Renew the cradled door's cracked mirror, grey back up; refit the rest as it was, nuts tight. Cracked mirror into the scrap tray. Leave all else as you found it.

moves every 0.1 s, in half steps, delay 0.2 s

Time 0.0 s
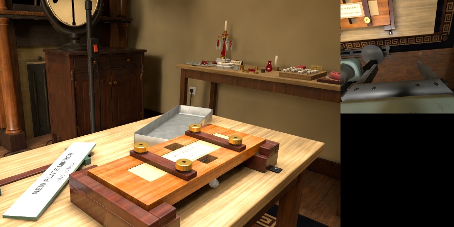C516 R590513393500600500566500575110e558462308

hold
B500495500
B500482500
B500467500
B500455499
B500452499
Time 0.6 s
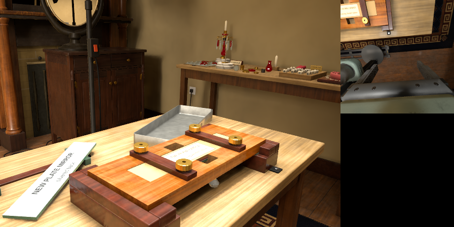C516 R595513398500600500566500575110e563462314

B500457499
B499468500
B499484500
hold
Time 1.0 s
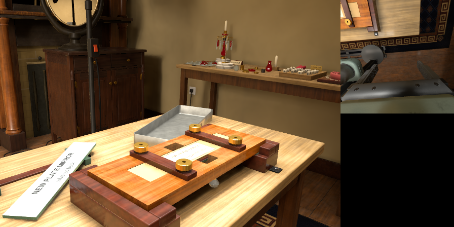C516 R609513413500600500566500575110e576462328

hold
hold
hold
hold
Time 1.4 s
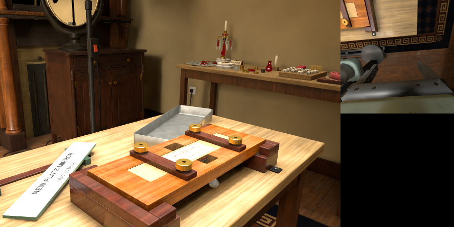C516 R608513413500600500566500575110e577462328

hold
R484506496500534500496
R467512493500572500488
R449518488500592500500
R435524484500602500491
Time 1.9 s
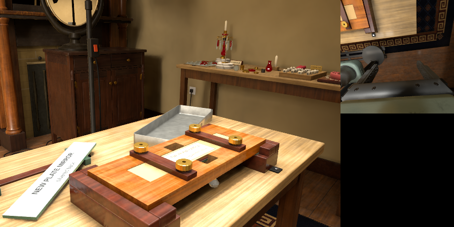C516 R606514412500600500579500561098e574461327

R424526481500606500500
R417530480500608500491
R417530478500608500500
R417530478500608500490
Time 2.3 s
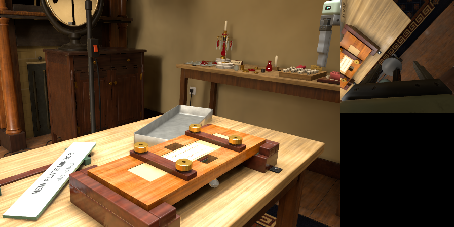C516 R591519408500600500599500488080e567458320

R419530478501608502500
R419530480501608502491
R417530480500608500500
R415530481500608500490
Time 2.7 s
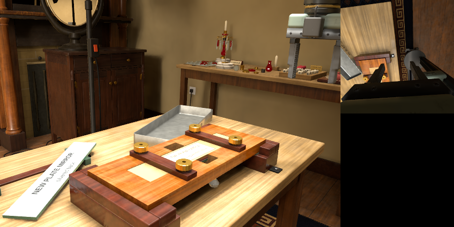C516 R572526403500600500558500418061e562456313

R417530478500608500500
R419528478501608502493
R424528481501608502500
R433524484500606500496
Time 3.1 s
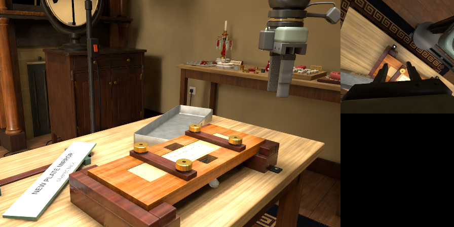C516 R554533399501600500479500402044e558455310

R449518488500588500500
R466512491501564502500
R482506497501536502500
R491504498500512500500
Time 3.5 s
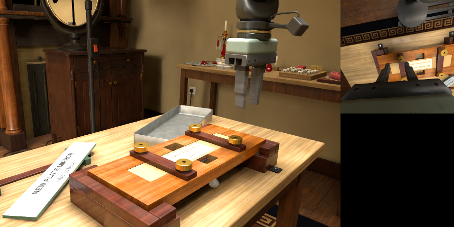C516 R541538395500600500420500440040e556455309

hold
hold
hold
R501520502
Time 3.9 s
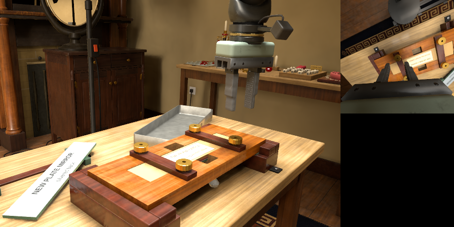C516 R539538395500600500414500449040e556455309

R499542502500502500497
R499558502500504500500
R499564502500504500500
R499558502e501506525
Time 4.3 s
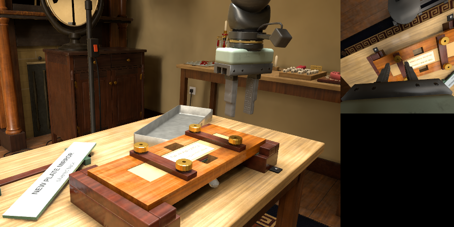C516 R539545395500600500414500450037e555456312

R499542502500502500500
R501524502
R498512501500500500480
hold
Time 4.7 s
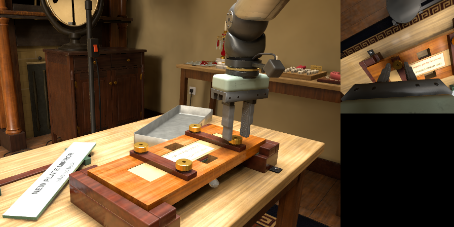C516 R538556396500600500413500451037e555457317

hold
hold
R500500500500492500500
R500500500500452500500
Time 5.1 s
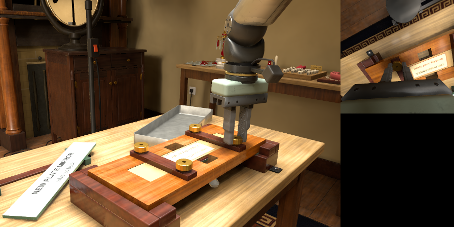C516 R538557396500600500413500451026e555457317

R500500500500408500500
R500500500500386500500
R502500499500384500500
R502500501500384500500
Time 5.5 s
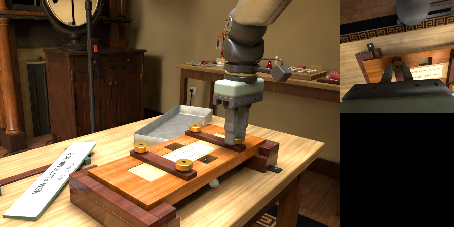C516 R538557396500600500445500417026e555457317

R502500501500384500500
R502500501500384500500
R501500502500384500500
R501500504500384500500
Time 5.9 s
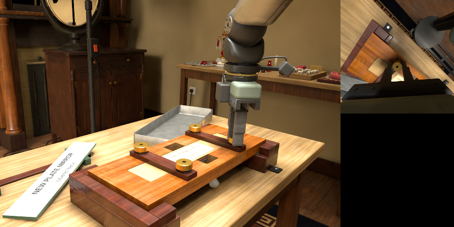C516 R538557395500600500531500405026e557457317

R501500504500384500500
R501500504500384500500
R501500502500384500500
R501500504500384500500e514502506
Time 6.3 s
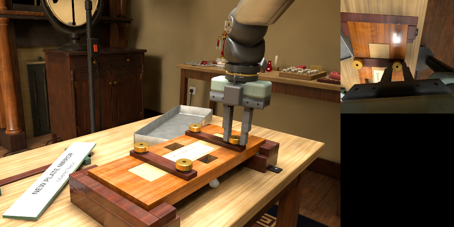C516 R538557395500600500593500464026e558457317

R499500502500382500500
R499500502500384500500
R499500502500384500500
R499500502500382500500
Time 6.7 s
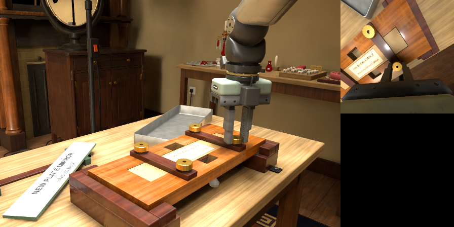C516 R539557395500600500586500550026e560457318

R497500503500382500500
R496500501500384500500
R496500501500384500500
R496500501500384500500
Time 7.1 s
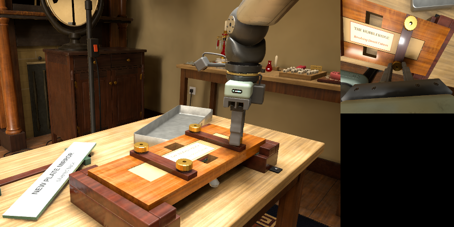C516 R539557396500600500515500599026e561457318

R498500501500384500500
R498500499500384500500e515500502
R498500499500384500500
R498500499500382500500
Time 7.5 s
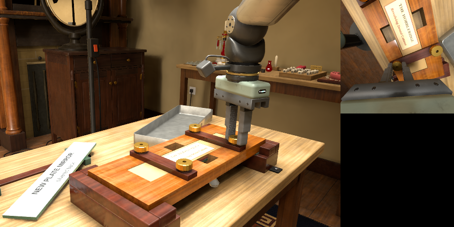C516 R539557396500600500432500573026e564458319

R498500499500390500500
R499500498500434500500
R499500498500478500500
hold
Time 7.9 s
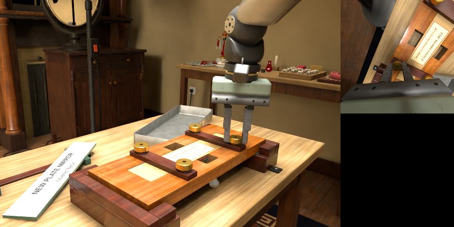C516 R538557396500600500400500500026e566458320

hold
R499500498500550500510
R499500498500600500508
R499500498500618500500
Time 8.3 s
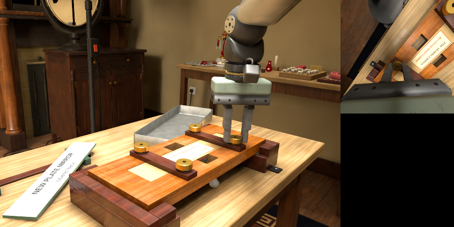C516 R538557396500600500400500501026e565458320

R500500500500618500500
R500500500500616500500
R500498500500618500500
R500500500500618500500
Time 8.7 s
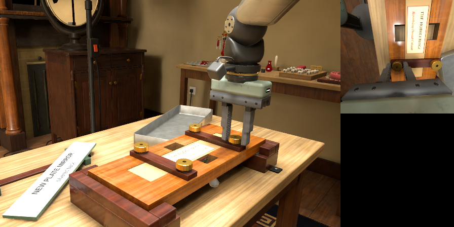C516 R538557396500600500438500578034e563457319

R500500500500616500500
R500500500500616500500
R500500500500616500500e498500499
R500500500500616500500
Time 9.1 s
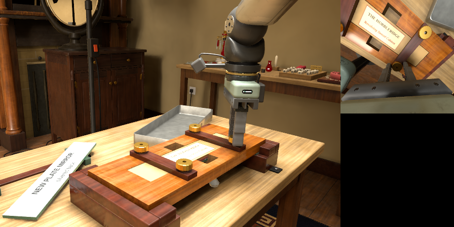C516 R538556396500600500523500597034e560457318

R500500500500616500500
R498500501500616500500
R500500500500618500500
R500500500500618500500
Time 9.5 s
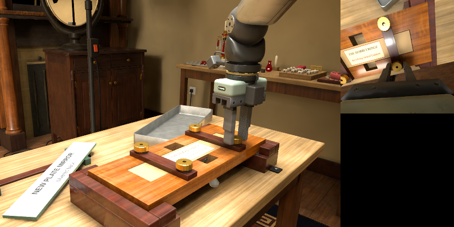C516 R538556396500600500590500543034e559457318

R500500500500616500500
R500500500500616500500
R500500500500616500500
R500500500500616500500
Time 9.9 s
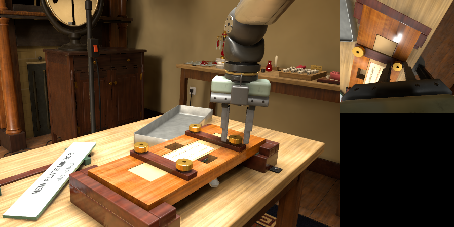C516 R538556396500600500590500456034e557457317

R500500500500616500500
R500500500500616500500e500500500
R500500500500618500500
R502500499500618500500
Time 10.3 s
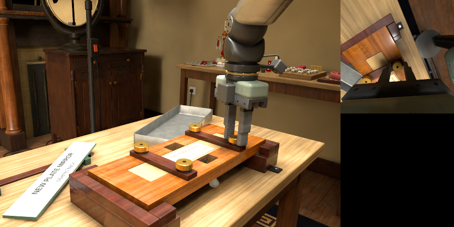C516 R538556396500600500522500402034e556457317

R499500498500600500487
R500500500500516500500
R500500500500428500500
R500500500500390500500
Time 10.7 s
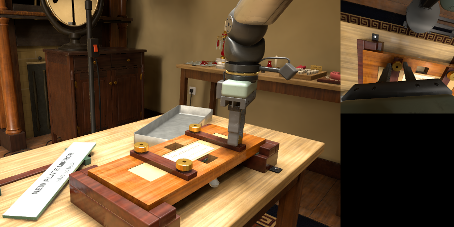C516 R538556396500600500455500411027e555457317

R500500500500384500492
R500500500500384500500
R500500500500384500500
R500500500500382500500
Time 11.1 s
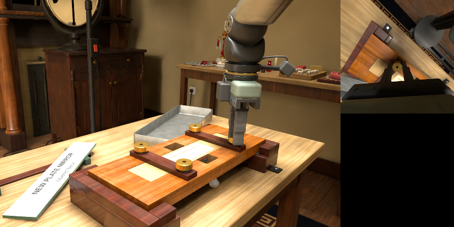C516 R538556396500600500529500404026e556457317

R500500500500382500500
R500500500500384500500e513500502
R500500500500384500500
R500500500500382500500
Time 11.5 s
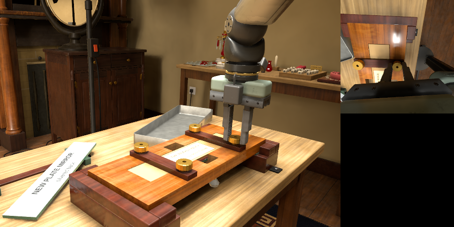C516 R538556396500600500593500463026e558457317

R500500500500382500500
R500500500500384500500
R500500500500384500500
R500500500500382500500
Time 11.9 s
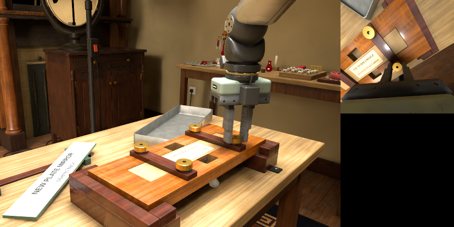C516 R538556396500600500587500550026e560457318

R500500500500382500500
R500500500500384500500
R498500501500384500500
R498500501500382500500e514502506
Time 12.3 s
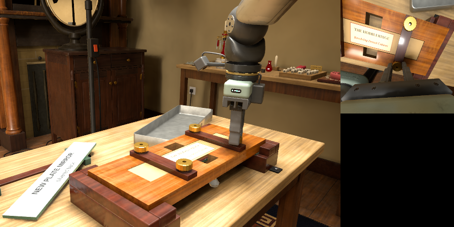C516 R538556396500600500504500600026e561457318

R500500500500384500500
R500500500500384500500
R500500500500382500500
R500500500500382500500
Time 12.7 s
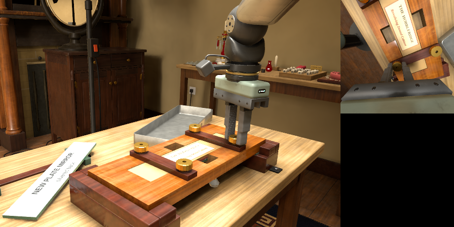C516 R538556396500600500432500574026e564457319

R500500500500392500500
R500500500500434500500
R500500500500478500500
R500500500500496500500
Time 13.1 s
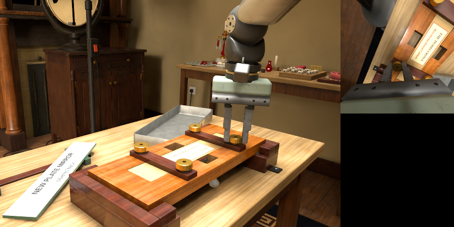C516 R538556396500600500400500501026e565458319

hold
hold
R500500500500550500510
R500500500500600500508
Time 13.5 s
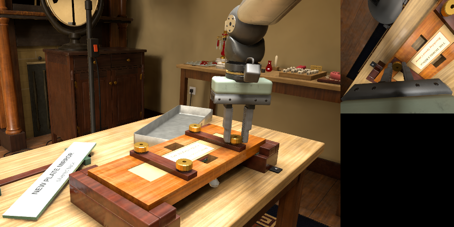C516 R538556396500600500400500496026e565458319

R500500500500616500500
R500500500500616500500
R498500501500616500500
R500500500500618500500
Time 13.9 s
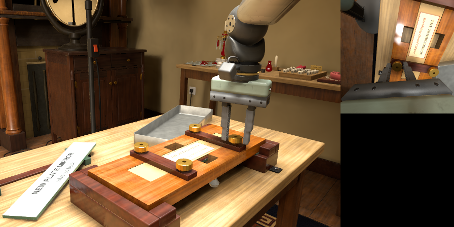C516 R538556396500600500422500562034e563457318

R500500500500618500500
R500500500500616500500e499500502
R501500502500616500500
R502500501500618500500
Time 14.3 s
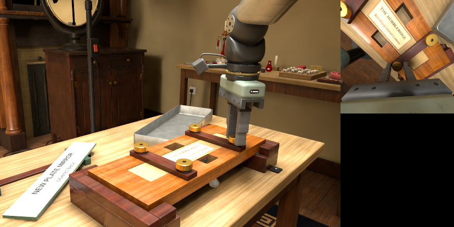C516 R538556396500600500501500600034e561457318

R500500500498616501500
R500500500498616501500
R500500500500618500500
R499500498500616500500
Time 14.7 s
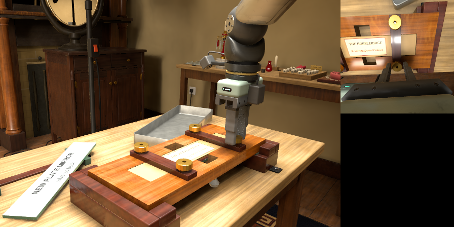C516 R538556396500600500578500562034e560457318

R499500498500616500500
R500500500500616500500
R500500500500616500500
R500500500500618500500
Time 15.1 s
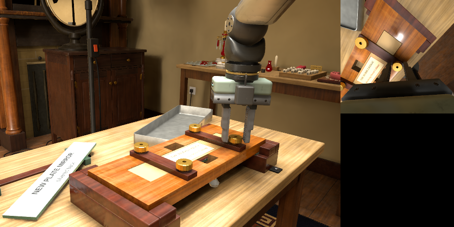C516 R538556396500600500597500477034e558457317

R500500500500618500500
R500500500500616500500
R500500500500616500500
R500500500500616500500e500502500
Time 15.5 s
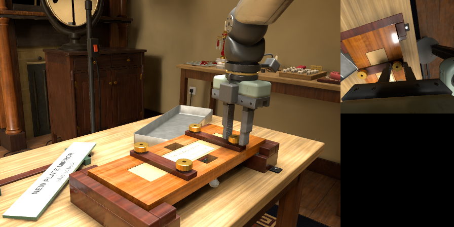C516 R538556396500600500542500409034e556457317

R500500500500616500500
R502500501500602500486
R498500501500518500500
R500500500500428500500
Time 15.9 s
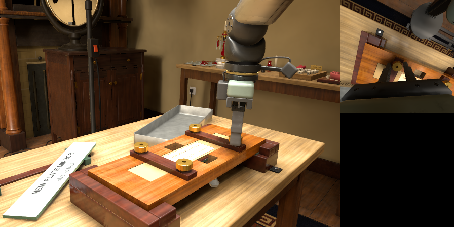C516 R538556396500600500457500410034e555457317

R500500500500390500500
R500500500500384500491
R500500500500382500500
R500500500500382500500
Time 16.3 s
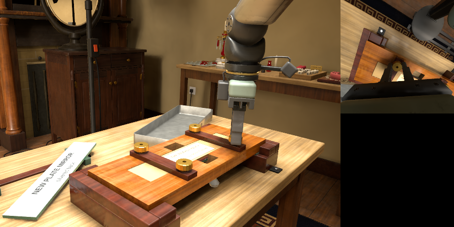C516 R538556396500600500506500400027e556457317

R500500500500382500500
R500500500500384500500
R500500500500384500500
R500500500500384500500e513500502
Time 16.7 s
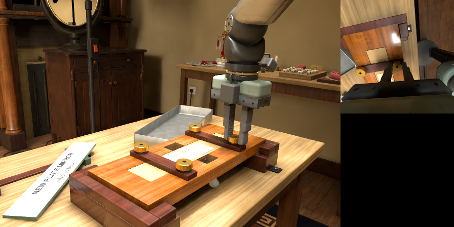C516 R538556396500600500582500443027e557457317

R500500500500382500500
R500500500500382500500
R500500500500384500500
R500500500500384500500
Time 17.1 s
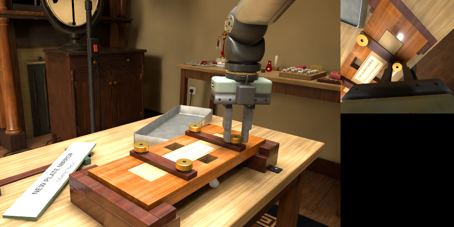C516 R538556396500600500596500529027e559457318

R500500500500384500500
R498500501500382500500
R500500500500382500500
R500500500500382500500
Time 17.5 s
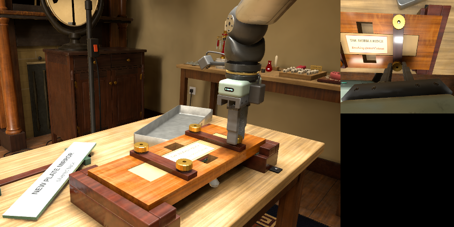C516 R538556396500600500537500593027e561457318

R500500500500384500500
R500500500500384500500e516502504
R500500500500384500500
R500500500500382500500
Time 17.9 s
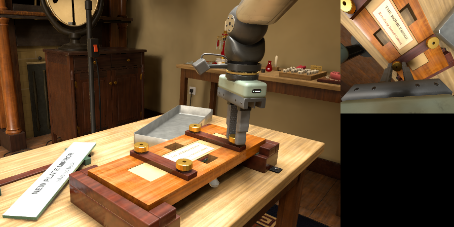C516 R538556396500600500450500587027e563457318

R500500500500382500500
R500500500500392500500
R500500500500434500500
R500500500500478500500
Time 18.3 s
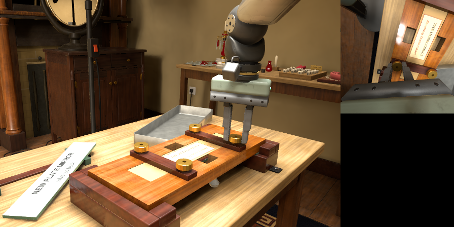C516 R538556396500600500400500506027e565458319

R500500500500496500500
hold
hold
R500500500500550500510
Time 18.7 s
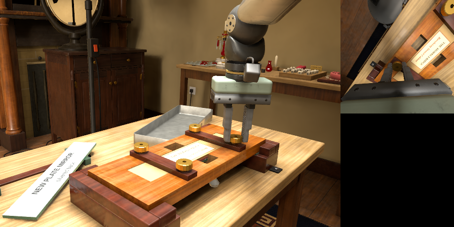C516 R538556396500600500400500496027e565458319

R500500500500600500507
R500500500500616500500
R500500500500618500500
R500500500500618500500
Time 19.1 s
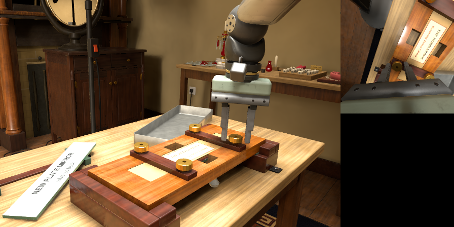C516 R538556396500600500410500543034e564457318

R500500500500616500500
R500500500500616500500
R500500500498616501500
R500500500498616501500
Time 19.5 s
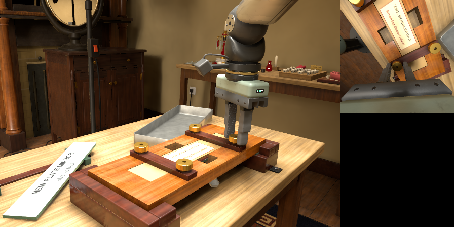C516 R538556396500600501478499598034e561457318

R500500500500616500500
R500500500500616500500e499498498
R500500500500618500500
R500500500500618500500
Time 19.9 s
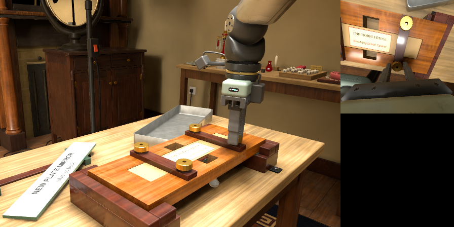C516 R538556396500600500562500578034e560457318

R498500499500616500500
R500500500500616500500
R500500500500616500500
R500500500500618500500
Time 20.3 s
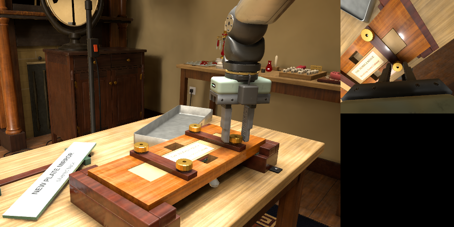C516 R538556396500600500600500499034e558457317

R502500499500618500500
R500500500500616500500
R500500500500616500500
R500500500500616500500
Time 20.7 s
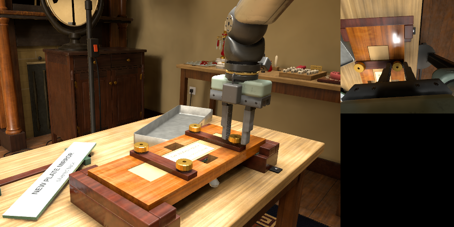C516 R538556396500600500562500421034e557457317

R500500500500616500500
R500500500500618500500
R500500500500600500487e502500499
R500500500500516500500
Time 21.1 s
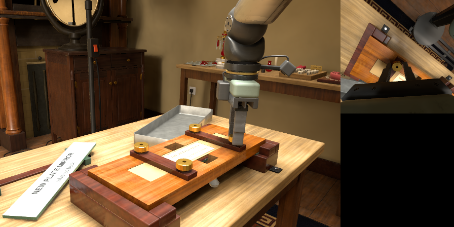C516 R538556396500600500477500403034e555457317

R500500500500428500500
R500500500500390500500
R500500500500384500500
R501500502500382500500
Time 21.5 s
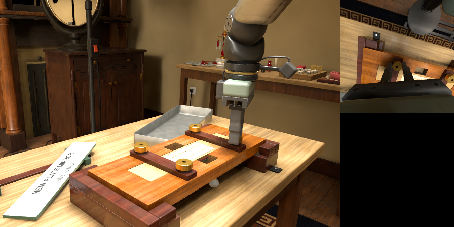C516 R538556396500600500484500401027e556457317

R501500502501382502490
R501500502501384502500
R501500502500384500500
R501500502500384500500
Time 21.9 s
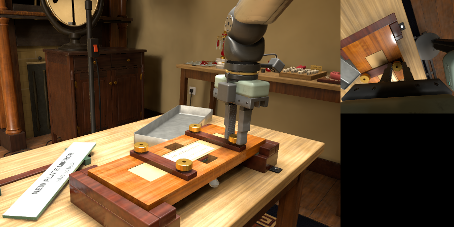C516 R538556396500600500567500426027e557457317

R501500502500384500500
R501500502500382500500
R499500502500382500500
R499500502500384500500e513500502
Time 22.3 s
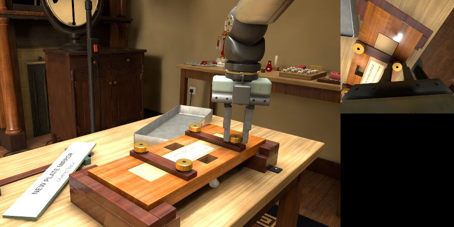C516 R538556396500600500600500507027e558457317

R499500502501384502500
R499500502501382502500
R499500502500382500500
R498500501500384500500
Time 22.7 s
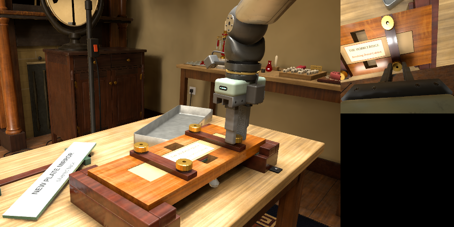C516 R538556396500600500557500582027e561457318

R498500501500384500500
R498500501500384500500
R498498501500382500500
R498500501500382500500
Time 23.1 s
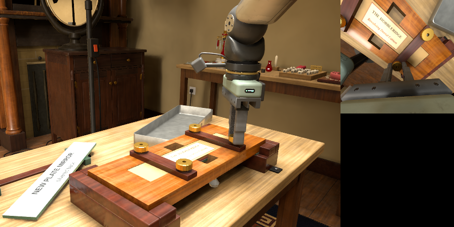C516 R538556396500600500471500596027e562457318

R498500501500384500500e516502506
R500500500498384501500
R500500500500390500500
R500500500500432500500
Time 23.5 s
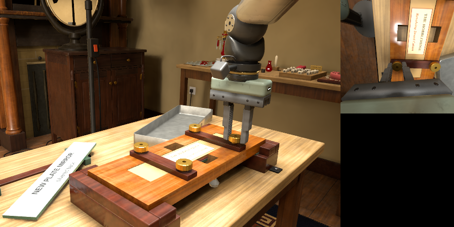C516 R538556396500600500407500537027e565458319

R500500500500478500500
hold
hold
R500500500500550500510
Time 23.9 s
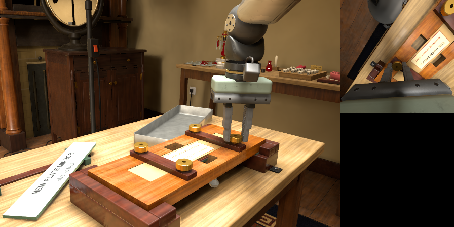C516 R538556396500600500400500496027e566458319

R500500500500600500507
R500500500500616500500
R500498500500616500500
R500500500500616500500
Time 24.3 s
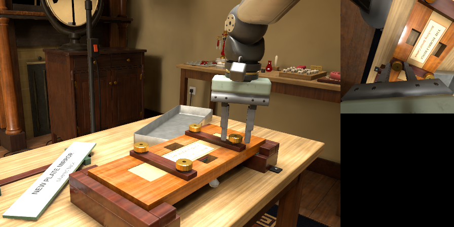C516 R538556396500600500410500544034e564457319

R500500500500618500500
R500500500500618500500
R500500500500616500500
R500500500500616500500
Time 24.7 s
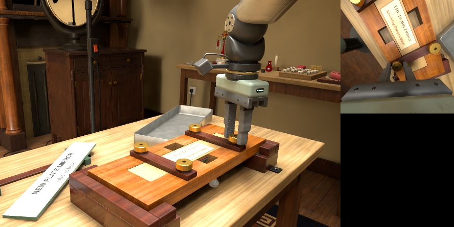C516 R538556396500600500478500598034e561457318

R500500500500616500500
R500500500500616500500
R500500500500618500500
R500500500500618500500
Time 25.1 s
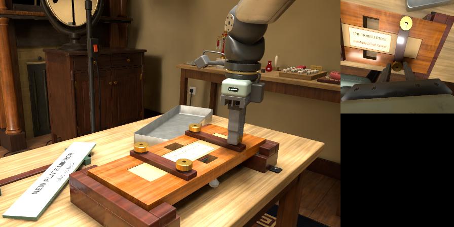C516 R538556396500600500563500578034e559457317

R500500500500616500500e500500500
R500500500500616500500
R500500500501618502500
R498500499501616502500
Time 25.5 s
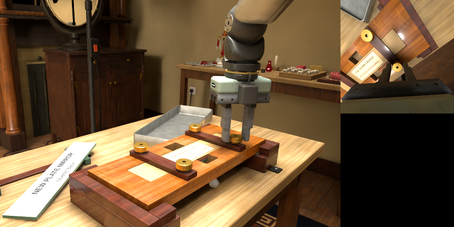C516 R538556396501600500600499499034e558457317

R500500500500616500500
R500500500500616500500
R500500500500616500500
R500500500500616500500
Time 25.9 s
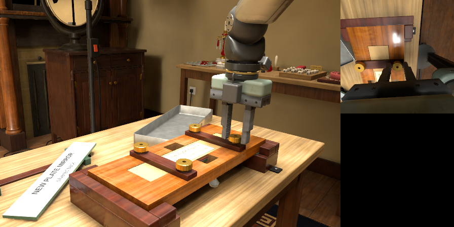C516 R538556396500600500562500421034e557457317

R500500500500616500500
R500500500500618500500
R500500500500600500487
R500500500500516500500
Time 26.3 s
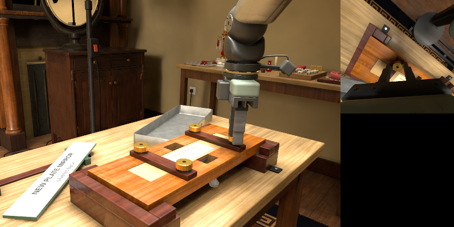C516 R538556396500600500477500403034e555457317

R500500500500428500500
R500500500500390500500
R500500500500384500500e513500502
R500500500500384500490
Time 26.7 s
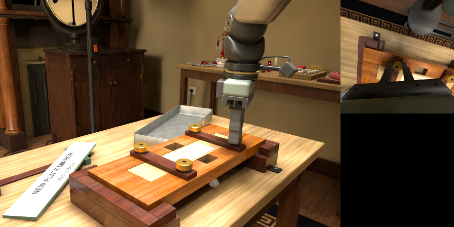C516 R538556396500600500496500400027e555457317

R500500500500382500500
R500500500500382500500
R501500502500384500500
R501500502500384500500
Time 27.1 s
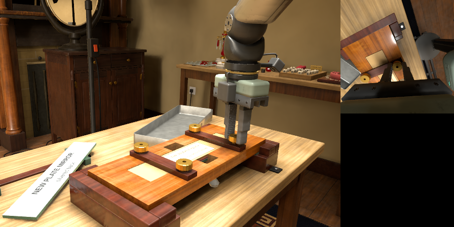C516 R538556396500600500568500426027e557457317

R501500502500384500500
R501500502500384500500
R501500502500382500500
R501500502500382500500
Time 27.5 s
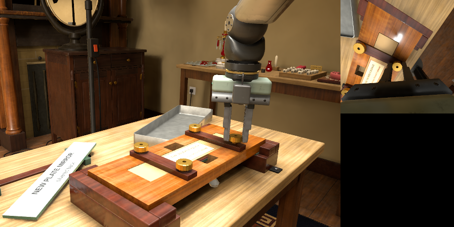C516 R538556396500600500600500506027e559457317

R499500502500384500500
R498500501500384500500e514502504
R498500501500382500500
R498500501500382500500
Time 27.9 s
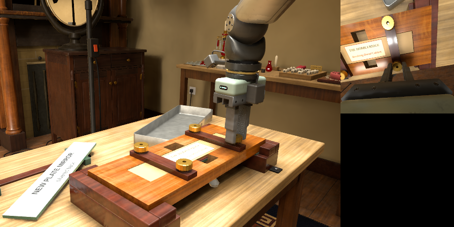C516 R538556396500600500557500582027e561457318

R498500501500384500500
R498500501500384500500
R498500501500382500500
R498498501500382500500
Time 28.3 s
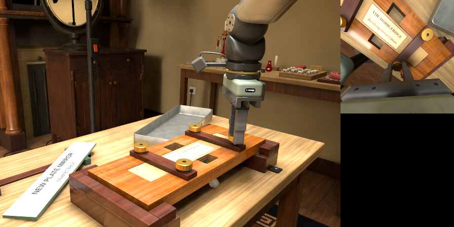C516 R538556396500600500461500592027e562457318

R500498500500384500500
R500496500500384500500
R500496500500392500500
R500498500500432500500
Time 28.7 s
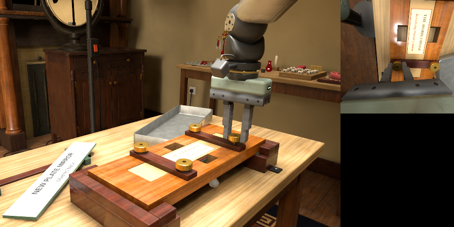C516 R538555396500600500407500537027e564457318

hold
hold
R500500500500500500500
R500498500500506500500
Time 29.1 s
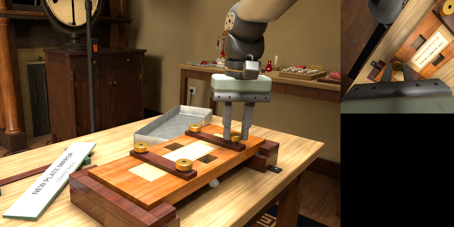C516 R538555396500600500400500497027e565457318

R500492500500534500500
R502486501500566500500
R509488508500590500500e502500501
R515494516500602500500
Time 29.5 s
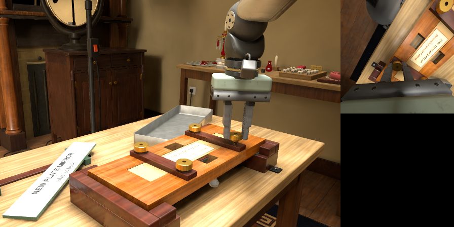C516 R538554396500600500401500515027e564457318

R522500525500606500500
R525502530500608500500
R527506530500608500500
R524510526500606500500
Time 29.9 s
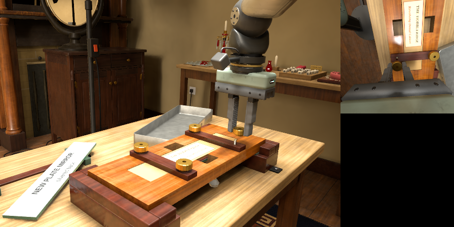C516 R542553400500600500440500580027e564458321

R516518518500606500500
R509524510500604500500
R503520503500588500500
R500512500500564500500
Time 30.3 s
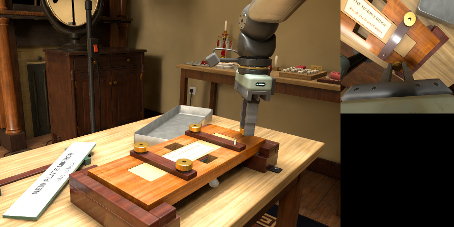C516 R547556405500600500518500598027e563460325

R500508500500534500500
R500508500500512500500
hold
hold
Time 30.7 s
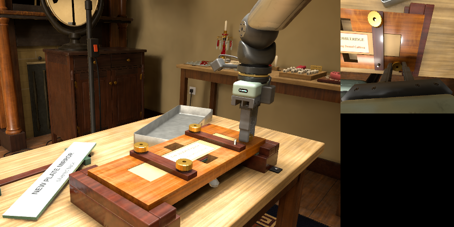C516 R547559405500600500556500583027e562460326

hold
hold
R500500500500500500510
R500500500500500500508
hold
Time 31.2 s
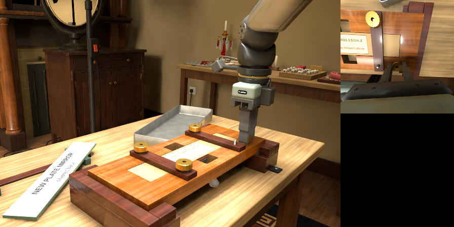C516 R547559405500600500556500583029e562460326

hold
R500498500500506500500
R500492500500534500500
R500484500500566500500
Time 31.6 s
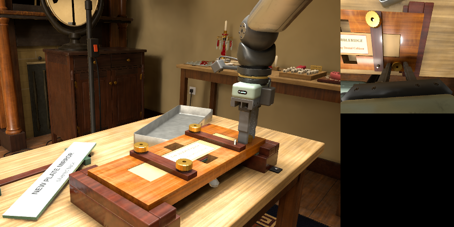C516 R547559405500600500558500582035e562460326

R500474500500588500500
R498468501500600500500
R492468502500606500500
R483472505500608500500
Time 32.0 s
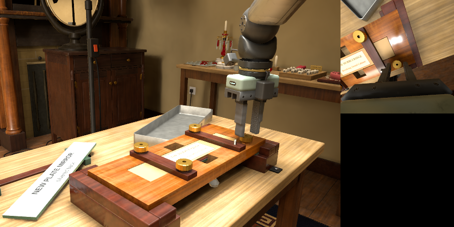C516 R547554405500600500595500532035e560459323

R471482508498606501500
R462492511500606500500e489504512
R456498513500606500500
R452498514500606500500
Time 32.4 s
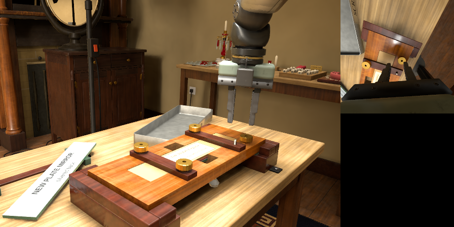C516 R540550407500600500588500453035e557459324

R446500516500608500500
R446500516500608500500
R450500514500606500500
R454500513500606500500
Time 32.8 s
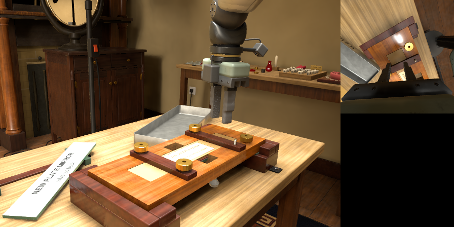C516 R529549410500600500525500403035e551461328

R461500509500608500500
R467500509500604500500
R481502506500586500500
R490504503502564499500
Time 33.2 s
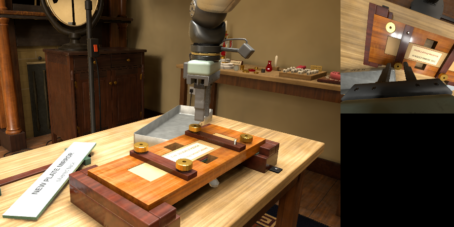C516 R520549413500600499447500415035e544463330

R494502502502536499500
R494504502
hold
hold
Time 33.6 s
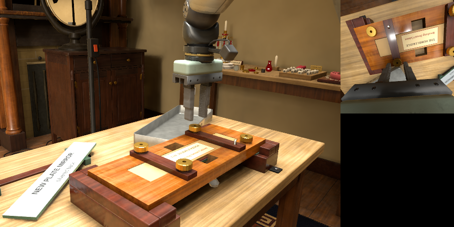C516 R518550413500600500424500435035e542464330

hold
R500514500
R500526500e505504509
R500528500
R501522502
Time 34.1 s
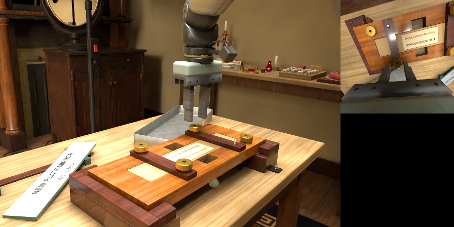C516 R518552413500600500424500435035e542464331

R498514501
R500508500501500502482
hold
R500500500500500500500
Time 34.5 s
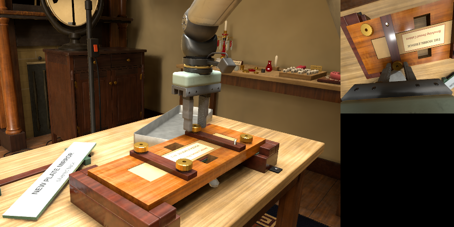C516 R518556414500600500424500435035e542465333

hold
R500500500500492500500
R500500500500450500500
R500500500500406500500
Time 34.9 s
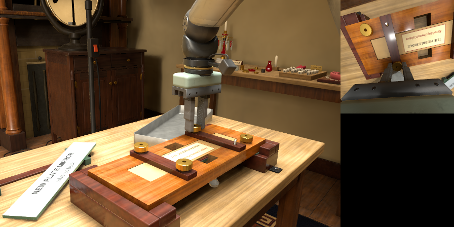C516 R518557413500600500425500434027e542465332

R500500500500386500500
R500500500500384500500
R501500502500384500500
R501500502500382500500
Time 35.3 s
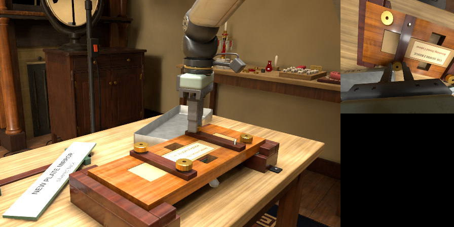C516 R518557413500600500485500401027e546465334

R501500502500382500500
R501500502500384500500e524502510
R501500502500384500500
R501500502500384500500
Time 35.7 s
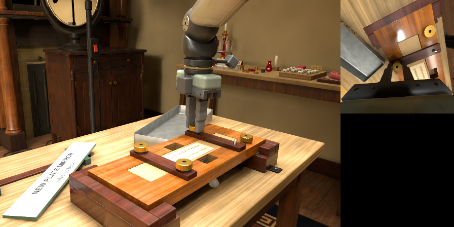C516 R518557413500600500568500427027e550465335

R501500502500382500500
R501500502500384500500
R499500502500384500500
R499500502500382500500e526504511
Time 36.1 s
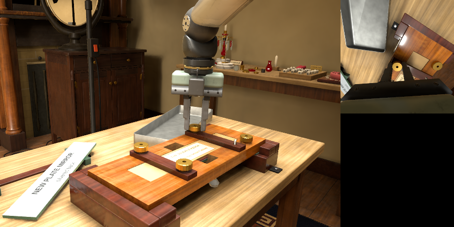C516 R518557413500600500600500508027e554465337

R499500502500382500500
R499500502501384502500
R499500502501384502500
R499500502500384500500
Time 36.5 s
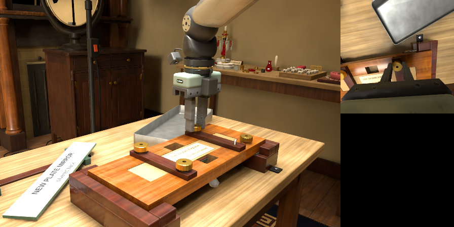C516 R519556413500600500556500583027e559466339

R499500502500382500500
R498500501500382500500e531510514
R498500501500384500500
R498500501498384501500
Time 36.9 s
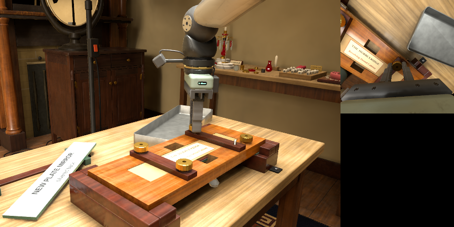C516 R519556413501600500470500595027e564468341

R498500501498384501500
R498500501500384500500
R500500500500382500500
R500500500500390500500e535520519
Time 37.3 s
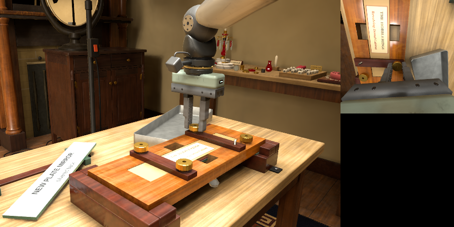C516 R518556413500600500407500536027e570470345

R500500500500434500500
R500500500500478500500
hold
hold
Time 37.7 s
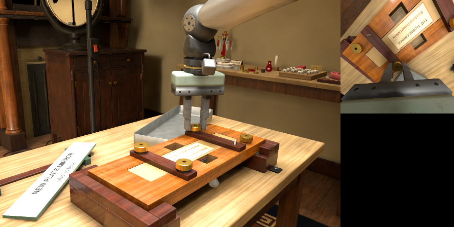C516 R518556413500600500403500474027e575473347

R500500500500550500510
R500500500500600500507
R500500500500616500500
R500500500500618500500
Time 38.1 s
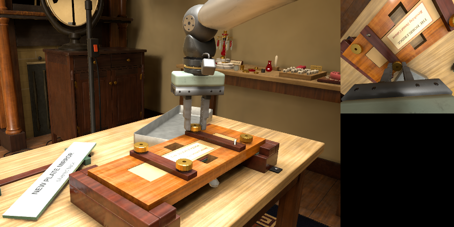C516 R518556413500600500400500499035e572471345

R500500500500616500500
R500500500500616500500
R500500500500616500500
R500500500500616500500e480492489
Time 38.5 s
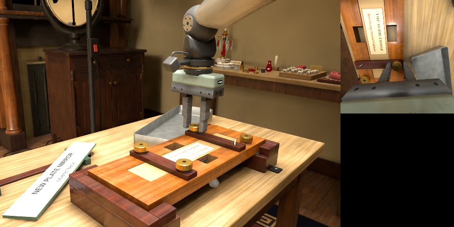C516 R518557413500600500437500578034e565468342

R500500500500616500500
R500500500500616500500
R500500500500616500500
R500500500500618500500
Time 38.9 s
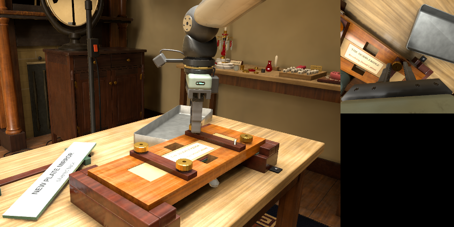C516 R518556414500600500522500598034e559466339

R500500500500618500500
R500500500500616500500
R500500500500616500500e486498496
R500500500500616500500
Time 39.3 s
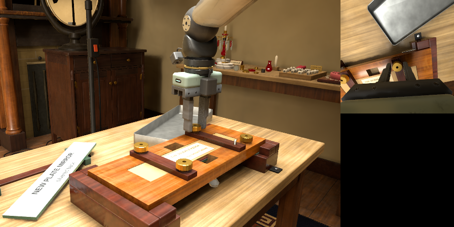C516 R518556414500600500590500543034e554465337

R502500499500616500500
R498500499500616500500
R500500500500616500500
R501500502500616500500
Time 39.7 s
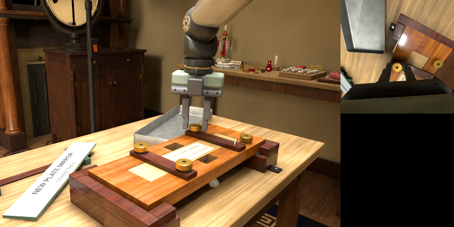C516 R518557413500600500590500456034e550465335

R500500500500616500500
R500500500500616500500
R500500500500616500500e488500495
R500500500500600500487
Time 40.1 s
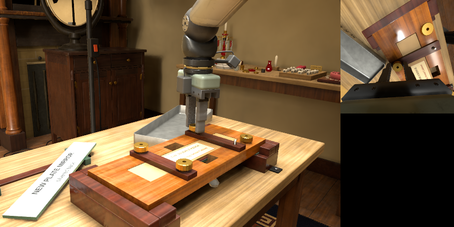C516 R518557414500600500522500402034e546465334

R500500500500518500500
R500500500500428500500
R500500500500390500500
R500500500500384500492
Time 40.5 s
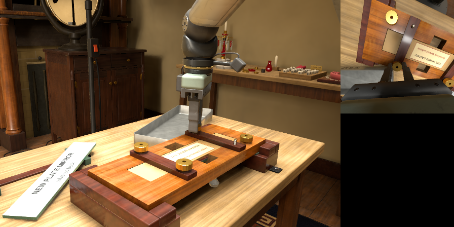C516 R518557413500600500485500401027e546465334

R500500500500382500500
R500500500500382500500
R501500502500384500500e526502509
R501498502500384500500
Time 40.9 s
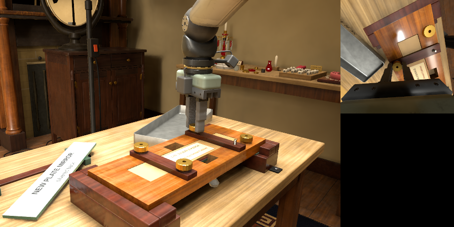C516 R518556413500600500568500427027e549465335

R501500502500384500500
R499500502500382500500
R499500502500384500500
R499498502500384500500
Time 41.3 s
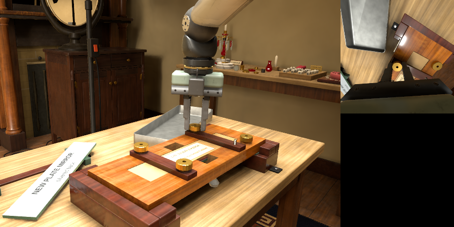C516 R518556413500600500598500519027e554465337

R498498501500384500500
R498498501501382502500e526504511
R498498501501382502500
R498498501500384500500
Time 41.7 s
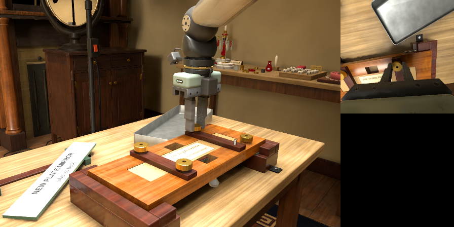C516 R519556413501600500556500583027e559466339

R498498501500384500500
R498498501500384500500
R498498501500382500500e530512516
R498498501500382500500
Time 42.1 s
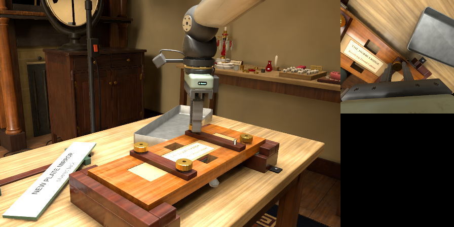C516 R519556413500600500470500595027e564467341

R498498501498384501500
R498498501500384500500
R498498501500384500500
R500498500500392500500
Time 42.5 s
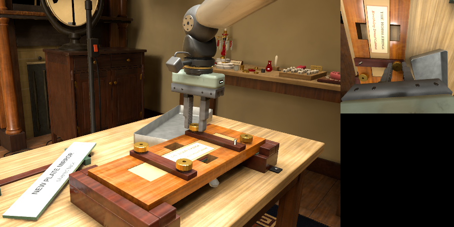C516 R518556413500600500407500536026e570470344

R500498500500432500500e525514514
hold
hold
hold
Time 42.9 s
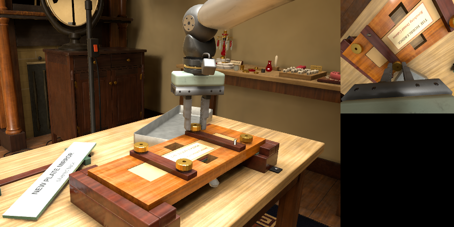C516 R518556413500600500404500474026e575473347

hold
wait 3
R500498500500550500510
R500498500500600500507
R498498501500614500500
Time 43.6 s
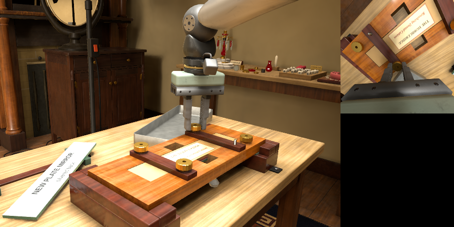C516 R518556413500600500402500479026e574472346

R500498500500616500500
R500500500500616500500
R499500498500616500500
R500500500500616500500
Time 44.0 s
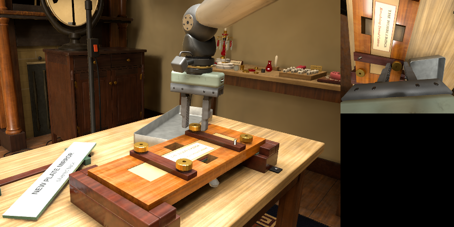C516 R518556414500600500422500562036e566469342

R500500500500616500500e480492489
R500500500500616500500
R502500499500616500500
R499500498500616500500
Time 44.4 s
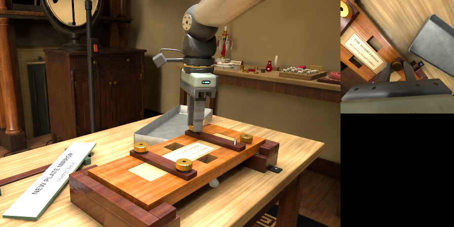C516 R518556414500600500500500600033e561467340

R500500500500618500500
R500500500500618500500
R500500500500616500500
R500500500500616500500e486500496
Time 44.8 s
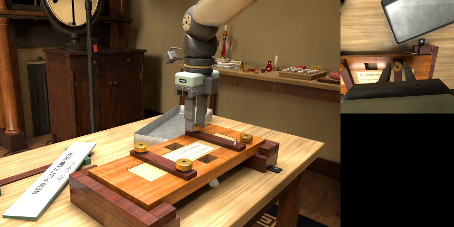C516 R518556413500600500578500562033e555465337

R500500500500616500500
R502500501500616500500
R498500501500616500500
R500500500500616500500
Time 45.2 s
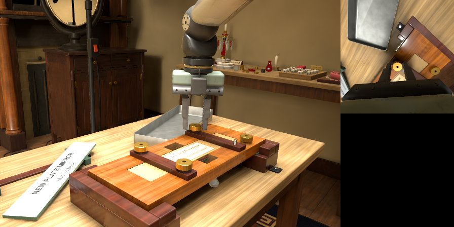C516 R519556413500600500597500478033e552465336

R500500500500616500500
R500500500500616500500
R500500500500618500500
R499500498500618500500e488498495
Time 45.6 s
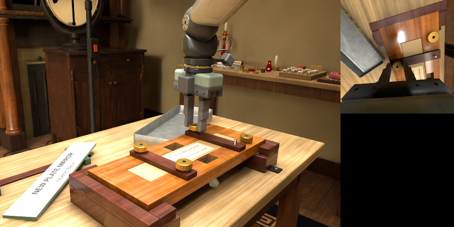C516 R518556414500600500544500410033e547465334

R499500498500600500487
R501500502500516500500
R500500500500428500500
R500500500500390500500
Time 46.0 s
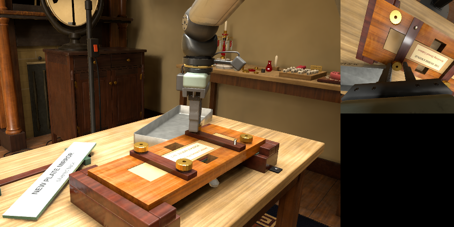C516 R518556413500600500471500404026e545465333

R500500500500382500492
R500500500500382500500
R501500502500384500500
R501500502500384500500
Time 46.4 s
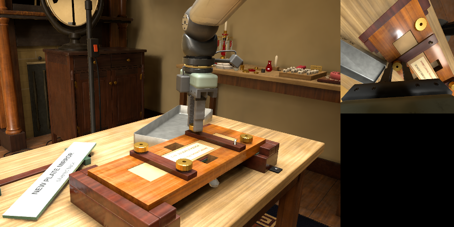C516 R518556413500600500550500413026e548465334

R499500502500384500500e524502510
R499500502500382500500
R499500502500382500500
R499500502500384500500
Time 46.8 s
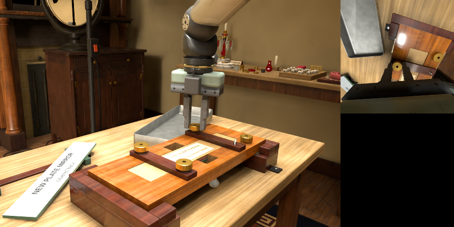C516 R518556413500600500599500485026e553465336

R499500502500384500500
R499500502501384502500
R499500502501384502500e526506511
R498500501500382500500
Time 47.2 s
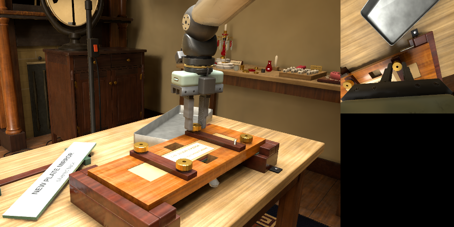C516 R519556413500600500573500568026e557466338

R498500501500382500500
R498500501500384500500
R498500501500384500500
R498500501500384500500e532512516
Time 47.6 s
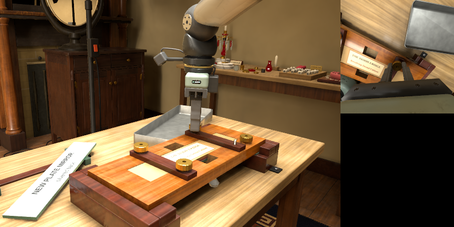C516 R519556413500600500481500598026e562467340

R498500501500384500500
R498500501498382501500
R498500501500382500500
R498500501500384500500
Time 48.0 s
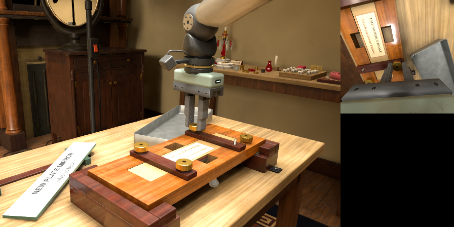C516 R519556413500600500417500556026e569470343

R500500500500392500500
R500500500500432500500
hold
hold
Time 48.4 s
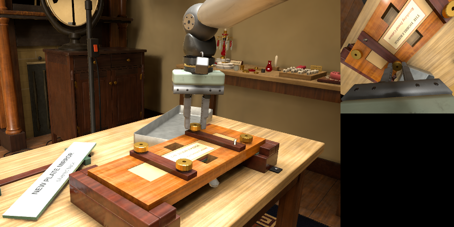C516 R518556413500600500403500477026e574472346

R500500500500500500500
R500500500500508500510
R500500500500550500508
R500500500500594500500e478488490
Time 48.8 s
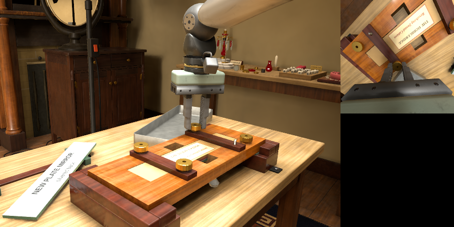C516 R518556413500600500403500474026e574472346

R498500499500614500500
R500500500500616500500
R500500500500616500500
R502500499500616500500
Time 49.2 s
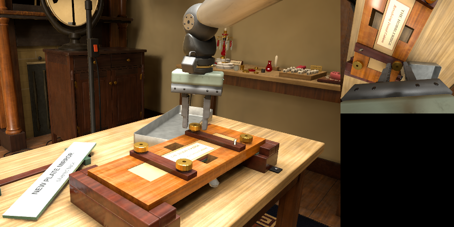C516 R518556413500600500410500543034e568469343

R500500500500616500500
R498500501500618500500
R500500500500618500500e481494491
R499500498500616500500
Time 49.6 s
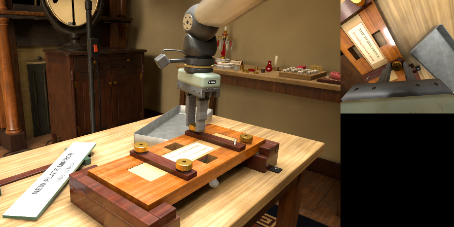C516 R518556414500600500478500597034e561467340

R500500500500616500500
R500500500500616500500
R500500500500616500500
R500500500500616500500
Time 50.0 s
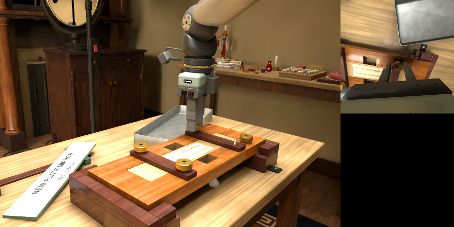C516 R518556413500600500562500578034e557466338

R500500500500616500500
R500500500500616500500
R500500500500616500500e488500495
R500500500500616500500
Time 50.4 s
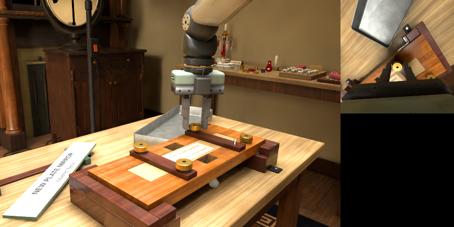C516 R518556413500600500600500500034e552465336

R502500499500618500500
R498500501500616500500
R500500500500616500500
R500500500500616500500
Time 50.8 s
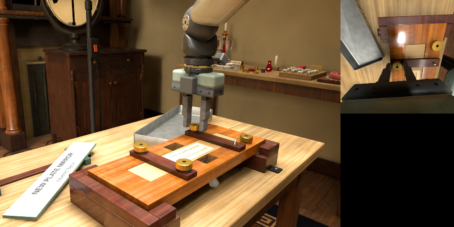C516 R518556413500600500562500422034e548465334

R500500500500616500500
R500500500500600500487
R500500500500518500500
R500500500500428500500e518498505
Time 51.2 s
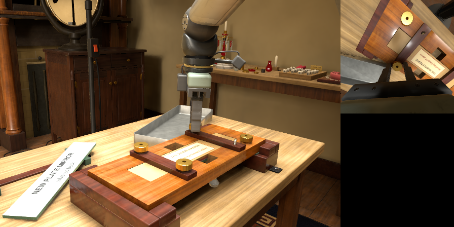C516 R518556414500600500479500402033e544465333

R500500500500390500500
R500500500500382500491
R500500500500382500500
R500500500501384502500
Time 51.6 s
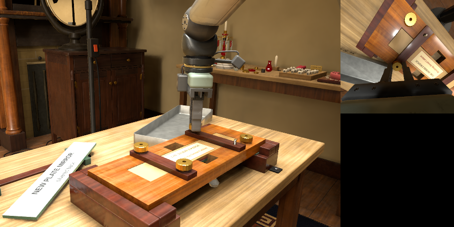C516 R518556413500600500529500404027e547465334

R501500502500384500500
R501500502500384500500
R501500502500384500500e525502507
R499500502500384500500
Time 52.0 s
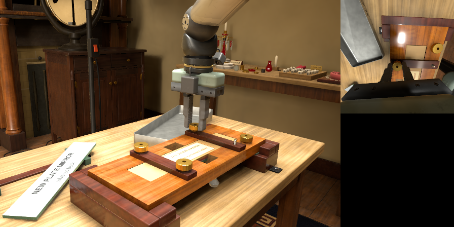C516 R518556413500600500593500464027e551465336

R499500502501382502500
R499500502501382502500
R499500502500384500500
R498500501500384500500
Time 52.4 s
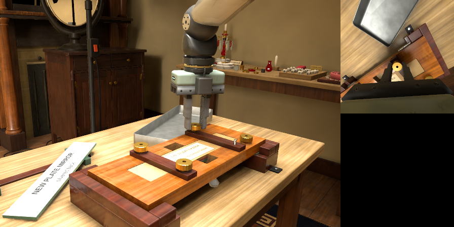C516 R519556413500600500586500550027e556466337

R498500501501382502500
R498500501501382502500e529506513
R498500501500384500500
R498500501500384500500
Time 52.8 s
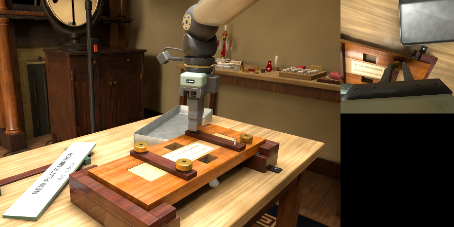C516 R519556413500600500514500599027e561467340

R498500501500382500500
R498498501500382500500
R498500501498384501500e534514517
R498500499498384501500
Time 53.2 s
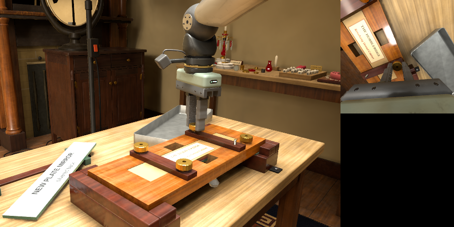C516 R519556414501600500431500573027e566468342

R498498499498384501500
R498498499500392500500
R500498500501432502500
hold
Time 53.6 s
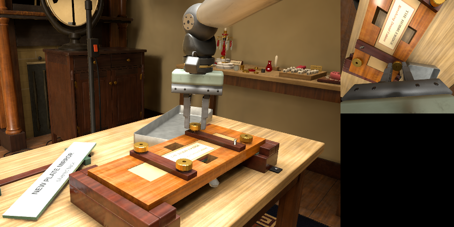C516 R518556414501600500400501493027e573472346

hold
R500498500500500500500
R500498500500508500510
R500500500500550500507
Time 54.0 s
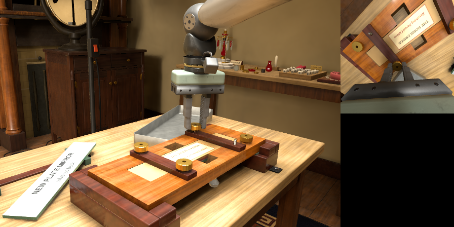C516 R518556414500600500404500474026e574472346

R499500498500594500500
R498500499500612500500
R500500500500616500500e475490486
R500500500500618500500
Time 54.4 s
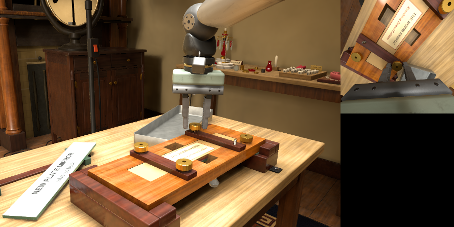C516 R518556413500600500402500521033e569469344

R500500500500618500500
R500500500500616500500
R500500500500616500500
R500500500500616500500
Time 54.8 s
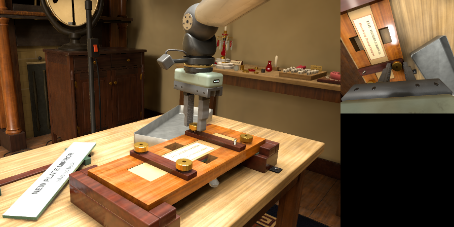C516 R518556413500600500457500590033e563467341

R500500500500616500500
R502500499500616500500
R500500500500616500500e485496492
R500500500500616500500
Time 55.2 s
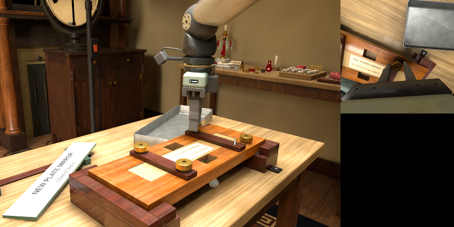C516 R518556414500600500543500590033e557466338

R500500500500618500500
R498500499500616500500
R500500500500616500500
R501500502500616500500
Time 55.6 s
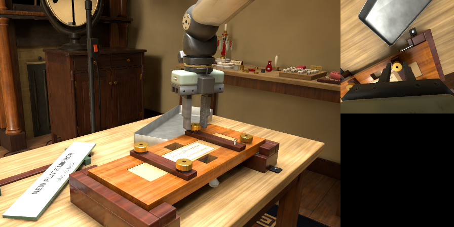C516 R518556413500600500598500522033e553465336

R500500500500616500500
R500500500500618500500e488498493
R500500500500618500500
R500500500500616500500
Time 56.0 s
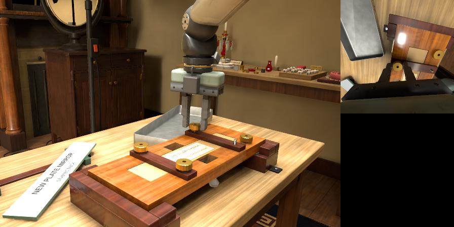C516 R518556413500600500578500438033e549465335

R500500500500616500500
R500500500500616500500
R500500500500600500487
R500500500500516500500
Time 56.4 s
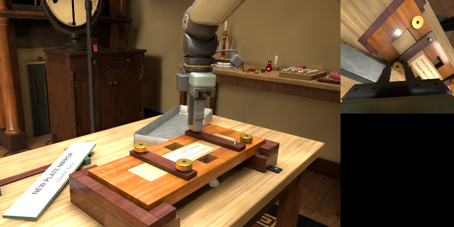C516 R518556414500600500500500400033e545465333

R502500499500428500500
R500500500502390499500e523500506
R500500500500384500500
R500500500500384500500
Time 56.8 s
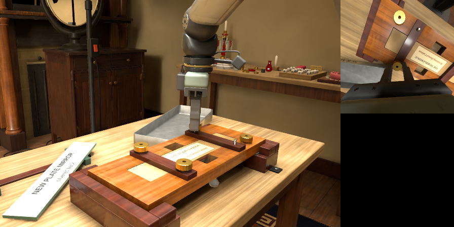C516 R518556413500600500507500400027e546465334

R501500502500384500490
R501500502500382500500
R501500502500382500500
R501500502500382500500
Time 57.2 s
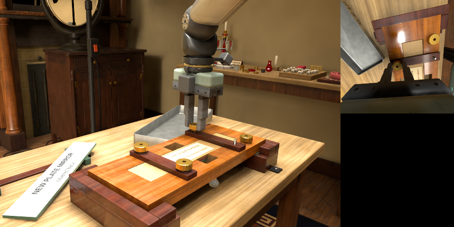C516 R518556413500600500582500443027e550465335

R499500502500384500500e526502509
R499500502500384500500
R499500502501384502500
R499500502501384502500
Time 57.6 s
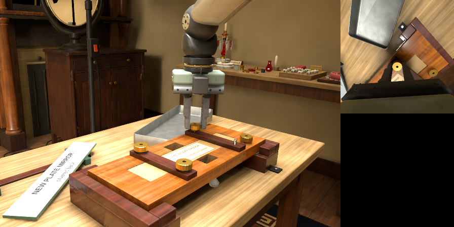C516 R519556413500600500596500530027e555465337

R499500502500382500500
R498500501500382500500
R498500501500384500500
R498500501500384500500e529508514
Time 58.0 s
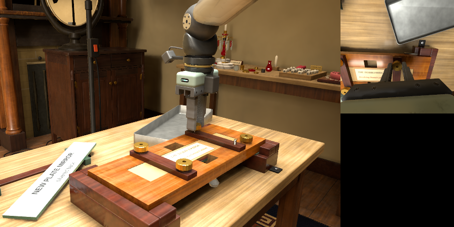C516 R519556413500600500536500593027e559466339

R498500501500382500500
R498500501498382501500
R498500499498384501500
R498500499500384500500
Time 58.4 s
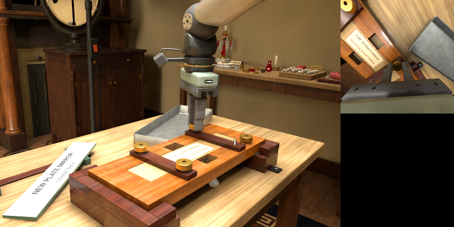C516 R519555414500600500449500586027e565468342

R498498499501384502500
R499496498498384501500e534516517
R499496498498392501500
R500498500500434500500
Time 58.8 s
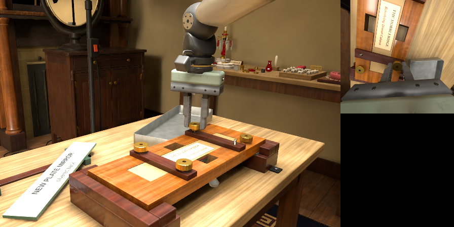C516 R518555414500600500401500514027e571471345

R500498500501476502500
R500500500500496500500
hold
hold
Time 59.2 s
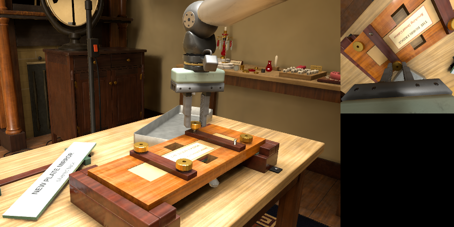C516 R518555413500600500404500473027e574472346

hold
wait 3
R500502500
hold
R500500500
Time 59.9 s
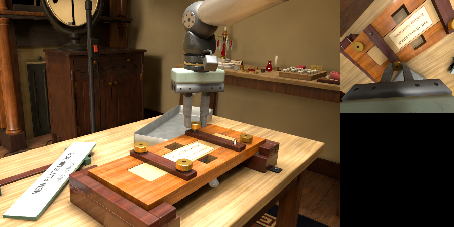C516 R518555413500600500404500474027e574472346

hold
R500496500500518500500
R501488502500552500500
R504486505500580500500
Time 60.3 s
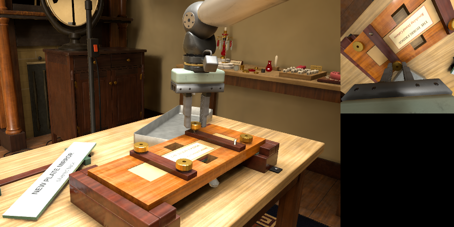C516 R518555414500600500402500479027e573472346

R512492511500596500500
R519498522500604500500
R525500528500608500500
R525504530500608500500e489504505
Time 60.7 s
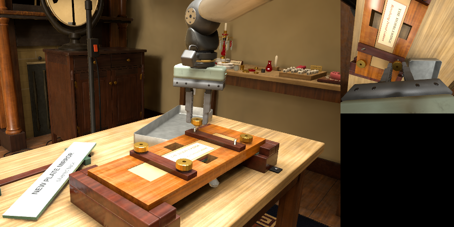C516 R521553416500600500412500547027e568469344

R525508528500606500500e490506509
R521514523500606500500e485504506
R512520513502608499500e480500504
R504522505502596499500
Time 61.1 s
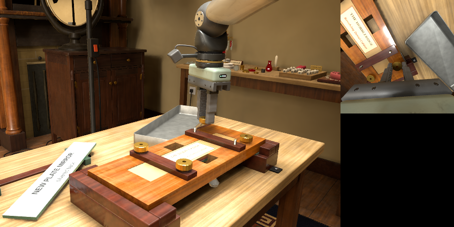C516 R526555422500600500475500597027e565470345

R500516500500576500500
R502510499500550500500
R500508500500522500500
R500506500
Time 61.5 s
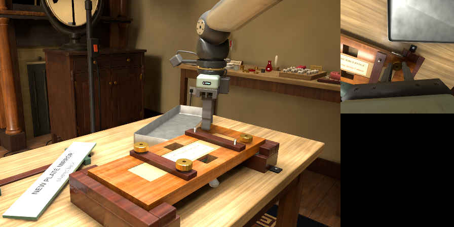C516 R527559423500600501535499594027e562470345

hold
hold
R500502500500500500510
R500502500500500500508
hold
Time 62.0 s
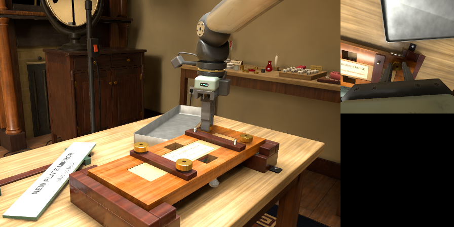C516 R527559423500600500536500593027e562470345

hold
R500492500500518500500
R500478500500548500500
R497464497500576500500
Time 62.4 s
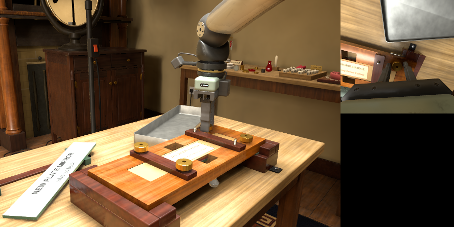C516 R527559423500600500541500591035e561470345

R493456492500594500500
R481464478500600500500
R467480464500602500500
R456494450498604501500
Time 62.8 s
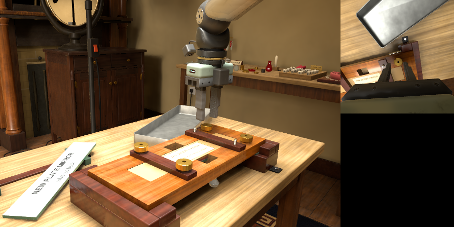C516 R525550421500600501589500546035e556467339

R450498444500604500500
R447500440500602500500e480482460
R445500439500602500500e483486463
R447500440500604500500
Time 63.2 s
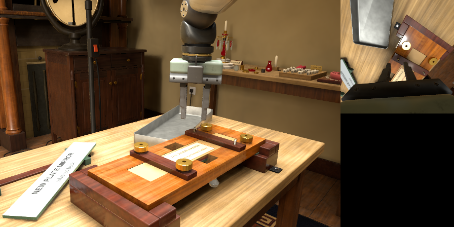C516 R514550408500600500595500469035e551462331

R447498438500604500500
R447498438498604501500
R447500438498604501500
R450500444500604500500
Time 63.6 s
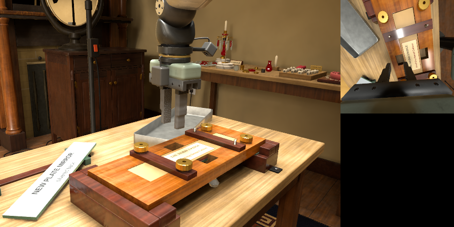C516 R502549395500600500544500410035e546460322

R456498448500604500500
R464500461500592500500
R478504475500574500500
R488506487500548500500
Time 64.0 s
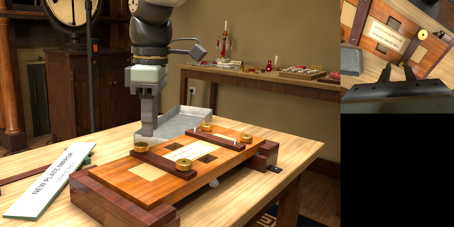C516 R492549383500600500470500405035e543458316

R494504493500520500500
R497502497
hold
hold
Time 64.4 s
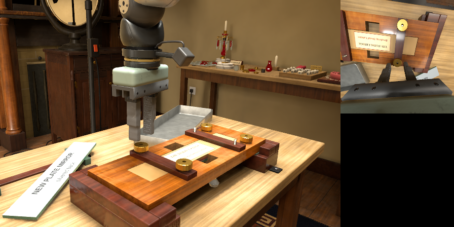C516 R490550381500600500450500413035e542458315

R498514501
R498526501
R498526501
R500520500
R500514500
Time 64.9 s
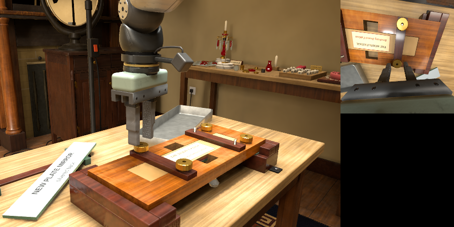C516 R490554382500600500450500413035e541459317

R500510500500500500482
R500504500
hold
hold
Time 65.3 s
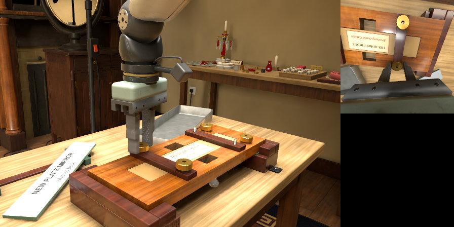C516 R490556382500600500450500413027e541459317

R500502500500492500500
R500502500500450500500
R500502500500406500500
R500502500500388500500e514500511
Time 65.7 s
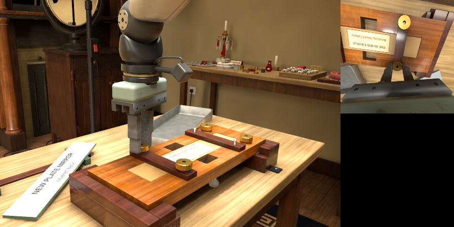C516 R490556382500600500465500406026e541459318

R500502500500384500500
R500502500500382500500
R500502500500382500500
R500502500500384500500
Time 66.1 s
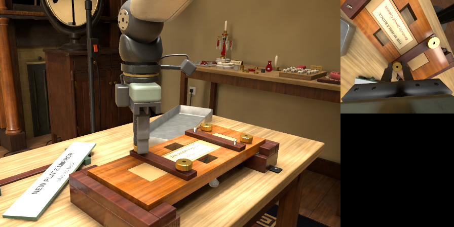C516 R490556382500600500550500413026e544459319

R500502500500384500500
R500502500500382500500
R500502500500382500500
R500502500500384500500e515502514
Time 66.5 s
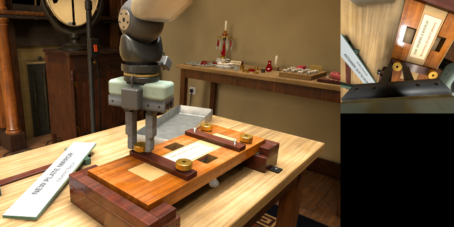C516 R490556381500600500599500485026e545459321

R498502501500384500500
R498502501500384500500
R498502501500382500500
R498502501500382500500
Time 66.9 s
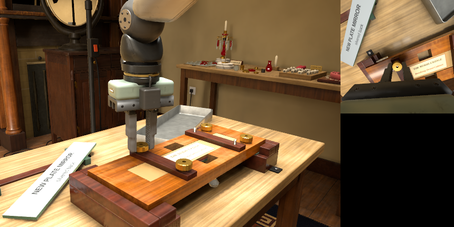C516 R490556381500600500573500568026e548460323

R498502501500382500500
R498502501500384500500
R498502501500384500500e518506518
R498502501500382500500
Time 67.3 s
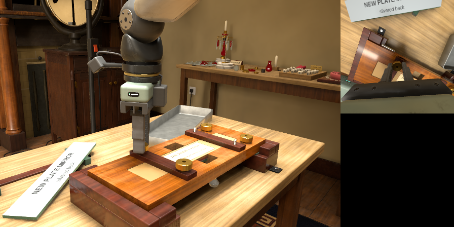C516 R490556382500600500492500600026e551460326

R498502501500382500500
R498502501500384500500
R498502501500384500500
R498502501500382500500e524510524
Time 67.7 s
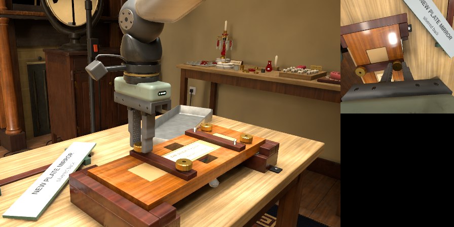C516 R490556382500600500411500546026e555462329

R500502500500382500500
R500502500500382500500
R500502500498392501500
R500502500498434501500
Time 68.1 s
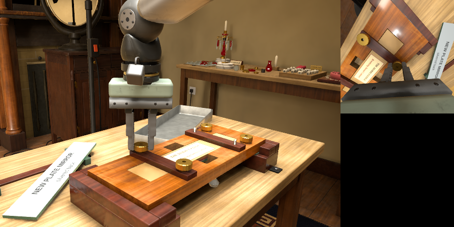C516 R490556382500600501405500469026e560464334

R500502500500478500500
hold
hold
R500502500500550500510
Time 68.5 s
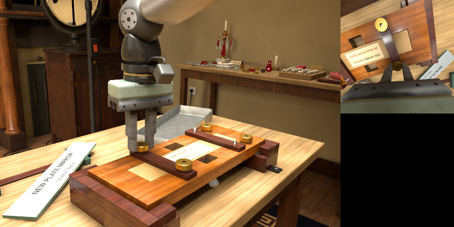C516 R490556382500600500418500443026e562465337

R500502500500600500508
R498500499500616500500e478488475
R500498500500616500500
R501500502500616500500
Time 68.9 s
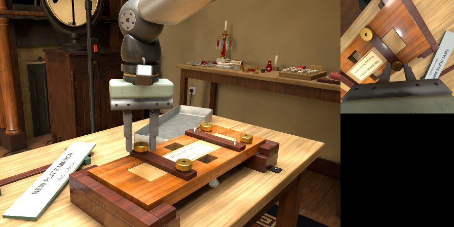C516 R490557381500600500400500499034e558463333

R500500500500616500500
R500500500500618500500
R500500500500618500500
R500500500500616500500
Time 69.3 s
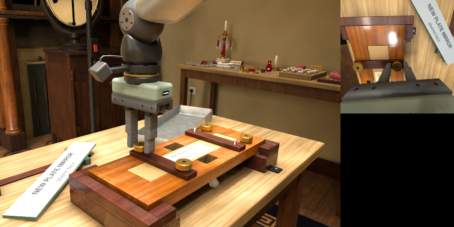C516 R490557382500600500437500578034e553461328

R500500500499616498500
R499500498499616498500
R500500500500616500500e491498492
R500500500500616500500
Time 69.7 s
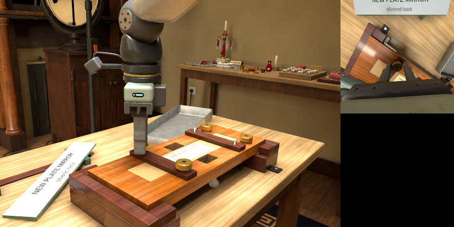C516 R490557382500600500522500598034e549460325

R501500502500616500500
R500500500500616500500
R500500500500618500500
R500500500500618500500
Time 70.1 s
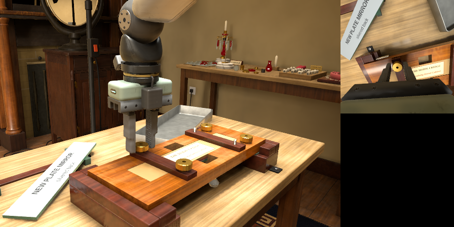C516 R490557382500600500590500544034e547460322

R499500498500616500500
R500500500500616500500
R500500500500616500500
R500500500500616500500
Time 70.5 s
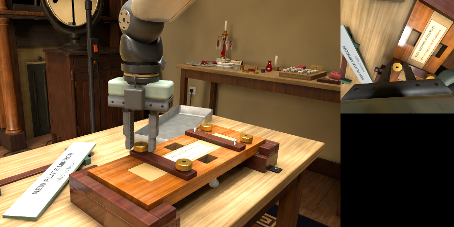C516 R490557382500600500590500457034e544459320

R500500500500618500500e497500497
R500500500500618500500
R502500499500600500487
R499500498500516500500
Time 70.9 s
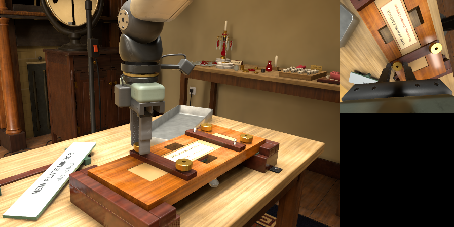C516 R490556382500600500522500402034e543459319

R500500500500428500500
R500500500500390500500
R500500500500384500500
R500500500500384500490
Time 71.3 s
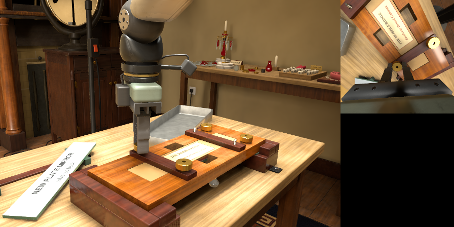C516 R490556382500600500550500414027e543459319

R500500500500382500500
R500500500500382500500
R500500500500384500500e514500513
R500500500500384500500
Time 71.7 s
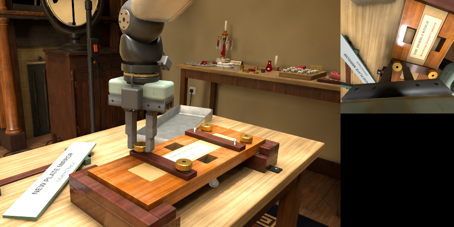C516 R490556382500600500599500486027e545460321

R500500500500384500500
R498500501500382500500
R498500501500382500500
R498500501500384500500
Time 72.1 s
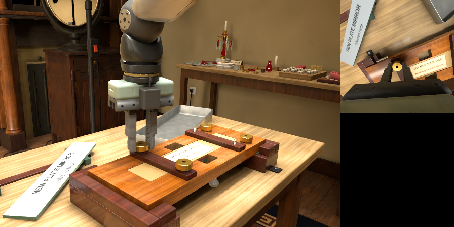C516 R490556382500600500573500569027e548460323

R498500501500384500500
R498500501500382500500e517504516
R498500501500382500500
R498500501500384500500
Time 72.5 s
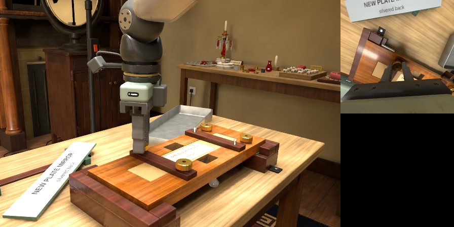C516 R490556382500600500492500600027e551460326

R498500501500384500500
R498500501500384500500
R500500500500384500500e523510522
R500500500498384501500
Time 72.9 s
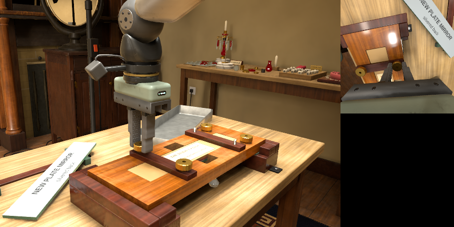C516 R490556382500600500417500556027e554461329

R500500500498382501500
R500500500500382500500
R500500500500392500500
R500500500500434500500
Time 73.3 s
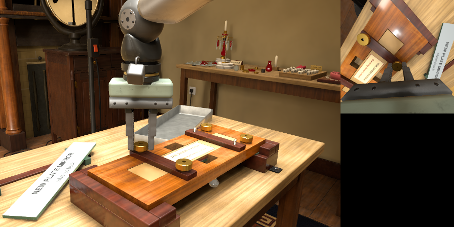C516 R490556382500600500405500469027e560464334

R500500500500478500500
hold
hold
R500500500500550500510
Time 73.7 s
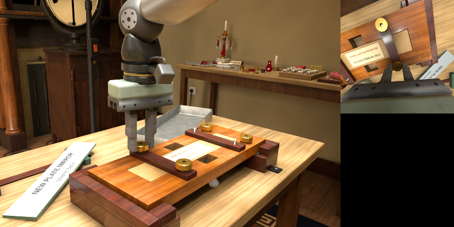C516 R490556382500600500418500443027e562465337

R500500500500600500507
R500500500500616500500
R500500500500618500500
R500500500500616500500
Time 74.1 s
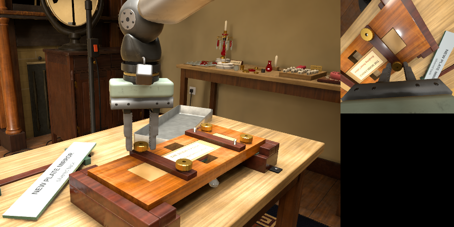C516 R490556382500600500400500499034e557463332

R500500500500616500500
R500500500500616500500e486494487
R500498500500616500500
R500500500500616500500
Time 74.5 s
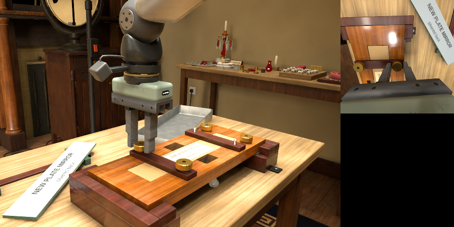C516 R490556382500600500437500578034e553461328

R499500498500616500500
R500500500500618500500
R500500500500618500500
R500500500500616500500
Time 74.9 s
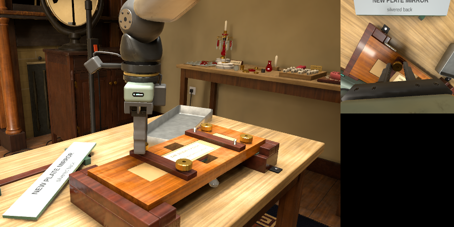C516 R490556382500600500522500598034e550460324

R500500500500616500500
R500500500498616501500
R500500500500616500500
R500500500500616500500e494500495
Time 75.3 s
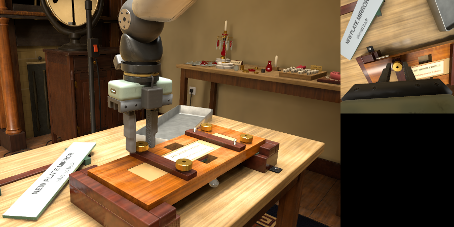C516 R490556382500600500590500544034e547459322

R500500500500616500500
R501500502500618500500
R499500498500618500500
R500500500500616500500
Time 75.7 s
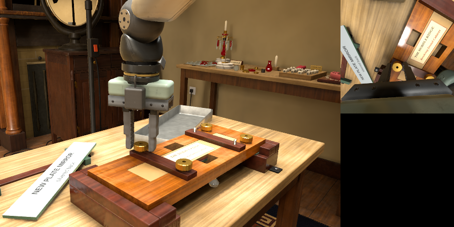C516 R490556382500600500585500447034e545459320

R500500500500616500500
R500500500500616500500
R500500500500600500487
R500500500500518500500
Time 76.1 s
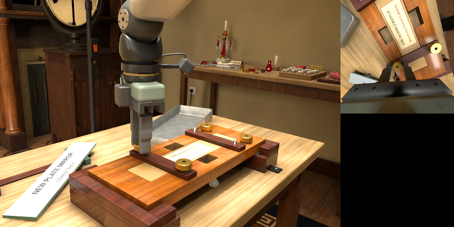C516 R490556382500600500523500403034e542459319

R500500500500428500500
R500500500500390500500
R500500500500382500500e515500510
R500500500500382500490
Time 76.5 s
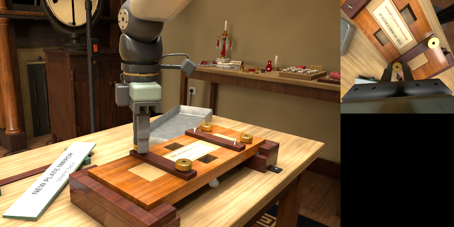C516 R490556382500600500550500413027e543459319

R500500500500384500500
R500500500500384500500
R500500500500384500500
R500500500500384500500
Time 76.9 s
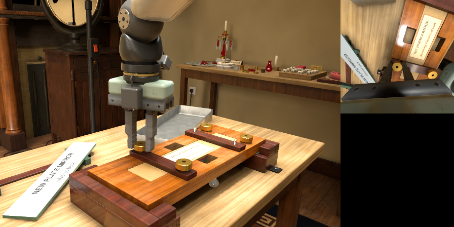C516 R490556382500600500599500485027e545459321

R500500500500382500500
R500500500500382500500
R500500500500384500500e515504516
R500500500500384500500
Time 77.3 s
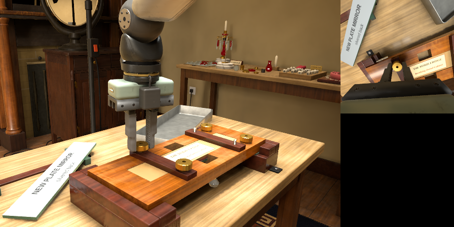C516 R490556382500600500573500568027e547460322

R500500500500382500500
R498500501500384500500
R498500501500384500500
R500500500500382500500
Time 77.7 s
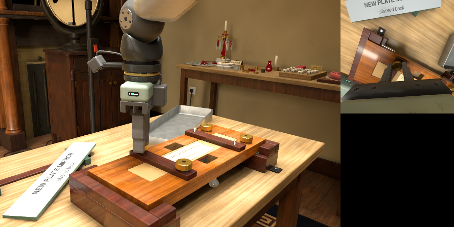C516 R490556382500600500492500600027e551460325

R500500500500382500500
R500500500500384500500e521508521
R500500500500384500500
R500500500500384500500
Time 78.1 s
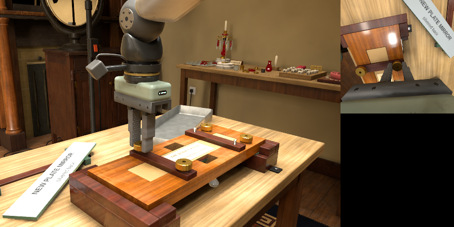C516 R490556382500600500417500556027e554461329

R500500500500382500500
R500500500500384500500
R500500500500392500500e525514528
R500500500500432500500
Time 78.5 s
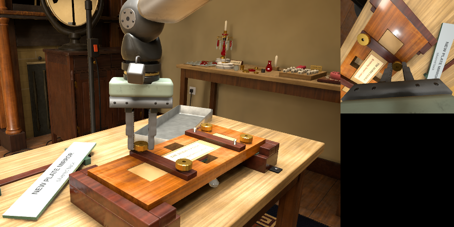C516 R490556382500600500405500470027e559464334

hold
hold
hold
R500500500500550500510
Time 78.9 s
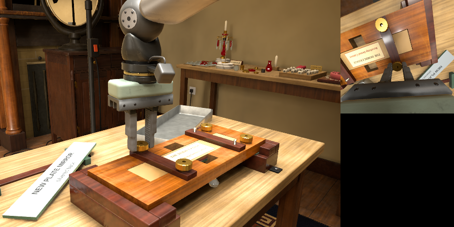C516 R490556382500600500418500443027e561465336

R500500500500600500507
R499500498502616499500
R500500500500616500500
R500500500500616500500
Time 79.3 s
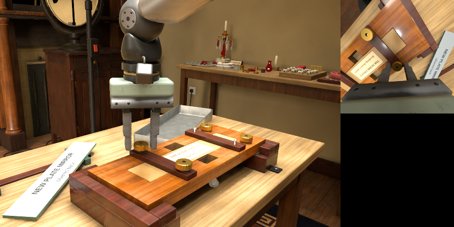C516 R490556382500600500400500499034e557463332

R500500500500616500500
R500500500500616500500
R500500500500616500500
R500500500500616500500e489498491
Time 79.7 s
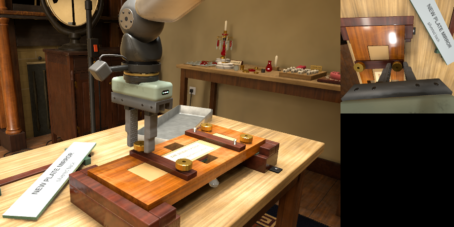C516 R490556382500600500437500578034e552461327

R500500500500618500500
R501500502500618500500
R500500500500616500500
R500500500498616501500
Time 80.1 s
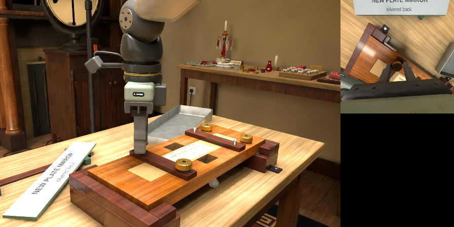C516 R490556382500600501533500594034e550460324

R500500500500616500500
R500500500500616500500
R499500498500616500500
R500500500500616500500
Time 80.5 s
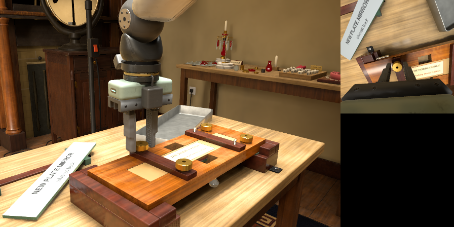C516 R490556382500600500590500544034e547460322

R500500500500616500500
R500500500500618500500
R500500500500618500500e495500497
R500500500500616500500
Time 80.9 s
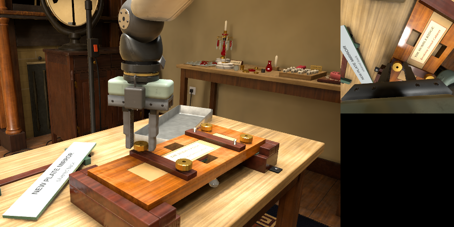C516 R490556382500600500590500456034e544459320

R500500500500616500500
R499500498500616500500
R500500500500600500487
R500500500500518500500
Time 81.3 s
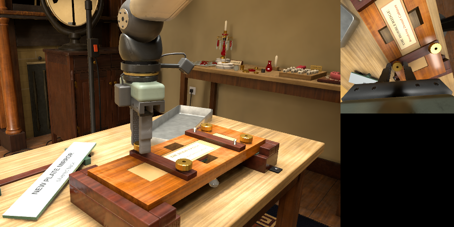C516 R490556381500600500523500403034e543459319

R500500500500428500500
R500500500500390500500
R500500500500384500500
R500500500500382500490
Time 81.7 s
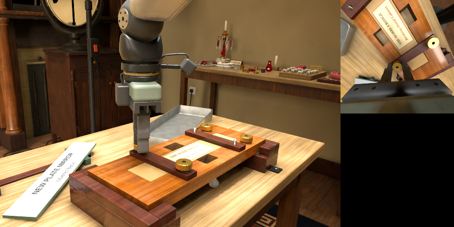C516 R490556382500600500550500413027e543459319

R500500500500382500500e514500513
R500500500500384500500
R500500500498384501500
R500500500500382500500
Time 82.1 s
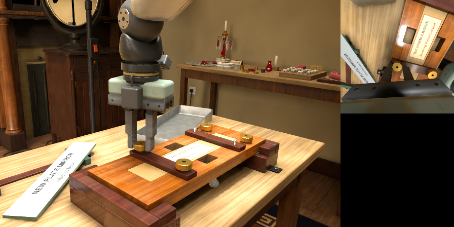C516 R490556382500600500599500485027e546459321

R500500500500382500500
R500500500500384500500
R500500500500384500500
R500500500500384500500
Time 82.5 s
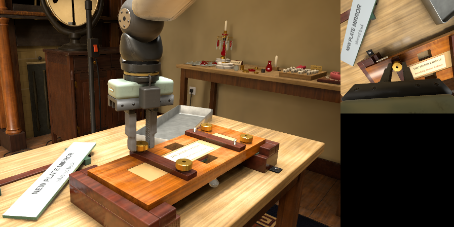C516 R490556382500600500573500568027e548460322

R500500500500384500500e517504516
R500500500500384500500
R500500500500382500500
R500500500500382500500
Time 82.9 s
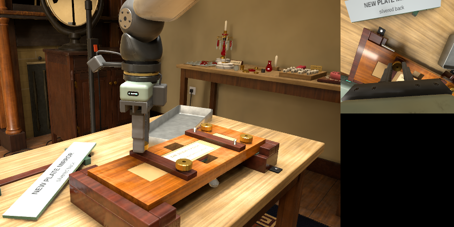C516 R490556382500600500492500600027e551460325

R500500500500384500500
R500500500500384500500
R500500500500384500500
R500500500500382500500e524510524
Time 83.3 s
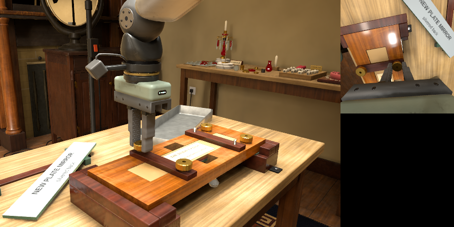C516 R490556382500600500417500556027e554461328

R500500500500382500500
R500500500500384500500
R500500500500392500500
R500500500500434500500
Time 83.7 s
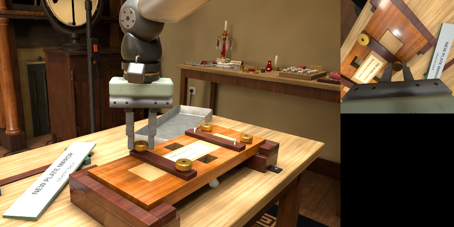C516 R490556382500600500405500470027e559463334

R500500500500478500500
hold
hold
R500500500500550500510
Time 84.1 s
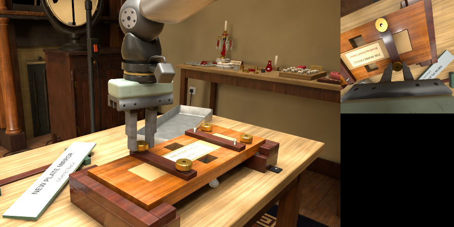C516 R490556382500600500418500443027e561464336

R500500500500600500507
R498500499500616500500
R500500500500616500500
R500500500500616500500
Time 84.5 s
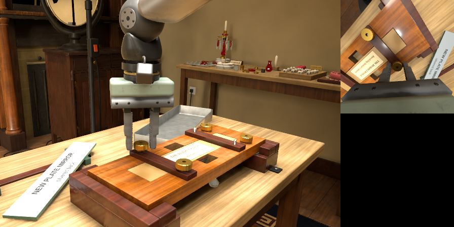C516 R490556382500600500400500499034e557462331

R500500500500616500500
R500500500500616500500
R500500500500618500500e488498489
R500500500500618500500
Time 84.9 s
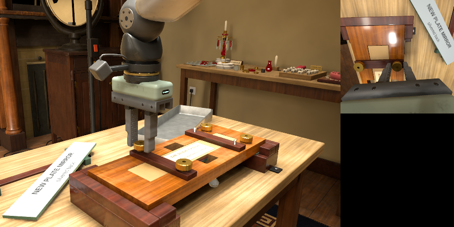C516 R490556382500600500437500578034e552461327

R500500500500616500500
R499498498500616500500
R500500500498616501500
R500500500498616501500
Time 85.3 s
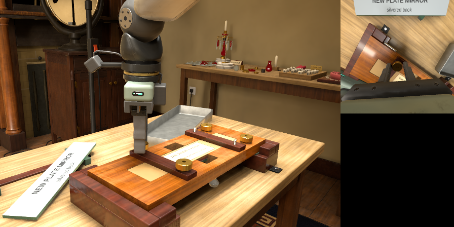C516 R490556381500600501522499598034e550460324

R500500500499616498500
R500500500499618498500
R500500500500616500500
R500500500500616500500
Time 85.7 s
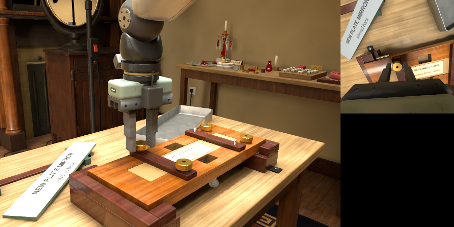C516 R490556381500600500590500544034e546460322

R500500500500616500500
R500500500500616500500e497498497
R500500500502618499500
R501500502500616500500
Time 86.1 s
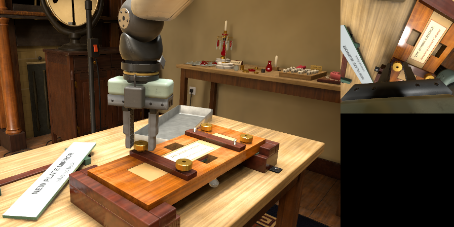C516 R490556381500600500590500457034e545459320

R500500500500616500500
R500500500500618500500
R498500499500600500487
R500500500500516500500
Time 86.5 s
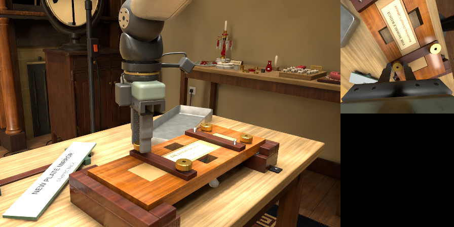C516 R490556382500600500522500402034e543459319

R500500500500428500500
R500500500500390500500
R500500500500384500492
R500500500500384500500
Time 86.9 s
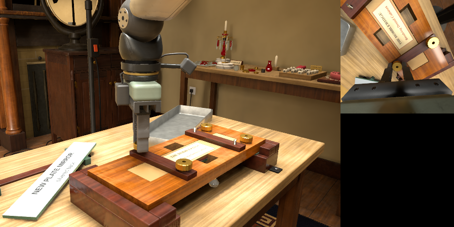C516 R490556381500600500560500420026e543459319

R501500502500384500500e514502511
R501500502500382500500
R501500502500382500500
R501500502500384500500
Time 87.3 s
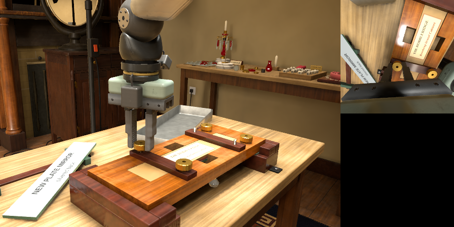C516 R490556381500600500599500486026e545459321

R499500502500384500500
R498500501500384500500
R498500501500382500500
R498500501500382500500e517502514
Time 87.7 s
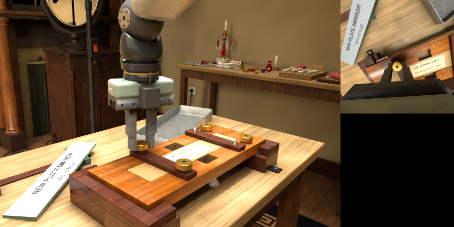C516 R490556381500600500573500568026e547460322

R498500501500384500500
R498500501500384500500
R498500501500384500500
R498500501500384500500
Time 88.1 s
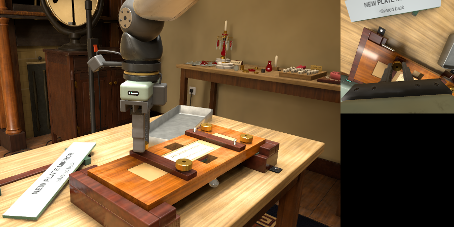C516 R490556382500600500492500600026e551460325

R498500501500382500500
R498500499500382500500e521506521
R498500499500384500500
R500500500500384500500
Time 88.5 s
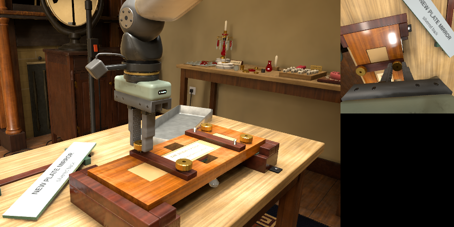C516 R490556382500600501417500556026e554461328

R500498500500384500500
R500496500500382500500
R500496500500392500500
R500498500500434500500
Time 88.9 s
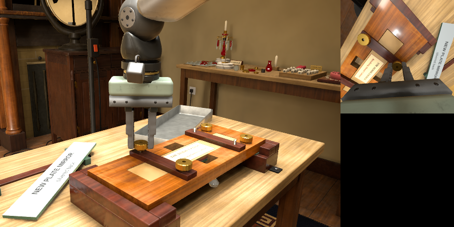C516 R490555382500600501405500469026e559463333

R500498500500478500500
hold
hold
R500492500500534500500
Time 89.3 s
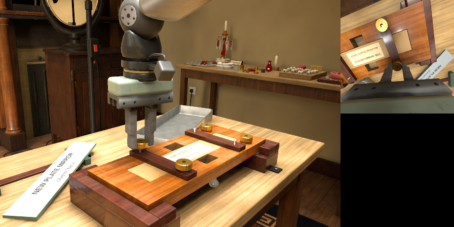C516 R490555382500600500418500443026e561464334

R497486497500570500500
R491488490500592500500
R485496484500602500500
R478500475500606500500
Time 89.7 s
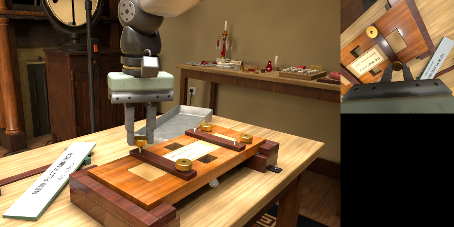C516 R489553381500600500401500485026e557462330

R475502470500608500500
R475504470500608500500
R476510474498606501500
R484518482498606501500e484502496
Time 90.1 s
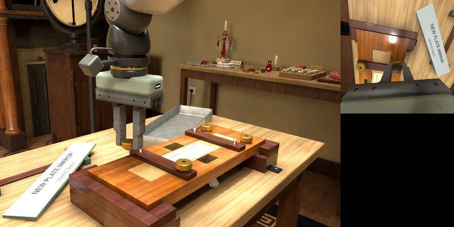C516 R484553375500600501422500562026e551460325

R493524492500604500500e487502500
R497520497500588500500
R498514499500566500500
R500510500500536500500
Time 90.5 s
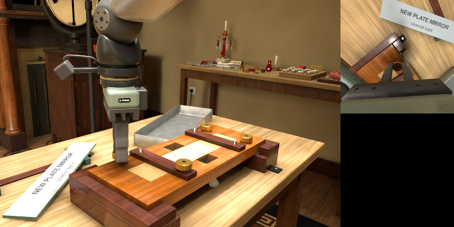C516 R482558372500600500486500599026e548460324

R502506499
hold
R500500500500500500500
hold
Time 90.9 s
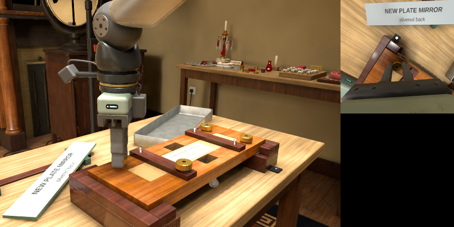C516 R482559372500600500502500600026e547460324

hold
R500500500500500500510
R500500500500500500509
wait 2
R500498500500506500500
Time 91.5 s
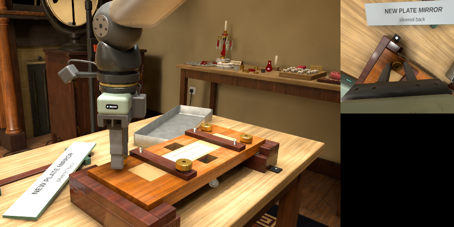C516 R482559372500600500502500600035e547460324

R500492500500534500500
R500486500500564500500
R500480500500586500500
R500474500500600500500
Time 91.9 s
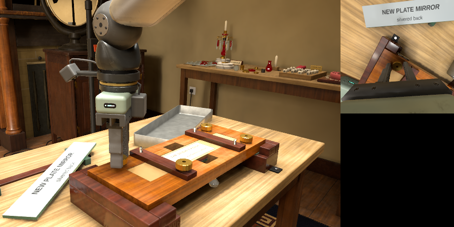C516 R482558372500600500520500598035e546460322

R504470499500604500500
R510470497500604500500
R519478494500604500500
R529488492500604500500
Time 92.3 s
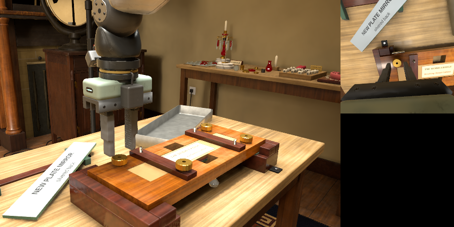C516 R482552372500600500582500557035e546458317

R536494489500606500500
R542498488500606500500
R546500487500604500500
R548500486500604500500
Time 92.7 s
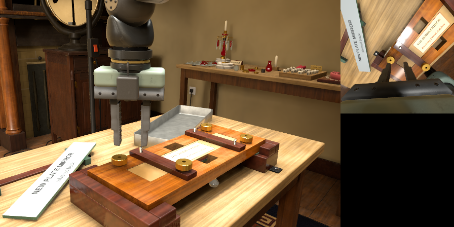C516 R489550370500600500598500480035e549456310

R548500486500604500500
R546500487500604500500
R545500489500604500500
R538498489500604500500
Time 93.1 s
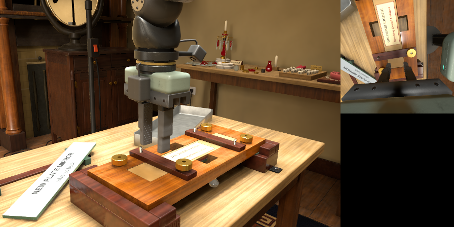C516 R500550367500600500553500415035e553454302

R531498491500604500500
R525500493500602500500
R517502495500584500500
R508504498500562500500
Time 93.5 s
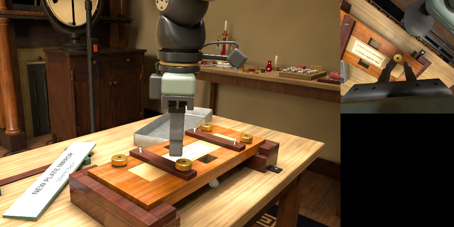C516 R508549365500600500476500403035e556453297

R504504501500534500500
R504504499
hold
R500502500
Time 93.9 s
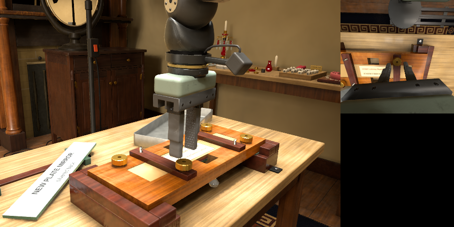C516 R510550364500600500441500420035e557453296

hold
hold
R500512500500502500500
R500524500
R500526500
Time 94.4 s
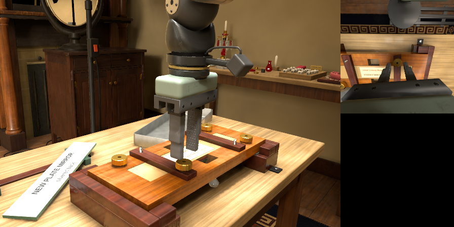C516 R510551364500600500441500419035e556453297

R500522500
R498514501500502500500
R500508500500502500482
R500504500500500500500
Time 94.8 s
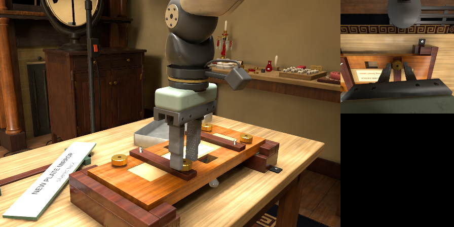C516 R510556364500600500440500420035e555454299

hold
hold
R500502500500492500500
R500502500500452500500
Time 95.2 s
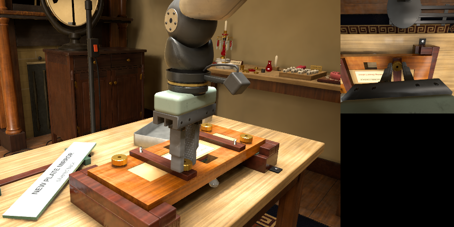C516 R510557364500600500440500420027e555454299

R500502500500408500500
R500502500500388500500
R500502500500386500500
R500502500500386500500
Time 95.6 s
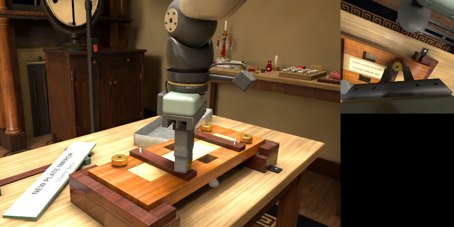C516 R510556364500600500493500400027e555454299

R500502500500386500500
R501502502500386500500
R501502502500384500500
R501502502500384500500
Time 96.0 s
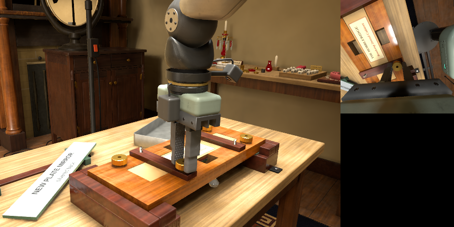C516 R510556364500600500571500430027e555454299

R501502502500386500500
R501502502500386500500
R501502502500386500500
R499502502500386500500
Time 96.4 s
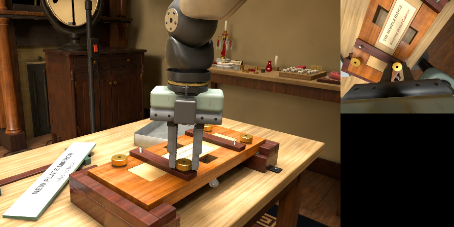C516 R510556364500600500599500510027e555454299

R499502502500386500500
R499502502500386500500
R499502502500384500500
R498502501500384500500
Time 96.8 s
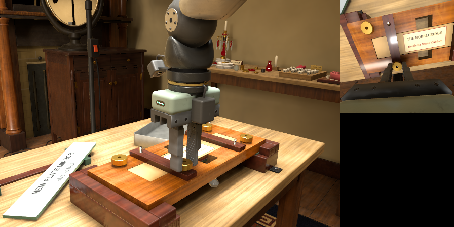C516 R510556364500600500557500582027e555454299

R498502501500386500500
R498502501500386500500
R498502501500386500500
R498502501500386500500
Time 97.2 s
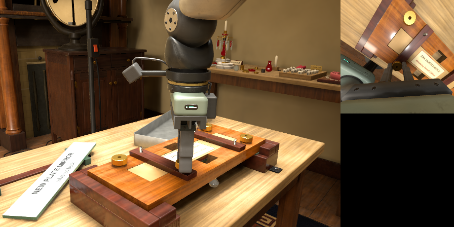C516 R510556364500600500463500593027e555454299

R498502501500384500500
R498502501500384500500
R500502500500384500500
R500502500500386500500
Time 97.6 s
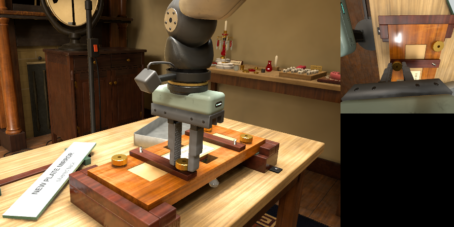C516 R510556364500600500409500542027e555454299

R500502500500394500500
R500502500500434500500
R500502500500476500500
hold
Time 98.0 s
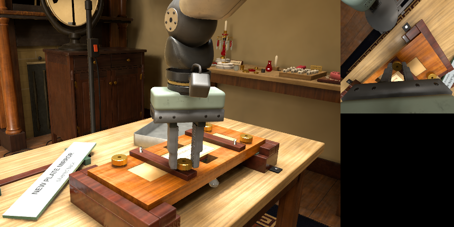C516 R510556364500600500404500472027e555454299

hold
R500502500500550500510
R500502500500600500507
R500502500500616500500
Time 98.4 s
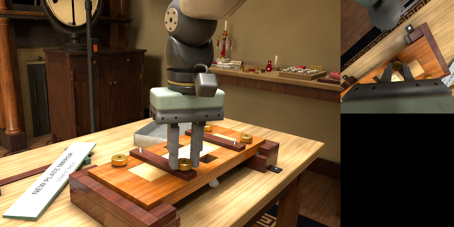C516 R510556364500600500401500485027e555454299

R500500500500618500500
R500500500500616500500
R500500500500616500500
R500500500500618500500
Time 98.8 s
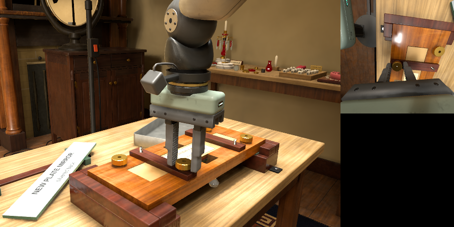C516 R510557364500600500426500568034e555454299

R500500500500618500500
R500500500500616500500
R500500500500616500500
R500500500500616500500
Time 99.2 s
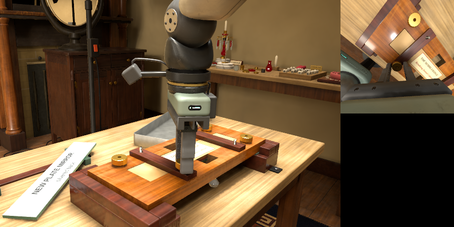C516 R510557364500600500507500600034e555454299

R500500500500618500500
R500500500500618500500
R500500500500616500500
R500500500500616500500
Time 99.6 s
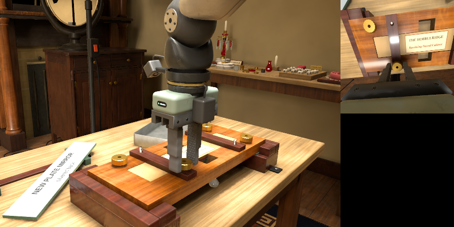C516 R510556364500600500583500556034e555454299

R500500500500616500500
R500500500500616500500
R500500500500618500500
R499500498500618500500
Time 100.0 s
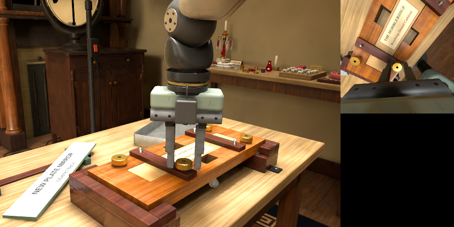C516 R510556364500600500596500471034e555454299

R499500498500616500500
R500500500502616499500
R501500502502618499500
R500500500500618500500
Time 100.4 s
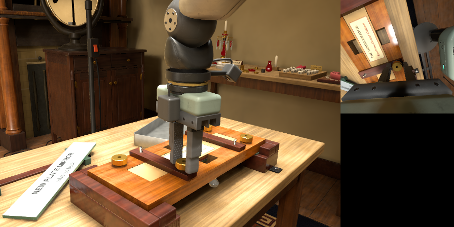C516 R510556364500600500526500403034e555454299

R500500500500600500487
R500500500500516500500
R500500500501428502500
R500500500501390502500
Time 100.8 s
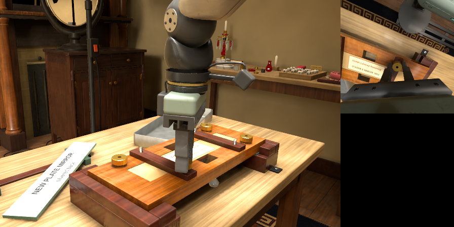C516 R510556364500600500481500402027e555454299

R500500500500384500500
R500500500500384500490
R500500500500382500500
R500500500500382500500
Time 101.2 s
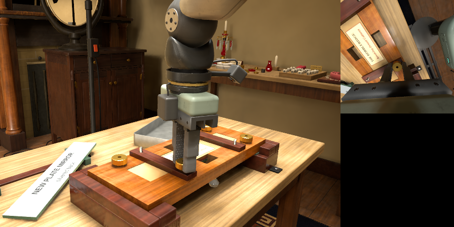C516 R510556364500600500562500421027e555454299

R500500500500384500500
R500500500500384500500
R500500500500382500500
R500500500500382500500
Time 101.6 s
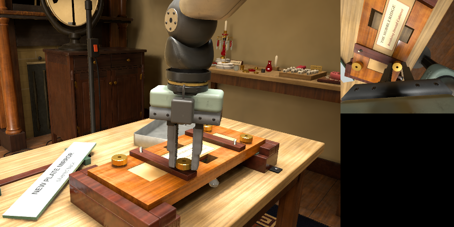C516 R510556364500600500600500499027e555454299

R500500500500384500500
R500500500500384500500
R500500500500382500500
R500500500500382500500
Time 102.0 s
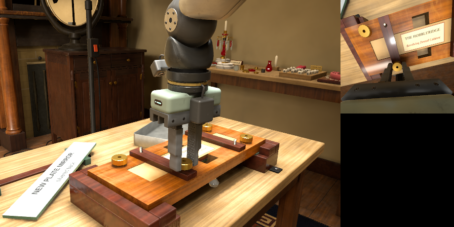C516 R510556364500600500563500578027e555454299

R500500500500384500500
R500500500500384500500
R500500500500382500500
R500500500500382500500
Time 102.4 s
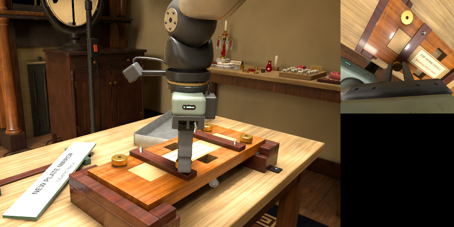C516 R510556364500600500478500598027e555454299

R500500500500384500500
R500500500500384500500
R500500500500384500500
R500500500500382500500
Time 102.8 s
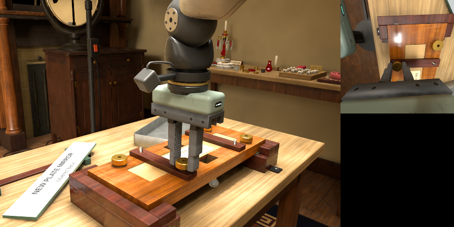C516 R510556364500600500410500543027e555454299

R500500500500390500500
R500500500500434500500
R500500500500478500500
hold
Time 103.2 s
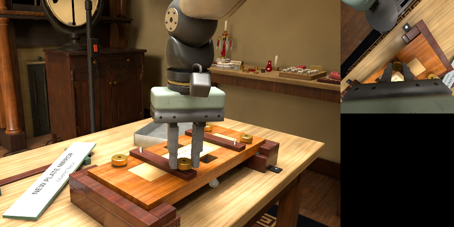C516 R510556364500600500404500472027e555454299

hold
R500500500500550500510
R500500500500600500507
R500500500500616500500
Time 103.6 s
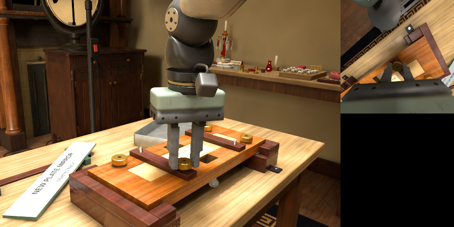C516 R510556364500600500401500485027e555454299

R500500500500616500500
R500500500500616500500
R500500500500616500500
R500500500500618500500
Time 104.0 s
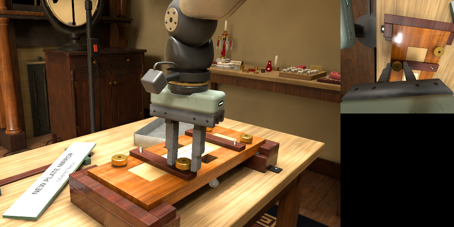C516 R510556364500600500426500568034e555454299

R500500500500618500500
R500500500500616500500
R500500500500616500500
R500500500500616500500
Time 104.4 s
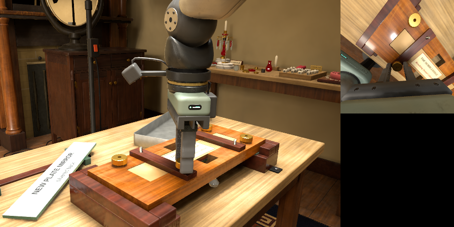C516 R510556364500600500507500600034e555454299

R500500500500616500500
R500500500500618500500
R500500500500618500500
R500500500501616502500
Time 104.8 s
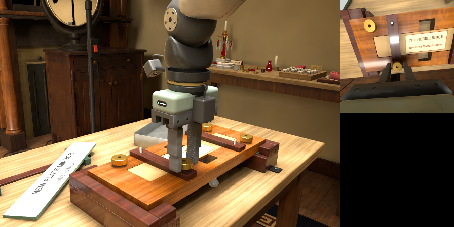C516 R510556364500600500583499556034e555454299

R500500500501616502500
R500500500500616500500
R500500500500618500500
R500500500500618500500
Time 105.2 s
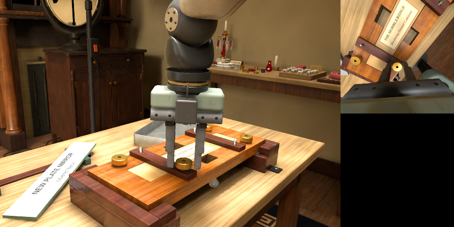C516 R510556364500600500596500470034e555454299

R500500500500616500500
R500500500500616500500
R500500500500616500500
R500500500500616500500
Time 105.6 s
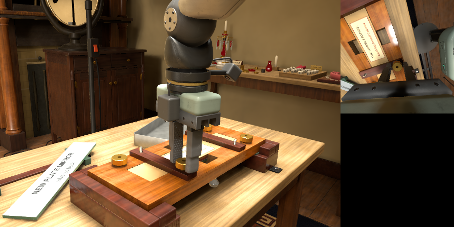C516 R510556364500600500536500407034e555454299

R500500500500600500487
R500500500501518502500
R500500500500430500500
R500500500500390500500
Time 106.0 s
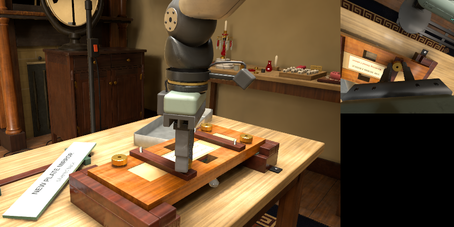C516 R510556364500600500480500402027e555454299

R500500500500382500500
R500500500500382500500
R500500500500384500490
R500500500500384500500
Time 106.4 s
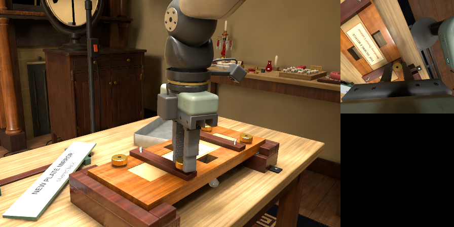C516 R510556364500600500562500422027e555454299

R500500500500382500500
R500500500500382500500
R500500500500384500500
R500500500500384500500
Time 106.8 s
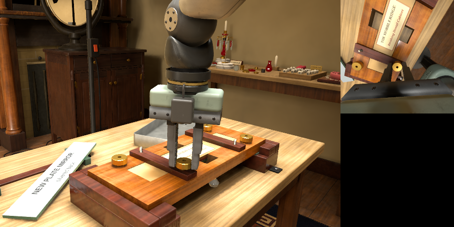C516 R510556364500600500600500500027e555454299

R500500500500382500500
R500500500500382500500
R500500500500384500500
R500500500500384500500
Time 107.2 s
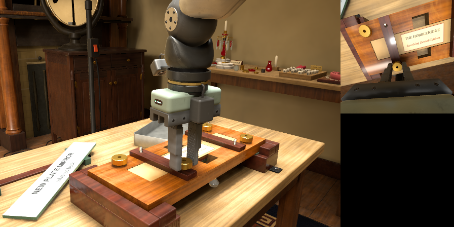C516 R510556364500600500562500578027e555454299

R500500500500384500500
R500500500500384500500
R500500500500382500500
R500500500500382500500
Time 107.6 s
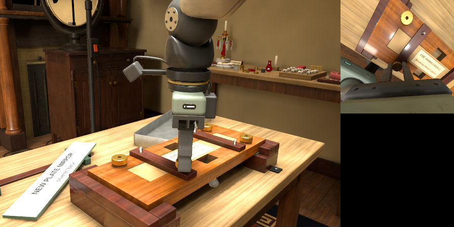C516 R510556364500600500478500598027e555454299

R500500500500384500500
R500500500500384500500
R500500500500382500500
R500500500500382500500
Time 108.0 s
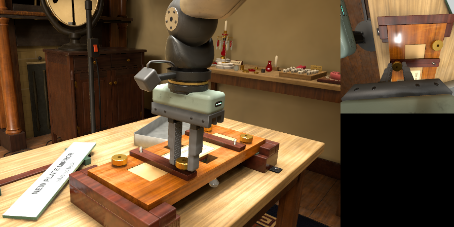C516 R510556364500600500410500544027e555454299

R500500500500392500500
R500500500500434500500
R500500500500476500500
hold
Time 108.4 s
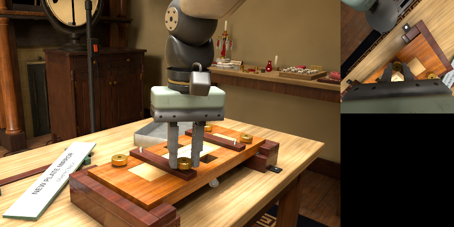C516 R510556364500600500404500472027e555454299

hold
R500500500500550500510
R500500500500600500507
R500500500500616500500
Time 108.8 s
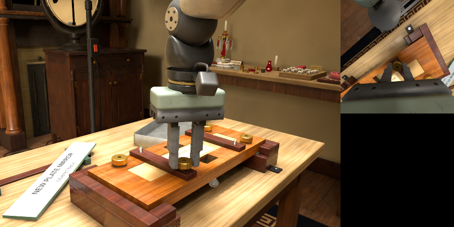C516 R510556364500600500401500485037e555454299

R500500500500618500500
R500500500500618500500
R500500500500616500500
R500500500500616500500
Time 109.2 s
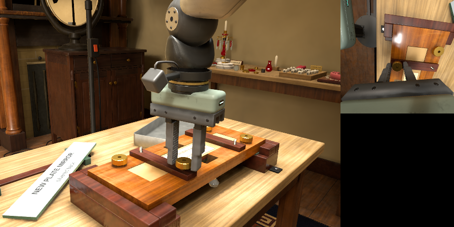C516 R510556364500600500427500568034e555454299

R500500500500618500500
R500500500500618500500
R500500500500616500500
R500500500500616500500
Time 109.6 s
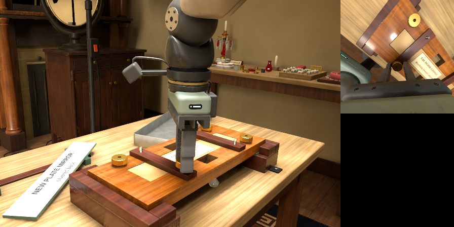C516 R510556364500600500508500600034e555454299

R500500500498618501500
R500500500498616501500
R500500500500616500500
R500500500500618500500
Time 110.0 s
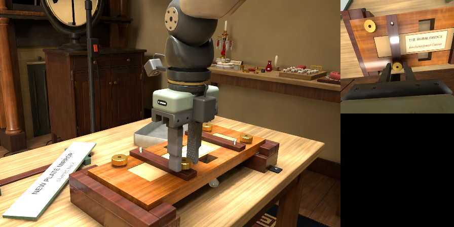C516 R510556364500600500583500556034e555454299

R500500500500618500500
R500500500500616500500
R500500500500616500500
R500500500500616500500
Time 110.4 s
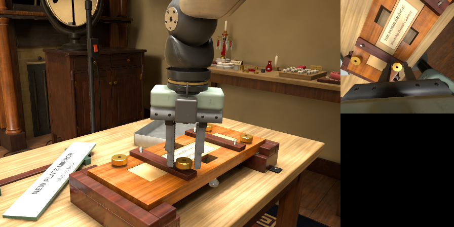C516 R510556364500600500595500470034e555454299

R500500500500616500500
R500500500500618500500
R500500500500616500500
R500500500500616500500
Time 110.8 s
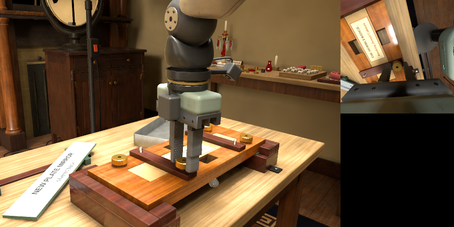C516 R510556364500600500536500407034e555454299

R500500500500602500487
R500500500500518500500
R500500500500428500500
R500500500500390500500
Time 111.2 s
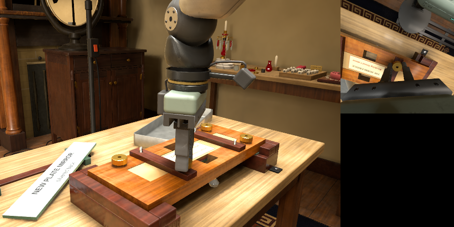C516 R510556364500600500480500402027e555454299

R500500500500384500491
R500500500500382500500
R500500500500382500500
R500500500500384500500
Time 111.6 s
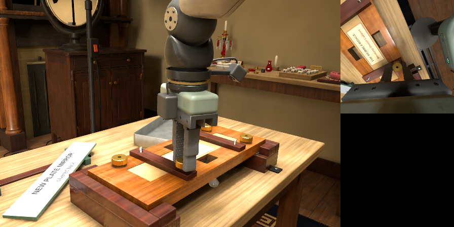C516 R510556364500600500562500422027e555454299

R500500500500384500500
R500500500500382500500
R500500500500382500500
R500500500500384500500
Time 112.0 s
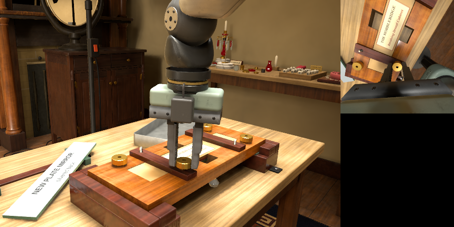C516 R510556364500600500600500500027e555454299

R500500500500384500500
R500500500500382500500
R500500500500382500500
R500500500500384500500
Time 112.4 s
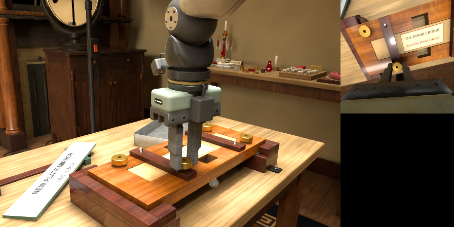C516 R510556364500600500562500578027e555454299

R500500500500384500500
R500500500500382500500
R500500500500382500500
R500500500500384500500
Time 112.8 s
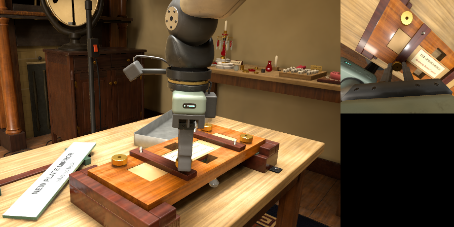C516 R510556364500600500478500597027e555454299

R500500500500384500500
R500500500500382500500
R500500500500382500500
R500500500500384500500
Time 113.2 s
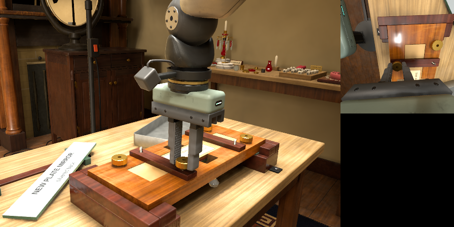C516 R510556364500600500410500543027e555454299

R500500500500392500500
R500500500500432500500
hold
hold
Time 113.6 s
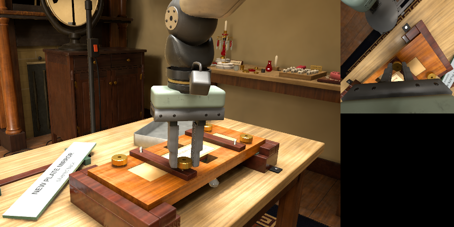C516 R510556364500600500404500471027e555454299

hold
R500502500500550500510
R500502500500600500507
R500500500500616500500
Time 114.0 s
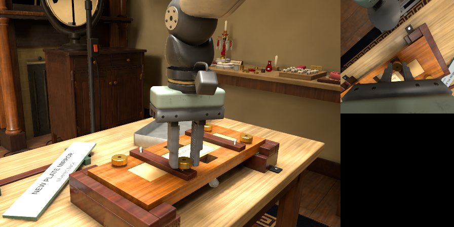C516 R510556364500600500401500485027e555454299

R500500500500616500500
R500500500500616500500
R500500500499616498500
R500500500499618498500
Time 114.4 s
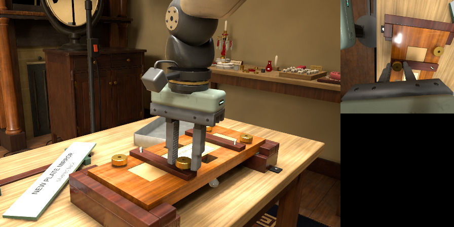C516 R510556364499600500426500568034e555454299

R500500500500618500500
R500500500500616500500
R500500500500616500500
R500500500500616500500
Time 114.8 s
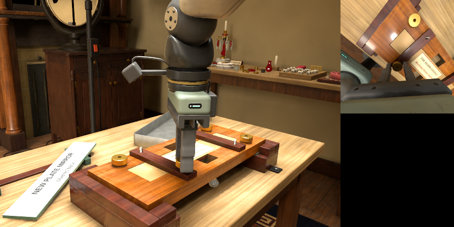C516 R510556364500600500507500600034e555454299

R500500500500618500500
R500500500500618500500
R500500500500616500500
R500500500500616500500
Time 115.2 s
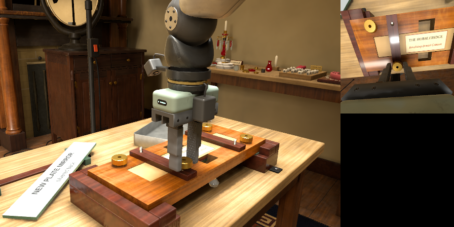C516 R510556364500600500589500547034e555454299

R500500500500616500500
R500500500500618500500
R500500500500618500500
R500500500500616500500
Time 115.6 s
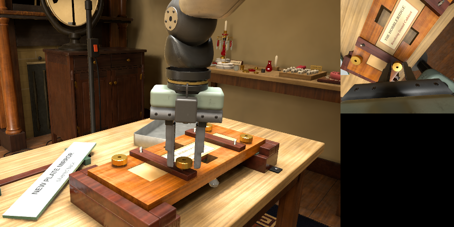C516 R510556364500600500595500470034e555454299

R500500500500616500500
R500500500500616500500
R500500500500616500500
R500500500500618500500
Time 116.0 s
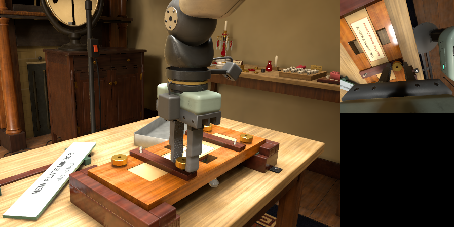C516 R510556364500600500536500407034e555454299

R500500500500602500487
R500500500500516500500
R500500500502428499500
R500500500500390500500
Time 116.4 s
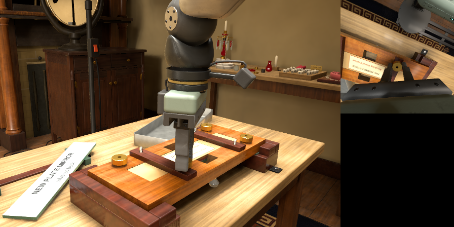C516 R510556364500600500480500402026e555454299

R500500500500384500492
R500500500500384500500
R500500500500382500500
R500500500500382500500
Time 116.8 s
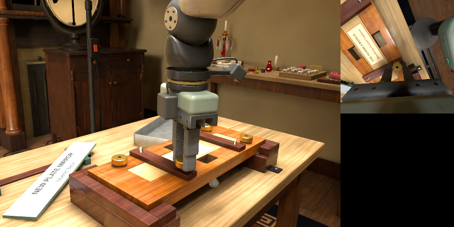C516 R510556364500600500562500421026e555454299

R500500500500384500500
R500500500500384500500
R500500500500382500500
R500500500500382500500
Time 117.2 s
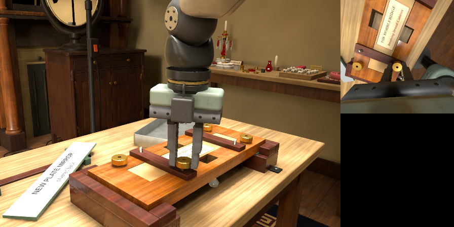C516 R510556364500600500600500499026e555454299

R500500500500384500500
R500500500500384500500
R500500500500382500500
R500500500500382500500
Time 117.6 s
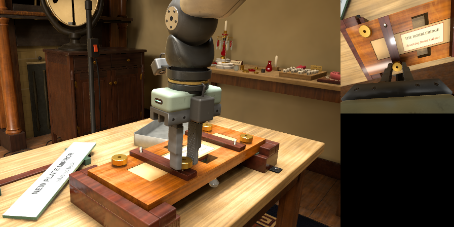C516 R510556364500600500563500578026e555454299

R500500500500384500500
R500500500500382500500
R500500500500382500500
R500500500500384500500
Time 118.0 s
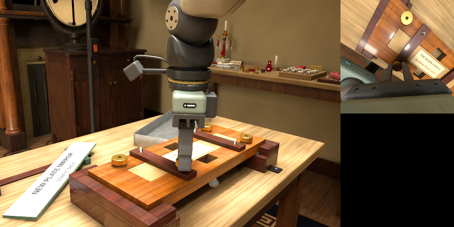C516 R510556364500600500477500597026e555454299

R500500500500384500500
R500500500500382500500
R500498500500382500500
R500496500500384500500
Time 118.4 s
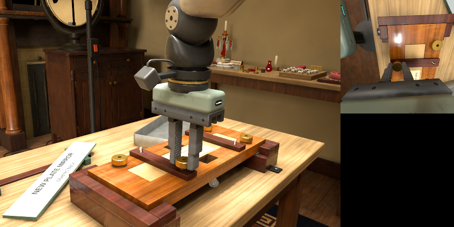C516 R510556364500600500410500543026e555454299

R500496500500392500500
R500496500500434500500
R500498500500478500500
hold
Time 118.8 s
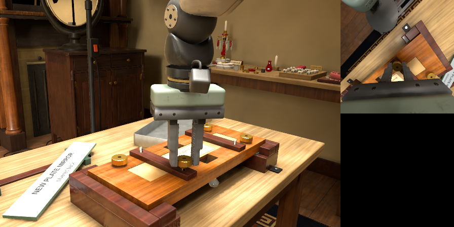C516 R510555364500600500404500472026e555454299

hold
R498492501500534500500
R498484499500570500500
R493488492502592499500
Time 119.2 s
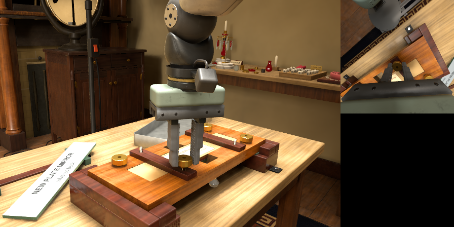C516 R510554364500600500402500481026e555454298

R485494484502602499500
R478498475500606500500
R475502470500608500500
R472508469500608500500
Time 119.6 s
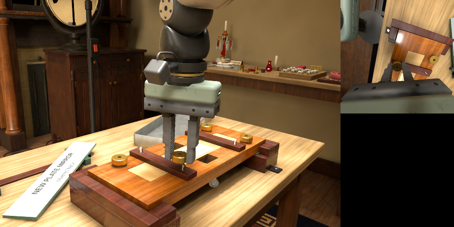C516 R507553361500600500415500553026e556453297

R475512472500608500500
R484518482498608501500
R493524492499604502500
R497520497500586500500
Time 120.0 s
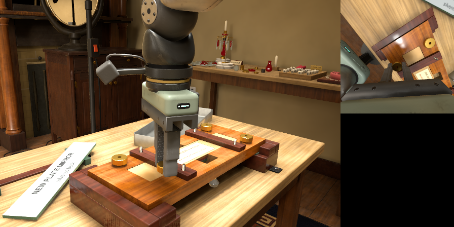C516 R502555355500600500482500598026e555453296

R499514498500564500500
R500510500500536500500
R501506502
hold
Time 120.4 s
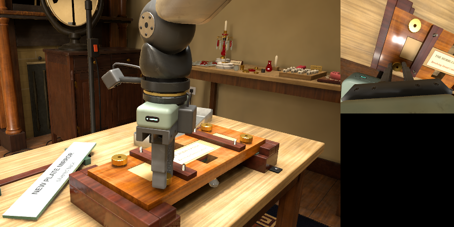C516 R502559354500600500531500595026e554454298

R500500500
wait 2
R500500500500500500510
R500500500500500500509
hold
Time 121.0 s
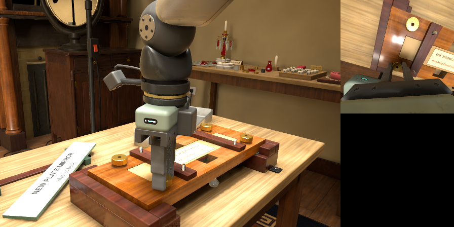C516 R501559354500600500532500595026e554454298

hold
R500484500
R500458500500502500500
R500450521500514500500
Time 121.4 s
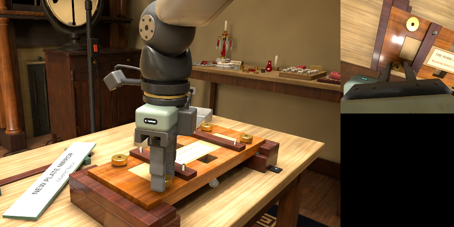C516 R502559354500600500532500595035e555454297

R496464559500536500500
R494490581500550500503
R496518578500550500500
R496536557500536500500
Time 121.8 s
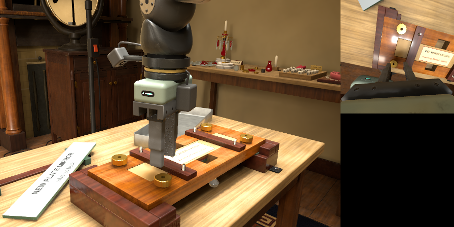C516 R501550363500600500549500587036e552454301

R498546528500516500500
R499538504
R501522498
R500508500502500499481
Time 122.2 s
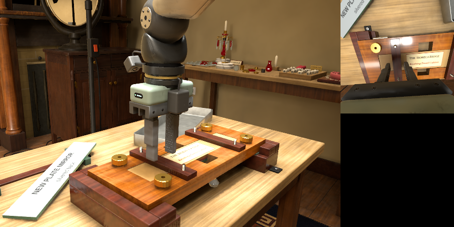C516 R500558373500600499566500575038e546456309

hold
hold
hold
R499500498500500500492
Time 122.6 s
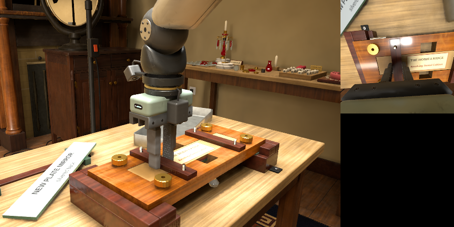C516 R500560373500600500567500575025e546456309

hold
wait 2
R500480500
R499462498
R487464485
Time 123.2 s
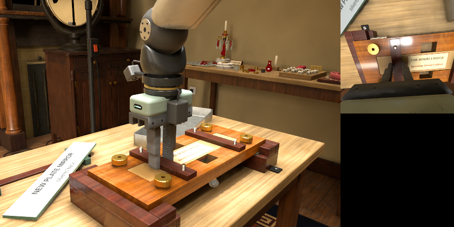C516 R500558373500600500567500575025e547456308

R473476470
R454490451
R444500437
R450512444
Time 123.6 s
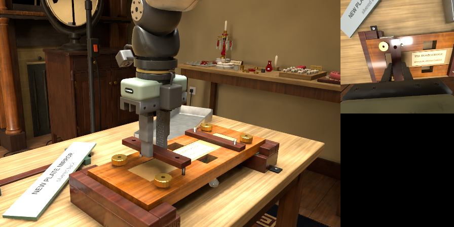C516 R494553366500600500567500575025e548455305

R466520462
R482528482
R496530493
R500522500
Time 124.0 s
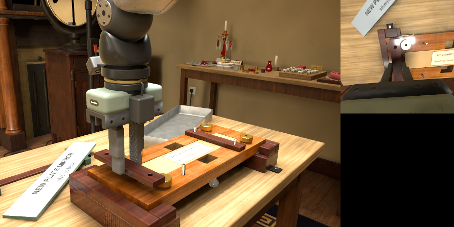C516 R486557357500600500567499575025e546455304

R500510500
R500504500
hold
hold
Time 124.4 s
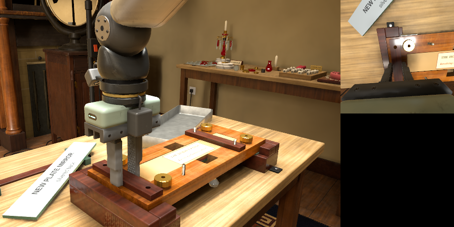C516 R486560357500600500567500575025e545456305

R500500500500500500511
hold
hold
hold
R502484501
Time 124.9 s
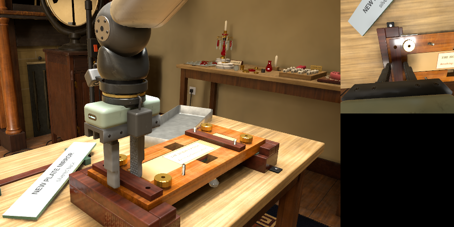C516 R486560357500600500567500575036e545456305

R502458501
R516450520
R541466548
R565482575
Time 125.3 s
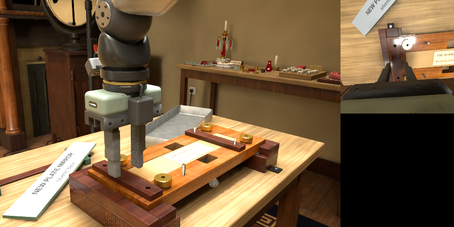C516 R488553359500600500566500575036e548455303

R579492587
R584496596
R585498598
R587498598e503510547
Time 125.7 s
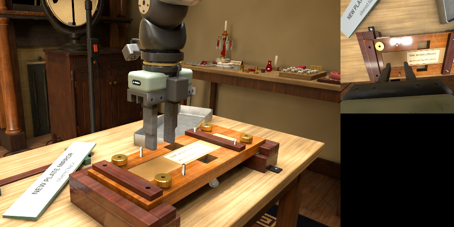C516 R504550377500600500567500575036e549455307

R586498596
R579508587
R562524571
R541536548
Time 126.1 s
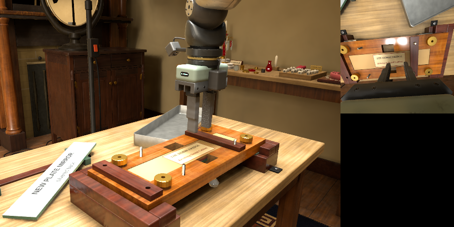C516 R523550398500600500566500575036e549458319

R516544520
R502538501
R499522498
R500508500500500500483
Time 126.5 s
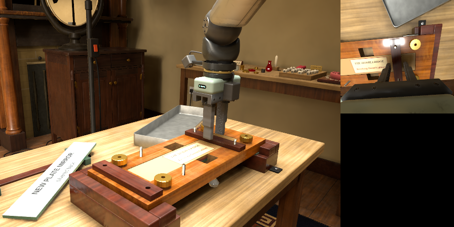C516 R528559405500600500566500575036e548461326

R500502500
hold
hold
hold
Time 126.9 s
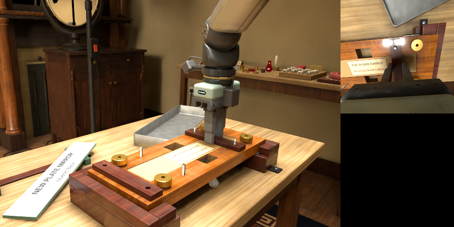C516 R528560405500600500566500575025e548461326

R500500500500500500492
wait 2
R500480500
R502462501
R515464514
R528478531
R544492550
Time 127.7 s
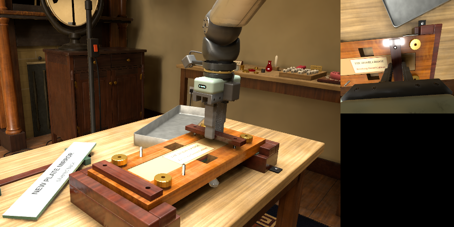C516 R529555405500600500566500575025e549460325

R556500563
R550512556
R534522538
R516528520
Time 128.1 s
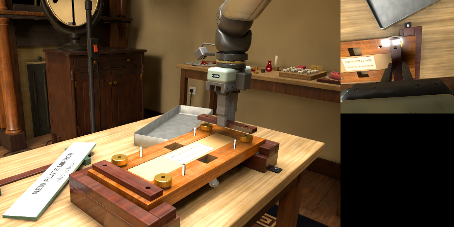C516 R539553417500600500567500575025e550464334

R504530507
R500520500
R499510498
R500504500
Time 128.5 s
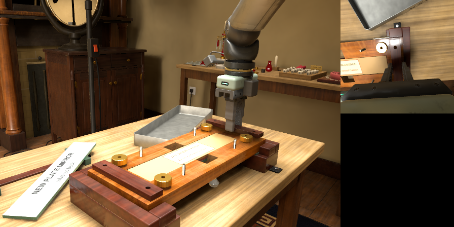C516 R542559420500600500566500575025e550466337

hold
hold
R500502500500500500511
R500500500
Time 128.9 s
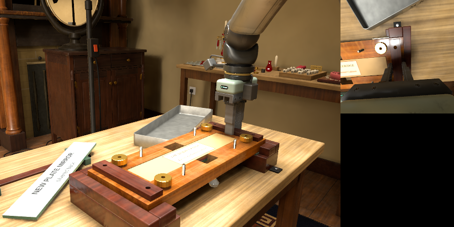C516 R542560420500600500566500575025e550466337

hold
hold
R500494500
R499472498501502502500
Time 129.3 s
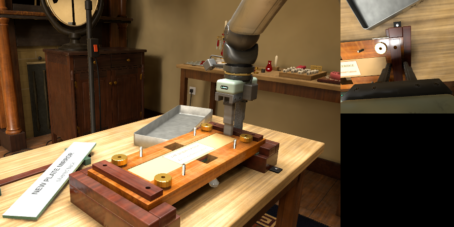C516 R542560420500600500566500575036e550466337

R494450493500508500507
R478456473500536500500
R458476454500566500515
R447490440500582500500
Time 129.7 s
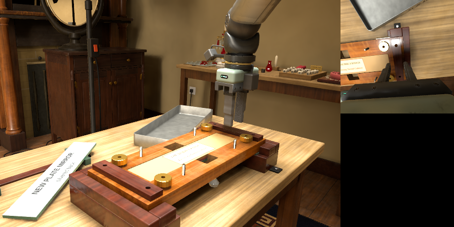C516 R540552418500600500576500566036e550464333

R445496439500588500522
R444498437500590500500
R444500437498590501508
R446500436498590501500
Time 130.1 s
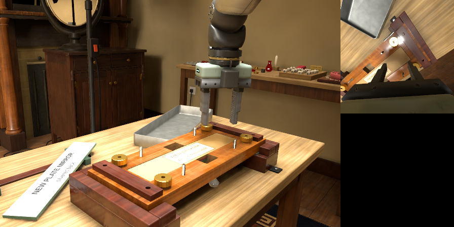C516 R528551404500600501600500506058e547459321

R447504440500588500504
R456526450500574500500
R466548462498556501500
R482550480498532501500
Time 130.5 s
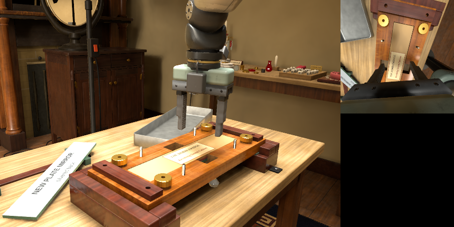C516 R517553391500600500583500445070e546457314

R494538493
R500524500
R500512500500500500482
hold
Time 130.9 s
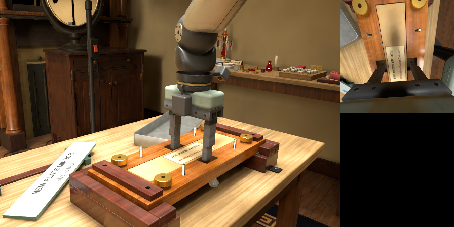C516 R514562388500600500575500434070e543458316

hold
hold
R500500500500500500492
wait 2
R500474500
R504448505500502500500
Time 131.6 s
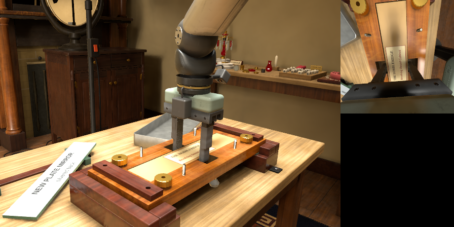C516 R514562388500600500575500433058e543458316

R523446529500518500500
R546462558500538500500
R565482581500554500500
R577494594500564500500
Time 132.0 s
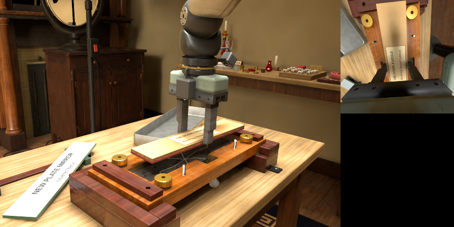C516 R519552395500600500564500423058e544458316

R581502599500566500500
R583502599502566499500
R581502599501566498500
R581502599500566500500
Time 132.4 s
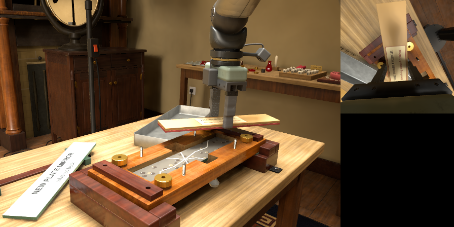C516 R537552416500600499519500402058e541464331

R580504597502566499500
R577508594502564499500
R562534578500552500500
R547564555500538500500
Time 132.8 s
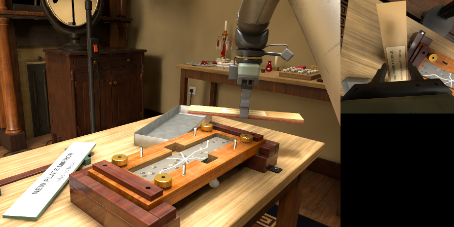C516 R555553438500600500468499405058e541477351

R523582529502520499500
R505588509
R498568499
R498544499
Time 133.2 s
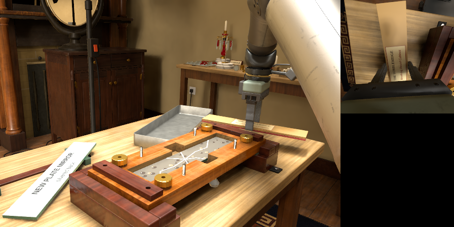C516 R561569446500600500451500413058e542487361

R499522498
R499510498
R499502498
hold
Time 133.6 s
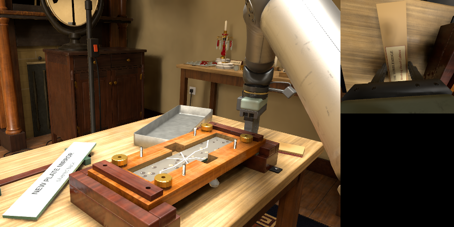C516 R561576446500600500452500412058e542489362

hold
R500502500500500500511
hold
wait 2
R500484500
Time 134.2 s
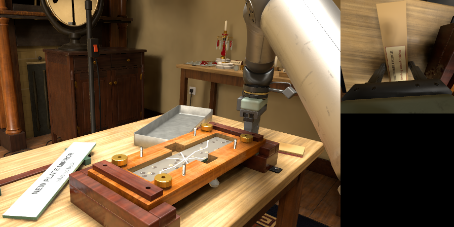C516 R561576446500600500452500412069e542489362

R500456500
R500424500
R498396499500498500500
R481402478500484500500
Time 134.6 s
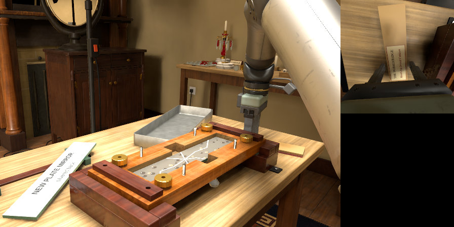C516 R561569446500600500452500412069e542486360

R455436444500462500500
R432470418500446500500
R423488406500436500500
R419496401498432499500
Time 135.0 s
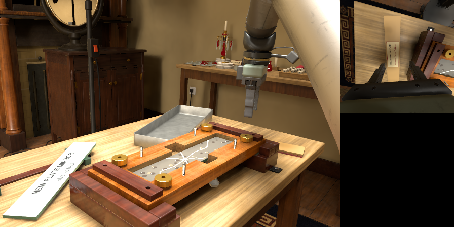C516 R554552438500600501470500405069e541474347

R417500399498432499500
R417500401500432500500
R417498401500432500500
R417498401498434501500
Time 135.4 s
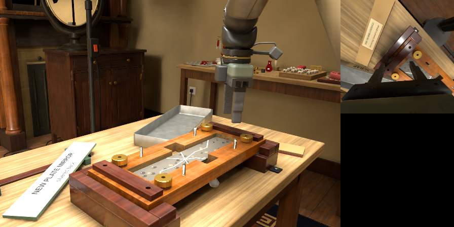C516 R536551416500600500522500402069e541463327

R420500403498434501500
R435518419498446501500
R458548450498466501500
R479560477498484501500
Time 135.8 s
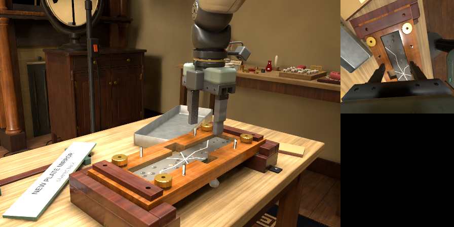C516 R518551394500600500567500426069e545457314

R493550492500494500500
R498532499
R498518501
R500506500500502500484
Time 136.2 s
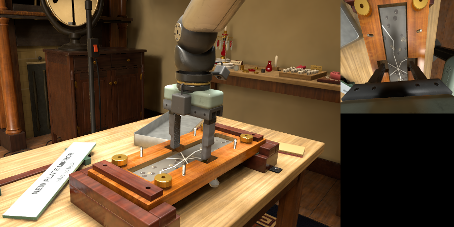C516 R514563389500600500575500434069e542459316

hold
hold
hold
R500500500500500500492
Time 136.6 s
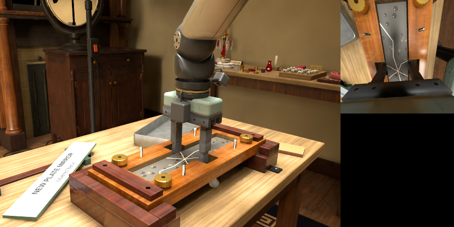C516 R514564389500600500575500434058e542459316

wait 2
R500472500
R500446506
R498442536501496502500
R495454570500490500500
R497474603500486500500
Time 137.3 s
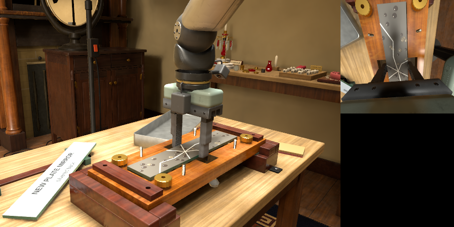C516 R514557390500600500575500434058e543458315

R496492622500484500500
R494502631500482500500
R492504631502482499500
R494512631502482501500
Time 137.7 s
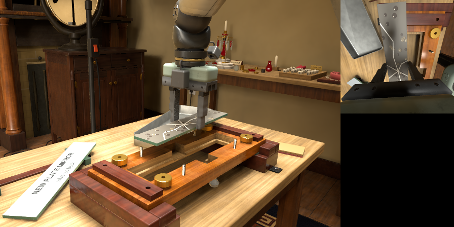C516 R513552414500600499582499443058e535468334

R494522629501482502500
R495532620500484500500
R494540610502486499500
R495538589502488501500
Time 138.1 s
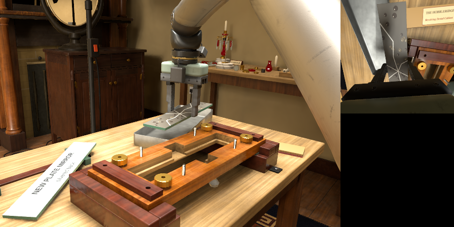C516 R511555442500600499589500455058e531488358

R496530564502490501500
R499516538
R499506517
hold
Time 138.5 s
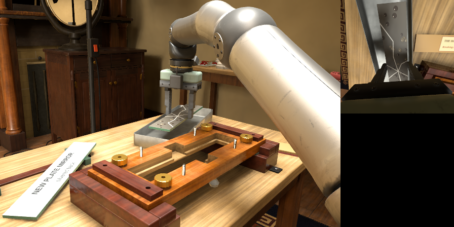C516 R511563460500600500593500463058e533509373

hold
hold
hold
R500524500
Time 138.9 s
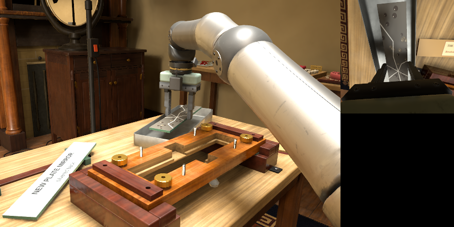C516 R510564461500600500593500463058e533511373

R500550500
R500552500
R500536500
R500520500
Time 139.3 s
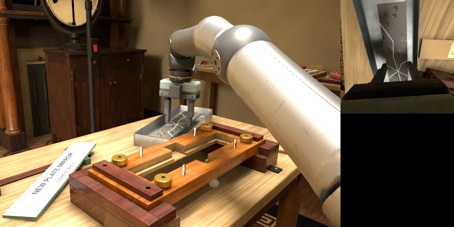C516 R510572461500600500593500463058e532511373

R498510499
R499502498
hold
hold
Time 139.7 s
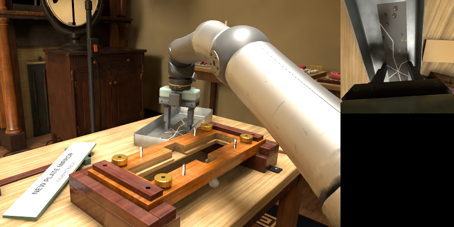C516 R510575461500600500593500463058e531511373

R500502500500500500510
R500502500500500500507
R500500500
hold
R500486500
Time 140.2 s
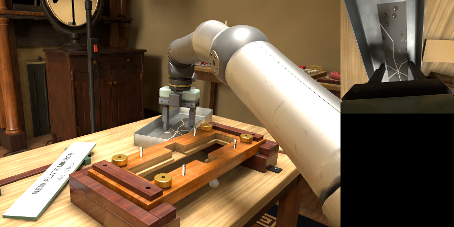C516 R510575461500600500593500463065e531511373

R500462500
R494440493
R484430482500498500500
R467442458499496498500
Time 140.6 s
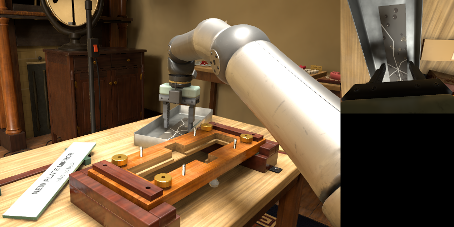C516 R510569461500600500593500463065e532509372

R446470430499492498500
R431490412501490498500
R427494407501492498500
R427494407501492498500
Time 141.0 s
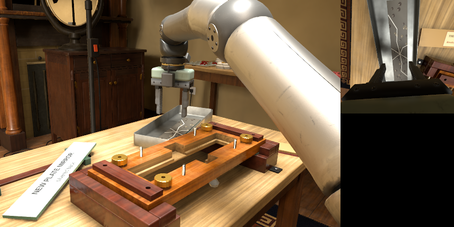C516 R501560449501600501594499467065e526494360

R427494407501490498500
R425496405501490498503
R425498405501492498500
R427498405501492498500
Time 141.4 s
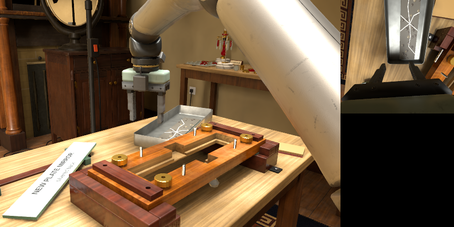C516 R485558428502600502596498474065e520481344

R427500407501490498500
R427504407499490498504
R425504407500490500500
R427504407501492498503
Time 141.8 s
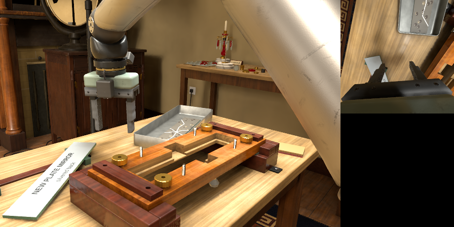C516 R468558407504600504598497481072e515476332

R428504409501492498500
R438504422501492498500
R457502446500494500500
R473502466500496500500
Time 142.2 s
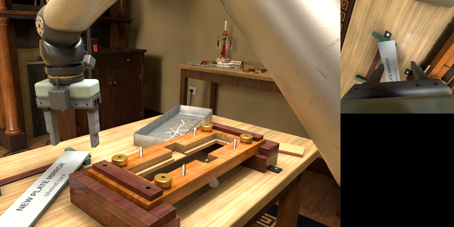C516 R452559386505600505599495487075e511474322

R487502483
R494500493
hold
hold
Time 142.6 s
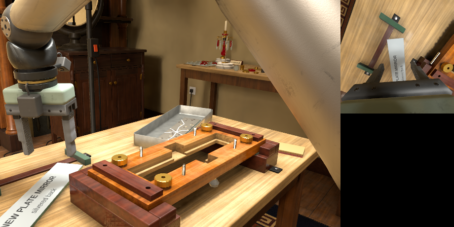C516 R447560380506600506599495490075e509474320

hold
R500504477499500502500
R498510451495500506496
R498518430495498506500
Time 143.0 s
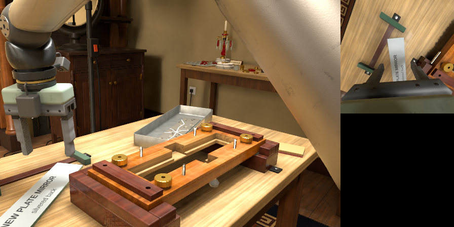C516 R447560379505600506599495489075e510473320

R497530426496498507500
R498542449495500506500
R498550480
R499548498
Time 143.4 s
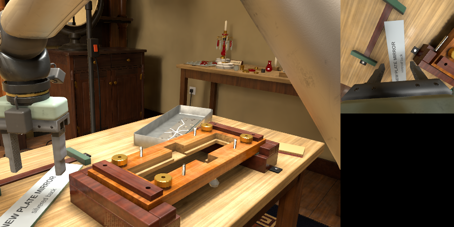C516 R446565365500600502600500490071e513470315

R502536499
R501524502
R500512500
hold
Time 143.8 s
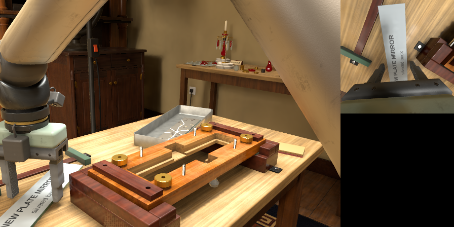C516 R446575364500600501600500490071e510472316

R500500500
R498500501500500500481
R500500500
hold
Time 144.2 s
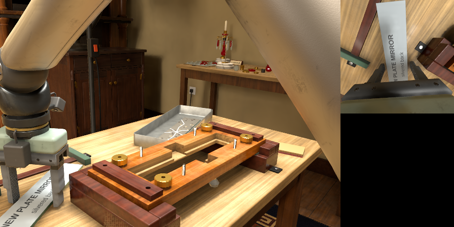C516 R446575364500600501600500490071e510472316

hold
hold
R500500500500500500492
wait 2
R500472500
R500444500
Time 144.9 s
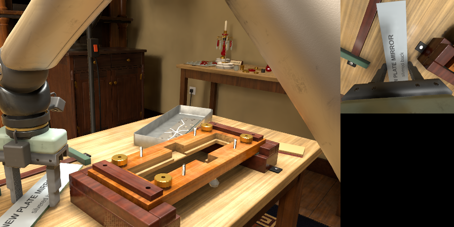C516 R446575364500600501600500490058e510472316

R500418500
R506406505500502500500
R537414514500510500500
R572436525498520499500
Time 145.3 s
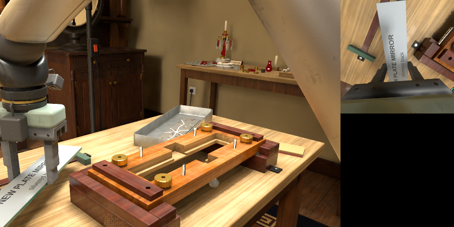C516 R447559364500600501599500490058e515468314

R600466536495530497500
R614490542495534497500
R621500542495536497500
R621500542494536495500
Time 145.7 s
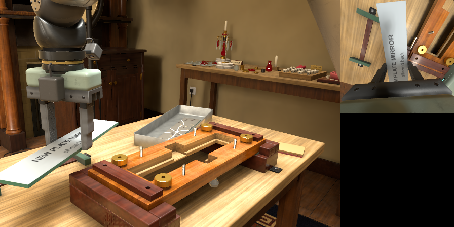C516 R467551371501600499595499469058e527462312

R621500542496534495500
R619500543496534495500
R614500540496532495500
R602502537496526495500
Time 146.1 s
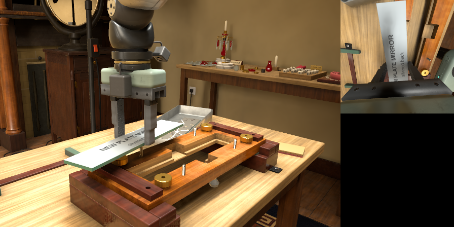C516 R494551381503600494583494445058e536459313

R581502529499516496500
R556502521
R531500512
R512500505500500500500
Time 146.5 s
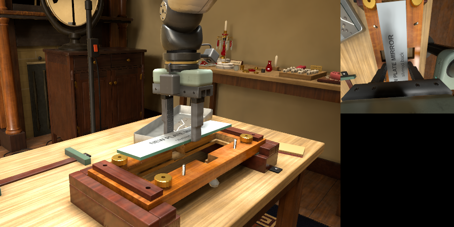C516 R512552387504600493575492434058e541458314

hold
hold
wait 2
R499514498
R501528498
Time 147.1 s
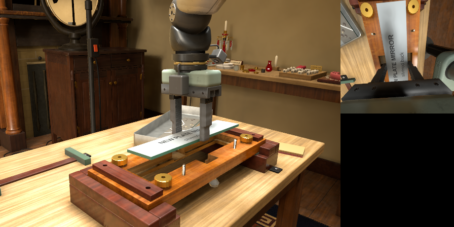C516 R514552388504600493575492434058e541458314

R499532498500502500500
R499528498
R502518499
hold
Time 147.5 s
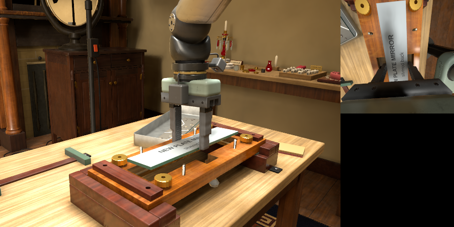C516 R514558387504600492574492434058e539459316

R501500504
R501500504
R501502502502500499500
R499502502
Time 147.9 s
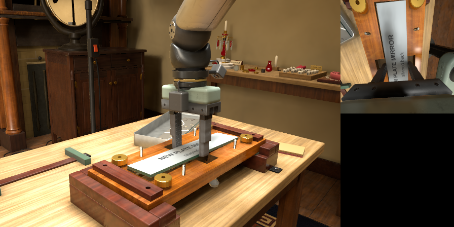C516 R514560388505600493574492434058e539460317

R499502502502500499500
R499502502502500501500
R498504501504500507500
R499506498507500508500
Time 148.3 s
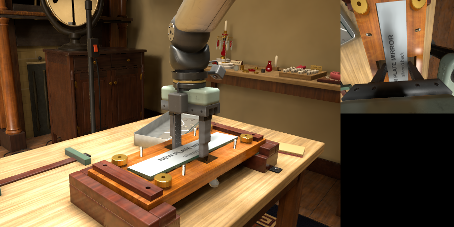C516 R514561388505600494574492433058e538460317

R499510498506500507500
R499512498
R500512500502500501500
R500506500
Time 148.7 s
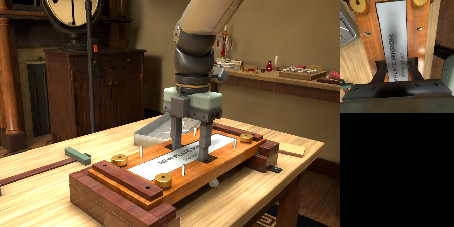C516 R514563388500600498575499433058e540459316

R500502500
hold
hold
R500498500
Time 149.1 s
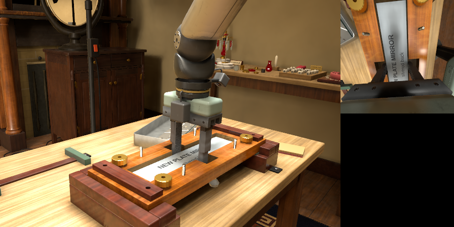C516 R514564388500600499575500433058e540459316

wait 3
R500500500500500500510
hold
R499502498
hold
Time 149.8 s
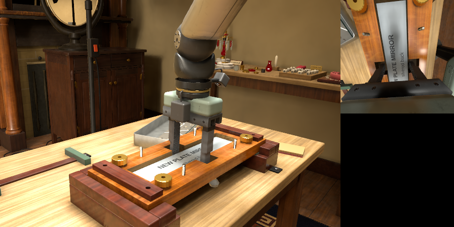C516 R514564388500600499575500433068e540459316

R500488500
R500460500
R507444510500506500500
R528446540500520500500
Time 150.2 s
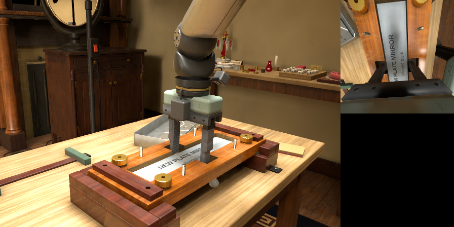C516 R514560388500600499575500433068e541458314

R550462571500534500500
R565482594500546500500
R572496604499552498500
R575502607499554498500
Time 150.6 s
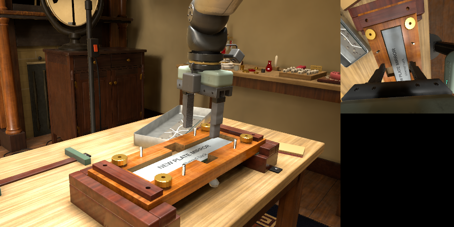C516 R524551402499600500556500417068e540460320

R575506607502558499503
R575514607502566499500
R572524606502572499503
R571536602502578499500
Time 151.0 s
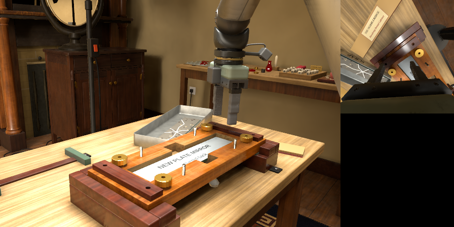C516 R542553429500600499506499400074e536471340

R564538590502578499500
R546530566502562499500
R529520542502540499500
R514510521502520499500
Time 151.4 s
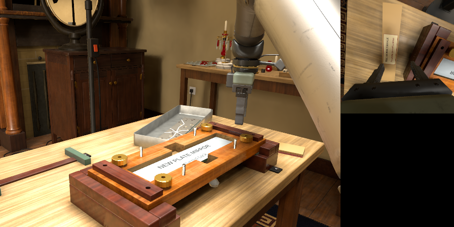C516 R554560446500600499459499409074e537486358

R505504509502506499503
hold
hold
hold
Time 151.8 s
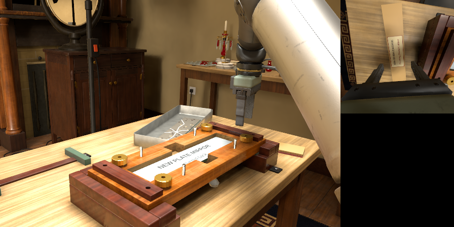C516 R556561449501600500451501413077e538488361

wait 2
R508516493500498500497
R518532489500498500494
R524544489
R522550489
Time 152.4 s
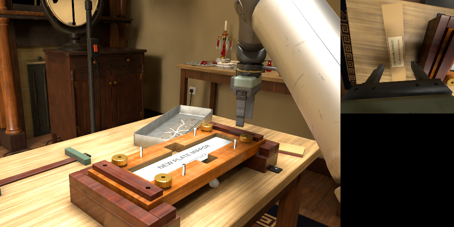C516 R557564448501600500452501412071e538488361

R513546494
R504534499
R502520499
R502510499
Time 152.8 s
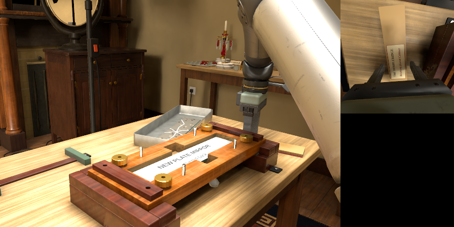C516 R561574446500600500452501412071e538490362

hold
hold
R500500500500500500481
hold
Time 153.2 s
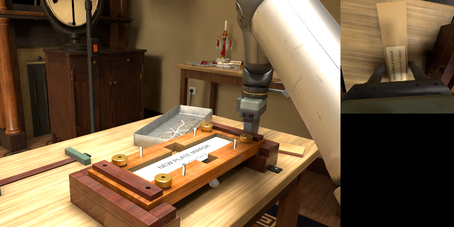C516 R561576446500600500452501412071e538490362

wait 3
R500500500500500500492
hold
hold
R500472500
R500440500
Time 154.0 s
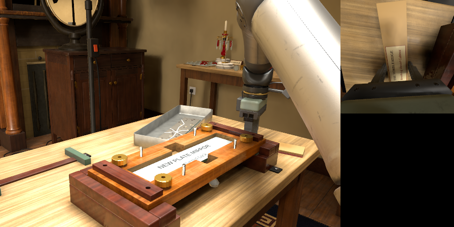C516 R561576446500600500452501412058e538490362

R500414500
R494406495500496500500
R473418466498476501500
R448440436498454499500
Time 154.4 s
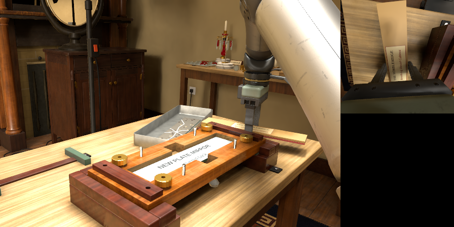C516 R561562446501600500452501412058e540485358

R429468414495438497500
R422490402493428498500
R419500399494424500500
R416500397494424500500
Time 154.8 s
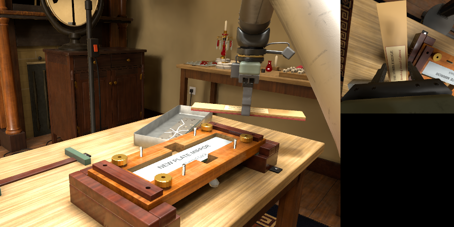C516 R549551431502600499489499401058e537471341

R416500397492424500500
R419500399492426500500
R425502405492434502500
R429502412494444502500
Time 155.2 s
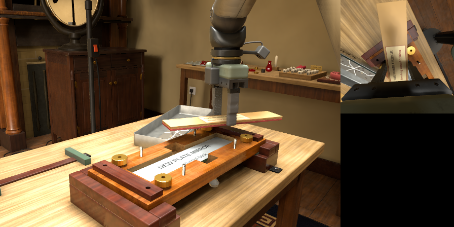C516 R530551408504600496546494412058e538462324

R444502431496464501500
R461502451498486501500
R478502473498498501500
R491500490
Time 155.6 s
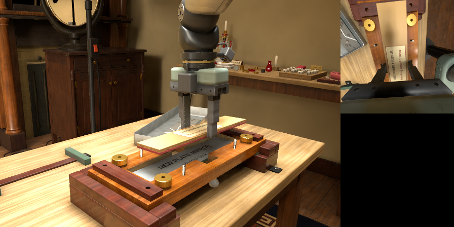C516 R516552390505600494575492434058e541458314

hold
R500500500
R500500500
hold
R500502500
R500514500
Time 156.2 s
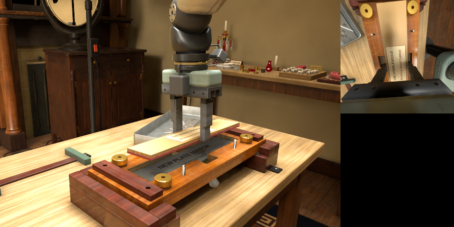C516 R514552388505600493575492434058e541458314

R499528498501500502500
R499532498
R499530498501500502500
R500518500501500502500
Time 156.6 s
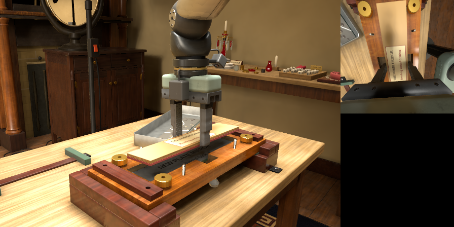C516 R514556388504600494575493434058e540459315

R502506501
R503502503
R501502504502500499500
R501504502
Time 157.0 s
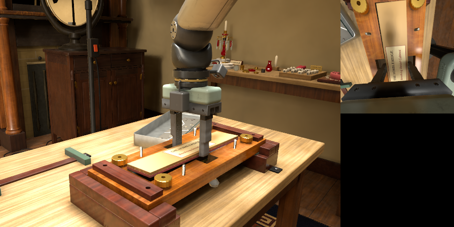C516 R514560388503600494575493434058e539459316

R498504501502500499500
hold
R499502502501500502500
R499504502504500507500
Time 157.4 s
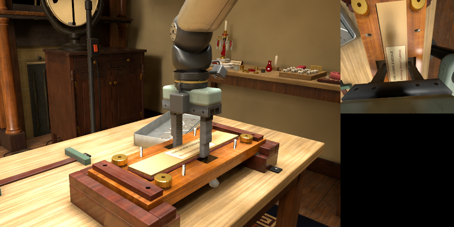C516 R514560388504600496574494434058e539459316

R498508501507500510500
R499506498506500507500
R499504498503500503500
R500504500502500501500
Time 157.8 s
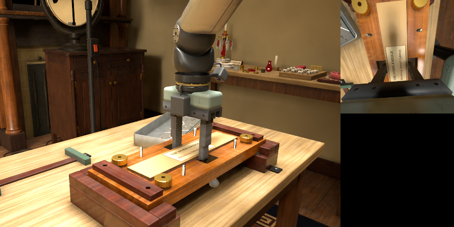C516 R514562389499600499575500433058e541458315

R500504500
hold
R500502500
hold
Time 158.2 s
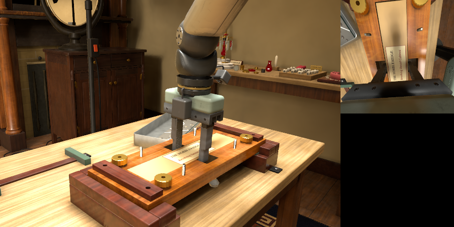C516 R514562388499600500575501433058e541458315

hold
R500502500500500500511
hold
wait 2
R500486500
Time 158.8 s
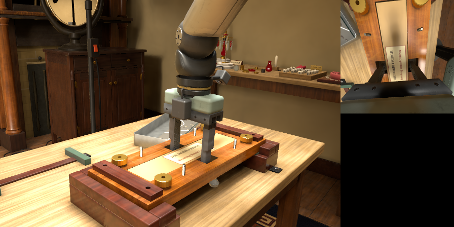C516 R514563388499600500575501433069e541458315

R500462500
R509450510500484500495
R525452530500458500500
R540466545500438500491
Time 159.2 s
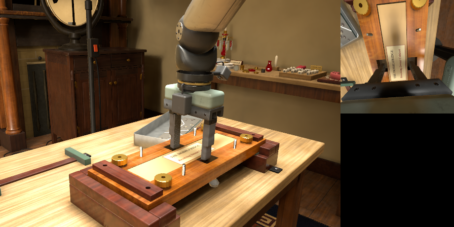C516 R514557389499600500576501435069e543457313

R546484551500428500500
R549494554502422499494
R549498554501420498500
R549496554501420498494
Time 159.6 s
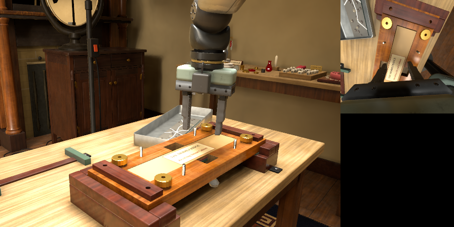C516 R523551399499600500598501478052e544459318

R550498556499420498500
R549496554500422500495
R547498553500426500500
R539500543500436500500
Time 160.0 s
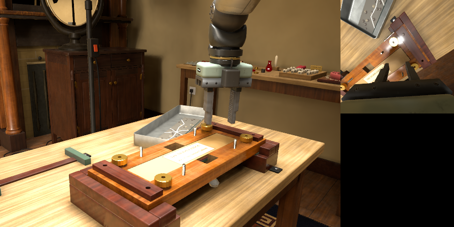C516 R534550411500600500592500538041e546462328

R525506528500454500500
R513508515502472499500
R507506508
R506504505500498500497
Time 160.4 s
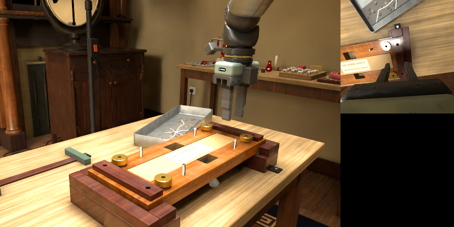C516 R542551419500600500568501573041e548464334

hold
R500500500
hold
hold
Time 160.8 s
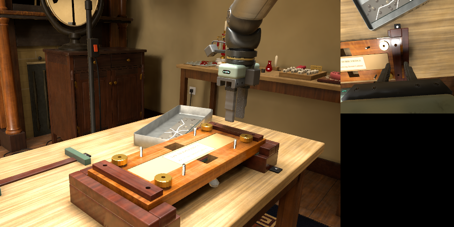C516 R542552420500600500566500575038e548465334

hold
hold
R500516500
R500532500499500498497
R500536500
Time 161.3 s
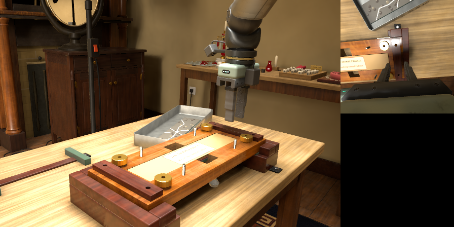C516 R542553420500600500566500575038e548465335

R500530500
R500520500
R500510500
hold
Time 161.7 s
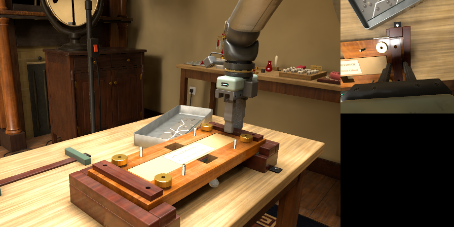C516 R542559420501600499566500575035e547466337

hold
R500500500500500500485
hold
hold
hold
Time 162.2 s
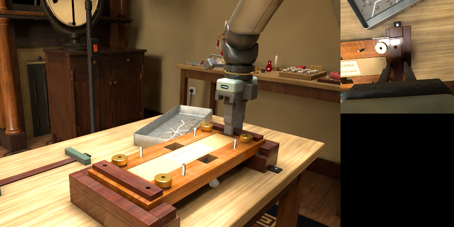C516 R542560420501600500566500575025e547466337

hold
R500500500500500500491
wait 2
R500480500
R497460497
R484464480
R466480462
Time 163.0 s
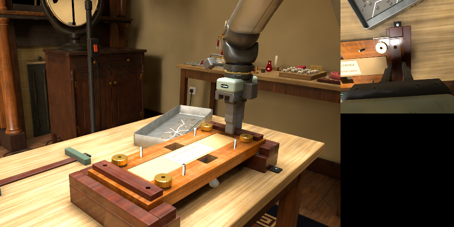C516 R542557420500600500566500575025e547465335

R450490444
R442496436
R454504449
R475510470
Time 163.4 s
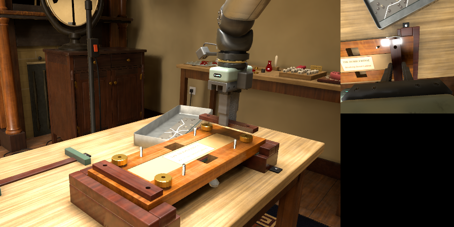C516 R534553410501600500566500575025e547461326

R488516487
R495518497
R500522500
R502526499
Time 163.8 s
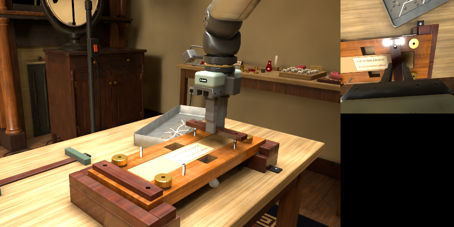C516 R528555404501600500566500575025e546460324

R500520500
R500510500
hold
hold
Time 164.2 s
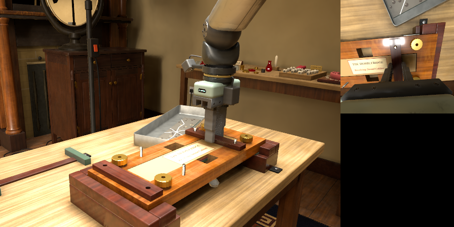C516 R528560404501600499566500575025e545461325

R500500500500500500511
hold
hold
hold
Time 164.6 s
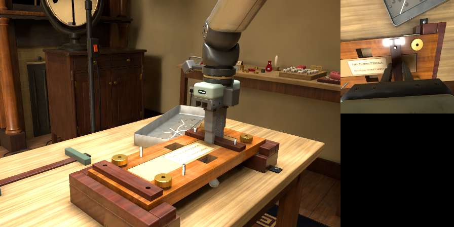C516 R528560404500600499566500575036e545461325

R500496500
R500476500
R497456497
R479456477
R458470454
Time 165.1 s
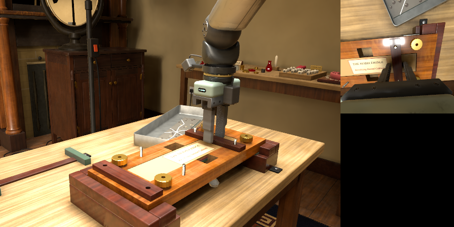C516 R528556404500600499566500575036e546460323

R438484430
R429494419
R423498414
R423498414
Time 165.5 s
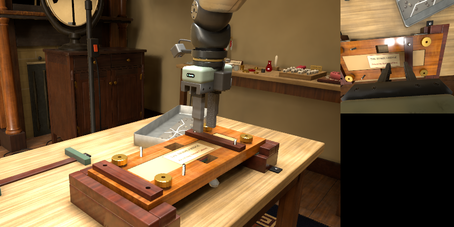C516 R518550392500600500566500575036e548457313

R423498414
R425498415500500500500
R426498417
R432500422
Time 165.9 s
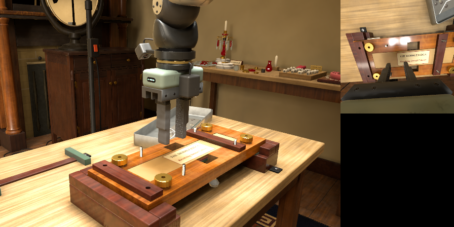C516 R501550373501600500566500575036e549455305

R450504444
R470506467
R485506484
R493504492
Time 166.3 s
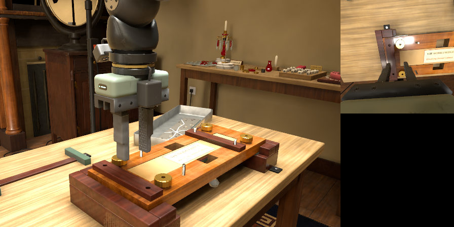C516 R488550359501600500566499575036e548455302

R497502497
hold
hold
hold
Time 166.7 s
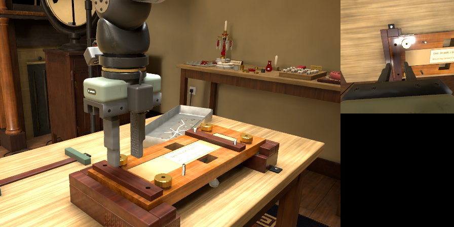C516 R486551357501600500567500575036e547455302

R500518500
R500534500
R500536500
R500530500
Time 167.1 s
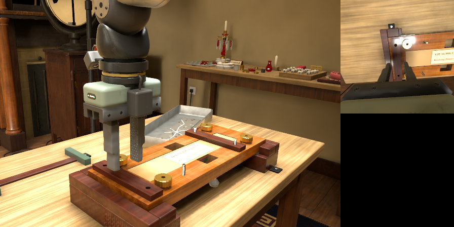C516 R486556357501600500566500575036e546455303

R500522500
R500512500
R500504500501500502500
hold
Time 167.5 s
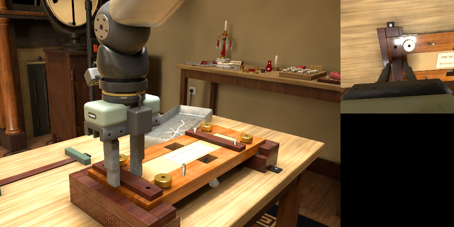C516 R486560357501600500566500575036e544456305

hold
R500500500500500500483
hold
hold
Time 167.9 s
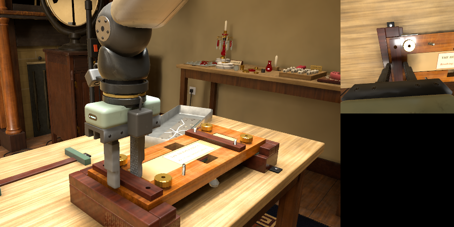C516 R486560357500600500566500575034e545456305

hold
hold
R500500500500500500492
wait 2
R500478500
R504460505
R519464522
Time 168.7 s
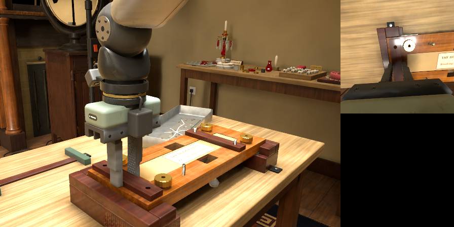C516 R486558357500600500566500575025e545455304

R535480540
R550490556
R556498563
R546506551
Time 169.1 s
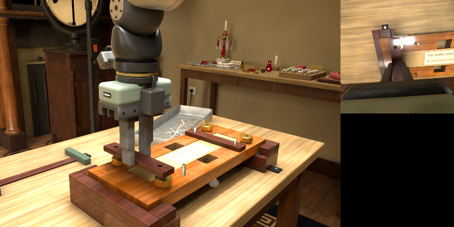C516 R493553365500600500566500575025e548455304

R527510530
R512514513
R504518505
R500522500
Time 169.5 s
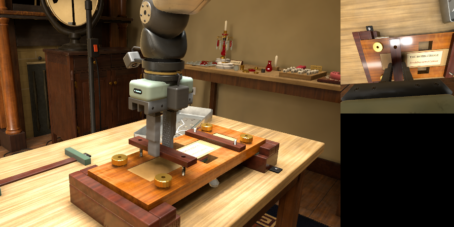C516 R500555373500600500566500575025e547455307

R500526500
R500520500
R500510500
hold
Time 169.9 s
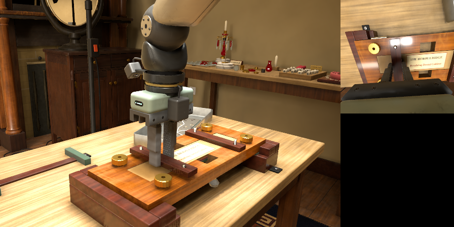C516 R500560373500600500566500575025e546456309

hold
hold
R500500500500500500511
hold
hold
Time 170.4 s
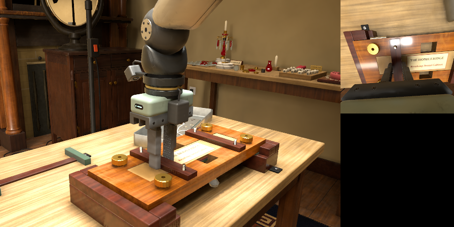C516 R500560373500600500566500575027e546456309

hold
R499484498
R499460498500498500500
R500452485500480500500
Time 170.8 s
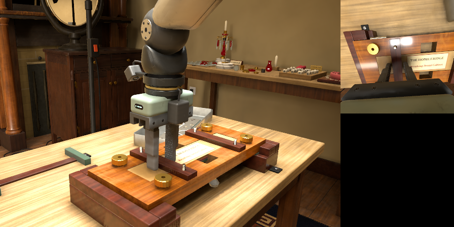C516 R500559373500600500566500575036e546456308

R501464462500452500500
R504478443500430500500
R504490436500420500500
R505496444499426498503
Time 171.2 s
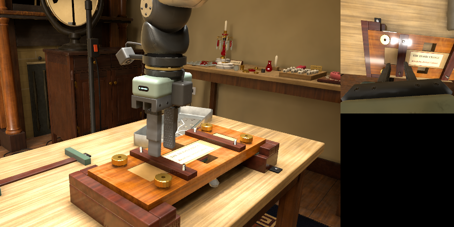C516 R501551365500600500539500592036e552454301

R504498457499440498500
R502500472500462500500
R500500485500484500500
R500500494
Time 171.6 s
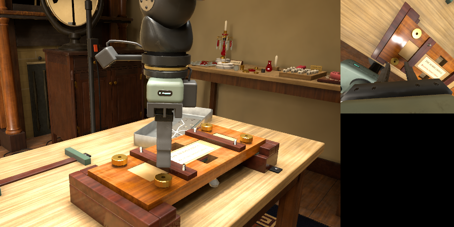C516 R502550355500600500494500600039e557453295

hold
hold
hold
R500518500498500501497
R500536500498500501496
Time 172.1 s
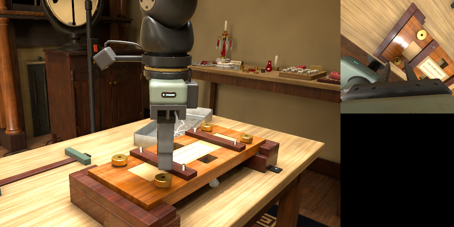C516 R502550354500600500492500600039e557453294

R500540500
R500532500
R500520500
R500512500
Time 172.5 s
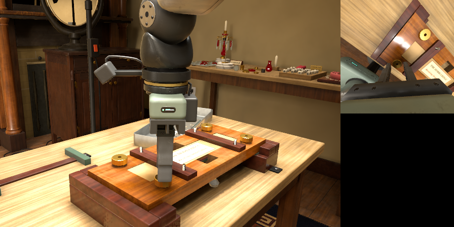C516 R502557354500600499492501600035e555454297

hold
hold
R500500500500500500486
hold
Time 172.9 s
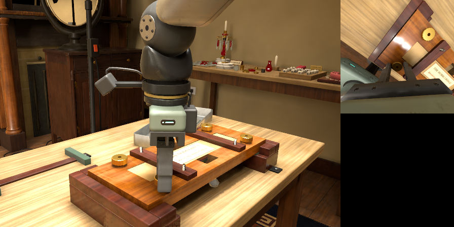C516 R502559354500600499492501600035e554454298

hold
hold
hold
R500500500500500500490
hold
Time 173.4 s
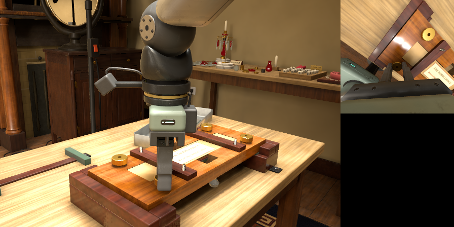C516 R502559354500600499492501600027e554454298

hold
R500490500501466502500
R500478500501430502500
R503470503502410499500
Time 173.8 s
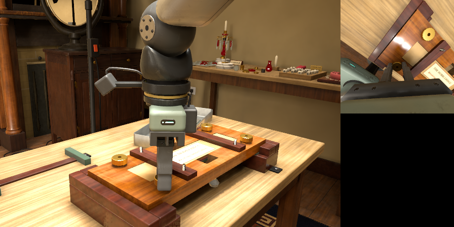C516 R502559354500600499482500598027e555454297

R506468507502398499500
R515478516500394500500
R525490528500394500500
R528500531500394500500
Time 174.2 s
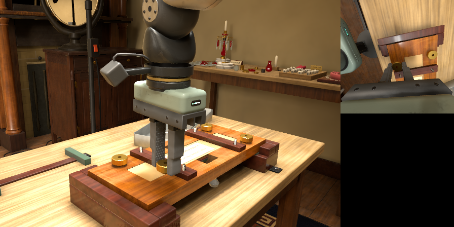C516 R503552356500600500419500559027e557453295

R527500530500396500500
R519500524500414500500
R513502515500436500500
R507502508502464499500
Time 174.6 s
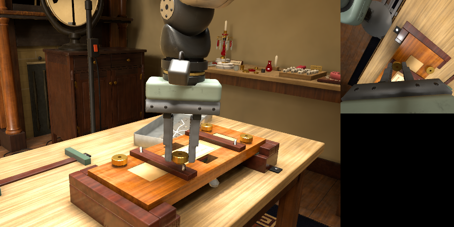C516 R509552363500600500401500483027e556453297

R506500505
R503500503
hold
R500500500
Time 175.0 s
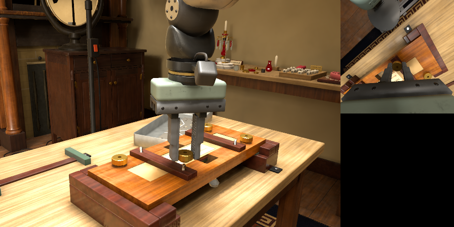C516 R510553364500600500404500473027e556453297

hold
hold
R498506501498498501500
R498514501498496501500
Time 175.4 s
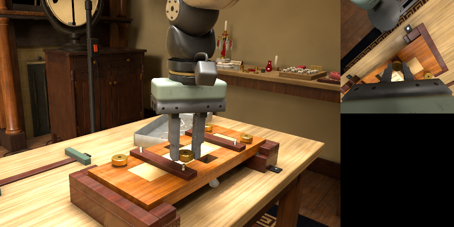C516 R510553364500600500404500473027e556453297

R499514502500496500500
R500508500
R500506500
R500506500500508500500
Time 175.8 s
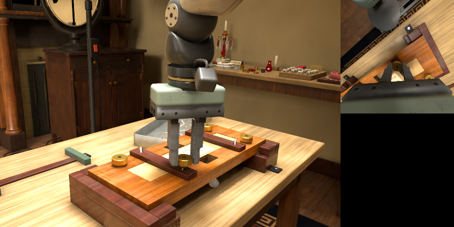C516 R510555364500600500404500471027e555454299

R500504500500548500500
R500500500500592500500
R500502500500610500500
R500502500500612500500
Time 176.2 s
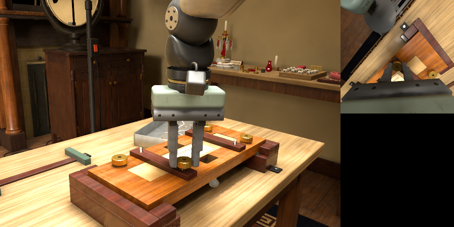C516 R510556364500600500400500507027e555454299

R500502500500614500500
R500500500500614500500
R500500500500612500500
R500502500500612500500
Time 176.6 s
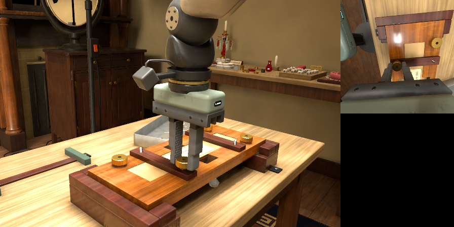C516 R510556364500600500441500581027e555454299

R498500501500612500500
R498500501500614500500
R498500501500614500500
R498500501500612500500
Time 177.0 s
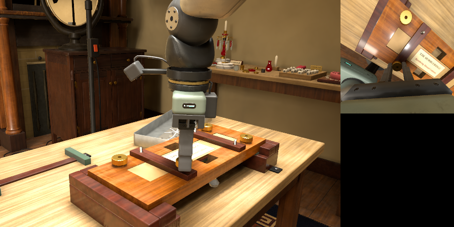C516 R510556364500600500524500597027e555454299

R498500501500614500500
R498500501500614500500
R499500502500612500500
R499500502500612500500
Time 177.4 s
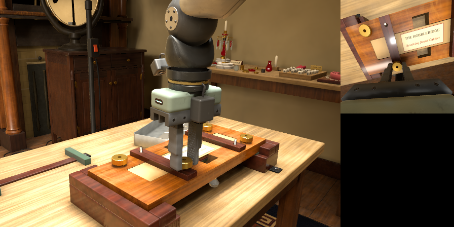C516 R510556364500600500590500544027e555454299

R499500502500614500500
R501500502500614500500
R501500502500612500500
R501500502500612500500
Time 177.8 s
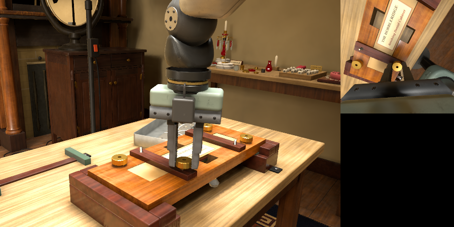C516 R510556364500600500592500460027e555454299

R501500502500614500500
R501500502500614500500
R501500502500612500500
R501500502500614500500
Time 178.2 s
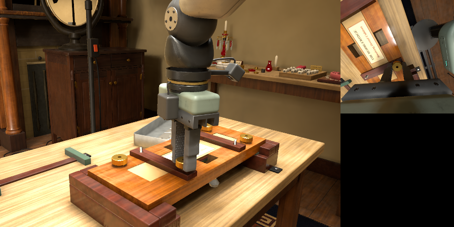C516 R510556364500600500529500404027e555454299

R501500502500614500500
R501500502500604500500
R500500500500564500500
R500500500500522500500
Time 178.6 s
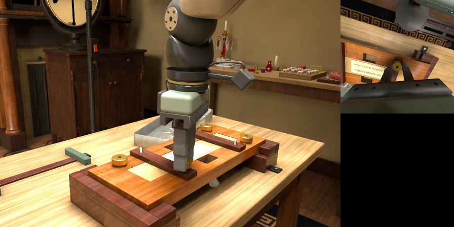C516 R510556364500600500447500415027e555454299

R500500500500504500500
hold
R500500500500492500510
R500500500500450500507
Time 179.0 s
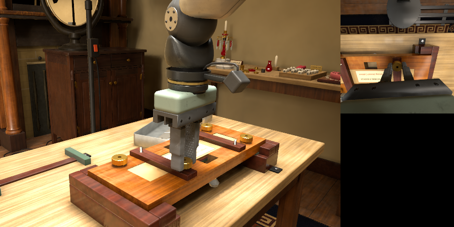C516 R510556364500600500439500421027e555454299

R500500500500406500500
R500500500500386500500
R500500500500384500500
R500500500500384500500
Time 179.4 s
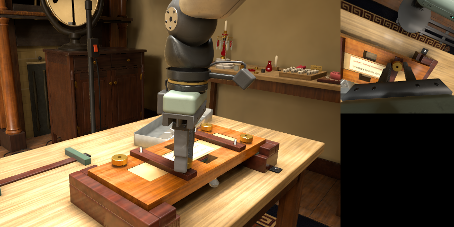C516 R510556364500600500495500400034e555454299

R500500500500382500500
R500500500500382500500
R500500500500384500500
R500500500500384500500
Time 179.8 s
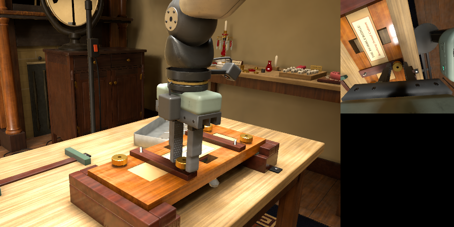C516 R510556364500600500575500434034e555454299

R500500500500384500500
R500500500500382500500
R500500500500382500500
R500500500500384500500
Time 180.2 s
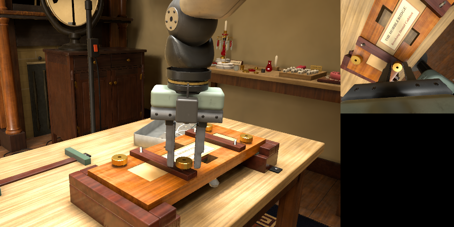C516 R510556364500600500598500517034e555454299

R500500500500384500500
R500500500500384500500
R500500500500382500500
R500500500500382500500
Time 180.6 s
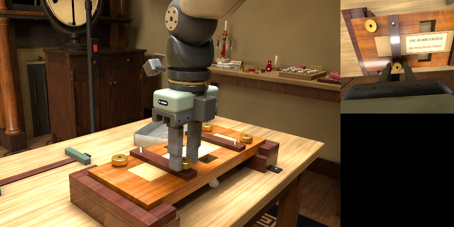C516 R510556364500600500548501588034e555454299

R502500499500384500500
R502500499502384499500
R500500500502384499500
R500500500500384500500
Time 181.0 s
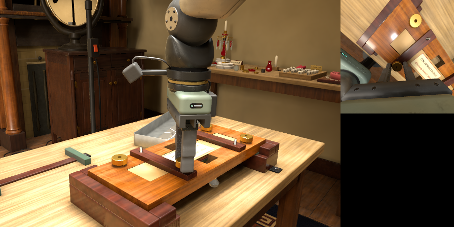C516 R510556364500600500461500592034e555454299

R500500500500382500500
R500500500500382500500
R500500500500400500487
R500500500500484500500
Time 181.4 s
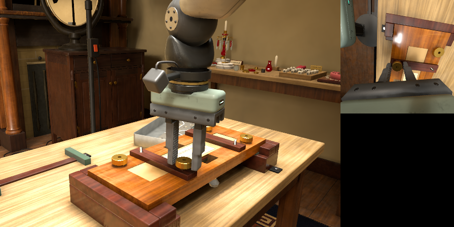C516 R510556364500600500404500527034e555454299

R500500500500572500500
R500500500500610500500
R500500500500616500492
R500500500500618500500
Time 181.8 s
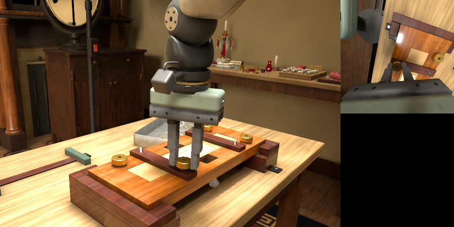C516 R510556364500600500416500554026e555454299

R500500500500616500500
R498500501500616500500
R498500501500618500500
R498500501500618500500
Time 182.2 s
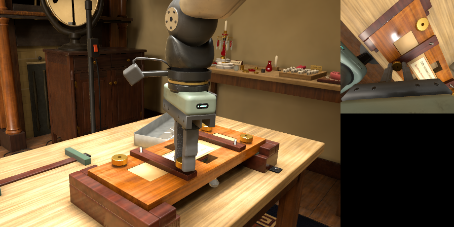C516 R510556364500600500490500599026e555454299

R498500501500616500500
R498500501500616500500
R499500502500618500500
R499500502500618500500
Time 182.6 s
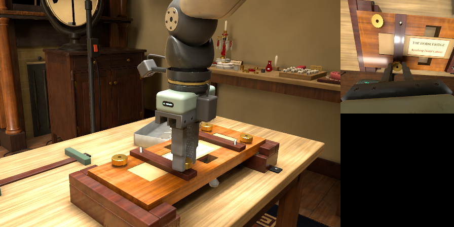C516 R510556364500600500571500570026e555454299

R499500502500616500500
R499500502500616500500
R501500502500616500500
R501500502500616500500
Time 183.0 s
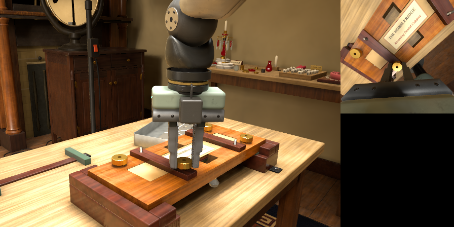C516 R510556364500600500599500487026e555454299

R501500502500618500500
R501500502500618500500
R501500502500616500500
R501500502500616500500
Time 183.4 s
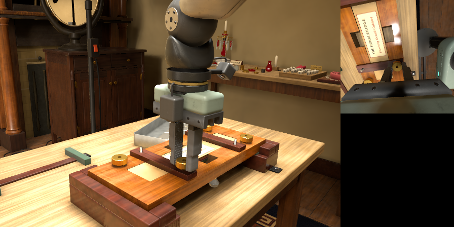C516 R510556364500600500552500414026e555454299

R501500502500618500500
R501500502500618500500
R500500500500608500500
R500500500500566500500
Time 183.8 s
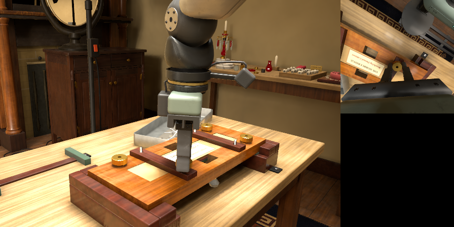C516 R510556364500600500465500406026e555454299

hold
R500500500500504500500
hold
hold
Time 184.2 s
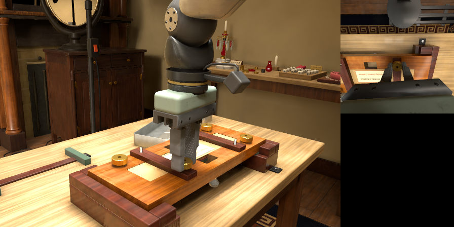C516 R510556364500600500439500421026e555454299

R500500500500450500510
R500500500500400500508
R500500500500384500500
R500500500500384500500
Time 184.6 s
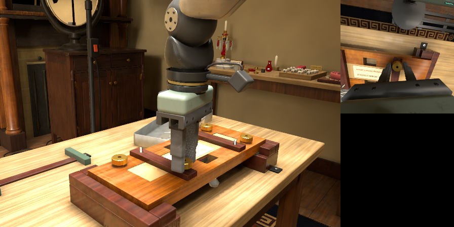C516 R510556364500600500472500404034e555454299

R500500500500382500500
R500500500500382500500
R500500500500384500500
R500500500500384500500
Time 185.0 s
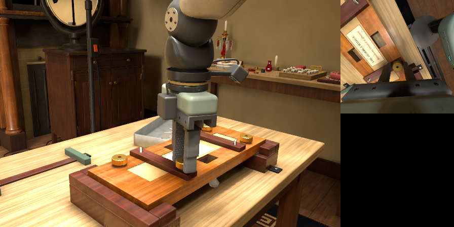C516 R510556364500600500558500419034e555454299

R500500500500382500500
R500500500500382500500
R500500500499384498500
R500500500499384498500
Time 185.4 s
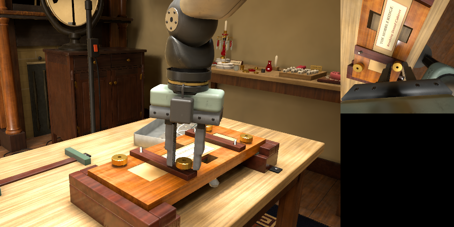C516 R510556364499600500600501495034e555454299

R500500500500384500500
R500500500500384500500
R500500500500382500500
R500500500500382500500
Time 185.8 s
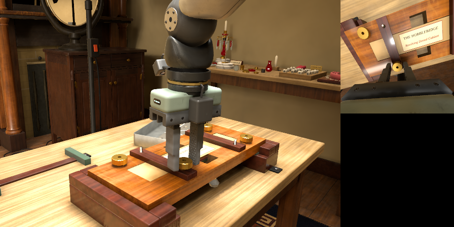C516 R510556364500600500566500575034e555454299

R502500499500384500500
R500500500500384500500
R500500500500382500500
R500500500500382500500
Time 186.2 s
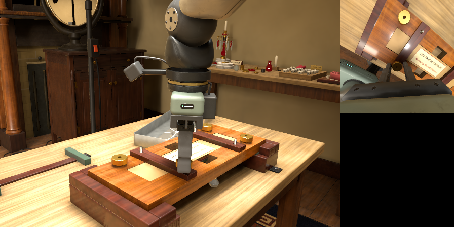C516 R510556364500600500483500598034e555454299

R500500500500384500500
R500500500500384500500
R500500500500382500500
R500500500500400500487
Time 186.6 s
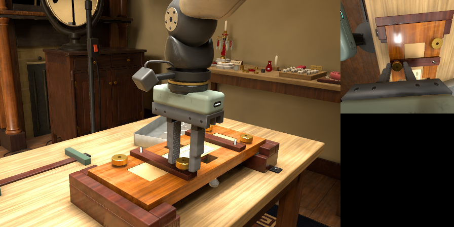C516 R510556364500600500407500537034e555454299

R500500500500484500500
R500500500500572500500
R500500500500610500500
R500500500500616500492
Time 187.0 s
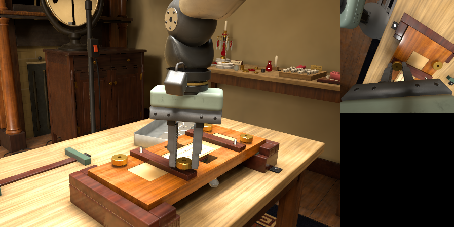C516 R510556364500600500406500534026e555454299

R500500500500616500500
R500500500500616500500
R500500500500616500500
R500500500500618500500
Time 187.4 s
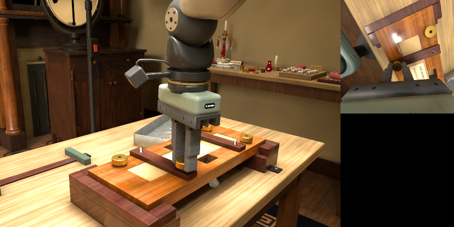C516 R510556364500600500468500595026e555454299

R500500500500618500500
R498500501500616500500
R498500501500616500500
R501500502500618500500
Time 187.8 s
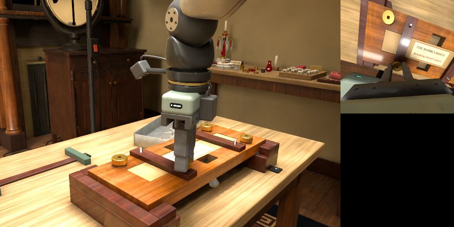C516 R510556364500600500554500584026e555454299

R501500502500618500500
R501500502500616500500
R501500502500616500500
R501500502500618500500
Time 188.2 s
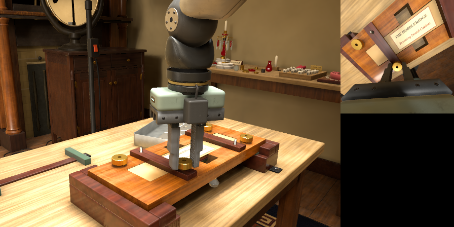C516 R510556364500600500599500510026e555454299

R501500502500618500500
R501500502500616500500
R501500502500616500500
R501500502500618500500
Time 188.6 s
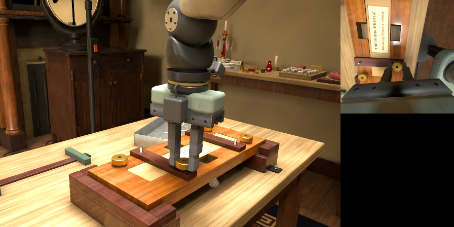C516 R510556364500600500570500428026e555454299

R501500502500618500500
R501500502500616500500
R500500500500616500500
R500500500500608500500
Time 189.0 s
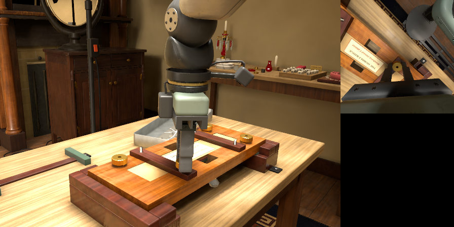C516 R510556364500600500487500401026e555454299

R500500500500568500500
hold
hold
R500500500500500500500
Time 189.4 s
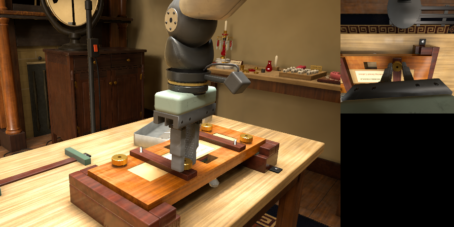C516 R510556364500600500439500421026e555454299

R500500500500492500510
R500500500500450500508
R500500500500406500500
R500500500500388500500
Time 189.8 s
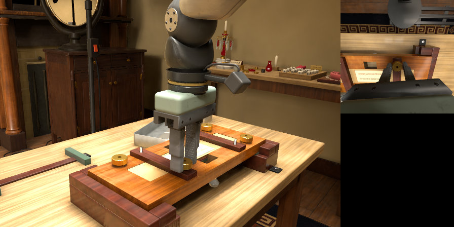C516 R510556364500600500453500412034e555454299

R500500500500384500500
R500500500500382500500
R500500500500382500500
R500500500500384500500
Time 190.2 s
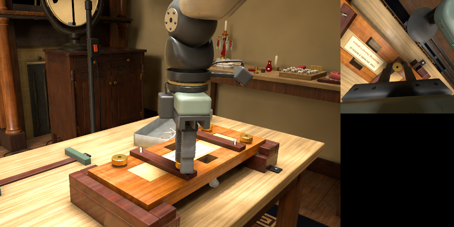C516 R510556364500600500539500408034e555454299

R500500500500384500500
R500500500500384500500
R500500500500382500500
R500500500500382500500
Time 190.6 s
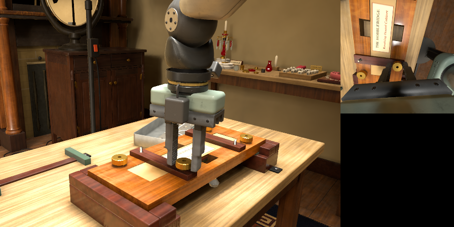C516 R510556364500600500596500472034e555454299

R500500500500384500500
R500500500500384500500
R501500502500384500500
R501500502500384500500
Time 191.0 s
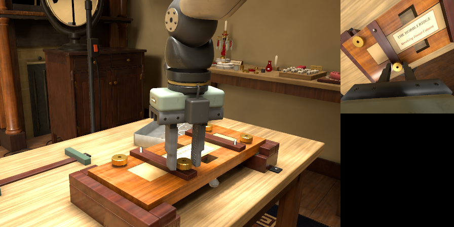C516 R510556364499600500581500558034e555454299

R500500500500384500500
R500500500500382500500
R500500500502382499500
R500500500502384499500
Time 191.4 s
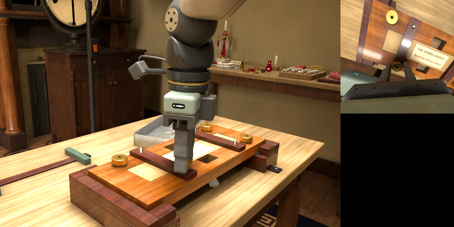C516 R510556364500600499505501600034e555454299

R499500498500384500500
R500500500500382500500
R500500500500382500500
R500500500500384500500
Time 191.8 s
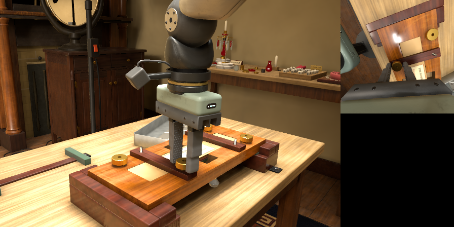C516 R510556364500600500425500566034e555454299

R500500500500400500487
R500500500500484500500
R500500500500572500500
R500500500500610500500
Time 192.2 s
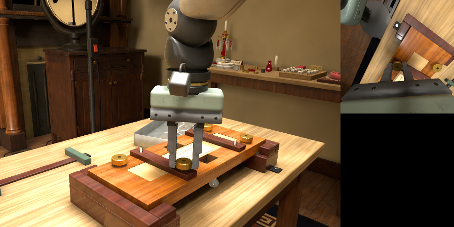C516 R510556364500600500401500515027e555454299

R500500500500616500500
R500500500500616500490
R500500500500616500500
R500500500500618500500
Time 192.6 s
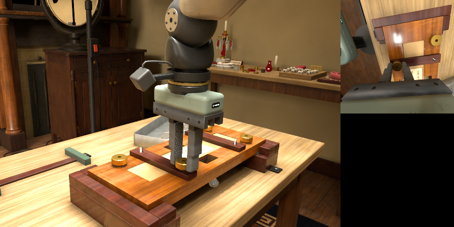C516 R510556364500600500447500585027e555454299

R500500500500618500500
R500500500500616500500
R500500500500618500500
R500500500500618500500
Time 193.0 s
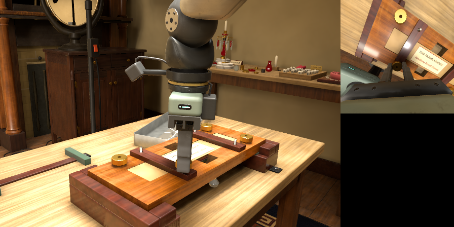C516 R510556364500600500534500594027e555454299

R501500502500616500500
R501500502500616500500
R501500502500618500500
R501500502500618500500
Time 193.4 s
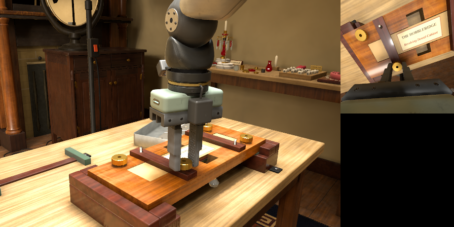C516 R510556364500600500595500532027e555454299

R501500502500616500500
R501500502500616500500
R501500502500618500500
R501500502500618500500
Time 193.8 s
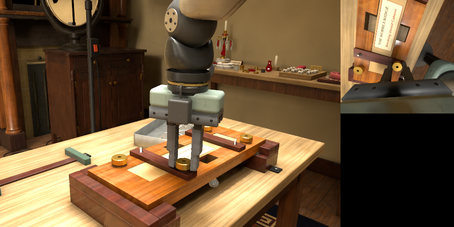C516 R510556364500600500584500446027e555454299

R501500502500618500500
R501500502500616500500
R502500501500616500500
R502500501500618500500
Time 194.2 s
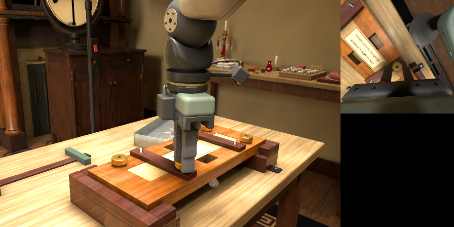C516 R510557364500600500499500400027e555454299

R502500499500610500500
R502500499500568500500
hold
hold
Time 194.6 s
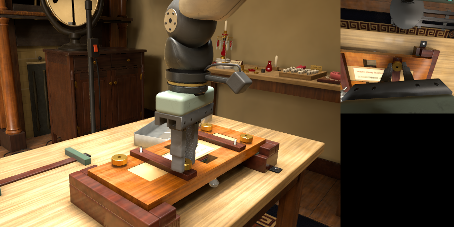C516 R510557364500600500440500420027e555454299

R502500499500500500500
hold
R502500499500492500510
R502500499500450500507
R502500499500406500500
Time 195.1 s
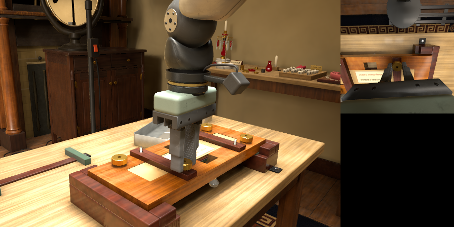C516 R510557364500600500440500420027e555454299

R500500500500390500500
R498500501500388500500
R500500500500386500500
R500500500500386500500
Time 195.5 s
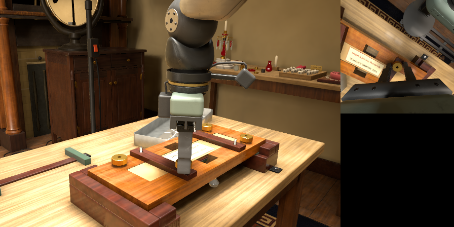C516 R510557364500600500514500401034e555454299

R500500500500388500500
R500500500500388500500
R500500500500386500500
R500500500500386500500
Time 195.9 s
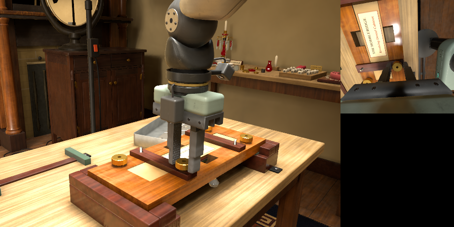C516 R510557364500600500585500447034e555454299

R500500500500386500500
R500500500499388498500
R500500500499388498500
R500500500500386500500
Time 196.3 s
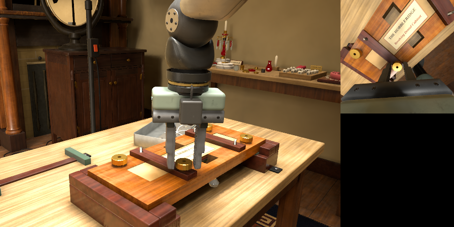C516 R510556364500600500595500531034e555454299

R500500500500386500500
R500500500500388500500
R500500500500388500500
R500500500500386500500
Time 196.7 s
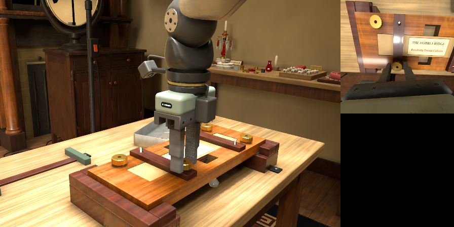C516 R510557364500600500538500593034e555454299

R500500500500386500500
R500500500500386500500
R500500500500388500500
R500500500500388500500
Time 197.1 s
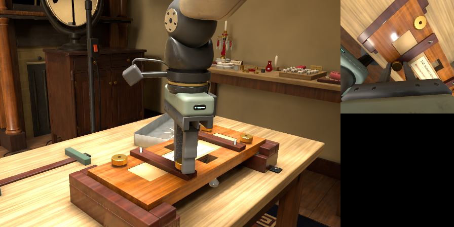C516 R510556364500600500453500588034e555454299

R500500500500386500500
R500500500500386500500
R500500500500388500500
R500500500500404500483
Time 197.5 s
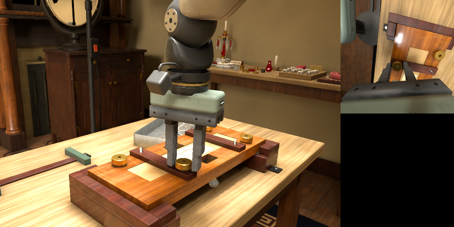C516 R510557364500600500402500521034e555454299

R500500500500484500500
R500500500500570500500
R500500500500608500500
R500500500500614500500
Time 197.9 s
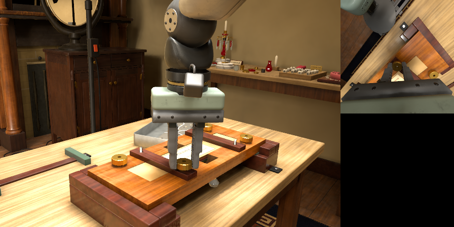C516 R510557364500600500400500507026e555454299

R500500500500614500500
R500500500500614500500
R500500500500614500500
R500500500500614500500
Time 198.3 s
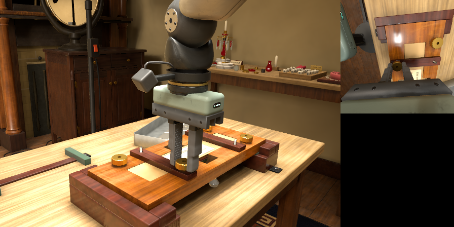C516 R510557364500600500442500581026e555454299

R500500500500614500500
R500500500500614500500
R500500500500614500500
R500500500500614500500
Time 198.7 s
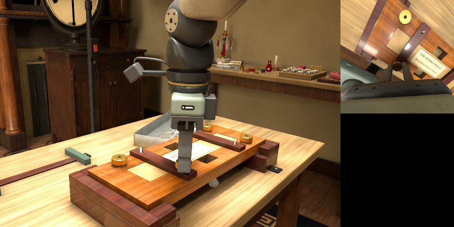C516 R510557364500600500525500597026e555454299

R500500500500614500500
R501500502500614500500
R501500502500614500500
R501500502500616500500
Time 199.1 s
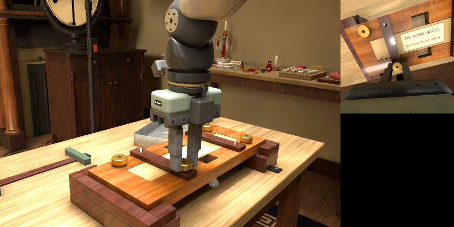C516 R510557364500600500595500532026e555454299

R501500502500616500500
R501500502500614500500
R501500502500614500500
R501500502500614500500
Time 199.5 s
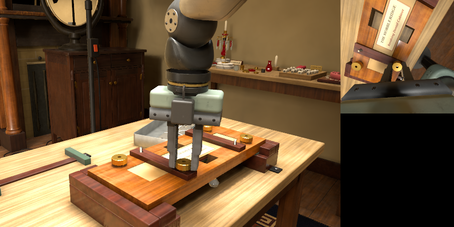C516 R510557364500600500590500457026e555454299

R501500502500614500500
R500500500500616500500
R500500500500616500500
R500500500500612500500
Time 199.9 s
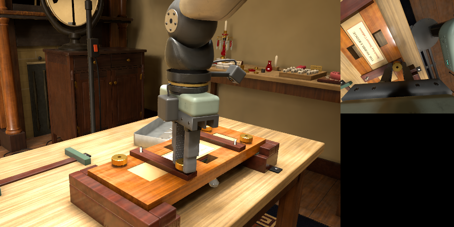C516 R510557364500600500526500403027e555454299

R500500500500586500500
R500500500500554500500
R500500500500526500500
R500500500500510500500
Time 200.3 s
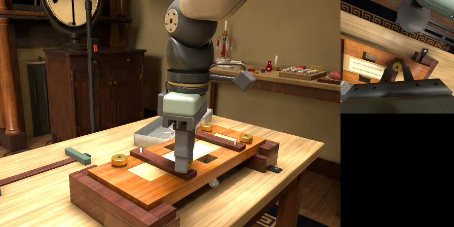C516 R510557364500600500464500407027e555454299

hold
hold
R500500500500504500510
R500500500500502500509
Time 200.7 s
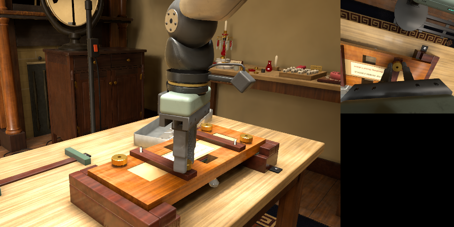C516 R510557364500600500461500408029e555454299

hold
hold
R500496500500482500500
R500488500500446500500
R500478500500414500500
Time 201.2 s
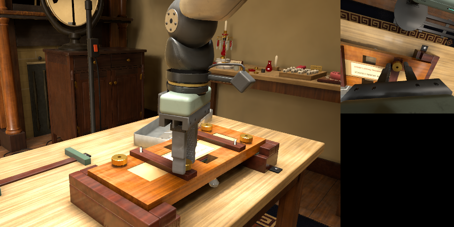C516 R510557364500600500462500408036e555454299

R500472500500396500500
R495472504500388500500
R488476503500386500500
R479484506500386500500
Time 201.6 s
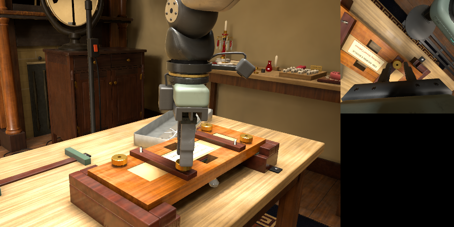C516 R510551364500600500529500404035e556453297

R469494509500384500500
R460500512500384500500
R454502513500386500500
R450502514500386500500
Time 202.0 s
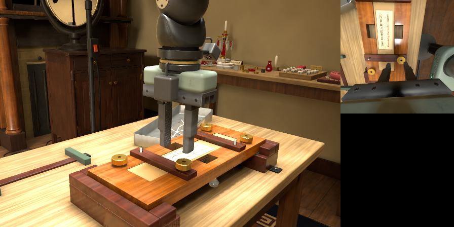C516 R504549366500600500592500462035e553454300

R446502516500386500500
R448502515500386500500
R450502514500384500500
R456502513500384500500
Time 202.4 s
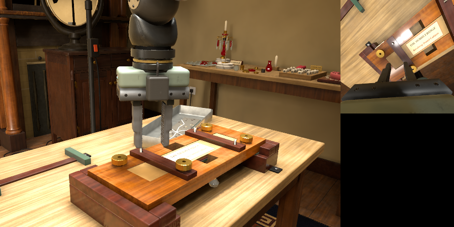C516 R493549369500600500588500547035e546456306

R464502511500386500500
R473502508500398500503
R485502504501418502500
R492502502500446500500
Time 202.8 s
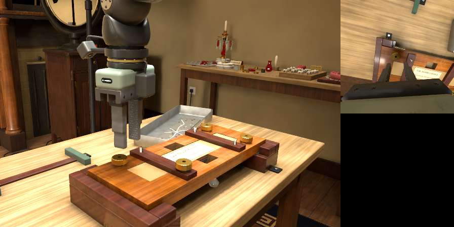C516 R484549372500600500521500598037e542457311

R494502502500476500500
hold
hold
R500518500500502500497
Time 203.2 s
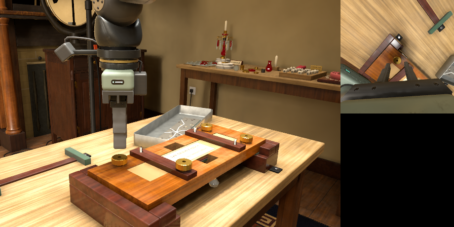C516 R482550372500600500487500599038e541458313

R498536499
R498540501
R500534500
R500522500
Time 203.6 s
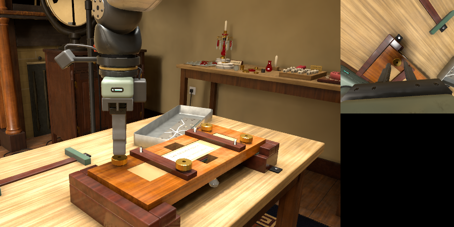C516 R481555372500600500488500599035e539459314

R499510498
hold
hold
R500500500500500500485
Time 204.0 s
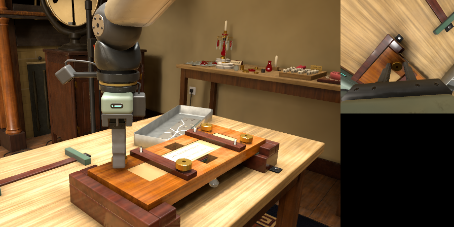C516 R482559372500600500488500599035e539459315

hold
hold
hold
hold
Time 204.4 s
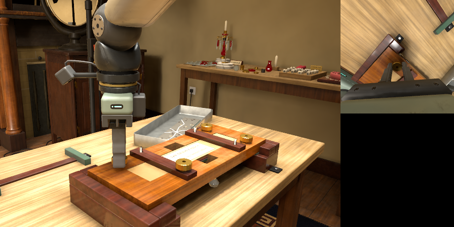C516 R482559372500600500488500599027e539459315

R500500500500500500490
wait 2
R500490500500464500500
R501480502500426500500
R503470503500406500500
R506466507500396500500
R516476518500390500500
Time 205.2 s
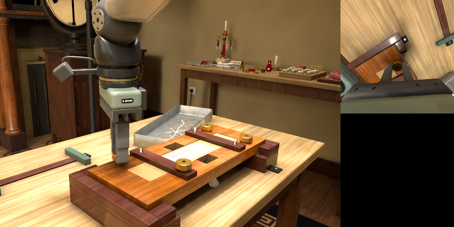C516 R482555372500600500444500583027e541459315

R525492528500388500500
R528500533500390500500
R528500531500394500500
R521502523500410500500
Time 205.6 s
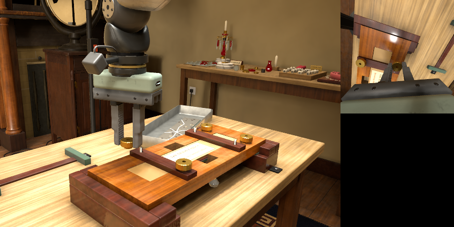C516 R487552378500600500401500514027e544458317

R514502513500432500500
R507500508500464500500
R504500507500488500500
hold
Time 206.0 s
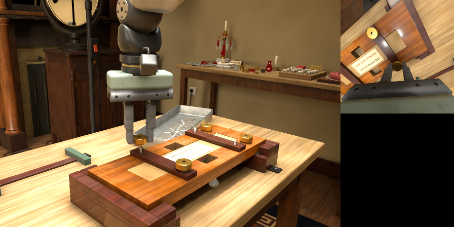C516 R490552381500600500407500463027e545459319

R502500499
hold
hold
R500506500
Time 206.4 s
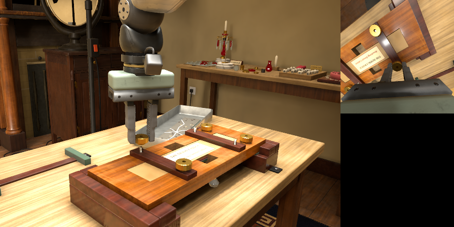C516 R490553382500600500408500462027e545459319

R498514501
R498514501
R500508500
R500506500
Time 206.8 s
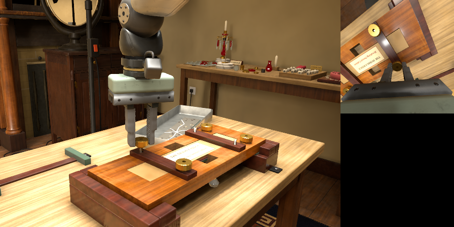C516 R490555382500600500407500462027e545459320

R501506502500508500500
R500504500500550500500
R500502500500594500500
R500502500500612500500
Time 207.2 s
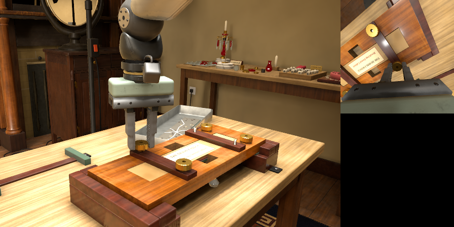C516 R490556382500600500402500478027e544459320

R500502500500616500500
R500502500500618500500
R498502501500618500500
R498502501500616500500
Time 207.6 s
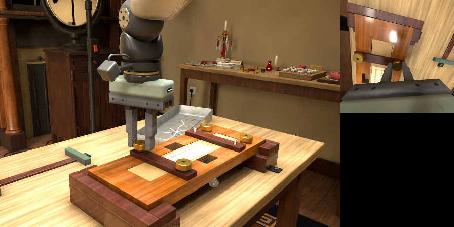C516 R490556382500600500421500561027e542459318

R498502501500616500500
R498502501500616500500
R499502502500618500500
R499502502500618500500
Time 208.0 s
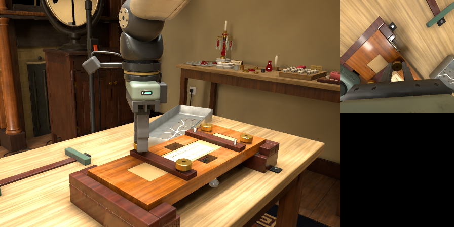C516 R490556382500600500498500600027e541459317

R499502502500616500500
R499502502500616500500
R499502502500616500500e483502490
R499502502500618500500
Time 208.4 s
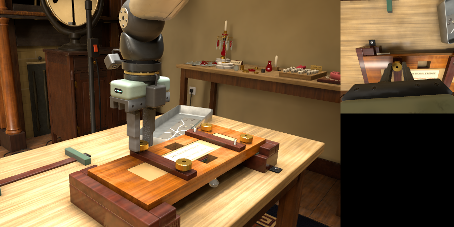C516 R490556382500600500577500563027e539459316

R501502502500618500500
R501502502500616500500
R501502502499616498500
R501502502499618498500
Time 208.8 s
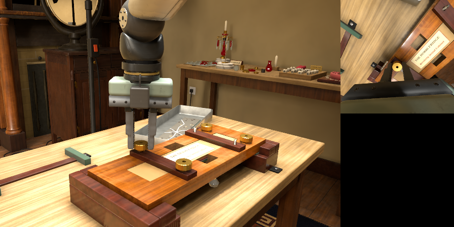C516 R490556382500600500598500479027e536459313

R501502502500618500500
R501502502500616500500
R501502502499616498500
R501502502499616498500
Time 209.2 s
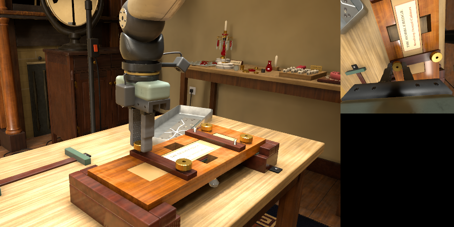C516 R490556382499600500544500410027e533460312

R501502502499618498500
R501502502500618500500
R500502500500608500500
R500502500499566498500
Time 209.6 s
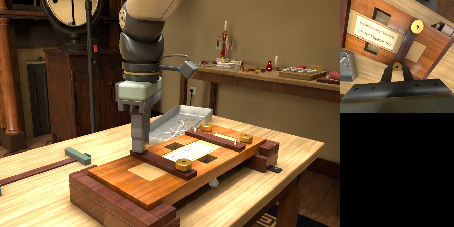C516 R490556382499600500448499415027e530460310

R500502500499522498500
R500502500500504500500
hold
R500502500500490500510
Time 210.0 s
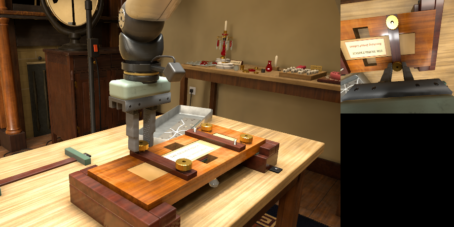C516 R490556382500600500432500427027e529460309

R500500500500448500507
R501500502500404500500
R501498502500386500500
R498500501500384500500
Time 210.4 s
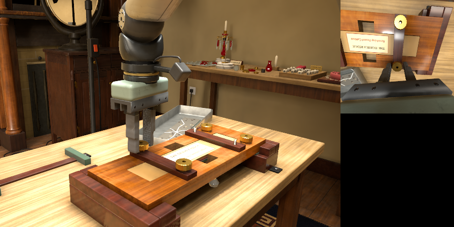C516 R490556382500600500464500407034e530460310

R499500498501384502500
R500500500501384502500
R500500500500384500500
R500500500500384500500
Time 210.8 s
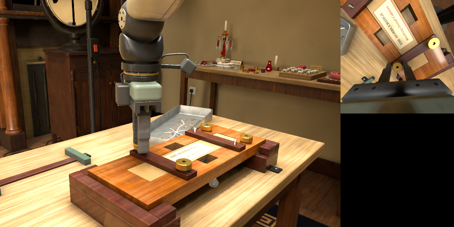C516 R490556382500600500551500414034e534460312

R500500500500384500500
R500500500500382500500
R500500500500382500500
R500500500500384500500
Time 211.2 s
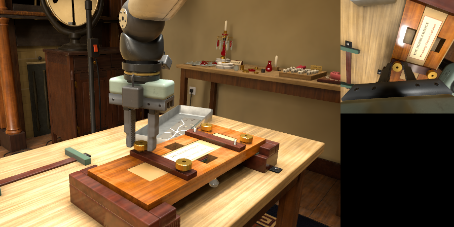C516 R490556382500600500600500497034e536459314

R500500500499384498500
R500500500499384498500
R500500500500382500500
R500500500500382500500
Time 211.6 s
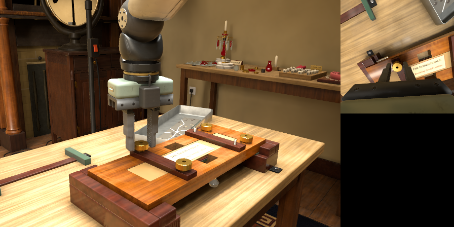C516 R490556382500600500573500569034e538459315

R500500500500384500500
R500500500500384500500
R500500500500384500500
R500500500498384501500
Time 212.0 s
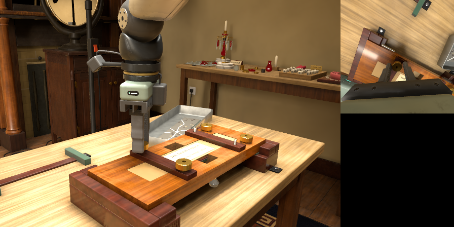C516 R490556382500600500491500600034e540459317

R500500500500384500500
R500500500500382500500
R499500498500382500500
R500500500500400500487
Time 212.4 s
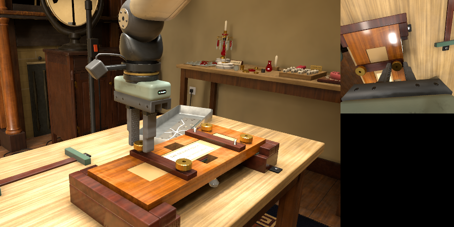C516 R490556382500600500416500555034e542459319

R500500500500484500500
R500500500500572500500
R500500500500610500500
R500500500500616500500
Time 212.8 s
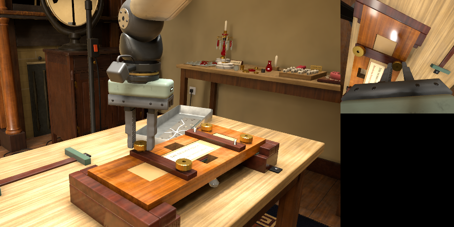C516 R490556382500600500409500542027e543459319

R498500501500616500490
R498500501500618500500
R498500501500618500500
R498500501500616500500
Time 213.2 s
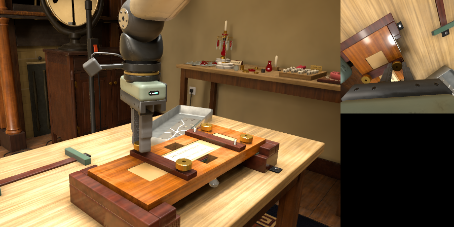C516 R490556382500600500477500597027e541459317

R498500501500616500500
R499500502500618500500
R499500502500618500500
R499500502500616500500
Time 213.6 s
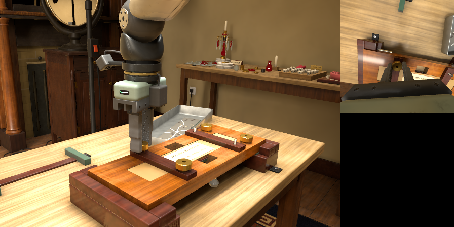C516 R490556382500600500562500579027e539459316

R499500502500616500500
R499500502500618500500
R499500502500616500500
R501500502499616498500
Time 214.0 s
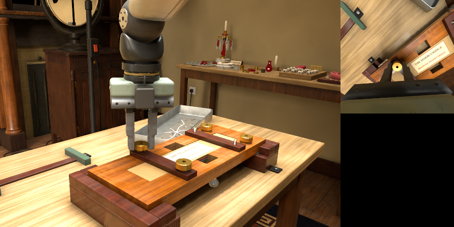C516 R490556382500600500600500501027e537459314

R501500502499618498500
R501500502499618498500
R501500502499616498500
R501500502499616498500
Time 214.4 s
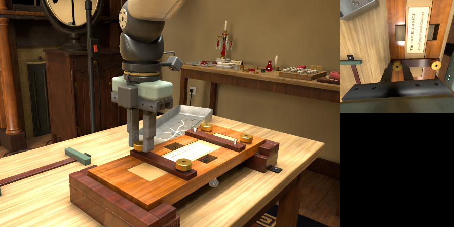C516 R490556382500600500563500422027e535460313

R501500502499618498500
R501500502500618500500e480504487
R501500502500616500500
R501500502499608498500
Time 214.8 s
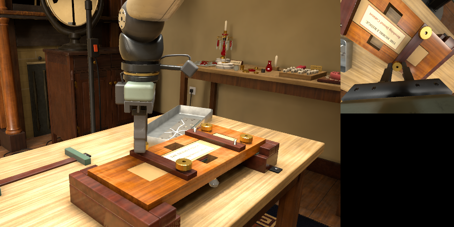C516 R490556382500600500478500402027e531460310

R500500500500568500500
hold
hold
R500500500500500500500
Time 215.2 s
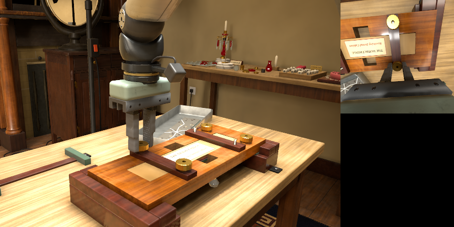C516 R490556382500600500432500426027e529461309

hold
R500500500500492500510
R500500500500450500507
R500500500500406500500
R501500502500386500500
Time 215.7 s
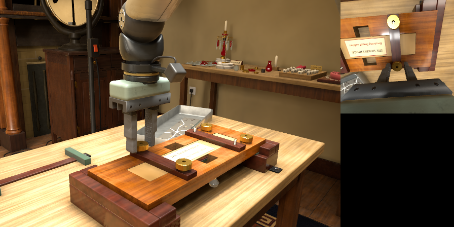C516 R490556382500600500446500416035e530460309

R500500500500384500500
R500500500500384500500
R500500500500384500500
R500500500500382500500
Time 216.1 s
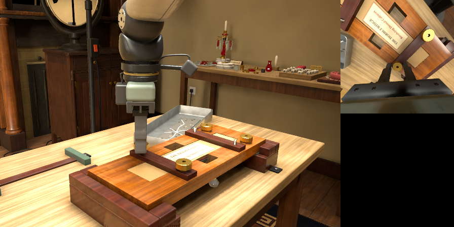C516 R490556382500600500530500405034e533460311

R500500500500382500500
R500500500498384501500
R500500500498384501500
R500500500500384500500
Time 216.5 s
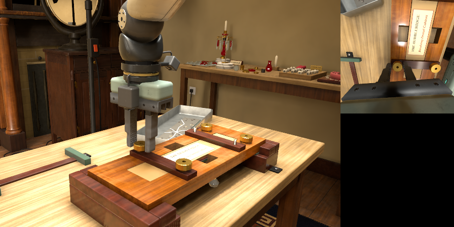C516 R490556382500600500593500464034e535460313

R500500500500382500500
R500500500500384500500
R500500500500384500500
R502500499500384500500
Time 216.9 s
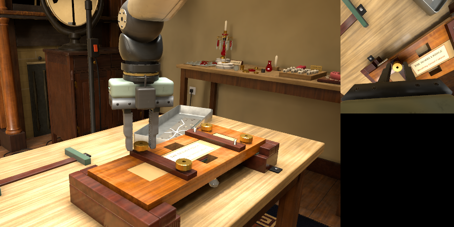C516 R490556382500600500586500551034e537459315

R502500499500382500500
R500500500500382500500
R500500500500384500500
R500500500500384500500
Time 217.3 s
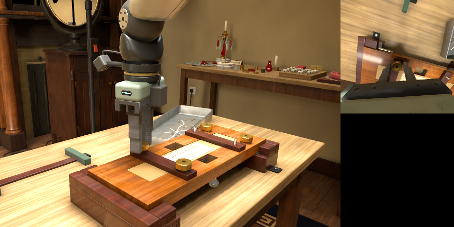C516 R490556382500600500513500599034e540459316

R500500500500384500500
R500500500500384500500
R500500500500384500500
R500500500500382500500
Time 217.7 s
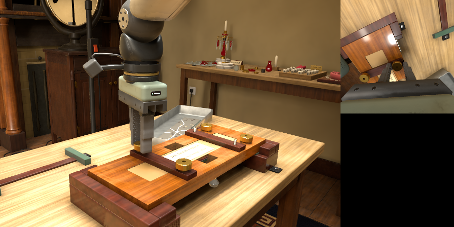C516 R490556382500600500431500573034e542459318

R500500500500400500487
R500500500500484500500
R500500500500570500500
R500500500500610500500
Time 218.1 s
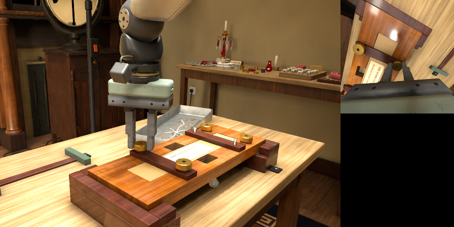C516 R490556382500600500403500524026e543459319

R500500500500618500492
R498500501500616500500
R498500501500616500500
R498500501500616500500
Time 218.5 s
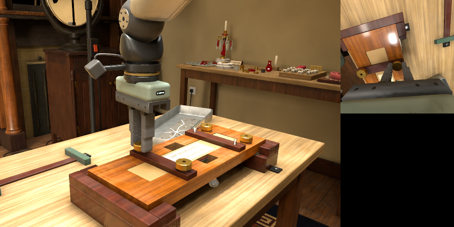C516 R490556382500600500455500589026e541459318

R498500501500618500500
R498500501500618500500
R498500501500616500500
R499500502500616500500
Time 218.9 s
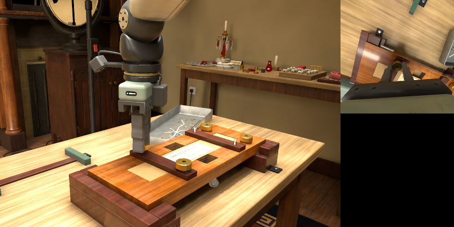C516 R490556382500600500552500585026e539459316

R499500502500618500500
R499500502500618500500
R499500502502616499500
R499500502502616499500
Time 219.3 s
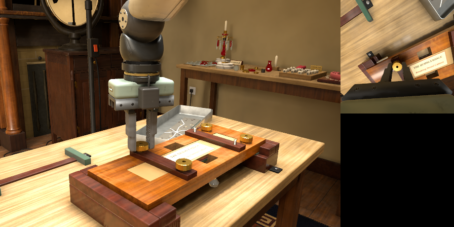C516 R490556382500600499597500523026e537459315

R499500502500618500500
R501500502500618500500
R501500502500616500500
R501500502499616498500
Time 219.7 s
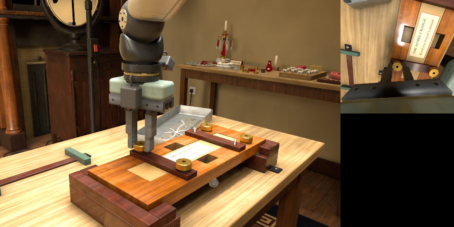C516 R490556382500600500579500438026e535460313

R501500502499616498500
R501500502500616500500
R501500502500618500500
R501500502500618500500
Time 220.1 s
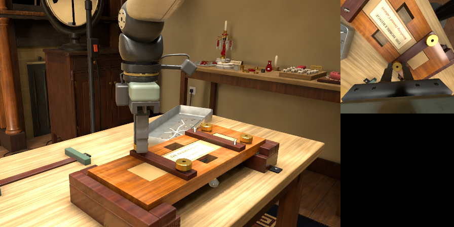C516 R490556382500600500501500400026e532460311

R501500502500608500500e480504487
R500500500500568500500
hold
hold
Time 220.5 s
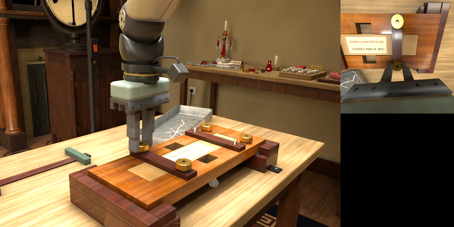C516 R490556382500600500433500425026e529461309

hold
R500500500500450500510
R500500500500400500508
R500500500500384500500
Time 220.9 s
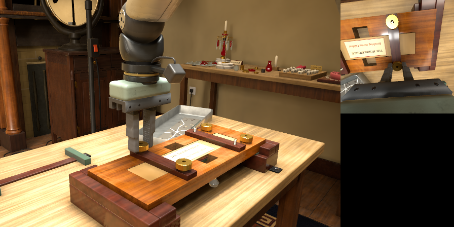C516 R490556382500600500445500417034e530460309

R500500500500384500500
R500500500500384500500
R500500500500382500500
R500500500500382500500
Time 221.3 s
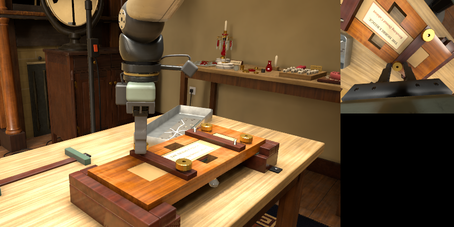C516 R490556382500600500530500405034e533460312

R500500500500384500500
R500500500500384500500
R500500500500384500500
R500500500500384500500
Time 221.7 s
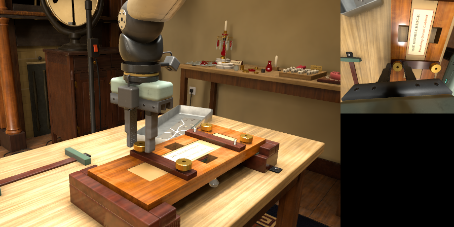C516 R490556382500600500593500464034e535460313

R500500500500384500500
R502500499500384500500
R502500499500382500500
R500500500500382500500
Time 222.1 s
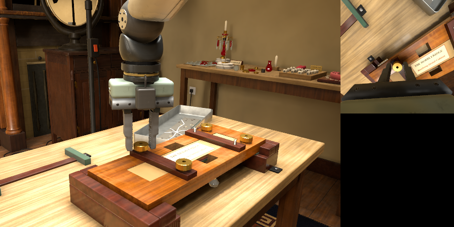C516 R490556382500600500586500551034e538459315

R500500500500384500500
R500500500500384500500
R500500500500382500500
R500500500500384500500
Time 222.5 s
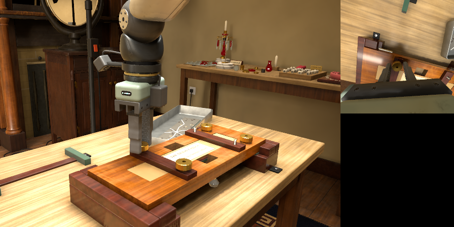C516 R490556382500600500514500599034e540459316

R500500500500384500500
R500500500500384500500
R500500500500384500500
R500500500500382500500
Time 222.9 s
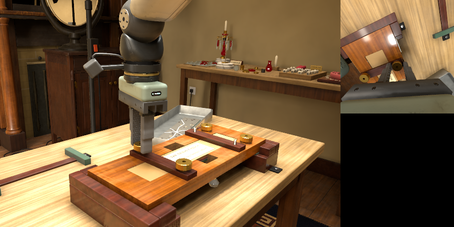C516 R490556382500600500431500573034e542459318

R500500500500400500486
R500500500500484500500
R500500500500572500500
R500500500500610500500
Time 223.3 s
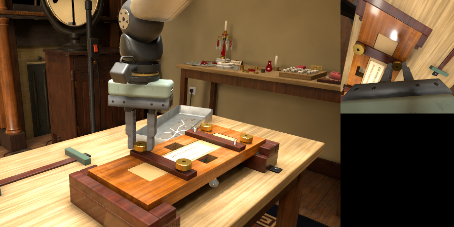C516 R490556382500600500403500524026e543459319

R500500500500616500492
R498500501500616500500
R498502501500616500500
R498502501500616500500
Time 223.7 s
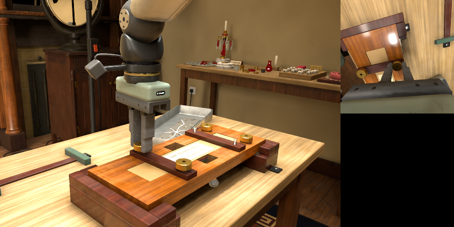C516 R490556382500600500455500589026e541459318

R498502501500618500500
R498502501500618500500
R498500501499616498500
R499502502499616498500
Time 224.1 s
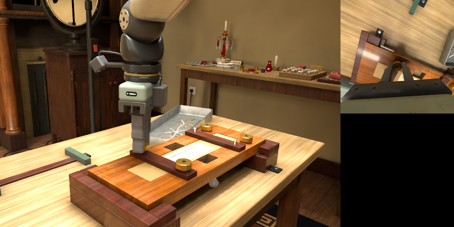C516 R490556382500600500542500591026e539459316

R499502502500616500500
R499502502500618500500
R499502502500618500500
R499502502502616499500
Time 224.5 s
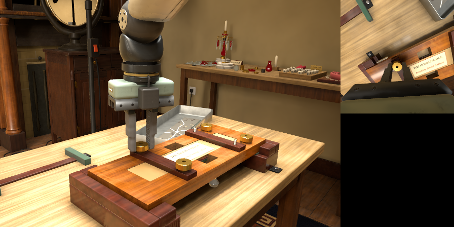C516 R490556382500600499597500523026e537459315

R501502502502616499500
R501502502500616500500
R501502502500618500500
R501502502500618500500
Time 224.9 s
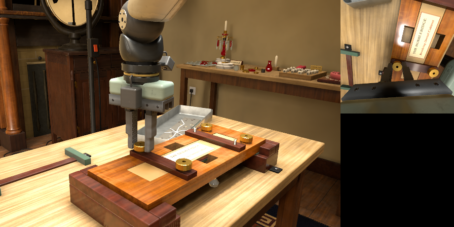C516 R490556382500600500579500439026e535460313

R501502502499616498500
R501502502499616498500
R501502502499618498500
R501502502500618500500
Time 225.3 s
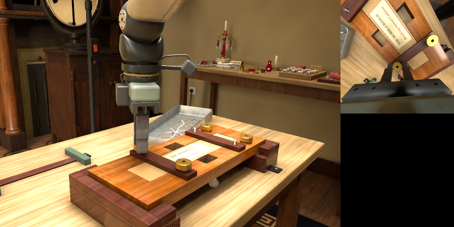C516 R490556382500600500501500400026e532460311

R501502502500608500500
R500500500499566498500
R500500500499522498500
hold
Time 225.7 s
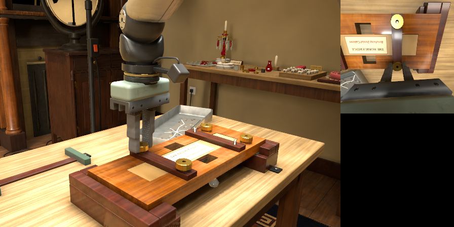C516 R490556382500600500434500425026e530460310

R500500500500500500500
R500500500500492500510
R500500500500450500508
R500500500500406500500
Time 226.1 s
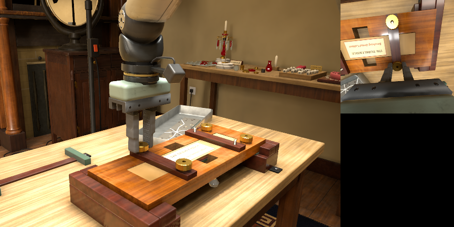C516 R490556382500600500434500425031e530460310

R500500500500386500500
R500500500500384500500
R500500500501384502500
R500500500501382502500
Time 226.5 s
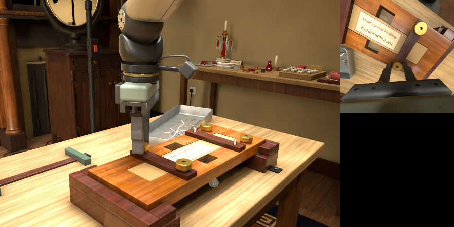C516 R490556382500600500519500402034e532460312

R500500500500384500500
R500500500499384498500
R500500500500382500500
R500500500498384501500
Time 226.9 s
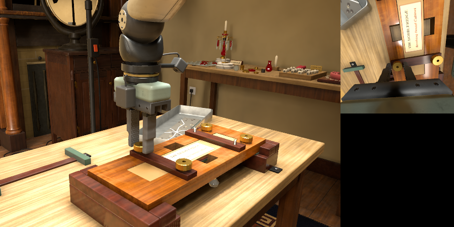C516 R490556382500600500583500444034e535460313

R502500499500384500500
R500502500500384500500
R500500500500384500500
R500500500500382500500
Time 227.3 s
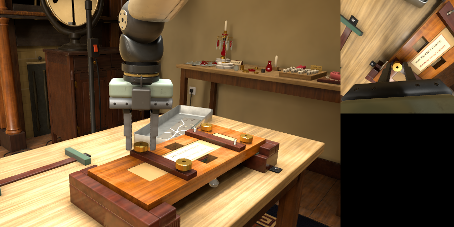C516 R490556382500600500595500530034e537459315

R500500500500384500500
R500500500500384500500
R500500500500384500500
R502500499500384500500
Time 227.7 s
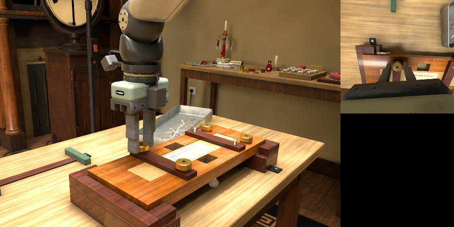C516 R490557382500600500535500594034e539459317

R500500500500382500500
R500500500500382500500
R500500500500384500500
R500500500500384500500
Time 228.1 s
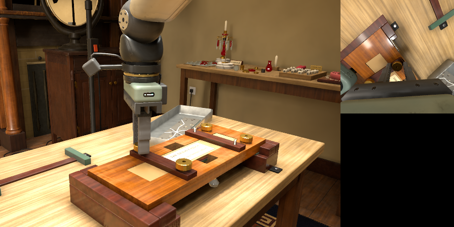C516 R490556382500600500448500586034e541459318

R500500500500384500500
R500500500500384500500
R500500500500384500500
R500500500501398502483
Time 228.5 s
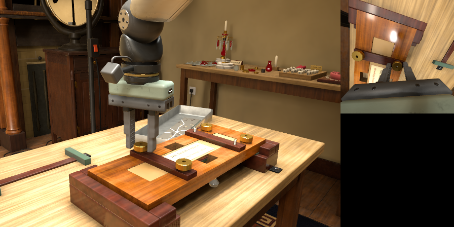C516 R490556382500600500401500514034e543459320

R500502500500480500500
R500500500500566500500
R498500501500602500500
R500500500500610500500
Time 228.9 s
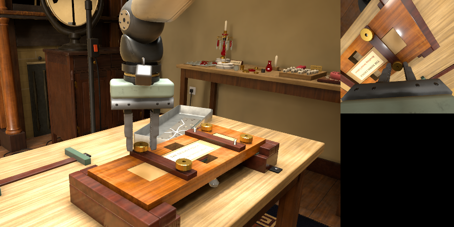C516 R490557382500600500400500497034e544459320

R500500500500610500500
R500500500500610500500
R500500500500610500500
R498500501500610500500
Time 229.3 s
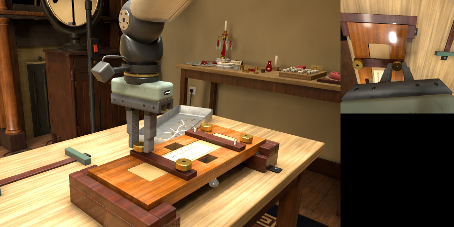C516 R490556382500600500431500572027e542459318

R498500501500610500500
R498500501500610500500
R498500501500610500500
R498500501500610500500
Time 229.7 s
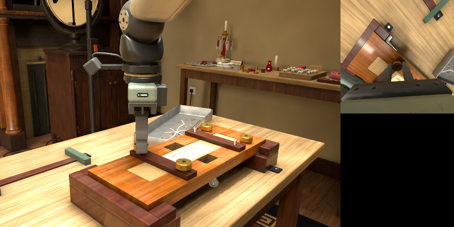C516 R490557382500600500509500600027e540459317

R499500502500610500500
R499500502500610500500
R499500502500610500500
R499500502500610500500
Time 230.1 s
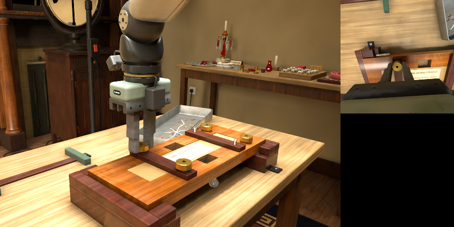C516 R490557382500600500581500559027e538459316

R499500502500610500500
R499500502500610500500
R501500502500610500500e483502490
R501500502500610500500
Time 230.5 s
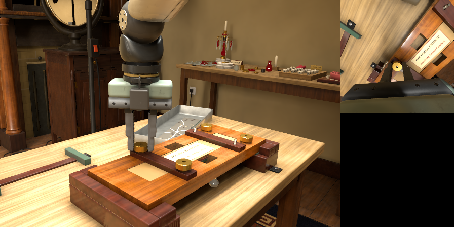C516 R490557382500600500598500479027e536459314

R501500502500610500500
R501500502500610500500
R501500502499612498500
R500500500499606498500
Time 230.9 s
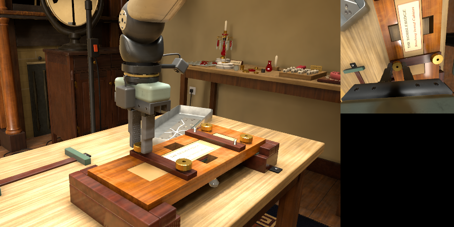C516 R490557382499600500549500413027e533460312

R498500501500580500500
R498500501502554499500
R501500502502528499500
R501500502500510500500
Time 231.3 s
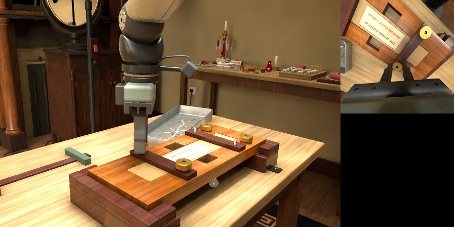C516 R490557382500600500491500400027e531460311

hold
hold
R501500502500502500510
R501500502500502500508
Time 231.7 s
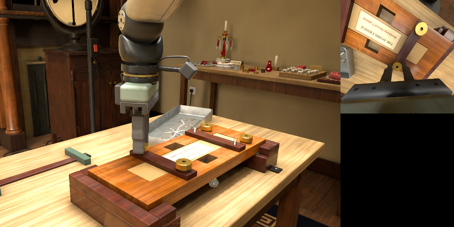C516 R490557382500600500487500401027e531460311

R500500500
hold
R499488498500480500500
R500470500500444500500
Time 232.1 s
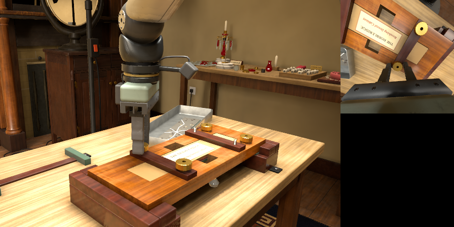C516 R490557382500600500486500401035e531460311

R509462508500414500500
R521468521500394500500
R536482539500386500500
R550494558498388501500
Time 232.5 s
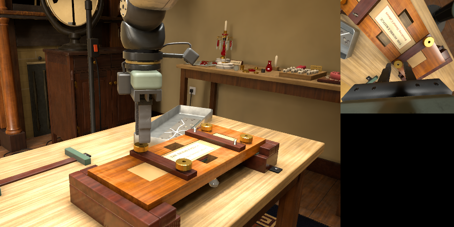C516 R492550384500600500545500411035e535459311

R562502570498390501500
R567502574500388500500
R567502574500388500500
R565502575500388500500
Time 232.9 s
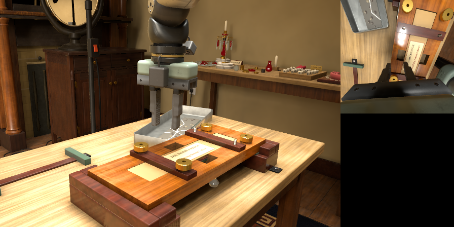C516 R505549399500600500597500476035e537461320

R565502575500388500500
R566502570500386500500
R561504566500390500503
R543502548501408502500
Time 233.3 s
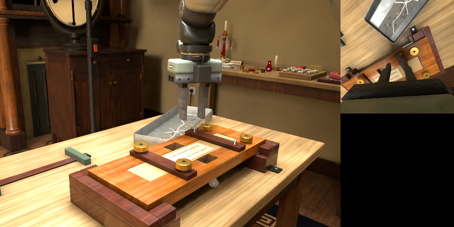C516 R520549415500600499581500558035e541465332

R525502528502436501500
R513500515502468499500
R506500507
hold
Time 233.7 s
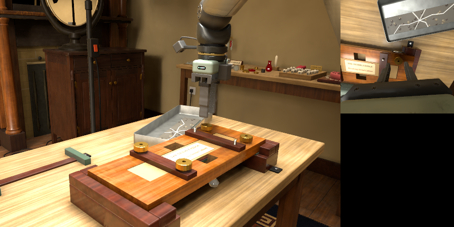C516 R527550423500600500543500590038e545467337

hold
hold
R498518501
R498536501500500500497
R498542501
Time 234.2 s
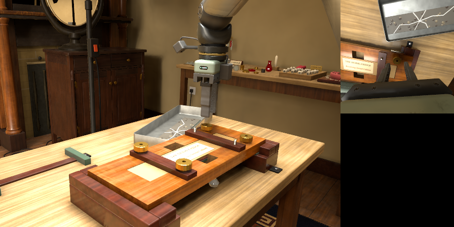C516 R527550423500600500543500590038e544467338

R500534500
R500520500
R500510500
R500504500
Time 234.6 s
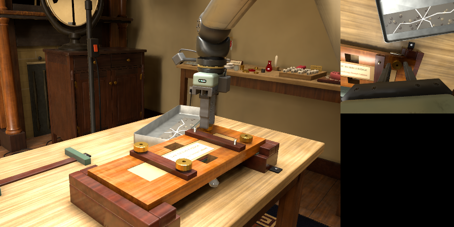C516 R527558423500600500543500590035e544469340

hold
R500500500500500500486
hold
hold
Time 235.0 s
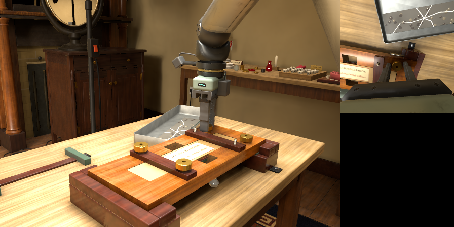C516 R527559423500600500543500590035e544469340

hold
hold
R500500500500500500490
hold
hold
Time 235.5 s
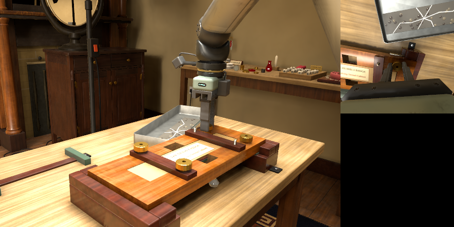C516 R527559423500600500543500590027e544469340

R500494500500468500500
R500484500500436500500
R499476498500418500500
R497472497500408500500
R493474492501404502500
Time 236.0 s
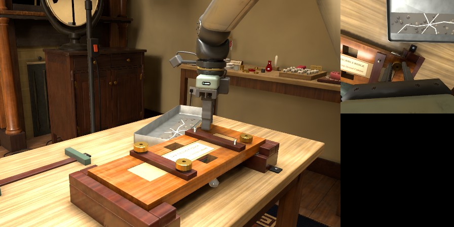C516 R527557423500600500512500599027e546468340

R487482485501402502500
R481492476500402500500
R475498472500402500500
R477500471500402500500
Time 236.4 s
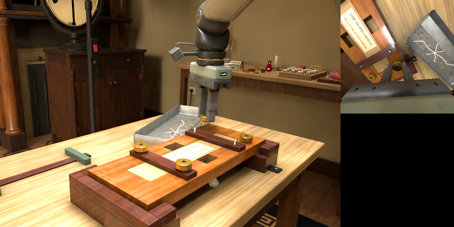C516 R525552420500600500442500581027e550466337

R481502476500406500500
R485500484500422500500
R491500490500442500500
R496500493500468500500
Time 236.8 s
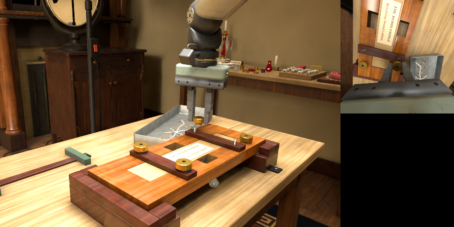C516 R520552415500600500402500522027e552465335

R497500497
R498500499
hold
hold
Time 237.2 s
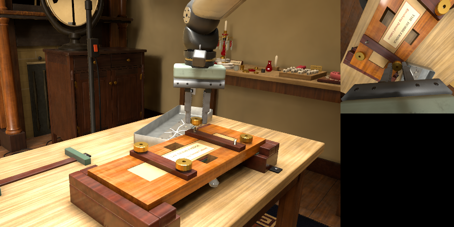C516 R519552413500600500400500502027e552464335

hold
R500506500
R501514502
R499514502
R500510500
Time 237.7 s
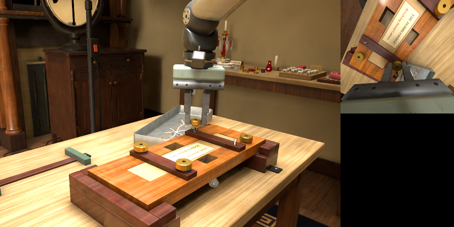C516 R519554414500600500400500502027e552465335

R500506500
R500506500500508500500
R500504500500548500500
R500502500500594500500
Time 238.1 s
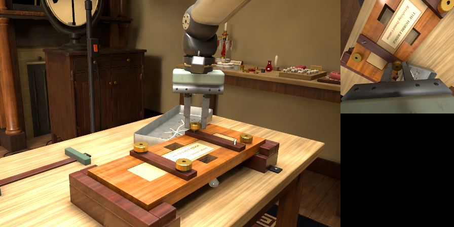C516 R519556414500600500400500510027e552465336

R500502500500614500500
R500502500500618500500
R500502500500618500500
R500502500500616500500
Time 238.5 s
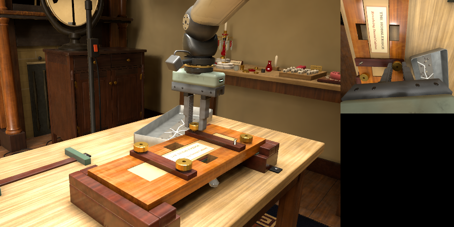C516 R519556414500600500433500575027e548465335

R500502500500616500500
R500502500500616500500
R498502501500618500500
R498502501500618500500
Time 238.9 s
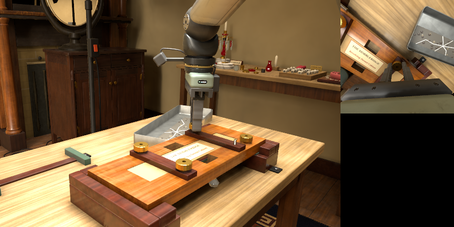C516 R519556413500600500516500599027e545465333

R498502501500616500500
R499502502500616500500
R499502502500616500500
R499502502500618500500
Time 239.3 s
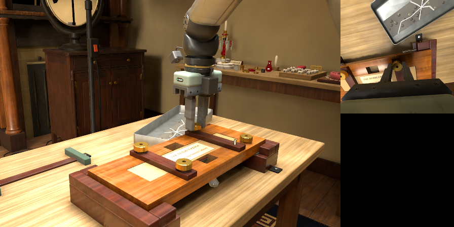C516 R519556413500600500587500548027e540465332

R501502502500618500500
R501502502500616500500
R501502502500616500500
R501502502500618500500e469508494
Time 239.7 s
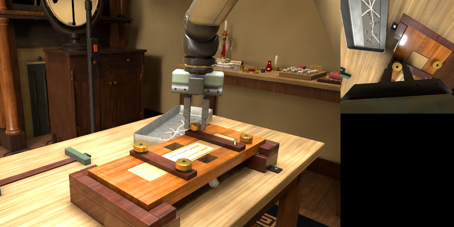C516 R518556413500600500592500462027e536465330

R501502502499616498500
R501502502499616498500
R501502502500616500500
R502502501500618500500
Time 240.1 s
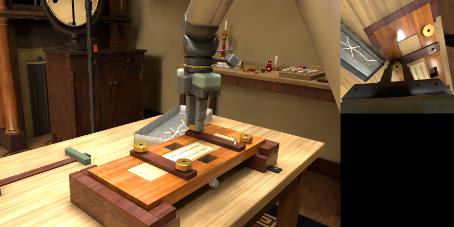C516 R518556413500600500527500404027e530467329

R502502501500618500500
R502502501499616498500
R502502499499616498500
R502502499500608500500
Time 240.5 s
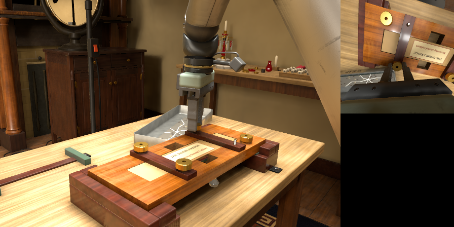C516 R518556414500600500442500419027e523469328

R502502499500568500500
hold
hold
hold
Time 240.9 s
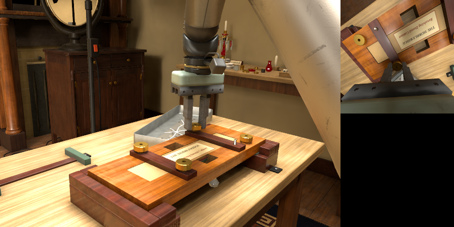C516 R518556414500600500409500459027e519471327

R502502499500450500510
R502500499500400500507
R500500500500384500500
R498498501500382500500
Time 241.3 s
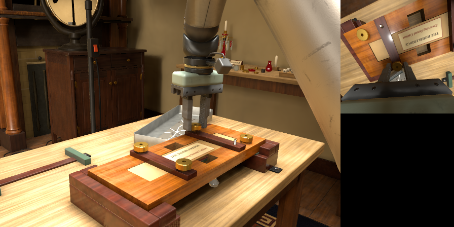C516 R519556414500600500430500429034e523469327

R500500500500382500500
R500500500500384500500
R500500500500384500500
R500498500500384500500
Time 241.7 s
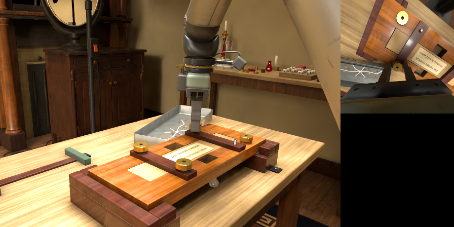C516 R519556414500600500512500401034e529467329

R500500500500384500500
R500500500500384500500
R500500500500384500500
R500500500500382500500
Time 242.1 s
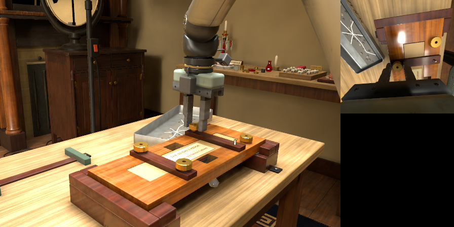C516 R519556414500600500585500448034e535466330

R500500500500382500500
R500500500500384500500
R500500500500384500500
R500500500500384500500
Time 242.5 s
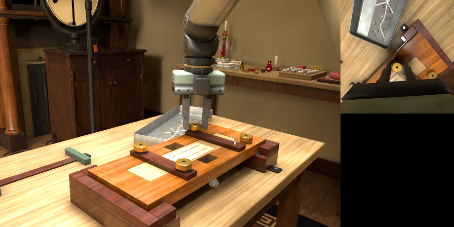C516 R518556414500600500589500545034e540465332

R500500500500384500500
R500500500500384500500
R500500500500384500500
R500500500500382500500
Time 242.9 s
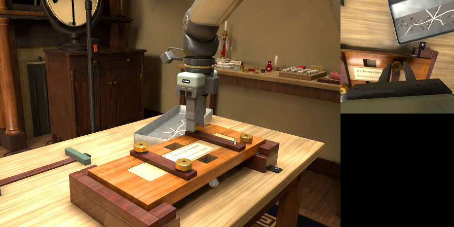C516 R518556414500600500531500595034e544465333

R500500500500382500500
R500500500500384500500
R500500500500384500500
R500500500500400500487
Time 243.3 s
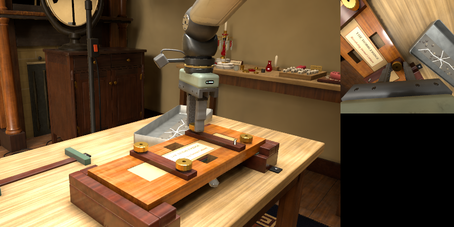C516 R519556414500600500445500583034e548465334

R500500500500484500500
R500500500500572500500
R500500500500610500500
R500500500500616500500
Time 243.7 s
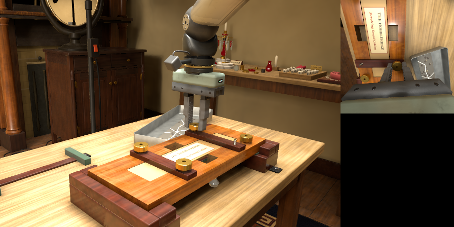C516 R519556414500600500433500575027e549465335

R500500500500616500490
R498500501500618500500
R498500501500618500500
R498500501500616500500
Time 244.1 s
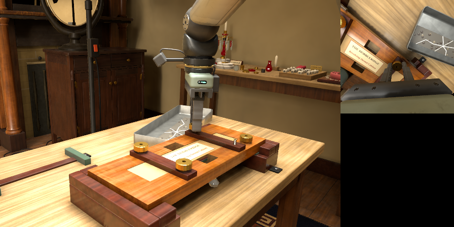C516 R519556413500600500528500596027e545465333

R498500501500616500500
R499500502500616500500
R501500502500616500500
R501500502500618500500
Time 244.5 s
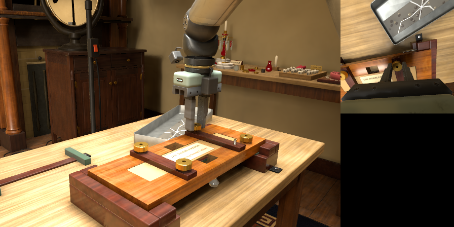C516 R519556413500600500588500548027e541465332

R501500502500618500500
R501500502500616500500e471504494
R501500502500616500500
R501500502500616500500
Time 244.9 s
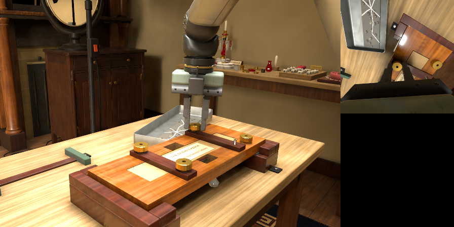C516 R518556413500600500592500462027e535466330

R501500502499616498500
R502502501499618498500
R502502501500618500500
R502502501499616498500
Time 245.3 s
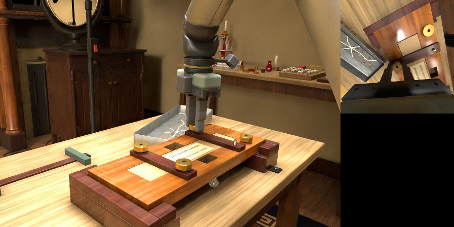C516 R518556413500600500527500404027e530467329

R502502501499616498500
R502502499500618500500
R502502499500618500500
R502502499499608498500
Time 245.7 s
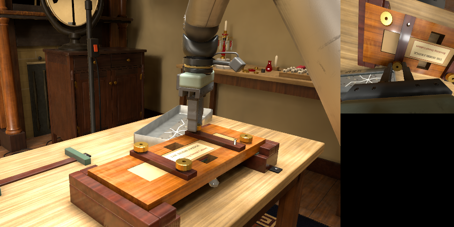C516 R518556414499600500442500419027e524469328

R502500499499566498500
R502500499500522500500
hold
hold
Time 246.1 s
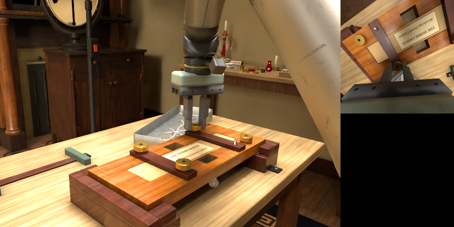C516 R518556414500600501409500459027e519471327

R502500499498450501510
R502500499499400498507
R500500500500382500500
R498500499500382500500
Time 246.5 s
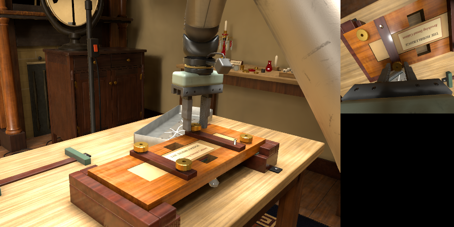C516 R519556414500600500430500429034e522469328

R500500500500384500500
R500500500500384500500
R500500500500384500500
R500500500500382500500
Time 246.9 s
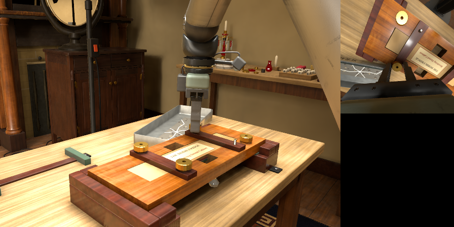C516 R518556414500600500512500401034e529467329

R500500500500382500500
R500500500498384501500
R500498500498384501500
R500500500500384500500
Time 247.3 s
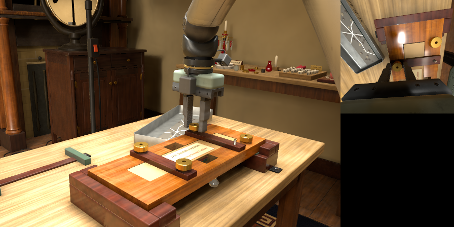C516 R519556413500600500586500448034e535466330

R500500500500384500500
R500500500500384500500
R500500500500384500500
R500500500500382500500
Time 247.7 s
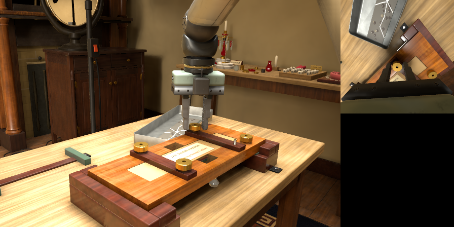C516 R519556414500600500594500534034e540465332

R500500500500384500500
R500500500500384500500
R500500500500384500500
R500500500500384500500
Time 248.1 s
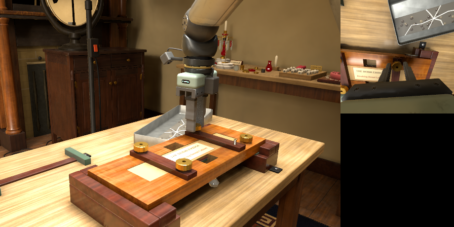C516 R518556414500600500531500595034e544465333

R500500500500384500500
R500500500500384500500
R500500500500382500500
R500500500500398500487
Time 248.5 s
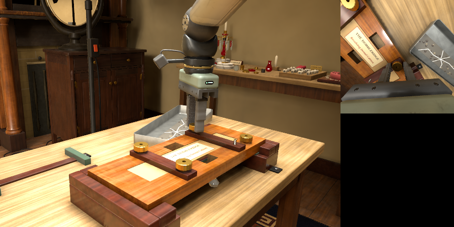C516 R518556414500600500445500584034e548465334

R500500500500484500500
R500500500500572500500
R500500500500610500500
R500500500500618500500
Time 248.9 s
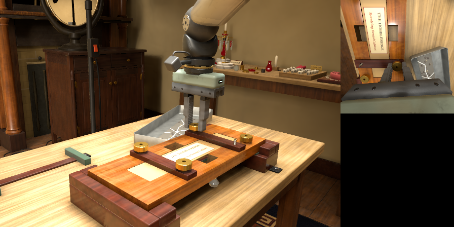C516 R519556414500600500433500574027e549465335

R500500500500616500491
R500500500500616500500
R500500500500616500500
R500500500500616500500
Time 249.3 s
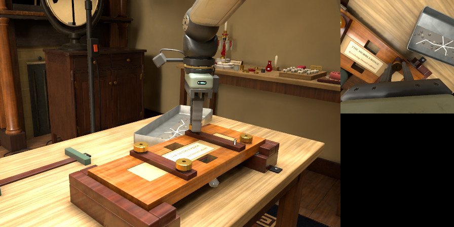C516 R519556413500600500517500599027e545465333

R500500500500618500500
R500500500500618500500
R500500500500616500500
R500500500500616500500
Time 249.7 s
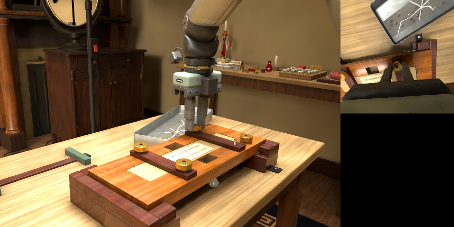C516 R519556413500600500588500548027e541465332

R501500502500618500500
R501500502500616500500e471506494
R501500502500616500500
R501500502500618500500
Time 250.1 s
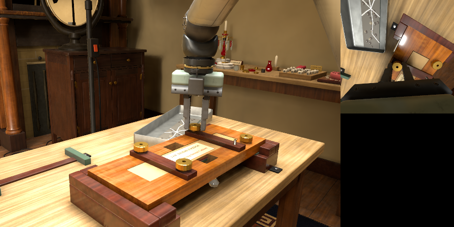C516 R518556413500600500592500462027e535466331

R501500502500618500500
R500500500499616498500
R500500500499616498500
R500500500500616500500
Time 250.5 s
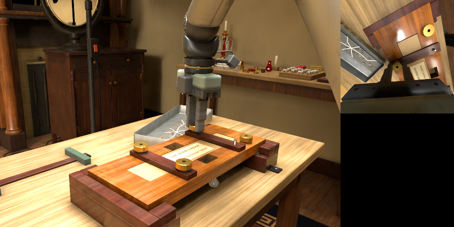C516 R518556413500600500527500404027e530467329

R500500500500616500500
R502500499500618500500
R502500499500618500500
R500500500499608498500
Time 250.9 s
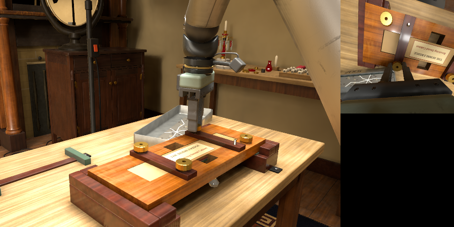C516 R518556414499600500442500419027e524469328

R500500500499566498500
R500500500500522500500
hold
hold
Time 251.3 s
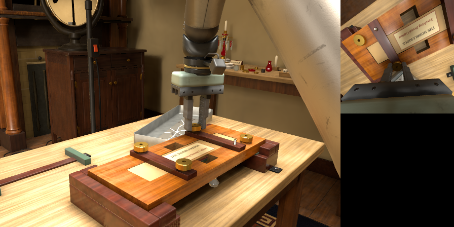C516 R518556414500600500409500459027e519471327

R500500500500450500510
R500500500500400500507
R500500500500384500500
R500500500500384500500
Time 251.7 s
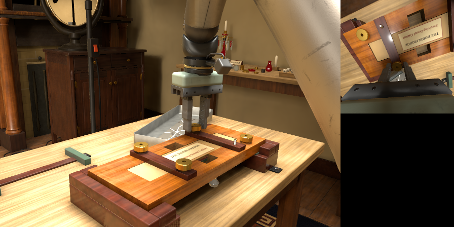C516 R518556414500600500430500428034e522470328

R500500500500384500500
R500500500500384500500
R500500500500382500500
R502500499500382500500
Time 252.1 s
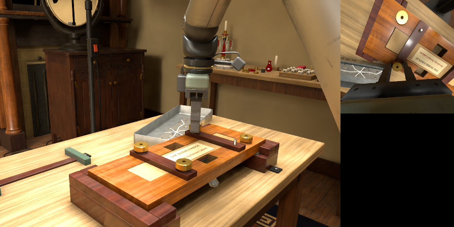C516 R518556414500600500512500401034e529467329

R502500499500384500500
R500500500498384501500
R498500501498384501500
R500500500500384500500
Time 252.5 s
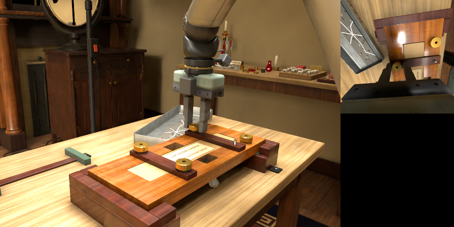C516 R519556413500600500586500448034e535466330

R500500500500384500500
R500500500500384500500
R500500500500382500500
R500500500500384500500
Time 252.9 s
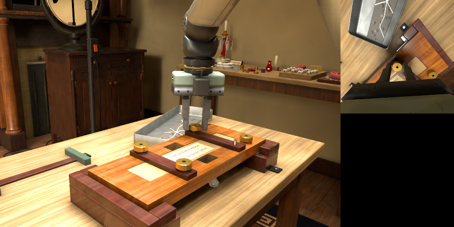C516 R518556414500600500594500535034e540465332

R500500500500384500500
R500498500500384500500
R500498500500384500500
R500500500500382500500
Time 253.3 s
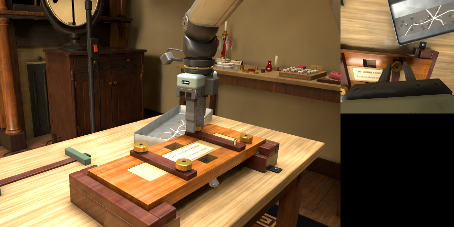C516 R518556414500600500531500595034e544465333

R500500500500382500500
R500500500500384500500
R500502500500384500500
R500502500500400500487
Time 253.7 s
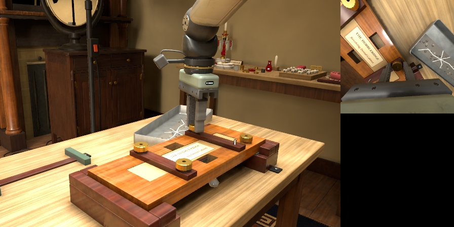C516 R518556414500600500445500583034e548465334

R500500500500482500500
R500500500500572500500
R500500500500610500500
R500500500500616500500
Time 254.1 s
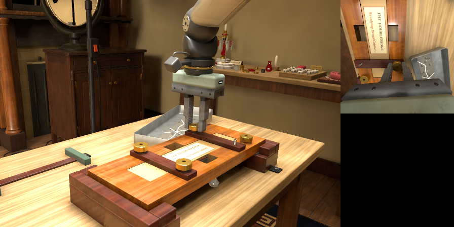C516 R519557414500600500433500574026e549465335

R500500500500618500492
R500500500500618500500
R500500500500616500500
R500500500500616500500
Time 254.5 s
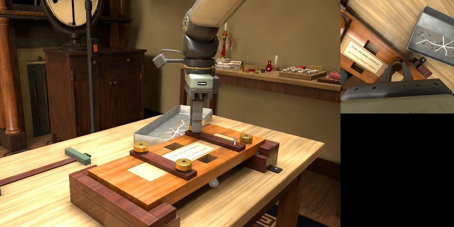C516 R519557413500600500517500599026e545465333

R500500500500618500500
R500500500500616500500
R500500500500616500500
R501500502500616500500
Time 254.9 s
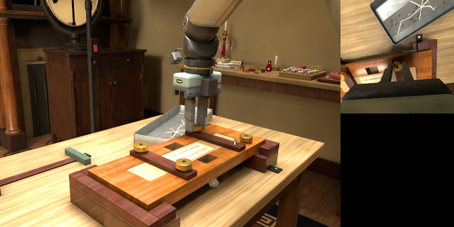C516 R519557413500600500588500548026e541465332

R501500502500616500500
R501500502500618500500
R501500502500618500500e471506492
R501500502500616500500
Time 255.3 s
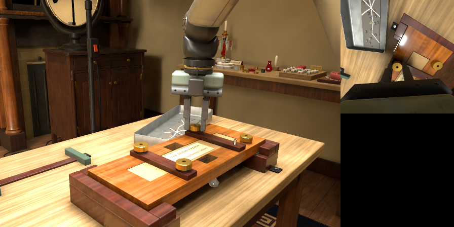C516 R518557413500600500592500461026e536466331

R501500502500616500500
R501500502500616500500
R501500502500616500500
R500500500500618500500
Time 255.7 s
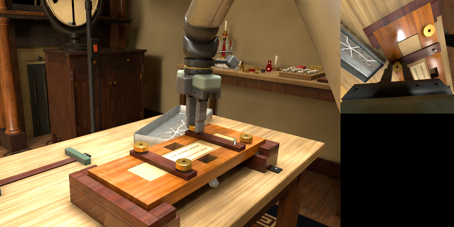C516 R518557413500600500527500404026e530467329

R502500499499618498500
R502500499499616498500
R502500499499616498500
R500500500500608500500
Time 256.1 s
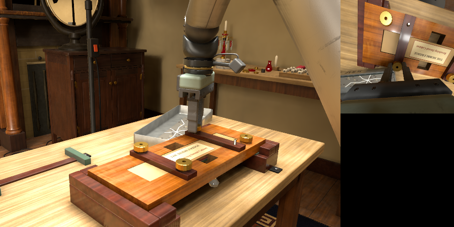C516 R518557414500600500442500419026e524469328

R500500500500566500500
R500500500500522500500
hold
hold
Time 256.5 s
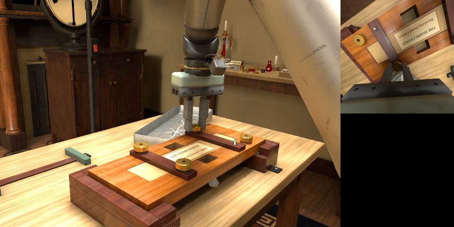C516 R518557414500600500409500459026e519471327

R500500500500450500510
R500500500500400500508
R500500500500384500500
R500498500500384500500
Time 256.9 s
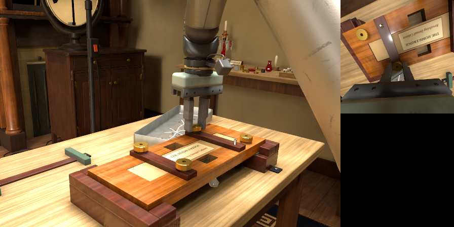C516 R518557414500600500430500428034e523470328

R500498500500384500500
R500500500500384500500
R500500500500384500500
R500500500500384500500
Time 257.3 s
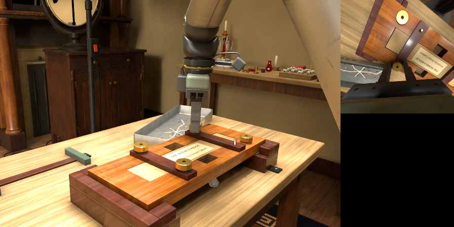C516 R518557414500600500513500401034e529467329

R500500500500384500500
R500500500500384500500
R500500500500384500500
R500500500500384500500
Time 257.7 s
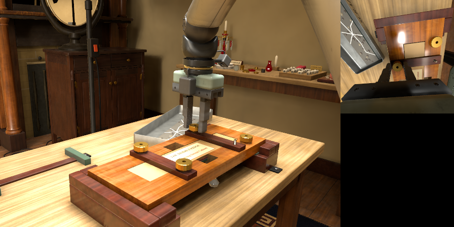C516 R518557414500600500586500448034e535466330

R500500500500384500500
R502500499500384500500
R502500499500382500500
R500500500500382500500
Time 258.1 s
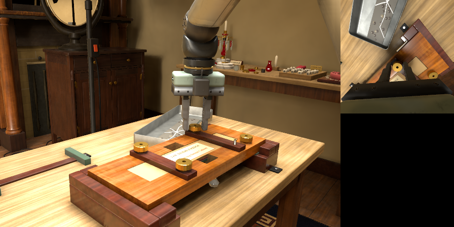C516 R519557414500600500594500534034e540465332

R500500500500384500500
R500500500500384500500
R500500500500384500500
R500500500500384500500
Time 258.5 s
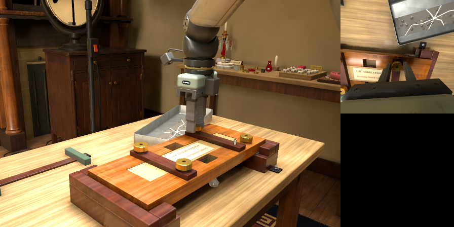C516 R519557414500600500531500595034e544465333

R500500500500384500500
R500500500500382500500
R500500500500382500500
R500500500500384500500
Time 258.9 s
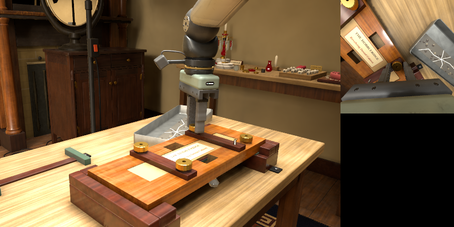C516 R519557414500600500445500583034e548465335

R500500500500384500500
R500500500500400500483
R500500500500480500500
R500500500500566500500
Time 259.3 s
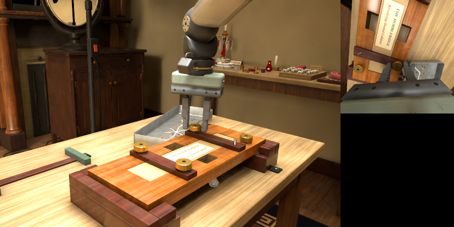C516 R519557414500600500401500514027e552465336

R500500500500604500500
R500500500500610500500
R500500500500610500500
R500500500500612500500
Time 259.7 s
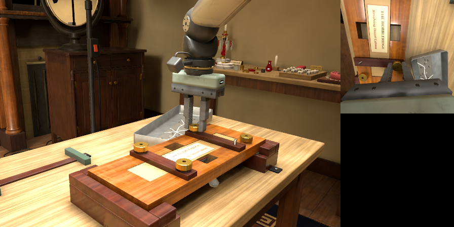C516 R519557414500600500430500571026e549465335

R498500501500610500500
R498500501500610500500
R498500501500610500500
R498500501500610500500
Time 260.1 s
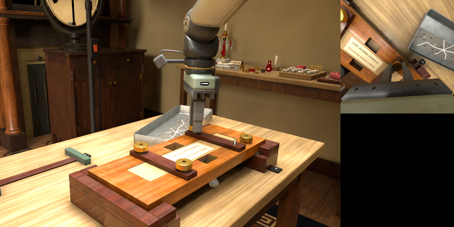C516 R519557413500600500507500600026e545465334

R499500502500610500500
R499500502500610500500
R499500502500610500500
R499500502500610500500
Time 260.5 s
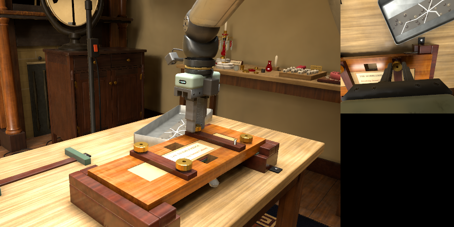C516 R519557413500600500580500560026e541465332

R499500502500610500500
R501500502500610500500
R501500502500610500500
R501500502499610498500e471506494
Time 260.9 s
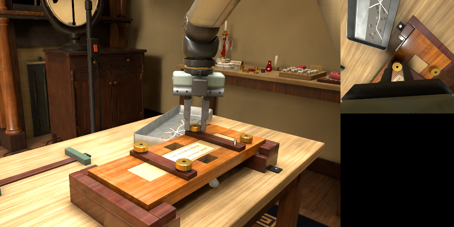C516 R518557413500600500598500480026e537466331

R501500502499610498500
R501500502500610500500
R501500502500610500500
R501500502499610498500
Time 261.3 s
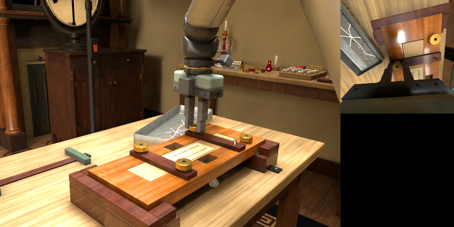C516 R518557413500600500551500414026e532467330

R502500501499612498500
R500500500502608499500
R498500501502582499500
R498502501500552500500
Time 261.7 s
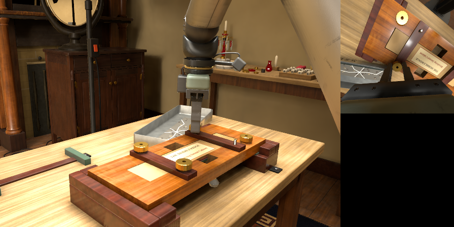C516 R519557413500600500471500404027e526468328

R501502502500528500500
hold
hold
R500500500500502500510
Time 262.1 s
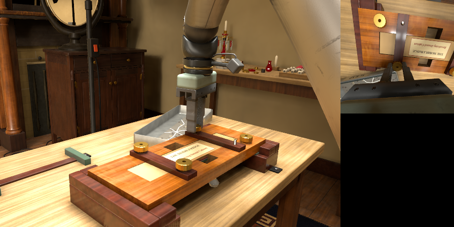C516 R518557414500600500449500414027e524469328

R500500500500502500508
hold
R500500500
R500498500500494500500
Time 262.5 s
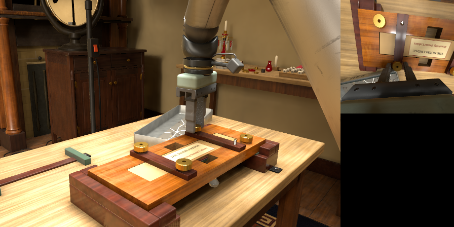C516 R518557414500600500448500414035e524469328

R500490500500466500500
R500482500500432500500
R502472499500408500500
R504468499500398500500
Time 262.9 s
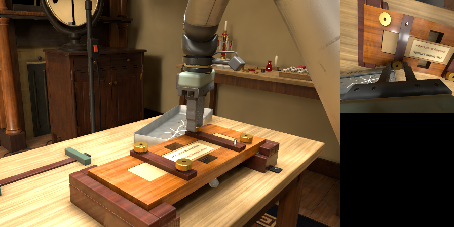C516 R518554414500600500473500404035e527468328

R513474496500394500500
R527486492500392500500
R538496489498392501500
R546500487498392501500
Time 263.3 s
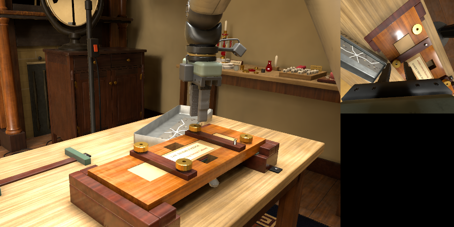C516 R522549413500600500551500414035e535464327

R554502484500392500500
R560502483500392500500
R558502483500392500500
R556502484500390500500
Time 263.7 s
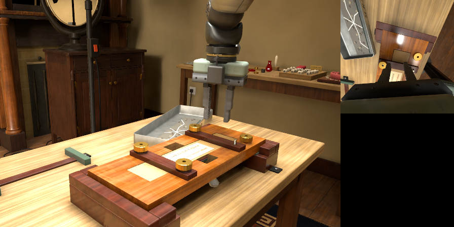C516 R533549409500600500598500480035e544461324

R549500484500390500500
R538502489500394500503
R525502493500412500500
R515502496499436498500
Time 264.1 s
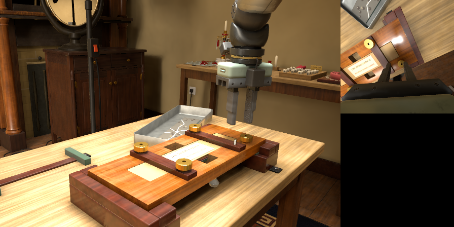C516 R544550406500600500581500559038e551459322

R508500498499464498500
R506500498
R504500499
hold
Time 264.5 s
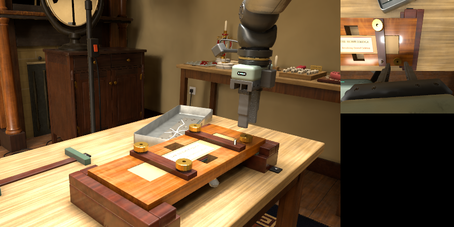C516 R547550405500600500559500581038e552459321

hold
R500518500
R500536500500500500497
R500540500
R500532500
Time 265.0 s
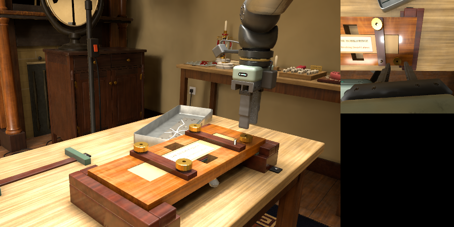C516 R547553405500600500559500581038e552459323

R499522502
R500512500
hold
hold
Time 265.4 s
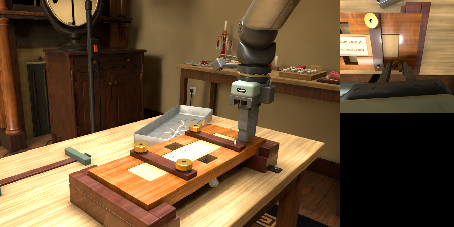C516 R547559406500600500559500581035e551460325

R500500500501500502486
hold
hold
hold
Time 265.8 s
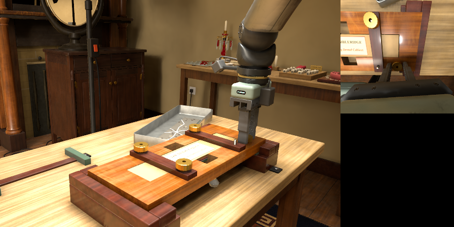C516 R547559405500600500559500581027e551460325

hold
R498500501500500500490
hold
R500500500
hold
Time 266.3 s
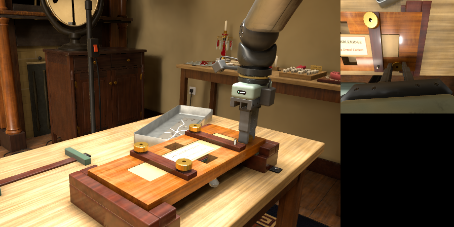C516 R547559405500600500559500581027e551460325

R500498500500496500500
R500492500500468500500
R500484500500436500500
R500476500500416500500
R499472498500404500500
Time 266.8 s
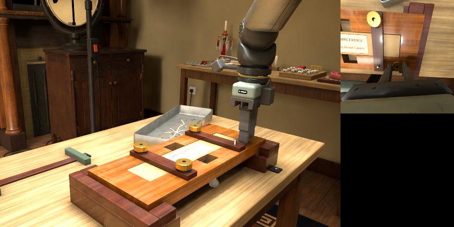C516 R547558405499600500544500590027e552460324

R493476492500400500500
R485482484500398500500
R479492477500398500500
R477498471500400500500
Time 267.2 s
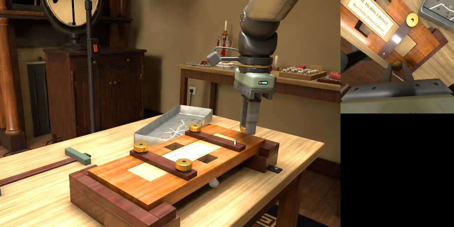C516 R546553404500600500472500596027e555458321

R477502471500400500500
R481500476500402500500
R485502486500418500500
R491500490501438502500
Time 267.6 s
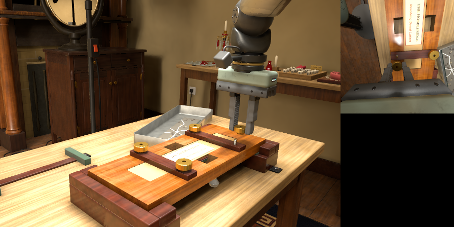C516 R541552398500600500413500549027e556457317

R494500493501466502500
R496500495
R497500497
hold
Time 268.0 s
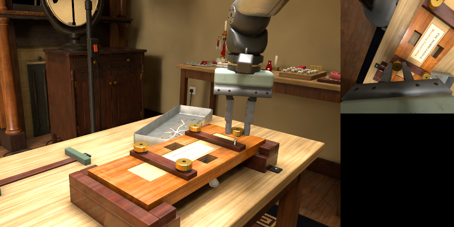C516 R539552396499600500401499512027e556457315

hold
hold
R501508502500496500500
R499514502500494500500
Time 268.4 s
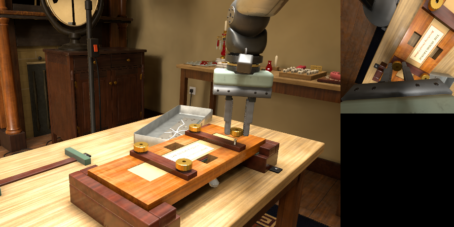C516 R538552396499600500401499513027e556457315

R499514502
R500510500
R500508500
R500506500500508500500
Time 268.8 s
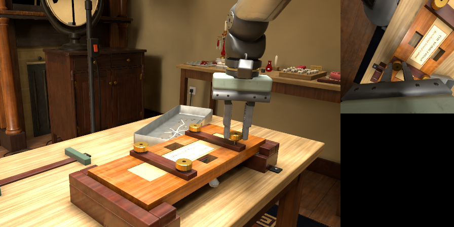C516 R538555396499600500401499510027e556457317

R500504500500548500500
R500502500500594500500
R500502500500612500500
R500502500500616500500
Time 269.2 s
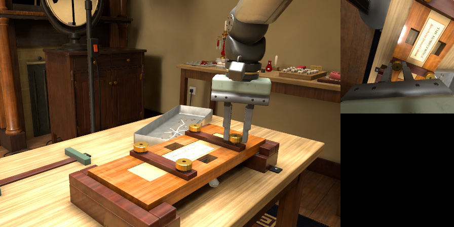C516 R538556396500600500411500545027e555457317

R500502500500618500500
R498502501500618500500
R498502501500616500500
R498502501500616500500
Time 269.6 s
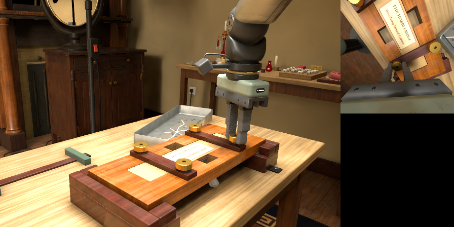C516 R539556396500600500480500598027e554457316

R499502502498616501500
R499502502498616501500
R499502502500616500500
R499502502500616500500
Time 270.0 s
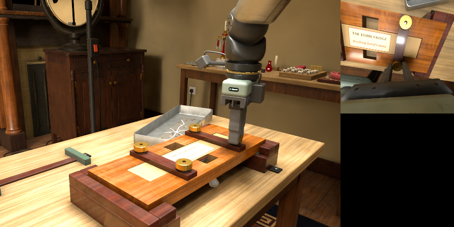C516 R538556396500600500564500577027e552457316

R499502502500616500500
R499502502500616500500
R499502502500616500500
R499502504500618500500
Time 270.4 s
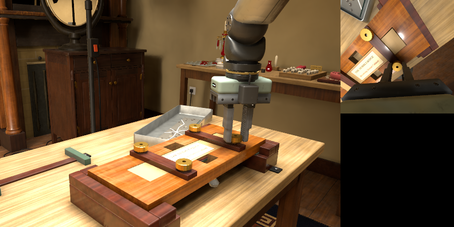C516 R538556396500600500599500488027e551457316

R501500504500618500500
R501500504502616499500
R501500504502616499500
R501500502500616500500
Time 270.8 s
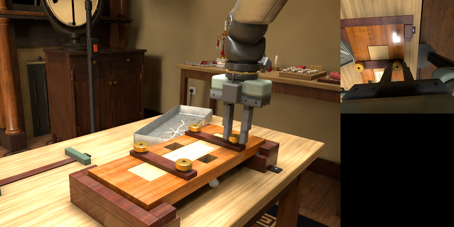C516 R538556396500600500561500421027e549457315

R501500502499616498500
R502500501499616498500
R502500501500616500500
R502500501500616500500
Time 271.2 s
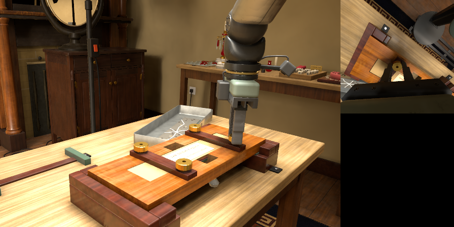C516 R538556396500600500477500403027e547458315

R502500501500618500500
R502500501500610500500
R502500499500566500500
R500500500500522500500
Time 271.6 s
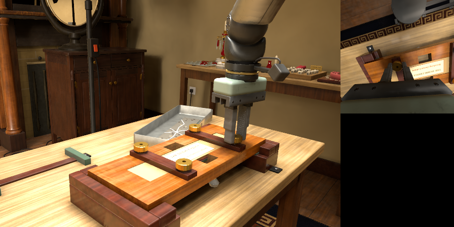C516 R538556396500600500410500456027e544458315

hold
hold
R500500500500450500510
R502500499500400500507
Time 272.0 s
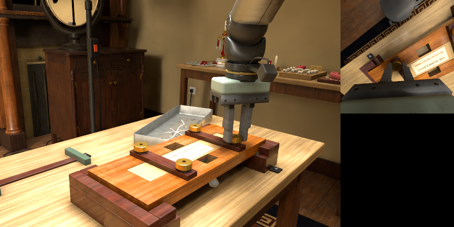C516 R538556396500600500406500465027e544458315

R502500499500384500500
R500500500500382500500
R498500501500384500500
R500498500500384500500
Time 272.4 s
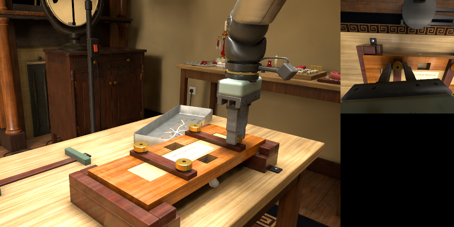C516 R538556396500600500463500407034e547458315

R500500500500384500500
R500500500500384500500
R500500500500382500500
R500500500500382500500
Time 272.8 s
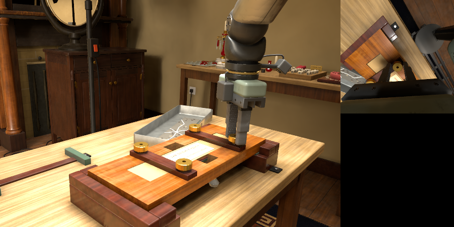C516 R538556396500600500549500413034e549457315

R500500500500384500500
R500500500500384500500
R500500500500384500500
R500500500500384500500
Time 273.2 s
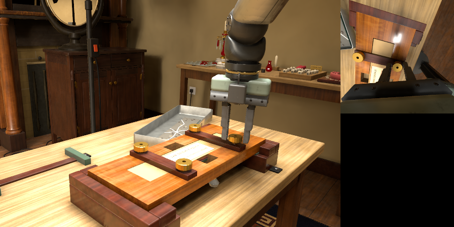C516 R538556396500600500599500485034e550457316

R500500500500382500500
R500500500500384500500
R500500500500384500500
R500500500500382500500
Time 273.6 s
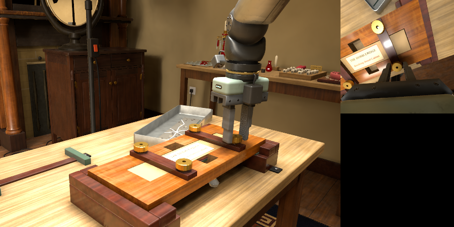C516 R538556396500600500574500567034e552457316

R500500500500384500500
R500500500500384500500
R500500500500384500500
R500500500501384502500
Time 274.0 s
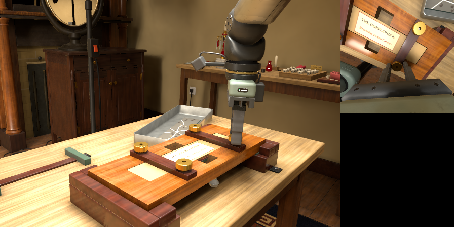C516 R538556396500600500493500600034e553457317

R500500500501382502500
R500500500502398499487
R500500500502484499500
R500500500500572500500
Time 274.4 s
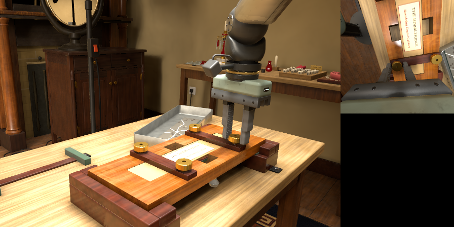C516 R538556396500600500420500560029e555457317

R500500500500610500500
R498500501500616500500
R498500501500618500500
R498500501500618500490
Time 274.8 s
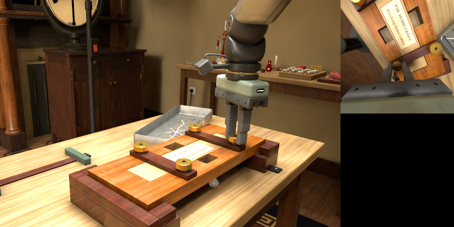C516 R538556396500600500478500597027e554457316

R499500502500618500500
R499500502500616500500
R499500502500616500500
R499500502500618500500
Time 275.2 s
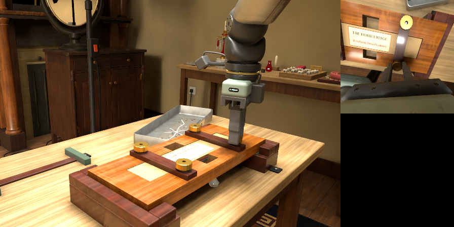C516 R538556396500600500563500578027e552457316

R499500502500618500500
R499500502500616500500
R501500502500616500500
R501500504500618500500
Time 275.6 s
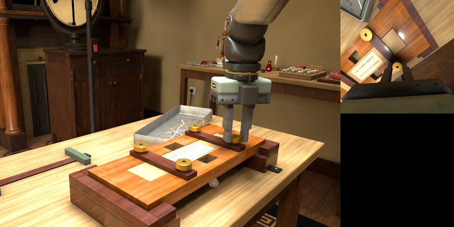C516 R538556396500600500600500500027e551457316

R501500504500618500500
R501500504500616500500
R501500502500616500500
R501500502499618498500
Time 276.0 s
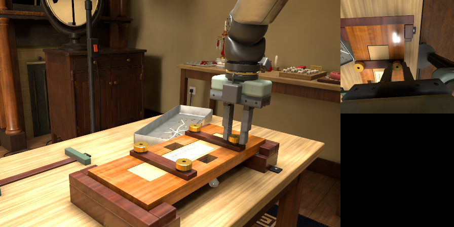C516 R538556396499600500562500421027e549457316

R502500501499618498500
R502500501500616500500
R502500501500618500500
R502500501499618498500
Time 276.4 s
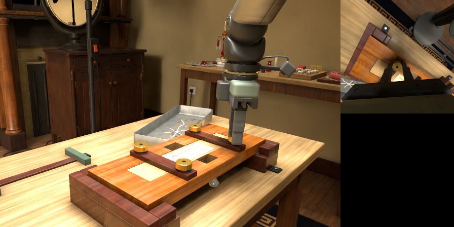C516 R538556396499600500477500403027e547458315

R502500501499616498500
R502500499500608500500
R502500499500568500500
hold
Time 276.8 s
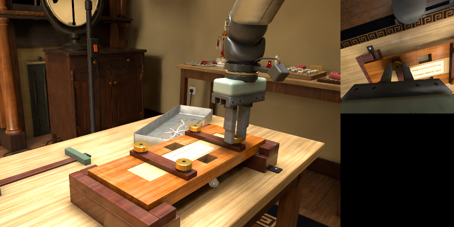C516 R538556396500600500411500455027e544458315

hold
hold
R502500499500450500510
R502500499500400500507
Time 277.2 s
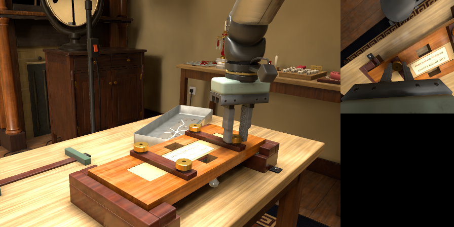C516 R538556396500600500407500464027e544458315

R500500500500384500500
R498500501500384500500
R498498501500384500500
R500498500500382500500
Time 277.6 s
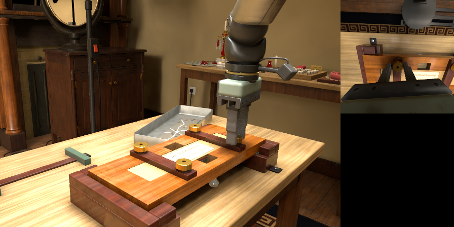C516 R538556396500600500473500404034e546458315

R500500500500382500500
R500502500500384500500
R500500500500384500500
R500500500500384500500
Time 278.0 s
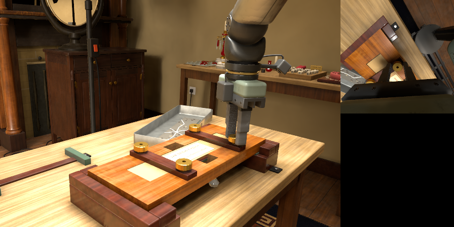C516 R538556396500600500549500413034e549457316

R500500500500384500500
R500500500500382500500
R500500500500382500500
R500500500500384500500
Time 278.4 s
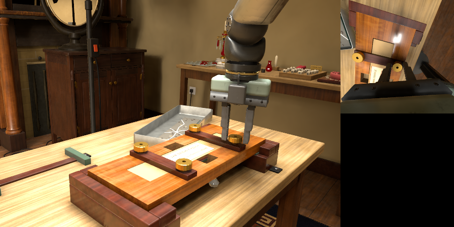C516 R538556396500600500599500485034e550457316

R500500500500384500500
R500500500500384500500
R500500500500384500500
R500500500500382500500
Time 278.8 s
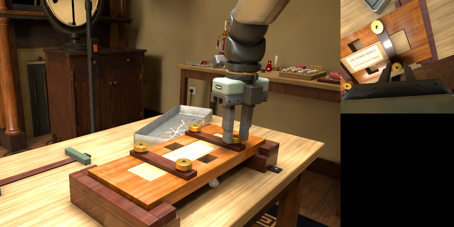C516 R538556396500600500574500568034e552457316

R500500500500382500500
R500500500500384500500
R500500500500384500500
R500500500500384500500
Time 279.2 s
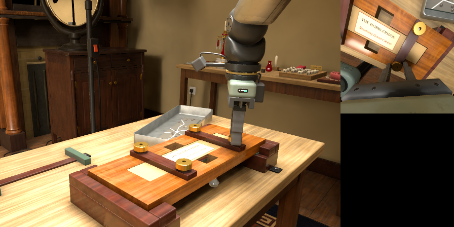C516 R538556396500600500493500600034e553457317

R500500500500384500500
R500500500500398500487
R500500500500482500500
R500500500502572501500
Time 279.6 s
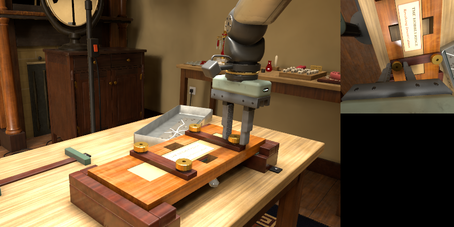C516 R538556396500600499420501560027e555457317

R500500500502610499500
R500500500500616500492
R498500501500618500500
R498500501500618500500
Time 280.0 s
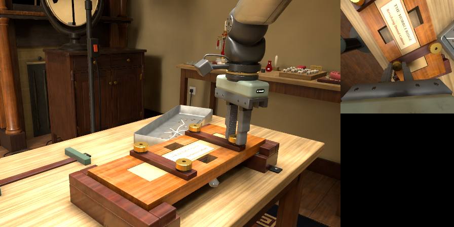C516 R538556396500600500478500597026e554457316

R499500502500616500500
R499500502500616500500
R499500502500616500500
R499500502500618500500
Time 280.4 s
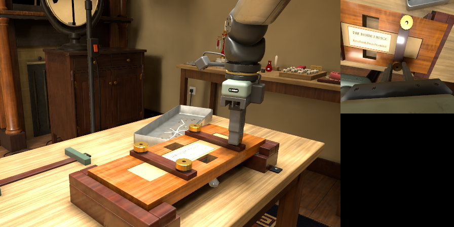C516 R538556396500600500571500571026e552457316

R499500502500618500500
R499500502500618500500
R501500502502616499500
R501500504502616499500
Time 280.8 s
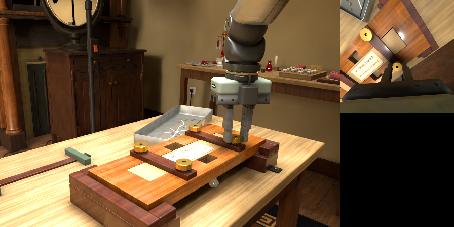C516 R538556396500600499600500499026e550457316

R501500504500618500500
R501500502500618500500
R501500502500616500500
R501500502500616500500
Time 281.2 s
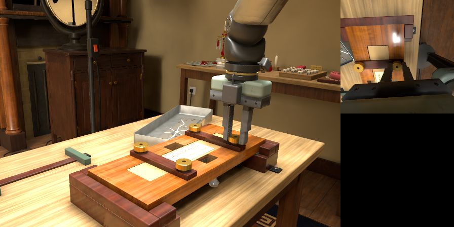C516 R538556396500600500562500421026e549457316

R502500501499618498500
R502500501499618498500
R502500501500616500500
R502500501500616500500
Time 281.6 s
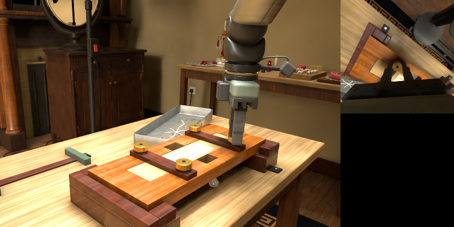C516 R538556396500600500477500403026e547458315

R502500501500618500500
R502500499500610500500
R502500499500568500500
hold
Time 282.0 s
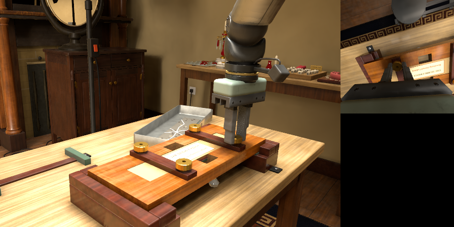C516 R538556396500600500411500455026e544458315

hold
hold
R500500500500450500510
R500500500500400500508
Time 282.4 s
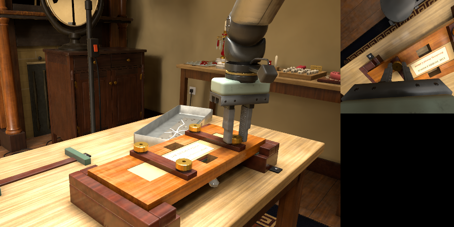C516 R538556396500600500407500464026e544458315

R500500500500384500500
R500500500500384500500
R500500500500384500500
R500500500500384500500
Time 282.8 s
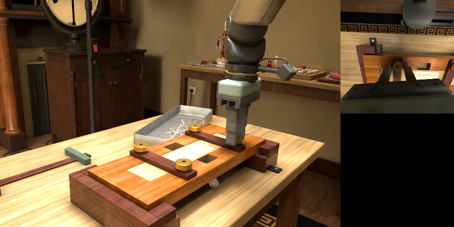C516 R538557396500600500462500407034e546458315

R500500500500382500500
R500500500500382500500
R500500500500384500500
R500500500500384500500
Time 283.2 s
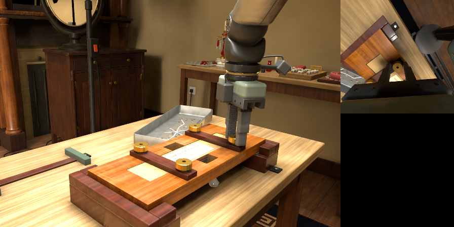C516 R538556396500600500550500413034e548457316

R500500500500384500500
R499500498500384500500
R500500500500382500500
R500500500500384500500
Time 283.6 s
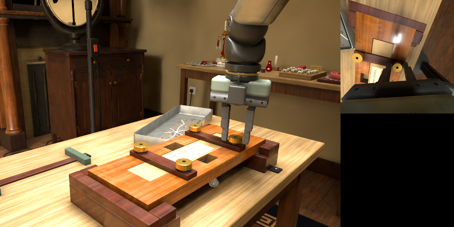C516 R538556396500600500599500484034e550457316

R500500500500384500500
R500500500500384500500
R500500500500382500500
R500500500500382500500
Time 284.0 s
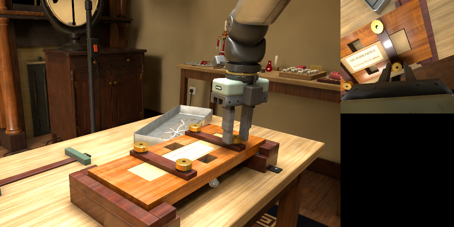C516 R538556396499600500574500567034e552457316

R500498500500384500500
R500500500500384500500
R500500500502384499500
R500500500502384499500
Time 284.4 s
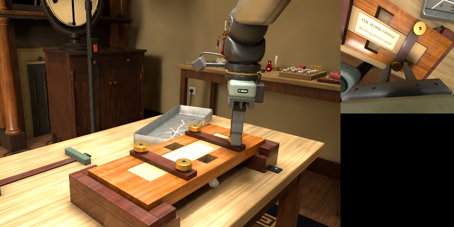C516 R538556396500600500482500598034e553457317

R500500500500382500500
R500500500500400500487
R500500500500484500500
R500500500500572500500
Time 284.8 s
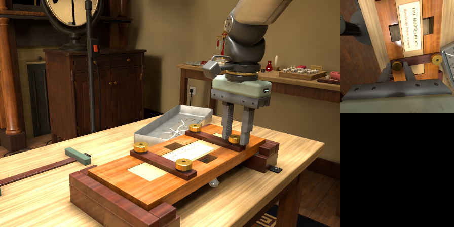C516 R538556396500600500421500561032e555457317

R500500500500608500500
R498500501500616500500
R498500501500618500500
R498500501500618500490
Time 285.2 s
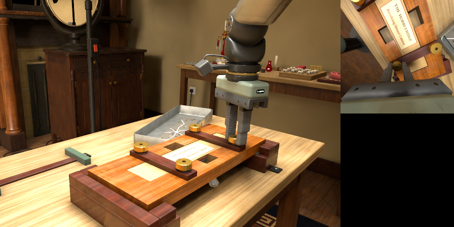C516 R538556396500600500478500597027e554457317

R499500502500618500500
R499500502500616500500
R499500502500616500500
R499500502500618500500
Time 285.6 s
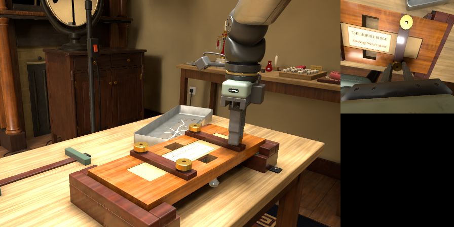C516 R538556396500600500563500578027e552457316

R499500502500618500500
R499500502500616500500
R501500502500616500500
R501500504500618500500
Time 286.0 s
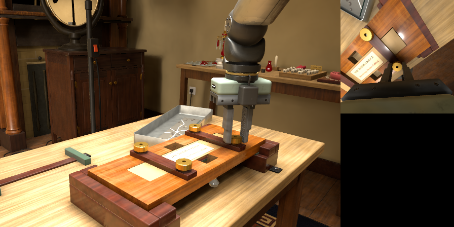C516 R538557396500600499600500500027e550457316

R501500504500618500500
R501500504502616499500
R501500502502616499500
R501500502500618500500
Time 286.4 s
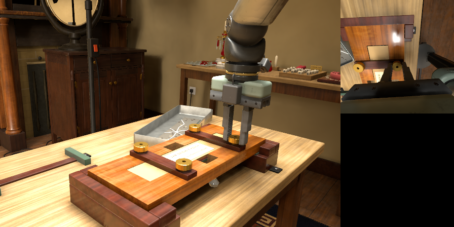C516 R538557396499600500562500422027e549457316

R502500501500618500500
R502500501499616498500
R502500501499616498500
R502500501500618500500
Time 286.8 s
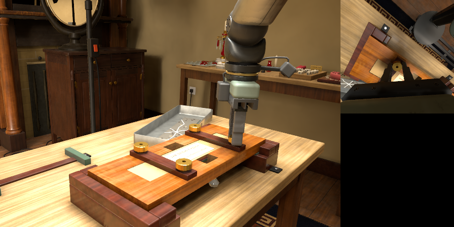C516 R538557396499600500477500403027e547458315

R502500501500618500500
R502500499500608500500
R502500499499566498500
R502500499499524498500
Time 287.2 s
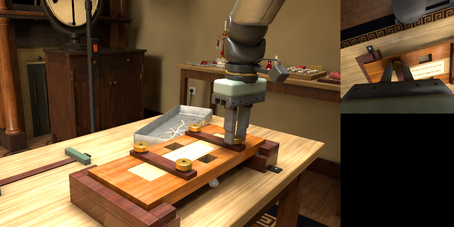C516 R538557396500600500408500460027e544458315

hold
R502500499500500500500
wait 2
R500500500500450500510
R500500500500400500507
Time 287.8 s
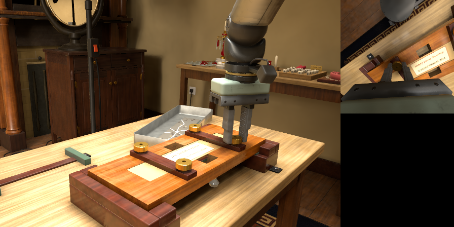C516 R538557396500600500406500465027e544458315

R500500500500384500500
R500500500500382500500
R500500500500384500500
R500500500500384500500
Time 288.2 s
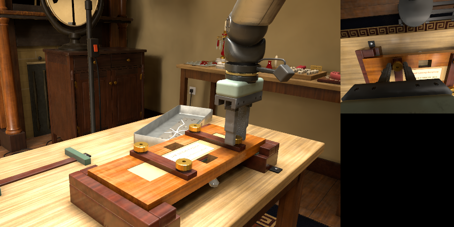C516 R538557396500600500452500412034e546458315

R500500500500384500500
R500500500500384500500
R500500500500384500500
R500500500500384500500
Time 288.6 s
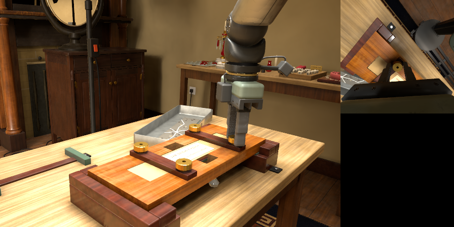C516 R538557396500600500539500408034e548457316

R500500500500384500500
R500500500500384500500
R500500500500384500500
R500500500500384500500
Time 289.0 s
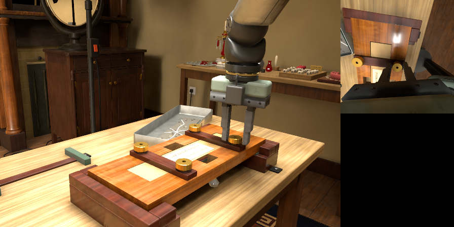C516 R538557396500600500596500472034e550457316

R500500500500382500500
R500500500500384500500
R500500500500384500500
R500500500500384500500
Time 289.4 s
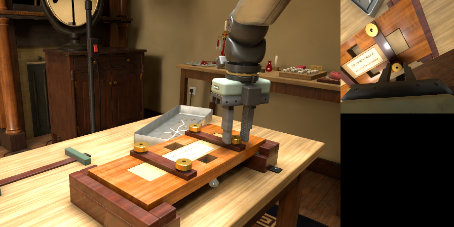C516 R538557396499600500581500558034e552457316

R500500500500384500500
R500500500500384500500
R500500500500384500500
R500500500502384499500
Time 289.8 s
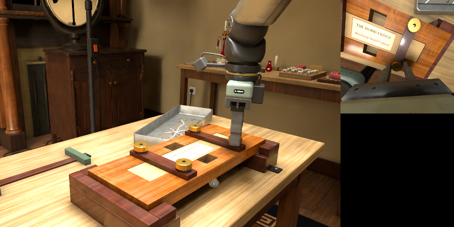C516 R538557396500600500506500600034e553457317

R500500500502382499500
R499498498500382500500
R500500500500384500500
R500500500500400500484
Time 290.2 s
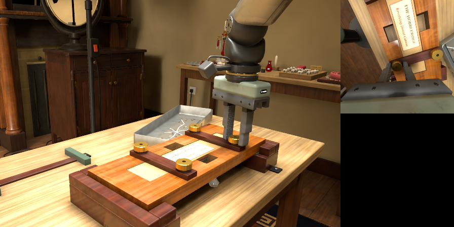C516 R538557396500600500425500566034e555457317

R500500500500480500500
R500500500500568500500
R500500500500604500500
R500500500500610500500
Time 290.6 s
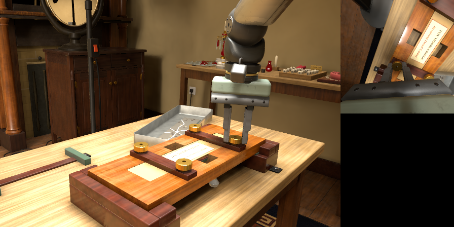C516 R538557396500600500406500534026e555457317

R498500501500610500500
R498500501500612500500
R498500501500612500500
R498500501500610500500
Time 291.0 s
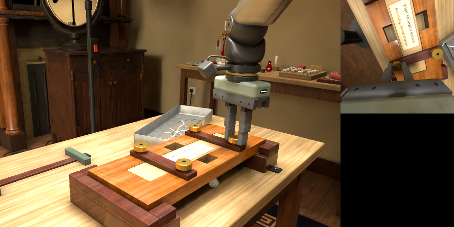C516 R539557396500600500463500593026e554457317

R499500502500610500500
R499500502500610500500
R499500502500610500500
R499500502500610500500
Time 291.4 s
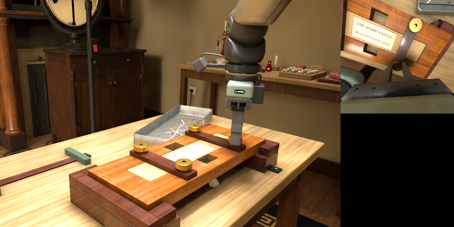C516 R538557396500600500546500589026e552457316

R499500502500610500500
R499500502500612500500
R499500502500612500500
R499500504502610499500
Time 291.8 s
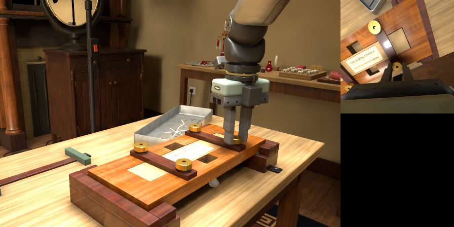C516 R538557396500600499597500524026e551457316

R501500504502610499500
R501500504502610499500
R501500504500610500500
R501500504500612500500
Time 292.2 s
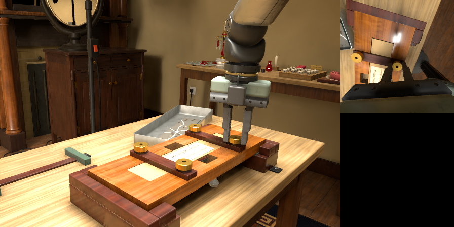C516 R538557396500600500582500443026e549457316

R501500502501612498500
R501500502501612498500
R501500502500614500500
R501500502501610502500
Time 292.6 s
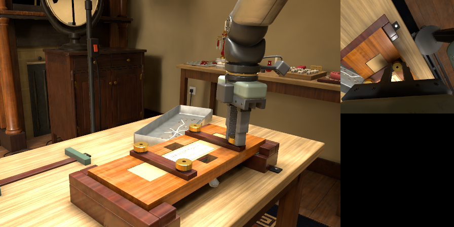C516 R538557396500600500512500401027e547458316

R501500502502584499500
R501500502500552500500
R501500502500526500500
hold
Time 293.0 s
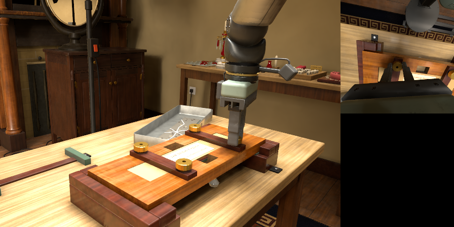C516 R538557396500600500446500416027e545458315

hold
R501500502500502500510
R501500502500502500508
R500500500
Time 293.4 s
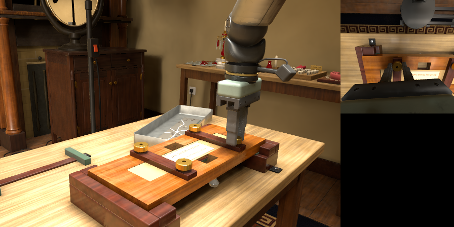C516 R538557396500600500441500419028e545458315

hold
R500496500
R500480500
R500460500500500500508
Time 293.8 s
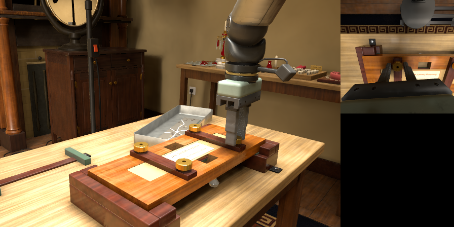C516 R538557396500600500440500420035e545458315

R500448500
R500442500500500500518
R500430500
R500422500500500500509
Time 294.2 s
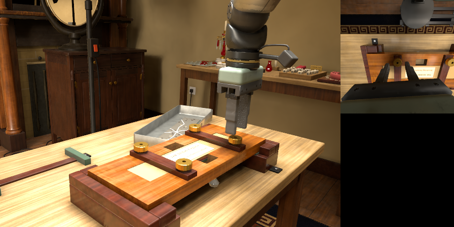C516 R538547396500600500440500420057e548456312

R500436500
R500458500
R500478500
R500488500
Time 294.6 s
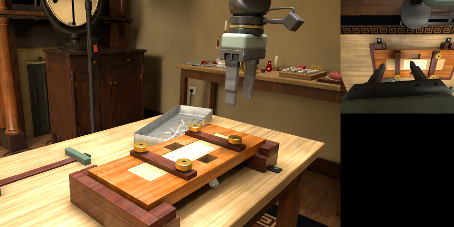C516 R538533396500600500440500420070e551455308

hold
hold
hold
hold
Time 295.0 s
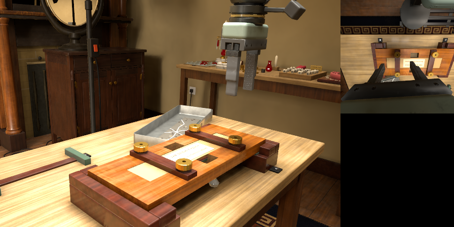C516 R538530396500600500440500420070e551455308

hold
hold
hold
hold
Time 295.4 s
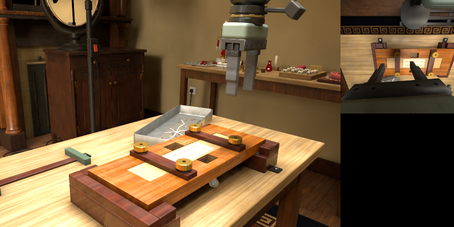C516 R538530396500600500440500420070e551455308

hold
hold
hold
hold
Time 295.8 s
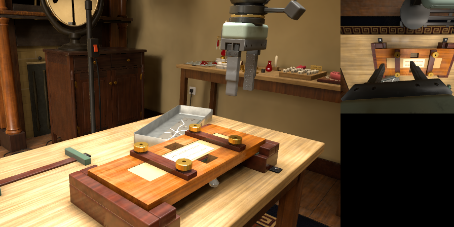C516 R538530396500600500440500420070e551455308

done
